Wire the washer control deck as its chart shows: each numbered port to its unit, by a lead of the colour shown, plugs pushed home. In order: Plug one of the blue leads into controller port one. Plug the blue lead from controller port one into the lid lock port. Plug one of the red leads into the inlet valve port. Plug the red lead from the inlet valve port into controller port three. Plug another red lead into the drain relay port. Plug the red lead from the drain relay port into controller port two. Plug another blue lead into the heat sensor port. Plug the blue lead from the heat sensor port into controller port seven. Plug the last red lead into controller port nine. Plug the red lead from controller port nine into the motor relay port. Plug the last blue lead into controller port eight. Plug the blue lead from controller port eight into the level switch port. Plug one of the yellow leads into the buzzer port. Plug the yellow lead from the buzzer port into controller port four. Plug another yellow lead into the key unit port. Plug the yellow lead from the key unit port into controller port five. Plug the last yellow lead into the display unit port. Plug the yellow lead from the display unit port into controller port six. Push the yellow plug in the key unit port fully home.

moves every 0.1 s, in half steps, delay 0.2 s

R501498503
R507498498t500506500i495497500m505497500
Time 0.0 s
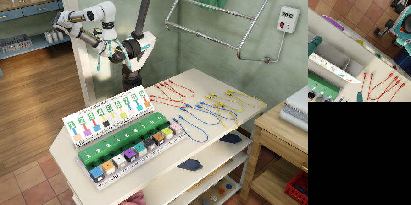C536 R436671587500600500572500570175t500404700i583548700m417548700e364626634

R519498490t500512500i490494500m510494500
R522498487t500512500i490494500m510494500
Rt500511500i491495500m509495500
R508496497t500511500i490495500m510495500
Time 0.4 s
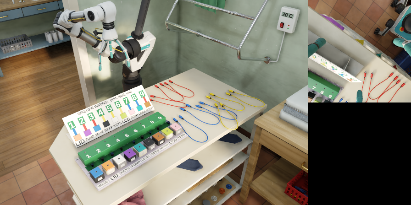C536 R438671586500600500572500570156t500416700i573542700m427542700e366625632

Rt500511500i491495500m509495500
Rt500511500i491495500m509495500
R501498503t500511500i491494500m509494500
Rt500511500i491494500m509494500
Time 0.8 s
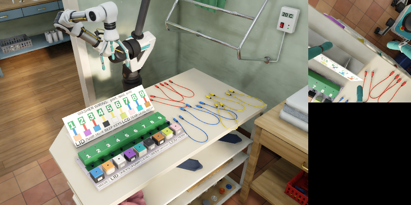C536 R439671585500600500572500570128t500430700i561536700m439536700e366624632

Rt500511500i490494500m510494500
Rt500511500i490495500m510495500
R500496506t500511500i490495500m510495500
Rt500512500i490494500m510494500
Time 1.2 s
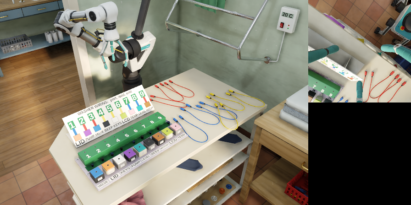C536 R439671585500600500572500570098t500446700i549528700m451528700e367624632

Rt500512500i490494500m510494500
R500496504t500512500i490494500m510494500
Rt500512500i489494500m511494500
Rt500513500i489494500m511494500
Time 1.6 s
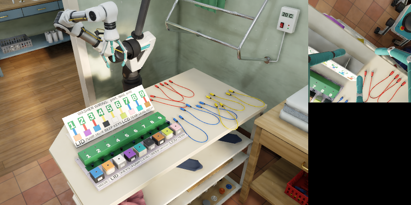C536 R439670585500600500572500570068t500462700i536521700m464521700e366624632

Rt500513500i489494500m511494500
Rt500513500i489493500m511493500
Rt500506500i489493500m511493500
Rt500505500i495497500m505497500
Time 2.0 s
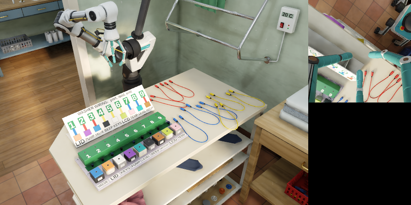C536 R439670585500600500572500570034t500479700i522513700m478513700e366624632

R500496504t500502499
R498486506498500499500t500509498i492496497m508496497e499488504
R495468509t500501500i498499500m502499500e496466516
R494446510t500504499i494496498m506496498e497440525
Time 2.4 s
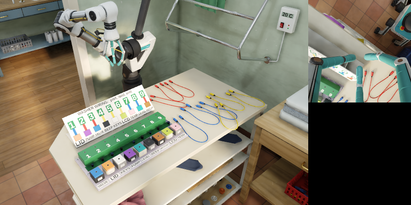C536 R439670585500600500572500570018t500486699i514508699m486508699e366624632

R495432509498500499500t500497501i502501501m498501501e501424524
R500432504e505416519
R504440500t500497501e508416514
R505454498e508420507
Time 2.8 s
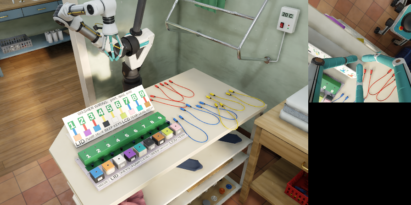C536 R438661586500600499572500570016t500486699i512507699m488507699e367613637

R506476496502500501500e508444501
Re506470496
hold
hold
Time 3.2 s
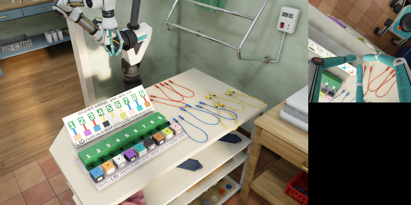C536 R439656586500600500572500570017t500485700i513507699m487507699e368602638

R500494504498500499500
hold
R500496504
B500499500
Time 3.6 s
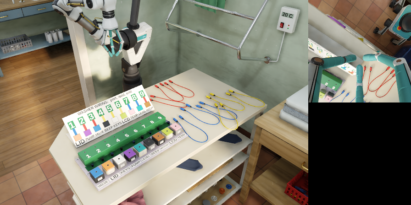C536 R439656585500600500572500570017t500485700i513507699m487507699e368602638

B502494499
B506484497
B511473494
B515462492
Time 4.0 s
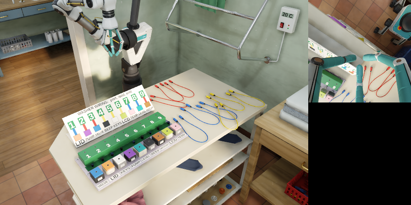C536 R438655584500600500572501569017t500485700i513507699m487508699e367602636

B518453490
B521447489
B523442488
B524439487
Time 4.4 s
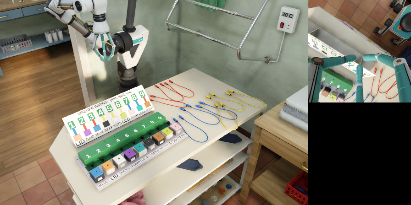C536 R425656565500600500574500567017t500485700i513507699m487508699e356603620

B524437486
B524437486
B524439487
B522444489
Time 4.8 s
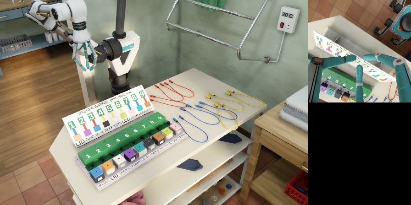C536 R407656540500600500577500564017t500485700i513507699m487508699e340603598

B519450490
B516458491
B513467493
B509478495
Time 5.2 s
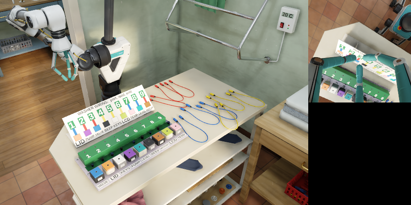C536 R391656520500600500579500562017t500485700i513507699m487508699e327602581

B505488497
hold
hold
hold
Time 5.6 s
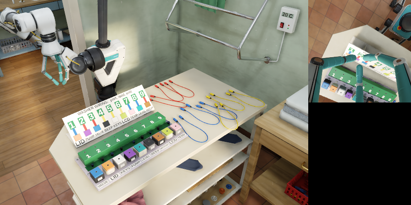C536 R387656515500600500579500561017t500485700i513507699m487508699e324601576

hold
hold
hold
hold
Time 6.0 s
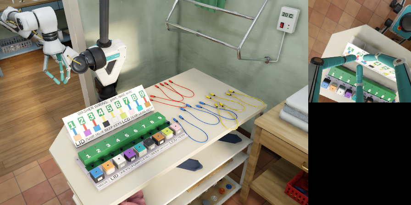C536 R388656515500600500579500561017t500485700i513507699m487508699e323602576

hold
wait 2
R499498502
R495500502501500498500
R491502501501500496500
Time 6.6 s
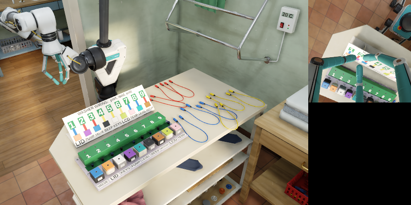C536 R387656515500600500579500561017t500485700i513507699m487508699e323602576

R485504499501498492500
R480508497502498488500
R474512494503496486500
R471516491505494482500
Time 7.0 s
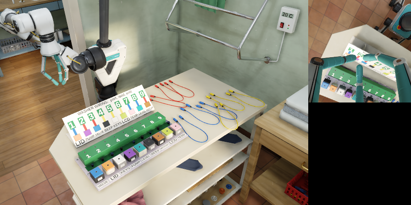C536 R385657514504600501579497562017t500485700i513507699m487508699e320605575

R469522490505492481500
R470528489506490479500e442576471
R471534487507490477500e442586467
R476540484507486475500e443596459
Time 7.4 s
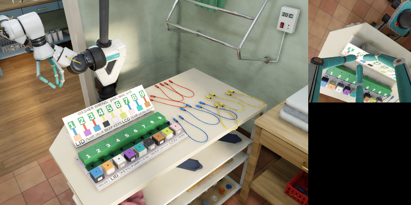C536 R381660513514599504576487564017t500485700i513507699m487508699e312613573

R481546482508484473500e447604454
R489552483507480471500e452612447
R501556481507476471500e459620439
R513560482507472471500e471624431
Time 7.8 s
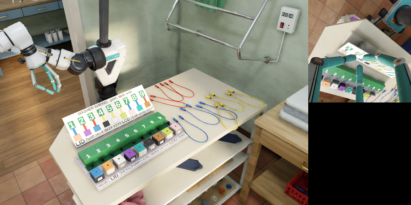C536 R379667510528596510567473569017t500485700i513507699m487508699e303629567

R531562482507468471500e483626421
R547562484507464471500e497626413
R563560486504458472500e513622404
R580556488502454473500e531614396
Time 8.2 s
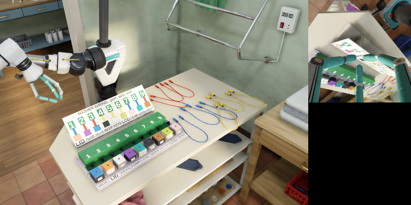C536 R383677507541589519550461577017t500485700i513507699m487508699e299648556

R597550492499450474500e549608388
R610542497499446476500e564596383
R621532508497442480500
R630526518498438482500e597558381
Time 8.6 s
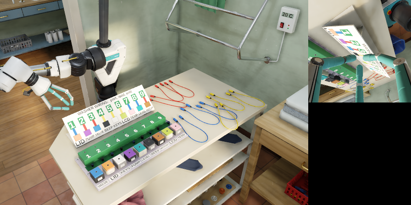C536 R396685506547582532522454586017t500485700i513507699m487508699e305666539

R635520528499434487500e613546385
R636514537499432487500e626530390
R635510545498430489500e636518396
R634506547498428489500e643506407
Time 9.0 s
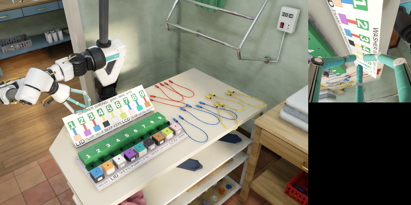C536 R416689510540579547487454588017t500485700i513507699m487508699e322674520

R634502547494426487500e650496416
R636498542489426485500e654484428
R638496536483426478500e653472441
R643494529476424474500e655462454
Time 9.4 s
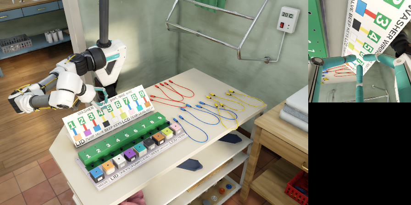C536 R437690517524578558450458576017t500485700i513507699m487508699e346674506

R645492524471424470500e657452466
R648490522467424468500e652444479
R647488520465424467500e645438491
R642486520463424469500e640434502
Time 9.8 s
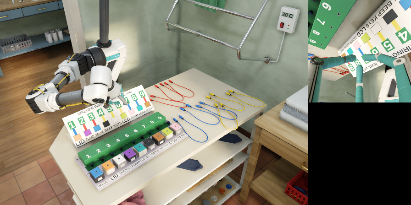C536 R458690521512583555418477552018t500485700i513508699m487508699e371667499

R635484522462426470500e632432512
R626482525463428475500e624432522
R617482525464432477500e613434529
R608482524464434482500e609436535
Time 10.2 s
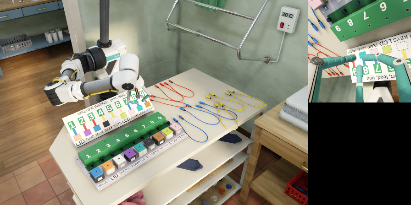C536 R480689523505591541401498517018t500485700i513508699m487508699e394656500

R600482525465438485500e598436540
R591484524466442487500e589440543
R582482525468446490500e582446544
R572482524471452493500e571452544
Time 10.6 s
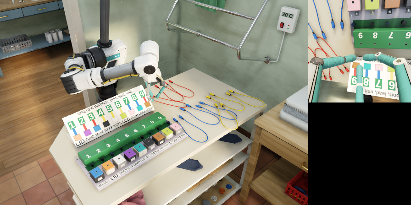C536 R496687525502597525402507481018t500485700i513508699m487508699e410646507

R565484521472456494500e563458541
R556486517475462497500e555462540
R546486515477466498500e547472535
R537486514481472499500e539474532
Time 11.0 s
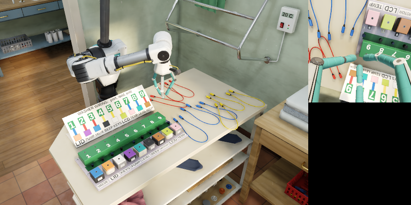C536 R507685527500599511410505456018t500485700i513508699m487508699e421638514

R529488513485478499500e529482524
R522492510490484498500e521488517
R515494506494490500500e515492512
R509496505496494500500e508498507
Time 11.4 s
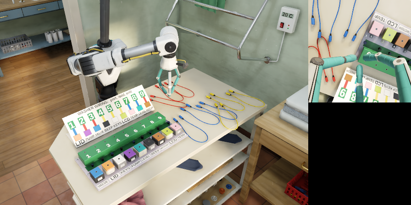C536 R512683528500600502417501444018t500485700i513508699m487508699e426634518

hold
hold
hold
R499496504
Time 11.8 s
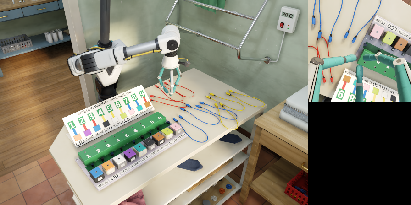C536 R513683528500600500419500442018t500485700i513508699m487508699e427633519

hold
hold
hold
hold
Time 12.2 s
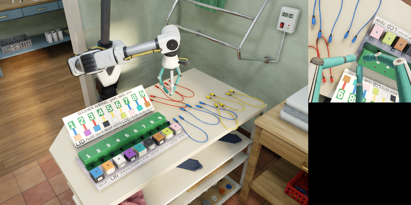C536 R513683528500600500419500442018t500485700i513508699m487508699e427633519

R499498502
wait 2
R499514504
R499536504
R499570502
R499598502
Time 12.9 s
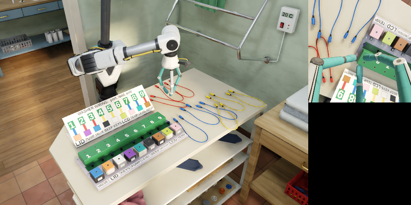C536 R513684528500600500419500442018t500485700i513508699m487508699e427634518

R499618504
R499622504
R499604504
R499578504
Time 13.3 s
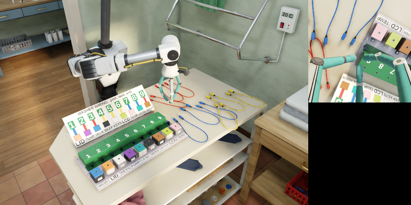C536 R513699528500600500419500442018t500485700i513508699m487508699e426642514

R499546504
hold
R499508502
hold
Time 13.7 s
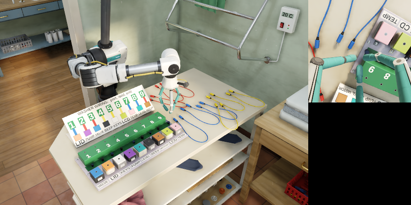C536 R513711528500600500419500442018t500485700i513508699m487508699e425647512

hold
hold
R513512499
R530528494
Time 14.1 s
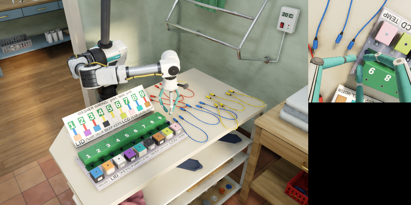C536 R513712528500600500419500442018t500485700i513508699m487508699e425647512

R550552487500502500500
R561568485
R554572487
R540564492499502497500
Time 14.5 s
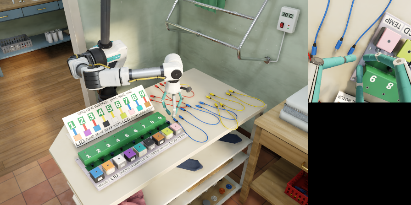C536 R519719526499600501418500443018t500485700i513508699m487508699e431651513

R520550497
R508536501e506516500
hold
R501508503
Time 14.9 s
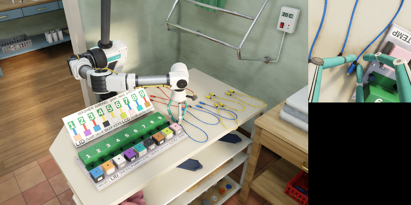C536 R524728525500600500418500443018t500485700i513508699m487508699e435656514

hold
hold
Rt500503500i498499500m502499500
Rt500505500i496498500m504498500
R499502502t500505500
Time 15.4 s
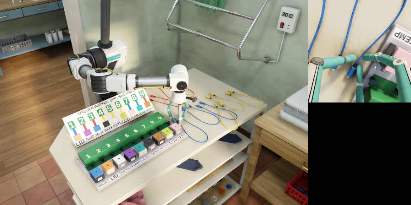C536 R524729525501600500418501443017t500486700i513508699m487508699e434656514

Rt500505500i496498500m504498500
Rt500505500i496498500m504498500
Rt500505500i496497500m504497500
Rt500506500i495497500m504497500
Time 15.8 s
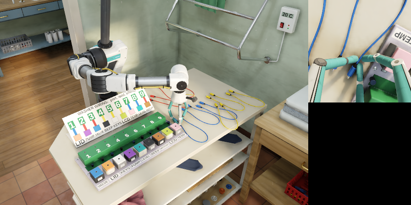C536 R524729525501600500418501443008t500491700i509506700m492506699e434656514

Rt500507499i495496499m504496499
Rt500508499i494496499m505496499
Rt500504499i494496499m506495499
Ri493495499
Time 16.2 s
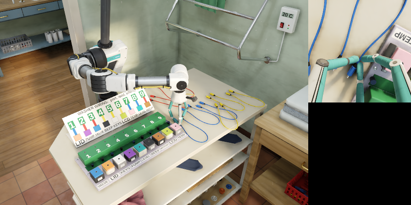C536 R524729525501600500418501443005t500492701i508506701m493505701e434655514

Rm507495498
Rt500504498i497498498m507495498
Rt500508497i493496497m506496497
Rt500511496i489494495m509493495
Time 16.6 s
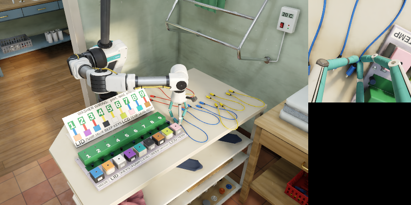C536 R524729525501600500418501443003t500491701i508504701m495504701e434655514

R499504502
R499502502
R497494501
R497482501
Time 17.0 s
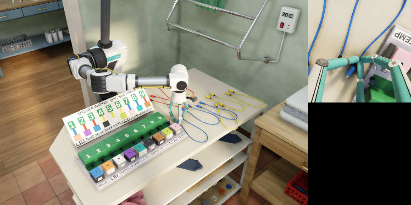C536 R524729525501600500418501443001t500492700i506504700m496504700e434656514

R499460504498498499500
R501432509496496499500t500508497i493495497m506494497
R502404518491492495500
R501382526486488491500
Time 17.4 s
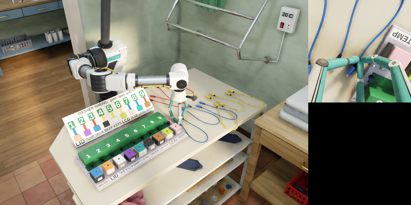C536 R524724525501600500418501443001t500492700i506505700m496504700e434653515

R502362535480482486500
R502352539477478482500
R502344544476476480500
R502344544474476477500
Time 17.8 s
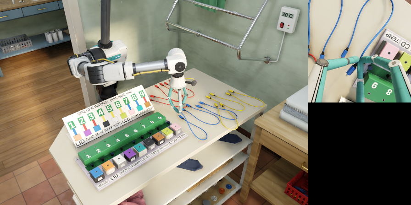C536 R525705528508599491423500436001t500492700i505505700m496504700e432642517

R502342544475474475500
R502342546477474476500e465420529
R502342544478474474500
R502346544480476475500
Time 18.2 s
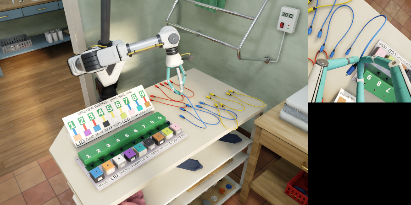C536 R526680534523595480433500426001t500492700i505505700m496504700e427629521

R501366537481478478500
R501384530484482479500
R503384531484482479500
R502374533485480477500
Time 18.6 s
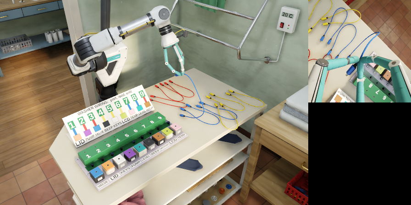C536 R527658539537589474442500418001t500492700i505505700m496504700e421618526

R499380536487482478500
R493392534488484480500
R486394535489486483500
R481386538490488481500
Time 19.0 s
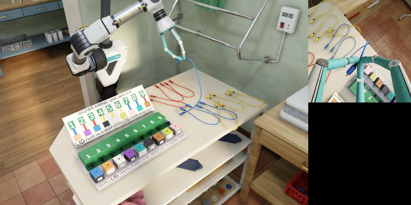C536 R528639544550582472451500413001t500492700i505505700m496504700e417613529

R474392539491490484500
R470408533494494487500e469468520
R460418525495496490500
R452418520495498490500
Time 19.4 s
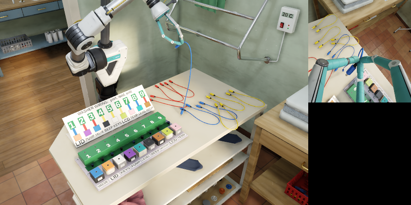C536 R525622549559576471456500410001t500492700i505505700m496504700e413607533

R444430511
R442448499496498494500
R434460483
R424462475497500497500
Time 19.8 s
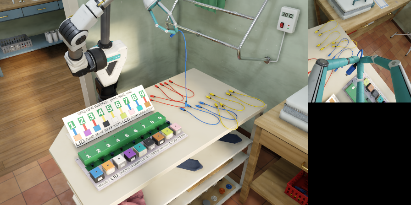C536 R517611551562572470457500410001t500492700i505505700m496504700e406603534

R421466472499500497500
R424474469
R421482459
R409484448500500500500
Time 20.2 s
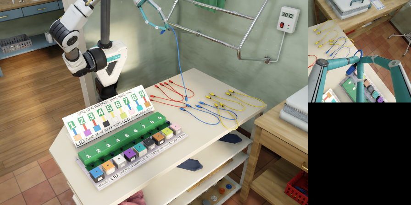C536 R505606546564571470457500410001t500492700i505505700m496504700e396604531

R395486438
R385490430e404538461
R387494427
R391496426
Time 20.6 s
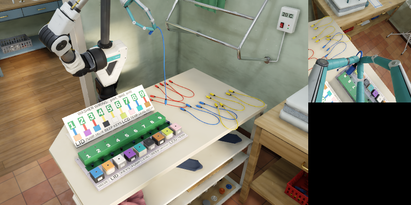C536 R490604536564571470457500410001t500492700i505505700m496504700e384608525

R399498433
R408498437
R418498445
R426498452
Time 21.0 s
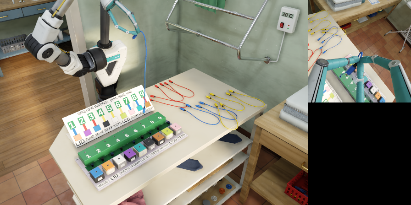C536 R474604525564571470457501410001t500492700i505505700m496504700e370615521

R438498461
R446498467e453528493
R459498473
R467498479
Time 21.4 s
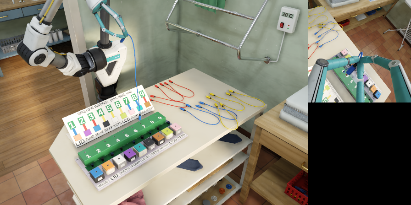C536 R463604517564571470457501410001t500492700i505505700m496504700e363619519

R477496487
R486496492
hold
hold
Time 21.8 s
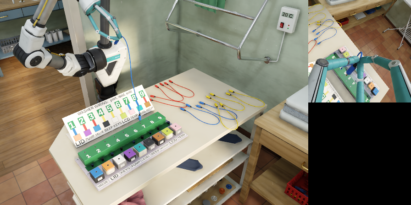C536 R458604514564571470457500410001t500492700i505505700m496504700e360621519

hold
hold
hold
R500498504498500499500
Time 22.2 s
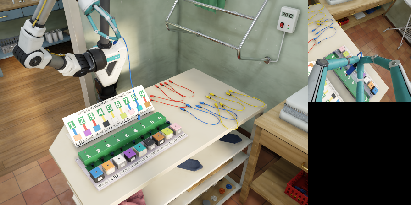C536 R458604513564571470457500410001t500492700i505505700m496504700e359621519

hold
hold
hold
hold
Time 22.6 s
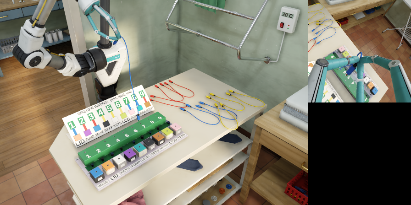C536 R458604513564571470457500410001t500492700i505505700m496504700e359621519

hold
hold
hold
hold
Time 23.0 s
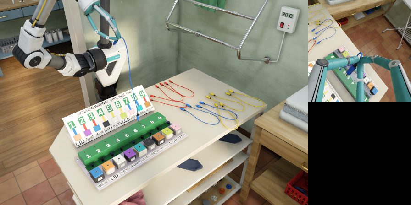C536 R458604513564571470457500410001t500492700i505505700m496504700e359621519

hold
hold
hold
hold
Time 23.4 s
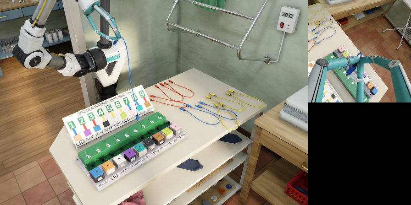C536 R458604513564571470457500410001t500492700i505505700m496504700e359621519

hold
hold
hold
hold
hold
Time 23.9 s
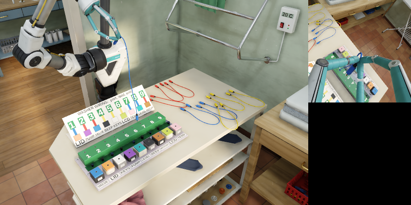C536 R458604513564571470457500410001t500492700i505505700m496504700e359621519

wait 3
R499502502
R496510500
R492522499
R487534495
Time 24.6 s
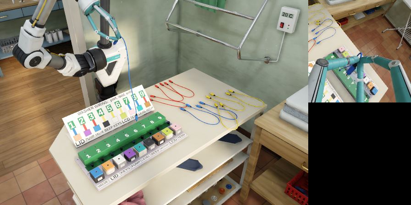C536 R458604513564571470457500410001t500492700i505505700m496504700e359622518

R480544490
R470550482500498500500
R455552468501492498500
R438554455501488498500
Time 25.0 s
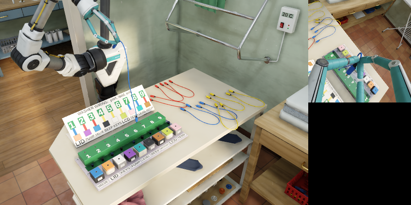C536 R456610512564570469457500410001t500492700i505505700m496504700e354627517

R422556440501484498500e414588495
R414558433499482497500
R408564428499480497500
R406572426499480497500
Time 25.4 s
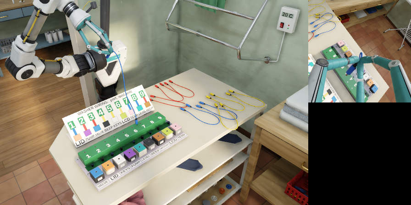C536 R446619504567570474463500407001t500492700i505505700m496504700e342639515

R405582423499480497500
R403588422499480497500
R403590422499478497500
R407592424500480496500
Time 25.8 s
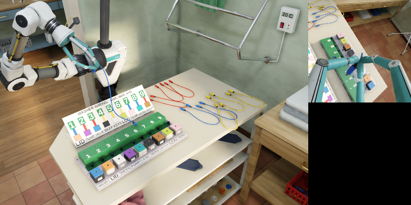C536 R432630492570568481473500404001t500492700i505505700m496504700e329655518

R422598429500480496500
R438604438498484493500
R464610448498486493500
R487616456497490490500
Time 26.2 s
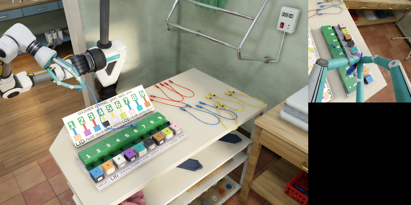C536 R418645481574566489484501401001t500492700i505505700m496504700e318666525

R504620463498492489500
R511624466498492489500
R515626467499492487500
R515626467499492487500e475524531
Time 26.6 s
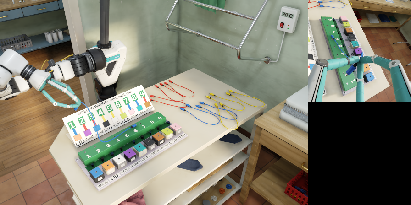C536 R416664473578562493491501400001t500492700i505505700m496504700e310672532

R517626468499494487500e481520523
R517626466499494487500e488518515
R517620468499494487500
R513612471498494489500t500508498
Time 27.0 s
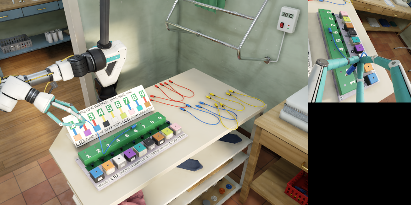C536 R418684468582557496495501400001t500492700i505505700m496504700e307676537

R509592476499496491500
R508566484498498493500
R505538491
hold
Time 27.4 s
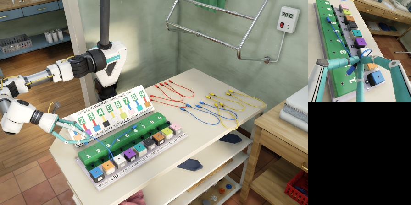C536 R421701463586552499498500400001t500493700i505505700m496504700e307677537

R502504501
hold
hold
hold
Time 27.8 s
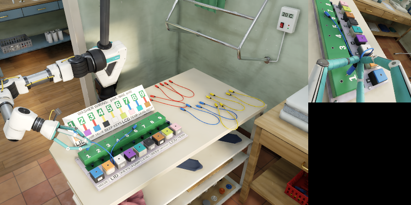C536 R421704462586550499499500400001t500493700i505505700m496504700e307677537

hold
hold
R500494504
hold
R502494505500498500500
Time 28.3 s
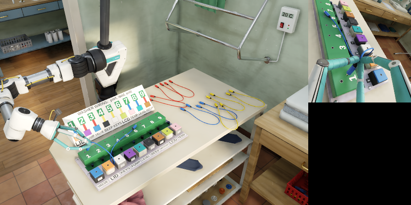C536 R421704462586550499498500400001t500493700i505505700m496504700e307677537

hold
hold
R501496503
hold
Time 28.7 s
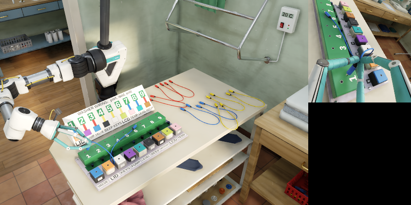C536 R421704462586550499499500400001t500493700i505505700m496504700e307677537

hold
hold
hold
R494502504e499486502
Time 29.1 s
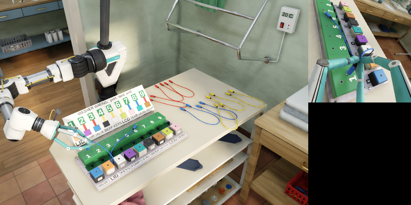C536 R421704462586550499499500400001t500493700i505505700m496505700e307677536

R489508506499500502500
R484514509500500504500
R484520509
R490518505500500504500
R494512504
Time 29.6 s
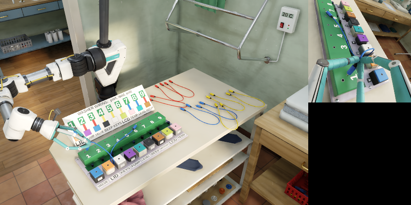C536 R420706463586551499499500400001t500493700i505505700m496505700e306675538

R499504504500500506500
R500498504500500511500
R502494505500500517500
R500492504500500523500
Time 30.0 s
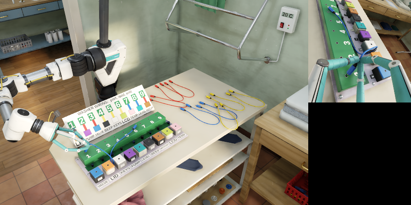C536 R419708463585553500499500400001t500493700i505505700m497505700e306675538

R502490505500500532500
R502490505499500540500
R502490505500500545500
R502490505500500549500
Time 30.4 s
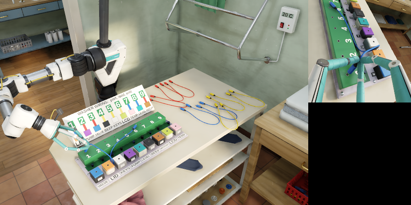C536 R418708464577564500500500400001t500493700i505505700m497505700e309674534

R500490504500502551500
R503492503501502554500
R503492503500502556500
R503494503500500556500t500508497i493494497m507493497
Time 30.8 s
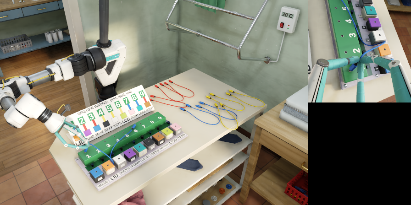C536 R418708464559581500499500400001t500493701i505505700m496505700e317672526

R505496504500500556500t500509497
R504498506501500554500i492493497m508493497e579468445
R504500506501500554500m508493496
R504500506500500549500
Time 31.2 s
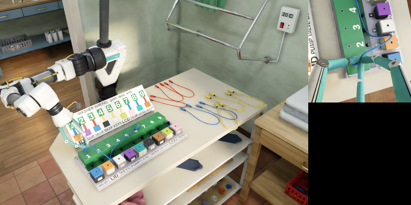C536 R417707464533594500499500400001t500493700i505505700m496505700e328669516

R504502506500500545500
R502504505501500537500
R502508505501500526500
R500516504
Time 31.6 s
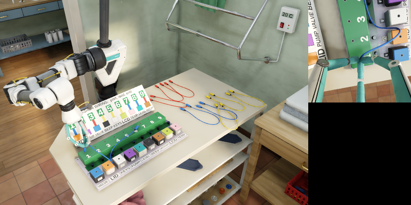C536 R416707465509600500499500400000t500493700i505505700m497505700e340664510

R499522504
R497526503
R497528503
R497530501
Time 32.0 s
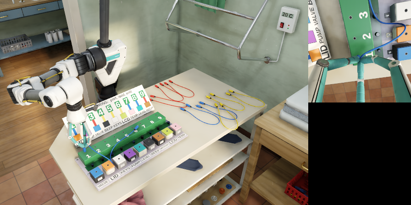C536 R416708465500600500499500400000t500493700i505505700m496505700e342663508

hold
hold
hold
R497518503
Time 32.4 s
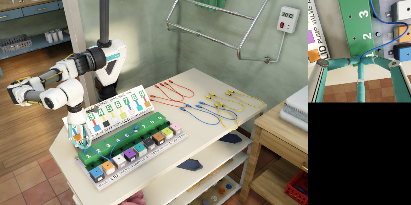C536 R415710465500600500499500400001t500494700i505506700m497506700e342664508

hold
hold
hold
hold
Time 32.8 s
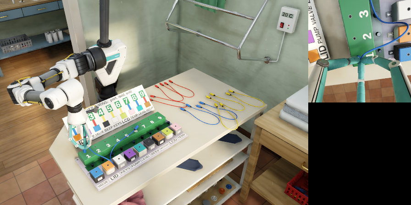C536 R415710465500600500499500400001t500494700i505506700m497506699e342664509

hold
hold
hold
hold
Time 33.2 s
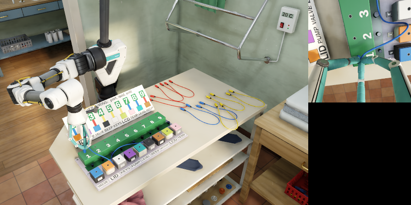C536 R415710465500600500499500400001t500494700i505506700m497506699e342664509

hold
R499500504
R499486504t500505498i494493497m505493497
R499482502t500498499i501497498m498497499
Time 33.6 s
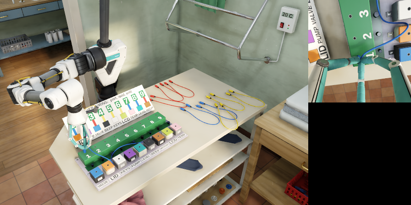C536 R415710465500600500499500400001t500494700i505506700m497506700e342664509

R500484504500502500500t500492500i507501499m492501500
R508480507500512500500t500492500i509503500m491503500
R518474513500528500500i509503501
R536462523500554500500i503502500m497501500
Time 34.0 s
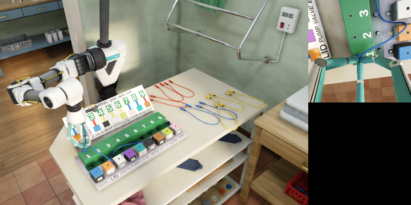C536 R415708465500600500498500400009t500488699i509506699m491506699e342663508

R554454532500576500500
R574458541498594499500i499500500
R588468549500604500500e559480480
R600482553500608500500e563478481
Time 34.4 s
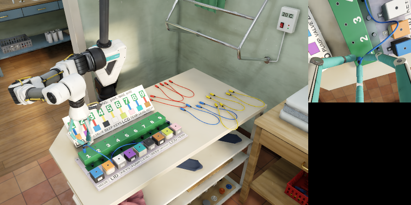C536 R421703468500600500469500405019t500484700i514508699m487508699e348661506

R607492556500610500500e566468485
R610496559500610500500e570468486
R610496559498610499500e573470487
R610498559500610500500e580476488
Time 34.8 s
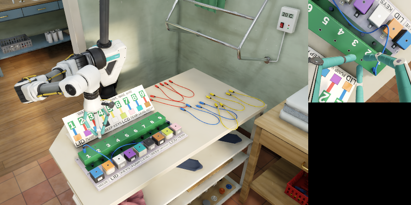C536 R436700475500600500422500437018t500484700i513508699m487508699e358656504

R610498559501610498500e583480489
R610500559501612498500e585482492
R608504559499612497500
R603516557500612500500
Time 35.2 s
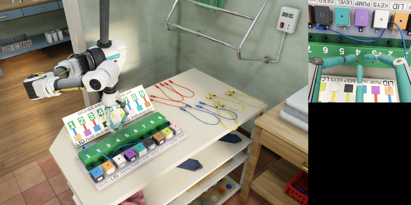C536 R453700484500600500400500492018t500484700i513508699m487508699e372651502

R598526552500610500500
R592536550500608500500
R585540546498604499500
R569538539498588499500
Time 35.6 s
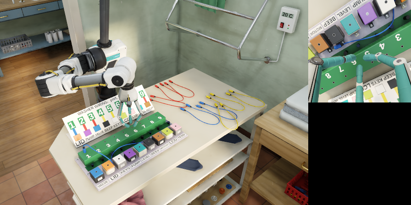C536 R469703492500600500413499550018t500484700i513508699m487508699e385650501

R552530531498568499500
R531518519501542498500
hold
hold
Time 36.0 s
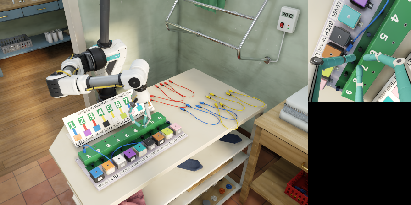C536 R480709498499600500445500583018t500484700i513508699m487508699e393651502

hold
hold
hold
hold
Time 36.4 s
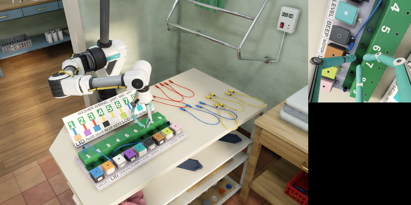C536 R481709499500600500450500586018t500484700i513508699m487508699e393651502

hold
R499498504
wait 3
R499500497497486501500t500502500i498499500m502499500
R497502492492470503500t500504498i495497498m505497498e502498501
R493506484488448504500t500502500i499499500m501499500
R491510479485430505500t500503499i497498499m503498499
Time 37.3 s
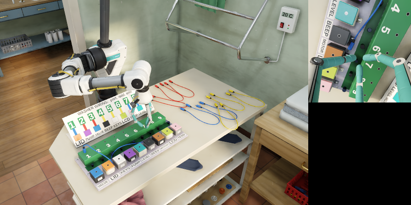C536 R481710498500600499445500583014t500486699i511507699m489506699e393651502

R488512476484420502500t500499501i502501501m498501501
R486514475482414502500m499501501
R486512475481414499500i502501501
R484512475480412497500e450508496
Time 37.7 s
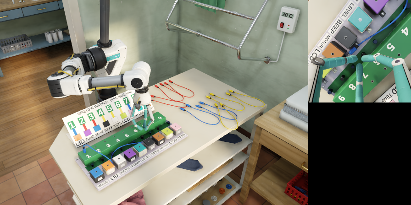C536 R479712493500600491417505555013t500487699i511507699m489506699e391651501

R485512473481412495500
R483514472484414492500
R485518477486426492500
R488524480490442494500
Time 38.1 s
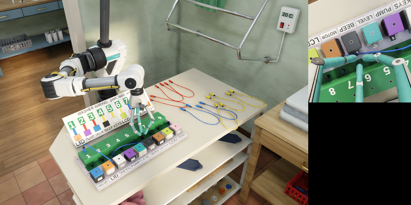C536 R478714488509598483401511510014t500487699i512507699m488507700e383653501

R494530489493464495500
R497534497
R500532500
R501526503
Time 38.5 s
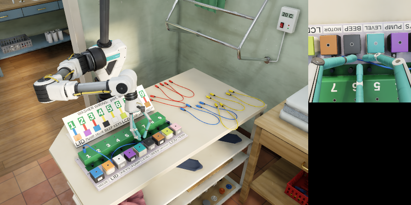C536 R477719485516597482402514484014t500487699i512507699m488507700e376657500

R501518503
hold
R499504502
hold
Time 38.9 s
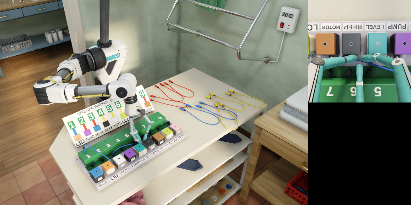C536 R477722486517597482402514484013t500487699i510506699m489507700e376658500

Ri502501501m499501500
hold
Rm498501500
R501498503i502500500
R501492503m497502500
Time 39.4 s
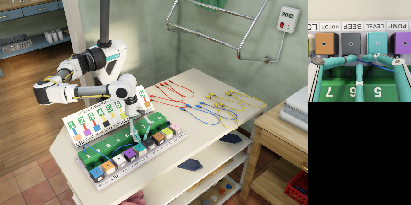C536 R477722486517597482402514484013t500487699i511507700m490506699e376659500

R499484502m497502501
R496476499503502503500
R488472493508504507500
R478478485517506513500m501500500
R468486477523508518500i499500500
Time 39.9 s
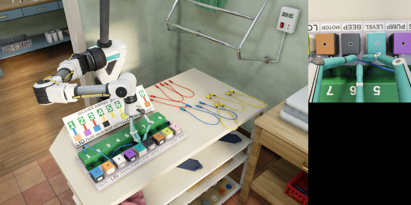C536 R476720485515597483402513485016t500487699i513507700m487507700e376658500

R459492473528512522500
R456496470530514522500
R455496472531514520500
R459498473529514520500
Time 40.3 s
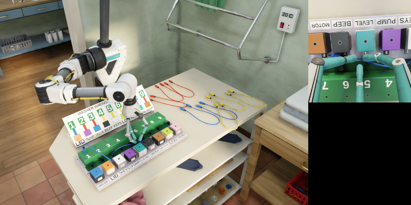C536 R469719482505600496400504491015t500487699i512507699m488507700e379658500

R467504481522512515500
R477512487515508510500
R489520496
R494524500
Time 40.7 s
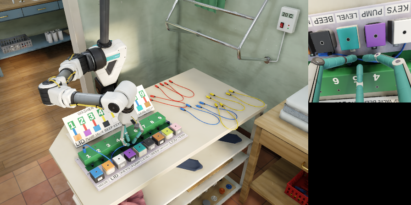C536 R463719479496599510400496498015t500487699i512507699m488507700e382659499

R499522502
R499516502
hold
hold
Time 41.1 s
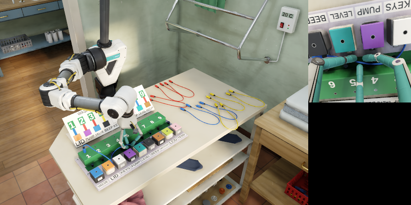C536 R462723478495599512400495499015t500487699i512507699m488507700e382661499

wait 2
Rt500503500i498498500m502498500
Rt500505500i496497500m504497500
R501498503t500505500i496497500m504497500
Rt500505500i496498500m505498500
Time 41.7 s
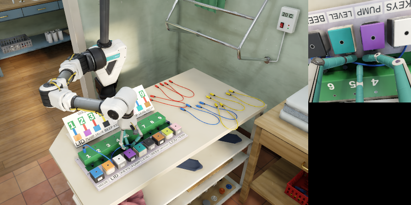C536 R462724478495599512400495499011t500488699i511506699m489506700e382661499

Rt500505500i496498500m505497500
Rt500506500i496498500m505497500
Rt500507499i495497499m506496499
Rt500508499i494497499m507495499
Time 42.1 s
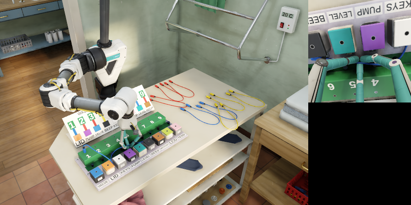C536 R462724478495599512400495499003t500493700i507504700m493505701e382661499

Rt500503499i493496499m503497499
Rm503497498
Rt500506498i496497498m505496498
Rt500511496i491495495m511493495
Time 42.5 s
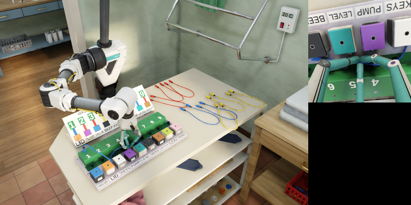C536 R462724478495599512400495499001t500494701i506503701m493505702e382661499

Rt500511496i490495495m512492495
R499492504
R499484504
R500470504
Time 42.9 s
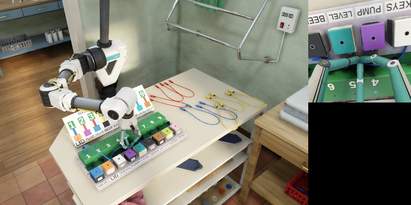C536 R462724478495599512400495499000t500495701i505503700m494505701e382661499

R502456505498498499500e507478503
R507444509496496499500
R514434514493494497500
R519428522489490496500
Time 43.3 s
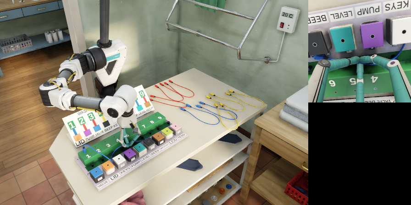C536 R463720479495599511400496498000t500495701i505503700m494505701e382658500

R524422526485486494500
R527418530485486494500
R528416528487488495500
R529416526491492496500
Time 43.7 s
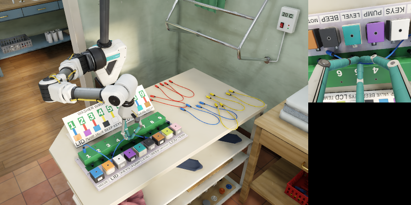C536 R466709481497600505400498493000t500495701i505503700m494505701e383652501

R527416523
R526416521
R523422519e530454516
R520436516e519456518
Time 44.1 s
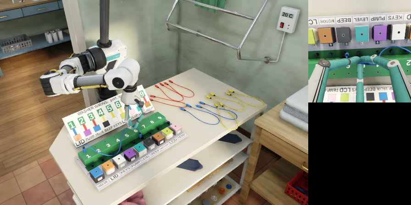C536 R470696484499600500401499489000t500495701i505503700m494505701e387646502

R515452512e513464516
R508470507e506476511
Re507488505
hold
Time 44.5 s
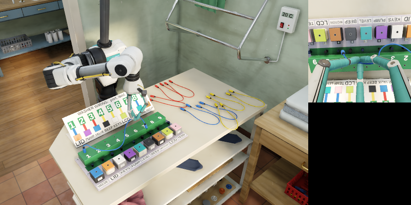C536 R473686486499600500401499488000t500495701i505503700m494505701e390640505

hold
hold
hold
hold
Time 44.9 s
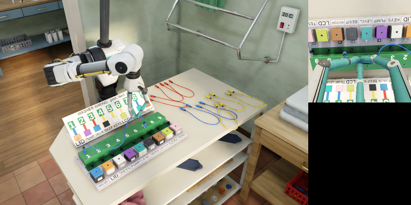C536 R473686486499600500401499488000t500495701i505503700m494505701e390639505

hold
R501498496499500497500
R505498487497500497500
R509498471493500495500
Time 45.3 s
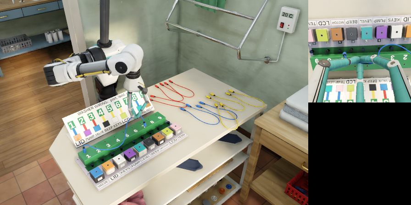C536 R473685486499600500401499488000t500495701i505503700m494505701e390639505

R514500458491500495500
R518500441488500491500
R522500425485500488500
R524500415483500487500
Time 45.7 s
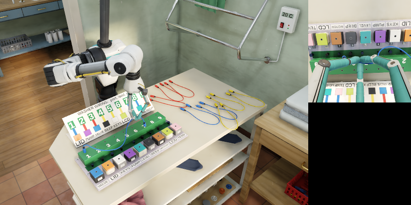C536 R475686481502600497401501488000t500495701i505503700m494505701e391639505

R526502409482500487500
R527504408482500487500
R526508409483500487500
R524514415485500488500
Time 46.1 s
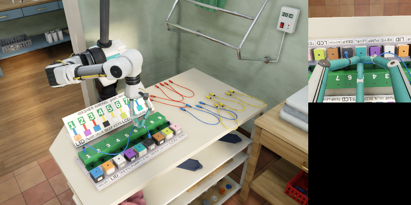C536 R479686467509599489401507488000t500495701i505503700m494505701e393640505

R523520423487500489500
R518530436490500492500
R514540447493500495500
R509548461
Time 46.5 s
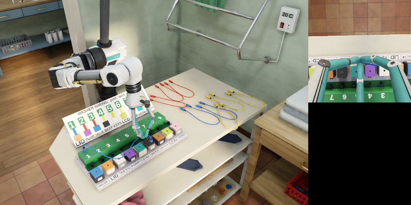C536 R484689453515597482402512487000t500495701i505503700m495505701e396643504

R504552472
R502554484
R498554489
R494552493
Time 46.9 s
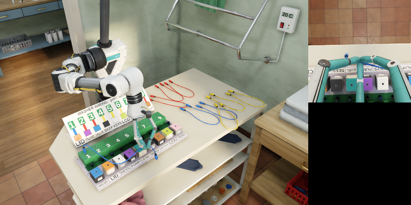C536 R485697446516597480402513487000t500495701i505503700m495505701e397647503

R490550494500500500500
R486548492502500501500
R483548489505500504500
R482546487505500504500
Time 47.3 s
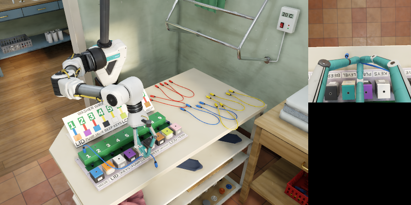C536 R484705444516597480402513487000t500495701i505503700m495505701e395651502

R478546485506500507500
R474544484506500507500
R472542483506500507500
R474542484507500505500
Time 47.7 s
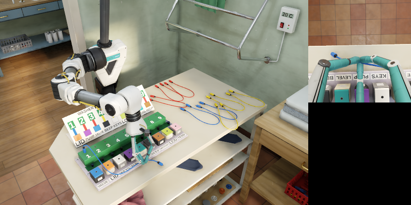C536 R481713441513598483401511488000t500495701i505503700m495505701e396655501

R477540482507500505500
R478534485507500505500
R483528489506500507500
R486520492
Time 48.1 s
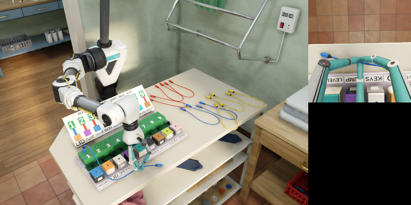C536 R477720438511599487401509488000t500495701i505503700m495504701e397658500

R491514496
hold
hold
hold
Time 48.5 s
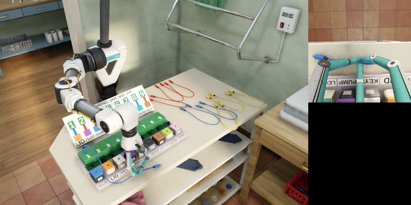C536 R474724437508599489401507488000t500495701i505503700m495505701e398660500

hold
hold
Ri491494496
Rt500504498i496497497m505496497
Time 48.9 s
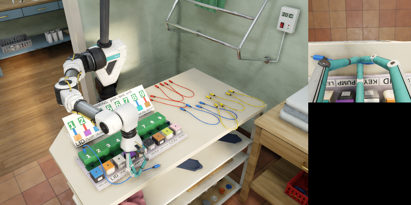C536 R474724437508599489401507488000t500495701i505503700m495505701e398660500

Rt500493499i505503499m496501499
Rt500486499i511506499m489505499
Rt500485500i512507500m489506500
hold
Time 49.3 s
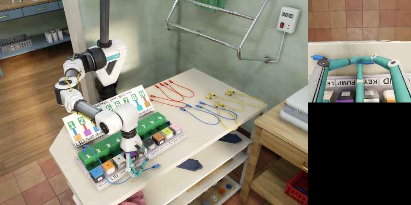C536 R474724437508599489401507488005t500491699i507504699m492505700e398660500

Rt500498500
hold
R499496502
R499490504
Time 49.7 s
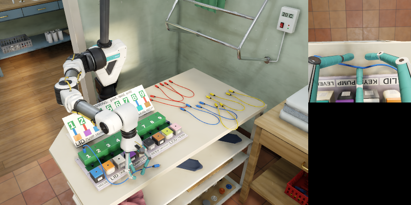C536 R474724437508599489401507488028t500479700i518510699m482510700e398660500

R498482506i499500500
R498470510502504501500
R501462515502510501500
R512460526502526501500
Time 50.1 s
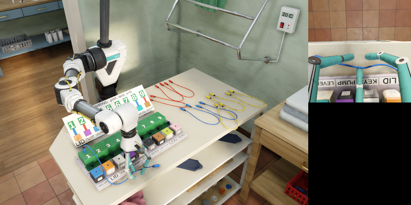C536 R474723437508599489401507488028t500480700i517510699m482510700e398659500

R521464534503542503500
R533472543505558504500
R542478548507570503500
R545480550507576503500
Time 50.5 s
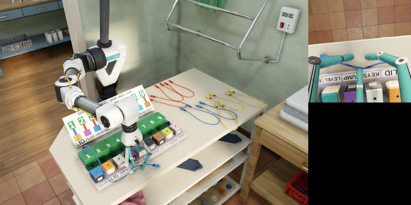C536 R475718440506599490400506503028t500480700i517510699m482510700e401656501

R546480552507580503500
R545482551508580501500
R546484552508582501500
R543484549509580499500
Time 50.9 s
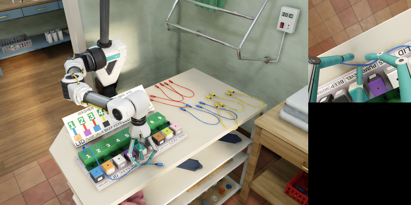C536 R482715448501600493410504542028t500480700i517510699m482511700e409654504

R542484548509576499500
R534486541507562498500
R526488532505548498500
R516492521503530499500
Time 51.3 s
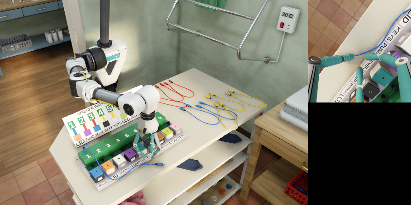C536 R489713455499600498435501576028t500480700i517510699m482511700e416654506

hold
hold
hold
hold
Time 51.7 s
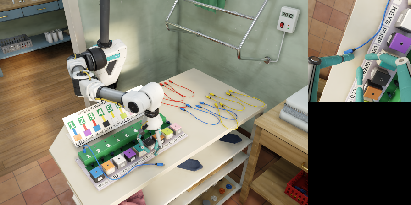C536 R492712458500600500449500586028t500480700i517510699m482511700e417654507

R499506502500512500500t500503500i498498500m503498500e507502503
R498518499500526500500t500503499i498498499m504498498
R496534494500546500500t500506498i493496498m508495497
R495548490500562500500t500500501i500501500m500499500
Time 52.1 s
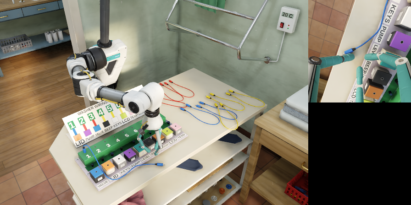C536 R492713458500600500454500589023t500482699i515509699m485509699e417653507

R495556490501568498500t500503500i497498500m503498500
R495556490501566498500t500500501i501500502m499501502
R496552494500550500500t500503499i497498499m503499499
R497548497500532500500t500499501i501501501m498501501
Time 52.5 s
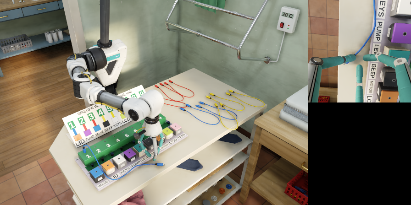C536 R491721456500600500486500599016t500485699i512507699m488507699e416657505

R500538500t500499500i501501500
R499528502m498501501
R499516504
hold
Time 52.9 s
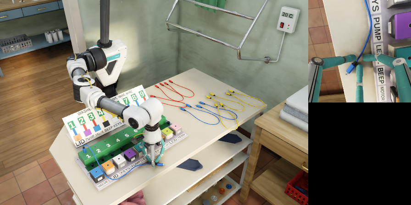C536 R491729455500600501500499600018t500484699i513508699m487508700e416661505

hold
hold
Rt500504500i497498500m504498500
hold
Rt500504500i497498500
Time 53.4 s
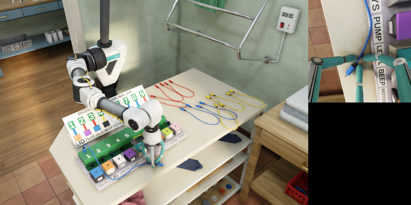C536 R491729455500600500500500600018t500484699i513508699m487507699e416661505

Rt500504500i497498500m504498500
Rt500504500i497498500m504498500
Rt500504500i497498500
Rt500505500i496498500m504497500
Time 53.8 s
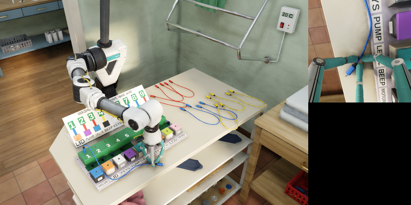C536 R491729455500600500500500600008t500490699i509505699m491505699e416661505

Rm504497500
Rt500506500i495497500m505497500
Rt500507499m506496499
Rt500502499i494496499
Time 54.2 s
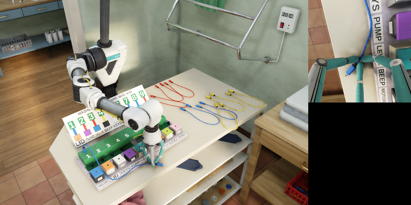C536 R491729455500600500500500600006t500491700i508505700m493505700e416661505

Ri493496499m507495499
Ri493496499m503498499
Ri493496499
Ri492496499
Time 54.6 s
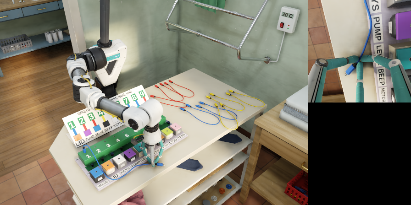C536 R491729455500600500500500600004t500490701i507504701m495504701e416661505

Ri496498498m503497498
R501504503t500508497i491495496m509494496
Rt500509497i490494496m509493496
R501498503
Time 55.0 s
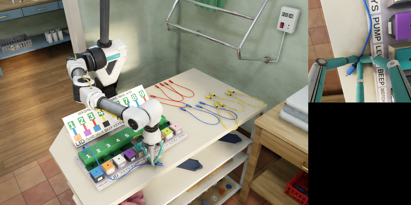C536 R491729455500600501500499600002t500490700i505504700m495504700e416661505

R501490503
R499474504500498500500
R497452503499494502500i491494496
R488430504498484506500t500506498i493495497m506495498
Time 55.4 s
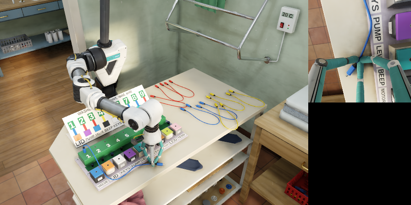C536 R491729455500600501500499600000t500491700i505503700m497504700e416661505

R477416504498468512500
R466410504497452520500
R456406502494436526500
R450412502490428531500
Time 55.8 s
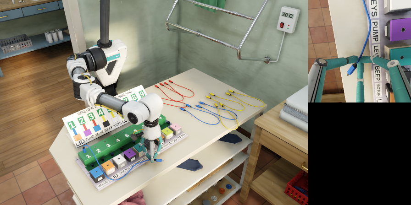C536 R489719455497600500490500599001t500491700i505503700m497504700e418654506

R442422499485424533500
R439442496480424535500
R437460491476426536500
R436476488471426536500
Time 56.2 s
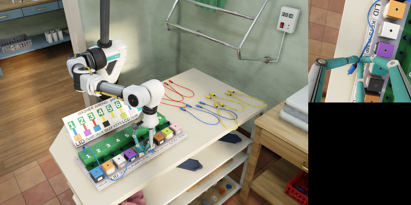C536 R480705454483598490453501588001t500490700i505503700m496504700e415645508

R434484488467426535500
R432488487464428531500
R430488488462428526500
R428490487460428521500e367474496
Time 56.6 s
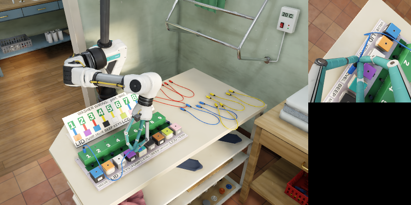C536 R469701450473590465422501562001t500490700i505503700m496504700e402639507

R426492487457428518500
R422496485456428513500
R420506484456428509500
R420520480458432503500
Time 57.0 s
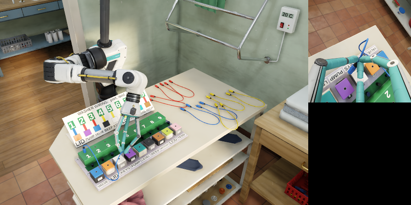C536 R458699445483576437404501527001t500490700i505503700m496504700e380635507

R419530477460436499500t500507498m507494497
R428534481467446498500
R444532485474458496500
R464522493482472497500
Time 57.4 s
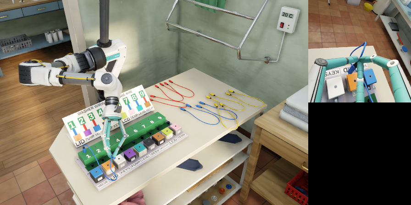C536 R447701440508559420400500491001t500490700i505503700m496504700e350644509

R482510497
hold
R499498502498498499500
hold
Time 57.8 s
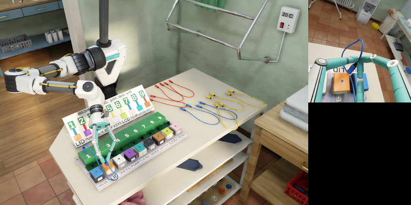C536 R442704438521551417403500475001t500490700i505503700m496504700e339651512

hold
hold
Rm506495497
hold
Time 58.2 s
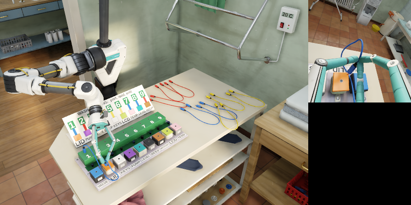C536 R442704437522550416403500475001t500490700i505503700m496504701e339651513

hold
R502502507504500501500
R504508512507500503500
R505514515511500504500
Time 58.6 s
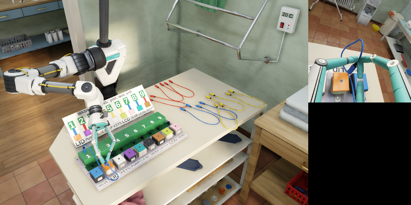C536 R442704438522551417403500475001t500490700i505503700m496504700e339651513

R505518515511500504500
R504516512
R501512509506500502500
R500506504508500501500
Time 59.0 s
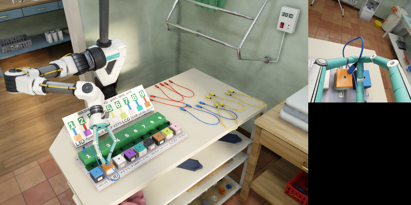C536 R442708439521556420403500475001t500490700i505503700m496504700e340650512

R501500503510500502500
R501496503516500504500e506490500
R501492503521500506500
R500490504529500509500
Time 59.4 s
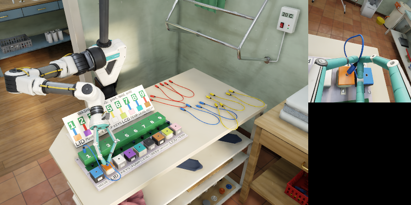C536 R442709440520560422403500475001t500490700i505503700m496504700e341650512

R502490505535500509500
R503488503541500511500
R503490503545500511500m506494497
R504490501549500512500i493496497
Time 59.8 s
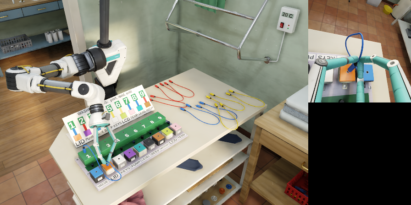C536 R442708441517573434403500475001t500491700i505503700m497504700e344647511

R504490501549500512500i492496497m507494497
R504492500549500512500t500508497i491495496m507493496
R504494500549500512500m508493496e567488481
R503494499549500512500
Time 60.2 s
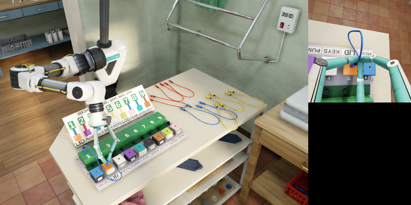C536 R443708442511588455403500475001t500490700i505502700m496504700e352644509

R503496499549500512500
R503498499546500513500
R503498499543500512500
R503500499537500510500
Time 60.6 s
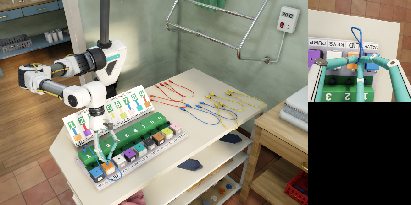C536 R443708443505598480403500475001t500490700i504502699m496504700e363643506

R502502501531500508500
R500506500521500506500
R497512501
R496518500
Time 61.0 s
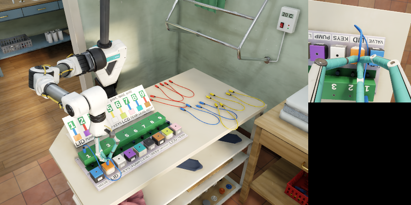C536 R443708443501600498403501475000t500490700i504502699m496504700e374644504

R493524502
R494526500
R494528500
hold
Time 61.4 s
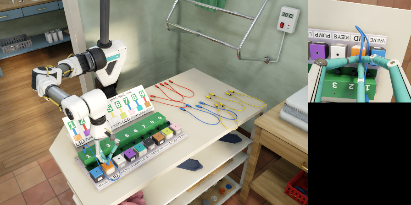C536 R442710443500600500403500475000t500493699i504499699m498505700e375645503

hold
Rt500504499i492499498m506494497
Rt500505498i491498497m507493497
Rt500506498
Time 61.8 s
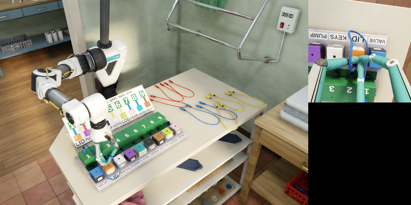C536 R442713443500600500403500475000t500493699i505500700m497504700e375646503

hold
R500494504
R500480504
R500464504t500504499i492499498m505494498
R500450504
R500446504m505494497
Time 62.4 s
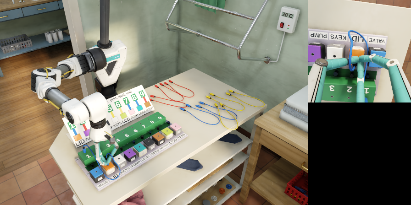C536 R442711443500600500403500475000t500493699i505500700m497504700e375645503

R501460503i493499497m505495497
Rt500506498i491498496m507494496
Ri490497496m508494496
R499494504
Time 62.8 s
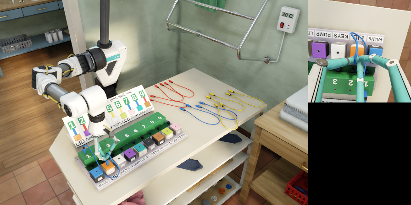C536 R442704443500600500403500475000t500493699i505500700m497503700e376643504

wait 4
Rt500504498i492498497m506495497
Rt500499499i499502498m499499498
Rt500492500i507507500m491504500
Rt500491500i509508500m489505500
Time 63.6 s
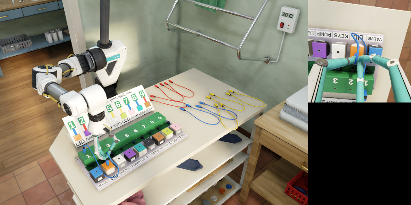C536 R442704443500600500403500475000t500493699i505500700m497503700e376643504

Rt500492501
Rt500497500
hold
hold
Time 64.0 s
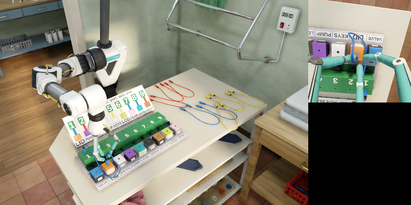C536 R442704443500600500403500475020t500483699i514508699m486508699e376643504

R498496506
R494490510
R487484518
R481474527
R477470532
R480472529t500501500
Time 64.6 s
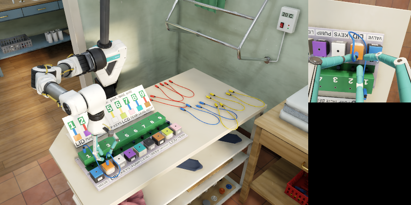C536 R441703444500600500403500475021t500482699i515508699m486509699e373642504

R485480522
hold
R497494507
hold
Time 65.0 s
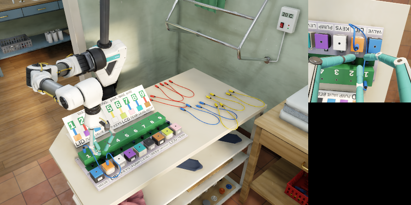C536 R438699448500600499403500475021t500483699i515508699m486509699e369641505

R499496504
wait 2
R506504500500494500500
R515510495500488500500e524506494
R525522490502480501500e538510491
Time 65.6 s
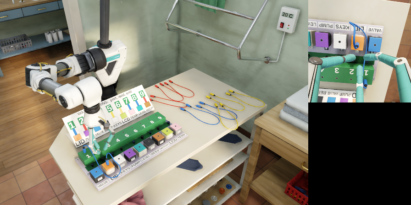C536 R437699448500600500403500474021t500483699i515508699m486509699e369641505

R531530486500478500500
R526534488500480500500
R518536492
R509534499
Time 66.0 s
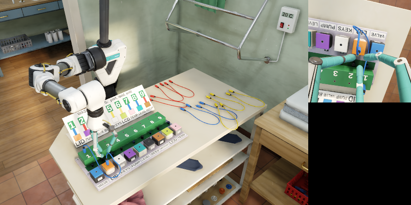C536 R442704446500600500407500464021t500483699i515508699m486509699e374642504

R504532501
R501532503
R499532504
R500526504
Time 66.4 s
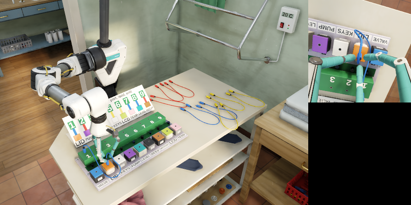C536 R443709445500600500408500462021t500483699i515508699m486509699e374645503

R500520504
hold
hold
hold
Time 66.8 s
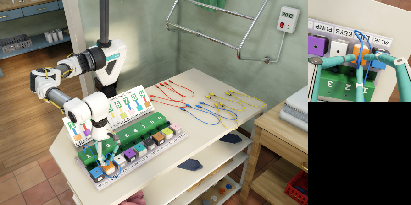C536 R443713446500600500408500462021t500483699i515508699m486509699e373646503

hold
Rt500502500i498499500m502499500
Rt500504500i496498500m504497500
Rt500504500
Rt500504500i496498500m504497500
Rt500504500i496498500m504498500
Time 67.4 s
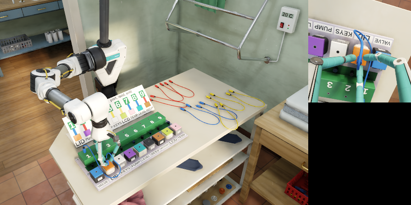C536 R443714446500600500408500462015t500486699i512507699m488507699e373647503

Rt500499500i496498500m505498500
Rt500506498i492495497m508495497
R499498502t500519492i477486488m523487488
Rt500531486i464479478m537479478
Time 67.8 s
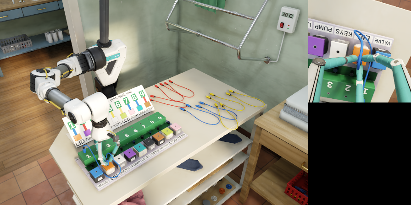C536 R443714446500600500408500462010t500488699i510505700m491505700e373647503

Rt500533484i461477476m540478475
Rt500531485
R501498503t500530486m539477475
R502502501
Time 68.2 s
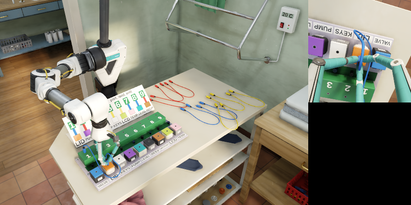C536 R443714445500600500408500462006t500491698i508505699m492505699e373647503

R502506501
R499512502
R499516502
R497522501
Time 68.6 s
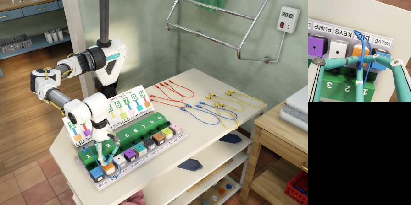C536 R443714445500600500408500462006t500491697i508505699m492505699e374647503

R497526501
R497526501
R497524501
hold
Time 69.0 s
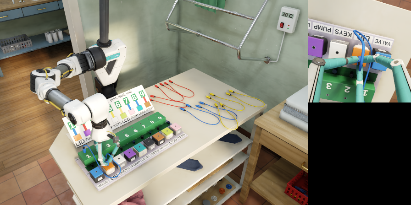C536 R443716445500600500408500462006t500491697i508506698m492505698e373648503

hold
R497508501t500516494i479488490m521488490
R497500501t500501500i500500501m500500501
R497498501t500499500i501500500m499500500
Rt500499500i501501500m499500500
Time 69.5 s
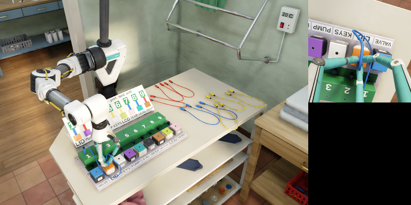C536 R443715445500600500408500462007t500490697i508506699m492505698e373648503

R497496503t500500499m500500499
R497492503m500501500
R499484504
R499470504
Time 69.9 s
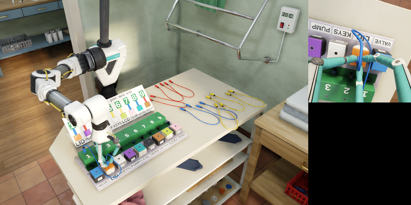C536 R442716445500600500408500462011t500487698i510507699m490505699e373648503

R500452504t500503499
R500438504
R500440504
R500442504500498500500t500499501i503501500m498501500e517476506
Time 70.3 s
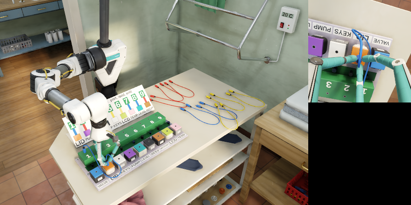C536 R442711445500600500408500462011t500489697i510507699m490506699e374646503

R503434514500496500500t500497502m497501500
R508420524500494500500t500497502i503501501
R515408551500488500500t500498501
R522410577500484500500t500499501
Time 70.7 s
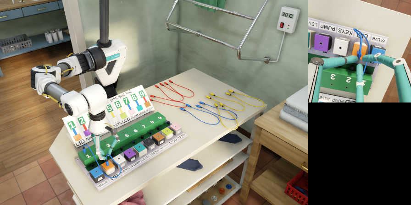C536 R442702446500600500408500461015t500487698i512508699m488507699e375641505

R531432610500480500500
R539454637500478500500t500499500
R543476656502478501500m500501501
R548488666502478501500e480482512
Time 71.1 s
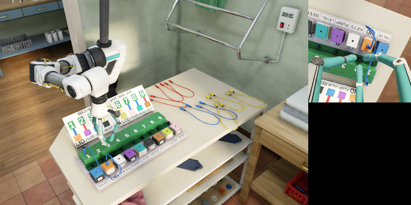C536 R446689458500600500412500453017t500485700i513508700m487507699e372635507

R548494671502478501500
R549496673502478501500
R549498673502478501500
R549498673503478499500
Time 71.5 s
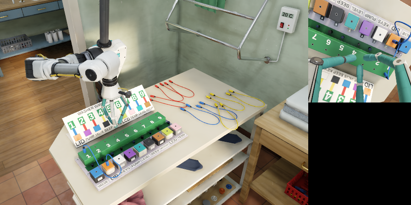C536 R454687483500600500418500443018t500485699i513508700m487508700e370632509

R549498673503478499500e533476508
R547496672503478499500
R547496672502476501500
R547498672502476501500
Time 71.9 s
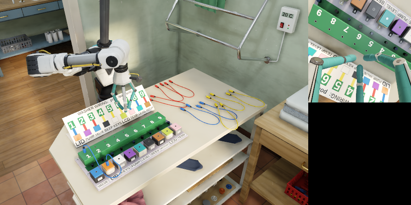C536 R461687510500600500425500433018t500485699i513508700m487508700e374628511

R549498673502478501500e574464520
R549498673503478499500e579464524
R549496673501478498500e585460530
R547500672501478498500e591464535
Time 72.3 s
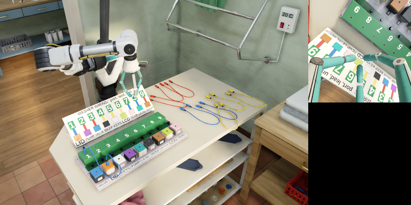C536 R469687536500600500434500425018t500485699i513508700m487508700e386621514

R545508667502478501500e601470539
R543520660502478501500e598474540
R540546642503478499500
R534572624503478499500
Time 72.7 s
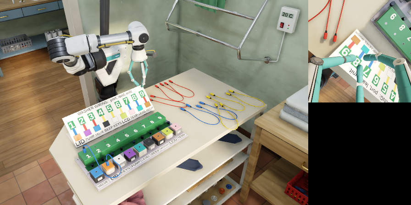C536 R477688563500600500444499417018t500485699i513508700m487508700e402615521

R529598608503478499500
R526608594503478499500e593530519
R521596574501482498500e578526519
R515572557501486498500
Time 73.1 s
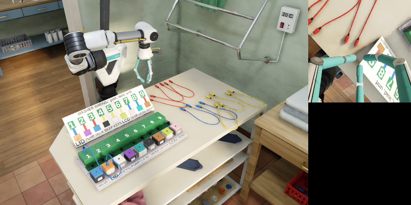C536 R482699582500600500454500411018t500485699i513508700m487508700e418616525

R508544535
hold
R502508507500498500500
hold
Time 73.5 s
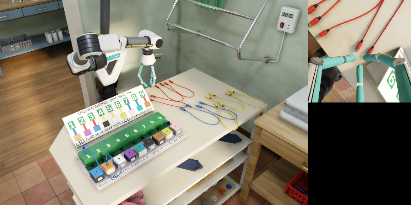C536 R485711591500600500461500408018t500485699i513508700m487508700e425618528

hold
hold
hold
R509508499500498500500
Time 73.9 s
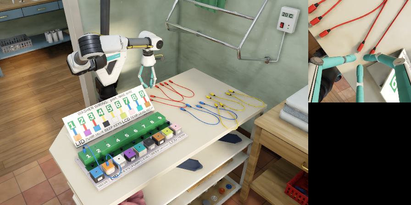C536 R485711591500600500462500408018t500485699i513508700m487508700e425619528

R519522496500494500500
R534542489500488500500
R546558486500484500500
R550566483500482500500
R546564486498486499500e539546494
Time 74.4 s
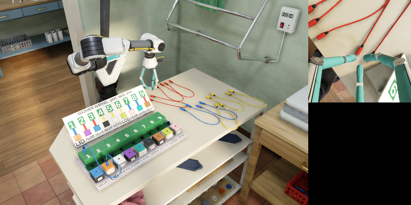C536 R489716589500600501466500406018t500485699i513508700m487508700e429623527

R531558491498490499500e529534496
R519546496e520522499
R507536498
R502524501
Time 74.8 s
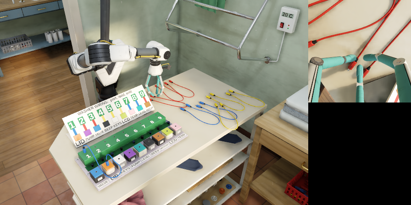C536 R495726587500600500473500404018t500485699i513508700m487508700e435628527

R502514501
hold
R501504503
Ri500499500m500499500
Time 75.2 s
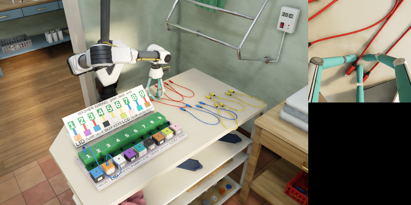C536 R495729587500600500473500404018t500485699i513508700m487508700e436629527

hold
hold
R501502503
R501500503
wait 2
Rt500504500i496497500m504497500
hold
Rt500504500i496497500m504497500
Rt500504500i496498500m504498500
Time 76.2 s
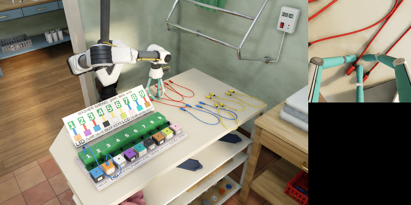C536 R495729587500600500473500404013t500487699i511506699m488507699e436630527

R499500504t500505500i496498500m504498500
Rt500505500i495497500m505498500
Rt500506500m505497500
Rt500507499i494496499m505496499
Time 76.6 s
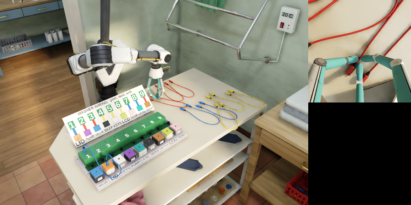C536 R495729587500600500473500404007t500491700i509505700m492505700e436629527

Rt500502499i494496499m506496499
R499502502i493496499m506495499
Rt500502499i493495499m506495499
Ri493496499m506495499
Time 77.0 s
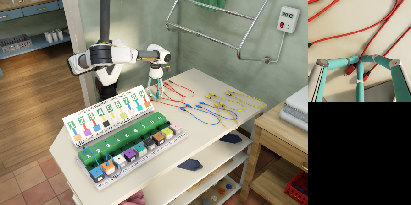C536 R495729587500600500473500404004t500491701i508505701m494505701e436629527

Ri492495499
Rt500506498i493496497m506496497
Rt500510496i489494495m510493495
hold
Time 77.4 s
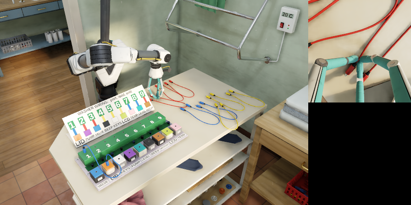C536 R495729587500600500473500404002t500489701i505503701m496503701e435629527

R499498502t500510497
R499488502
R501472503
R501448503501500498500t500508498i492495497m508494497
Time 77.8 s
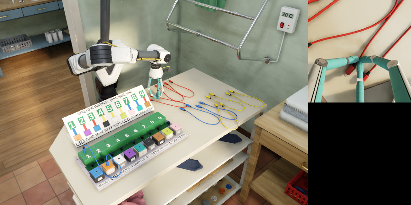C536 R495729587500600500473500404000t500491700i504503701m497503701e435629527

R503424499498502493500
R506400496496502488500e454452502
R510378491495504481500m508494496e441438508
R513360488492506476500
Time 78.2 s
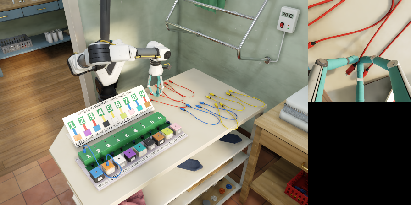C536 R496721586502600500472500404000t500491701i504504701m496503701e431625527

R515350484490508470500
R515346482489508468500
R515344482489508468500e423438517
R515344484489508468500e427440523
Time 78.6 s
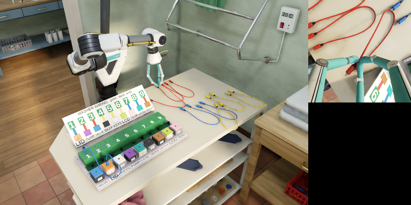C536 R499700584515599495469500405000t500491701i504504701m496504701e420614529

R517346485487508467500e440458516
R517346485487510467500e451472509
R517358485488508470500e469486503
R514380486490508475500e482496497
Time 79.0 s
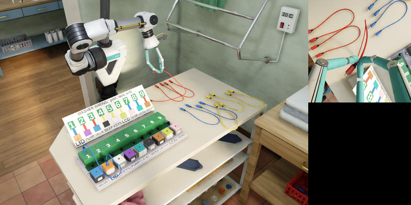C536 R502675580532594488465500406000t500491701i504504701m497504701e410606532

R512390490490506477500e487494501
R515382489488508476500e493496502
R515380484488506476500e490492505
R512392481491506479500
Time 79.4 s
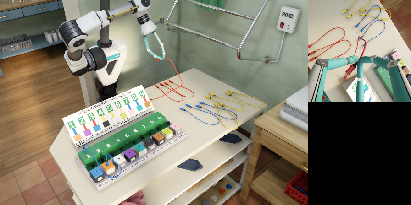C536 R505655577545588482462500408000t500491701i504504701m497504701e407604533

R511402472492504482500
R512398457492504482500i492494496
R511398449491504484500e484502492
R509410443492504486500e491512484
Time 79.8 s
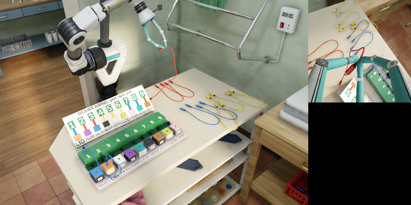C536 R508638573554581476459500409000t500491701i504504701m497504701e405603534

R507420436494502489500
R507422419494502489500
R505424414495502490500
R501438419
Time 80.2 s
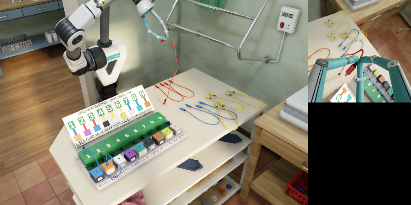C536 R510623563559576473458500409000t500491701i504504701m497504701e403604532

R500450416496500494500
R501454402496500494500
R499458397
R498468405
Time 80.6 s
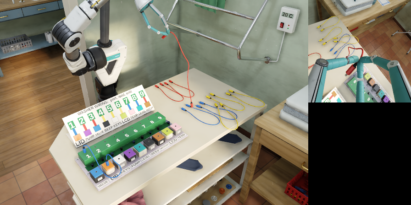C536 R510614549562573471457500410000t500491701i504504701m497504701e400605529

R497478407
R496478398497500497500
R495478380
R493482369
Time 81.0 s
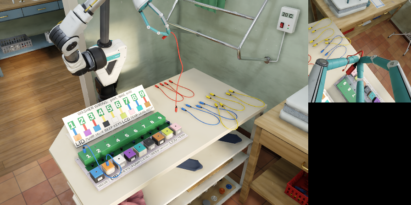C536 R510609533563572471457500410000t500491701i504504701m497504701e398608526

R491488366
R492492370498502499500
R491496379
R492498386
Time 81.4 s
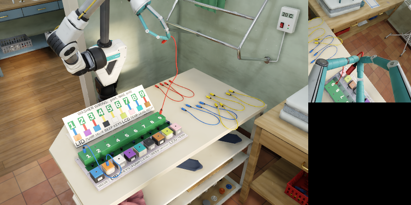C536 R509606512564571470458500409000t500491701i504504701m497504701e396613522

R493500396
R492500409
R493500422
R495498436
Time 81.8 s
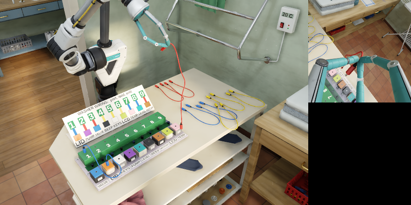C536 R508606494564571470457500410001t500491701i505504701m496504701e397616519

R497498447
R499500459
R498498471
R498498482
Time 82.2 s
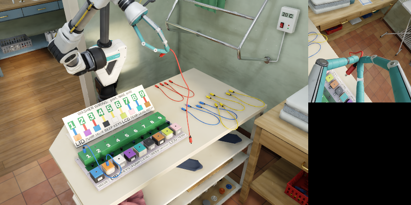C536 R507606483564571470457500410001t500491701i505504701m496504701e398617519

hold
hold
hold
hold
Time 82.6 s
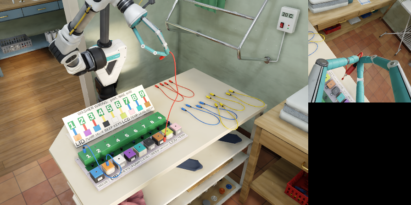C536 R506607479564571470457500410001t500491701i505504701m496504701e399617519

hold
hold
hold
hold
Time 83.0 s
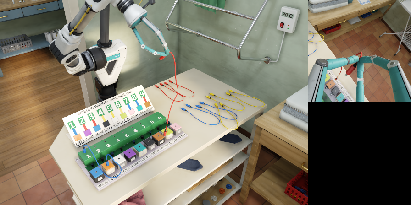C536 R506607479564571469457500410001t500491701i505504701m496504701e399617519

hold
hold
hold
hold
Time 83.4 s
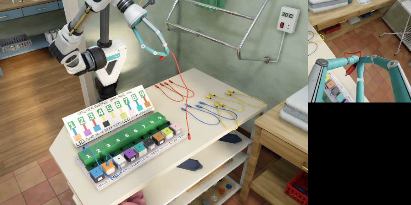C536 R506607479564571469457500410001t500491701i505504701m496504701e399617519

hold
hold
hold
hold
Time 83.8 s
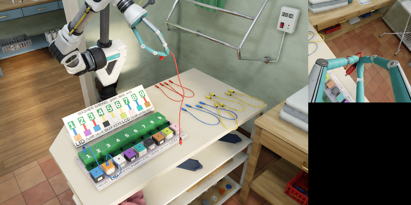C536 R506606479564571469457500410001t500491701i505504701m496504701e399617519

hold
hold
hold
hold
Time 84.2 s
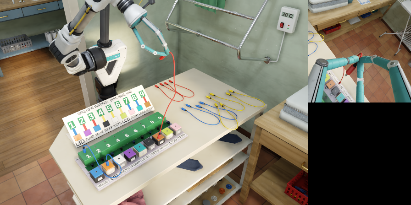C536 R506606479564571469457500410001t500491701i505504701m496504701e399617519

hold
hold
hold
hold
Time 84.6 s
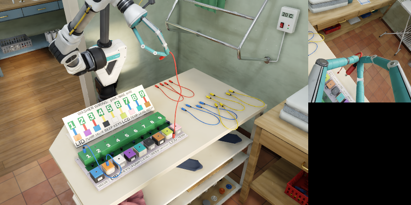C536 R506606479564571469457500410001t500491701i505504701m496504701e399617519

hold
hold
hold
hold
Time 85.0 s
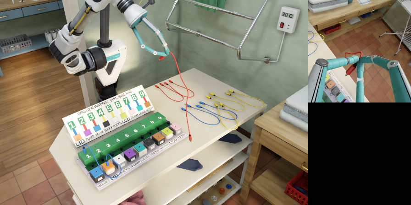C536 R506606479564571469457500410001t500491701i505504701m496504701e399617519

hold
hold
hold
hold
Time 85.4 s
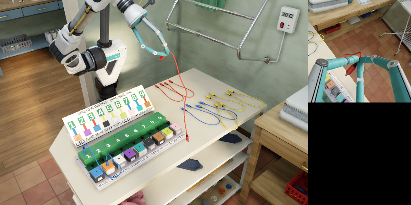C536 R506606479564571469457500410001t500491701i505504701m496504701e399617519

hold
hold
hold
hold
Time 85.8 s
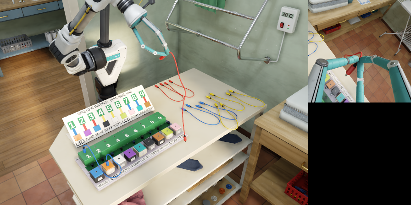C536 R506606479564571469457500410001t500491701i505504701m496504701e399617519

hold
hold
hold
hold
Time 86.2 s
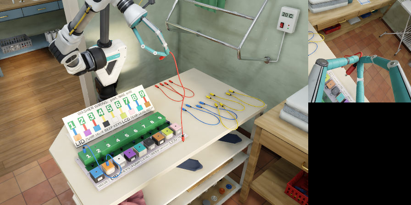C536 R506606479564571469457500410001t500491701i505504701m496504701e399617519

hold
hold
hold
hold
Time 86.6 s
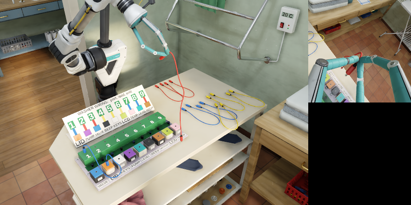C536 R506606479564571469457500410001t500491701i505504701m496504701e399617519

hold
hold
hold
hold
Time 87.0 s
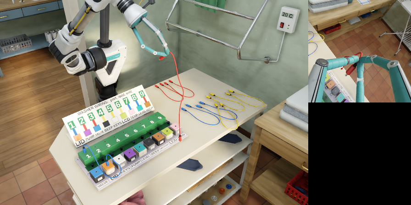C536 R506606479564571469457500410001t500491701i505504701m496504701e399617519

hold
hold
hold
hold
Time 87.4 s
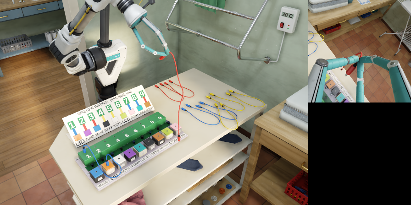C536 R506606479564571469457500410001t500491701i505504701m496504701e399617519

hold
hold
hold
hold
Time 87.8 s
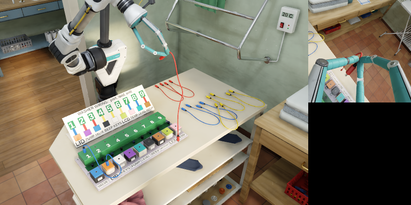C536 R506606479564571469457500410001t500491701i505504701m496504701e399617519

hold
hold
hold
hold
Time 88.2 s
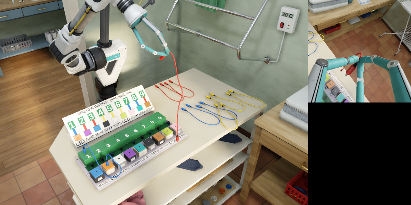C536 R506606479564571469457500410001t500491701i505504701m496504701e399617519

hold
hold
hold
hold
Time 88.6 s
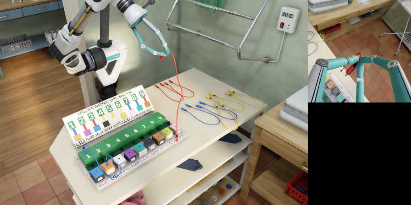C536 R506606479564571469457500410001t500491701i505504701m496504701e399617519

hold
hold
hold
hold
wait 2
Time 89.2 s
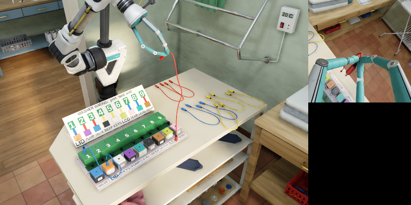C536 R506606479564571469457500410001t500491701i505504701m496504701e399617519

R499502502
R497510501
R496524500
R494536500
R492546499e467530474
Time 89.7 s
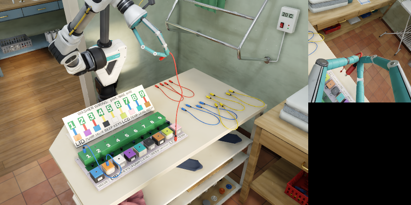C536 R506608479564571469457500410001t500491701i505504701m496504701e398618518

R490552498
R488556498
R488556498500498500500
R482558491
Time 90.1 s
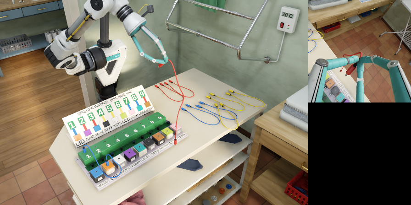C536 R505616478564571469457500410001t500491701i505504701m496504701e392622514

R471558480501496498500
R451554466501494498500
R433556451501490498500
R419556437499488497500
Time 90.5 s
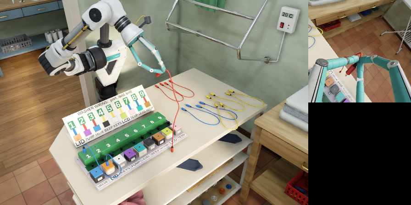C536 R501625475565570470458500409001t500491701i505504701m496504701e385629509

R411560430499488497500
R406568427499488497500
R404576427499488497500
R405584425499486497500e410576493
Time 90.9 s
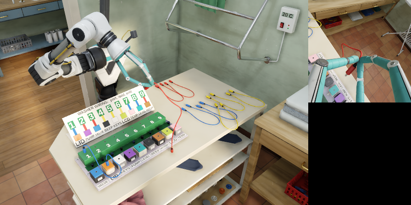C536 R488635464567569474464500407001t500491701i505504701m496504701e372640505

R403588424499488497500e413576499
R404592427499488497500
R406596427500488496500
R412598434498488493500
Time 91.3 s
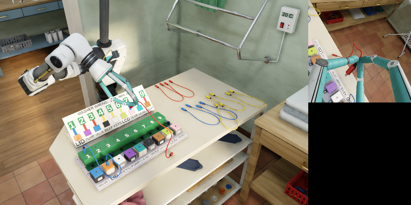C536 R472649452570568478470500405001t500491701i505504701m496504701e359651505

R416602444497490492500
R425606456497492490500
R432610465496494488500
R437612469497494486500
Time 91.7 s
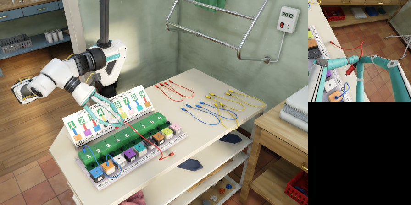C536 R459665442574565482476500403001t500491701i505504701m496504701e347663506

R438614472497494486500
R440614473497494486500
R440614473497496486500
R441610475497496486500e449538532
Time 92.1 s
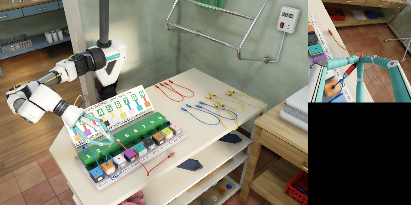C536 R450683437579558483479500402001t500491701i505504701m496504701e336673511

R445602477497496486500
R456582481498496489500
R467562485497498490500
R481536493
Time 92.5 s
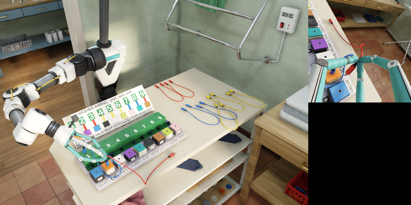C536 R441699433584552484481500402001t500491701i505504701m496504701e328678516

hold
hold
hold
hold
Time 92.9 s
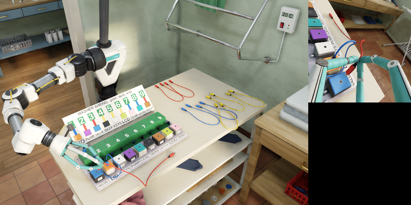C536 R439704432585550484482500402001t500491701i505504701m496504701e326680517

R500496504500506500500
R499494504500514500500
R497492503500528500500
R494492504499542502500
R494490504499554502500
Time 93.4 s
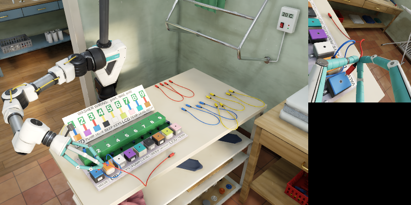C536 R439704432585550481478500402001t500491701i505504701m496504701e324679519

R496488505500560500500
R496488505500562500500
R495490507500564500500
R495492507500564500500
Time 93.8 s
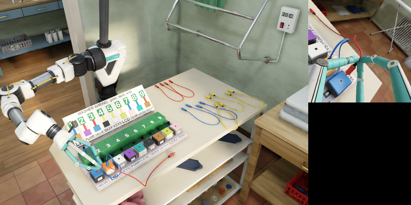C536 R437704430575551458451500413001t500491701i505504701m496503701e319676524

R492492503498566499500t500508497
R491494501498566499500i491494496m509493496
R492494499498568499500t500509497i490493496m510493496
R494494500498568499500
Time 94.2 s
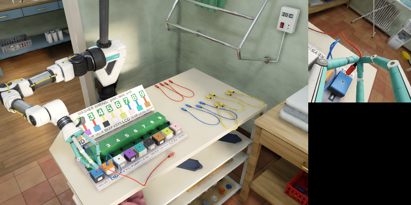C536 R435704430557551436425500433000t500491701i505504701m497503701e319675523

R493494502498568499500e564498450
R494496504498566499500
R493498506498562499500
R496498505498550499500
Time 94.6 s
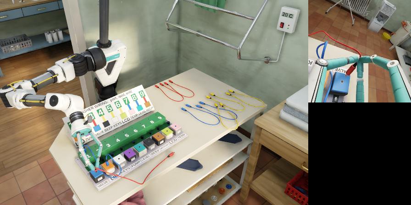C536 R433704428532551420407500463000t500491701i505503701m497503701e327674516

R496500505499538502500
Rt500508497i491494496m509494496
R499498504499512502500
hold
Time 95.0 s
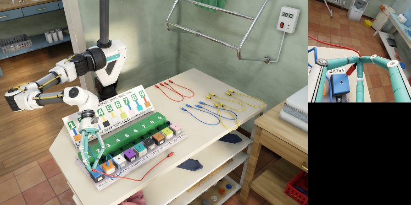C536 R430704428510550414401500489000t500491701i505503701m497503701e337674511

hold
hold
hold
hold
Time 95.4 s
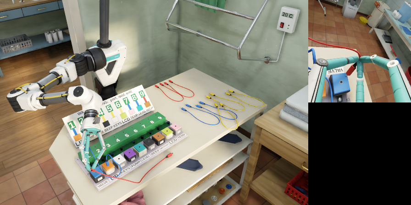C536 R430704428507550414400500492000t500491701i505503701m497503701e338675510

hold
hold
hold
hold
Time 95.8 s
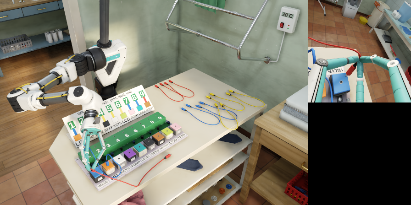C536 R430704428507550414400500492000t500491701i505503701m497503701e338675510

R500502511496500499500
R502510518492500499500
R502518522490500498500
R502522522490500498500
R502520516492500499500
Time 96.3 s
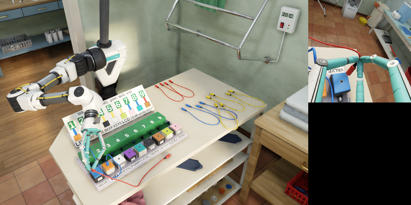C536 R430705430507548413400500492000t500491701i505503701m497503701e337675510

R500514511
R502506507502500501500
R500500504510500502500
R501494503519500501500i492495496m508494496
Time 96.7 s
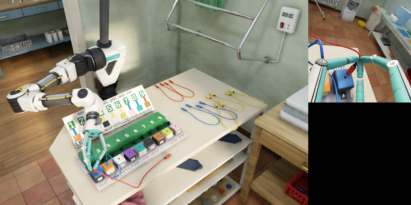C536 R430708431507545411400500492000t500491701i505503701m497503701e336676511

R503492503527500502500
R503490503535500503500
R503488503542500503500m508494497
R503488503548500503500
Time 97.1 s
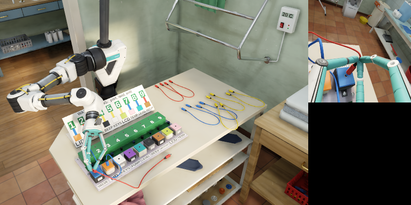C536 R430708432507553416400500492000t500491700i505504700m497503700e338675510

R506488502554500504500
R504488501556500504500i491494496m509493496
R504490500558498505500t500509497i490493496e559478475
R504490500558498505500
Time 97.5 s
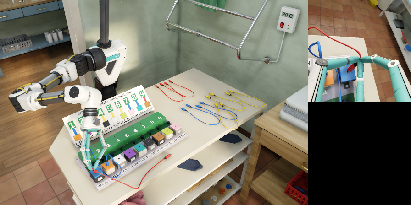C536 R430708432505573432400500493000t500492700i505504700m497504701e344673507

R505492498558500505500
R505494498558500505500t500508497
R505496498558500505500
R503498497554500504500
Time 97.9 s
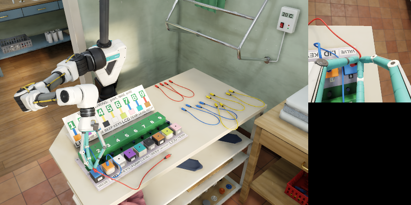C536 R431707433503590458400500492000t500492700i505504700m497504701e355669503

R503500499552500505500
R503500499545500505500
R502502501537500504500
R500508500525500503500
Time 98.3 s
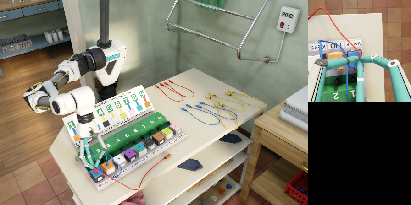C536 R431707434502599486400501492000t500492700i505504700m497504701e369665500

R497514501
R495520502
R493526502
R494528500
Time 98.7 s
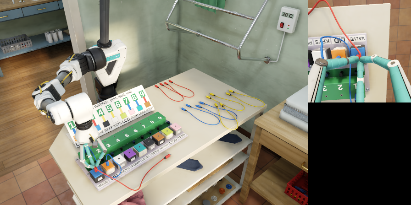C536 R432708435501600500400501492000t500492700i505504700m497504701e375664499

R494528500
R494526498
hold
hold
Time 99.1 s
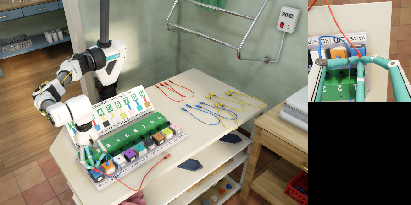C536 R431710435501600500400501492000t500493699i505504700m497504701e374665499

R496500500
R496488500t500503499i494495497m505495497
R496484500t500497500i502500498m496500498
R497484501t500493501i508503499m491503499
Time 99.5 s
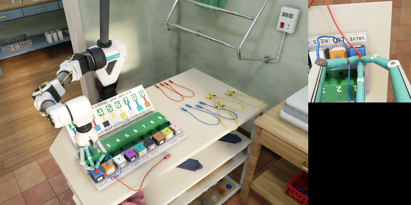C536 R431710435501600500400501492000t500493699i505504700m497504701e375665499

R497478503t500493501i509504500m491504500
R500466504497500501500t500494500m494503500
R506446511485504499500t500498500m498501500
R516430519468510499500
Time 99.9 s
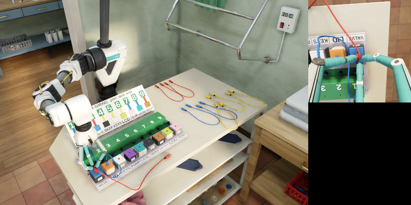C536 R431707434500600500400500492017t500485700i513507700m488507700e375663499

R529420530445518498500t500501500i499500500e435476514
R547424544427524500500e437474514
R576440559431532501500
R606460571445536503500
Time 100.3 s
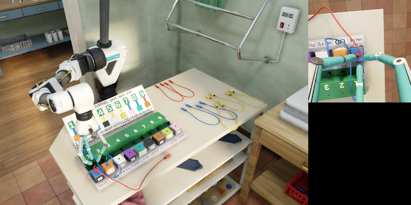C536 R433697435500598481400500498019t500484700i514508700m487508700e367659501

R633478577469542503500e602454496
R651488581484544502500e637428506
R660492585494548500500e661406521
R662494586498548499500e676406538
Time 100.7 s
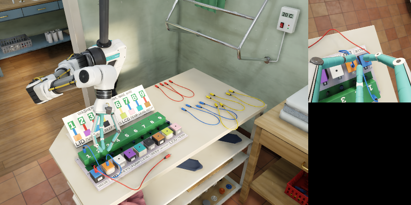C536 R449691444492589455402500518018t500484700i513508700m487508700e378653501

R661500583501548498500e689426549
R656506579506548496500e685452558
R640526571518548487500
R625552561530548477500
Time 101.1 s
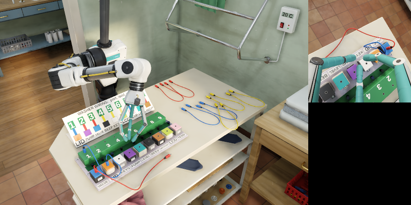C536 R474690457480589458410500543018t500484700i513508700m487508700e406639508

R603580550543548465500
R587598540551544457500
R565590531546538458500
R547570522535530464500
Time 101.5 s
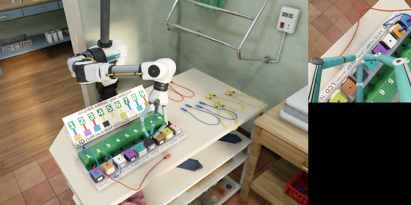C536 R494699468483596479424500565018t500484700i513508700m487508700e423646511

R528542517522518476500
hold
hold
hold
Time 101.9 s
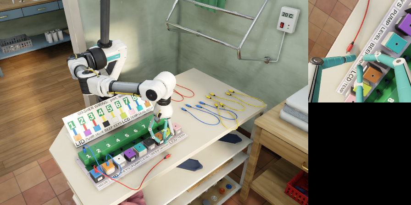C536 R503711472498600499435499576018t500484700i513508700m487508700e422654508

hold
hold
R498508495498498499500
R496520483498494499500
R491542467498490499500
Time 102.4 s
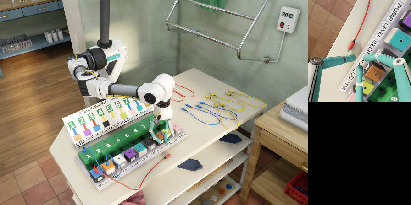C536 R503711472500600500435500576018t500484700i513508700m487508700e422655508

R490556453500486500500
R490564449500486500500
R489562455500486500500
R492556471
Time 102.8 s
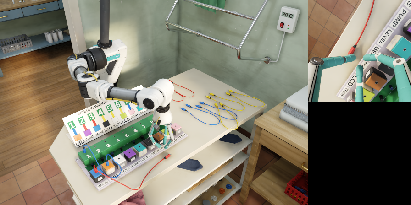C536 R502718467500600500431500573018t500484700i513508700m487508700e423659508

R495546485
R498534495
R500524500
hold
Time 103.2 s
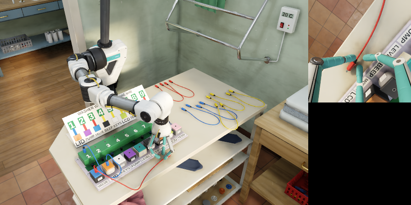C536 R501727462500600501428500569018t500484700i513508700m487508700e424663507

R499506504
hold
Ri501500500
hold
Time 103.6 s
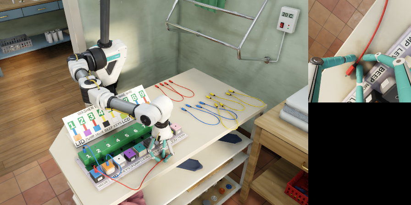C536 R501729461500600500428500569018t500484700i513508699m487508700e424664507

hold
Rt500505500i496498500m504498500
hold
Rt500505500i496498500m504498500
Rt500505500i496498500m504498500
Rt500505500i496497500m504498500
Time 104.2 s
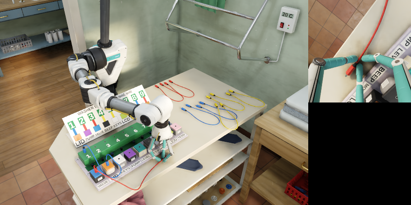C536 R501729461501600500428500569010t500489700i509506699m490506699e424664507

Rt500506500i496497500m504497500
Rt500506500i495497500m504497500
Rt500507499i495496499m505496499
Rt500509499i494496499m506496499
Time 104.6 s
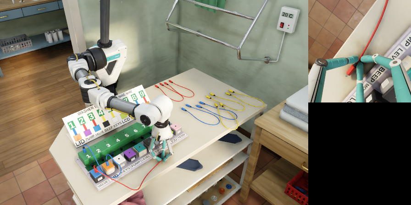C536 R501729461501600500428501569005t500491701i508505700m493505700e423664507

Rt500504499i493495499m506495499
R498504506t500503498m506495499
Ri497497498m507494498
Rt500511496i491495496m507494496
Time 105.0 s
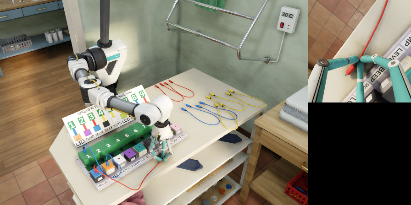C536 R501729461501600500428501569002t500491701i506504701m496504701e423664507

Rt500513496i490494495m508494495
R499498504
R499492504
R498476506499500502500
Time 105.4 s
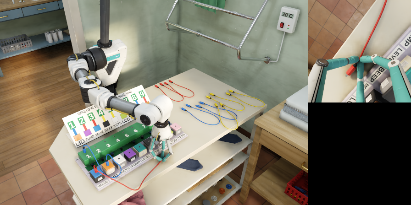C536 R501729461501600500428500569001t500492701i506504700m497504700e423664507

R495454507497498501500
R488430510494496504500t500509498i492494497m505494498
R473414515490492509500
R457402522483488515500t500509497
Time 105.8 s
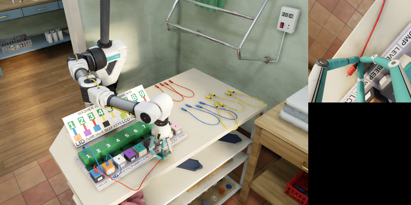C536 R500724462500600499427500569001t500492701i506505700m498505700e423661507

R442396527477482521500m505493497
R426398531469476525500
R412410535467468526500
R396432535462460526500
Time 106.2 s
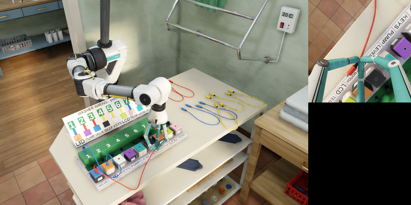C536 R492708464491599487422501562001t500493701i506505701m498505700e416651507

R384452535458452527500t500510497i491493496m506493497
R373470535452446524500i490493496
R367480535449442521500t500510496m507492496
R362488535448440519500
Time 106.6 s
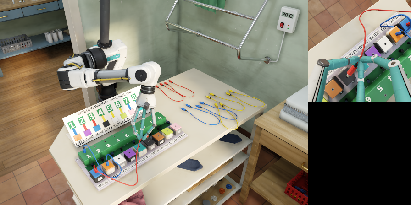C536 R474699467484591462409501541001t500493701i506505701m498505700e397642505

R360490534447440514500e314500510
R362500535447440510500e308518521
R369510533448444506500t500510497i491494496m506493497e302540529
R383528532454448502500t500509497i492494496m505494497e312566537
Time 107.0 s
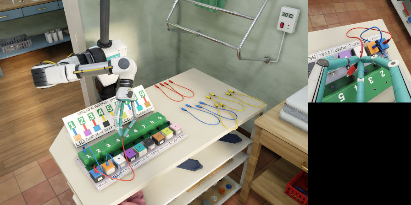C536 R453696469495574433400501509001t500493701i505505701m498505700e369641506

R402542527460454499500e325582544
R424546524467464498500i492494497
R445542520475474497500
R466528515484484498500
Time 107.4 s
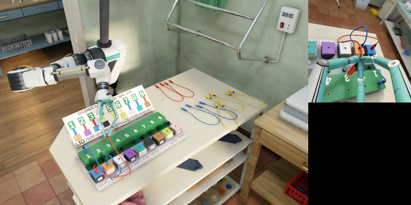C536 R437701472515556419402500482001t500493701i505505700m497505700e340651512

hold
R495504507496496499500
hold
hold
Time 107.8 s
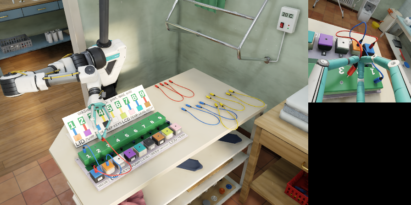C536 R433704473521550416403500475001t500493701i506505701m497505700e332657515

hold
R501504509498500499500
R501510515496500499500
R501518520494500500500
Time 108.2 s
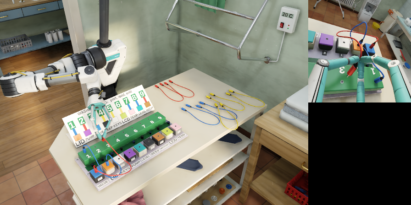C536 R434704474522550416403500475001t500493701i506505701m497505700e332658515

R501520520
R501518513
R501514509
R500506504504500501500
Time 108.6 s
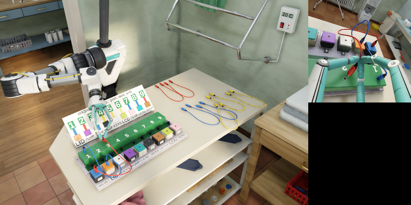C536 R434707476522548415403500475001t500493701i506505701m497505700e333658514

R500500504510500502500
R502494505518500505500
R502492505524500505500
R503492503531500508500
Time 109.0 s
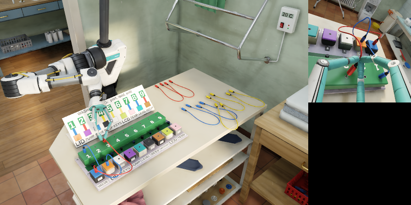C536 R434709476521551417403500475001t500493701i506505701m497505700e333658514

R503490503539500511500
R503488503547500512500
R505488504551500513500e506482500
R505488504553498514500
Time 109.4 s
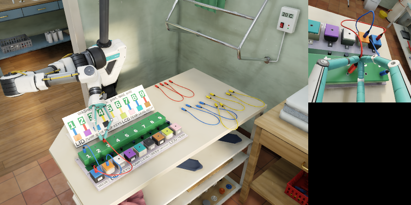C536 R434708477518567428403500476001t500493701i506505701m497505700e333656515

R506490502554498514500t500509497i491493496m506493497
R506490502555500513500t500510497i490493496m507492497
R504492500555500513500
R504494500555500513500
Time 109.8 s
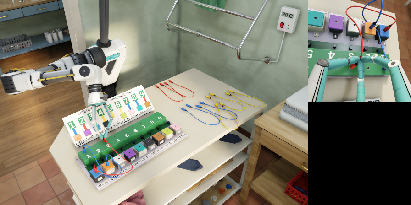C536 R434708478513585450403500475001t500493701i506505701m497505700e337653513

R503496499554500514500
R503498497553500514500
R505500498549500512500
R503502499543500512500
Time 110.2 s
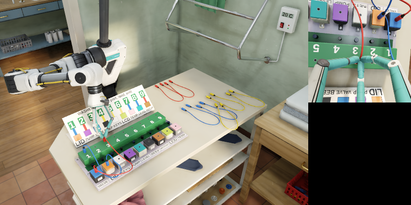C536 R434707479506597476403500475001t500493701i506505701m497505700e343651510

R503504499537500510500e539496483
R500508500525500507500
R498514499
R497520501
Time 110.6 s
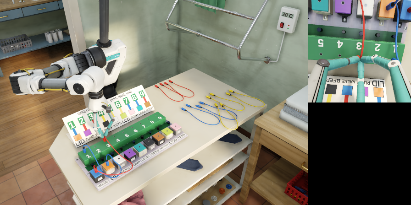C536 R434707480501600497403500475001t500493701i506505701m497505700e350650508

R495526502
R494528500
R494530500
hold
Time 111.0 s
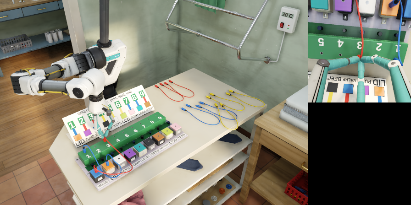C536 R434709480500600500403500475000t500493701i506505701m498505700e350651508

hold
hold
Rt500509497
hold
R497510501t500507497i492493496m505493497
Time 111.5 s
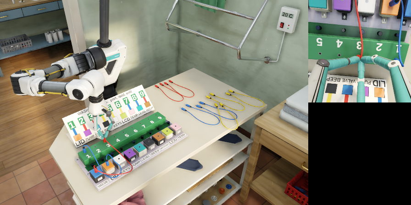C536 R434710480501600500403501475000t500494700i506505701m498505699e350651508

R497494501t500501498i498497497m498497498
R497484501t500494500i505501499m491501500
R497482501t500492500i507503499m489503501
R497480501t500492500i508503500m490503501
R499472504t500496500i504502500m496502500
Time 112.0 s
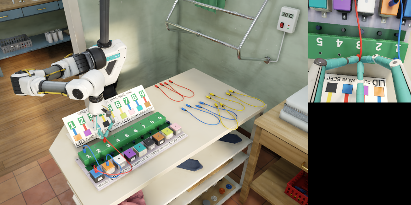C536 R434708480500600500403500475010t500488699i510506699m490506699e350651508

R503452510500498500500m499500500
R507426520
R515408540500494500500t500501500e517460506
R526402566500492500500e521458506
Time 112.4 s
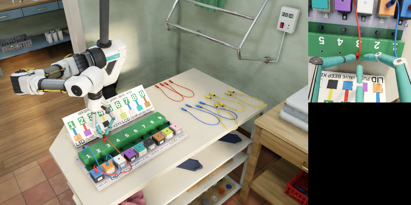C536 R434702481500600500403500475019t500484699i514508699m486508699e351649508

R538416596497490501500e528454506
R552444627499490502500
R561470648499488502500
R566486663500488500500
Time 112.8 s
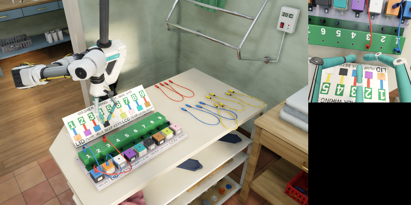C536 R439689493500600499405500470018t500485699i514508699m486508699e355641509

R568494670502488501500e555468497
R569498672502488501500e566462500
R568498674503488499500e581456506
R568500674503488499500e590458507
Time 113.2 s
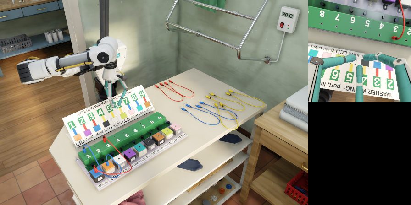C536 R450688518500600499407499464018t500485699i514508699m486508699e364635509

R568500674503488499500e600454513
R568500674503488499500e610450521
R568500674502488501500
R568500674502488501500
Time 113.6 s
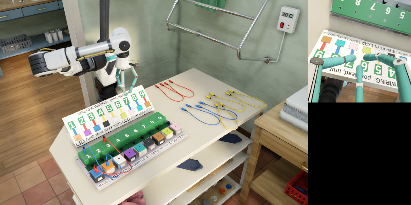C536 R461688545500600499409499458018t500485699i514508699m486508699e380627511

R569500672503490499500e631454548
R571500673503490499500e631452561
R570502670501490498500
R566508669501488498500
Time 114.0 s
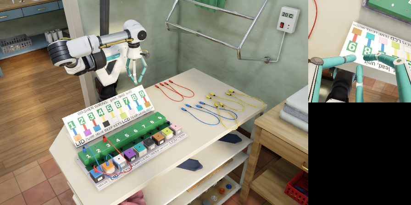C536 R472688572500600499412499453018t500485699i514508699m486508699e402618519

R562528657503488499500
R554556639503488499500
R547586619503488499500e606512558
R540608603501488498500
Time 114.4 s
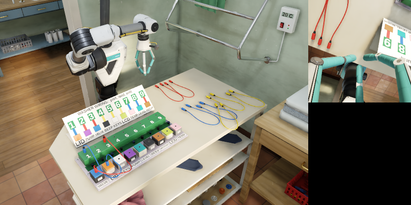C536 R482691597500600499415499447018t500485699i514508699m486508699e423613532

R534608586501490498500
R525592568501492498500
R517564545
R509536527
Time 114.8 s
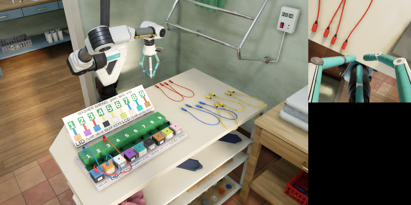C536 R488708611500600499418499442018t500485699i514508699m486508699e438616540

R503516514502498501500
hold
hold
R499498502
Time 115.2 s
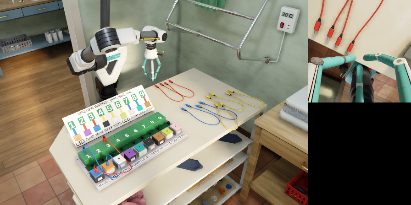C536 R489712614500600500419500441018t500485699i514508699m486508699e442618542

hold
R506506500
R520520497498498499500
R537540493498496499500
R553560490
R554570488500496500500
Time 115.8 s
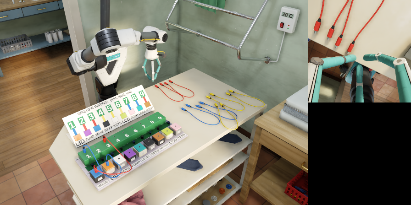C536 R490714614500600500419500441018t500485699i514508699m486508699e444620542

R544570491501496498500
R527558497e523530500
R513542501
R504526501
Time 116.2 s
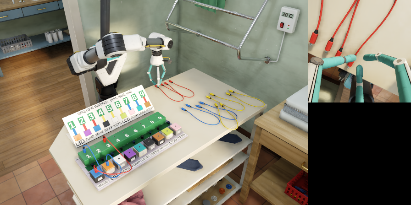C536 R498725612500600500421500439018t500485699i514508699m486508699e449626543

R501514503
R500506500500500500500
hold
hold
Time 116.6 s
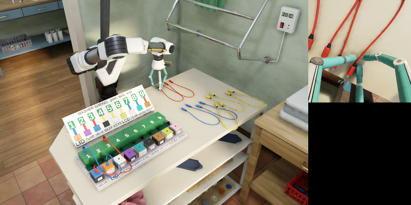C536 R499729612500600500421500439018t500485699i514508699m486508699e450627543

Rt500502500i498499500m502499500
Rt500504500i496498500m504498500
R501500503t500504500
Rt500504500i496498500m504498500
Rt500504500i496498500m504498500
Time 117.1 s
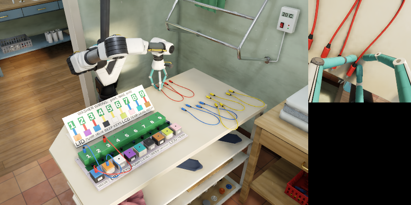C536 R499729612500600500421500439013t500488699i511506699m489506699e450627543

Rt500505500m504498500
R499500502t500505500i496497500m504498500
Rt500506500i495497500m504497500
Rt500507499m505496499
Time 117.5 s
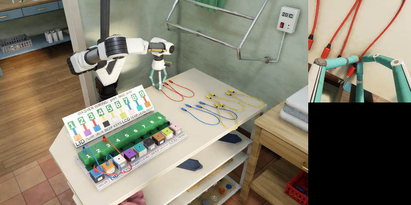C536 R499729612500600500421500439007t500491700i509506700m492505700e450627543

Rt500504499i494496499m506496499
Rt500503499i493495499m506495499
Rm507495499
Ri492495499m507495499
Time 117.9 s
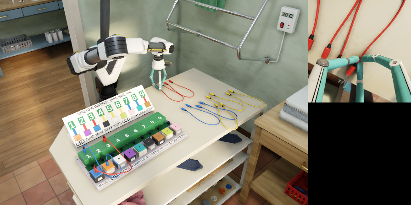C536 R499729612500600500421500439005t500492701i509505701m493505701e450627543

Ri491495498m507495498
Ri491495498
Rt500507498i492496497m507495497
Rt500511496i489494495m511493495
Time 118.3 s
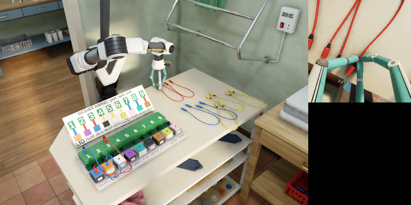C536 R499729611500600500421500439003t500490701i507504701m495504701e450627543

hold
hold
R499494502
R499482502
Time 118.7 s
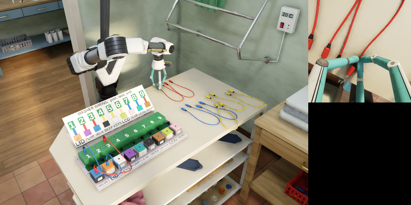C536 R499729612500600500421500439000t500492701i505504701m497504701e450627543

R502458501498498499500
R502432501497498497500t500508497i492494496m508494496
R506404496492492493500
R508382490486488491500
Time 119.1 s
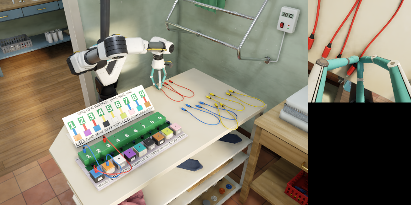C536 R499726611500600500421500438000t500492701i505504701m497504701e449625543

R513362483482482487500i492494497e450428519
R513348482479480483500
R514342480478476479500
R515340478476476478500
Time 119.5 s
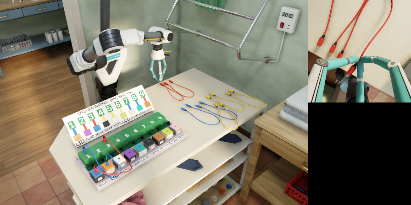C536 R501707609507600493426500433000t500492700i505504700m497504700e442615546

R514340475477476476500
R514340475477476476500e449460504
R514340475480476475500e451468498
R514344475480476475500
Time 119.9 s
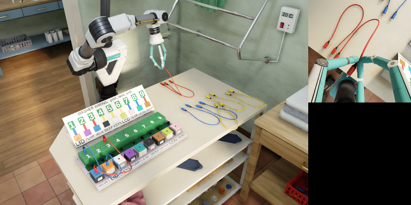C536 R504682604520596483435500424000t500492700i505504701m497504700e432605548

R512364479483480478500
R510384485486482482500
R512386481486482480500
R514378473487482478500e471494487
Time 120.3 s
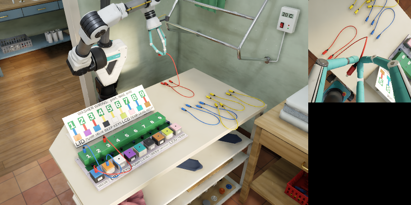C536 R507658600535591477445500416000t500492700i505504701m497504700e425600549

R513386466487486478500e476500480
R513402460490490481500
R517408444489492483500
R520404431490492481500
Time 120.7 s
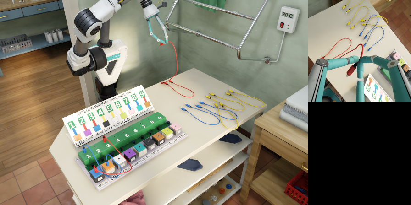C536 R510640595547585475453500412000t500492700i505504701m497504700e420599547

R520414426489494483500
R520430426492496486500
R523438417492498486500
R528440404492498486500
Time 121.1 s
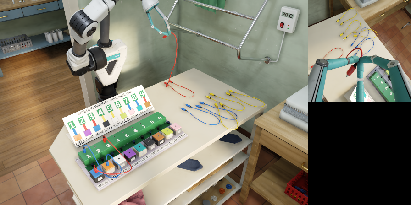C536 R513626584555579473456500410000t500492700i505504701m497504700e415599543

R527448403494500487500
R524462409
R526470405497500492500
R531470392496500494500
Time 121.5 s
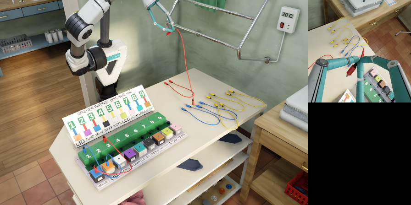C536 R518617569561574471457500410000t500492701i505504701m497504700e412601538

R530476394496500494500
R528482404
R529486402
R534486389497500497500e501524475
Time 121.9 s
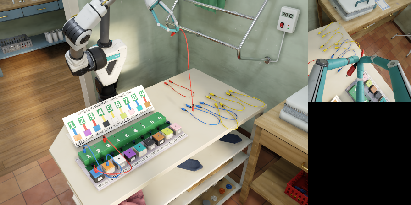C536 R522613553563572470457500410000t500492701i505504701m497504700e411605534

R537490377
R538492373
R535494381
R533496393
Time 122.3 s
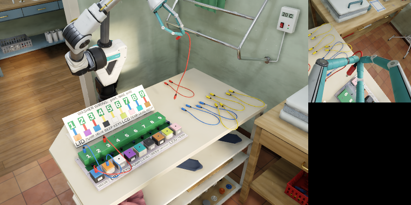C536 R528611535564571470457500410000t500492701i505504701m497504700e412608530

R530498404
R526498416
R523498429
R518498441
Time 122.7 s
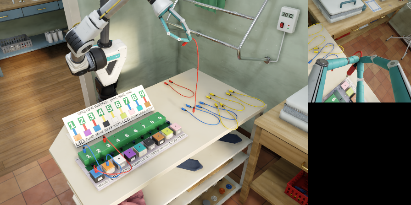C536 R533611517564571470458500409000t500492701i505504701m497504700e416612529

R514498452
R512498464
R509498476
R505496487
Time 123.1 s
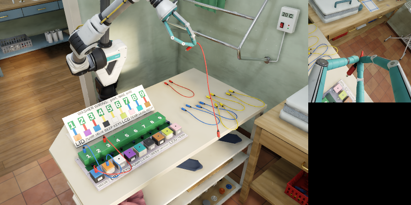C536 R536611507564571470457500409000t500492701i505504701m497504700e419613529

R502496494
hold
hold
hold
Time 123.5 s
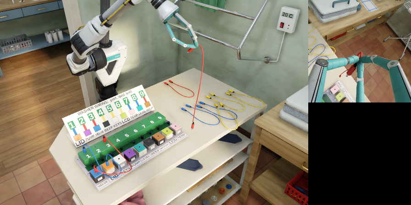C536 R536611504564571470457500410000t500492701i505504701m497504700e419614529

hold
hold
hold
hold
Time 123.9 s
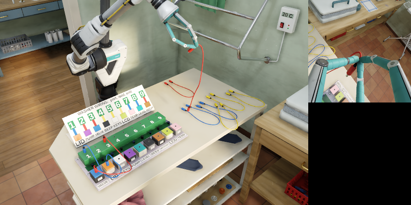C536 R536611504564571469457500410000t500492701i505504701m497504700e419614529

hold
hold
hold
R500498504
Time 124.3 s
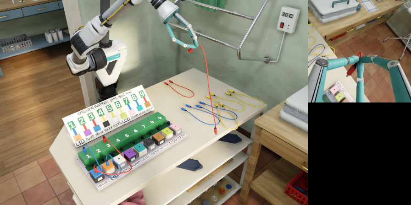C536 R536611504564571469457500410000t500492701i505504701m497504700e419614529

hold
hold
hold
hold
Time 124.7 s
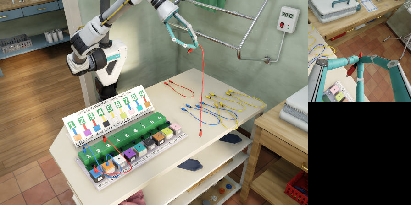C536 R536611504564570469457500410000t500492701i505504701m497504700e419614529

hold
hold
hold
hold
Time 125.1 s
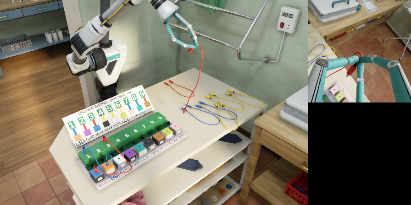C536 R536611504564571469457500410000t500492701i505504701m497504700e419614529

hold
hold
hold
hold
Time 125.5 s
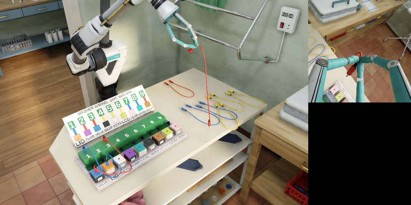C536 R536611504564571469457500410000t500492701i505504701m497504700e419614529

hold
hold
hold
hold
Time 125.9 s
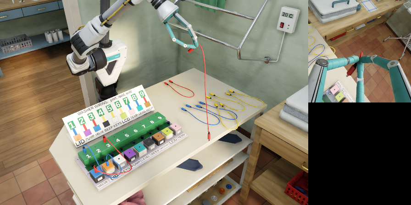C536 R536611504564571469457500410000t500492701i505504701m497504700e419614529

hold
hold
hold
hold
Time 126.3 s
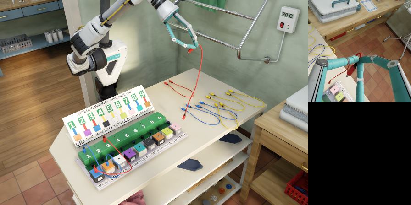C536 R536611504564571469457500410000t500492701i505504701m497504700e419614529

hold
hold
hold
hold
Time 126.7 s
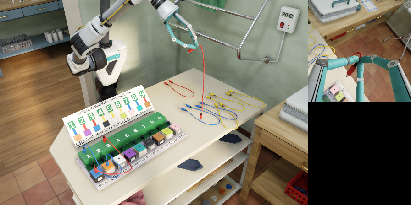C536 R536611504564571469457500410000t500492701i505504701m497504700e419614529

hold
hold
hold
hold
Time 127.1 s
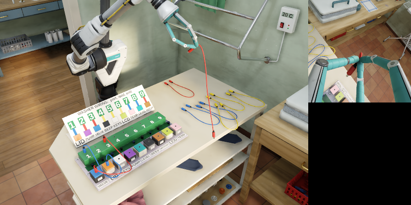C536 R537611504564571469457500410000t500492701i505504701m497504700e419614529

hold
hold
hold
hold
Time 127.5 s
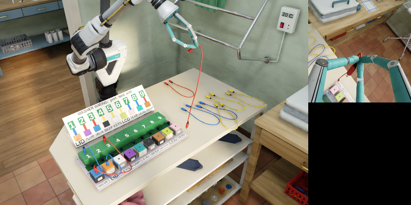C536 R536611504564571469457500410000t500492701i505504701m497504700e419614529

hold
hold
hold
hold
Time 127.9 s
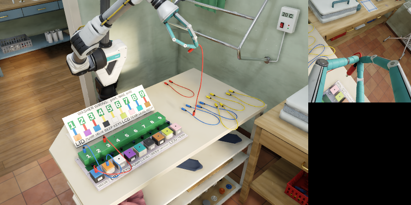C536 R536611504564571469457500410000t500492701i505504701m497504700e419614529

hold
hold
hold
hold
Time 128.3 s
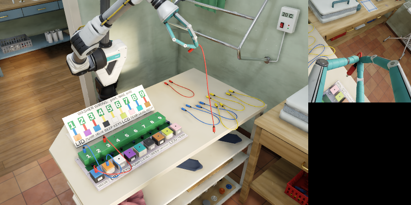C536 R536611504564571469457500410000t500492701i505504701m497504700e419614529

hold
hold
hold
hold
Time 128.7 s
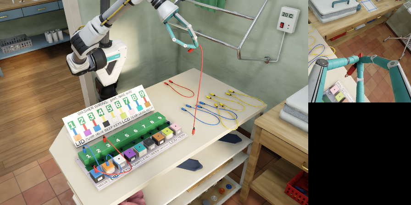C536 R536611504564571469457500410000t500492701i505504701m497504700e419614529

hold
hold
hold
Rm508494497
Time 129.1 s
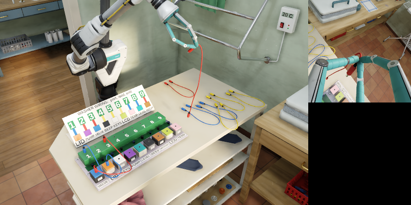C536 R536611504564571469457500410000t500492701i505504701m497504700e419614529

hold
hold
hold
hold
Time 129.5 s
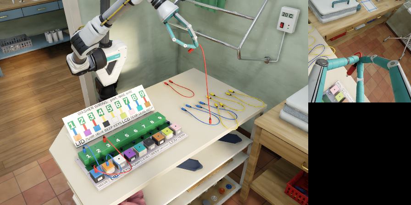C536 R536611504564571469457500410000t500492701i505504701m497504700e419614529

hold
hold
hold
hold
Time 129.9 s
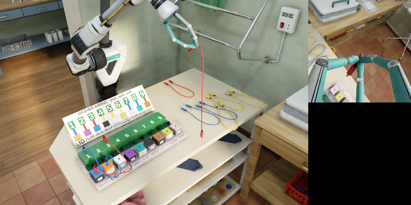C536 R536611504564571469457500410000t500492701i505504701m497504700e419614529

hold
hold
hold
hold
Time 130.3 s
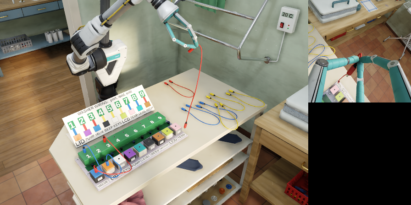C536 R536611504564571469457500410000t500492701i505504701m497504700e419614529

hold
hold
hold
hold
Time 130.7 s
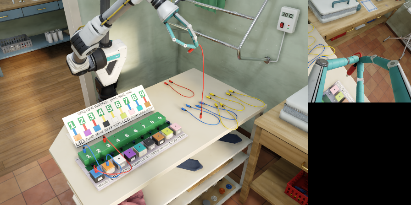C536 R536611504564571469457500410000t500491701i505504701m497504700e419614529

hold
hold
hold
hold
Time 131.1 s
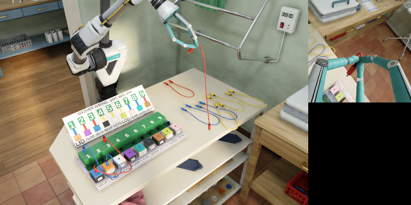C536 R536611504564571469457500410000t500491701i505504701m497504700e419614529

hold
hold
hold
hold
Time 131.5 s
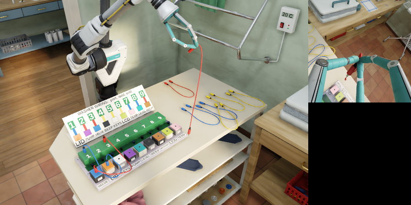C536 R536611504564571469457500410000t500491701i505504701m497503700e419614529

hold
hold
hold
hold
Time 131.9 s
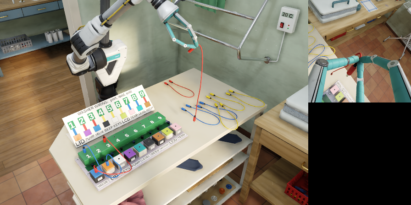C536 R536611504564571469457500410000t500491701i505504701m497503700e419614529

hold
hold
hold
hold
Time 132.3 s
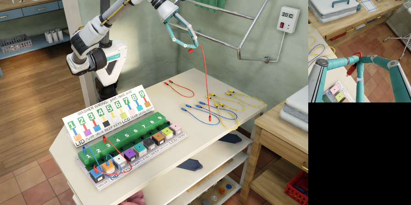C536 R536611504564571469457500410000t500491701i505504701m497503700e419614529

hold
hold
hold
hold
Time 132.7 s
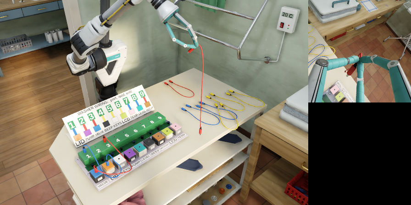C536 R536611504564571469457500410000t500491701i505504701m497503700e419614529

hold
hold
hold
hold
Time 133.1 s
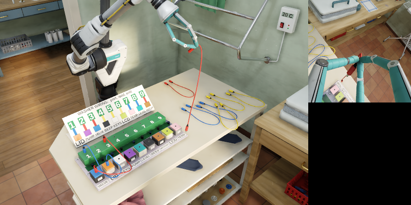C536 R536611504564571469457500410000t500491701i505504701m497503700e419614529

hold
hold
hold
hold
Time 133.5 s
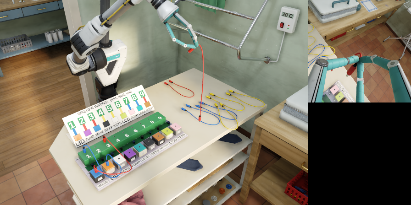C536 R536611504564571469457500410000t500491701i505504701m497503700e419614529

hold
hold
hold
hold
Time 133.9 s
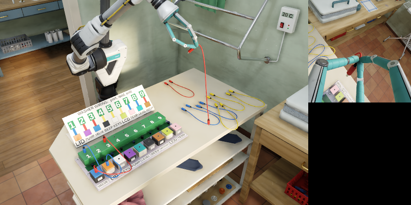C536 R536611504564571469457500410000t500491701i505504701m497503700e419614529

hold
hold
hold
hold
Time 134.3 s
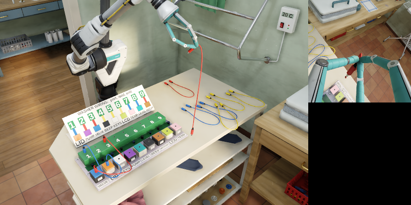C536 R536611504564571469457500410000t500491701i505504701m497503700e419614529

hold
hold
hold
hold
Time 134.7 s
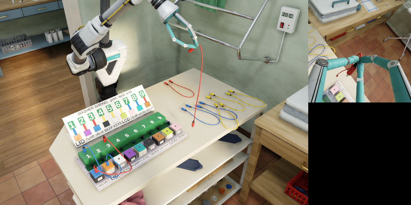C536 R536611504564571469457500410000t500491701i505504701m497503700e419614529

hold
hold
hold
hold
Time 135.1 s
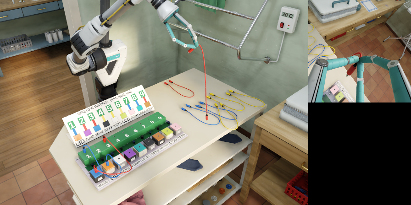C536 R536611504564571469457500410000t500491701i505504701m497503700e419614529

hold
hold
hold
hold
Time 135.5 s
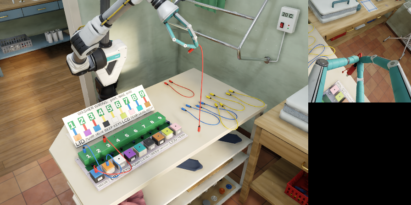C536 R536611504564571469457500410000t500491701i505504701m497503700e419614529

hold
hold
hold
hold
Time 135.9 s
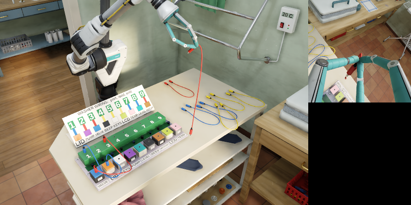C536 R536611504564571469457500410000t500491701i505504701m497503700e419614529

hold
hold
hold
hold
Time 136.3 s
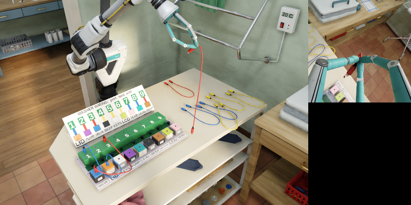C536 R536611504564571469457500410000t500491701i505504701m497503700e419614529

hold
hold
hold
hold
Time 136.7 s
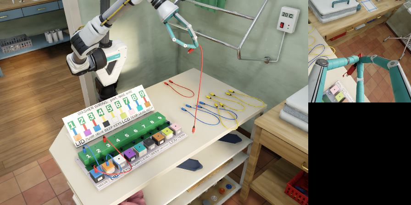C536 R536611504564571469457500410000t500491701i505504701m497503700e419614529

hold
hold
hold
hold
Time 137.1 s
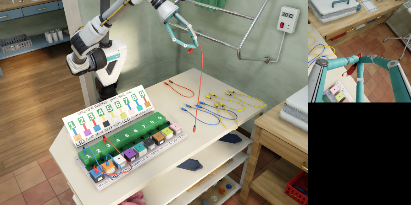C536 R536611504564571469457500410000t500491701i505504701m497503700e419614529

hold
hold
hold
hold
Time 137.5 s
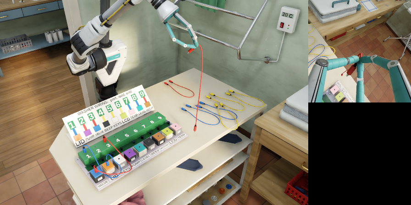C536 R536611504564571469457500410000t500491701i505504701m497503700e419614529

hold
hold
hold
hold
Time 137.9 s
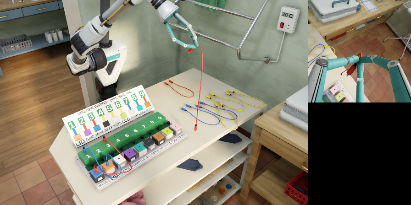C536 R536611504564571469457500410000t500491701i505504701m497503700e419614529

hold
hold
hold
hold
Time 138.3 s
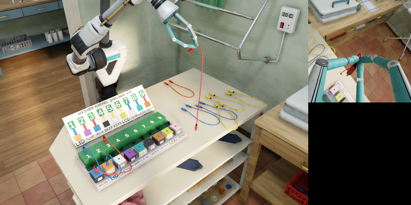C536 R536611504564571469457500410000t500491701i505504701m497503700e419614529

hold
hold
hold
hold
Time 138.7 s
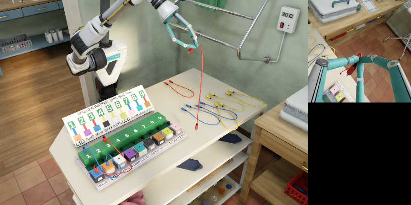C536 R536611504564571469457500410000t500491701i505504701m497503700e419614529

hold
hold
hold
hold
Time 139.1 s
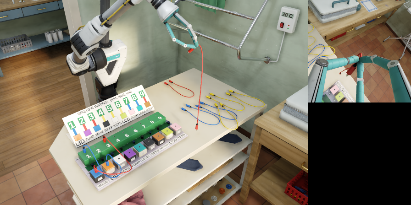C536 R536611504564571469457500410000t500491701i505504701m497503700e419614529

hold
hold
hold
hold
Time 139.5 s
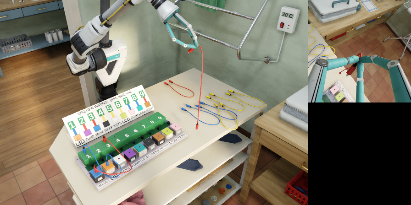C536 R536611504564571469457500410000t500491701i505504701m497503700e419614529

hold
hold
hold
hold
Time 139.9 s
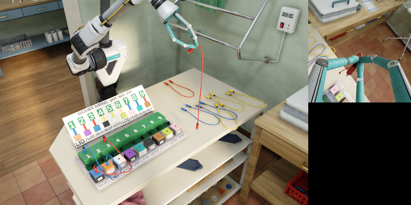C536 R536611504564571469457500410000t500491701i505504701m497503700e419614529

R501500503
R501502503
R502508501
R502512501
R503516499
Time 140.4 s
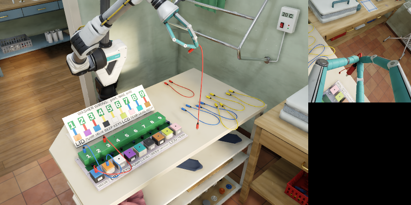C536 R537611504564571469457500410000t500491701i505504701m497503700e419614528

R504518500502502501500
R504520500
R504520500
R503520499500500500500
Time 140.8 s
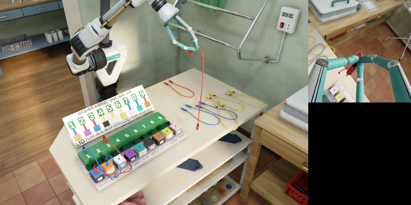C536 R537614503564571469457500410000t500491701i505504701m497503700e419615527

R501522498
R498526495
R492532493
R480540486500504500500
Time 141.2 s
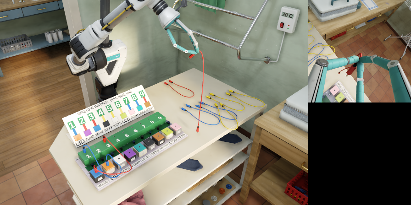C536 R537618502564571470457500410000t500491701i505504701m497503700e418617525

R466548476500510500500
R446552462499520497500
R431554452499530497500
R420556441499538497500
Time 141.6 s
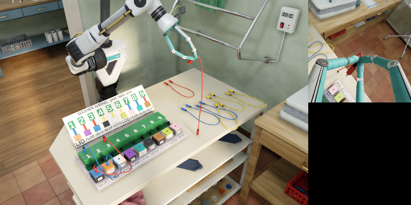C536 R534624499563571468454500411000t500491701i505504701m497503700e412621520

R413562437499542497500
R408572433498546499500
R406580432496546499500e426518476
R405586429496548499500t500509497
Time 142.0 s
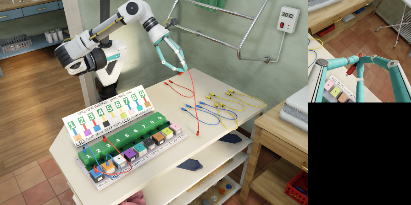C536 R521634489557569455437501422000t500491701i505504701m497503700e399623514

R407592430496548499500i491494496m509494496
R407596430498548499500t500510497m509493496
R408600433496546499500
R413600443494542498500
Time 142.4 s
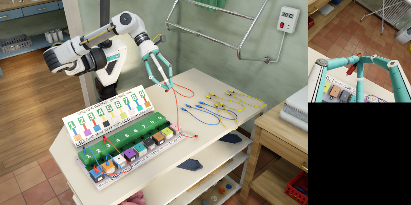C536 R506648476544567441420500441000t500491701i505504701m497503700e388627511

R415602453493536497500
R420606463491528496500
R425610471489524496500t500509497e443544482
R427610478486520497500t500508497i492494496m508494497
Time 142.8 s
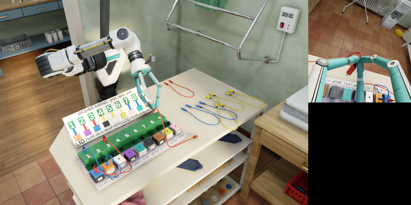C536 R491664466531565430408500460000t500492701i505504701m497503700e380633508

R428610481486520497500
R428612481486520497500
R429612479486520497500
R431608480486518497500
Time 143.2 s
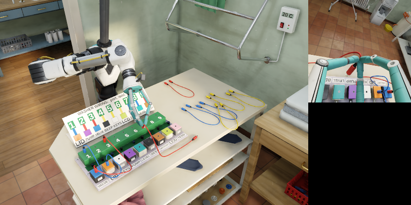C536 R478681461524559423404500471000t500491701i505504701m497503700e372639506

R436598482486518497500e473548487
R447580486490514498500e479536492
R461560489492512499500
R476532495
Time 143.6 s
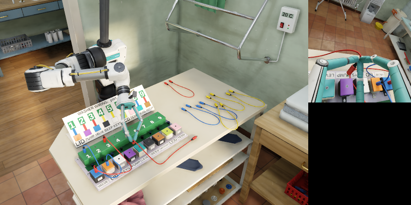C536 R467698457517553417402500480000t500491701i505504701m497503700e367647504

R489514502
hold
hold
hold
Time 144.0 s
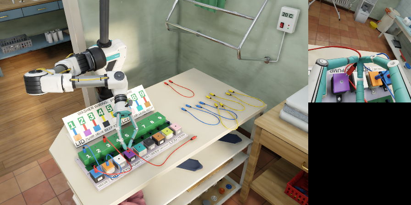C536 R463704455514550415401500484000t500491701i505504701m497503700e367648503

hold
hold
R502504507
R502510511502500501500
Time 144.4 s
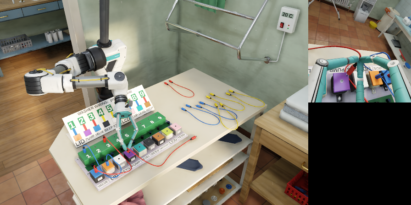C536 R463704455514550415401500484000t500491701i505504701m497503700e367648503

R502516516
R503518514504500501500
R502516511
R502512507
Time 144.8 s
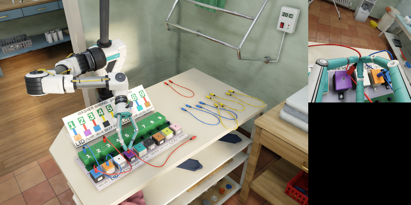C536 R463707457514551415401500484000t500491701i505504701m497503700e368649503

R500506504504500500500
R500500504510500502500
R500496504518500503500
R501492503524500505500
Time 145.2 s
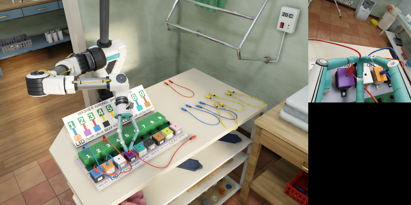C536 R463708458513553417401500484000t500491701i505504701m497503700e368650503

R503492503532500506500
R503490503538500506500
R503490503545500506500
R505490504548498508500t500509497
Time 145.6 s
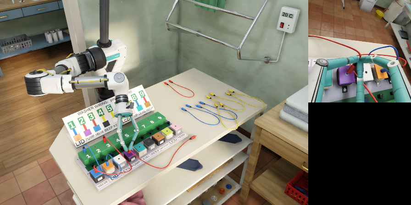C536 R463708458511566425401499485000t500491701i505504701m497503700e367649503

R506490502551498507500i491494496m509493496
R506490502553498507500t500510497i490493496e519502496
R504492500553500507500e526504495
R504494500555500508500e534504494
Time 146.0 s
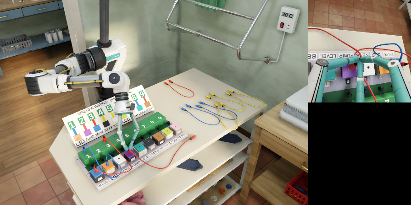C536 R464708459509583445401500484000t500492701i505504701m497504700e369649503

R504496500554500510500
R504498500552498509500
R503500499550500509500
R503500499547500507500
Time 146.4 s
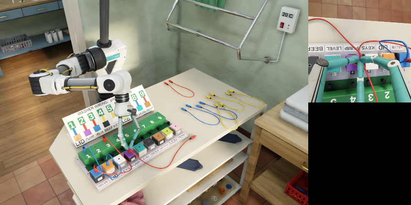C536 R464707460504596471401500484000t500492701i505504701m497504701e375649502

R503502499542500508500
R503504499536500505500
R502508501
R497514501514500503500
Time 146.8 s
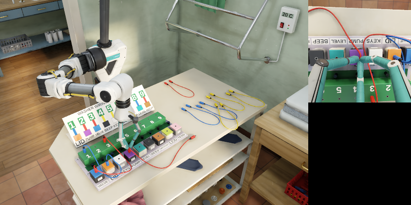C536 R464707461501600494401500484000t500492701i505504701m497504701e383650501

R495520502
R496526500
R496528500
R494530500
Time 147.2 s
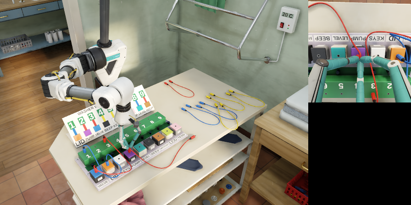C536 R464708462500600500401500484000t500492700i505504701m497504701e385651501

hold
hold
R497518501499500502500
hold
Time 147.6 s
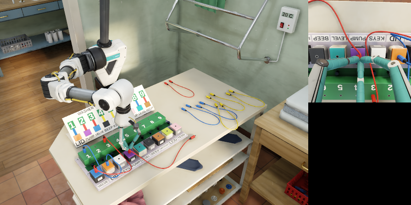C536 R464710461501600500401501484000t500493700i505505701m497504700e385652501

hold
R496502500i491493496
R496490500t500504498i495495497m504494497
R497486501t500497499i503500498m496499498
R497486501t500493500i508503499m490503499
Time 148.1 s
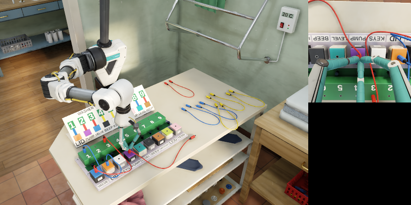C536 R464710461500600500401500484000t500493700i505505701m497504700e385652501

R497480501t500493500i509504500m490504500
R500468504
R509444510500506500500i502501500m498501500
R521424517500514500500
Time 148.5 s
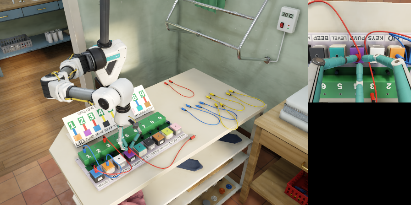C536 R464708461500600500401500484017t500485700i513508699m487507700e385651501

R544414530500526500500
R568416545500536500500
R599436561498542499500
R619460576497548501500
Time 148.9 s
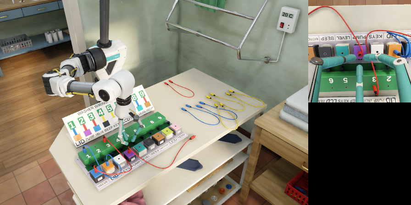C536 R468697463500600500400500492019t500484699i514508699m486508699e392645503

R637480585499550502500e618482533
R644492589500550500500e625486537
R647496593500550500500
R647498593498550499500
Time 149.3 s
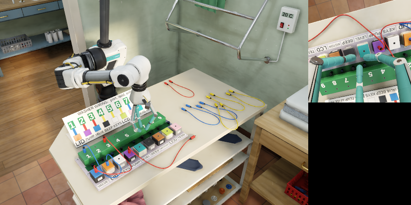C536 R486690474499600500402499518019t500484699i514508699m486508699e409641508

R645504592498550499500
R640516588498550499500
R627540581498550499500
R611566573501550498500
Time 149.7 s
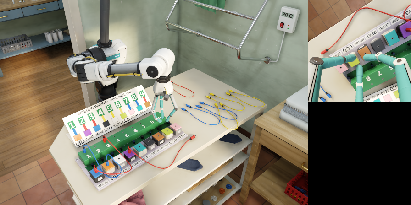C536 R509690488499600500410499544019t500484699i514508699m486508699e430641517

R596588563501550498500
R584598554499548497500
R567588543498540499500
R549568534498530499500
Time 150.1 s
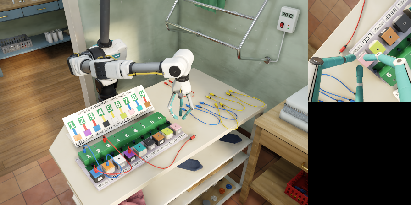C536 R527701499499600501425499566019t500484699i514508699m486508699e444647524

R528542522
hold
R504506506
hold
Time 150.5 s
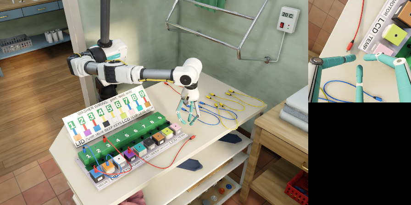C536 R535712504499600500437500578019t500484699i514508699m486508699e449652527

hold
hold
R495514490500496500500
R493530474500490500500
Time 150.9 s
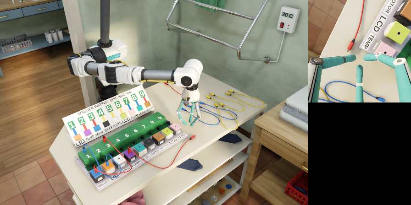C536 R535712504500600500437500578019t500484699i514508699m486508699e449652527

R488554453500484500500
R487568439500480500500
R486570447500482500500
R491566462500486500500
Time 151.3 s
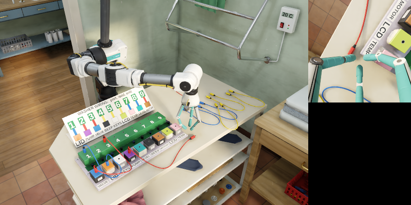C536 R534719498500600500432500573019t500484699i514508699m486508699e449656526

R494550483
R496536494
R497520501
hold
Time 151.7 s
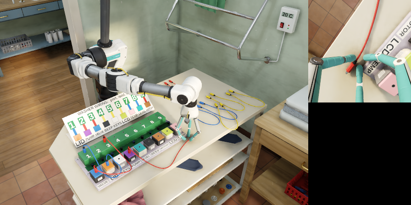C536 R533728493500600501428499569019t500484699i514508699m486508699e449661525

hold
Rt500503500i498499500m502499500
Rt500505500i496498500m504498500
hold
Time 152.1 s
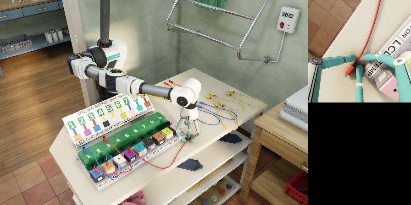C536 R533729492500600500428500569018t500485699i514508699m487508699e449662525

Rt500505500i496498500m504498500
Rt500505500i496498500m504498500
Rt500505500i496498500m504498500
Rt500505500i496497500m504497500
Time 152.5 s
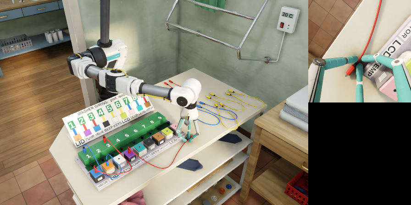C536 R533729492500600500428500569008t500490700i509506699m491505699e449662525

Rt500506500i496497500m504497500
Rt500507499i495496499m505496499
Rt500508499i494496499m506496499
Rt500503499m506495499
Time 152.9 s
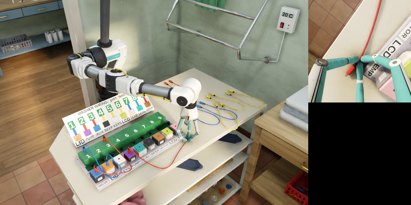C536 R533729492500600500428500569005t500491701i508505701m493505701e449662525

Ri493495499m506495499
Ri497498498m507494498
R499506504t500509497i492495497m507495497
Rt500511496i490494495m509494495
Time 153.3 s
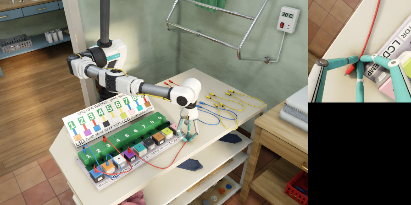C536 R533729492500600500428500569003t500491701i507504701m496504701e449662525

R499496504
R499484504
R493462506
R486438508497498501500i492495497m506493497
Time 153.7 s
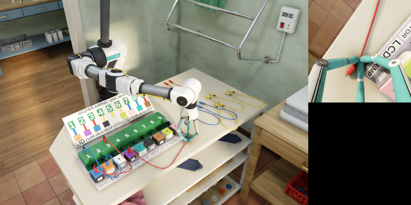C536 R533729492500600500428500569001t500492700i507504700m497505700e449662525

R467416509492496505500t500508497m505494497
R447404510488492510500
R427394511483490515500
R412390511480486518500t500508498
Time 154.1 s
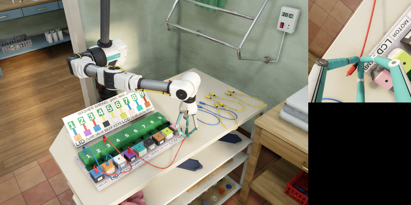C536 R529718493498600497426500568001t500492700i507504700m498505700e446655523

R396396509477482521500
R380406505474476522500
R361424498470470523500t500508497e393422467
R345438490465462523500t500509497i491494496m506493497
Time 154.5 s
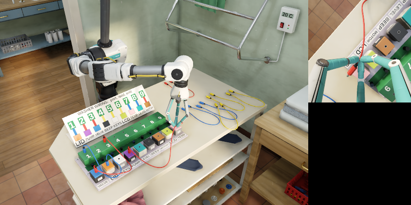C536 R514702493489598484420501560001t500493700i506504700m498505700e434642519

R334452486461458524500m507492497
R327458483459456523500
R322462483458454520500
R321466481457454518500
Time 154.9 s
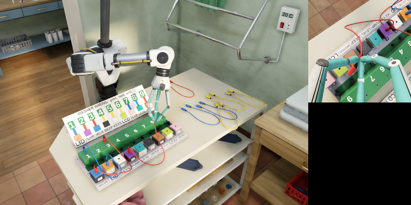C536 R488692489484591462409501542001t500493700i506504700m498505700e411630513

R323470477456454515500e305478494
R325478469455454511500
R330488458456452509500
R336498448459452506500
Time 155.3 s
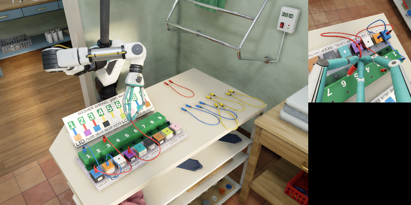C536 R460687483490577437401501517001t500493700i506504700m498505700e380625512

R345508441463454503500i492495497m505493497
R358518441464456499500t500508497i493495497m505494497
R382536450468462499500
R407554464475470499500e338662554
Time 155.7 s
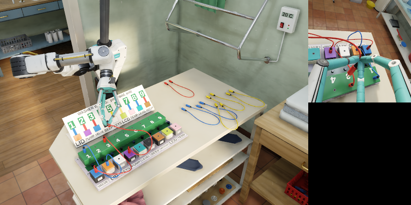C536 R436687472508562422400501491001t500493700i506504700m498505700e343639515

R438574478481480499500e387640544
R460584487487488499500
R476576495492494499500
R487558499
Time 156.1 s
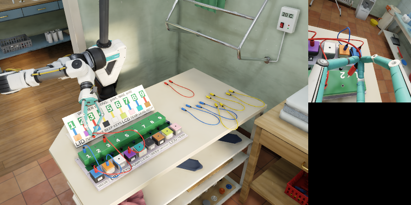C536 R425696466520552417403500477001t500493700i506504700m498505700e322661522

R493536502498498499500
hold
hold
hold
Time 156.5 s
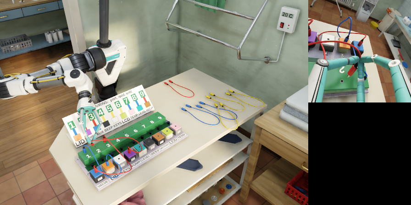C536 R423704466521550416403500475001t500493700i506504700m498505700e319666524

R501498503
hold
R501498503
R503502508498500499500
R506508513496500499500
R507516516494500498500
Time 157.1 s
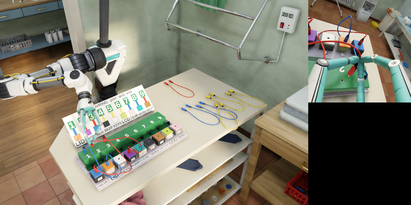C536 R423705466521550416403500475001t500493700i506504700m498505700e319666524

R506520517494500498500
R506520513
R503514508
R502508505502500501500
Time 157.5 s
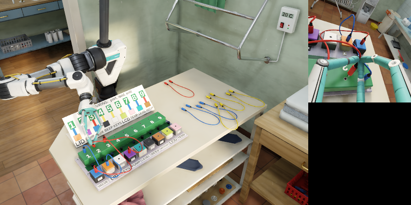C536 R424708468522548415403500475001t500493700i506504700m498505700e319667523

R500500504507500503500
R500496504518500505500
R500492504523500507500
R503490503533500508500
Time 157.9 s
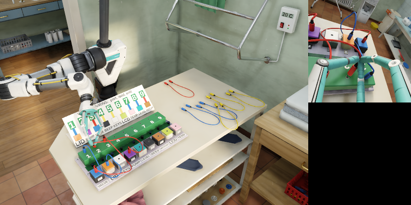C536 R424709468521551416403500475001t500493700i506504700m498505699e320666523

R503490503539500511500
R503488503545500511500
R503488503551500513500
R503488503553500514500i492495497m505493497e528470483
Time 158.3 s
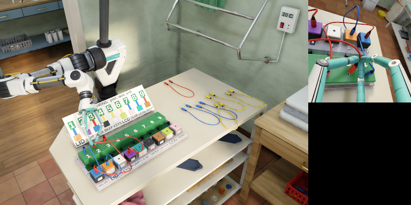C536 R424708469518566427403500476001t500492700i506504700m498505700e322663521

R504490501555500513500t500509497i491494496m506492497e536466479
R504490501555500513500e538466478
R504492501555500513500e543470476
R504494500554498514500e549470474
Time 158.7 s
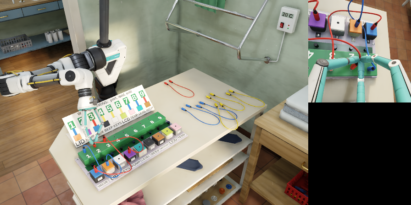C536 R424708470513585449403500476001t500493700i506504700m498505700e328657518

R503496497554498514500
R503498497553498514500
R503500499551500513500
R503502499545500511500
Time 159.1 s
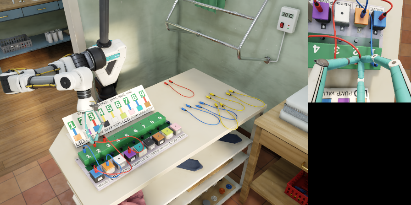C536 R424707471507597476403500475001t500493700i506504700m498505700e336652514

R503504499537500510500m507493497
R500508500525500507500
R497516501
R496522500
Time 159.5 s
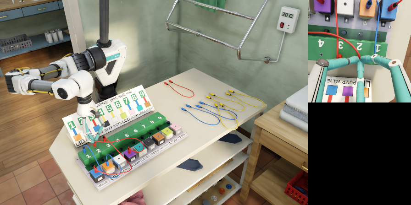C536 R425707472502600497403501475000t500494700i506503699m498504699e343650510

R493528502
R494530500
R494532500
R494532500
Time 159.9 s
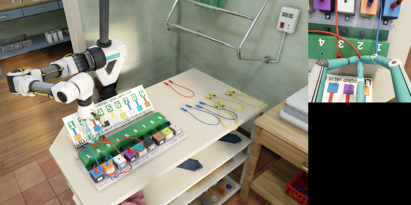C536 R425708472501600499403501475000t500494700i506503699m498504699e344651510

hold
hold
R494534500
R491540501t500509497i489493496m508492496
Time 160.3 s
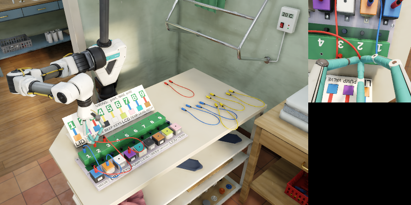C536 R425709472502600499403501475000t500494699i506504699m498505699e344651510

R491546501t500509498
R493548502
R494548500
R496534499t500512496i487491495m506491499
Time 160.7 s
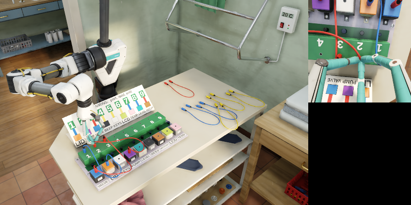C536 R424711472501600499403501475002t500492700i507505700m501505696e343652510

hold
Rt500514495i485490494m508490498
Rt500515495i483489493m509490498
Rt500516495i481489492m510489497
R494532498t500517494i480488491m511488496
R493524497t500518494i478487491m513487496
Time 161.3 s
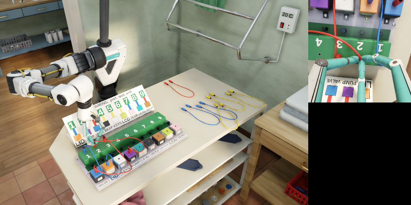C536 R424711472502600499403502475002t500493700i508505700m502505696e343653510

R491518496t500519493i477486490m514487495
R489514496t500520493i475486489m515486494
R489514496
R489518496
R491526496
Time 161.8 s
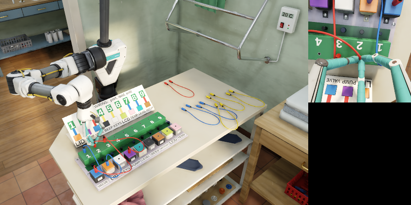C536 R424711472502600500403502475001t500492700i508504701m502503696e343653510

R491532496
R491536496
R491538496
hold
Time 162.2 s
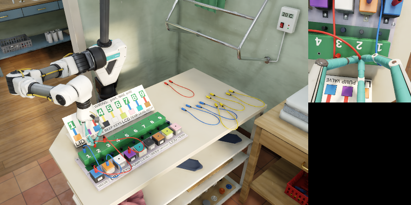C536 R424711472502600499403502475002t500492700i508504701m502503696e342653510

hold
R494530498
R496522499
R498516499e506496496
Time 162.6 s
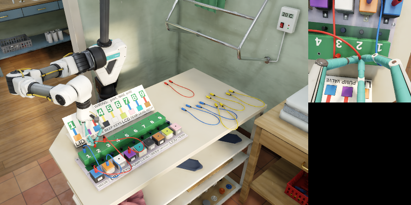C536 R424711472503600499403502475002t500492700i509504701m503503696e342653510

R499510502e506496500
R499508504e504494501
R495508507
R495508509
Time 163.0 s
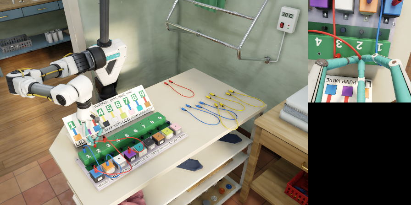C536 R424711472502600499403502475002t500492700i508504701m502503696e343652510

R494508510
R493510512501500503500
R493510512
hold
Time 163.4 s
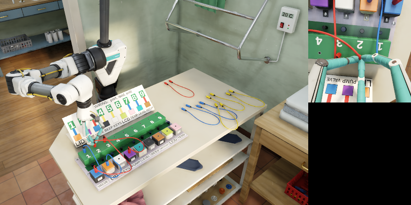C536 R423711473502600499403501475002t500492700i509504701m503503697e342652511

hold
hold
hold
R495510507
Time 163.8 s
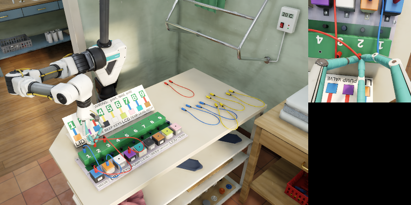C536 R423711474502600499403501475003t500492700i510503701m504503697e342652511

hold
R495508509
R495508509
R495508509
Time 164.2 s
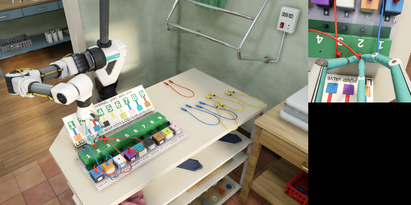C536 R423711474502600499403501475003t500492700i510503701m504503697e342652511

R495508509
hold
hold
hold
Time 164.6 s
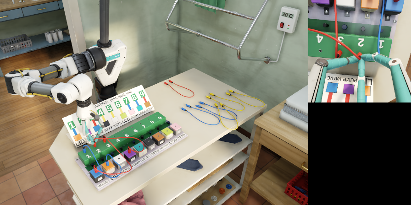C536 R423710475501600499403501475003t500492700i511503701m504502697e341652511

hold
R497512503
R495516502
R495520502
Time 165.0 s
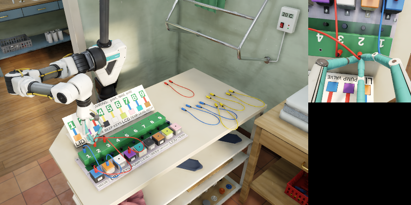C536 R423710475501600499403501475003t500492700i511503701m504502697e341652511

R495522502
R495526502
R495524502
hold
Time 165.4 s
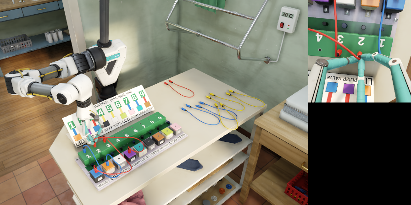C536 R423712475502600499403501475003t500492700i511503701m504502697e341653511

hold
hold
R495510502t500519493i475489489m511489494
R495502502t500509496i485495494m500496499
R495500502t500497498i498502497m487503502
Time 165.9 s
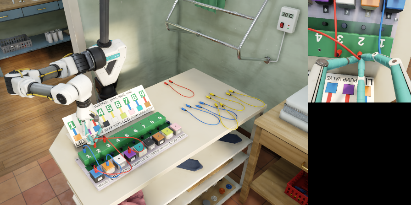C536 R422712475502600499403502475003t500492700i511503701m504502697e340653511

Rt500493499i502505499m483506503
Rt500493500i504504500
R501494503t500494501
R501484503t500498500
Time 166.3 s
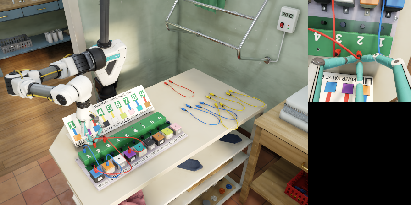C536 R421712475501600500403501475015t500485699i512507699m488507699e340653511

R501472503t500501500
R500454504
R500440504
R501438503
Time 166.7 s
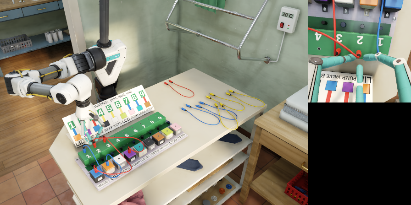C536 R422709475501600500403501475018t500484699i513508700m487508699e341652511

R502444505
R513442511500498500500e517472500
R528434522499496502500
R558434544499490502500
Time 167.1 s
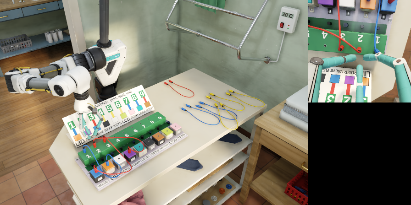C536 R422700475501600500403501475018t500485699i513508700m487508699e343649511

R587444563499486502500
R612464582500484500500
R629480594500482500500e590464483
R637492602500482500500e598466484
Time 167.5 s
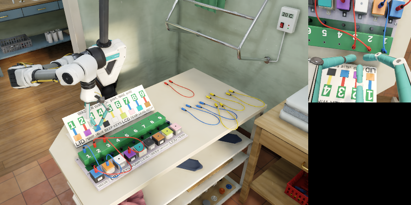C536 R433691483500600500405500469018t500485699i513508700m487508699e352642510

R640496603500480500500e608464488
R642498604501480498500e617468491
R642498604501480498500e619470496
R642498604501482498500e628474502
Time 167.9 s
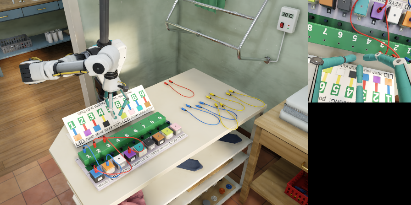C536 R455690498500600499409499459018t500485699i513508700m487508699e369635508

R642498604501482498500e631474510
R642498606501482498500
R642500606501480498500
R642500604501480498500
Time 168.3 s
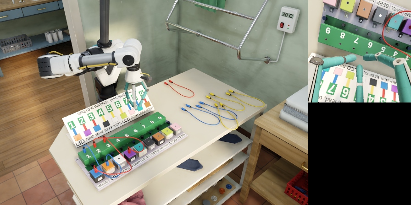C536 R477690514500600500413500450018t500485699i513508700m487508699e390630509

R642500604501480498500
R638504602501482498500e638496547
R634512598500482500500
R622536590498482499500
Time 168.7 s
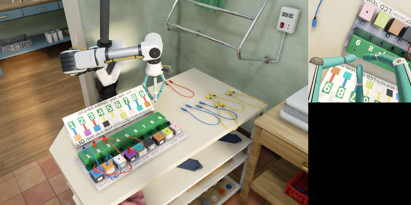C536 R500690530500600500419500441018t500485699i513508700m487508699e413629515

R608564580499480497500
R596588569499480497500
R582598559501482498500
R564588550501484498500
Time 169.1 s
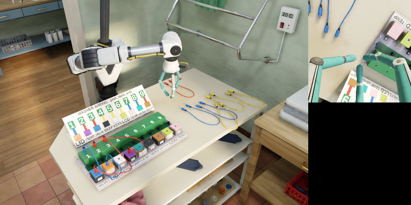C536 R518698543500600500426499433018t500485699i513508700m487508699e431632522

R548570538
R527542523
hold
hold
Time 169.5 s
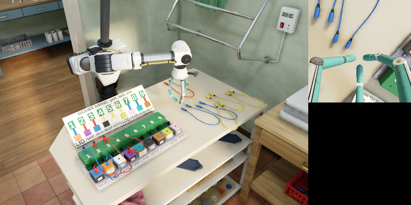C536 R527711549500600500430500428018t500485699i513508700m487508699e441639525

R501500503500498500500
hold
hold
hold
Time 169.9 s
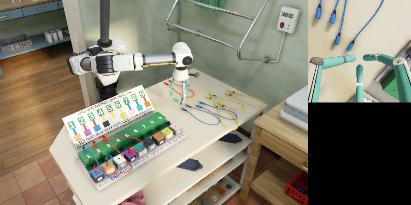C536 R528712549500600500431500428018t500485699i513508700m487508699e441639526

R512514502498502499500
R527530502
R547556501498504499500
R558572501500504500500
R551574500e549548523
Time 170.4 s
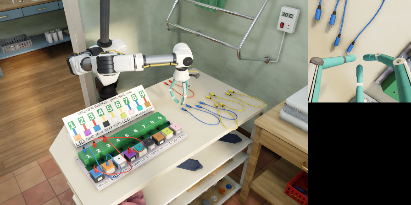C536 R530714549500600500430500428018t500485699i513508700m487508699e444642527

R536566501
R519550501
R507536503
hold
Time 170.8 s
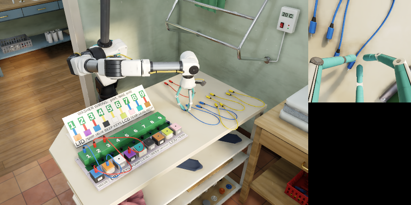C536 R537726549500600500429500429018t500485699i513508700m487508699e450648530

hold
hold
Rt500502500i498499500m502499500
Rt500505500i496497500m504497500
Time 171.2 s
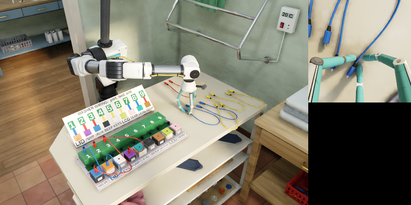C536 R538729549500600500429500429018t500485699i513508699m487508699e450649530

R501502503
Rt500505500i496498500m504498500
Rt500505500i496498500m504498500
Rt500505500i496497500m504498500
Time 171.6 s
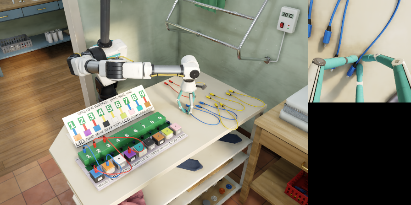C536 R538729549500600500429500429010t500489699i510506699m490506699e450649530

Rt500506500i495497500m504497500
Rt500507499i495496499m505496499
Rt500508499i494496499
Rt500503499i493496499m506495499
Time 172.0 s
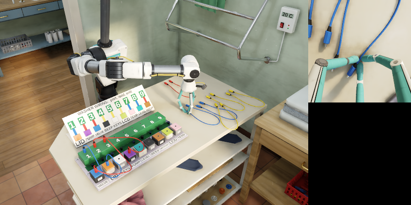C536 R538729549501600500429500429006t500492701i509506701m492506700e451649530

Ri493495499
Rm507495499
Ri492495498m507495498
Rm507495498
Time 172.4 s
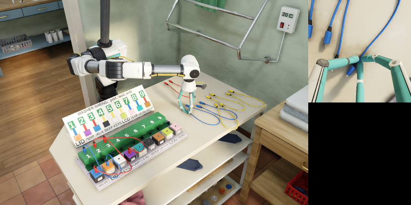C536 R538729549501600500429500429004t500491701i508505701m494504701e450649530

Ri492495498
Rt500508497i492495497m507495497
Rt500510496i489494495m510493495
R499498502
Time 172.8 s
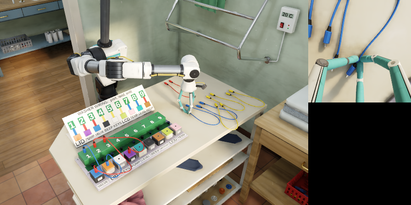C536 R538729549501600500429500429003t500491701i507504701m495504701e451649530

R499486502
R497466501498500499500
R497442497495498496500i492494496m508494496
R492418488487496489500t500508498i492495497m507494497
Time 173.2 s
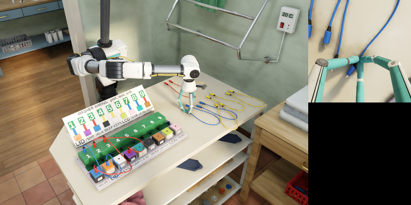C536 R538728549500600500429500429001t500492700i505504700m496504700e450648530

R485400477480490479500
R478386464472486468500
R471378452464482460500
R469386437461480455500e383414464
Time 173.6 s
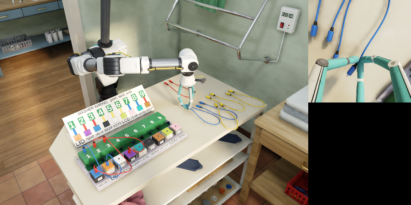C536 R537716546507599493432500427001t500492701i505504700m496504700e443638528

R464402422460480453500
R459432401461480451500
R453462381464480450500
R449492371464478448500
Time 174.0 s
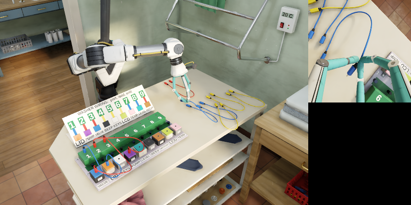C536 R534699534533591475439500420001t500492701i505504700m497504700e423626521

R450516369467478447500
R454538386469480447500
R462552408472480451500
R474554441477484459500e411574457
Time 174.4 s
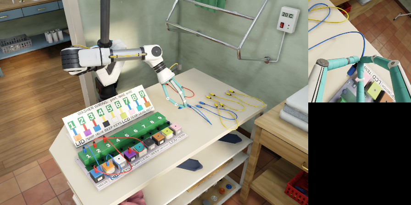C536 R528696512560572464449500414000t500492701i505504700m497504700e398631510

R483546466484488470500e442560471
R491528484490492481500
hold
hold
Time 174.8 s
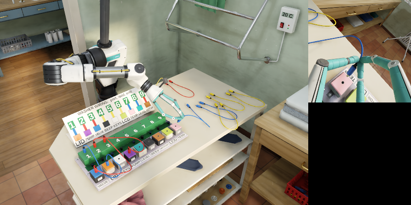C536 R525703502576553463456500410000t500492701i505504700m497504700e387640504

hold
hold
hold
R495504507
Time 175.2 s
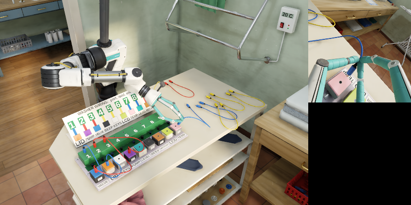C536 R525704501578550463457500410000t500492701i505504700m497504700e386641504

R491510512
R487518517
R487520517
R491520514
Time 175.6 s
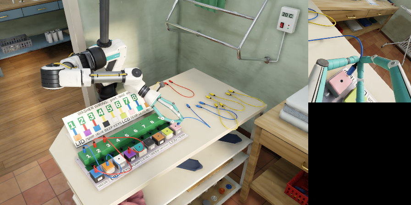C536 R524705502578550463457500410000t500492701i505504700m497504700e385642504

R495516509499500502500
R498508506502500505500
R501500503505502510500
R501496503507502516500
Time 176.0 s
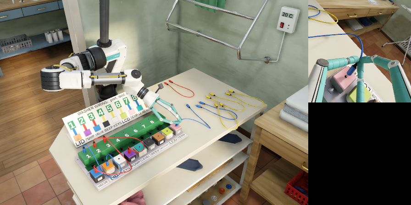C536 R522708503578550463457500410000t500492701i505504700m497504700e385644503

R500494504510500523500
R500492504514500531500e526460516
R502490507516500536500i493494497
R502490505520500542500
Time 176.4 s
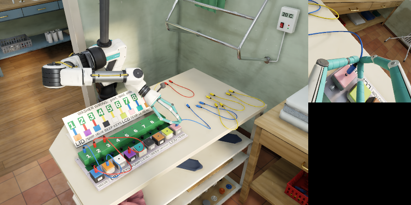C536 R522708503572560465457499410000t500492701i505504700m497504700e388639505

R504490506521500545500
R504490506524500548500t500508497
R506492507524498548500i492494496m508493496
R506494507524498550500t500509497i491493496
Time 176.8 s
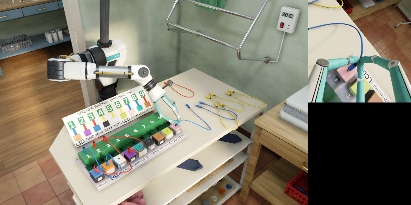C536 R522708504556578472456499410001t500492701i505504700m497504700e395634508

R504494506524498550500
R504496506524500550500
R504498506524500550500
R506500507523500547500
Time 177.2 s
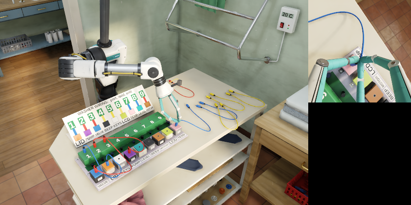C536 R521707505533593483457499410001t500492700i505504700m497504700e408635510

R506502507521500545500
R504502506519500539500
R502504505517500534500
R499510504510500523500
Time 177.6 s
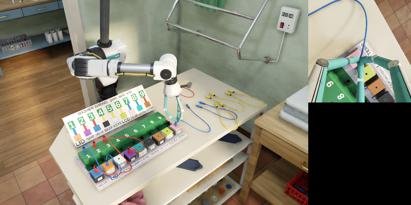C536 R521707506510599495457500410000t500492700i505504700m497504700e424637515

R497516501
R496522500
R496526500
R496528500e504514495
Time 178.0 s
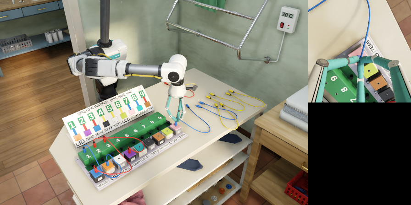C536 R520708506501600500457500410000t500492700i505504700m497504700e430639518

R496530500e501510496
hold
R498520499
hold
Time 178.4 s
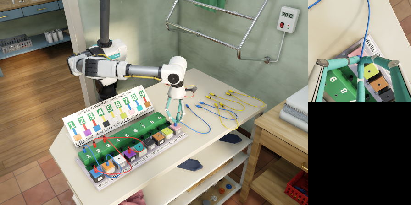C536 R520710506501600500457500410001t500493700i505505700m497505700e430640518

hold
R497502501i491493496
R497490501t500504498i495495497m504494497
R497486501t500497499i502499498m496499499
R497486501t500492499i507502499m491502499
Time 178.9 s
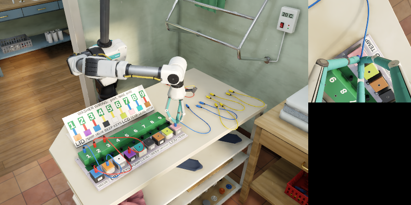C536 R520710506501600500457500410001t500493700i505505700m497505700e430639518

R499480502t500493500i508503500m490503500
R500468504i508503501
R501446513500506500500i503501500m498501500
R505426526500512500500
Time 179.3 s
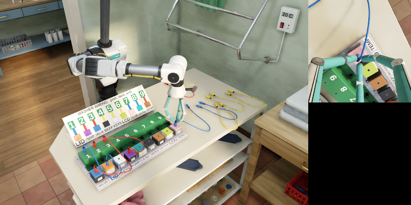C536 R520708506500600500457500410016t500485699i512507699m487507699e430638518

R511416549500522500500i499500500
R518418576500530500500
R525436608499536502500
R532460634499540502500
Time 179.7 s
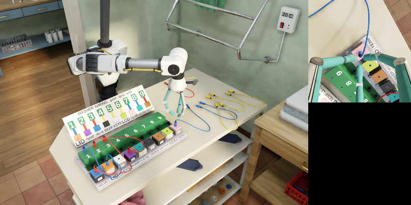C536 R521697510500600500451500413018t500485699i514508699m487508699e432633522

R534484650499542502500e540474547
R537504654500542500500e540478547
R534532646500542500500
R531558632501542498500
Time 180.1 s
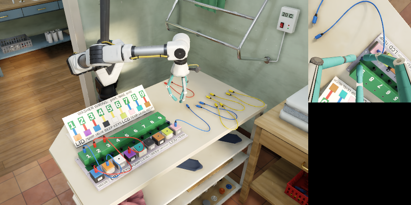C536 R526691530500600499433499426018t500485699i513508699m487508699e437627530

R526584615501542498500
R523594601501542498500
R518584582500534500500
R513566561500526500500
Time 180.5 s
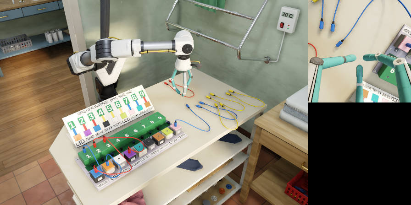C536 R531700550500600499418499443018t500485699i513508699m487508699e443628534

R507540537
hold
R501506509
hold
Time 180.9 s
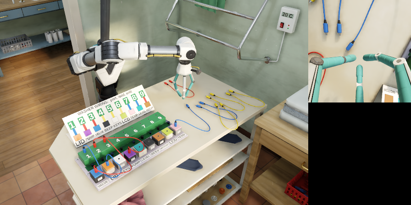C536 R533710559500600499411499455018t500485699i513508699m487508699e447630536

hold
hold
R507510498
R517522494
R531544486502500501500
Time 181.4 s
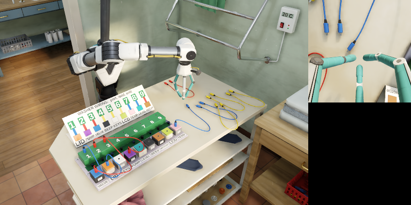C536 R533711560500600499411500455018t500485699i513508699m487508699e447631536

R541560482
R542568480
R539568483
R528558489
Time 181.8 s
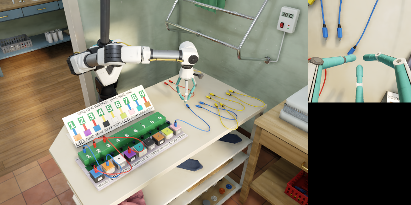C536 R537718557499600500411500455018t500485699i513508699m487508699e452637537

R515548495e516532502
R507536498e510520502
R502524501
R501514503
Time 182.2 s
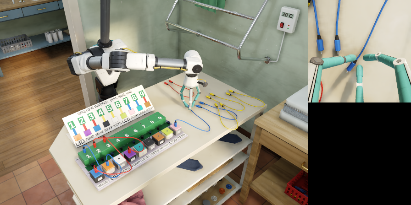C536 R542727555499600500411500455018t500485699i513508699m487508699e455643537

hold
hold
Rt500502500i498499500m502499500
Rt500504500i496498500m504498500
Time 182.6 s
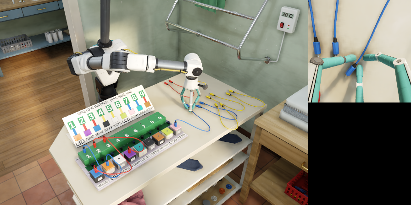C536 R542729555500600500411500455018t500485699i513508699m487508699e455643537

Rt500504500
Rt500504500i497498500m503498500
Rt500504500i497498500m503498500
Rt500504500i497498500m503498500
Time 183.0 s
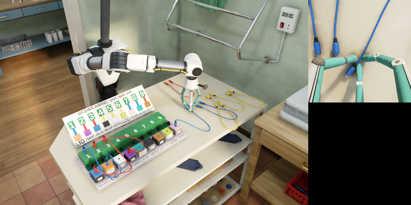C536 R542729555500600500411500455010t500489699i510506699m490506699e455643537

Rt500505500i497498500m504498500
Rt500505500i496497500m504498500
Rt500506500i496497500m504497500
Rt500507500i495497500m505496500
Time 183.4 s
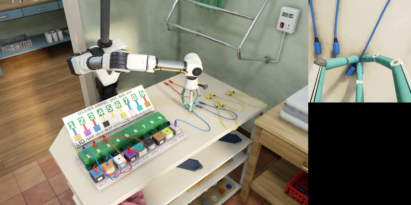C536 R542729555500600500411500455006t500491700i508505700m493505700e455643537

Rt500508499i494496499m506496499
Rt500503499i493495499m507495499
Rt500503498i492495498m508495498
R497506501t500505498i496497498m504497498
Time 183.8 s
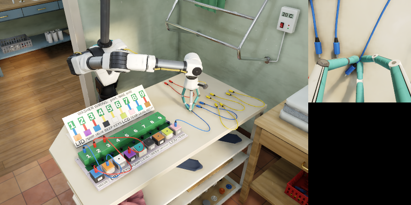C536 R542729555500600500411500455004t500492701i507505701m494505701e455643537

Rt500511497i491495496m509495496
Rt500512496i490494495m510494495
hold
R497496501
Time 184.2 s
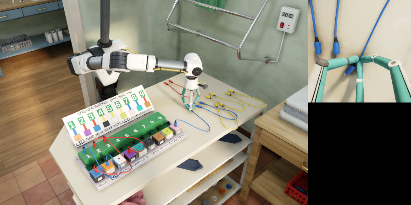C536 R542729555500600500411500455002t500492701i506504701m495504701e455643537

R497484501
R494464500498500499500
R490440498495502496500t500509497i492494497m508494497
R474418490488504493500t500508497m507494497
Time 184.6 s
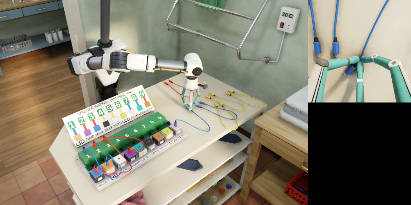C536 R542727555500600500411500455001t500493700i506505700m496504700e454642537

R458402480480506490500
R441390471471506487500
R428386464463508484500e411384502
R416390457460510482500
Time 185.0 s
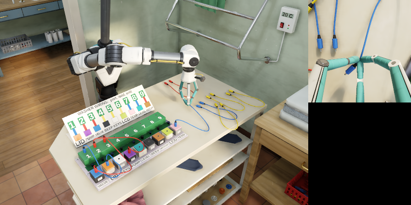C536 R537714551505599491410500457001t500493700i506505700m495504700e447630536

R407402452457510484500
R394426440457510484500
R383454431457510484500t500509497i491494496m508493496e388430491
R371478423456510485500t500510497m509493496e388468461
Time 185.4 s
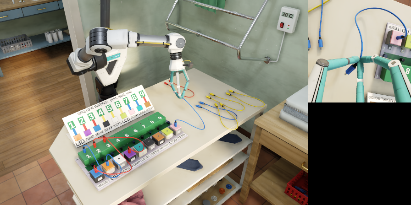C536 R524698542513594469408500462001t500493700i506504700m495504700e430612538

R363494417454510485500e389490449
R360504414454510485500e393510438
R361506415454510485500e398524435
R364510418454510487500e408526443
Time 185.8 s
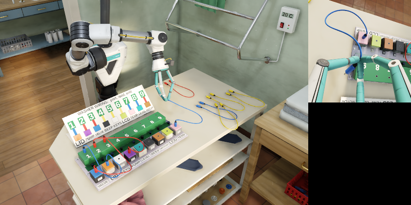C536 R503695527519582447406500466001t500493700i506505700m496505700e412607531

R372520421454512487500e427540444
R391538432455512489500e461536457
R411552447459510489500i491493496
R438552466465508491500
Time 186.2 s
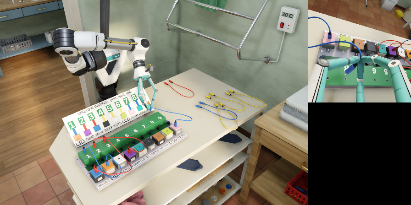C536 R482697513522565427404501471001t500493700i506505700m496505700e398612522

R460544480474506494500
R479528492484504498500t500508497i493494497m507494497
hold
hold
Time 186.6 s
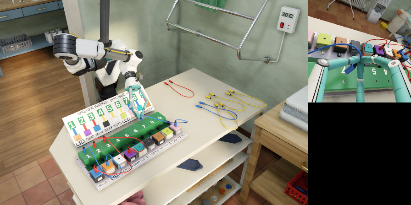C536 R474704507522552417403500475001t500493700i506505700m496505700e402615521

hold
hold
R499504508499500504500
R497508514497500507500
R497514518496500509500
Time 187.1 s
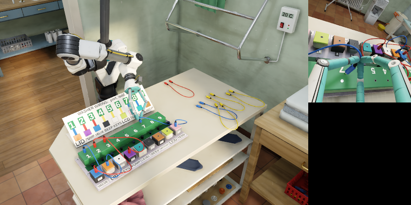C536 R474704507521551416403500475001t500493700i506505700m496505700e404615521

R497516518496500509500
R497516514
R499514508
R500508504503500503500
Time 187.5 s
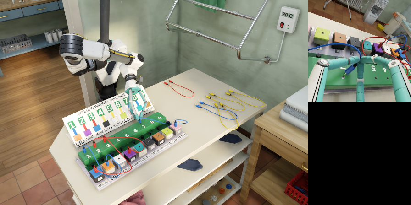C536 R473707509519550416403495475001t500493700i506505700m496505700e408616522

R501500503509502504500
R501494503518502505500
R503492503524502505500
R503492503532502506500e435506479
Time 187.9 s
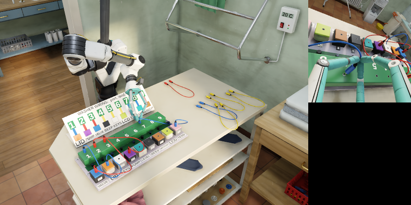C536 R473708509518552417403493476001t500493700i506505700m496505700e407617521

R506492502538502506500
R506490502545502506500
R506490502550502509500
R506490500552502509500i492494497
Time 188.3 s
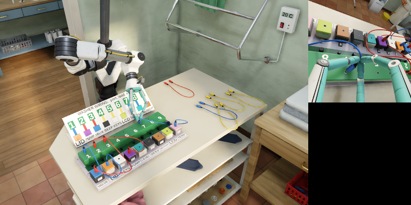C536 R473708510514566426403494476001t500493700i506505700m496505700e397618518

R506492500554500510500t500509497m507492496
R507494498554500510500i491493496m508492496
R505494498555500508500
R505496498555500508500
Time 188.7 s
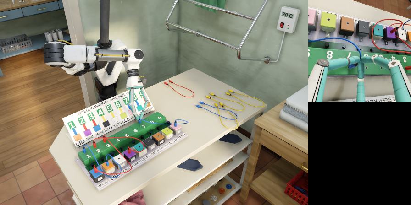C536 R473708511510584447403496476001t500494700i506505700m497505700e388623513

R505498498554500510500
R505500498552500509500e494546476
R505500498550500510500
R504502500544500508500
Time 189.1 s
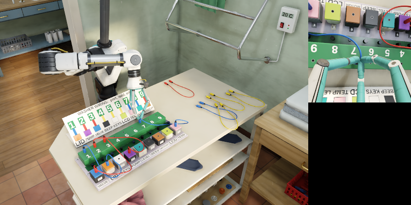C536 R474707512505596473403499475001t500494700i505505700m497505700e384630509

R503504499536500507500
R502510501524500505500
R499516502
R497520503
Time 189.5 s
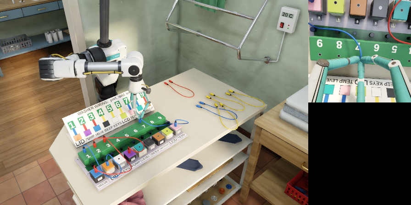C536 R474707513501600496403500475000t500494700i505505700m497505700e385635507

R495526502
R496528500
R496528500
hold
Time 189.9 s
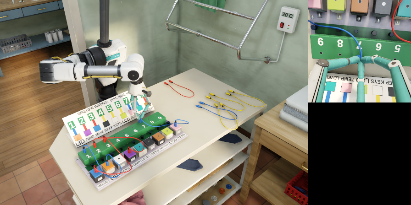C536 R474709513501600500403501475000t500494700i505506700m497506700e385637506

R497518501
hold
hold
R497502501t500506498i493493496m505493497
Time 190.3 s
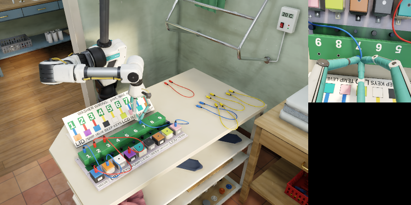C536 R474710513501600500403501475001t500495700i505506700m497506700e385637506

R497490501t500500499i499496498m499496499
R497486501t500493500i505500499m492500500
R499486504t500491500i507502499m490502500
R499480504t500492500i507503500m489503500
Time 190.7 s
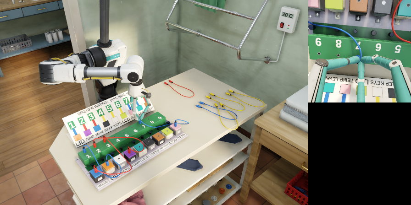C536 R474709513500600500403500475004t500491699i507505699m496505699e385637506

R500464506t500496500i504502500m495502500
R503438514500498500500t500499500e502474511
R507416526500496500500t500501500
R513404550500492500500m501500500
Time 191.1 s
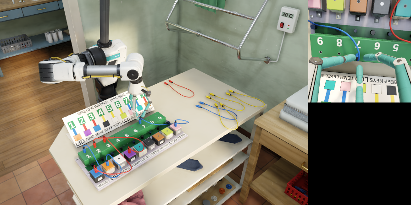C536 R474705513500600500403500475020t500484699i514508699m486508699e385635507

R521402574500490500500
R531424608500488500500
R538452637499486502500e556458528
R544476658499484502500e571460532
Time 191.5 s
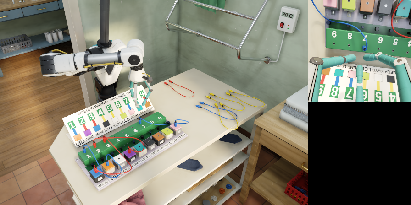C536 R476691522501600500404501471018t500484699i514508699m487508699e388628510

R548490671500484500500e580460537
R548494677500486500500
R549498679502486501500
R547498679502486501500
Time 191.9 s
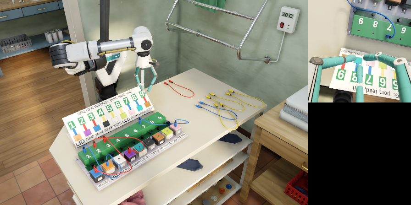C536 R484688548500600499407500463018t500484699i514508699m487508699e401621516

R550500678502486501500e603472561
R548500677501486498500e603472572
R550500678501486498500e604474581
R547506674501484498500e604482585
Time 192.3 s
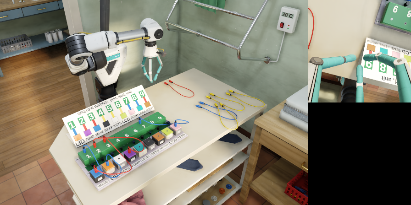C536 R492688575500600499410499456018t500484699i514508699m487508699e418615527

R547516668503484499500e601488588
R541542651502484501500
R535572633502486501500
R530600612502486501500
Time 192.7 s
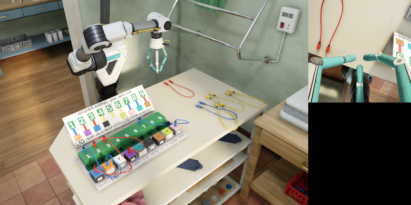C536 R499690601500600499414500448018t500484699i514508699m487508699e434612541

R527612598501486498500
R521600579501488498500
R516578560501492498500
R510546536
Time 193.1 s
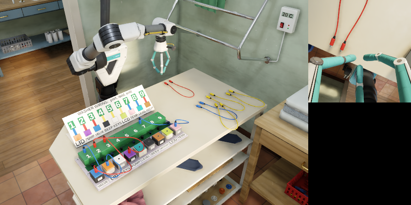C536 R504706618500600499419499442018t500484699i514508699m487508699e448617551

R504524519
hold
hold
hold
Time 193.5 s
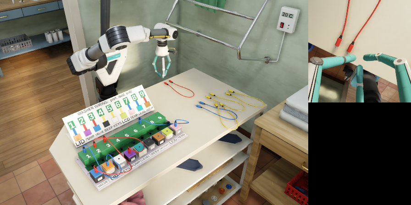C536 R505712622500600500420500441018t500484699i514508699m487508699e452620553

R499498502
R502500501500498500500
R511512500
R525530497500496500500
R543554493500496500500
R555570491500494500500e537544510
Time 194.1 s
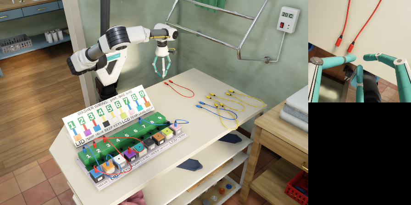C536 R506713622500600500420500440018t500484699i514508699m487508699e453621553

R548572493e536548507
R534566496e528540504
R518550498e519530501
R508536501
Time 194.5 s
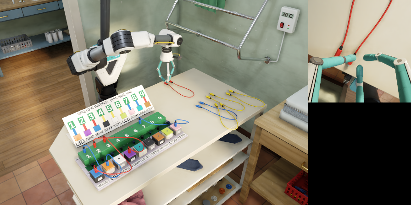C536 R513723620499600500422500438018t500484699i514508699m487508699e458628555

hold
R499510502
hold
Rt500502499i497498499m503498499
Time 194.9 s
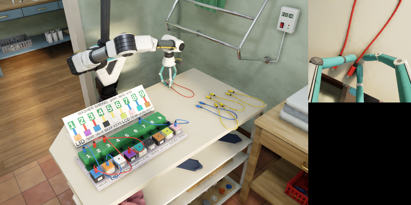C536 R515729620500600500422500438018t500485699i514508699m487508699e460630555

Rt500505498i494496498m506496498
hold
Ri496498499
Rm502499500
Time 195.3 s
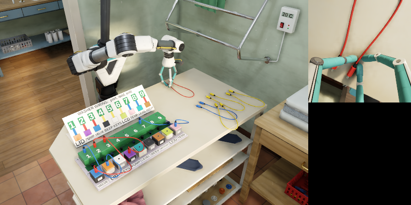C536 R515730620500600500422500438008t500489697i509505697m492505697e460630555

R499496502t500502500
R500490500i498499500
R498480499t500502500m501499500
R498462495t500502500i498498500m502498500
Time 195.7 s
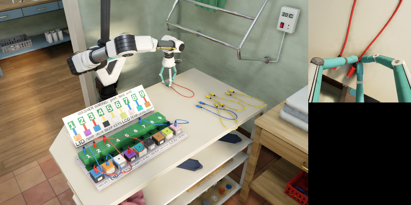C536 R515729620500600500422500438006t500489698i508505697m493505698e460630555

R496444488497502497500t500503500
R491430469490504492500i498498499m502498499
R482422446483508487500t500504499i497498499m503498499
R477418420477512482500m502498499
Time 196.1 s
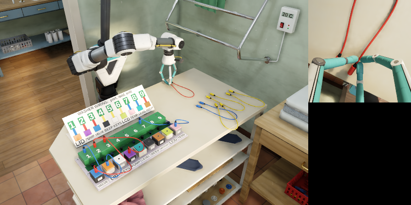C536 R514722618501600499421500438005t500490698i507504698m494504698e457626554

R472418401471514480500t500502500i499499500m501499500
R469416390466516478500t500503499i498498499m501498499e409412491
R467416385464516477500t500504499i497498499m502497499e409418493
R468418383464518477500i496497499m503497499e415440480
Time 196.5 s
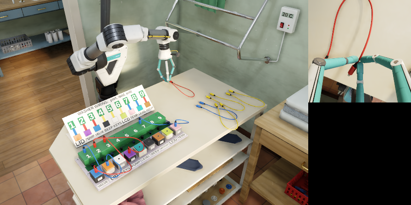C536 R511710603511598485417500444004t500490699i507504698m494505698e445614551

R467426380463518479500e430468465
R467442374462518481500t500504499e441488454
R468458366460516480500e449502448
R467476357460516482500t500505499m503497499e452508447
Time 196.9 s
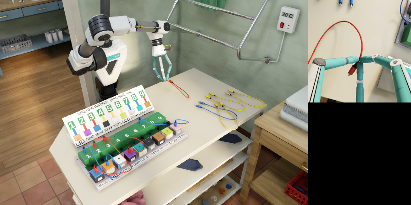C536 R507698582520591465412501452003t500490699i506504698m495504698e432606547

R466492350460518482500
R465502345460518482500
R465506345459518484500
R465512352459518484500i496497498m504496498
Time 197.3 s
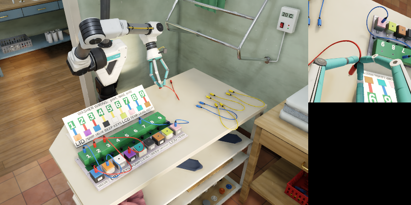C536 R502695557525579444408500460003t500491699i506504698m495505698e424606540

R468522359458518486500
R472538378460516487500
R478550402464514488500i497498499m503496499
R485552434469512490500i496497499e549518512
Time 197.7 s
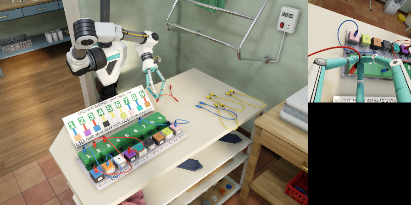C536 R496697533524563426405500469002t500491699i506504698m495505698e420606537

R492544459477510493500
R496528481
R498514493492502499500i497498499m502497499
hold
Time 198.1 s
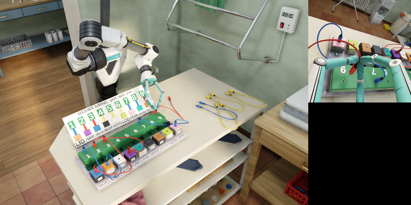C536 R494704523522551417403500474002t500491699i506503698m495504698e427608539

hold
hold
R502498505507500503500
R505500508516500504500
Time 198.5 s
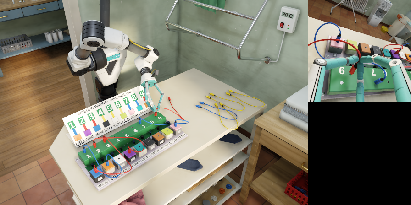C536 R494704522522550416403500474002t500491699i506503698m495505698e428609539

R509500510528502506500
R510502512533502508500
R511504511531500508500
R509508510526498506500
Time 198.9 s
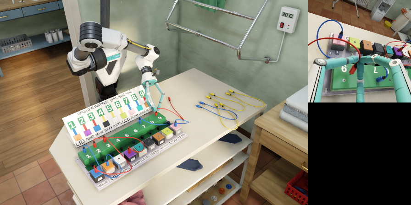C536 R495705524520560422403500475002t500491699i506503698m495505698e424610535

R506508507516498504500
R504510506
R500506504507500503500
R500500504508500501500
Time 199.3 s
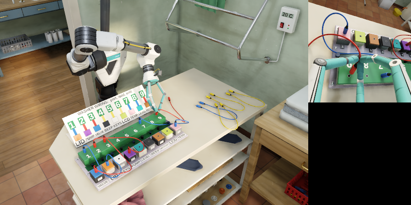C536 R496708525519569430403500474002t500491699i506504698m495505698e421612531

R499496502514500503500
R499494502518500505500
R499494502525500507500
R499494504529500507500
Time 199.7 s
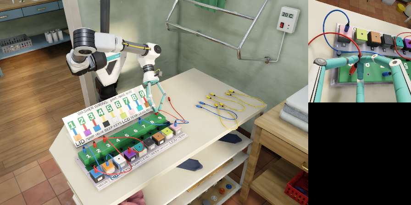C536 R496708526518573434403500474002t500491699i506504698m496505698e418613529

R499494504535500509500e459524461
R499494504537500510500
R499494502539500511500
R499494502541500511500
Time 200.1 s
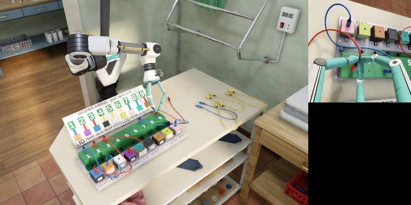C536 R495708526514584448403500475002t500491699i506504698m496505698e413616523

R500496500541500511500
R500496500541500511500t500505499i496497499m503496499
R499498502541500511500m504496498
R499500502541500511500
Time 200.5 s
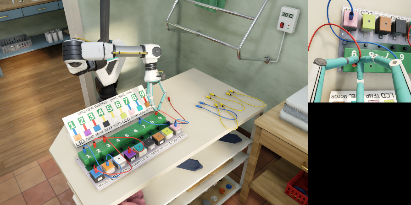C536 R495707527509594467403500475002t500491699i506504698m495505699e408622517

R499502502539500511500t500506498i496497498
R499502502537500510500
R499504502533500508500
R499504502528498506500
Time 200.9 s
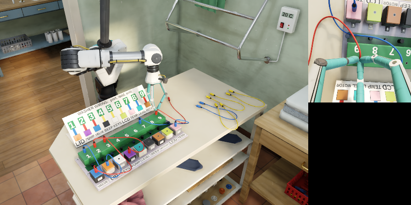C536 R495707529503599488403500475000t500492699i505504698m497505698e407629513

R497510501518498505500
R497514501509500504500
R497514501
R499512504
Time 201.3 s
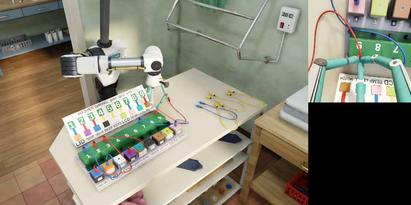C536 R494708529501600500403501474000t500492699i505504698m497505698e407633510

hold
R499510504
Rt500504499
hold
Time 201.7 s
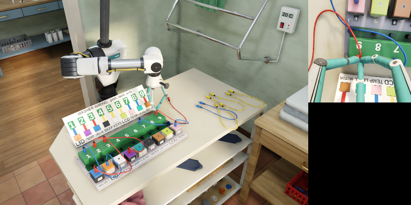C536 R494708529501600500403501475000t500493698i505504698m497505698e407634510

hold
R497516503
R497522503t500496502i502500502m498498502
R496526500i499498502m500497502
R496528500m501497501
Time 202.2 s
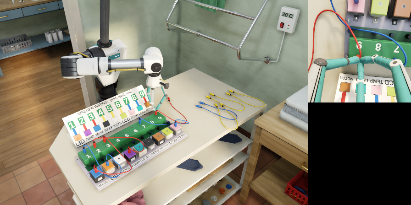C536 R494708529501600500403501475000t500493698i505504698m497505698e407634510

Rt500497501i496497500m504495500
Ri495496499m502497499
Rt500497501i494496499m501497499
Ri497498499m502497499
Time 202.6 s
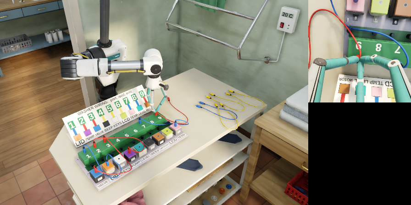C536 R494710529501600500403501475001t500491698i505503700m496505701e406635510

Rt500501500i492496496m508493496
Rt500503500i491495496m510493496
R499512502t500502500m509493496
R499500502t500500501i496498497m504495497
R499488502t500496502i503502499m496500499
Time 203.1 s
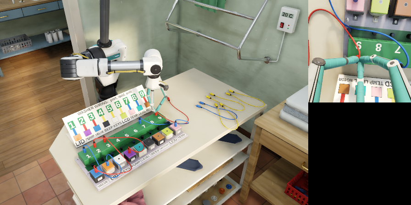C536 R494711529501600500403501475000t500491697i505502700m497504700e406635510

R499486502t500494502i508505499m491503499
R499486502t500493502i508505500m490503500
R499482502t500495501i507504500e498488506
R500468504t500499500i502501500m498501500
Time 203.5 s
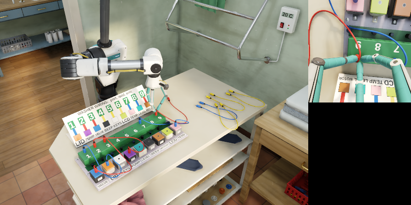C536 R494709529500600500403500475014t500486699i511507699m489507699e406635510

R501446513
R503428525
R510416547500502500500
R514416574500504500500
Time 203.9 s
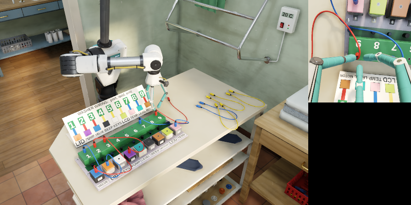C536 R494702530500600500403500475018t500484699i514508699m487508699e406631512

R524432606500506500500
R529456631e556460545
R532484645499506502500
R533508650
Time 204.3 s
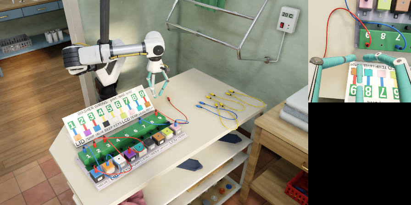C536 R497691544501600500403501477018t500484699i514508699m487508699e412624517

R530538640500506500500
R527566626
R524588610503506499500
R520598598e564524523
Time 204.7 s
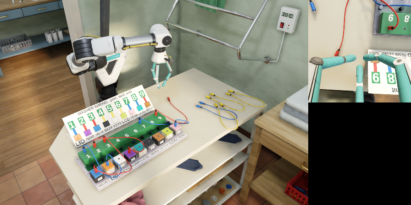C536 R502695565500600499402500480018t500484699i513508699m487508699e423621525

R516586577502504501500e555524519
R512566558
R505540536500502500500
hold
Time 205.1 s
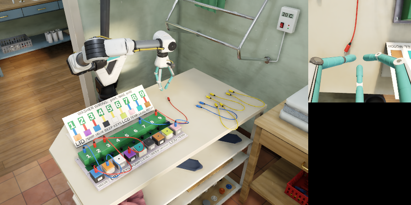C536 R505709579499600500402499482018t500484699i513508699m487508699e433624529

hold
hold
hold
hold
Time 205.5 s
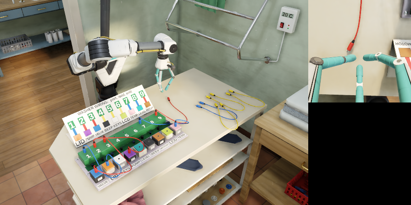C536 R505712581500600500402500482018t500484699i513508699m487508699e434624529

hold
R511514494500496500500
R524532483501490498500
R541558471501484498500
R550572464500480500500
R544574470498482499500
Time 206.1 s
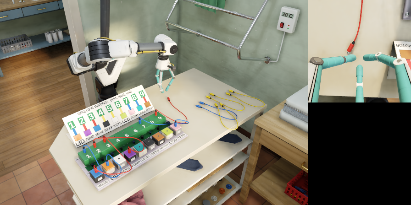C536 R507714579500600500402500480018t500484699i513508699m487508699e436628528

R531566480498486499500
R516552491
R505538498
R503522499
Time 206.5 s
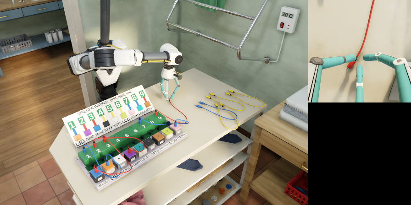C536 R513726574500600500404500471018t500484699i513508699m487508699e440635527

hold
hold
Rm500500501
Ri500500501
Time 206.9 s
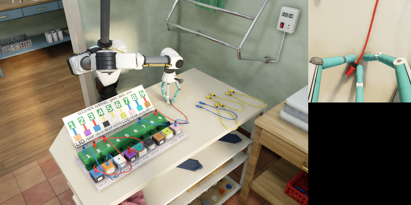C536 R514729574500600500405500470018t500485699i513508699m487508699e441637527

hold
hold
R499502502
R501500503
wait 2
Rt500502500i498498500m503499500
Rt500504500i496497500m505497500
Rt500504500i495497500
Rt500504500i495497500m504497500
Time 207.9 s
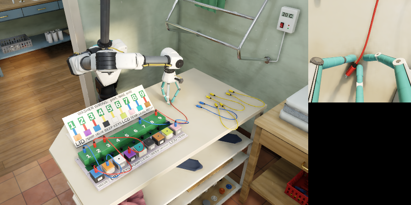C536 R514729574500600500405500470014t500487699i511507700m489507700e441637527

Rt500504500i495497500m504497500
Rt500505500i495497500m504497500
Rt500505500i495497500m505497500
R499502504t500506499i494497499m506497499
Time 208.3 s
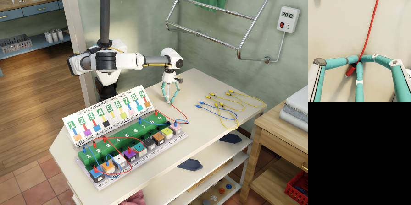C536 R514729574500600500405500470006t500490700i508504700m492505700e441637527

Rt500502499i493496499m506496499
Rm506496499
Rm506496499
Ri493496499m507496499
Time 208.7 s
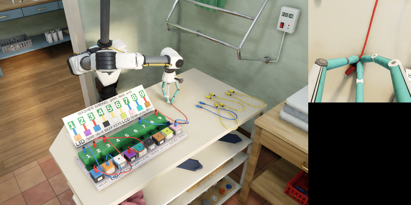C536 R514729574501600500405500470003t500490700i506504701m495504701e441636527

Rt500505499i495497498m505497498
Rt500509497i490494495m509494495
R501502503m509494495
R499494502
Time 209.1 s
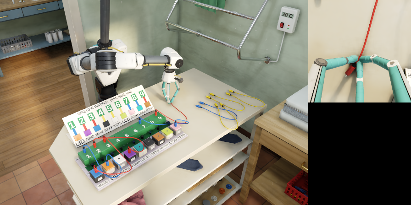C536 R514729574500600500405500470001t500490700i505503700m497503700e441636527

R499482504
R499462502e490478505
R498438499496500499500e486464509
R497414492491500496500
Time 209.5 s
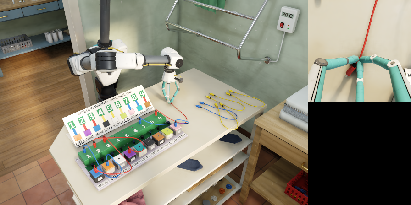C536 R514727574500600500405500470000t500491700i505503700m497503700e440635527

R495394485484500496500
R492378476477502493500
R492366471471502491500
R489362466468502490500
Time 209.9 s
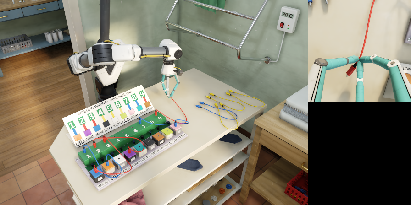C536 R513712571503600493405500470000t500491700i505503700m497503700e436626530

R488366459467502492500
R484386440467502492500e451430533
R480412419467502492500
R473444391465502491500
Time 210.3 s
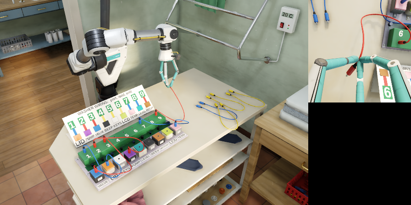C536 R512692563508597476404501471000t500491700i505503700m497503700e430613536

R471472369465502491500
R469490353465502491500
R467500346465502491500
R468502344465502491500
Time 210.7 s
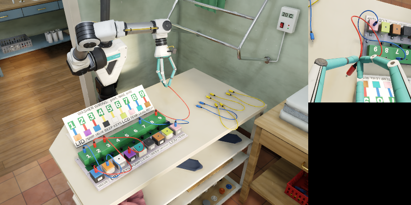C536 R508685543512590459404500472000t500491700i504503700m497503700e419608534

R466504343465502491500e438504467
R468504344465502491500e437504469
R467506346465502491500e442508471
R467512352465502491500e449526459
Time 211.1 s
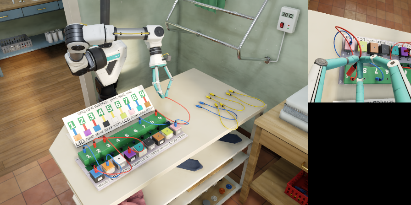C536 R503685516516581443404500473000t500491700i505503700m496503700e409608529

R470522360467502492500i491495497m508494497e457542449
R474542383467502492500i490494496m509494496
R479562409465502491500i491495497m508494497
R487582439465502491500t500507498i492495497
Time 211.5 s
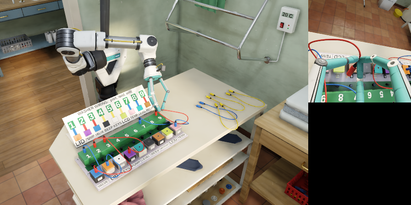C536 R498687492519568430403500474000t500490700i505503700m496503700e401613523

R492590460467502492500m507495497
R497580475475502493500
R498560484481500495500
R498534493
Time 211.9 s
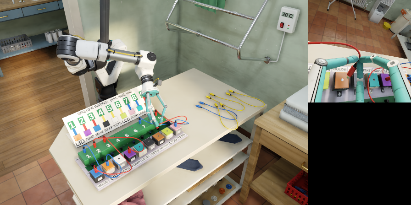C536 R497700483521554419403500475001t500490700i505503700m496503700e406618520

R498516499
hold
hold
hold
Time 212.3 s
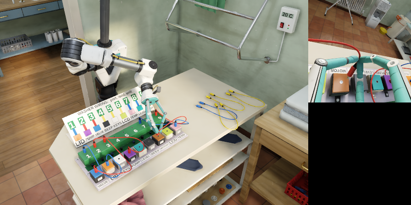C536 R496704481522550416403500475001t500490700i505503700m496503700e408620519

hold
R503504510494502498500
R504510517490502498500
R508516523486500497500
R508518523486500497500
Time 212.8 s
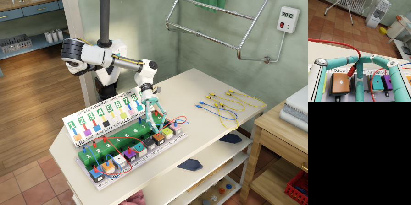C536 R496705482522549416403500475001t500490700i505503700m496503700e410620519

R506518517
R502514511
R500506506502500501500e504504500
R499500504509500504500e489500496
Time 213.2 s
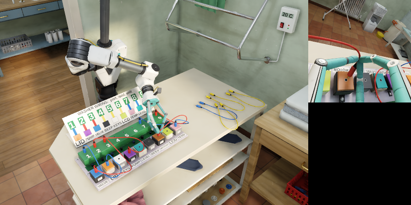C536 R498707484523543413403500475001t500490700i505503700m496503700e416622520

R501494503518500505500e473496492
R499492502525500507500
R501490503535500509500
R499488502543500510500
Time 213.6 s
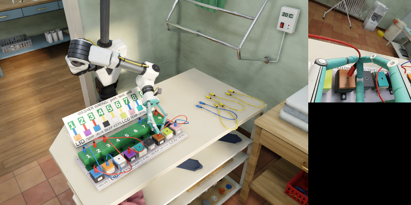C536 R498708485522548415403500475001t500490700i505503700m496503700e413621520

R501488503549500512500
R502488501553500512500
R502488501555498513500
R503490499557498513500
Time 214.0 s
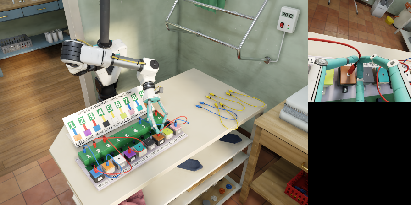C536 R497708485518567428403500476001t500490700i505503700m496503700e405622516

R503492499557498513500m508494496
R503494497559498514500t500508497i490495496
R501496496558500516500m509494496
R501498496556500515500
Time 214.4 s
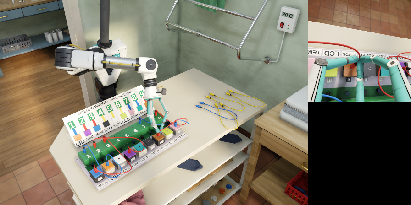C536 R497707486513586451403500475000t500490700i505503700m497503700e401628512

R501500498554500514500
R501502498551500513500
R501502498547498512500
R500506500539498511500
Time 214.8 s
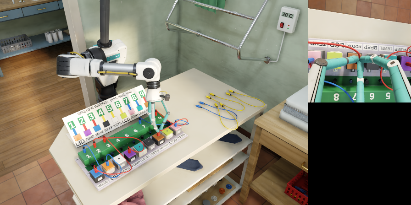C536 R497707487505598479403500475000t500491700i505503700m497503700e405635509

R500510500525500507500
R497516501513500505500
R497522503
R495526502e501512496
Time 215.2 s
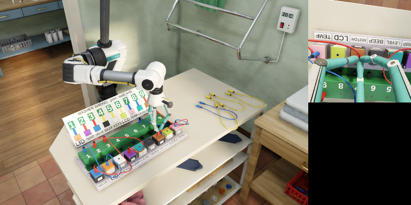C536 R497707488501600499403501475000t500491700i505503700m497503700e409640508

R496528500
R494530500
Ri490494496
hold
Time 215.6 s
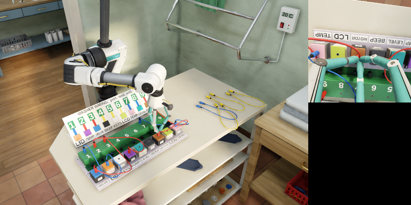C536 R497709488501600500403501475000t500492699i505503700m497504700e409640508

hold
R497502501
R497490501t500503499i494496497m504496497
R497486501t500497500i502501498m496500499
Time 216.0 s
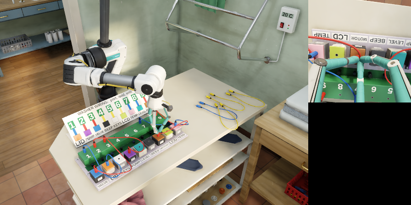C536 R497710488501600500403501475000t500492699i505503700m497504700e409641508

R497486503t500493500i508504499m491503499
R497480503t500494501i509505500m491504500
R498466506499498502500t500495501
R502440516500488500500i502501500
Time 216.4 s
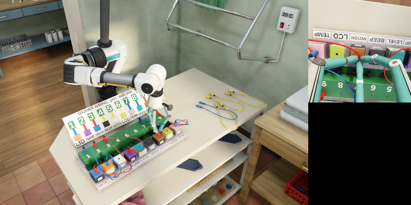C536 R496708488500600500403500475011t500486699i510506699m491505699e409640508

R505420532500472500500t500500499
R512412558500448500500t500501500
R516418587499428502500
R521440617499416502500e516470519
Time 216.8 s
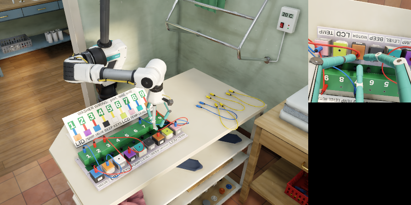C536 R497700490500600500406500467019t500484699i514508699m486508699e409636510

R524464632500412500500e515476517
R520482621500424500500e513486511
R516492598500442500500
R511498562500464500500
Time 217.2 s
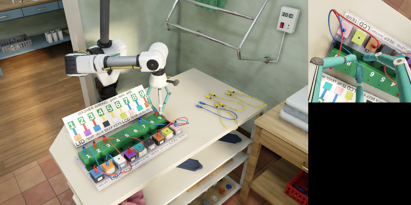C536 R500690507500600500429500430018t500485700i514508699m486508699e412631513

hold
hold
hold
hold
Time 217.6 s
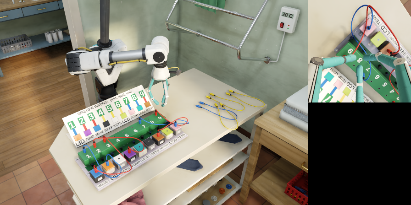C536 R502690516500600500445500417018t500485700i514508699m486508699e413630514

hold
B500506500
B500518500
B500533500
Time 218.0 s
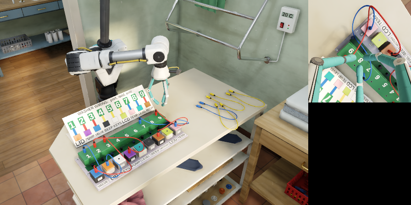C536 R502690517501600500445500416018t500485700i514508699m486508699e413630514

B500545500
B500554499
B500561499
B500564500
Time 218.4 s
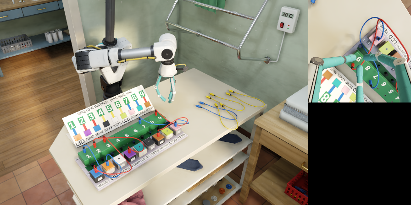C536 R516690527500600500445500417018t500485700i514508699m486508699e429630526

B500564500
B500561500
B500557500
B500549500
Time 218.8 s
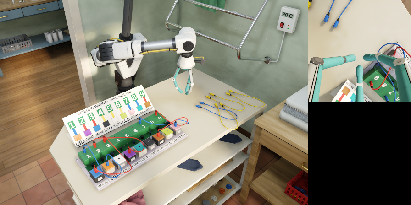C536 R537690544500600500445500417018t500485700i514508699m486508699e449630542

B500539500
B500527500
B500513500
hold
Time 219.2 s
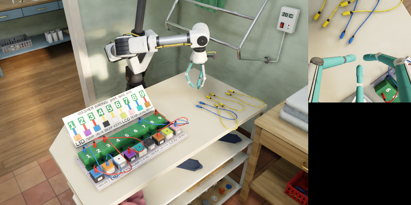C536 R551690555500600500445500417018t500485700i514508699m486508699e461630552

hold
hold
hold
hold
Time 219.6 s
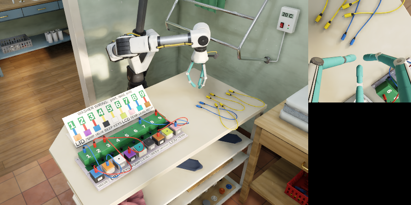C536 R550690554501600500445500417018t500485700i514508699m486508699e461631552

R509516505 B500500500
R515538506
R523570507
R529594507499502502500
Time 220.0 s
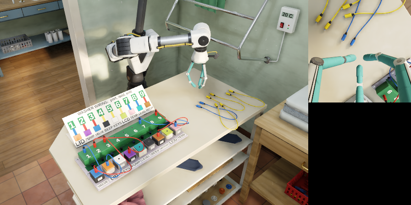C536 R551692555500600500445500417018t500485700i514508699m486508699e463631552

R537610510
R539616511
R537616510e537556493
R533610508e534550496
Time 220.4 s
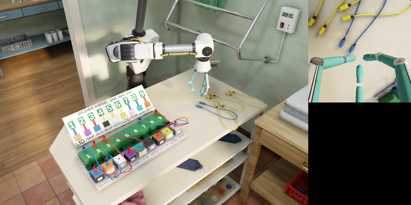C536 R556708555499600500444499417018t500485700i514508699m486508699e468639550

R525594507e527546496
R517576506501502498500
R509556504
R503538503
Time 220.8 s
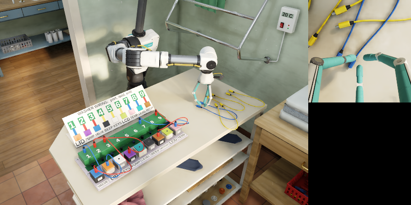C536 R561724556499600500444499417018t500485700i514508699m486508699e472646550

R501520503
hold
hold
hold
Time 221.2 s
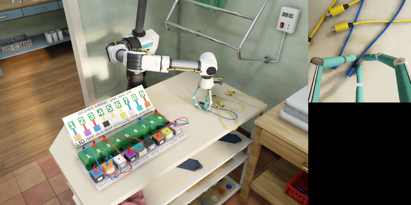C536 R561729556500600500443500418018t500485700i514508699m486508699e473648549

R501498503
R501496503
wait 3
Rt500503500i498499500m502499500
Rt500505500i496498500m504498500
Rt500505500m504498500
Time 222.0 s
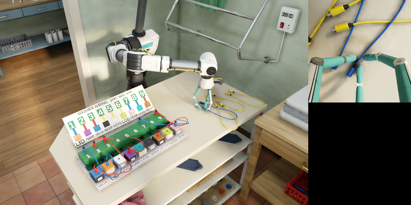C536 R562729556500600500443500418018t500485700i514508699m486508699e473648549

Rt500505500i496498500m504498500
Rt500506500i496498500m504498500
Rt500506500i496497500m504497500
Rt500507499i495497500m504497500
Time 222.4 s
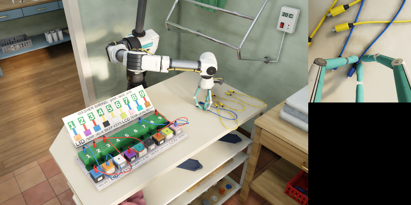C536 R562729556500600500443500418008t500491700i510506700m491506699e473648549

Rt500508499i494496499m505496499
Rt500503499i493495499m506495499
Ri497498499m506495499
Rm507495498
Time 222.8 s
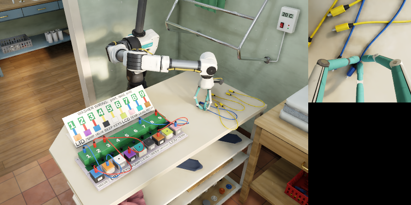C536 R562729556500600500443500418006t500493701i509506701m492506701e473648549

Ri497498498m507495498
Rt500507497i494496497m506496497
Rt500510496i489493495m510494495
R499498502i489493496
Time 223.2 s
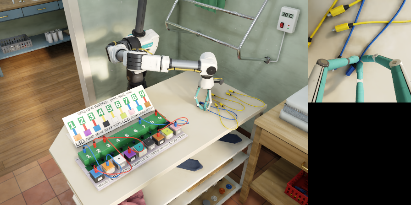C536 R562729556500600500443500418005t500492701i509506701m494504701e473648549

R499490502
R499482502
R499466504498500499500
R498450506496500499500
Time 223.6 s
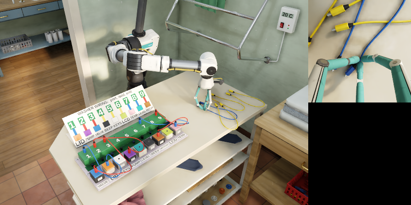C536 R561728556500600500443500418003t500493700i508505700m495504700e473648549

R495428507496500494500
R492410510493500491500
R487396512489500485500
R482386514486500480500e445440503
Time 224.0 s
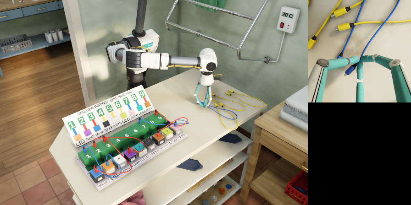C536 R561721557502600499443500418003t500493700i508505700m495504700e470643550

R478380517483500476500
R478378517483502476500
R478378517483502476500
R478378517483502476500e433442513
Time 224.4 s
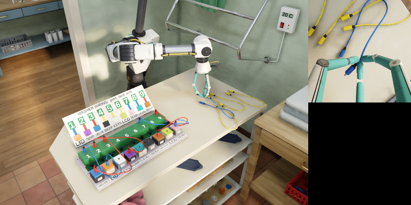C536 R559703558512599491443500418003t500493700i508505700m495504700e461633550

R478378519482500474500
R478376519482500474500
R478378519482500474500
R478378517481500476500
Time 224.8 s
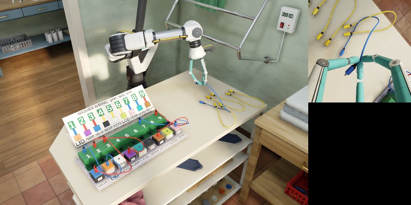C536 R557684559526595482443500418003t500493700i508505700m495504700e451623553

R478382519483502476500
R477384521484502479500e448460523
R478390519486502482500e456460526
R479394520487502484500
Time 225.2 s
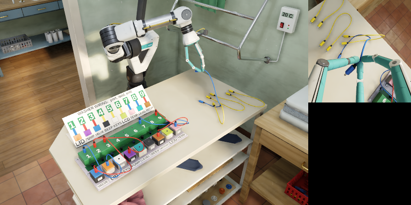C536 R554665561538588473442500418003t500493700i508505700m495504700e442617556

R479398522489502485500
R479400522490502488500e479480516
R479402522492502488500e486490508
R479404522492502488500e491492507
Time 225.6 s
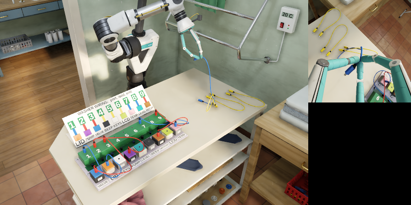C536 R551648564546582467441500419003t500493700i508505701m495504700e437611560

R479404522492502488500e497496503
R479402522491502490500e497492507
R478404524491502490500
R481406523491502490500
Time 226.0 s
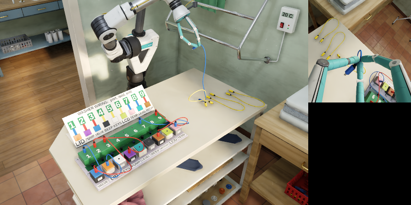C536 R548633566550578463441500420002t500493700i508505701m495504700e436609562

R481412523493502491500
R482420519493502491500
R488440515494502493500
R491456512
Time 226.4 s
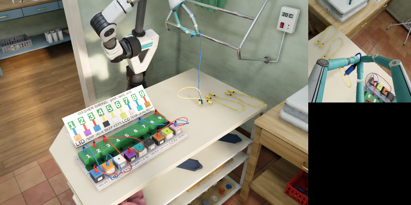C536 R545618569554573459440500420002t500493700i508505701m495504700e435605566

R496474509497500497500
hold
hold
hold
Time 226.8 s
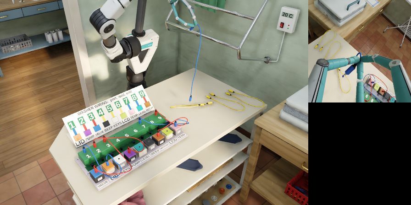C536 R544612570556571457439499421002t500493700i508505701m495504700e434603567

hold
hold
hold
hold
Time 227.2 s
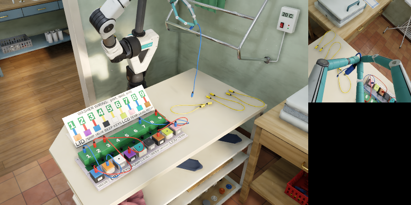C536 R544611570556571457439500420002t500493700i508505701m495504700e434603567

hold
hold
hold
hold
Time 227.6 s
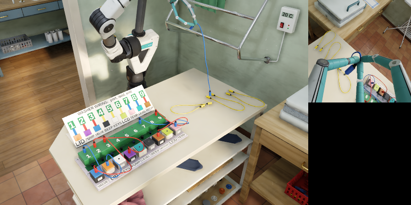C536 R544611570556571457439500420002t500493700i508505701m495504700e434603567

hold
hold
hold
hold
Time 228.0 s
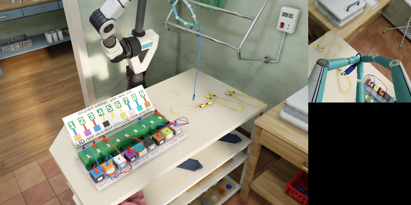C536 R544611570556571457439500420002t500493700i508505701m495504700e434603567

hold
hold
hold
hold
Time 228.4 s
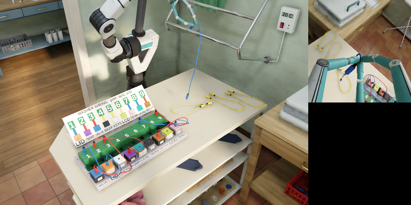C536 R544611570556571457439500420002t500493700i508505701m495504700e434603567

hold
hold
hold
hold
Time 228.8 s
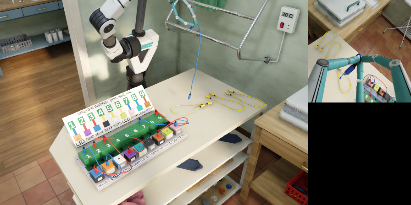C536 R544611570556571457439500420002t500493700i508505701m495504700e434603567

hold
hold
hold
hold
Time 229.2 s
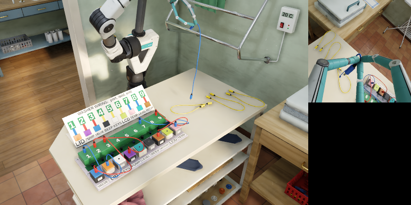C536 R544611570556571457439500420002t500493700i508505701m495504700e434603567

hold
hold
hold
hold
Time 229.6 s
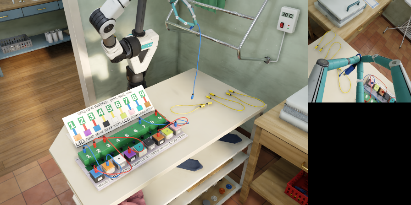C536 R544611570556571457439500420002t500493700i508505701m495504700e434603567

hold
hold
hold
hold
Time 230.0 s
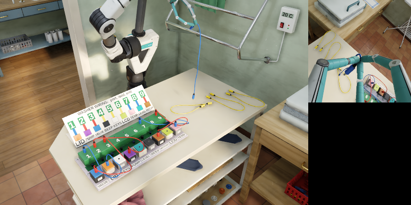C536 R544611570556571457439500420002t500493700i508505701m495504700e434603567

hold
hold
hold
hold
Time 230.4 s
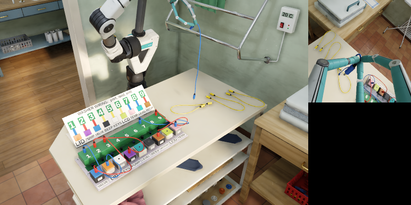C536 R544611570556571457439500420002t500493700i508505701m495504700e434603567

hold
hold
hold
hold
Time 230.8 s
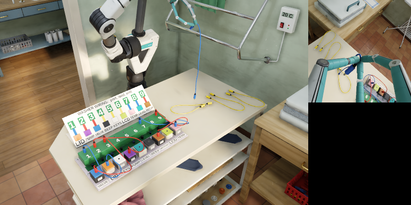C536 R544611570556571457439500420002t500493700i508505701m495504700e434603567

hold
hold
hold
hold
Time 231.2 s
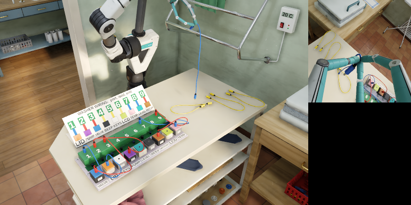C536 R544611570556571457439500420002t500493700i508505701m495504700e434603567

hold
hold
hold
hold
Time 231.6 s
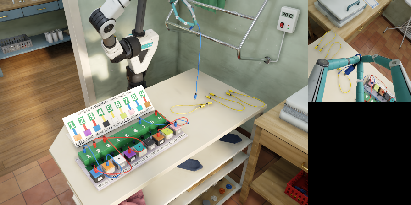C536 R544611570556571457439500420002t500493700i508505701m495504700e434603567

R501498503
R503498497
R510500491
R519502479
R527504470
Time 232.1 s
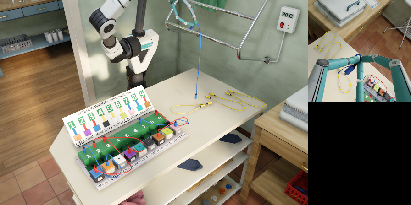C536 R544611569556571457439500420002t500493700i508505701m495504700e434604567

R535506460
R537508454
R539508453
R540508451
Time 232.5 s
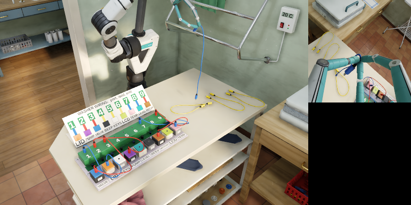C536 R549612563556571457439500420002t500493700i508505701m495504700e437605566

R540508451
R540508451e521512491
R540508451
R540508451499502497500
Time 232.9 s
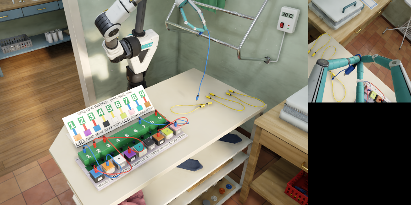C536 R555614555556571457439500420002t500493700i508505701m495504700e441607564

R537510454
R533514459
R521524467
R509534478
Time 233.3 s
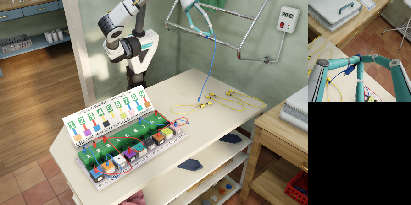C536 R561616547556571457439500421002t500493700i508505701m495504700e445609563

R493544484499500497500
R479552488497500497500
R460556487497500497500
R441560482495500496500
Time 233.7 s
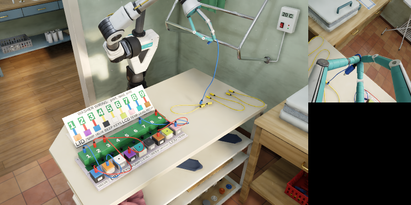C536 R561623543556570456439500421002t500493700i508505701m495504700e443612559

R419564475496500494500
R403568469495498492500
R391572465495500492500e365572465
R388578463493500491500
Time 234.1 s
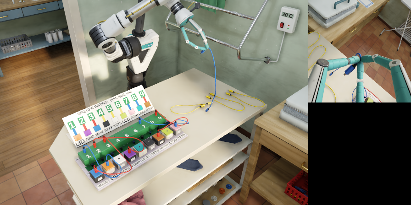C536 R550633539559567454439500421002t500493700i508505701m495504700e429620553

R386586463492500493500
R384592462492500493500
R384594462495500492500
R383596464495500492500
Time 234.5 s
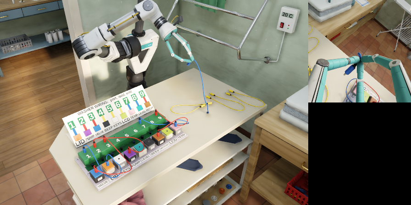C536 R533645532562561452439500421002t500493700i508505701m495504700e407633550

R390598464495500492500
R397602467494500493500
R410606472494500493500
R421608476
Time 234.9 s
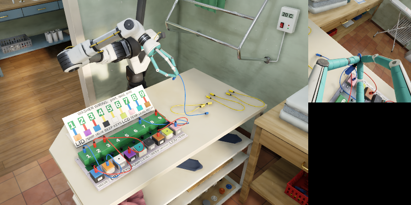C536 R515661526565557450439500421002t500493700i508505701m495504700e385650553

R429610479497500497500
R433612479497500497500
R435614479
R435612479497500497500
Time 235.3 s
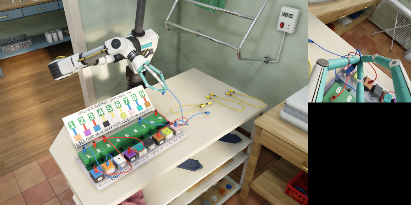C536 R503678521567554448439500421002t500493700i508505701m495504700e370664561

R439608481497500497500
R442602484497500497500
R453582488
R465560491
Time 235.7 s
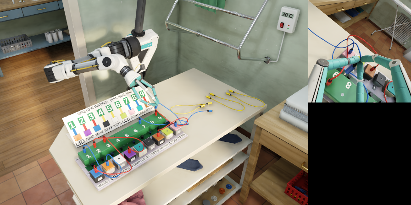C536 R493696518568551448439500421003t500493700i508505701m494504700e358674572

R480534497498500499500
R490516498
hold
Re496516505
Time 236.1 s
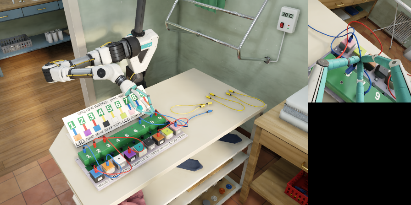C536 R488704516568550447439500421003t500493700i508505701m494504700e354676578

hold
hold
hold
hold
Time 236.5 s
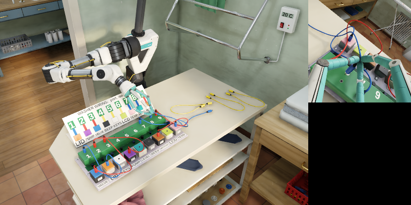C536 R488704516568550447439500421003t500493700i508505701m494504700e354678578

hold
R498502506503500503500
R495506509506500507500
R492512510507500509500
R493514508507500509500
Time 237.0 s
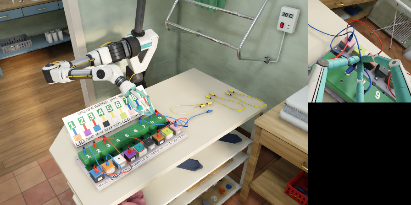C536 R488704516568551447439500421003t500493700i508505701m494504700e354678578

R495514507
R498510506502500505500
R500504504504500506500
R500500504505500508500
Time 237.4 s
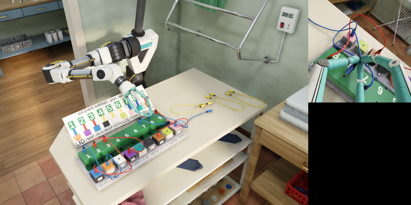C536 R487707517566556449439500421003t500493700i508505701m494504700e354677578

R502496505510500512500
R502494505514500518500
R504492506519500524500
R504492506523500530500
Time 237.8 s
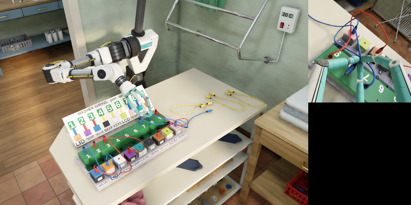C536 R487708517563561451439500421003t500493700i508505701m495504700e356676575

R506492507526500533500
R506492507529500537500
R506492507530500539500
R506492507531500542500
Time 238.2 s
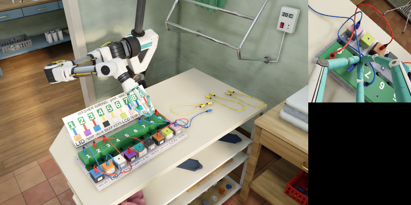C536 R486708518553575459439500421003t500493700i508505700m495505700e365670565

R506494507531500542500
R506496507531500542500
R507496505531500542500e589454446
R507498505531500542500e593452452
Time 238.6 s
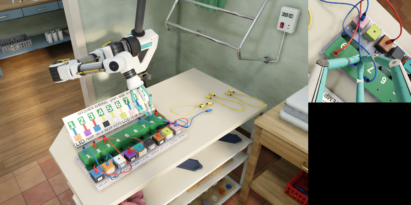C536 R486707519535590473439500421002t500493700i508505700m495505700e378662555

R507500503530500539500
R505500504528500539500
R505502504524500533500
R503504503520500527500
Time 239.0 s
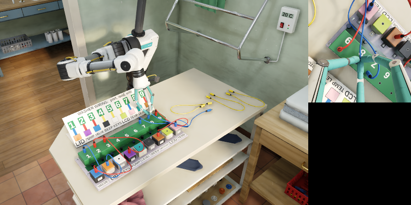C536 R486707521515598489439500421002t500493700i507505700m496505700e392655548

R501510503514500518500
R499514502
R497520501
R496524500
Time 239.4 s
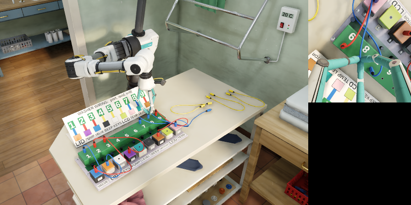C536 R486707522502600500439501421001t500493700i507505700m496504699e401653545

R496528500
R496528500
hold
R496520499
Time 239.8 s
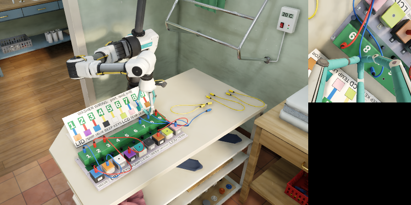C536 R486709522501600500439501420001t500494699i507506700m497505699e401654544

hold
hold
hold
R497500501t500506498i492493496m504493498
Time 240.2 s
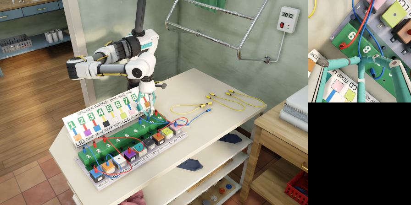C536 R485711522501600500439501420001t500495699i507506700m498506699e401654544

R497488501t500499500i498497498m498497500
R497486501t500492501i504500499m491501501
R499486502t500491500i506502499m489502500
R499480504t500492500i507503500m488502501
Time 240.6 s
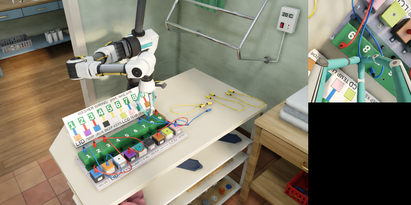C536 R485709521500600501439501421004t500491699i508505699m496506699e401654544

R502466505498502499500t500497500i503502500m495502500
R510442508498512499500i501500500m499501500
R525420514498526499500m501500500e530462499
R550410526499548502500e553450497
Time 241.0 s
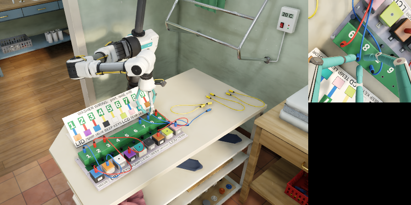C536 R485705522500600500438500422019t500484700i514508699m486508699e401652545

R579414541499566502500e579442496
R610436555499578502500e597446492
R633460566500584500500e616454493
R649478574500588500500e627456497
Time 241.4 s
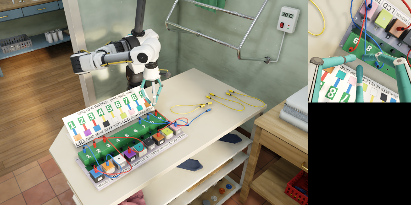C536 R495692526500600500417500444019t500484700i514508699m486508699e412644544

R658492580500590500500
R662498579500590500500
R663498582499590497500
R660502581499590497500
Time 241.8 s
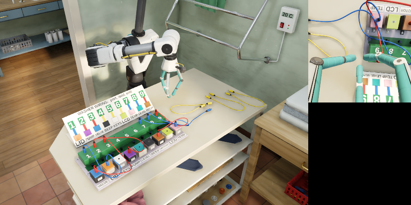C536 R519690537499600500401499488019t500484700i514508699m486508699e433636544

R655510581499590497500
R642534572498590499500e630494535
R627560566498588499500e618504533
R609586557499588497500
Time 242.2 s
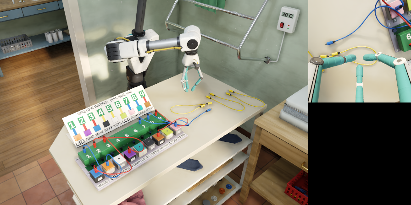C536 R544692549499600500407499536019t500484700i514508699m486508699e456633549

R595602549499584497500
R576592538501572498500
R555570530501554498500
R533542519499534497500
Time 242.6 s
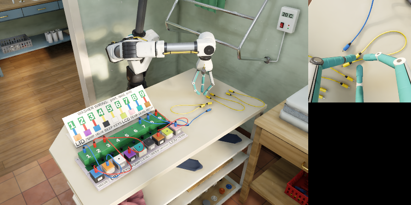C536 R560706557499600500432499573019t500484700i514508699m486508699e471636553

hold
hold
hold
R499500502500500500500
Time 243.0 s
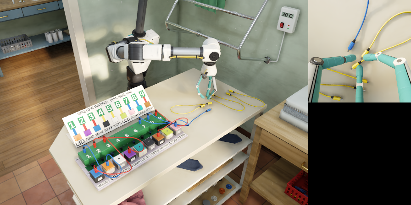C536 R565712559500600500444500583019t500484700i514508699m486508699e475638554

hold
R499500502
R498508495500498500500
R493518484500494500500
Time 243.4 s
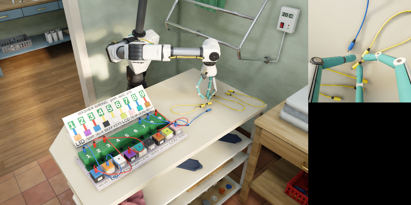C536 R564712559500600500444500583019t500484700i514508699m486508699e475638554

R488538465502488501500
R484554453502486501500
R483564450500484500500
R483562455500486500500
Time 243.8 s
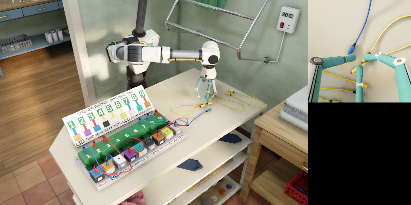C536 R563717555500600501440499580019t500484700i514508699m486508699e473642551

R488554470
R493544484
R498534495498498499500
R500524500
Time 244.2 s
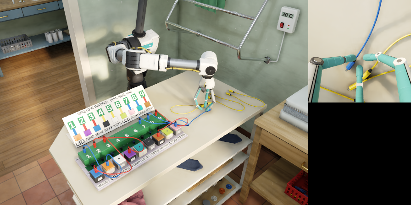C536 R561726549500600501435499576019t500484700i514508699m486508699e471647549

hold
hold
hold
Rt500503500i498499500m502499500
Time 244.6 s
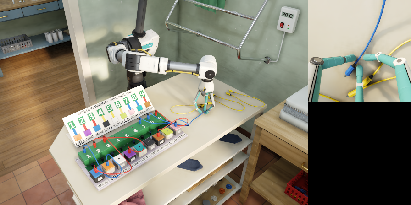C536 R561729548500600500435500576018t500485699i514508699m487508699e471648548

Rt500505500i496498500m504498500
hold
R499502504t500505500i496498500m504498500
Rt500505500i496498500m504498500
Rt500505500i496498500m504498500
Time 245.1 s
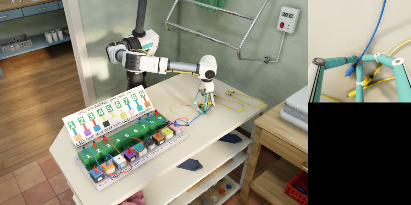C536 R561729548500600500435500576010t500489699i510506699m490506699e471648548

Rt500506500i495498500m504497500
Rt500506500i495497500m504496500
Rt500507499i494497499m505496499
Rt500504499i493496499m506495499
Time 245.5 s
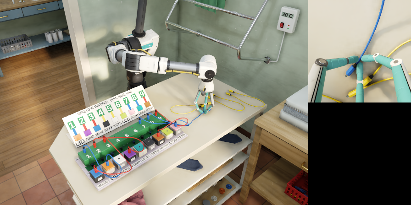C536 R561729548500600500435500576006t500492701i510505700m492505700e471648548

Rm507495499
Ri492496499
R501506503i492496498m508495498
Rt500509497i491496496m508495496
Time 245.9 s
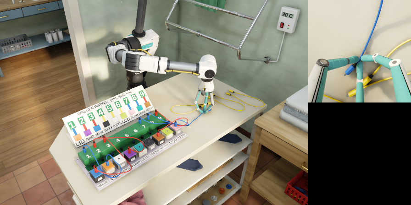C536 R561729548500600500435500576005t500491701i509504701m494504701e471648548

Rt500511496i489494495m511493495
R499498502
R499488502
R495470502499500502500
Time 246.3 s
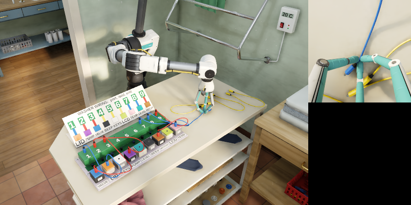C536 R561729548500600500435500576002t500493701i507504700m495504701e471648548

R490448503499498504500t500509497i491494496m509493496
R476424501496496505500t500508497i492495497m508494497e488458510
R460410499493492508500
R439398498489490513500
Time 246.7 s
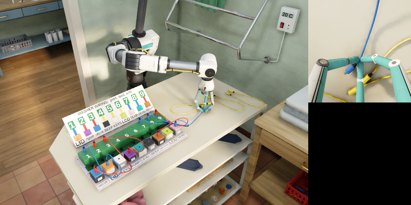C536 R560724548499600500435499576002t500493701i507505700m495504701e471645549

R422390496485488516500
R412386496482486519500
R406386494482484519500
R401388490479482520500
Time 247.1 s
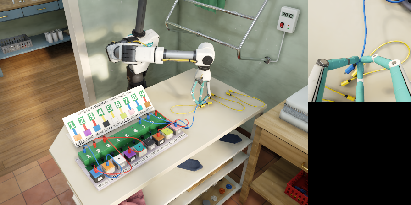C536 R550709547493600494431500572002t500493700i506505700m495504701e464634551

R396396481479480520500
R389408466477476521500
R384418451475470520500e413454509
R376430437473466520500t500509497e401462507
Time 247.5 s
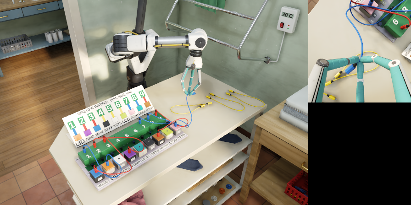C536 R534692544485597482424500565001t500493700i506505700m496505701e454624553

R371438429471462519500t500508497e388470506
R367448421471462519500e377484502
R370456416469460518500e369498501
R375468407468460516500e363512501
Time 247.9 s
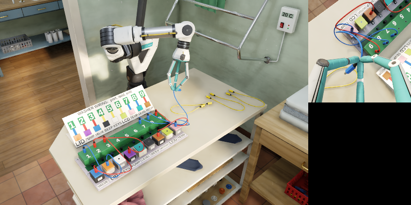C536 R514681532481592465413501549001t500493700i506505700m496505701e436618554

R380482398467458513500e354530500
R387498388466458511500e350548500
R389510382464456510500e348578495
R399518378463456507500e348604493
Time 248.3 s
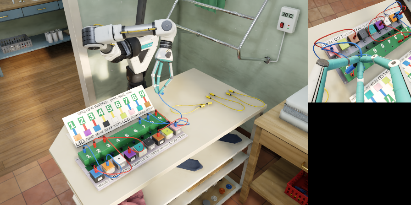C536 R494676516484582446404500528001t500493701i506505700m496504701e414621555

R409526373464456505500e358634490
R428534370465458502500
R446542368468460500500
R464552371468464499500
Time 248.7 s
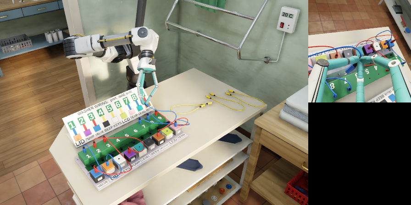C536 R480678495497570429400500504001t500493701i506504700m496504701e391639554

R480560379471466497500
R489572399475472497500
R493582422480476497500t500509497i493495497m508494496
R497586452486484497500t500510497i492494497m508493496
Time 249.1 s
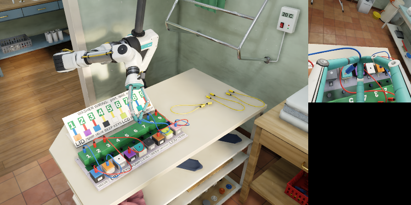C536 R475686473512558420401500485001t500493701i506504700m496504701e379654556

R500584472490488498500m509493496
R502568488t500509497m508493497e490524503
R501552496496496499500t500508497i493495497m507494497
R500528500
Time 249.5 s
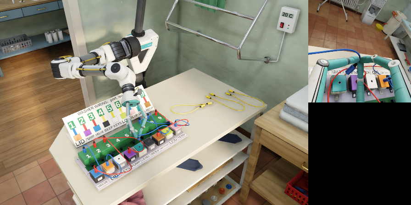C536 R475699464520552417403499476001t500493701i505504700m496504700e376660556

hold
hold
hold
hold
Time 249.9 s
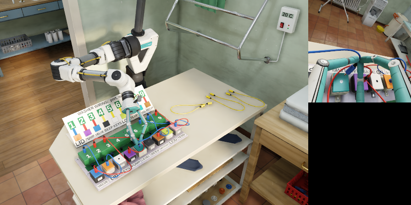C536 R475704464521551417403500475001t500493701i505504700m496504701e376661557

hold
hold
R501496503
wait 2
R499502508496500500500
R498508516494500500500
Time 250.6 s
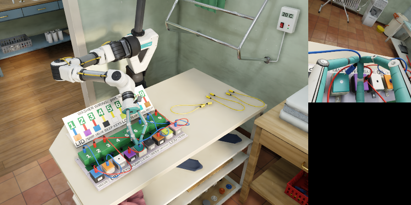C536 R475704464522551417403500475001t500493701i505504700m496504700e376661557

R496514522493500502500
R496518522494500500500
R496516516496500500500
R498514510
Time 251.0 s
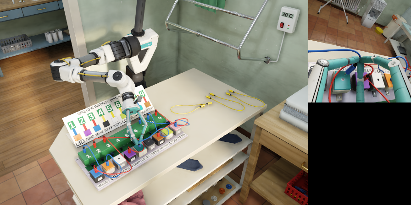C536 R474706466521548415403499475001t500493701i505504700m496504700e375663557

R500506506504500501500
R500498504509500504500
R501494503518500505500
R503492503525500507500
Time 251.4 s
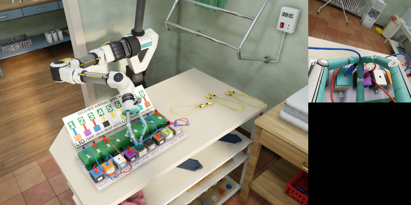C536 R474708467521549415403498475001t500493701i505504700m496504700e374663557

R504490501533500508500
R506488502539500509500
R507488503545500511500
R507488503550500510500
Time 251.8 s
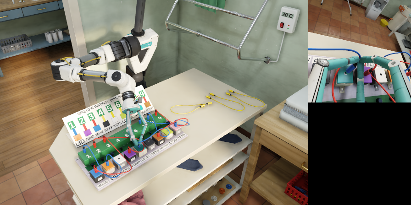C536 R474708467519562424403498475001t500493701i505505700m497505700e378660555

R507488503553500512500
R508490501555500513500
R508490501554500514500t500509497i493494497m507493496
R509492499554500514500i492494497m508492496
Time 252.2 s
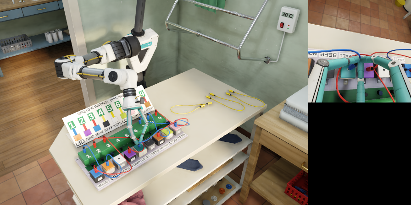C536 R475708468514581444403499475001t500493700i505505700m497505700e386655551

R507494498554500514500
R507496498555500513500e605462467
R507498498553500512500
R505498498549500512500
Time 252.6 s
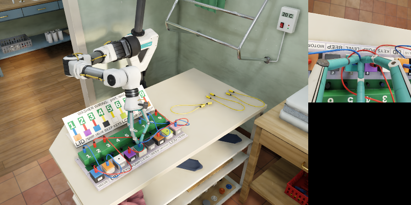C536 R475707469508595470403500474000t500493700i505505700m497505700e400649546

R505500498543502512500
R502502501535500509500
R501508503523500507500
R497514503i492494496
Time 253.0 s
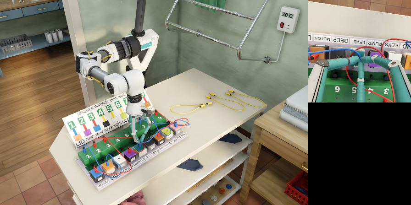C536 R476707470502600494403500475001t500493700i505505700m497505700e417646542

R495520502
R493526502
R494528500t500509497
R494528500
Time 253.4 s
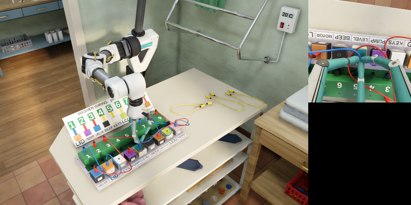C536 R476708470501600499403501474001t500493700i505505700m498506700e420647541

R496526500
hold
hold
R496500500i492493497
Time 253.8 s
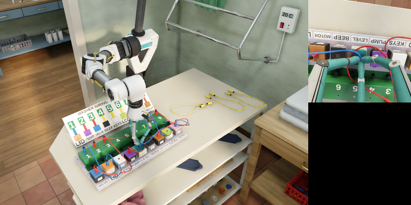C536 R476710470501600499403501474001t500494700i506506700m498506700e420648541

R496488500t500504498i495495497m503494497
R496484500t500497499i502499499m495498499
R497484503t500492500i507502500m490502500
R499476504t500492500i508503500m490502500
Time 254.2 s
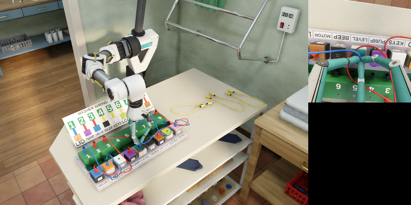C536 R476709470500600500403500474002t500492699i506505699m496506699e421648541

R500464506500502500500t500494500m493503500
R508440514500506500500t500498500i502501500m498501500
R516422525500514500500
R535412548500524500500t500501500
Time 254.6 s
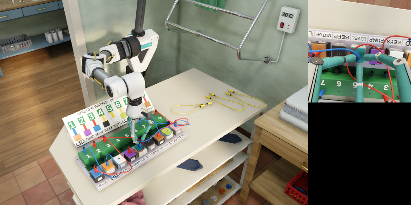C536 R475704470500600500403500475019t500484699i514508699m486508699e421646542

R556416571500532500500
R578438598499540502500
R594462618499542502500e506472511
R605482633500544500500e510476508
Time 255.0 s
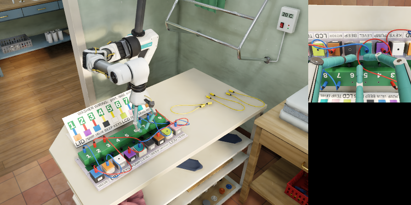C536 R483692479501600500400501490018t500485699i514508699m487508699e422640543

R612492639500544500500e516478508
R613496642503546499500e530482505
R615498643503546499500e541482505
R615500643503546499500e554480506
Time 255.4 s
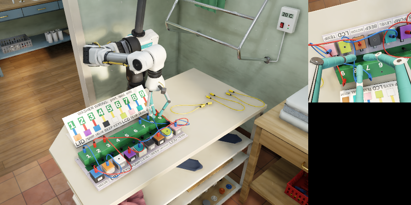C536 R500690499500600499401500514018t500485699i514508699m487508699e424635545

R615500643501544498500
R613498642500544500500
R612498644501544498500
R613500642503546499500e585476518
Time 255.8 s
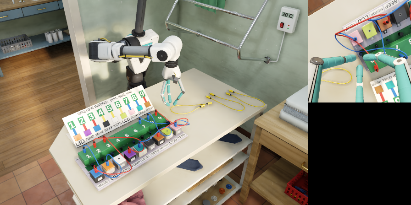C536 R518690521500600499407500537018t500485699i514508699m487508699e433631547

R613500642503546499500e593472525
R612502639501546498500
R608510636500544500500
R600534624501544498500
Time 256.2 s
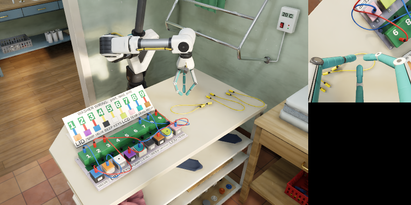C536 R536690543500600499419500559018t500485699i514508699m487508699e447626551

R590560612501544498500
R577588596501544498500
R567600583501544498500
R551592567501536498500e558524510
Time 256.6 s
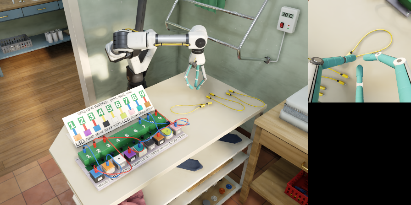C536 R551698561500600499436501577018t500485699i514508699m487508699e462625555

R539572549501528498500
R522544532
hold
hold
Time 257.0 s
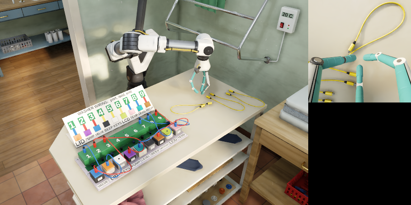C536 R558711570500600499450501586018t500485699i514508699m487508699e470628557

R500500504500502500500
hold
hold
R497508492500496500500
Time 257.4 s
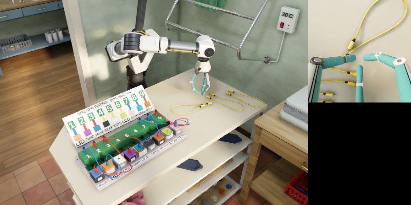C536 R558712570500600500451501587018t500485699i514508699m487508699e470628557

R492520482502494501500
R484540464502488501500
R478554451500484500500
R477560448500482500500
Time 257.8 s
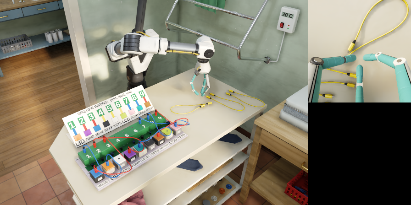C536 R557715568500600500449500586018t500485699i514508699m487508699e469630555

R479562455500484500500
R485554471
R491546486
R498534495
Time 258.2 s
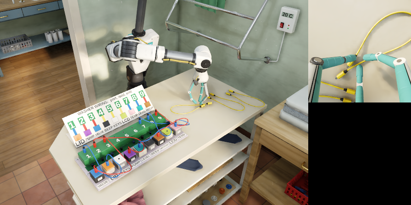C536 R554724560500600501441499581018t500485699i514508699m487508699e466636551

R500524500
R499514502
hold
hold
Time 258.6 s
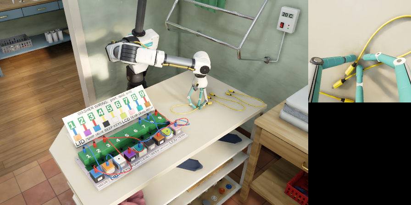C536 R554729559500600501441499581018t500485699i514508699m487508699e466639550

Rt500502500i498499500m502499500
Rt500505500i496498500m504498500
hold
Rt500505500i496498500m504498500
Rt500505500i496498500m504498500
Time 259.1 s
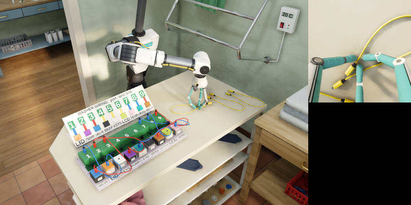C536 R554729559500600500441500581013t500488699i511506699m489506699e466639550

Ri496498500m504498500
Rt500505500i496498500m504497500
Rt500506500i495497500m504497500
Rm505496500
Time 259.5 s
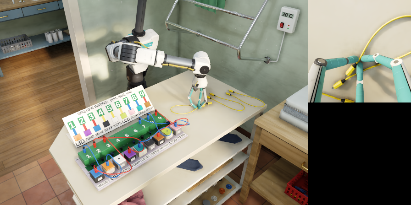C536 R554729559500600500441500581006t500491700i509505700m493505700e466639550

Rt500508499i494496499m506496499
Rt500504499i493496499m507495499
hold
Ri497498498m508495498
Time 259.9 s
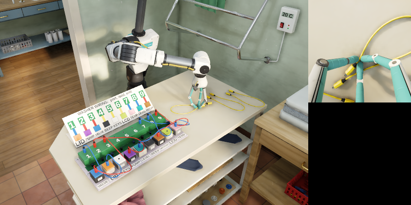C536 R554729559500600500441500581004t500492701i508505701m494505701e466639550

Rt500510497i491495496m508494496
R499504502t500512496i489494495m510493495
R499496502
R497484501499498502500
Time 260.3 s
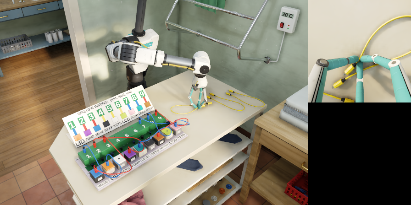C536 R554729559500600500441500581002t500492701i507505701m495504701e466639550

R496462499499496502500
R494438493497492503500t500509497i491494496m508494496
R484418481493480508500t500508497i492494497e496462516
R472406466489466513500
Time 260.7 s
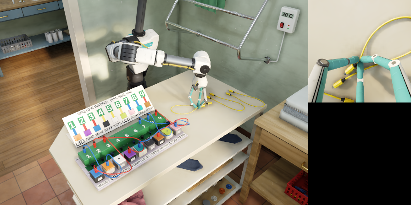C536 R553726559500600500440500580001t500493701i506505700m496504701e466637550

R460396448482452519500
R451390438477442521500
R446388430473436520500
R442386428469434518500m507494497
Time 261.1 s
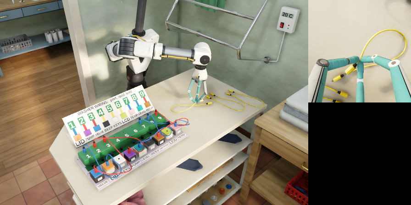C536 R549712552494600493426500567001t500493701i506505700m496505700e464629553

R438390427468432516500
R434398426466432515500
R428416414466432511500e404462504
R417438404465432508500
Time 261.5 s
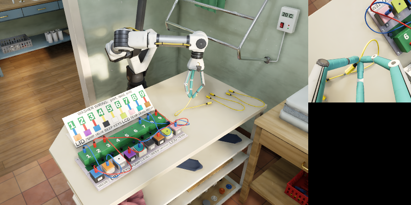C536 R539694539491596474407501537001t500493701i506505700m496504700e455620556

R407464391464434505500
R398484381465434502500
R395498376467432498500
R392502373465432495500e305598468
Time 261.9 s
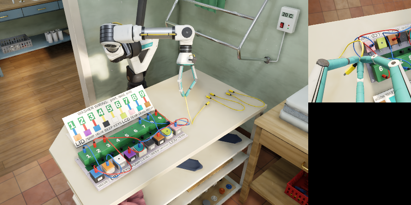C536 R527685522500589455400501501001t500493701i506504700m496504700e434619554

R391504372465432491500e300618481
R389506370466434489500e299634498
R392510373467434485500e307642518
R398518380470432482500e327646532
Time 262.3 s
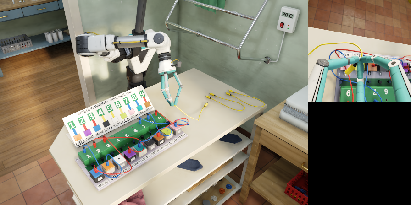C536 R511685501522580444407501464001t500492701i506504700m496504700e403634551

R413540398471432480500
R426562418473432477500
R446580441475436475500
R457586456478442474500
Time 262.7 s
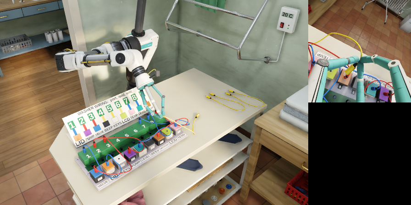C536 R498688483550568446426501433001t500492701i506504700m496504700e378656556

R468576466481452478500t500509497m507494497
R476560474486464482500i492494497m508493497
R483536483490478488500m507494497
Ri493495497
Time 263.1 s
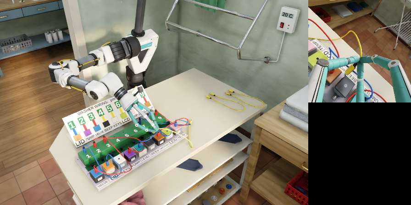C536 R493701476573555459451501413001t500492701i505504700m496504700e369669561

hold
R501498503499498497500
R502498505
hold
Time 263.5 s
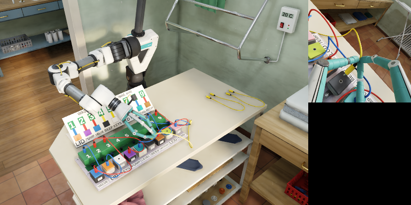C536 R492704474578551463457500410000t500492701i505505700m496504700e368671562

hold
hold
hold
hold
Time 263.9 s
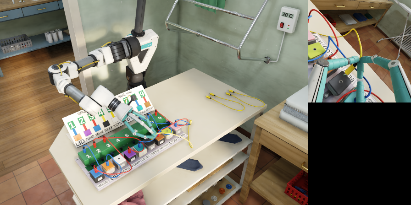C536 R492704475578550463457500410000t500492701i505505700m496504700e368671562

hold
hold
hold
hold
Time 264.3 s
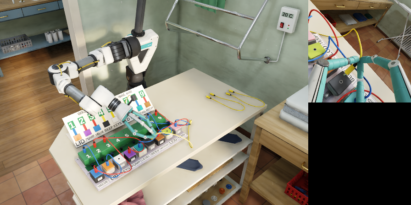C536 R492704475578550463457500410000t500492701i505505700m496504700e368671562

hold
hold
hold
hold
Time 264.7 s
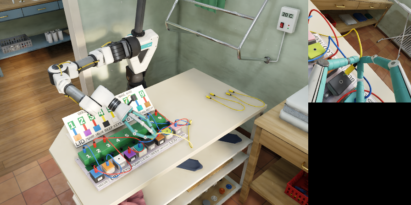C536 R492704475578550463457500410000t500492701i505505700m496504700e368671562

hold
hold
hold
hold
hold
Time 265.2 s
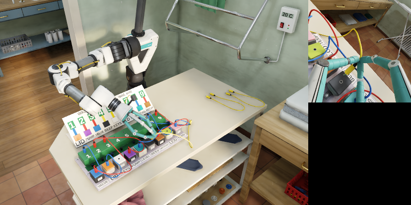C536 R492704475578550463457500410000t500492701i505505700m496504700e368671562

hold
hold
hold
hold
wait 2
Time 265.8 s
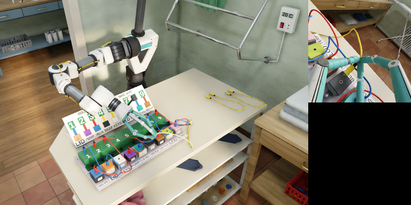C536 R492704475578550463457500410000t500492701i505505700m496504700e368671562

hold
hold
hold
hold
hold
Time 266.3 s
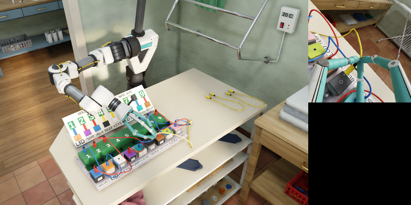C536 R492704475578550463457500410000t500492701i505505700m496504700e368671562

hold
hold
hold
hold
hold
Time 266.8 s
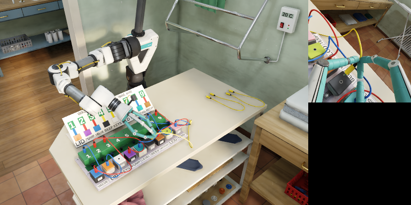C536 R492704475578550463457500410000t500492701i505505700m496504700e368671562

hold
hold
hold
hold
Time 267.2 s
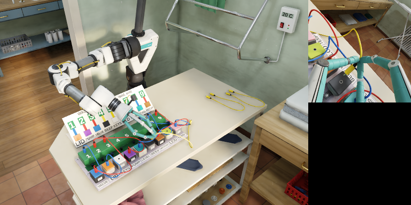C536 R492704475578550463457500410000t500492701i505505700m496504700e368671562

hold
hold
hold
hold
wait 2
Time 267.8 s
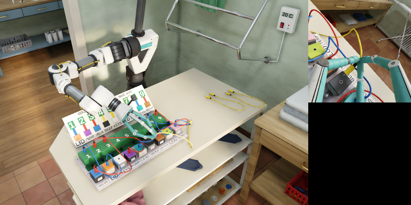C536 R492704475578550463457500410000t500492701i505505700m496504700e368671562

hold
hold
hold
hold
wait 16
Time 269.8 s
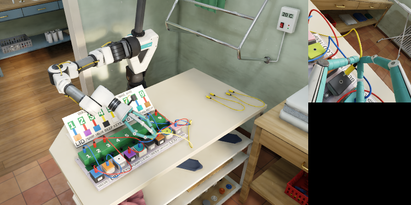C536 R492704475578550463457500410000t500492701i505505700m496504700e368671562

hold
hold
hold
hold
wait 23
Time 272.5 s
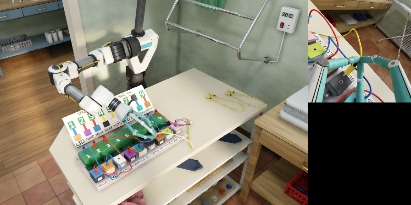C536 R492704475578550463457500410001t500492701i505505700m496504700e368671562

hold
hold
hold
hold
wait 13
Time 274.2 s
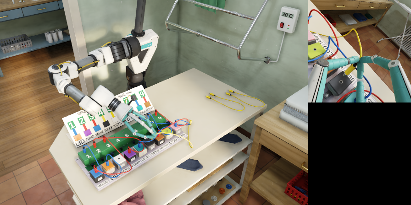C536 R492704475578550463457500410001t500492701i505505700m496504700e368671562

hold
hold
hold
hold
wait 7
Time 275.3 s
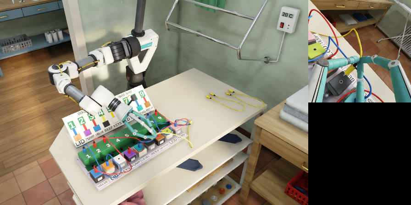C536 R492704475578550463457500410001t500492701i505505700m496504700e368671562

hold
hold
hold
hold
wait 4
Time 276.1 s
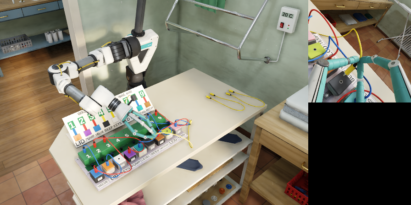C536 R492704475578550463457500410000t500492701i505505700m496504700e368671562

hold
hold
hold
hold
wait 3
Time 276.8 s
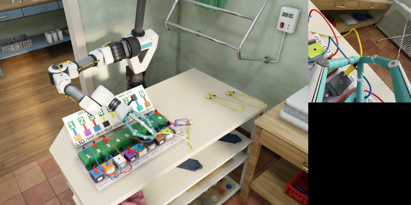C536 R492704475578550463457500410000t500492701i505505700m496504700e368671562

hold
hold
hold
hold
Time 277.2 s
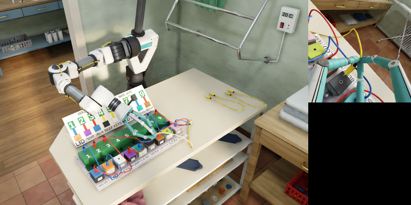C536 R492704475578550463457500410000t500492701i505505700m496504700e368671562

hold
hold
hold
hold
hold
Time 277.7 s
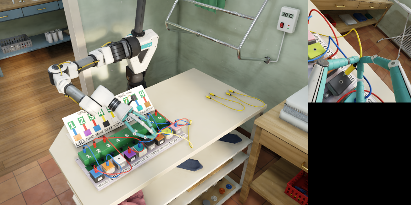C536 R492704475578550463457500410000t500492701i505505700m496504700e368671562

hold
hold
hold
hold
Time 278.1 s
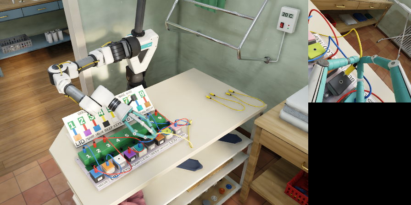C536 R492704475578550463457500410000t500492701i505505700m496504700e368671562

hold
hold
hold
hold
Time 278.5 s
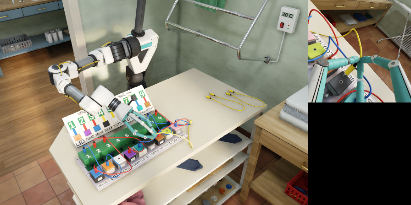C536 R492704475578550463457500410000t500492701i505505700m496504700e368671562

hold
hold
hold
hold
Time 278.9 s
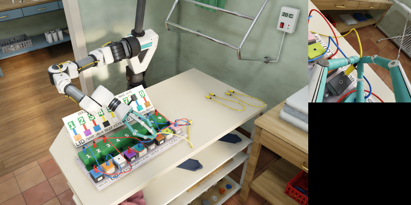C536 R492704475578550463457500410000t500492701i505505700m496504700e368671562

hold
hold
hold
hold
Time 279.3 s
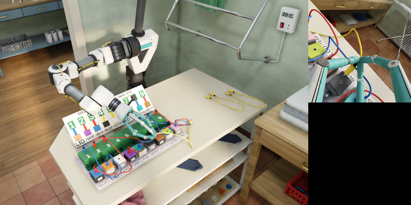C536 R492704475578550463457500410000t500492701i505505700m496504700e368671562

hold
hold
hold
hold
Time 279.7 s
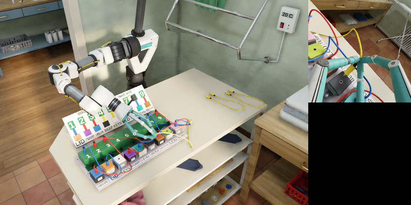C536 R492704475578550463457500410000t500492701i505505700m496504700e368671562

hold
hold
hold
hold
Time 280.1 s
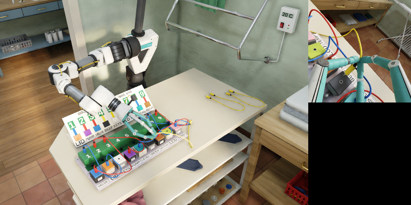C536 R492704475578550463457500410000t500492701i505505700m496504700e368671562

hold
hold
hold
hold
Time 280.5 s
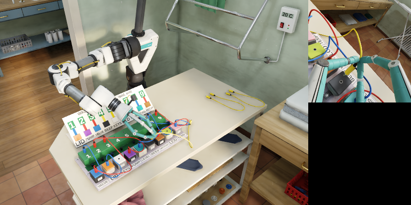C536 R492704475578550463457500410000t500492701i505505700m496504700e368671562

hold
hold
hold
hold
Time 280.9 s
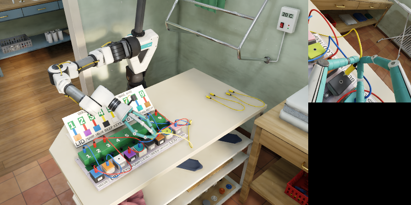C536 R492704475578550463457500410000t500492701i505505700m496504700e368671562

hold
hold
hold
hold
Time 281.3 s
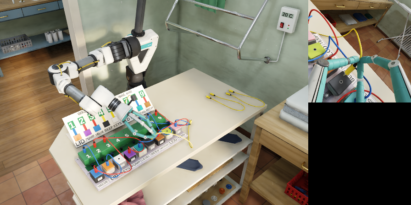C536 R492704475578550463457500410000t500492701i505505700m496504700e368671562

hold
hold
hold
hold
hold
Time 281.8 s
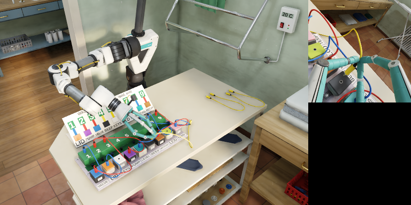C536 R492704475578550463457500410000t500492701i505505700m496504700e368671562

hold
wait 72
R500498504498500499500
R495502507493500495500
R488510510488500491500
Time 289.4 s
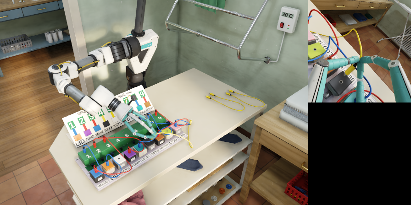C536 R492704475578550463457500410000t500492701i505505700m496504700e368671562

R482516514485500488500
R480520514485500488500
R485518511488500491500
R493514508
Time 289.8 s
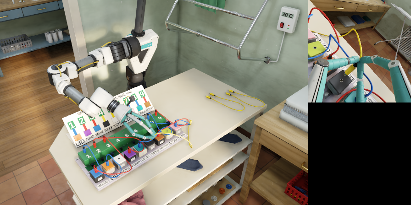C536 R490706475580544460457497410000t500492701i505505700m497504700e365674565

R498504506499500502500
R502496505503500508500
R502492507509500516500
R503490508512500524500
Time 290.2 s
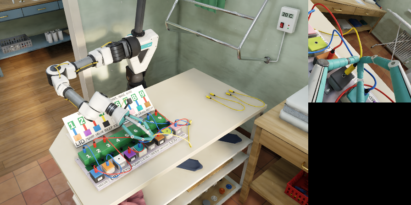C536 R489708476581541459457495410000t500493701i505505700m497504700e363675566

R503490508518502532500
R502488505521502540500
R502488505524504548500
R501488503527504553500e573438444
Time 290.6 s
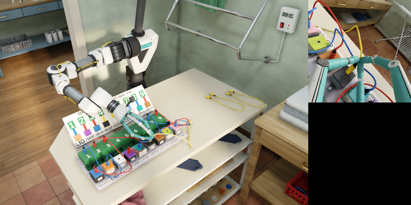C536 R489708477576554462458496409000t500493701i505505700m497504700e368671562

R503488503528504556500e586426443
R503488503528504556500
R505490504528502556500
R505492504528502556500i493494497
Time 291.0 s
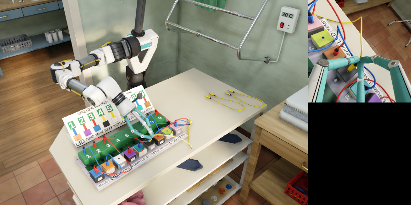C536 R489708478558576471458497409000t500493701i505505700m497505700e380661554

R507494505528502556500t500509497m507493497
R509496505528502556500i492493496m508493496
R509498505527500553500t500510497
R509500504526500551500
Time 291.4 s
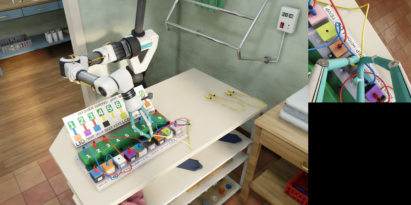C536 R488707478533593483457498410000t500493701i505505700m497505700e398650547

R507500503522500543500
R507502505518500537500
R505508504512500524500m508492496
R502514505
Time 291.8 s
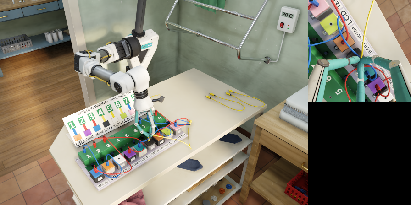C536 R487707479508600496457500410000t500493700i505505700m497505700e418644543

R499520502
R497526501
R498528499
R498530499
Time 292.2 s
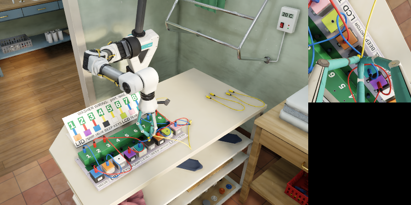C536 R487708480500600500457500410000t500493700i505505700m496505700e423644542

hold
hold
hold
hold
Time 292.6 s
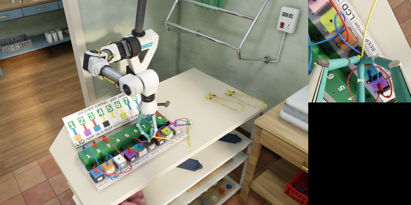C536 R487710480500600500457500410001t500494700i505506700m496505700e423645542

R497502501t500507497i493493497m507493496
R497488501t500501498i500497498m500496498
R497484501t500494499i506501499m493501499
R499484502t500492500i509503501m490503500
R500478504t500493501i510503502m491504501e511488500
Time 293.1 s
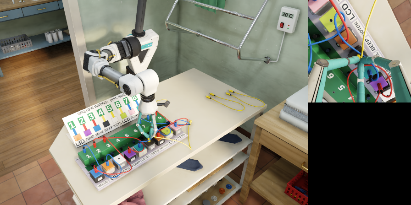C536 R487709480499600500457500410002t500492699i505505698m496505699e423644542

R502466505t500496500i505502501m496502500
R508446512500508500500t500499500i501500500
R517428522500520500500
R534416539500538500500
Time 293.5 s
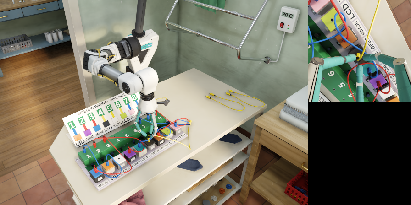C536 R487706479500600500457500410019t500484700i514508700m486508699e423641543

R552416559500554500500
R573434584500566500500
R591458603500574500500
R603480617500576500500e536470512
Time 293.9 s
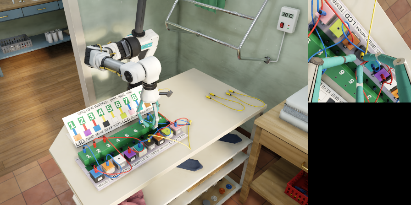C536 R492694485500600500439500420019t500484700i514508700m486508699e427635545

R611492624500578500500
R611502624500578500500
R608516621500580500500
R595540609500580500500
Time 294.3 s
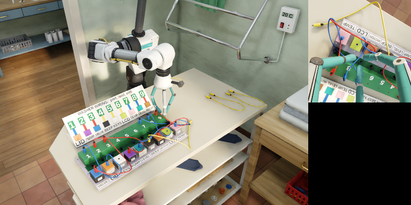C536 R508690503500600500413500451019t500484700i514508700m486508699e432630547

R585566597500578500500e546500503
R573588584501576498500
R564598574501574498500
R552588561501562498500
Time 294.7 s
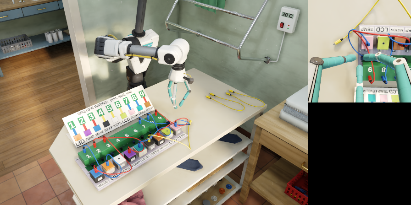C536 R524697519499600499400499492019t500484700i514508700m486508699e440628548

R538568547501548498500
R523540530
R511518517500514500500
hold
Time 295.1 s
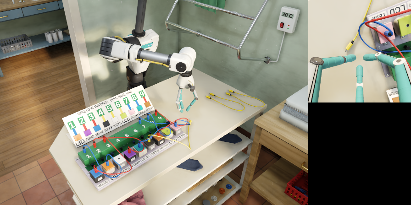C536 R532710528499600500403499524019t500484700i514508700m486508699e445631548

R501500503500502500500
R499498502
hold
R500500500
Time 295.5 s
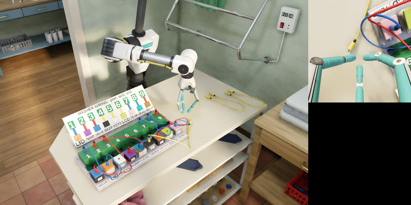C536 R533712529499600500404499528019t500484700i514508700m486508699e445631548

R504512489500496500500
R509530476498494499500
R515552456500490500500
R519568445500488500500
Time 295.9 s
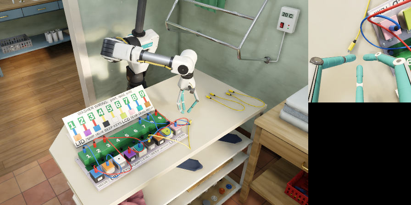C536 R533713528500600500404500527019t500484700i514508700m486508699e446632547

R517570451500488500500
R512566464
R506550483e511528494
R502534494
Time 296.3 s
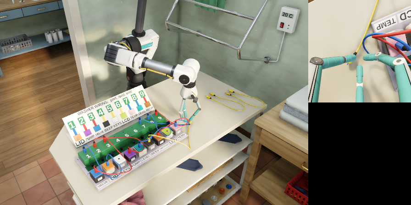C536 R535723520499600501402499522019t500484700i514508700m486508699e450639545

R502520501
hold
hold
hold
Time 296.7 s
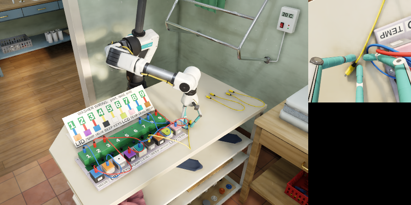C536 R536729518500600500402500521019t500484700i514508700m486508699e451641544

Rt500505500i496498500m504498500
hold
Rt500505500i496497500
Rt500505500i496497500m503498500
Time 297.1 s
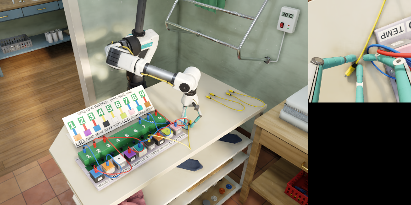C536 R536729518500600500402500521012t500488700i511507699m489506699e451641544

R499500504500500500500t500505500i496497500m503498500
Rt500505500i496497500m504498500
Rt500506499i495497499m504497500
Rt500507499i494497499m504497500
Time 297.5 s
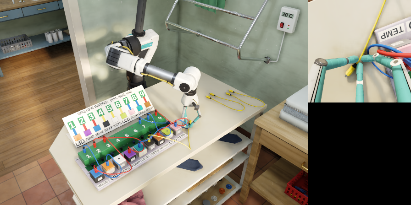C536 R536729518500600500402500521007t500491700i509505700m492505700e451641544

Rt500507499m505496499
Rt500502499m506496499
Ri497499499m506495499
Rm506495499
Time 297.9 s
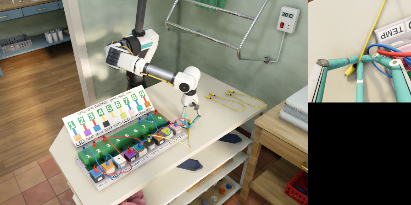C536 R536729518500600500402500521005t500492701i509505701m493505701e451641544

Rm506495499
Rm507495499
Rt500505498i495497498m505496498
R500504500t500509497i490494496m510494495
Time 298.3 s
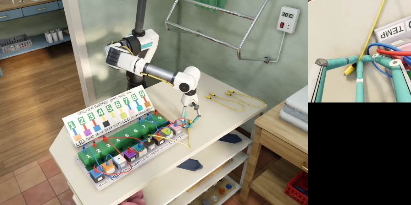C536 R536729519500600500402500521004t500491701i508506701m495504701e451641544

R500500500i491494496
R500492500
R499476502
R499456502
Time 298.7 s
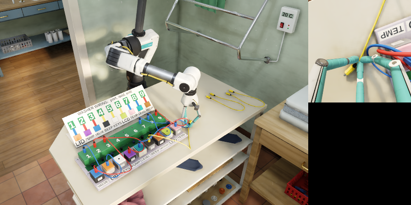C536 R536729518500600500402500521001t500492700i505505699m496504700e451641544

R503432499498502499500i494495498m508494497
R504412495496504500500t500506498i495496498m507494497
R509396488491506501500
R509382482488506504500
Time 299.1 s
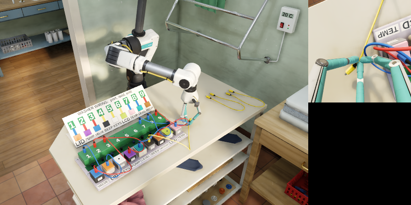C536 R536721518500600499402500521001t500492700i505505700m496504700e451638545

R501376475483504504500e523448530
R488378465478502507500
R467384453474496507500e491456522
R444390440467490509500e468462516
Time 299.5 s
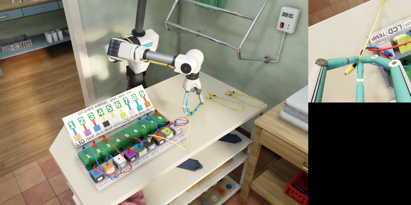C536 R537702513498600492403500524001t500492700i505505700m496504700e453629550

R423398432462484509500
R408406426459480508500e415468508
R394418431457478507500e394478502
R382434440455478504500e367500494
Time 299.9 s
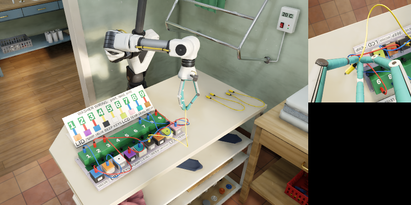C536 R526686501496596473401500517001t500492700i505505700m496504700e445622552

R366454453457478505500e346518492
R350472466458478503500e324548490
R340486477459478501500e310576493
R334496481459478501500e302602501
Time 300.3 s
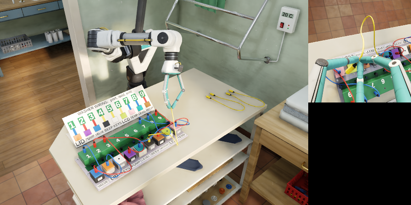C536 R506677491498587451400500504001t500492700i505505700m496504700e422623552

R332506485460478499500e304628513
R334512486461478500500e311646528
R336524486462480498500e321658547
R340534486465482497500
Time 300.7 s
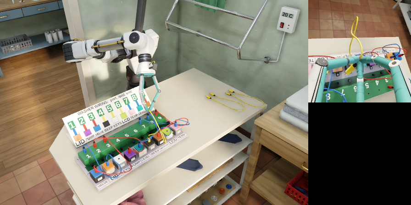C536 R480677486506574433400501491001t500492700i505505699m496504700e390641553

R348546489465482495500
R362554492467484496500
R384568494474486496500
R412578496478490496500
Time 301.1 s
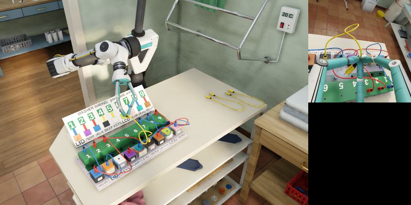C536 R456683483516560422402501481001t500492700i505505699m496504700e364666566

R441586499484492496500e438600588
R463588503e460576566
R480578503494496500500
R490562505496498500500
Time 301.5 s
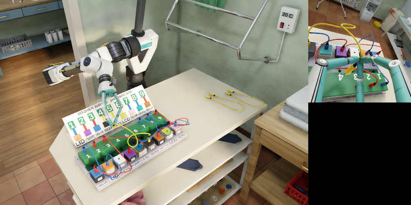C536 R445695482521552417403500476001t500492700i505505699m496504700e353683580

R495538502
R498520506
hold
R501500503
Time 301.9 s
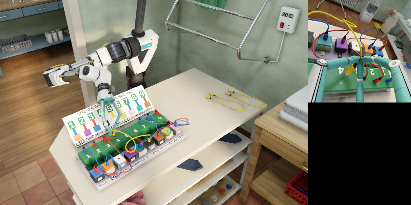C536 R443704482521550416403500475001t500492700i505505699m496504700e351687584

hold
hold
R499502508498500499500
R497508514494500500500
R495516519
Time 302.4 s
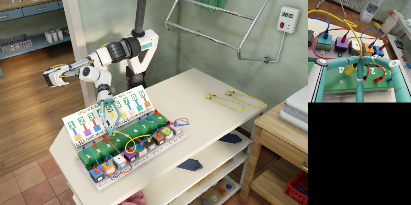C536 R443704482521550416403500475001t500492700i505505699m496504700e351687584

R493518519493500502500
R496518516
R499514508
R500506504502500501500
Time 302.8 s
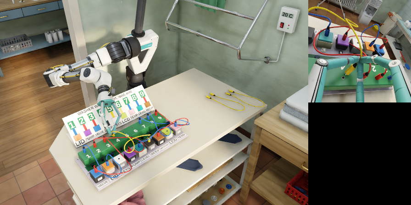C536 R442707484521547414403499475001t500492700i505505699m496504700e349690587

R501498503507500503500
R501494503518500505500
R503492503526500506500
R503490503533500508500
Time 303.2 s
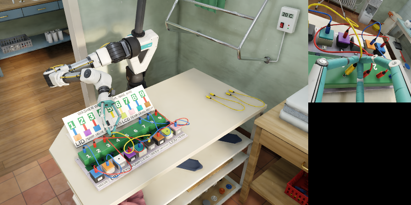C536 R442708484521550416403498475001t500492700i505505699m496504700e350689587

R506490502539500509500
R507488503547500512500
R507488503551500513500
R507488503554500514500
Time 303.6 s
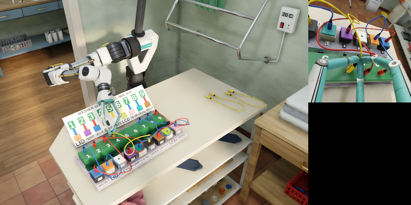C536 R442708485518566427403499475001t500492700i505505699m496504700e354682579

R508490501555500513500t500507498i495495498
R508490501555500513500m507493497
R509492499555500513500t500508497i494495497m508493496e566432435
R507494498554500514500e570430439
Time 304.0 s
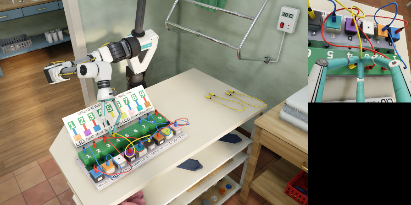C536 R443708486513585450403500475001t500492700i505505699m497504700e362672568

R507496498554500514500
R505498498553502514500
R505500498551502513500
R505500498544502513500
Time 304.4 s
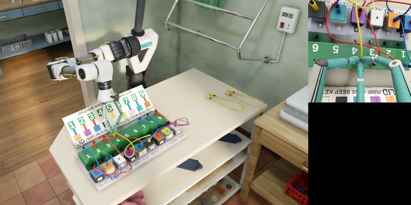C536 R444707487506597477403500474000t500493700i505505699m497504700e373661559

R504502500537500510500
R502508501
R497514501512500502500
R496520500
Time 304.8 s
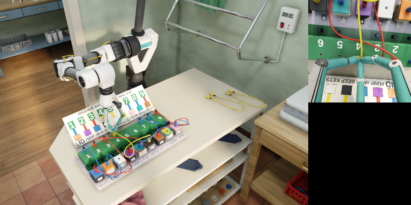C536 R445707488501600498403501475000t500493699i505505699m497505700e383656552

R494524500
R494528500
R492528499
hold
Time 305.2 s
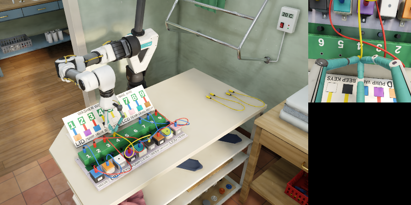C536 R445709488501600500403501475000t500494699i505505699m497505700e384657552

R494522500t500506499
hold
hold
R495500502t500504499i494494497m505493497
R495488502t500499500i500497499m499497499
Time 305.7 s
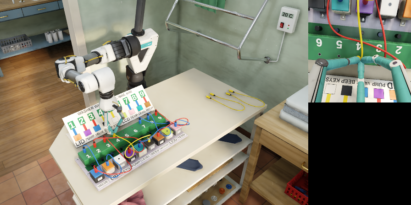C536 R444710488501600500403501475000t500494699i506506699m498505699e384657552

R496484500t500493501i505500500m492501500
R497484501499500502500t500491501i507502500m490502500
R499480502t500492500i507503500m491503500
R500466504t500497500m496502500
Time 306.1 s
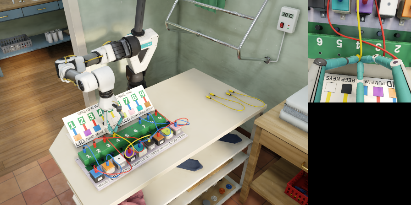C536 R444709488501600500403501475011t500487699i510506699m490506699e384657552

R507444509500498500500i501500500
R519424518500496500500
R543412534500492500500e529454498
R566414551500490500500e534448496
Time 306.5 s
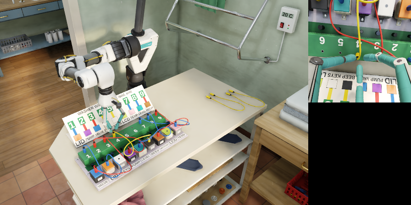C536 R444702488501600500403501474018t500484699i514508699m487508699e385654551

R591434571499486502500
R613456586499486502500
R627478598500484500500
R636492604500484500500
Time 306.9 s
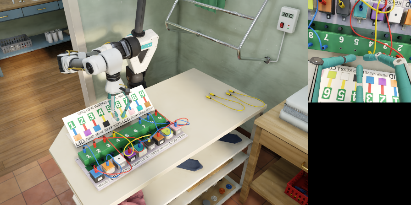C536 R457691497500600500405500468018t500484699i513508699m487508699e391647551

R639496607500484500500e563476481
R640496609501484498500e568470483
R640496609503484499500
R640498609503484499500
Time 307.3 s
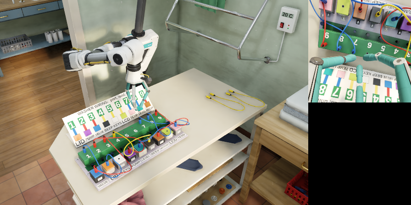C536 R478690513500600499409499460018t500484699i513508699m487508699e400643548

R641498608503484499500
R641500608501484498500e605470489
R641498608501484498500
R638498609501484498500
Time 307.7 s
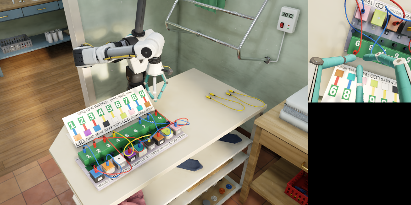C536 R501690530500600500412500452018t500484699i513508699m487508699e415637546

R640498609501484498500
R641498608501484498500e631476512
R641498608501484498500
R639498607500486500500
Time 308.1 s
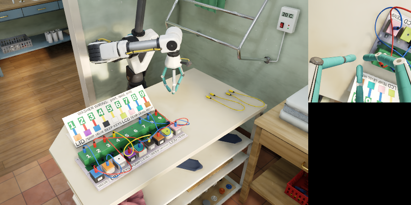C536 R523690546500600500417500444018t500484699i513508699m487508699e435632546

R637502606500486500500
R632512602500484500500e630496535
R621536593499484497500
R607564584499484497500
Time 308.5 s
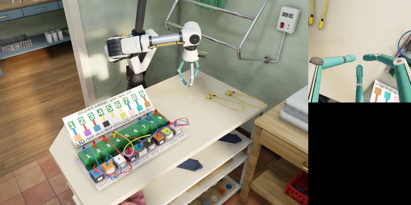C536 R544690562499600500422499438018t500484699i513508699m487508699e457629551

R592588572501484498500
R581600563501486498500
R564590550501488498500
R547568539499490497500
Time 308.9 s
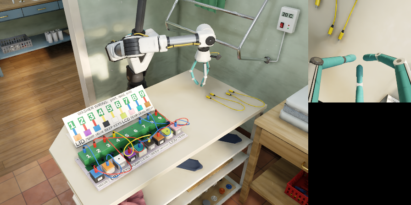C536 R560702574499600500427500431018t500484699i513508699m487508699e474634555

R529542526
hold
hold
hold
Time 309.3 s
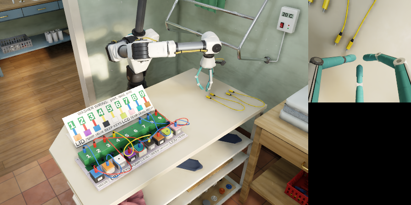C536 R566711579500600500430500428018t500484699i513508699m487508699e480638557

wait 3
R499498502
hold
hold
R513514501500496500500
R530532501500492500500
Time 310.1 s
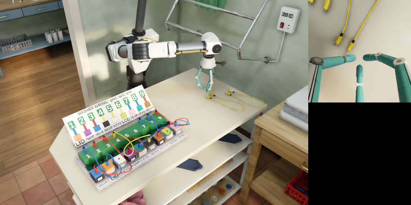C536 R567711579500600500430500428018t500484699i513508699m487508699e480638556

R549558500501486503500e549536517
R560574500501484503500e560548521
R554576499500486500500
R539566500498490499500
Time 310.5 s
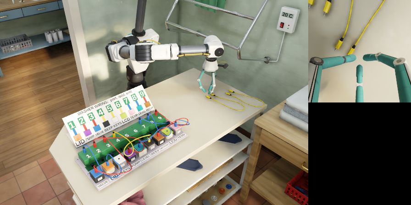C536 R572719578499600501435500424018t500484699i513508699m487508699e486643558

R519550501498494499500
R509536504
R503522503
hold
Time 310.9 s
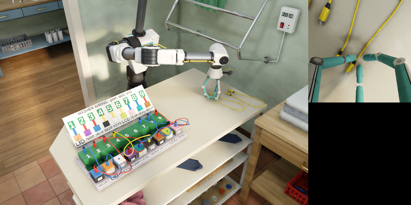C536 R577728578499600500438500421018t500484699i513508699m487508699e490648560

hold
hold
Rt500504500i496498500m504498500
hold
Rt500505500m504498500
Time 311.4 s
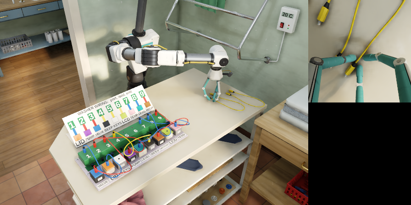C536 R577729578500600500438500421018t500485699i513508699m487508699e491649560

Rt500504500i496498500m504498500
Rt500504500m504498500
Rt500505500i496498500m504498500
Rt500505500i496497500m504497500
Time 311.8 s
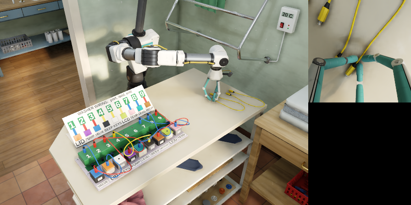C536 R578729578500600500438500421008t500490699i509506699m492505699e491649560

Rt500506500i496497500m504497500
Rt500507500i495496500m505496500
Rt500508499i494496499m506496499
Rt500503499i493495499m507495499
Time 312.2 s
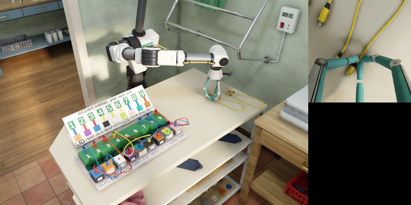C536 R578729578500600500438500421005t500491701i508505700m493505701e490649560

Rt500503498i492495498m508494498
Rt500507497i494496497m506496497
R499506502t500512496i489494495m510494495
R499502502
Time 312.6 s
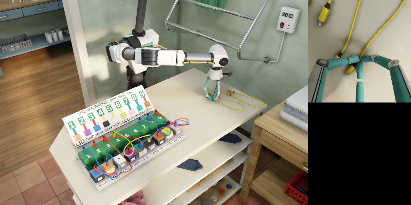C536 R577729578500600500438500421003t500490701i507504701m495503701e490649560

R499492502i490494496
R499476502500500500500
R499452504499500497500
R496424505496498494500t500509497i492495497m507494497
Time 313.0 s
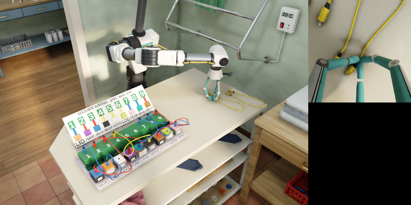C536 R577729578499600500438500421001t500493700i506504700m496504700e490648560

R493398506493496491500
R491378507488494487500
R488360508486494482500
R485352511483492478500e448416508
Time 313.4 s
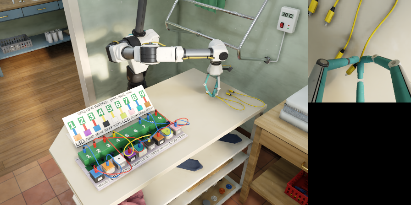C536 R577717578503600498439500421002t500493700i506505701m496505700e487641560

R483346511483492476500e443416510
R483344511482492474500
R483344511482492474500
R483344511482490474500
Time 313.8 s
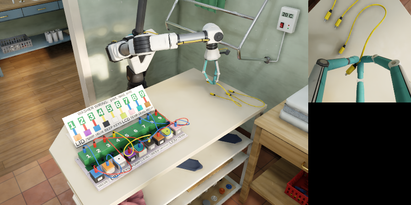C536 R576694579515598490443500418001t500493700i506505701m496505700e478627562

R482344513482490474500
R483344511484490475500
R483344511484492475500e445442522
R485346511485492473500e446444524
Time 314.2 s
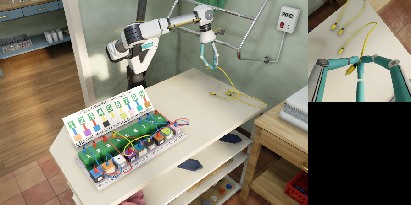C536 R574670579530594481447500415001t500493700i506505701m496505700e469617564

R485346511483492472500
R485346511483490472500
R484346509483492472500
R483348504485492473500
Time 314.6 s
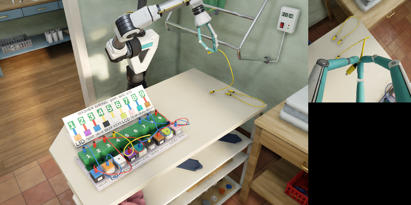C536 R573645580544586475451500413001t500493700i506505701m496505700e460608568

R483354500487492473500
R485374490488492476500
R486400475490494481500
R487432461492496486500
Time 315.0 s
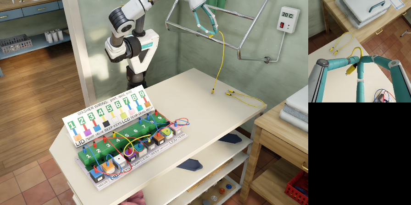C536 R571621580557577471455500411001t500493700i506505701m496505700e454603572

R489458451
R489478440
R489488427e481518476
R485492417e480520473
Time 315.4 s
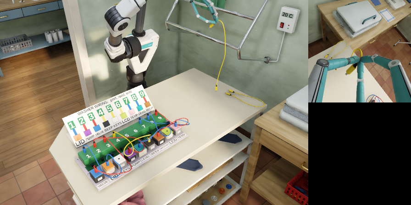C536 R569610573563571470457500410001t500493700i506505701m496505700e450603570

R480492407e479522471
R471492397e476526467
R465492386
R457492378
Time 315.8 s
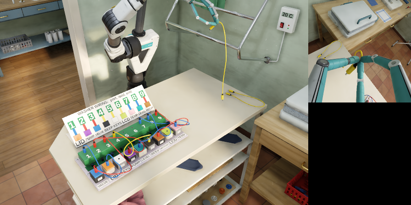C536 R567609560564571470457500410001t500493700i506505701m496505700e447606566

R448492373
R444492372
R443492375
R445492382
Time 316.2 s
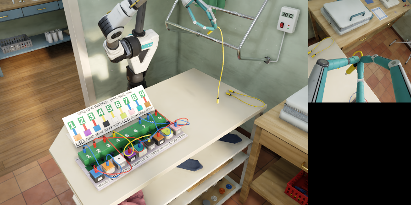C536 R560608540564571470457500410001t500493700i506505701m496505700e442611561

R445494393
R447494405
R446494417
R449496427
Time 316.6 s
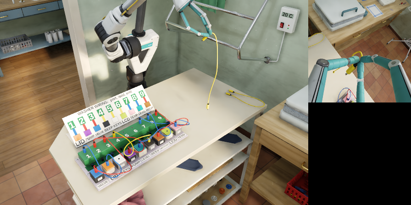C536 R551607521564571470458500409001t500493700i506505701m496505700e439614557

R453496439
R457496451
R461496462
R466496472
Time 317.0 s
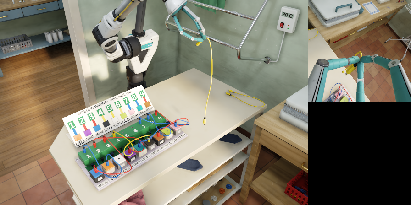C536 R543607509564571470457500410001t500493700i506505701m496505700e436616556

R474496479
R482496487
hold
hold
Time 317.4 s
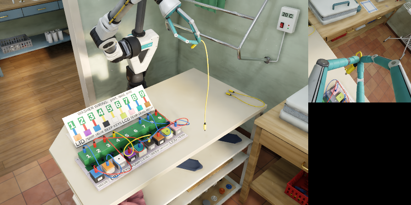C536 R538607504564571470457500410001t500493700i506505701m496505700e435617555

hold
hold
hold
hold
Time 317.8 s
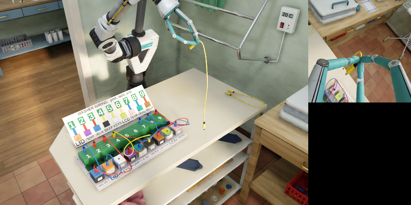C536 R537606503564571470457500410001t500493700i506505701m496505700e434617555

hold
hold
hold
hold
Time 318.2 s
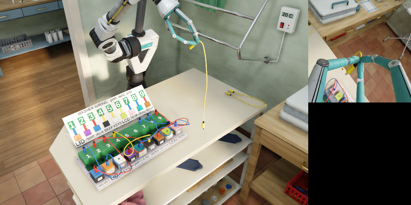C536 R537606503564571470457500410001t500493700i506505701m496505700e434617555

hold
hold
hold
hold
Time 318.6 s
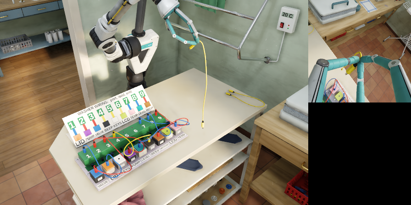C536 R537606503564571470457500410001t500493700i506505701m496505700e434617555

hold
hold
hold
hold
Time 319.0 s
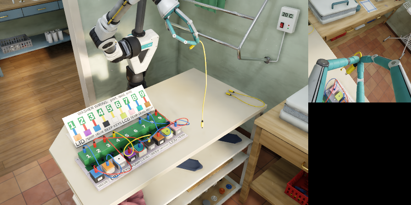C536 R537606503564571470457500410001t500493700i506505701m496505700e434617555

hold
hold
hold
hold
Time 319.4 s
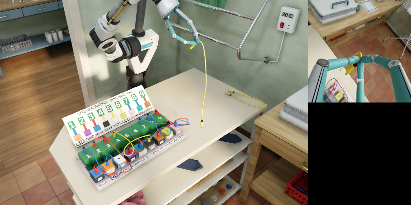C536 R537606503564571470457500410001t500493700i506505701m496505700e434617555

hold
hold
hold
hold
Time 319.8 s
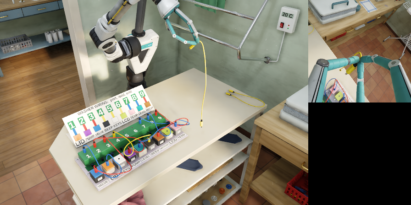C536 R537606503564571470457500410001t500493700i506505701m496505700e434617555

hold
hold
hold
hold
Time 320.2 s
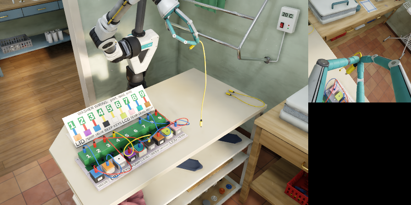C536 R537606503564571470457500410001t500493700i506505701m496505700e434617555

hold
hold
hold
hold
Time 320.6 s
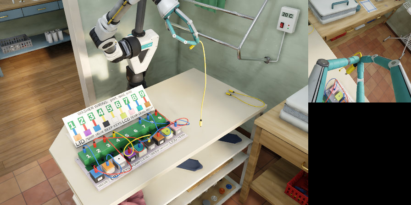C536 R537606503564571470457500410001t500493700i506505701m496505700e434617555

hold
hold
hold
B500499500
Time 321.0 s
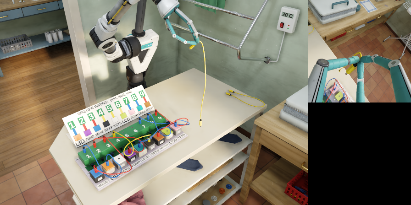C536 R537606503564571470457500410001t500493700i506505701m496505700e434617555

B500490500
B500476500
B500465500
R484500492 B500464500
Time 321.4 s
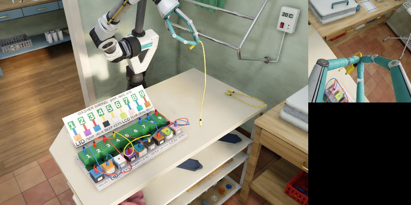C536 R536606503563571469457499410001t500493700i506505701m496505700e431617552

B500475500
hold
hold
hold
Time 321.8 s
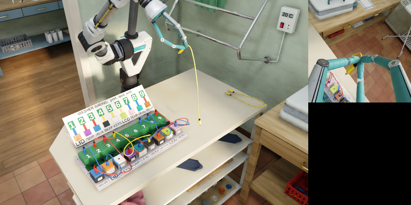C536 R522607491564571470457501410001t500493700i506505701m496505700e422618546

hold
hold
hold
hold
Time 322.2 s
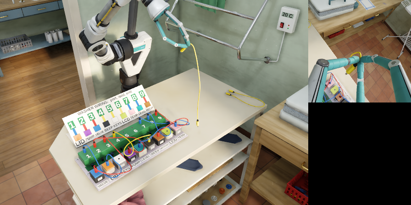C536 R528606496563571469457499410001t500493700i506505701m496505700e424617547

hold
hold
hold
hold
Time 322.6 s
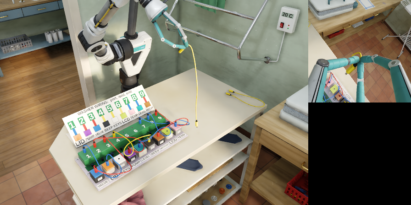C536 R525606494564571470457500410001t500493700i506505701m496505700e423617546

hold
R499498504
hold
hold
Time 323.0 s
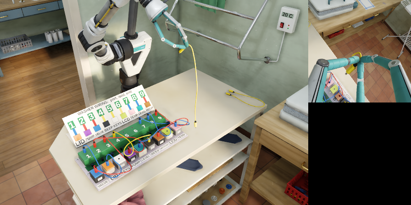C536 R525606494564571470457500410001t500493700i506505701m496505700e423617546

hold
hold
hold
hold
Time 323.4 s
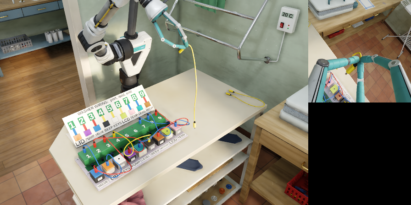C536 R525607494564571470457500410001t500493700i506505701m496505700e423617546

hold
R500496504
hold
hold
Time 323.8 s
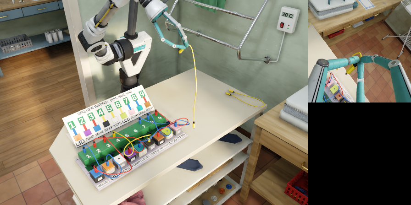C536 R525607494564571470457500410001t500493700i506505701m496505700e423617546

hold
hold
hold
hold
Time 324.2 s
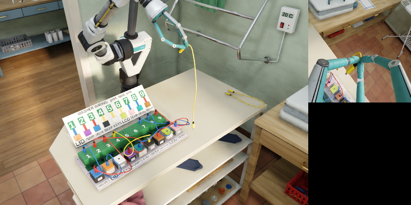C536 R525606494564571470457500410001t500493700i506505701m496505700e423617546

hold
hold
hold
hold
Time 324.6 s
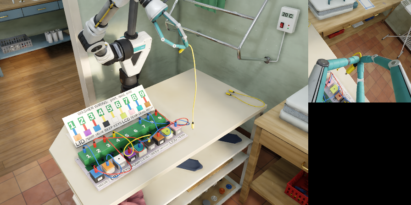C536 R525606494564571470457500410001t500493700i506505701m496505700e423617546

hold
hold
hold
hold
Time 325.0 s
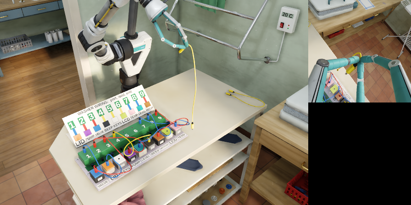C536 R525606494564571470457500410001t500493700i506505701m496505700e423617546

hold
hold
hold
hold
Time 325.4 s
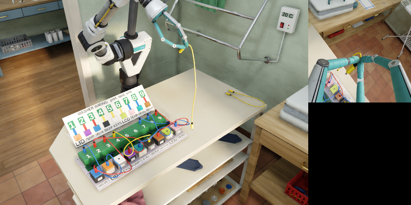C536 R525606494564571470457500410001t500493700i506505701m496505700e423617546

hold
hold
hold
hold
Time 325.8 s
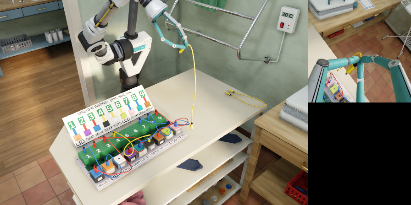C536 R525606494564571470457500410001t500493700i506505701m496505700e423617546

R501500503
R501506503
R502514501
R504520501
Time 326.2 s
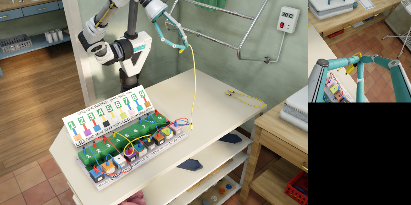C536 R525607494564571470457500410001t500493700i506505701m496505700e423617546

R504526500
R504530500
R505532498
R503532497
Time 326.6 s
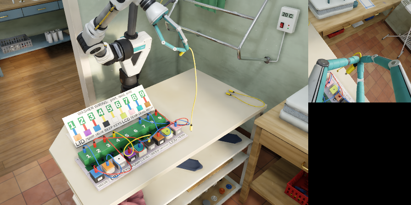C536 R526611494564571470457500410001t500493700i506505701m496505700e421620544

R505530498
R503532499
R498536495
R492540493
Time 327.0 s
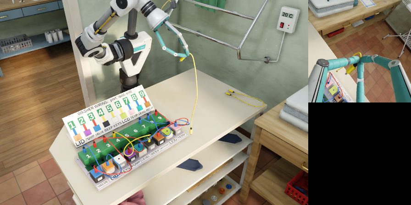C536 R527616493564571470457500410001t500493700i506505701m496505700e419623543

R480544484501504498500
R466548476499510497500
R448552463499520497500
R431552452499528497500
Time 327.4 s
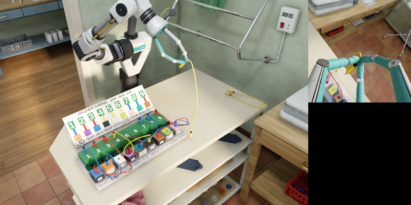C536 R524623490563571468455500411001t500493700i506505701m496505700e414628540

R420556441499538497500
R413562437499542497500
R410570433498546499500e424536503
R407578430496548499500e428534504
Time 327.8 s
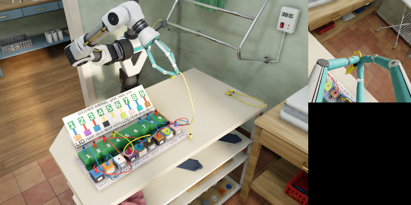C536 R512632480558569457440500420001t500493700i507505701m496505700e403633539

R407584430496548499500
R407590430496548499500
R407594430496546499500
R408598433496546499500
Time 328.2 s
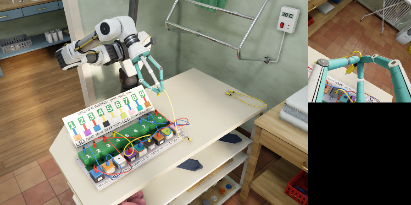C536 R497646468546568442422500438001t500493700i507505701m496505700e391638540

R413600443494540498500
R417602453491536496500
R422606464489528496500
R423608472487524495500e433560517
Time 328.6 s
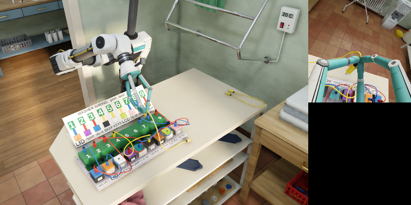C536 R482662457532566432410500457001t500493700i506505701m496505700e383646541

R427610478487520495500e434556522
R428610481487520495500
R429612484486520497500
R429612484486520497500
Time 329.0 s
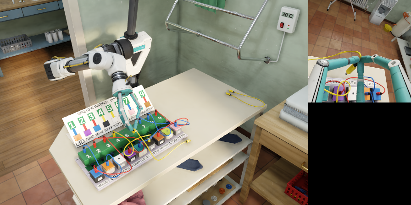C536 R469679451525560424405500469001t500493700i506505701m496505700e372655544

R432608482486518497500
R436600484486516497500
R447580488488514498500
R461560491492510499500
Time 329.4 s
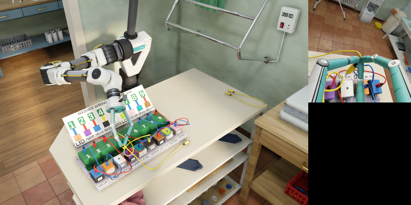C536 R458696448518553417402500479001t500493700i506505701m496505700e365663547

R477534498
R489514500
hold
hold
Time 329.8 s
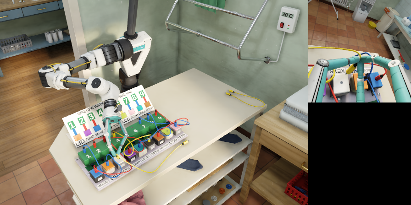C536 R452704446515550415401500483001t500493700i506505701m496505700e362666549

hold
hold
hold
R501496503
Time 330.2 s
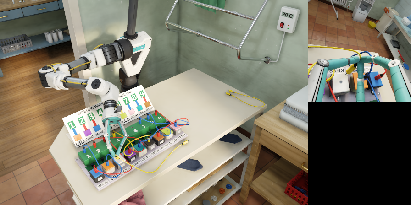C536 R452704446514550415401500483001t500493700i506505701m496505700e362666549

R500496500
hold
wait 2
R500502511
R500508517503500499500
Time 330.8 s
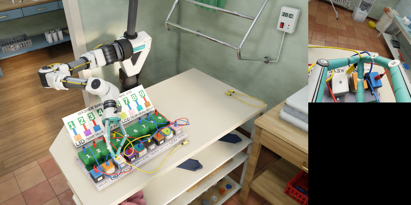C536 R452704446514550415401500483001t500493700i506505701m496505700e362666549

R500514522504500500500
R500518522
R500516517
R500514511502500501500
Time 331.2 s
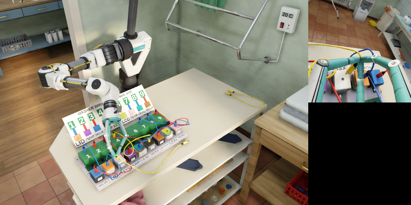C536 R452706448515552416401500483001t500493700i506505701m496505700e361667549

R500506506506500502500
R501500503510500502500
R503494503518500503500
R503492503525500503500
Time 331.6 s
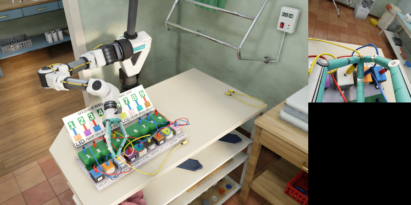C536 R452708449514554417401500483001t500493700i506505701m496505700e361667549

R503490503532500506500
R506490502538500506500e537470476
R506488502544500508500
R507490503548500508500
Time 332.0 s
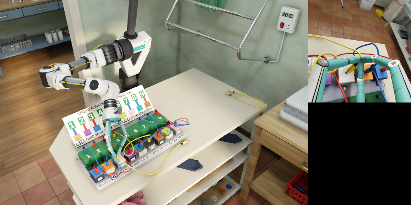C536 R452708449513566426401500483001t500493700i506505700m497505700e365664547

R506490502550500509500
R506490500552500509500
R506492500552500509500t500509497i491493496m507492496
R506494500552500509500
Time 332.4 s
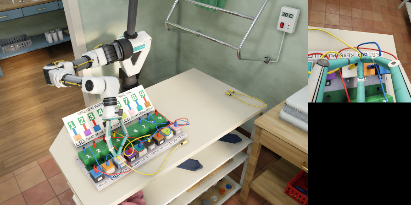C536 R453708450509583446401500484001t500493700i506505700m497505700e374659542

R506496500552500509500
R506496500552500509500
R507498498550500509500
R505500498547500507500
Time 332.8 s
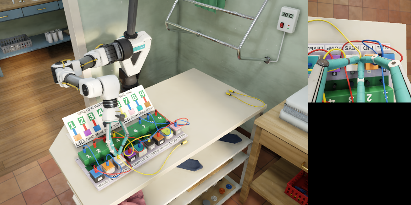C536 R453707451505596471401500483000t500493700i505505700m497505700e388654536

R504500500540500507500
R504502501534500507500
R501508503524500505500
R499514504
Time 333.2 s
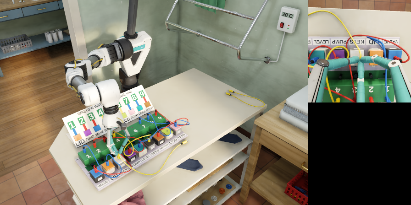C536 R454707452502600494401501483000t500493700i505505700m497505700e406652532

R494520504
R492524503
R493528502
R494528500
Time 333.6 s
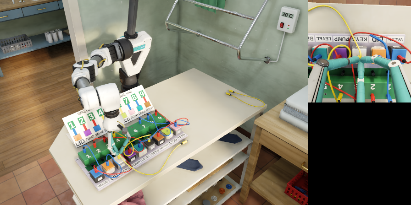C536 R454708453501600500401501483000t500493700i505505700m497505700e412653531

R494526500
hold
hold
R496512500
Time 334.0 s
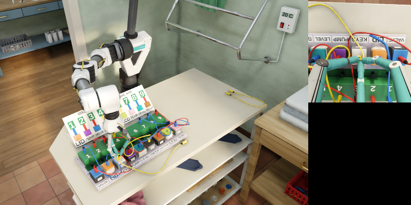C536 R454710453501600500401501483000t500494700i505507700m497503699e411654531

hold
hold
hold
hold
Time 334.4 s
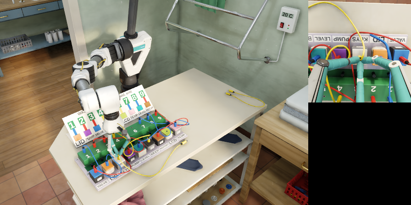C536 R454710453501600500401501483000t500494700i505507700m497503699e411654531

hold
hold
hold
hold
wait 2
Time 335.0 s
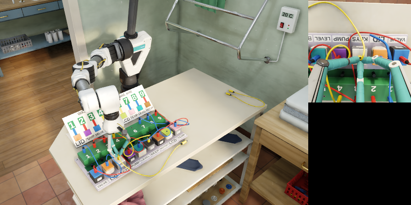C536 R454710453501600500401501483000t500494700i505507700m497503699e411654531

hold
hold
hold
hold
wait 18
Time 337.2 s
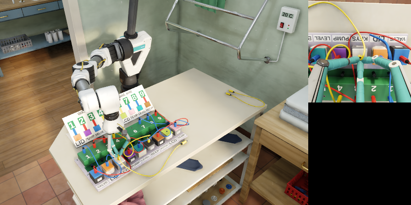C536 R454711453501600500401501483000t500494700i505507700m498503698e411654531

hold
hold
hold
hold
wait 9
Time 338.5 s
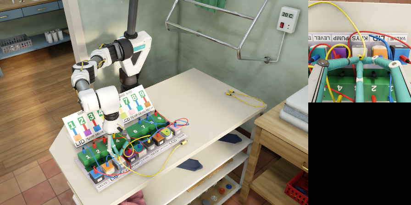C536 R454711453501600500401501483000t500494700i504507700m498501699e411654531

hold
hold
hold
hold
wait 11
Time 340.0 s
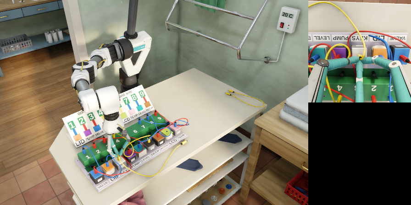C536 R454711452501600500401501483000t500493700i504507700m497501699e411654531

hold
hold
hold
hold
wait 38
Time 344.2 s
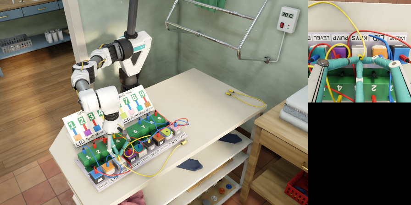C536 R454711452501600500401501483000t500493700i504507700m497501699e411654531

hold
hold
hold
hold
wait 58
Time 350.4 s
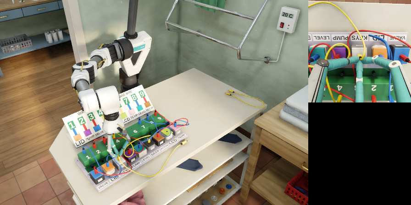C536 R454711452501600500401501483000t500493700i504507700m497501699e411654531

hold
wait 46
R497496503i493492497m506497498
R497484503t500503498i499495498m501500499
R497480503t500495499i506499499m493504500
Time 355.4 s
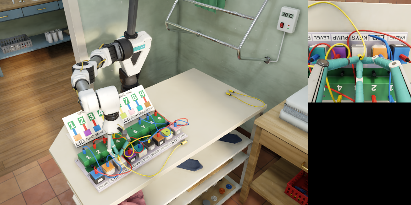C536 R454711452501600500401501483000t500493700i504507700m497501699e411654531

R499478504t500492499i509501499m490506500
R500474504t500492500i507502500m491505501
R502466505t500496500i505502501
R510442508499506502500
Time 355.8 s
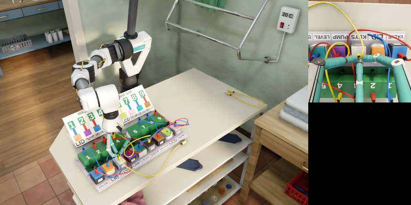C536 R453708452500600500401501483016t500485699i512507699m488507699e412653531

R523420518499514502500i501500500
R548410531500528500500i499500500
R575416544498538499500i499500500
R604438557500546500500
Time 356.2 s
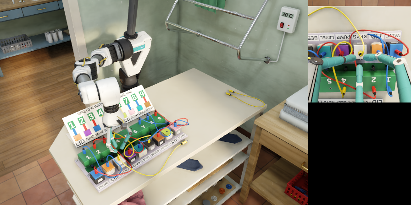C536 R456698454500600500401500489018t500484699i514508700m487507699e416648532

R630460569500550500500
R645480579500552500500
R655492583500552500500e571492504
R658496586500552500500
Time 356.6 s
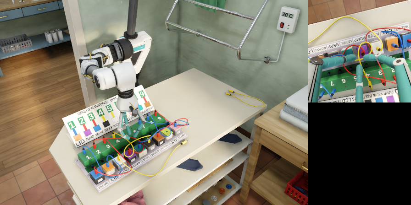C536 R475690463500600500401500515018t500484699i513508700m487507699e423644533

R658498584500552500500
R658502584500552500500
R651510581501552498500
R638536575501552498500
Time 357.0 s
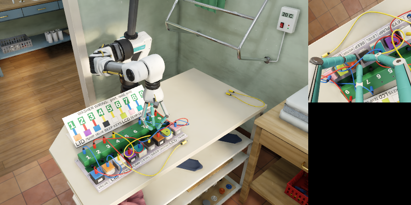C536 R499690475500600499409500542018t500484699i513508700m487507699e436642534

R622562566501552498500
R606588558500550500500
R592600550500548500500
R574590541501540498500
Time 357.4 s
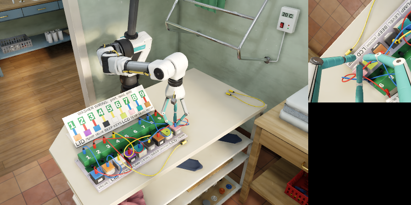C536 R520698486500600500425500566018t500484699i513508700m487507699e448645536

R554572532501532498500
R533542521
hold
hold
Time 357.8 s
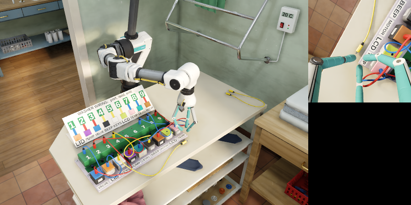C536 R530711491500600500439500579018t500484699i513508700m487507699e453651536

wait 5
R499498504
hold
hold
R490508498498498499500
R482520491498496499500
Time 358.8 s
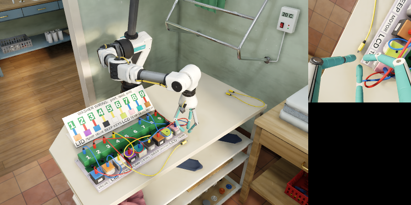C536 R531712491500600500440500580018t500484699i513508700m487507699e453652536

R466540478500490500500
R454554469499486502500
R452562469499486502500
R457562473499488502500
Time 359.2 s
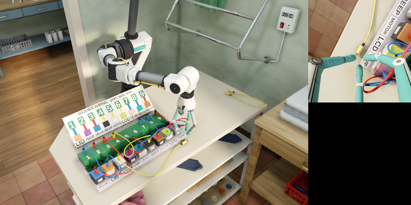C536 R528716489500600500437500578018t500484699i513508700m487507699e450654534

R470554482500492500500
R484546492500494500500
R492534499
R497522501
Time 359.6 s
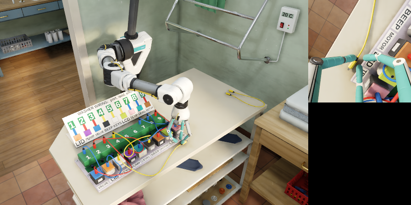C536 R522725484500600500432500574018t500484699i513508700m487507699e445659532

R499512504m500501500
hold
R499506504
Ri501500500m499503501
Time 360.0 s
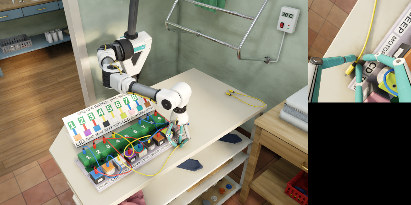C536 R521729484500600500432500573017t500484699i513508699m487505699e444660532

Rm499504501
hold
Rt500502500i499499500m502502501
Rt500504501i497498501m504500501
R499500504
Rt500505500i496498500m505499500
Rt500506500i495497500m505498500
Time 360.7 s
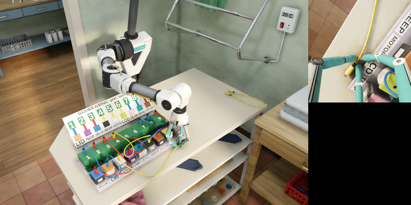C536 R521729484500600500432500573013t500487700i511506700m488505700e444660531

Rt500506500i495497500m505497500
Rt500506500i495497500m504497500
Rt500508499i494496499m506496499
Rt500509499i493496499
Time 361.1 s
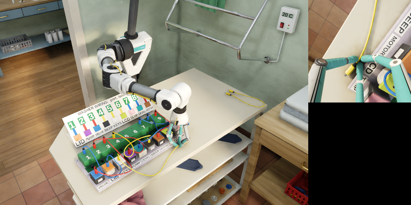C536 R521729484500600500432500573006t500490701i508505700m493505700e444660532

Rt500504499m507495499
Rt500503498i497498498
Rt500507497i494496497m504496497
Rt500512496i489494495m509494495
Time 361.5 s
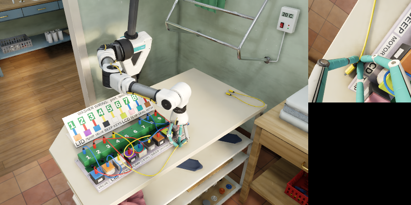C536 R521729484500600499432500573003t500491702i508504701m495504701e444660532

Rm509493495
Ri489493496
R499496504
R499486504
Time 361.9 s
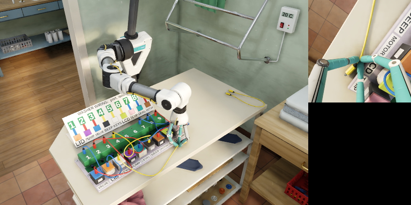C536 R521729484500600500432500573002t500493701i507505700m496505700e444660532

R499468504
R499444502497500501500i490494496m507493497
R501416503493498506500t500509497i491494496
R499396502489496511500
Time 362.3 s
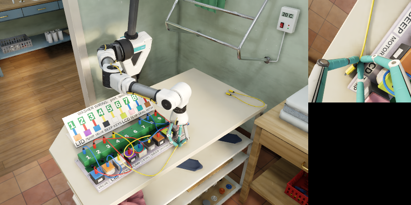C536 R521727484500600500432500573002t500493701i507505701m496505700e445658532

R498376499485494516500i491494497
R494364498482492519500
R481362495476486523500
R465368491471478525500e513420533
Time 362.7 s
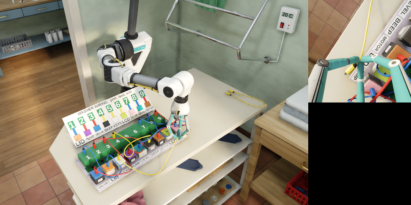C536 R520711483494600494430500571002t500493701i507505701m496505700e450649535

R439380485465466529500
R415394480461454530500
R395410479456446530500
R381424482453442527500
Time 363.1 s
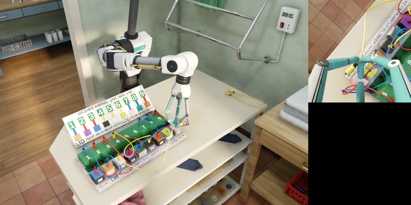C536 R514691480483596477421501562001t500493701i507505701m496505700e446635539

R371444495453440523500
R362464513454440519500
R356490535456442513500
R351510552458442510500
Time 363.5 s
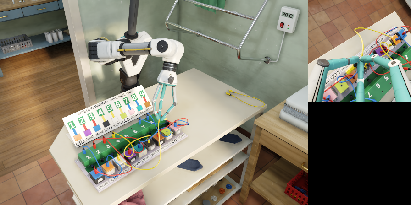C536 R495679475482584448406501534001t500493701i506504701m496505700e419628540

R354528562462446505500e261598530
R362538565463448503500e272638541
R381552559468456500500e299658549
R401564552472464500500
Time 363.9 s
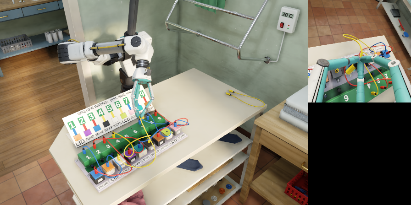C536 R472679480498568427400501503001t500493701i506504701m497505700e381639544

R428576543477472500500m506494497
R450586536481480499500
R465590529485484499500
R475584525490488498500
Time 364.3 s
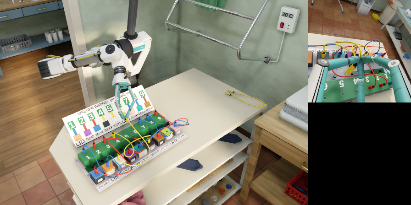C536 R458689486514556418401500483001t500493701i506505701m497505700e358661553

R481566521493490497500
R487548517
R492528510
R497514507498498499500
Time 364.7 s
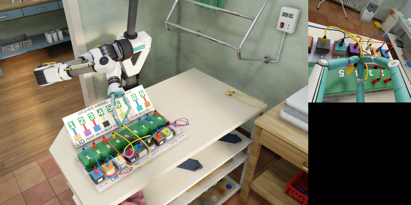C536 R454701490520551416403500476001t500493701i506505701m497505700e351671559

hold
hold
hold
R499496502
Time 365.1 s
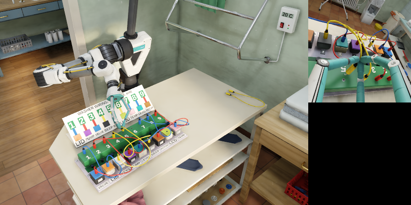C536 R453704490521550416403500475001t500493701i506505701m497505700e349673560

R499498502
R498502506497500501500
R495510507497500503500
R494516510
R495518509497500503500
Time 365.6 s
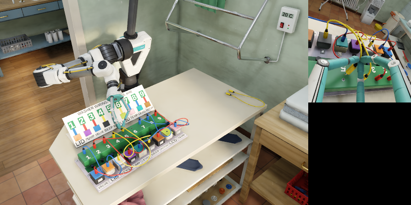C536 R453705491521549416403499475001t500493701i506505701m497505700e349673561

R497518507
R498514506
R500506504503500503500
R501498503509500504500
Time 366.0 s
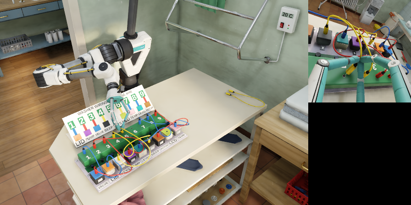C536 R452708491521548415403498475001t500493701i506505701m497505700e348674561

R503494503518500505500
R503492503524502505500
R505490504531502508500
R505488504539502509500
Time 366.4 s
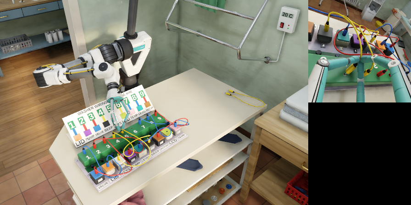C536 R452708491519555419403497475001t500493701i506505701m497505700e350673560

R506488502545500511500
R507488503551500511500
R507488503553500512500e543454467
R508490501555500513500e547450467
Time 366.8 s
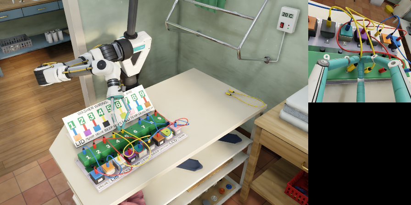C536 R452708492515572433403498476001t500493701i506505701m497505700e355667555

R506490500555500513500i491494496m506493497
R506492500555500513500t500510497i491493496m507492497
R507494498553500512500i490493496
R507496498553500512500
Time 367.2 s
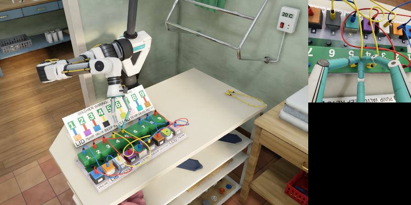C536 R453707493510590457403499475000t500493701i506505700m498505700e362659550

R505498498551500513500
R505500498549500512500
R505502498543500510500e560474472
R503502499537500510500
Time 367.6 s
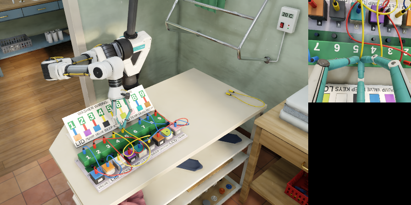C536 R454707495504598483403500475000t500493701i506505700m498505700e372654544

R500508500
R498514499514502503500
R496520500
R494526500
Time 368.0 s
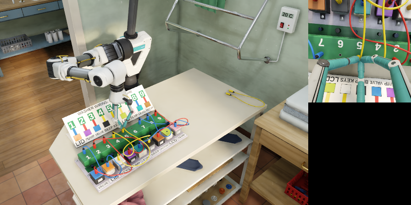C536 R454707495500600499403500475001t500493701i506505700m497505700e379651541

R494528500
R494528500499500502500
R494526500
hold
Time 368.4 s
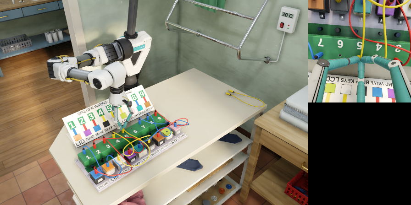C536 R454710495501600500403501475001t500494700i506505701m498506700e378652541

hold
R496502500
R496488500t500505498i495495497m502494498
R496484500t500497499i502499498m494499499
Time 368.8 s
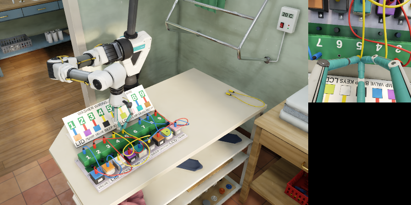C536 R454710495501600500403501475001t500494700i506505701m498506700e378652541

R497484501t500492499i507502499m490502500
R497478501t500492499i508503500m490503500
R500464504t500494500
R511440511500498500500t500498500i502501500m498501500
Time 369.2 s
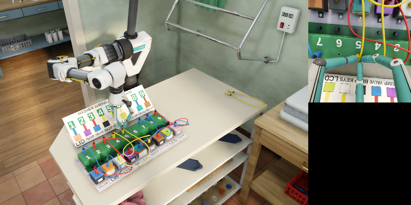C536 R453708495500600500403500475014t500486699i512507699m489507700e378651541

R525420518500494500500
R554412533500488500500t500501500e543458493
R581418552499484502500e559450491
R610442570499482502500e574454486
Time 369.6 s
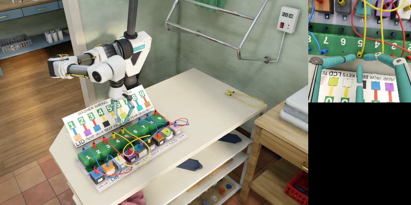C536 R457697497501600500404501473019t500484699i514508700m486508700e382647541

R633466583499480502500e586458484
R647484591500480500500e594464483
R652494595500480500500
R655498598501480498500
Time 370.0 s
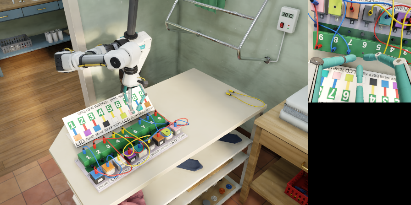C536 R475690508499600500407499463018t500485699i514508700m486508700e395639539

R655498598501480498500
R657498599501480498500e628476496
R657498599501480498500e638476504
R657498599501480498500e639480511
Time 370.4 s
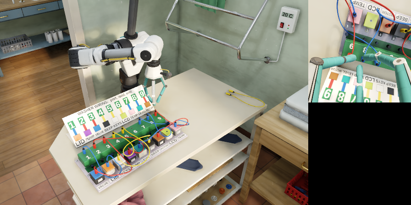C536 R500690522499600500412499453018t500485699i514508700m486508700e414634537

R655500598501480498500e641486518
R655500598501480498500e648490527
R655498598501480498500e647494535
R655498598500478500500e653496548
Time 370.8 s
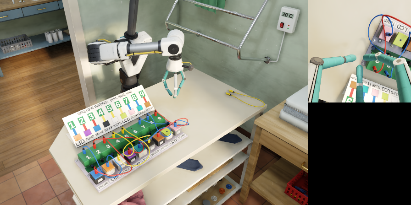C536 R524690537499600500417500444018t500485699i514508700m486508700e437630540

R654498600500478500500
R655504598498480499500
R652510595499480497500
R637530589499480497500
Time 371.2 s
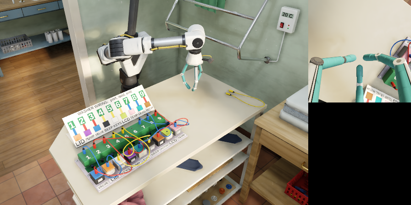C536 R549690552499600500424499435018t500485699i514508700m486508700e461630548

R623556581501480498500
R606586569501480498500
R593600559499480497500
R574592548499484497500
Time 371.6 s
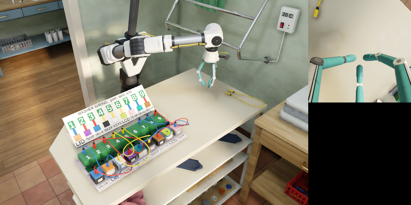C536 R570698565499600501432499427018t500485699i514508700m486508700e482636559

R555572536499488497500
R534544524
hold
hold
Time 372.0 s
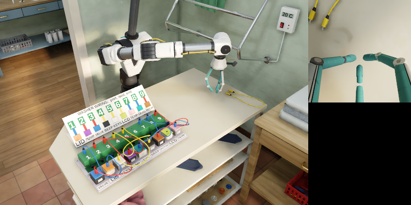C536 R580710571499600500438500422018t500485699i514508700m486508700e491643564

hold
hold
hold
hold
B500504500
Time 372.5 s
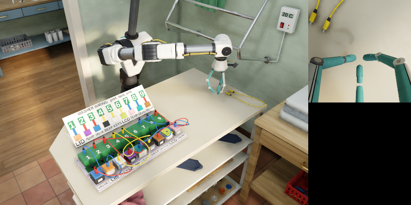C536 R581712572500600500438500422018t500485699i514508700m486508700e491644564

B500516500
B500532499
B500545499
B500548499
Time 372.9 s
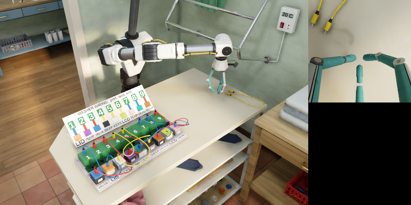C536 R584711574501600501438501422018t500485699i514508700m486508700e497644569

B500539500
B500522500
hold
hold
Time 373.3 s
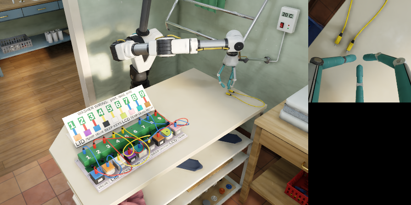C536 R601712587499600499438499422018t500485699i514508700m486508700e510644579

hold
hold
hold
hold
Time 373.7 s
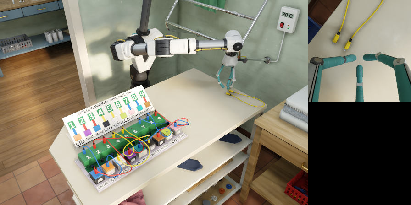C536 R597711584500600500438500422018t500485699i514508700m486508700e507644577

hold
hold
hold
hold
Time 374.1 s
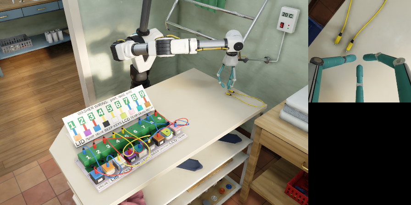C536 R598712585500600500438500422018t500485699i514508700m486508700e509644578

R513514505
R528532506
R548556508500502500500
R561572508
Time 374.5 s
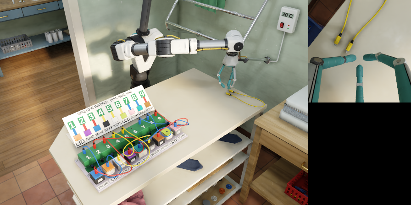C536 R600713585500600500438500422018t500485699i514508700m486508700e510645579

R555574508
R538566506498502499500
R520550503
R508536501
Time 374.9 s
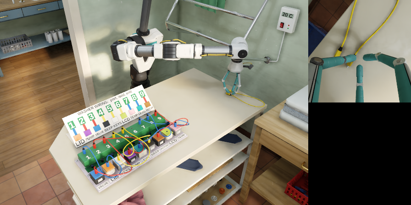C536 R608724586499600501437500422018t500485699i514508700m486508700e518654586

R501522503
hold
hold
hold
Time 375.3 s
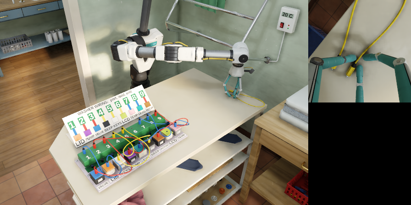C536 R609729586500600500437500423018t500485699i514507699m487508699e519657586

Rt500505500i496498500m504498500
hold
Rt500505500i496498500m504498500
Rt500505500i496498500m504498500
Rt500505500i496498500m504498500
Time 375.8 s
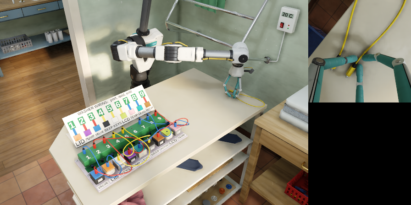C536 R609729586500600500437500423011t500489699i511506699m490506699e519657586

Rt500505500i495497500m504497500
Rt500506500m505497500
Rt500507499i494496499m505496499
Rt500508499i493496499m506495499
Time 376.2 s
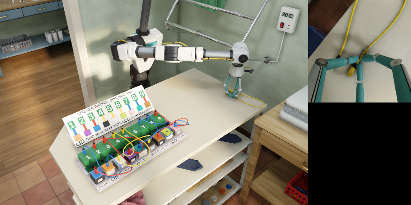C536 R609729586500600500437500423007t500491701i510506700m492505700e519657586

Rt500503499m507495499
Ri497498498
Rt500506498i495497498m504496498
Rt500511496i490494495m509494495
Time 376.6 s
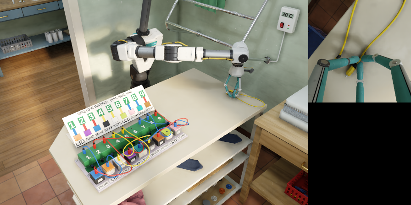C536 R609729586500600500437500423005t500492701i509505701m494505701e519657586

Rt500512496i489493496m510493495
R499500504
R499490502
R496476500
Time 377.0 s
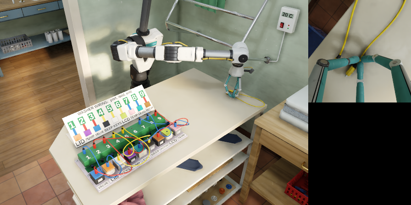C536 R609729586500600500437500423003t500493700i508505700m495505700e519657586

R492454499498498499500t500509497i491494496m508493496
R476434489496496494500t500508497i492494497m508494497
R456422475491492490500
R431416456489486485500
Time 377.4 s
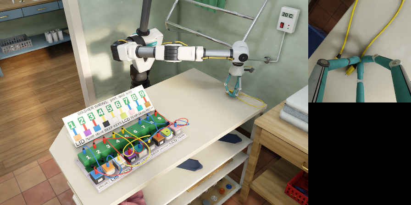C536 R609725585500600499437500422003t500493701i508506700m495505700e518654585

R411410442484482479500
R397408433484480475500
R391408428483478472500e339432402
R387408427485478473500e330444413
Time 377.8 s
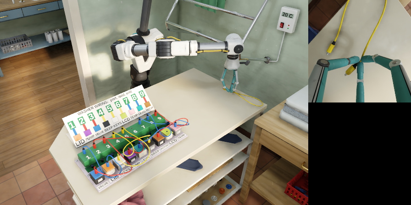C536 R599712578509599493443499418003t500493701i508506701m495505701e500641570

R387410427485478473500e330454424
R386416424485478471500
R385428420485478471500
R380444411484476468500
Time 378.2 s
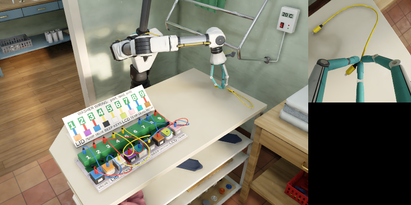C536 R583698565526595486453500412003t500493701i508505701m495505701e472632557

R374460404485474466500
R368474398486474465500e287570459
R366486393488474463500t500509497i491494496m508493496e283590474
R364492392490472464500m509493496e291602493
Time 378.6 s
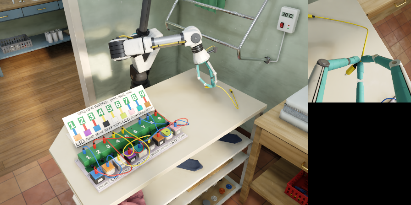C536 R565689550545588483465500406003t500493701i507505701m495505701e440637549

R364494390490472464500t500510497i490493496e299612511
R365496388491472462500e314616527
R365496388494474461500e335612539
R368498387494474461500e360600547
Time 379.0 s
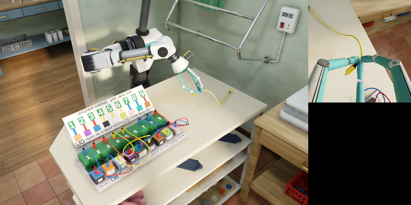C536 R545687533564576487479500402002t500494701i507505701m495505700e408653549

R371500389495476462500e382586551
R384512395496480466500t500509497i491494496m508493496
R401532402497484473500t500508497i492494497m507493497
R426552414497490480500
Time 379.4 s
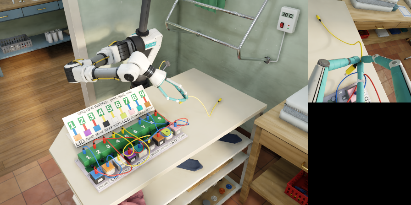C536 R525686516579561495494501400002t500494701i507506701m495505700e388667556

R450566425497494486500
R473570436
R495568447500500496500
R509558461
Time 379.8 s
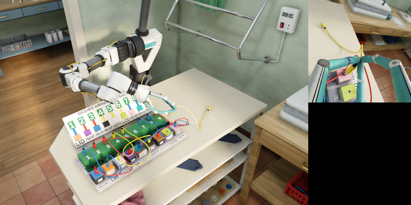C536 R514694502586551500499500400002t500494701i507506701m495505700e384673559

R513542471
R511526483498502499500
hold
hold
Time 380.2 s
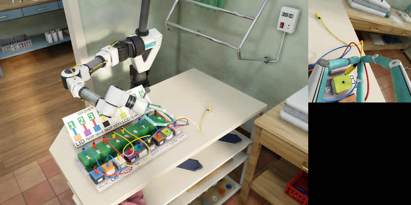C536 R514703495586550500499500400002t500494701i507506701m495505700e386676557

hold
hold
hold
hold
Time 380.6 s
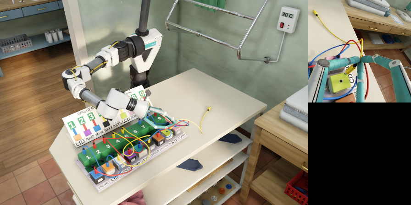C536 R515704494587550499499500400002t500494701i507506701m495505700e387676557

R503496503
R505496504
hold
hold
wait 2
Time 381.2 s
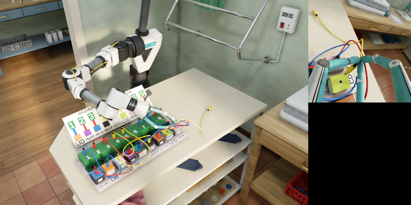C536 R516704494587550499499500400002t500494701i507506701m495505700e387676557

R494502504499500504500
R488506504496500505500
R483512504495500507500
R484516507495500507500
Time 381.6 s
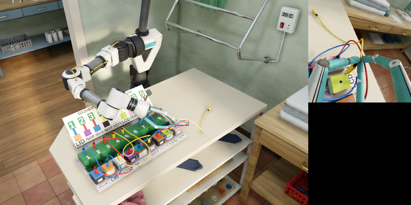C536 R515705494586551499499499400002t500494701i507506701m495505700e387676557

R489516506496498505500
R494514504496498505500
R499508504498500506500
R500502504500500511500
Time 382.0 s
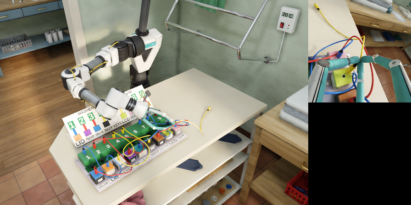C536 R513707495584554498500496400002t500494701i507506701m495505700e385676558

R502496507502500518500
R500494506501500524500e525476484
R500492506501502530500m508493496
R500490506501502537500m507494497
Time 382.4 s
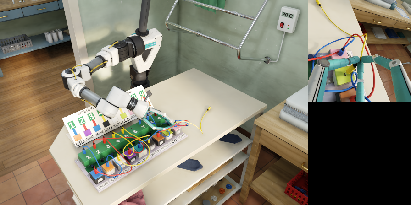C536 R513708495580560498500497400002t500494701i507506701m495505700e387674556

R500490506502502544500
R502492507502502550500
R502490507501502552500
R502492507501502554500
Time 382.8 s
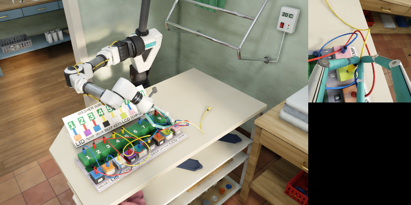C536 R512708496566575498500498400002t500494701i507506700m496506700e395668552

R502492505503502555500m507492496
R504494506503502555500t500509497i491493496m508492496
R504494506503502555500
R505496508501500554500
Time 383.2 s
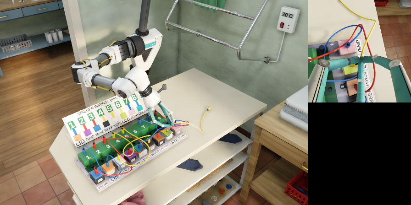C536 R511707496543590499499499400002t500494700i506506700m496506700e408659548

R505498508501500552500e608452486
R505500508503500548500e604454493
R503500508501500543500e596462494
R504502506501500537500
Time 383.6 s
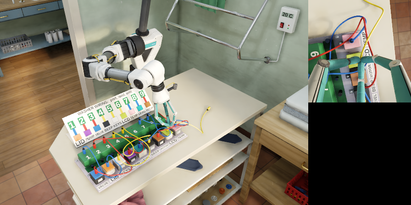C536 R510707497516599500499500400001t500494700i506506700m497506700e424651545

R502508505
R500514504501500513500
R497520503
R497524503
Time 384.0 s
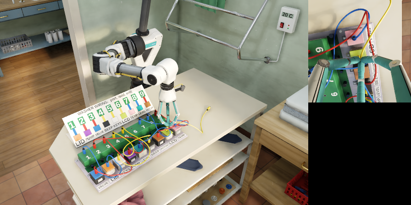C536 R509707498501600500499500400001t500494700i506506700m497506700e433647545

R497528501
R499528502
R499526502
hold
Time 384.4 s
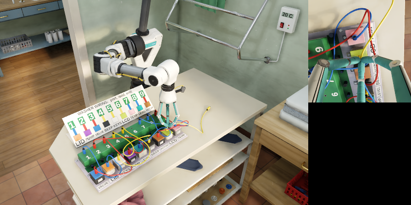C536 R509709498500600500499500400001t500495700i506506700m498506700e433648545

R499514502
hold
hold
hold
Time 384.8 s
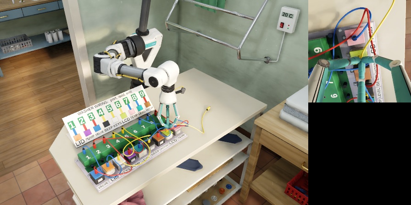C536 R509710498500600500499500400001t500495700i506507700m498507699e433649545

R499500502t500506498i493493497m504492498
R499488502t500500499i498496498m498495499
R499484502t500492500i505500499m491500500
R499484504t500491500i506502500m488501500
R500478504t500492500i506503500m488502501
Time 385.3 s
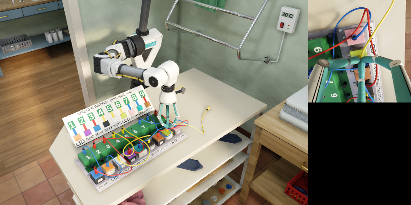C536 R509709497500600500499500400002t500493700i507506700m498506699e434648545

R503466508498502499500m495502500
R508444512498512499500t500499500i501500500
R517426522500526500500m501500500
R533414543500550500500
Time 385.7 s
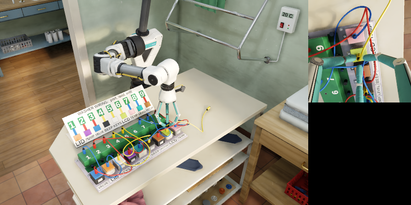C536 R509706498500600500499500400019t500484699i514508699m486508699e434646545

R550414564500572500500
R571434589499590502500e544460515
R589458609500598500500e549464512
R600480624500602500500
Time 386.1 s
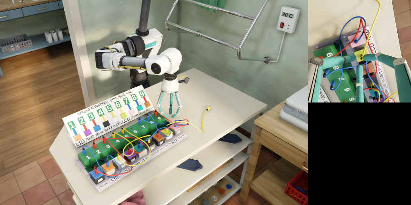C536 R514694504500600500471500404019t500484700i513508699m486508700e439640547

R606490631500604500500
R608496636500604500500
R610500637500604500500e578476521
R607504633500604500500e581476525
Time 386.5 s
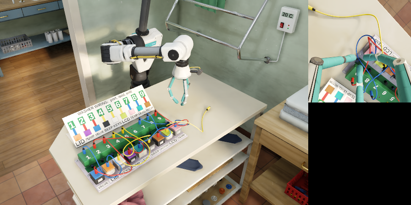C536 R529690522500600500426500433019t500484700i513508699m486508700e448635550

R604510630501604498500e580478526
R595534620501604498500e579490524
R585558608501604498500e568502518
R573584594500604500500e564512512
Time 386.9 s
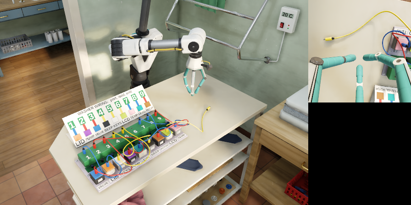C536 R546691543500600500401499483019t500484700i513508699m486508700e460631554

R564596580500598500500e560518510
R550584566501582498500
R536566550501562498500
R523542530501538498500
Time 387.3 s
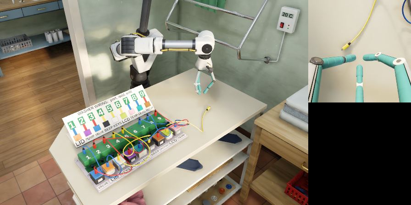C536 R558704557499600500407499537019t500484700i513508699m486508700e470632557

hold
hold
hold
R501498503500502500500
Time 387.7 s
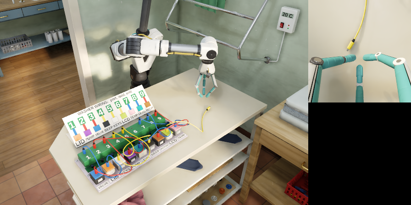C536 R562711562500600500417500556019t500484700i513508699m486508700e473633557

hold
hold
R500508494500498500500
R501522481500494500500
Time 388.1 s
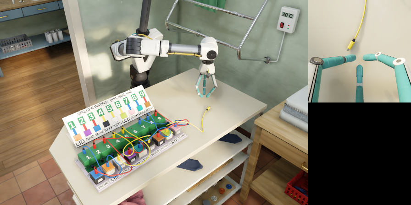C536 R562711562500600500418500557019t500484700i513508699m486508700e473633557

R503542465500490500500
R504558450500486500500
R503566448498486499500
R503566452498486499500
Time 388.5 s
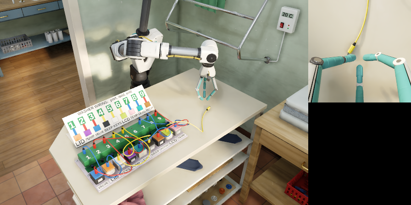C536 R562716557500600501415499553019t500484700i513508699m486508700e473637555

R502558467
R501548481
R500536494
R500524500
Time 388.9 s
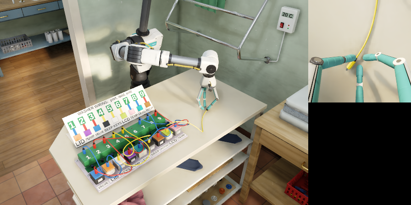C536 R563726550500600500412500548019t500484700i513508699m486508700e474643553

hold
R499506502
hold
hold
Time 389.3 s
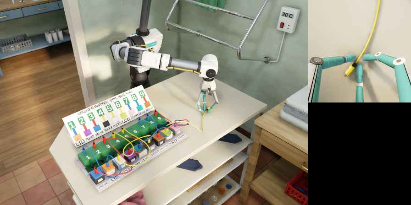C536 R563729550500600500412500548018t500484700i513507699m486508699e474644553

Rt500505500i496498500m504498500
hold
Rt500505500i496498500m504497500
Rt500505500i496498500m504498500
Rt500505500i496498500m504498500
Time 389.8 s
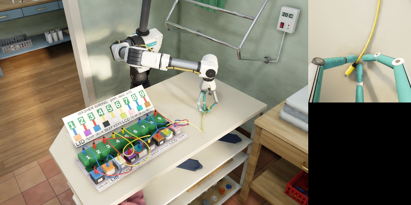C536 R563729550500600500412500548011t500488700i510506699m490506699e474644553

Rt500506500i496497500m504497500
Rt500506500i495497500m504497500
Rt500507499i495496499m505496499
Rt500508499i494496499m506496499
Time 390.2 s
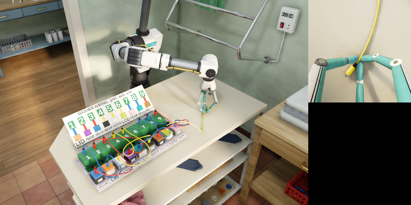C536 R563729550501600500412501548006t500491701i508505700m492505700e474644553

R499504504t500504499i493496499m506495499
Ri493495499m507495499
Rt500504498i496497498m507494498
Rt500509496i492495496m507495496
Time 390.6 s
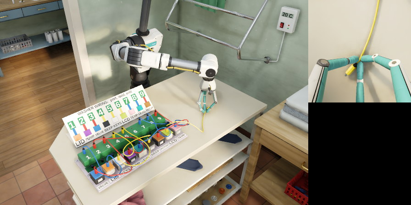C536 R563729550501600500412501548004t500492701i508505701m494505701e474644553

Rt500512496i488494495m510493495
R499500502
R499492502i489494496
R497476501
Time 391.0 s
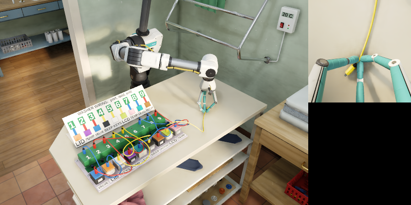C536 R563729550500600500412500548002t500493701i507504700m496504700e474644553

R496454499497500501500
R489428489494498504500t500509497i491494497m507494497
R481408476489496506500e494456517
R469394458483496511500e491444522
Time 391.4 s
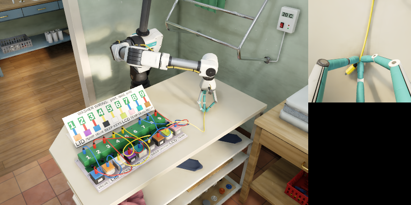C536 R562725550500600499412500548002t500493701i507505701m496505700e473642553

R458382443476494512500e488436525
R449374431473494515500e485434528
R443368425470492516500e481432531
R440370423468492516500
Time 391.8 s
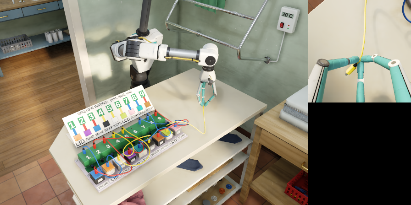C536 R557709542495599490411500545002t500493701i507504701m496505700e471632557

R436374422468490516500
R426388420466488515500
R412406417466484515500
R396430415465478512500m507493497
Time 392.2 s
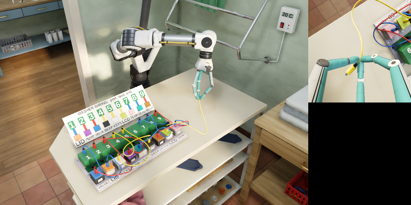C536 R547689528488596474409500541002t500493701i507504701m496505700e466621562

R379452413465472512500
R365470410466468511500
R359478409466466511500e342518476
R355486414467466509500e330548469
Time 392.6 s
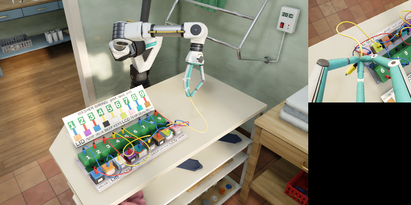C536 R531678513487588455404500529001t500493701i507504701m496505700e449616561

R353494424466466506500e319574469
R348502439464466503500e304592480
R343512461464464503500e295618492
R340524481465466502500t500509497e289650507
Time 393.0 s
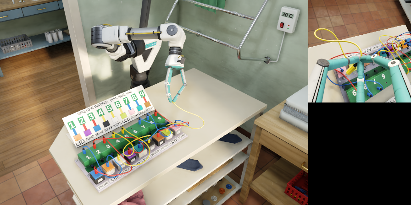C536 R508676498494578438401500511001t500493701i506504701m496505700e421625557

R339536496466466500500e288670532
R347546503468468499500e301682556
R363556512471472497500
R390570518475478497500
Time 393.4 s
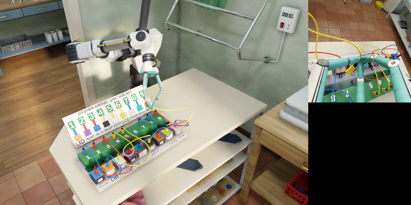C536 R484679493507565424400501491001t500493701i506504701m496505700e387649560

R422582519482484497500
R448590523485488499500
R465590523490492498500
R477582521492494499500
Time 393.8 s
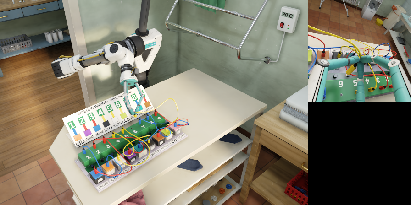C536 R467690494518555418402500479001t500493701i506504701m496505700e368671573

R485562518
R491540512496496499500
R495520507498498499500
hold
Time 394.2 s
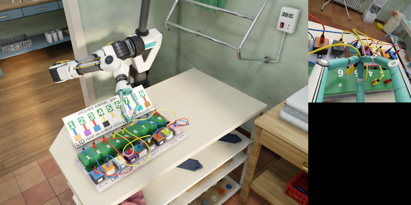C536 R464702497521551416403500475001t500493701i506504701m497505700e363678579

hold
hold
hold
hold
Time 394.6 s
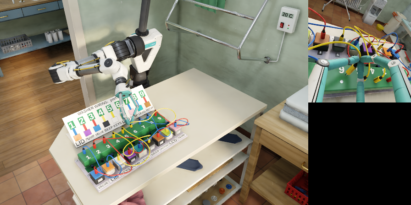C536 R463704497522550416403500475001t500493701i506504701m497505700e362679580

hold
R499504508498500499500
R499510515
R497518518
R497520518498500499500
R497518514
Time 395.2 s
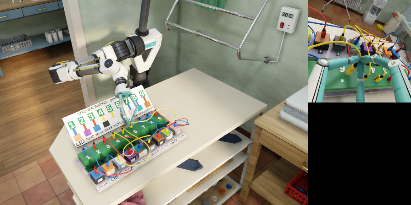C536 R463706498522550416403500475001t500493701i506504701m497505700e361680581

R498514510
R500506506504500501500
R503500503507500503500
R503496503518500505500
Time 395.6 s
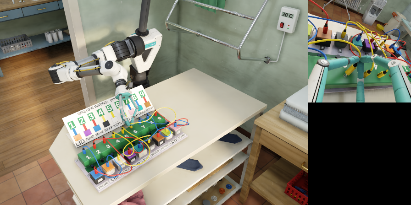C536 R462708500522549416403500475001t500493701i506504701m497505700e360681582

R503494503523500507500
R503490503533500508500
R505490504539500511500
R505488504547500512500
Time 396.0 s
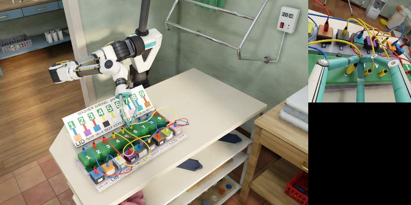C536 R463708500520559422403500475001t500493701i506504701m497505700e363678579

R507490505551500513500i491494496
R507488503553500514500t500510496m507492496
R507490503553500514500i490494496
R508492501554500514500m507492496e557446453
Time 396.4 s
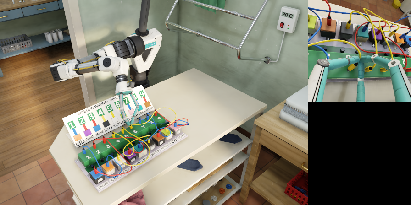C536 R463708501516578439403500475001t500493701i506505700m498505700e369671572

R508492501554500514500t500510497e560446455
R508494501554500514500e567446455
R507496498554500514500e567452455
R505498498553500514500
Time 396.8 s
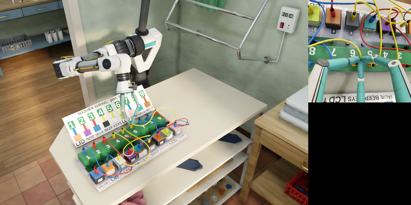C536 R464707502509593463403500475000t500493700i506505700m498505700e378662564

R505500498549500512500
R504500500543500512500i491493496
R504502500535500509500
R502508501523500507500
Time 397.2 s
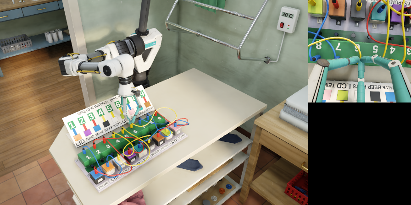C536 R464707503503599489403500475000t500493700i506505700m498505700e389656558

R497514501
R496520500506500502500
R496524500
R496528500
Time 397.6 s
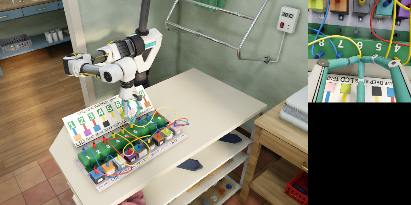C536 R464708504500600499403500475001t500494700i506505700m497505700e393654555

R496528500
hold
hold
R497516501
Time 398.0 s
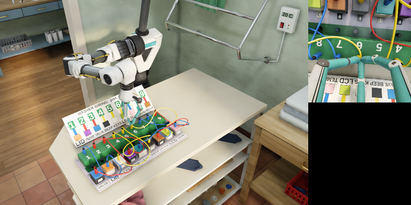C536 R464710503500600500403500475001t500494700i506506700m498506700e393655555

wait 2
R497502503t500506498i493494497m505493498
R497490503t500496499i502499498m495498499
R497486503t500486500i512505499m485504500
R497484503t500483500i515507500m482507500
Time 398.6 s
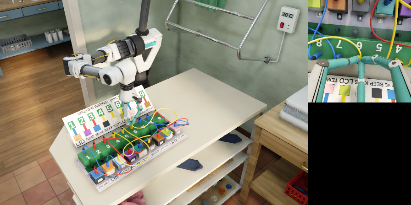C536 R464710503500600500403500475002t500493699i507505700m497506699e393655555

R499476502t500486500m485507500
R500462504t500495500i505503500m494503500
R501440503
R500418504e515468501
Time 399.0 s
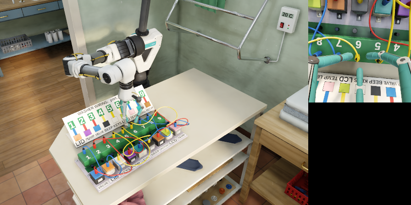C536 R463707503500600500403500475036t500475699i521512700m479512699e393654555

R498402506496500499500
R494392510490500498500
R482390519476500495500
R472390528462500492500
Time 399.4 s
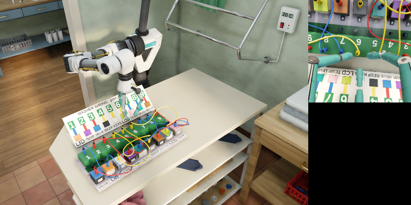C536 R463694503501600498403500475036t500476700i521512699m479512699e395649556

R462390537449500487500
R456392541442500484500
R456396543438500483500
R458404542439500485500
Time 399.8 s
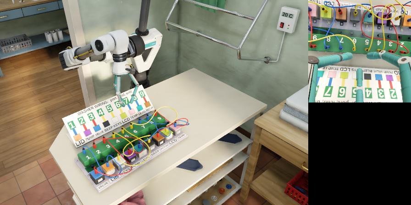C536 R458676506507597475403500474036t500476700i521512699m479512699e385649562

R465420536451500488500e450542530
R473440526463502490500e468540518
R483464515479500494500
R493480508
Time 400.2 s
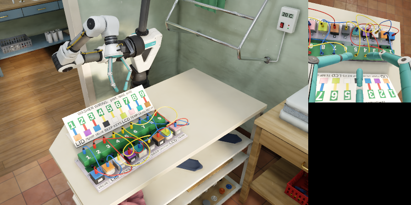C536 R453662510514585449403500474036t500476700i521512699m479512699e376655567

R498490506496500500500
hold
hold
hold
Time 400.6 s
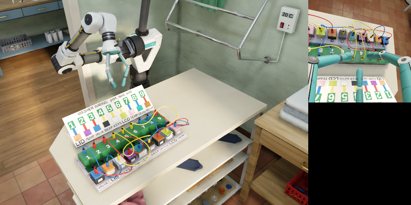C536 R452660510515582444403500475036t500476700i521512699m479512699e375657568

B500497500
B500487500
B500472501
B500457501
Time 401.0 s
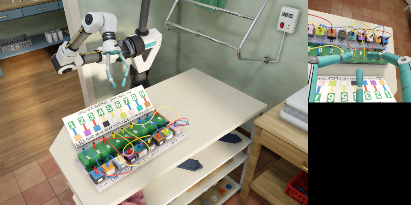C536 R451660510514582444403499475036t500476700i521512699m479512699e374657567

B500448501
B500445501
B500448501
B500457501
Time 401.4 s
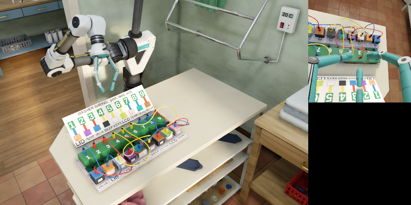C536 R435660497515582445403500475036t500476700i521512699m479512699e357658555

B500469500
B500484500
hold
hold
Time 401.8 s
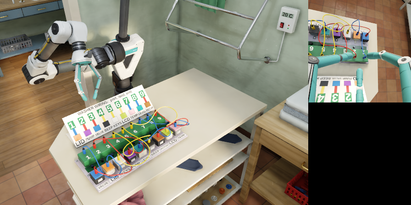C536 R423661487515582445403501474036t500476700i521512699m479512699e347656545

hold
hold
hold
hold
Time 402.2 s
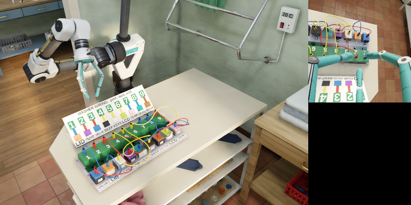C536 R425660489514582444403499474036t500476700i521512699m479512699e348656545

R496500500
hold
hold
R501498503t500501500
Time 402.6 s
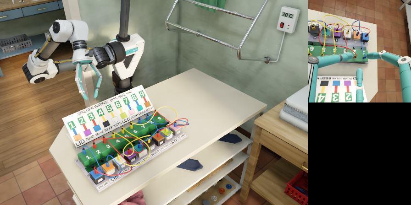C536 R424660488515582445403500474036t500476700i521512699m479512699e347657545

R507504494504502501500t500505500i496498500m504498500
R517514483510506502500t500505500
R533532464519510505500t500505500i496497500m504498500
R547548443528514506500t500501500i499499500m501500500
R560562427536518507500t500505498i494496498m506496498
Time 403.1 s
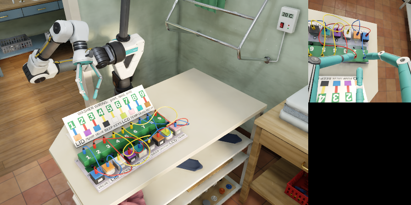C536 R425662487513584447403500476028t500480700i518510699m482511699e350655544

R566572416540520507500t500501500i498499500m501499500
R570578411543522506500t500502500i498499500m502499500
R571580409543524506500t500504499i496498499m504498499e620472443
R569582411544522504500t500499500i501500500m500500501
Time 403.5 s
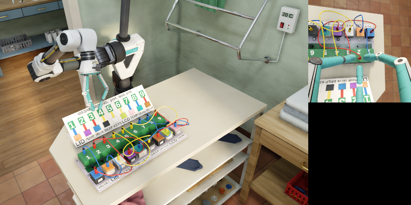C536 R434672476506593464401500485020t500484699i514508699m485508699e363649535

R566582416542520503500i502501501
R555580429536516501500
R546574443528512500500
R532558461520506499500
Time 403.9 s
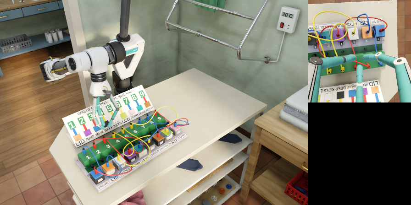C536 R444686463500599488400500497021t500483699i514508699m486508700e384647527

R521542478513504501500
R510524491506502500500
R505510498
hold
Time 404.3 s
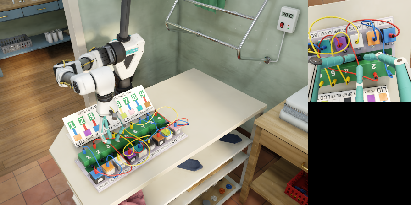C536 R449696457500600500400500501021t500483699i515508700m486508700e395649524

hold
hold
hold
hold
hold
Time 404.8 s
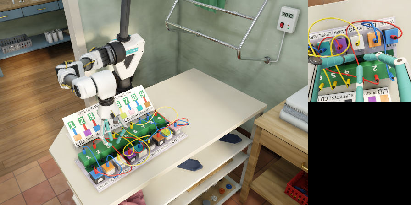C536 R450697457500600500400500501021t500483699i515508700m486508700e395649524

R499496504
R497496503
hold
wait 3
R505506498500504500500
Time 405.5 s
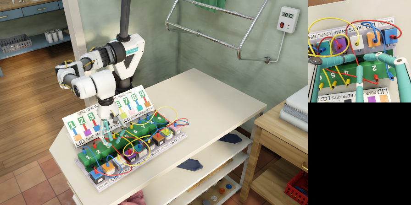C536 R449697457500600500400500501021t500483699i515508700m486508700e395649524

R511518494500510500500
R519532484500518500500
R525542480498524499500
R522546483498522499500
R515546489498516499500
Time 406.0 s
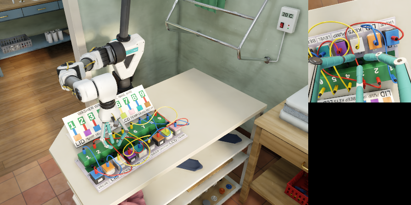C536 R452701454500600500400500509021t500483699i515508700m486508700e398651523

R508540495
R504538500
R501536503
R500534504
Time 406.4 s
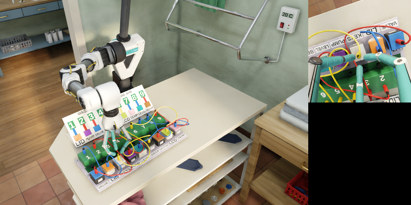C536 R453708452500600500401500516021t500483699i515508700m486508700e399654522

R500530504
R501522503
R499512502
hold
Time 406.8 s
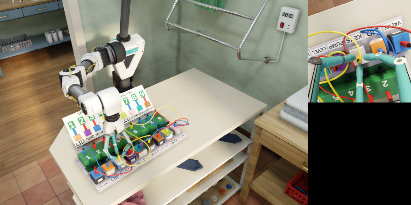C536 R454713452500600500401500516021t500483699i515508700m486508700e398656522

R499500504
hold
R500498504
Ri500501500
Rt500502500i497499500m503498500
Rt500504500i496498500m505497500
Rt500504500i496497500m505497500
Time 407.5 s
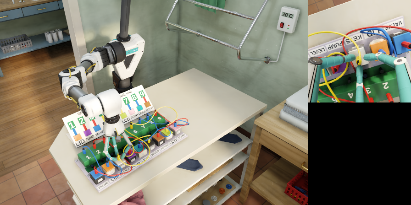C536 R454714452500600500401500516021t500483699i515509700m486508700e397657522

Rt500504500i496497500m505497500
Rt500499500i496497500m505497500
Rt500499500i496498500m501499499
Rt500506498i493496497m508495496
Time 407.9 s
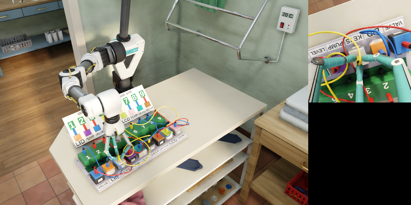C536 R454714452500600500401500516011t500487699i510505700m491506700e397657522

Rt500518494i479488490m522487489
Rt500522491i474485486m528484486
hold
hold
R499500504
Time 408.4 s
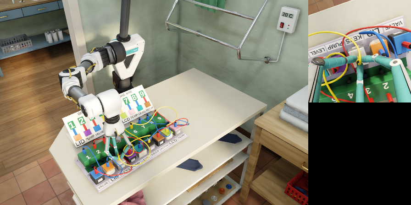C536 R454715452500600500401500516006t500489698i507505699m493506699e397657522

R499504504
R499508504
R499512504
R499514504t500523491i472483485m530481484
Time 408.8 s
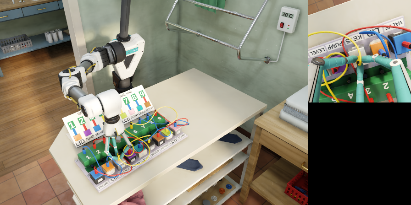C536 R453715452500600500401500516006t500489698i507505699m493506699e397657522

R499516504t500525489i469481482m533479481
Rt500528488i465479480m536477479
hold
hold
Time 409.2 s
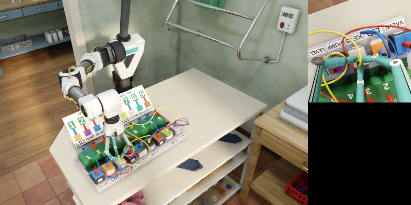C536 R453715453501600499401501516006t500489698i507505698m494506699e397658522

R497506501t500525490i469482483m532479482
R497500501t500512496i484490492m516488492
R497498501t500498501i502501500m498499499
Rt500493502i509504501m491503501
Rt500493502i510505502m491504501
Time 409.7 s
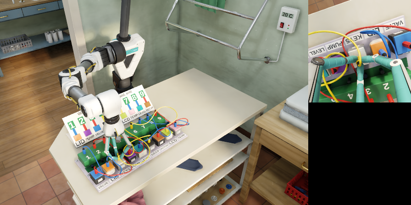C536 R453715453500600500401500516008t500488698i507505698m492506699e397658522

R500494504t500494501i508504501m492503501
R500482504t500499500i505503500m498501500
R500470504
R500452504
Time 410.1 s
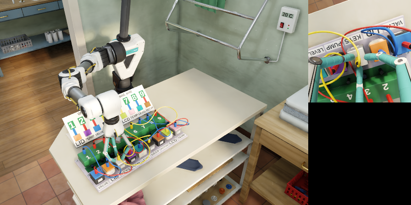C536 R453715452500600500401500516026t500480700i517510699m483510700e397657522

R500438504
R500434504i499500501
R500434504i498499500
R499426508i497498500
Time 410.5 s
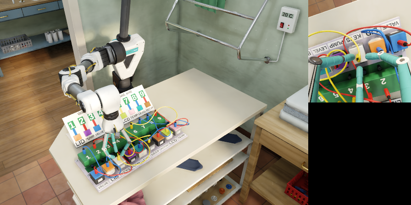C536 R453707452500600500401500516026t500481700i518511700m484509700e399654522

R496408516496498500500
R488396538486492503500e467454519
R477392564473486503500
R465396591462480505500
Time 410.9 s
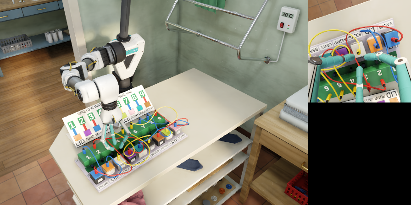C536 R453695454500600498401500515024t500481700i516509700m484509700e399648524

R456400609454476504500
R452404621450474502500
R450406624449472500500
R450408624449472498500
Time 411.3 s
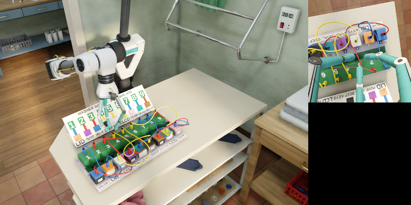C536 R447679467500597474400500503024t500481700i516509700m484509700e378644530

R452414619452472497500
R459428600460478498500
R468446578470484499500
R481466549483490500500
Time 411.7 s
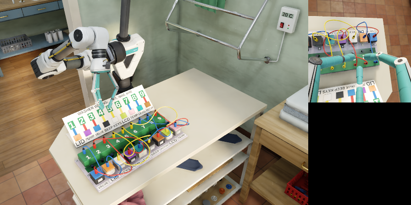C536 R439664483507586449401501488024t500481700i516509700m484509700e360647538

hold
hold
hold
hold
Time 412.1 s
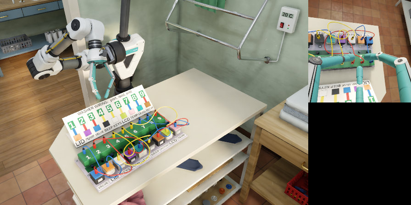C536 R437660489510582443401500483024t500481700i516509700m484509700e357648540

hold
hold
hold
hold
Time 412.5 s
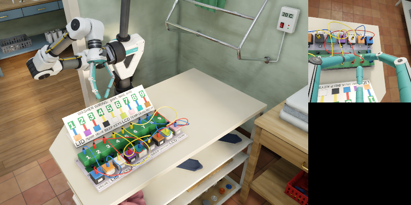C536 R437660489510582443401500483024t500481700i516509700m484509700e357648540

hold
hold
hold
hold
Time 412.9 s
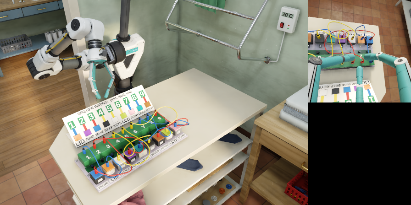C536 R437660489509582444401500483024t500481700i516509700m484509700e357648540

done
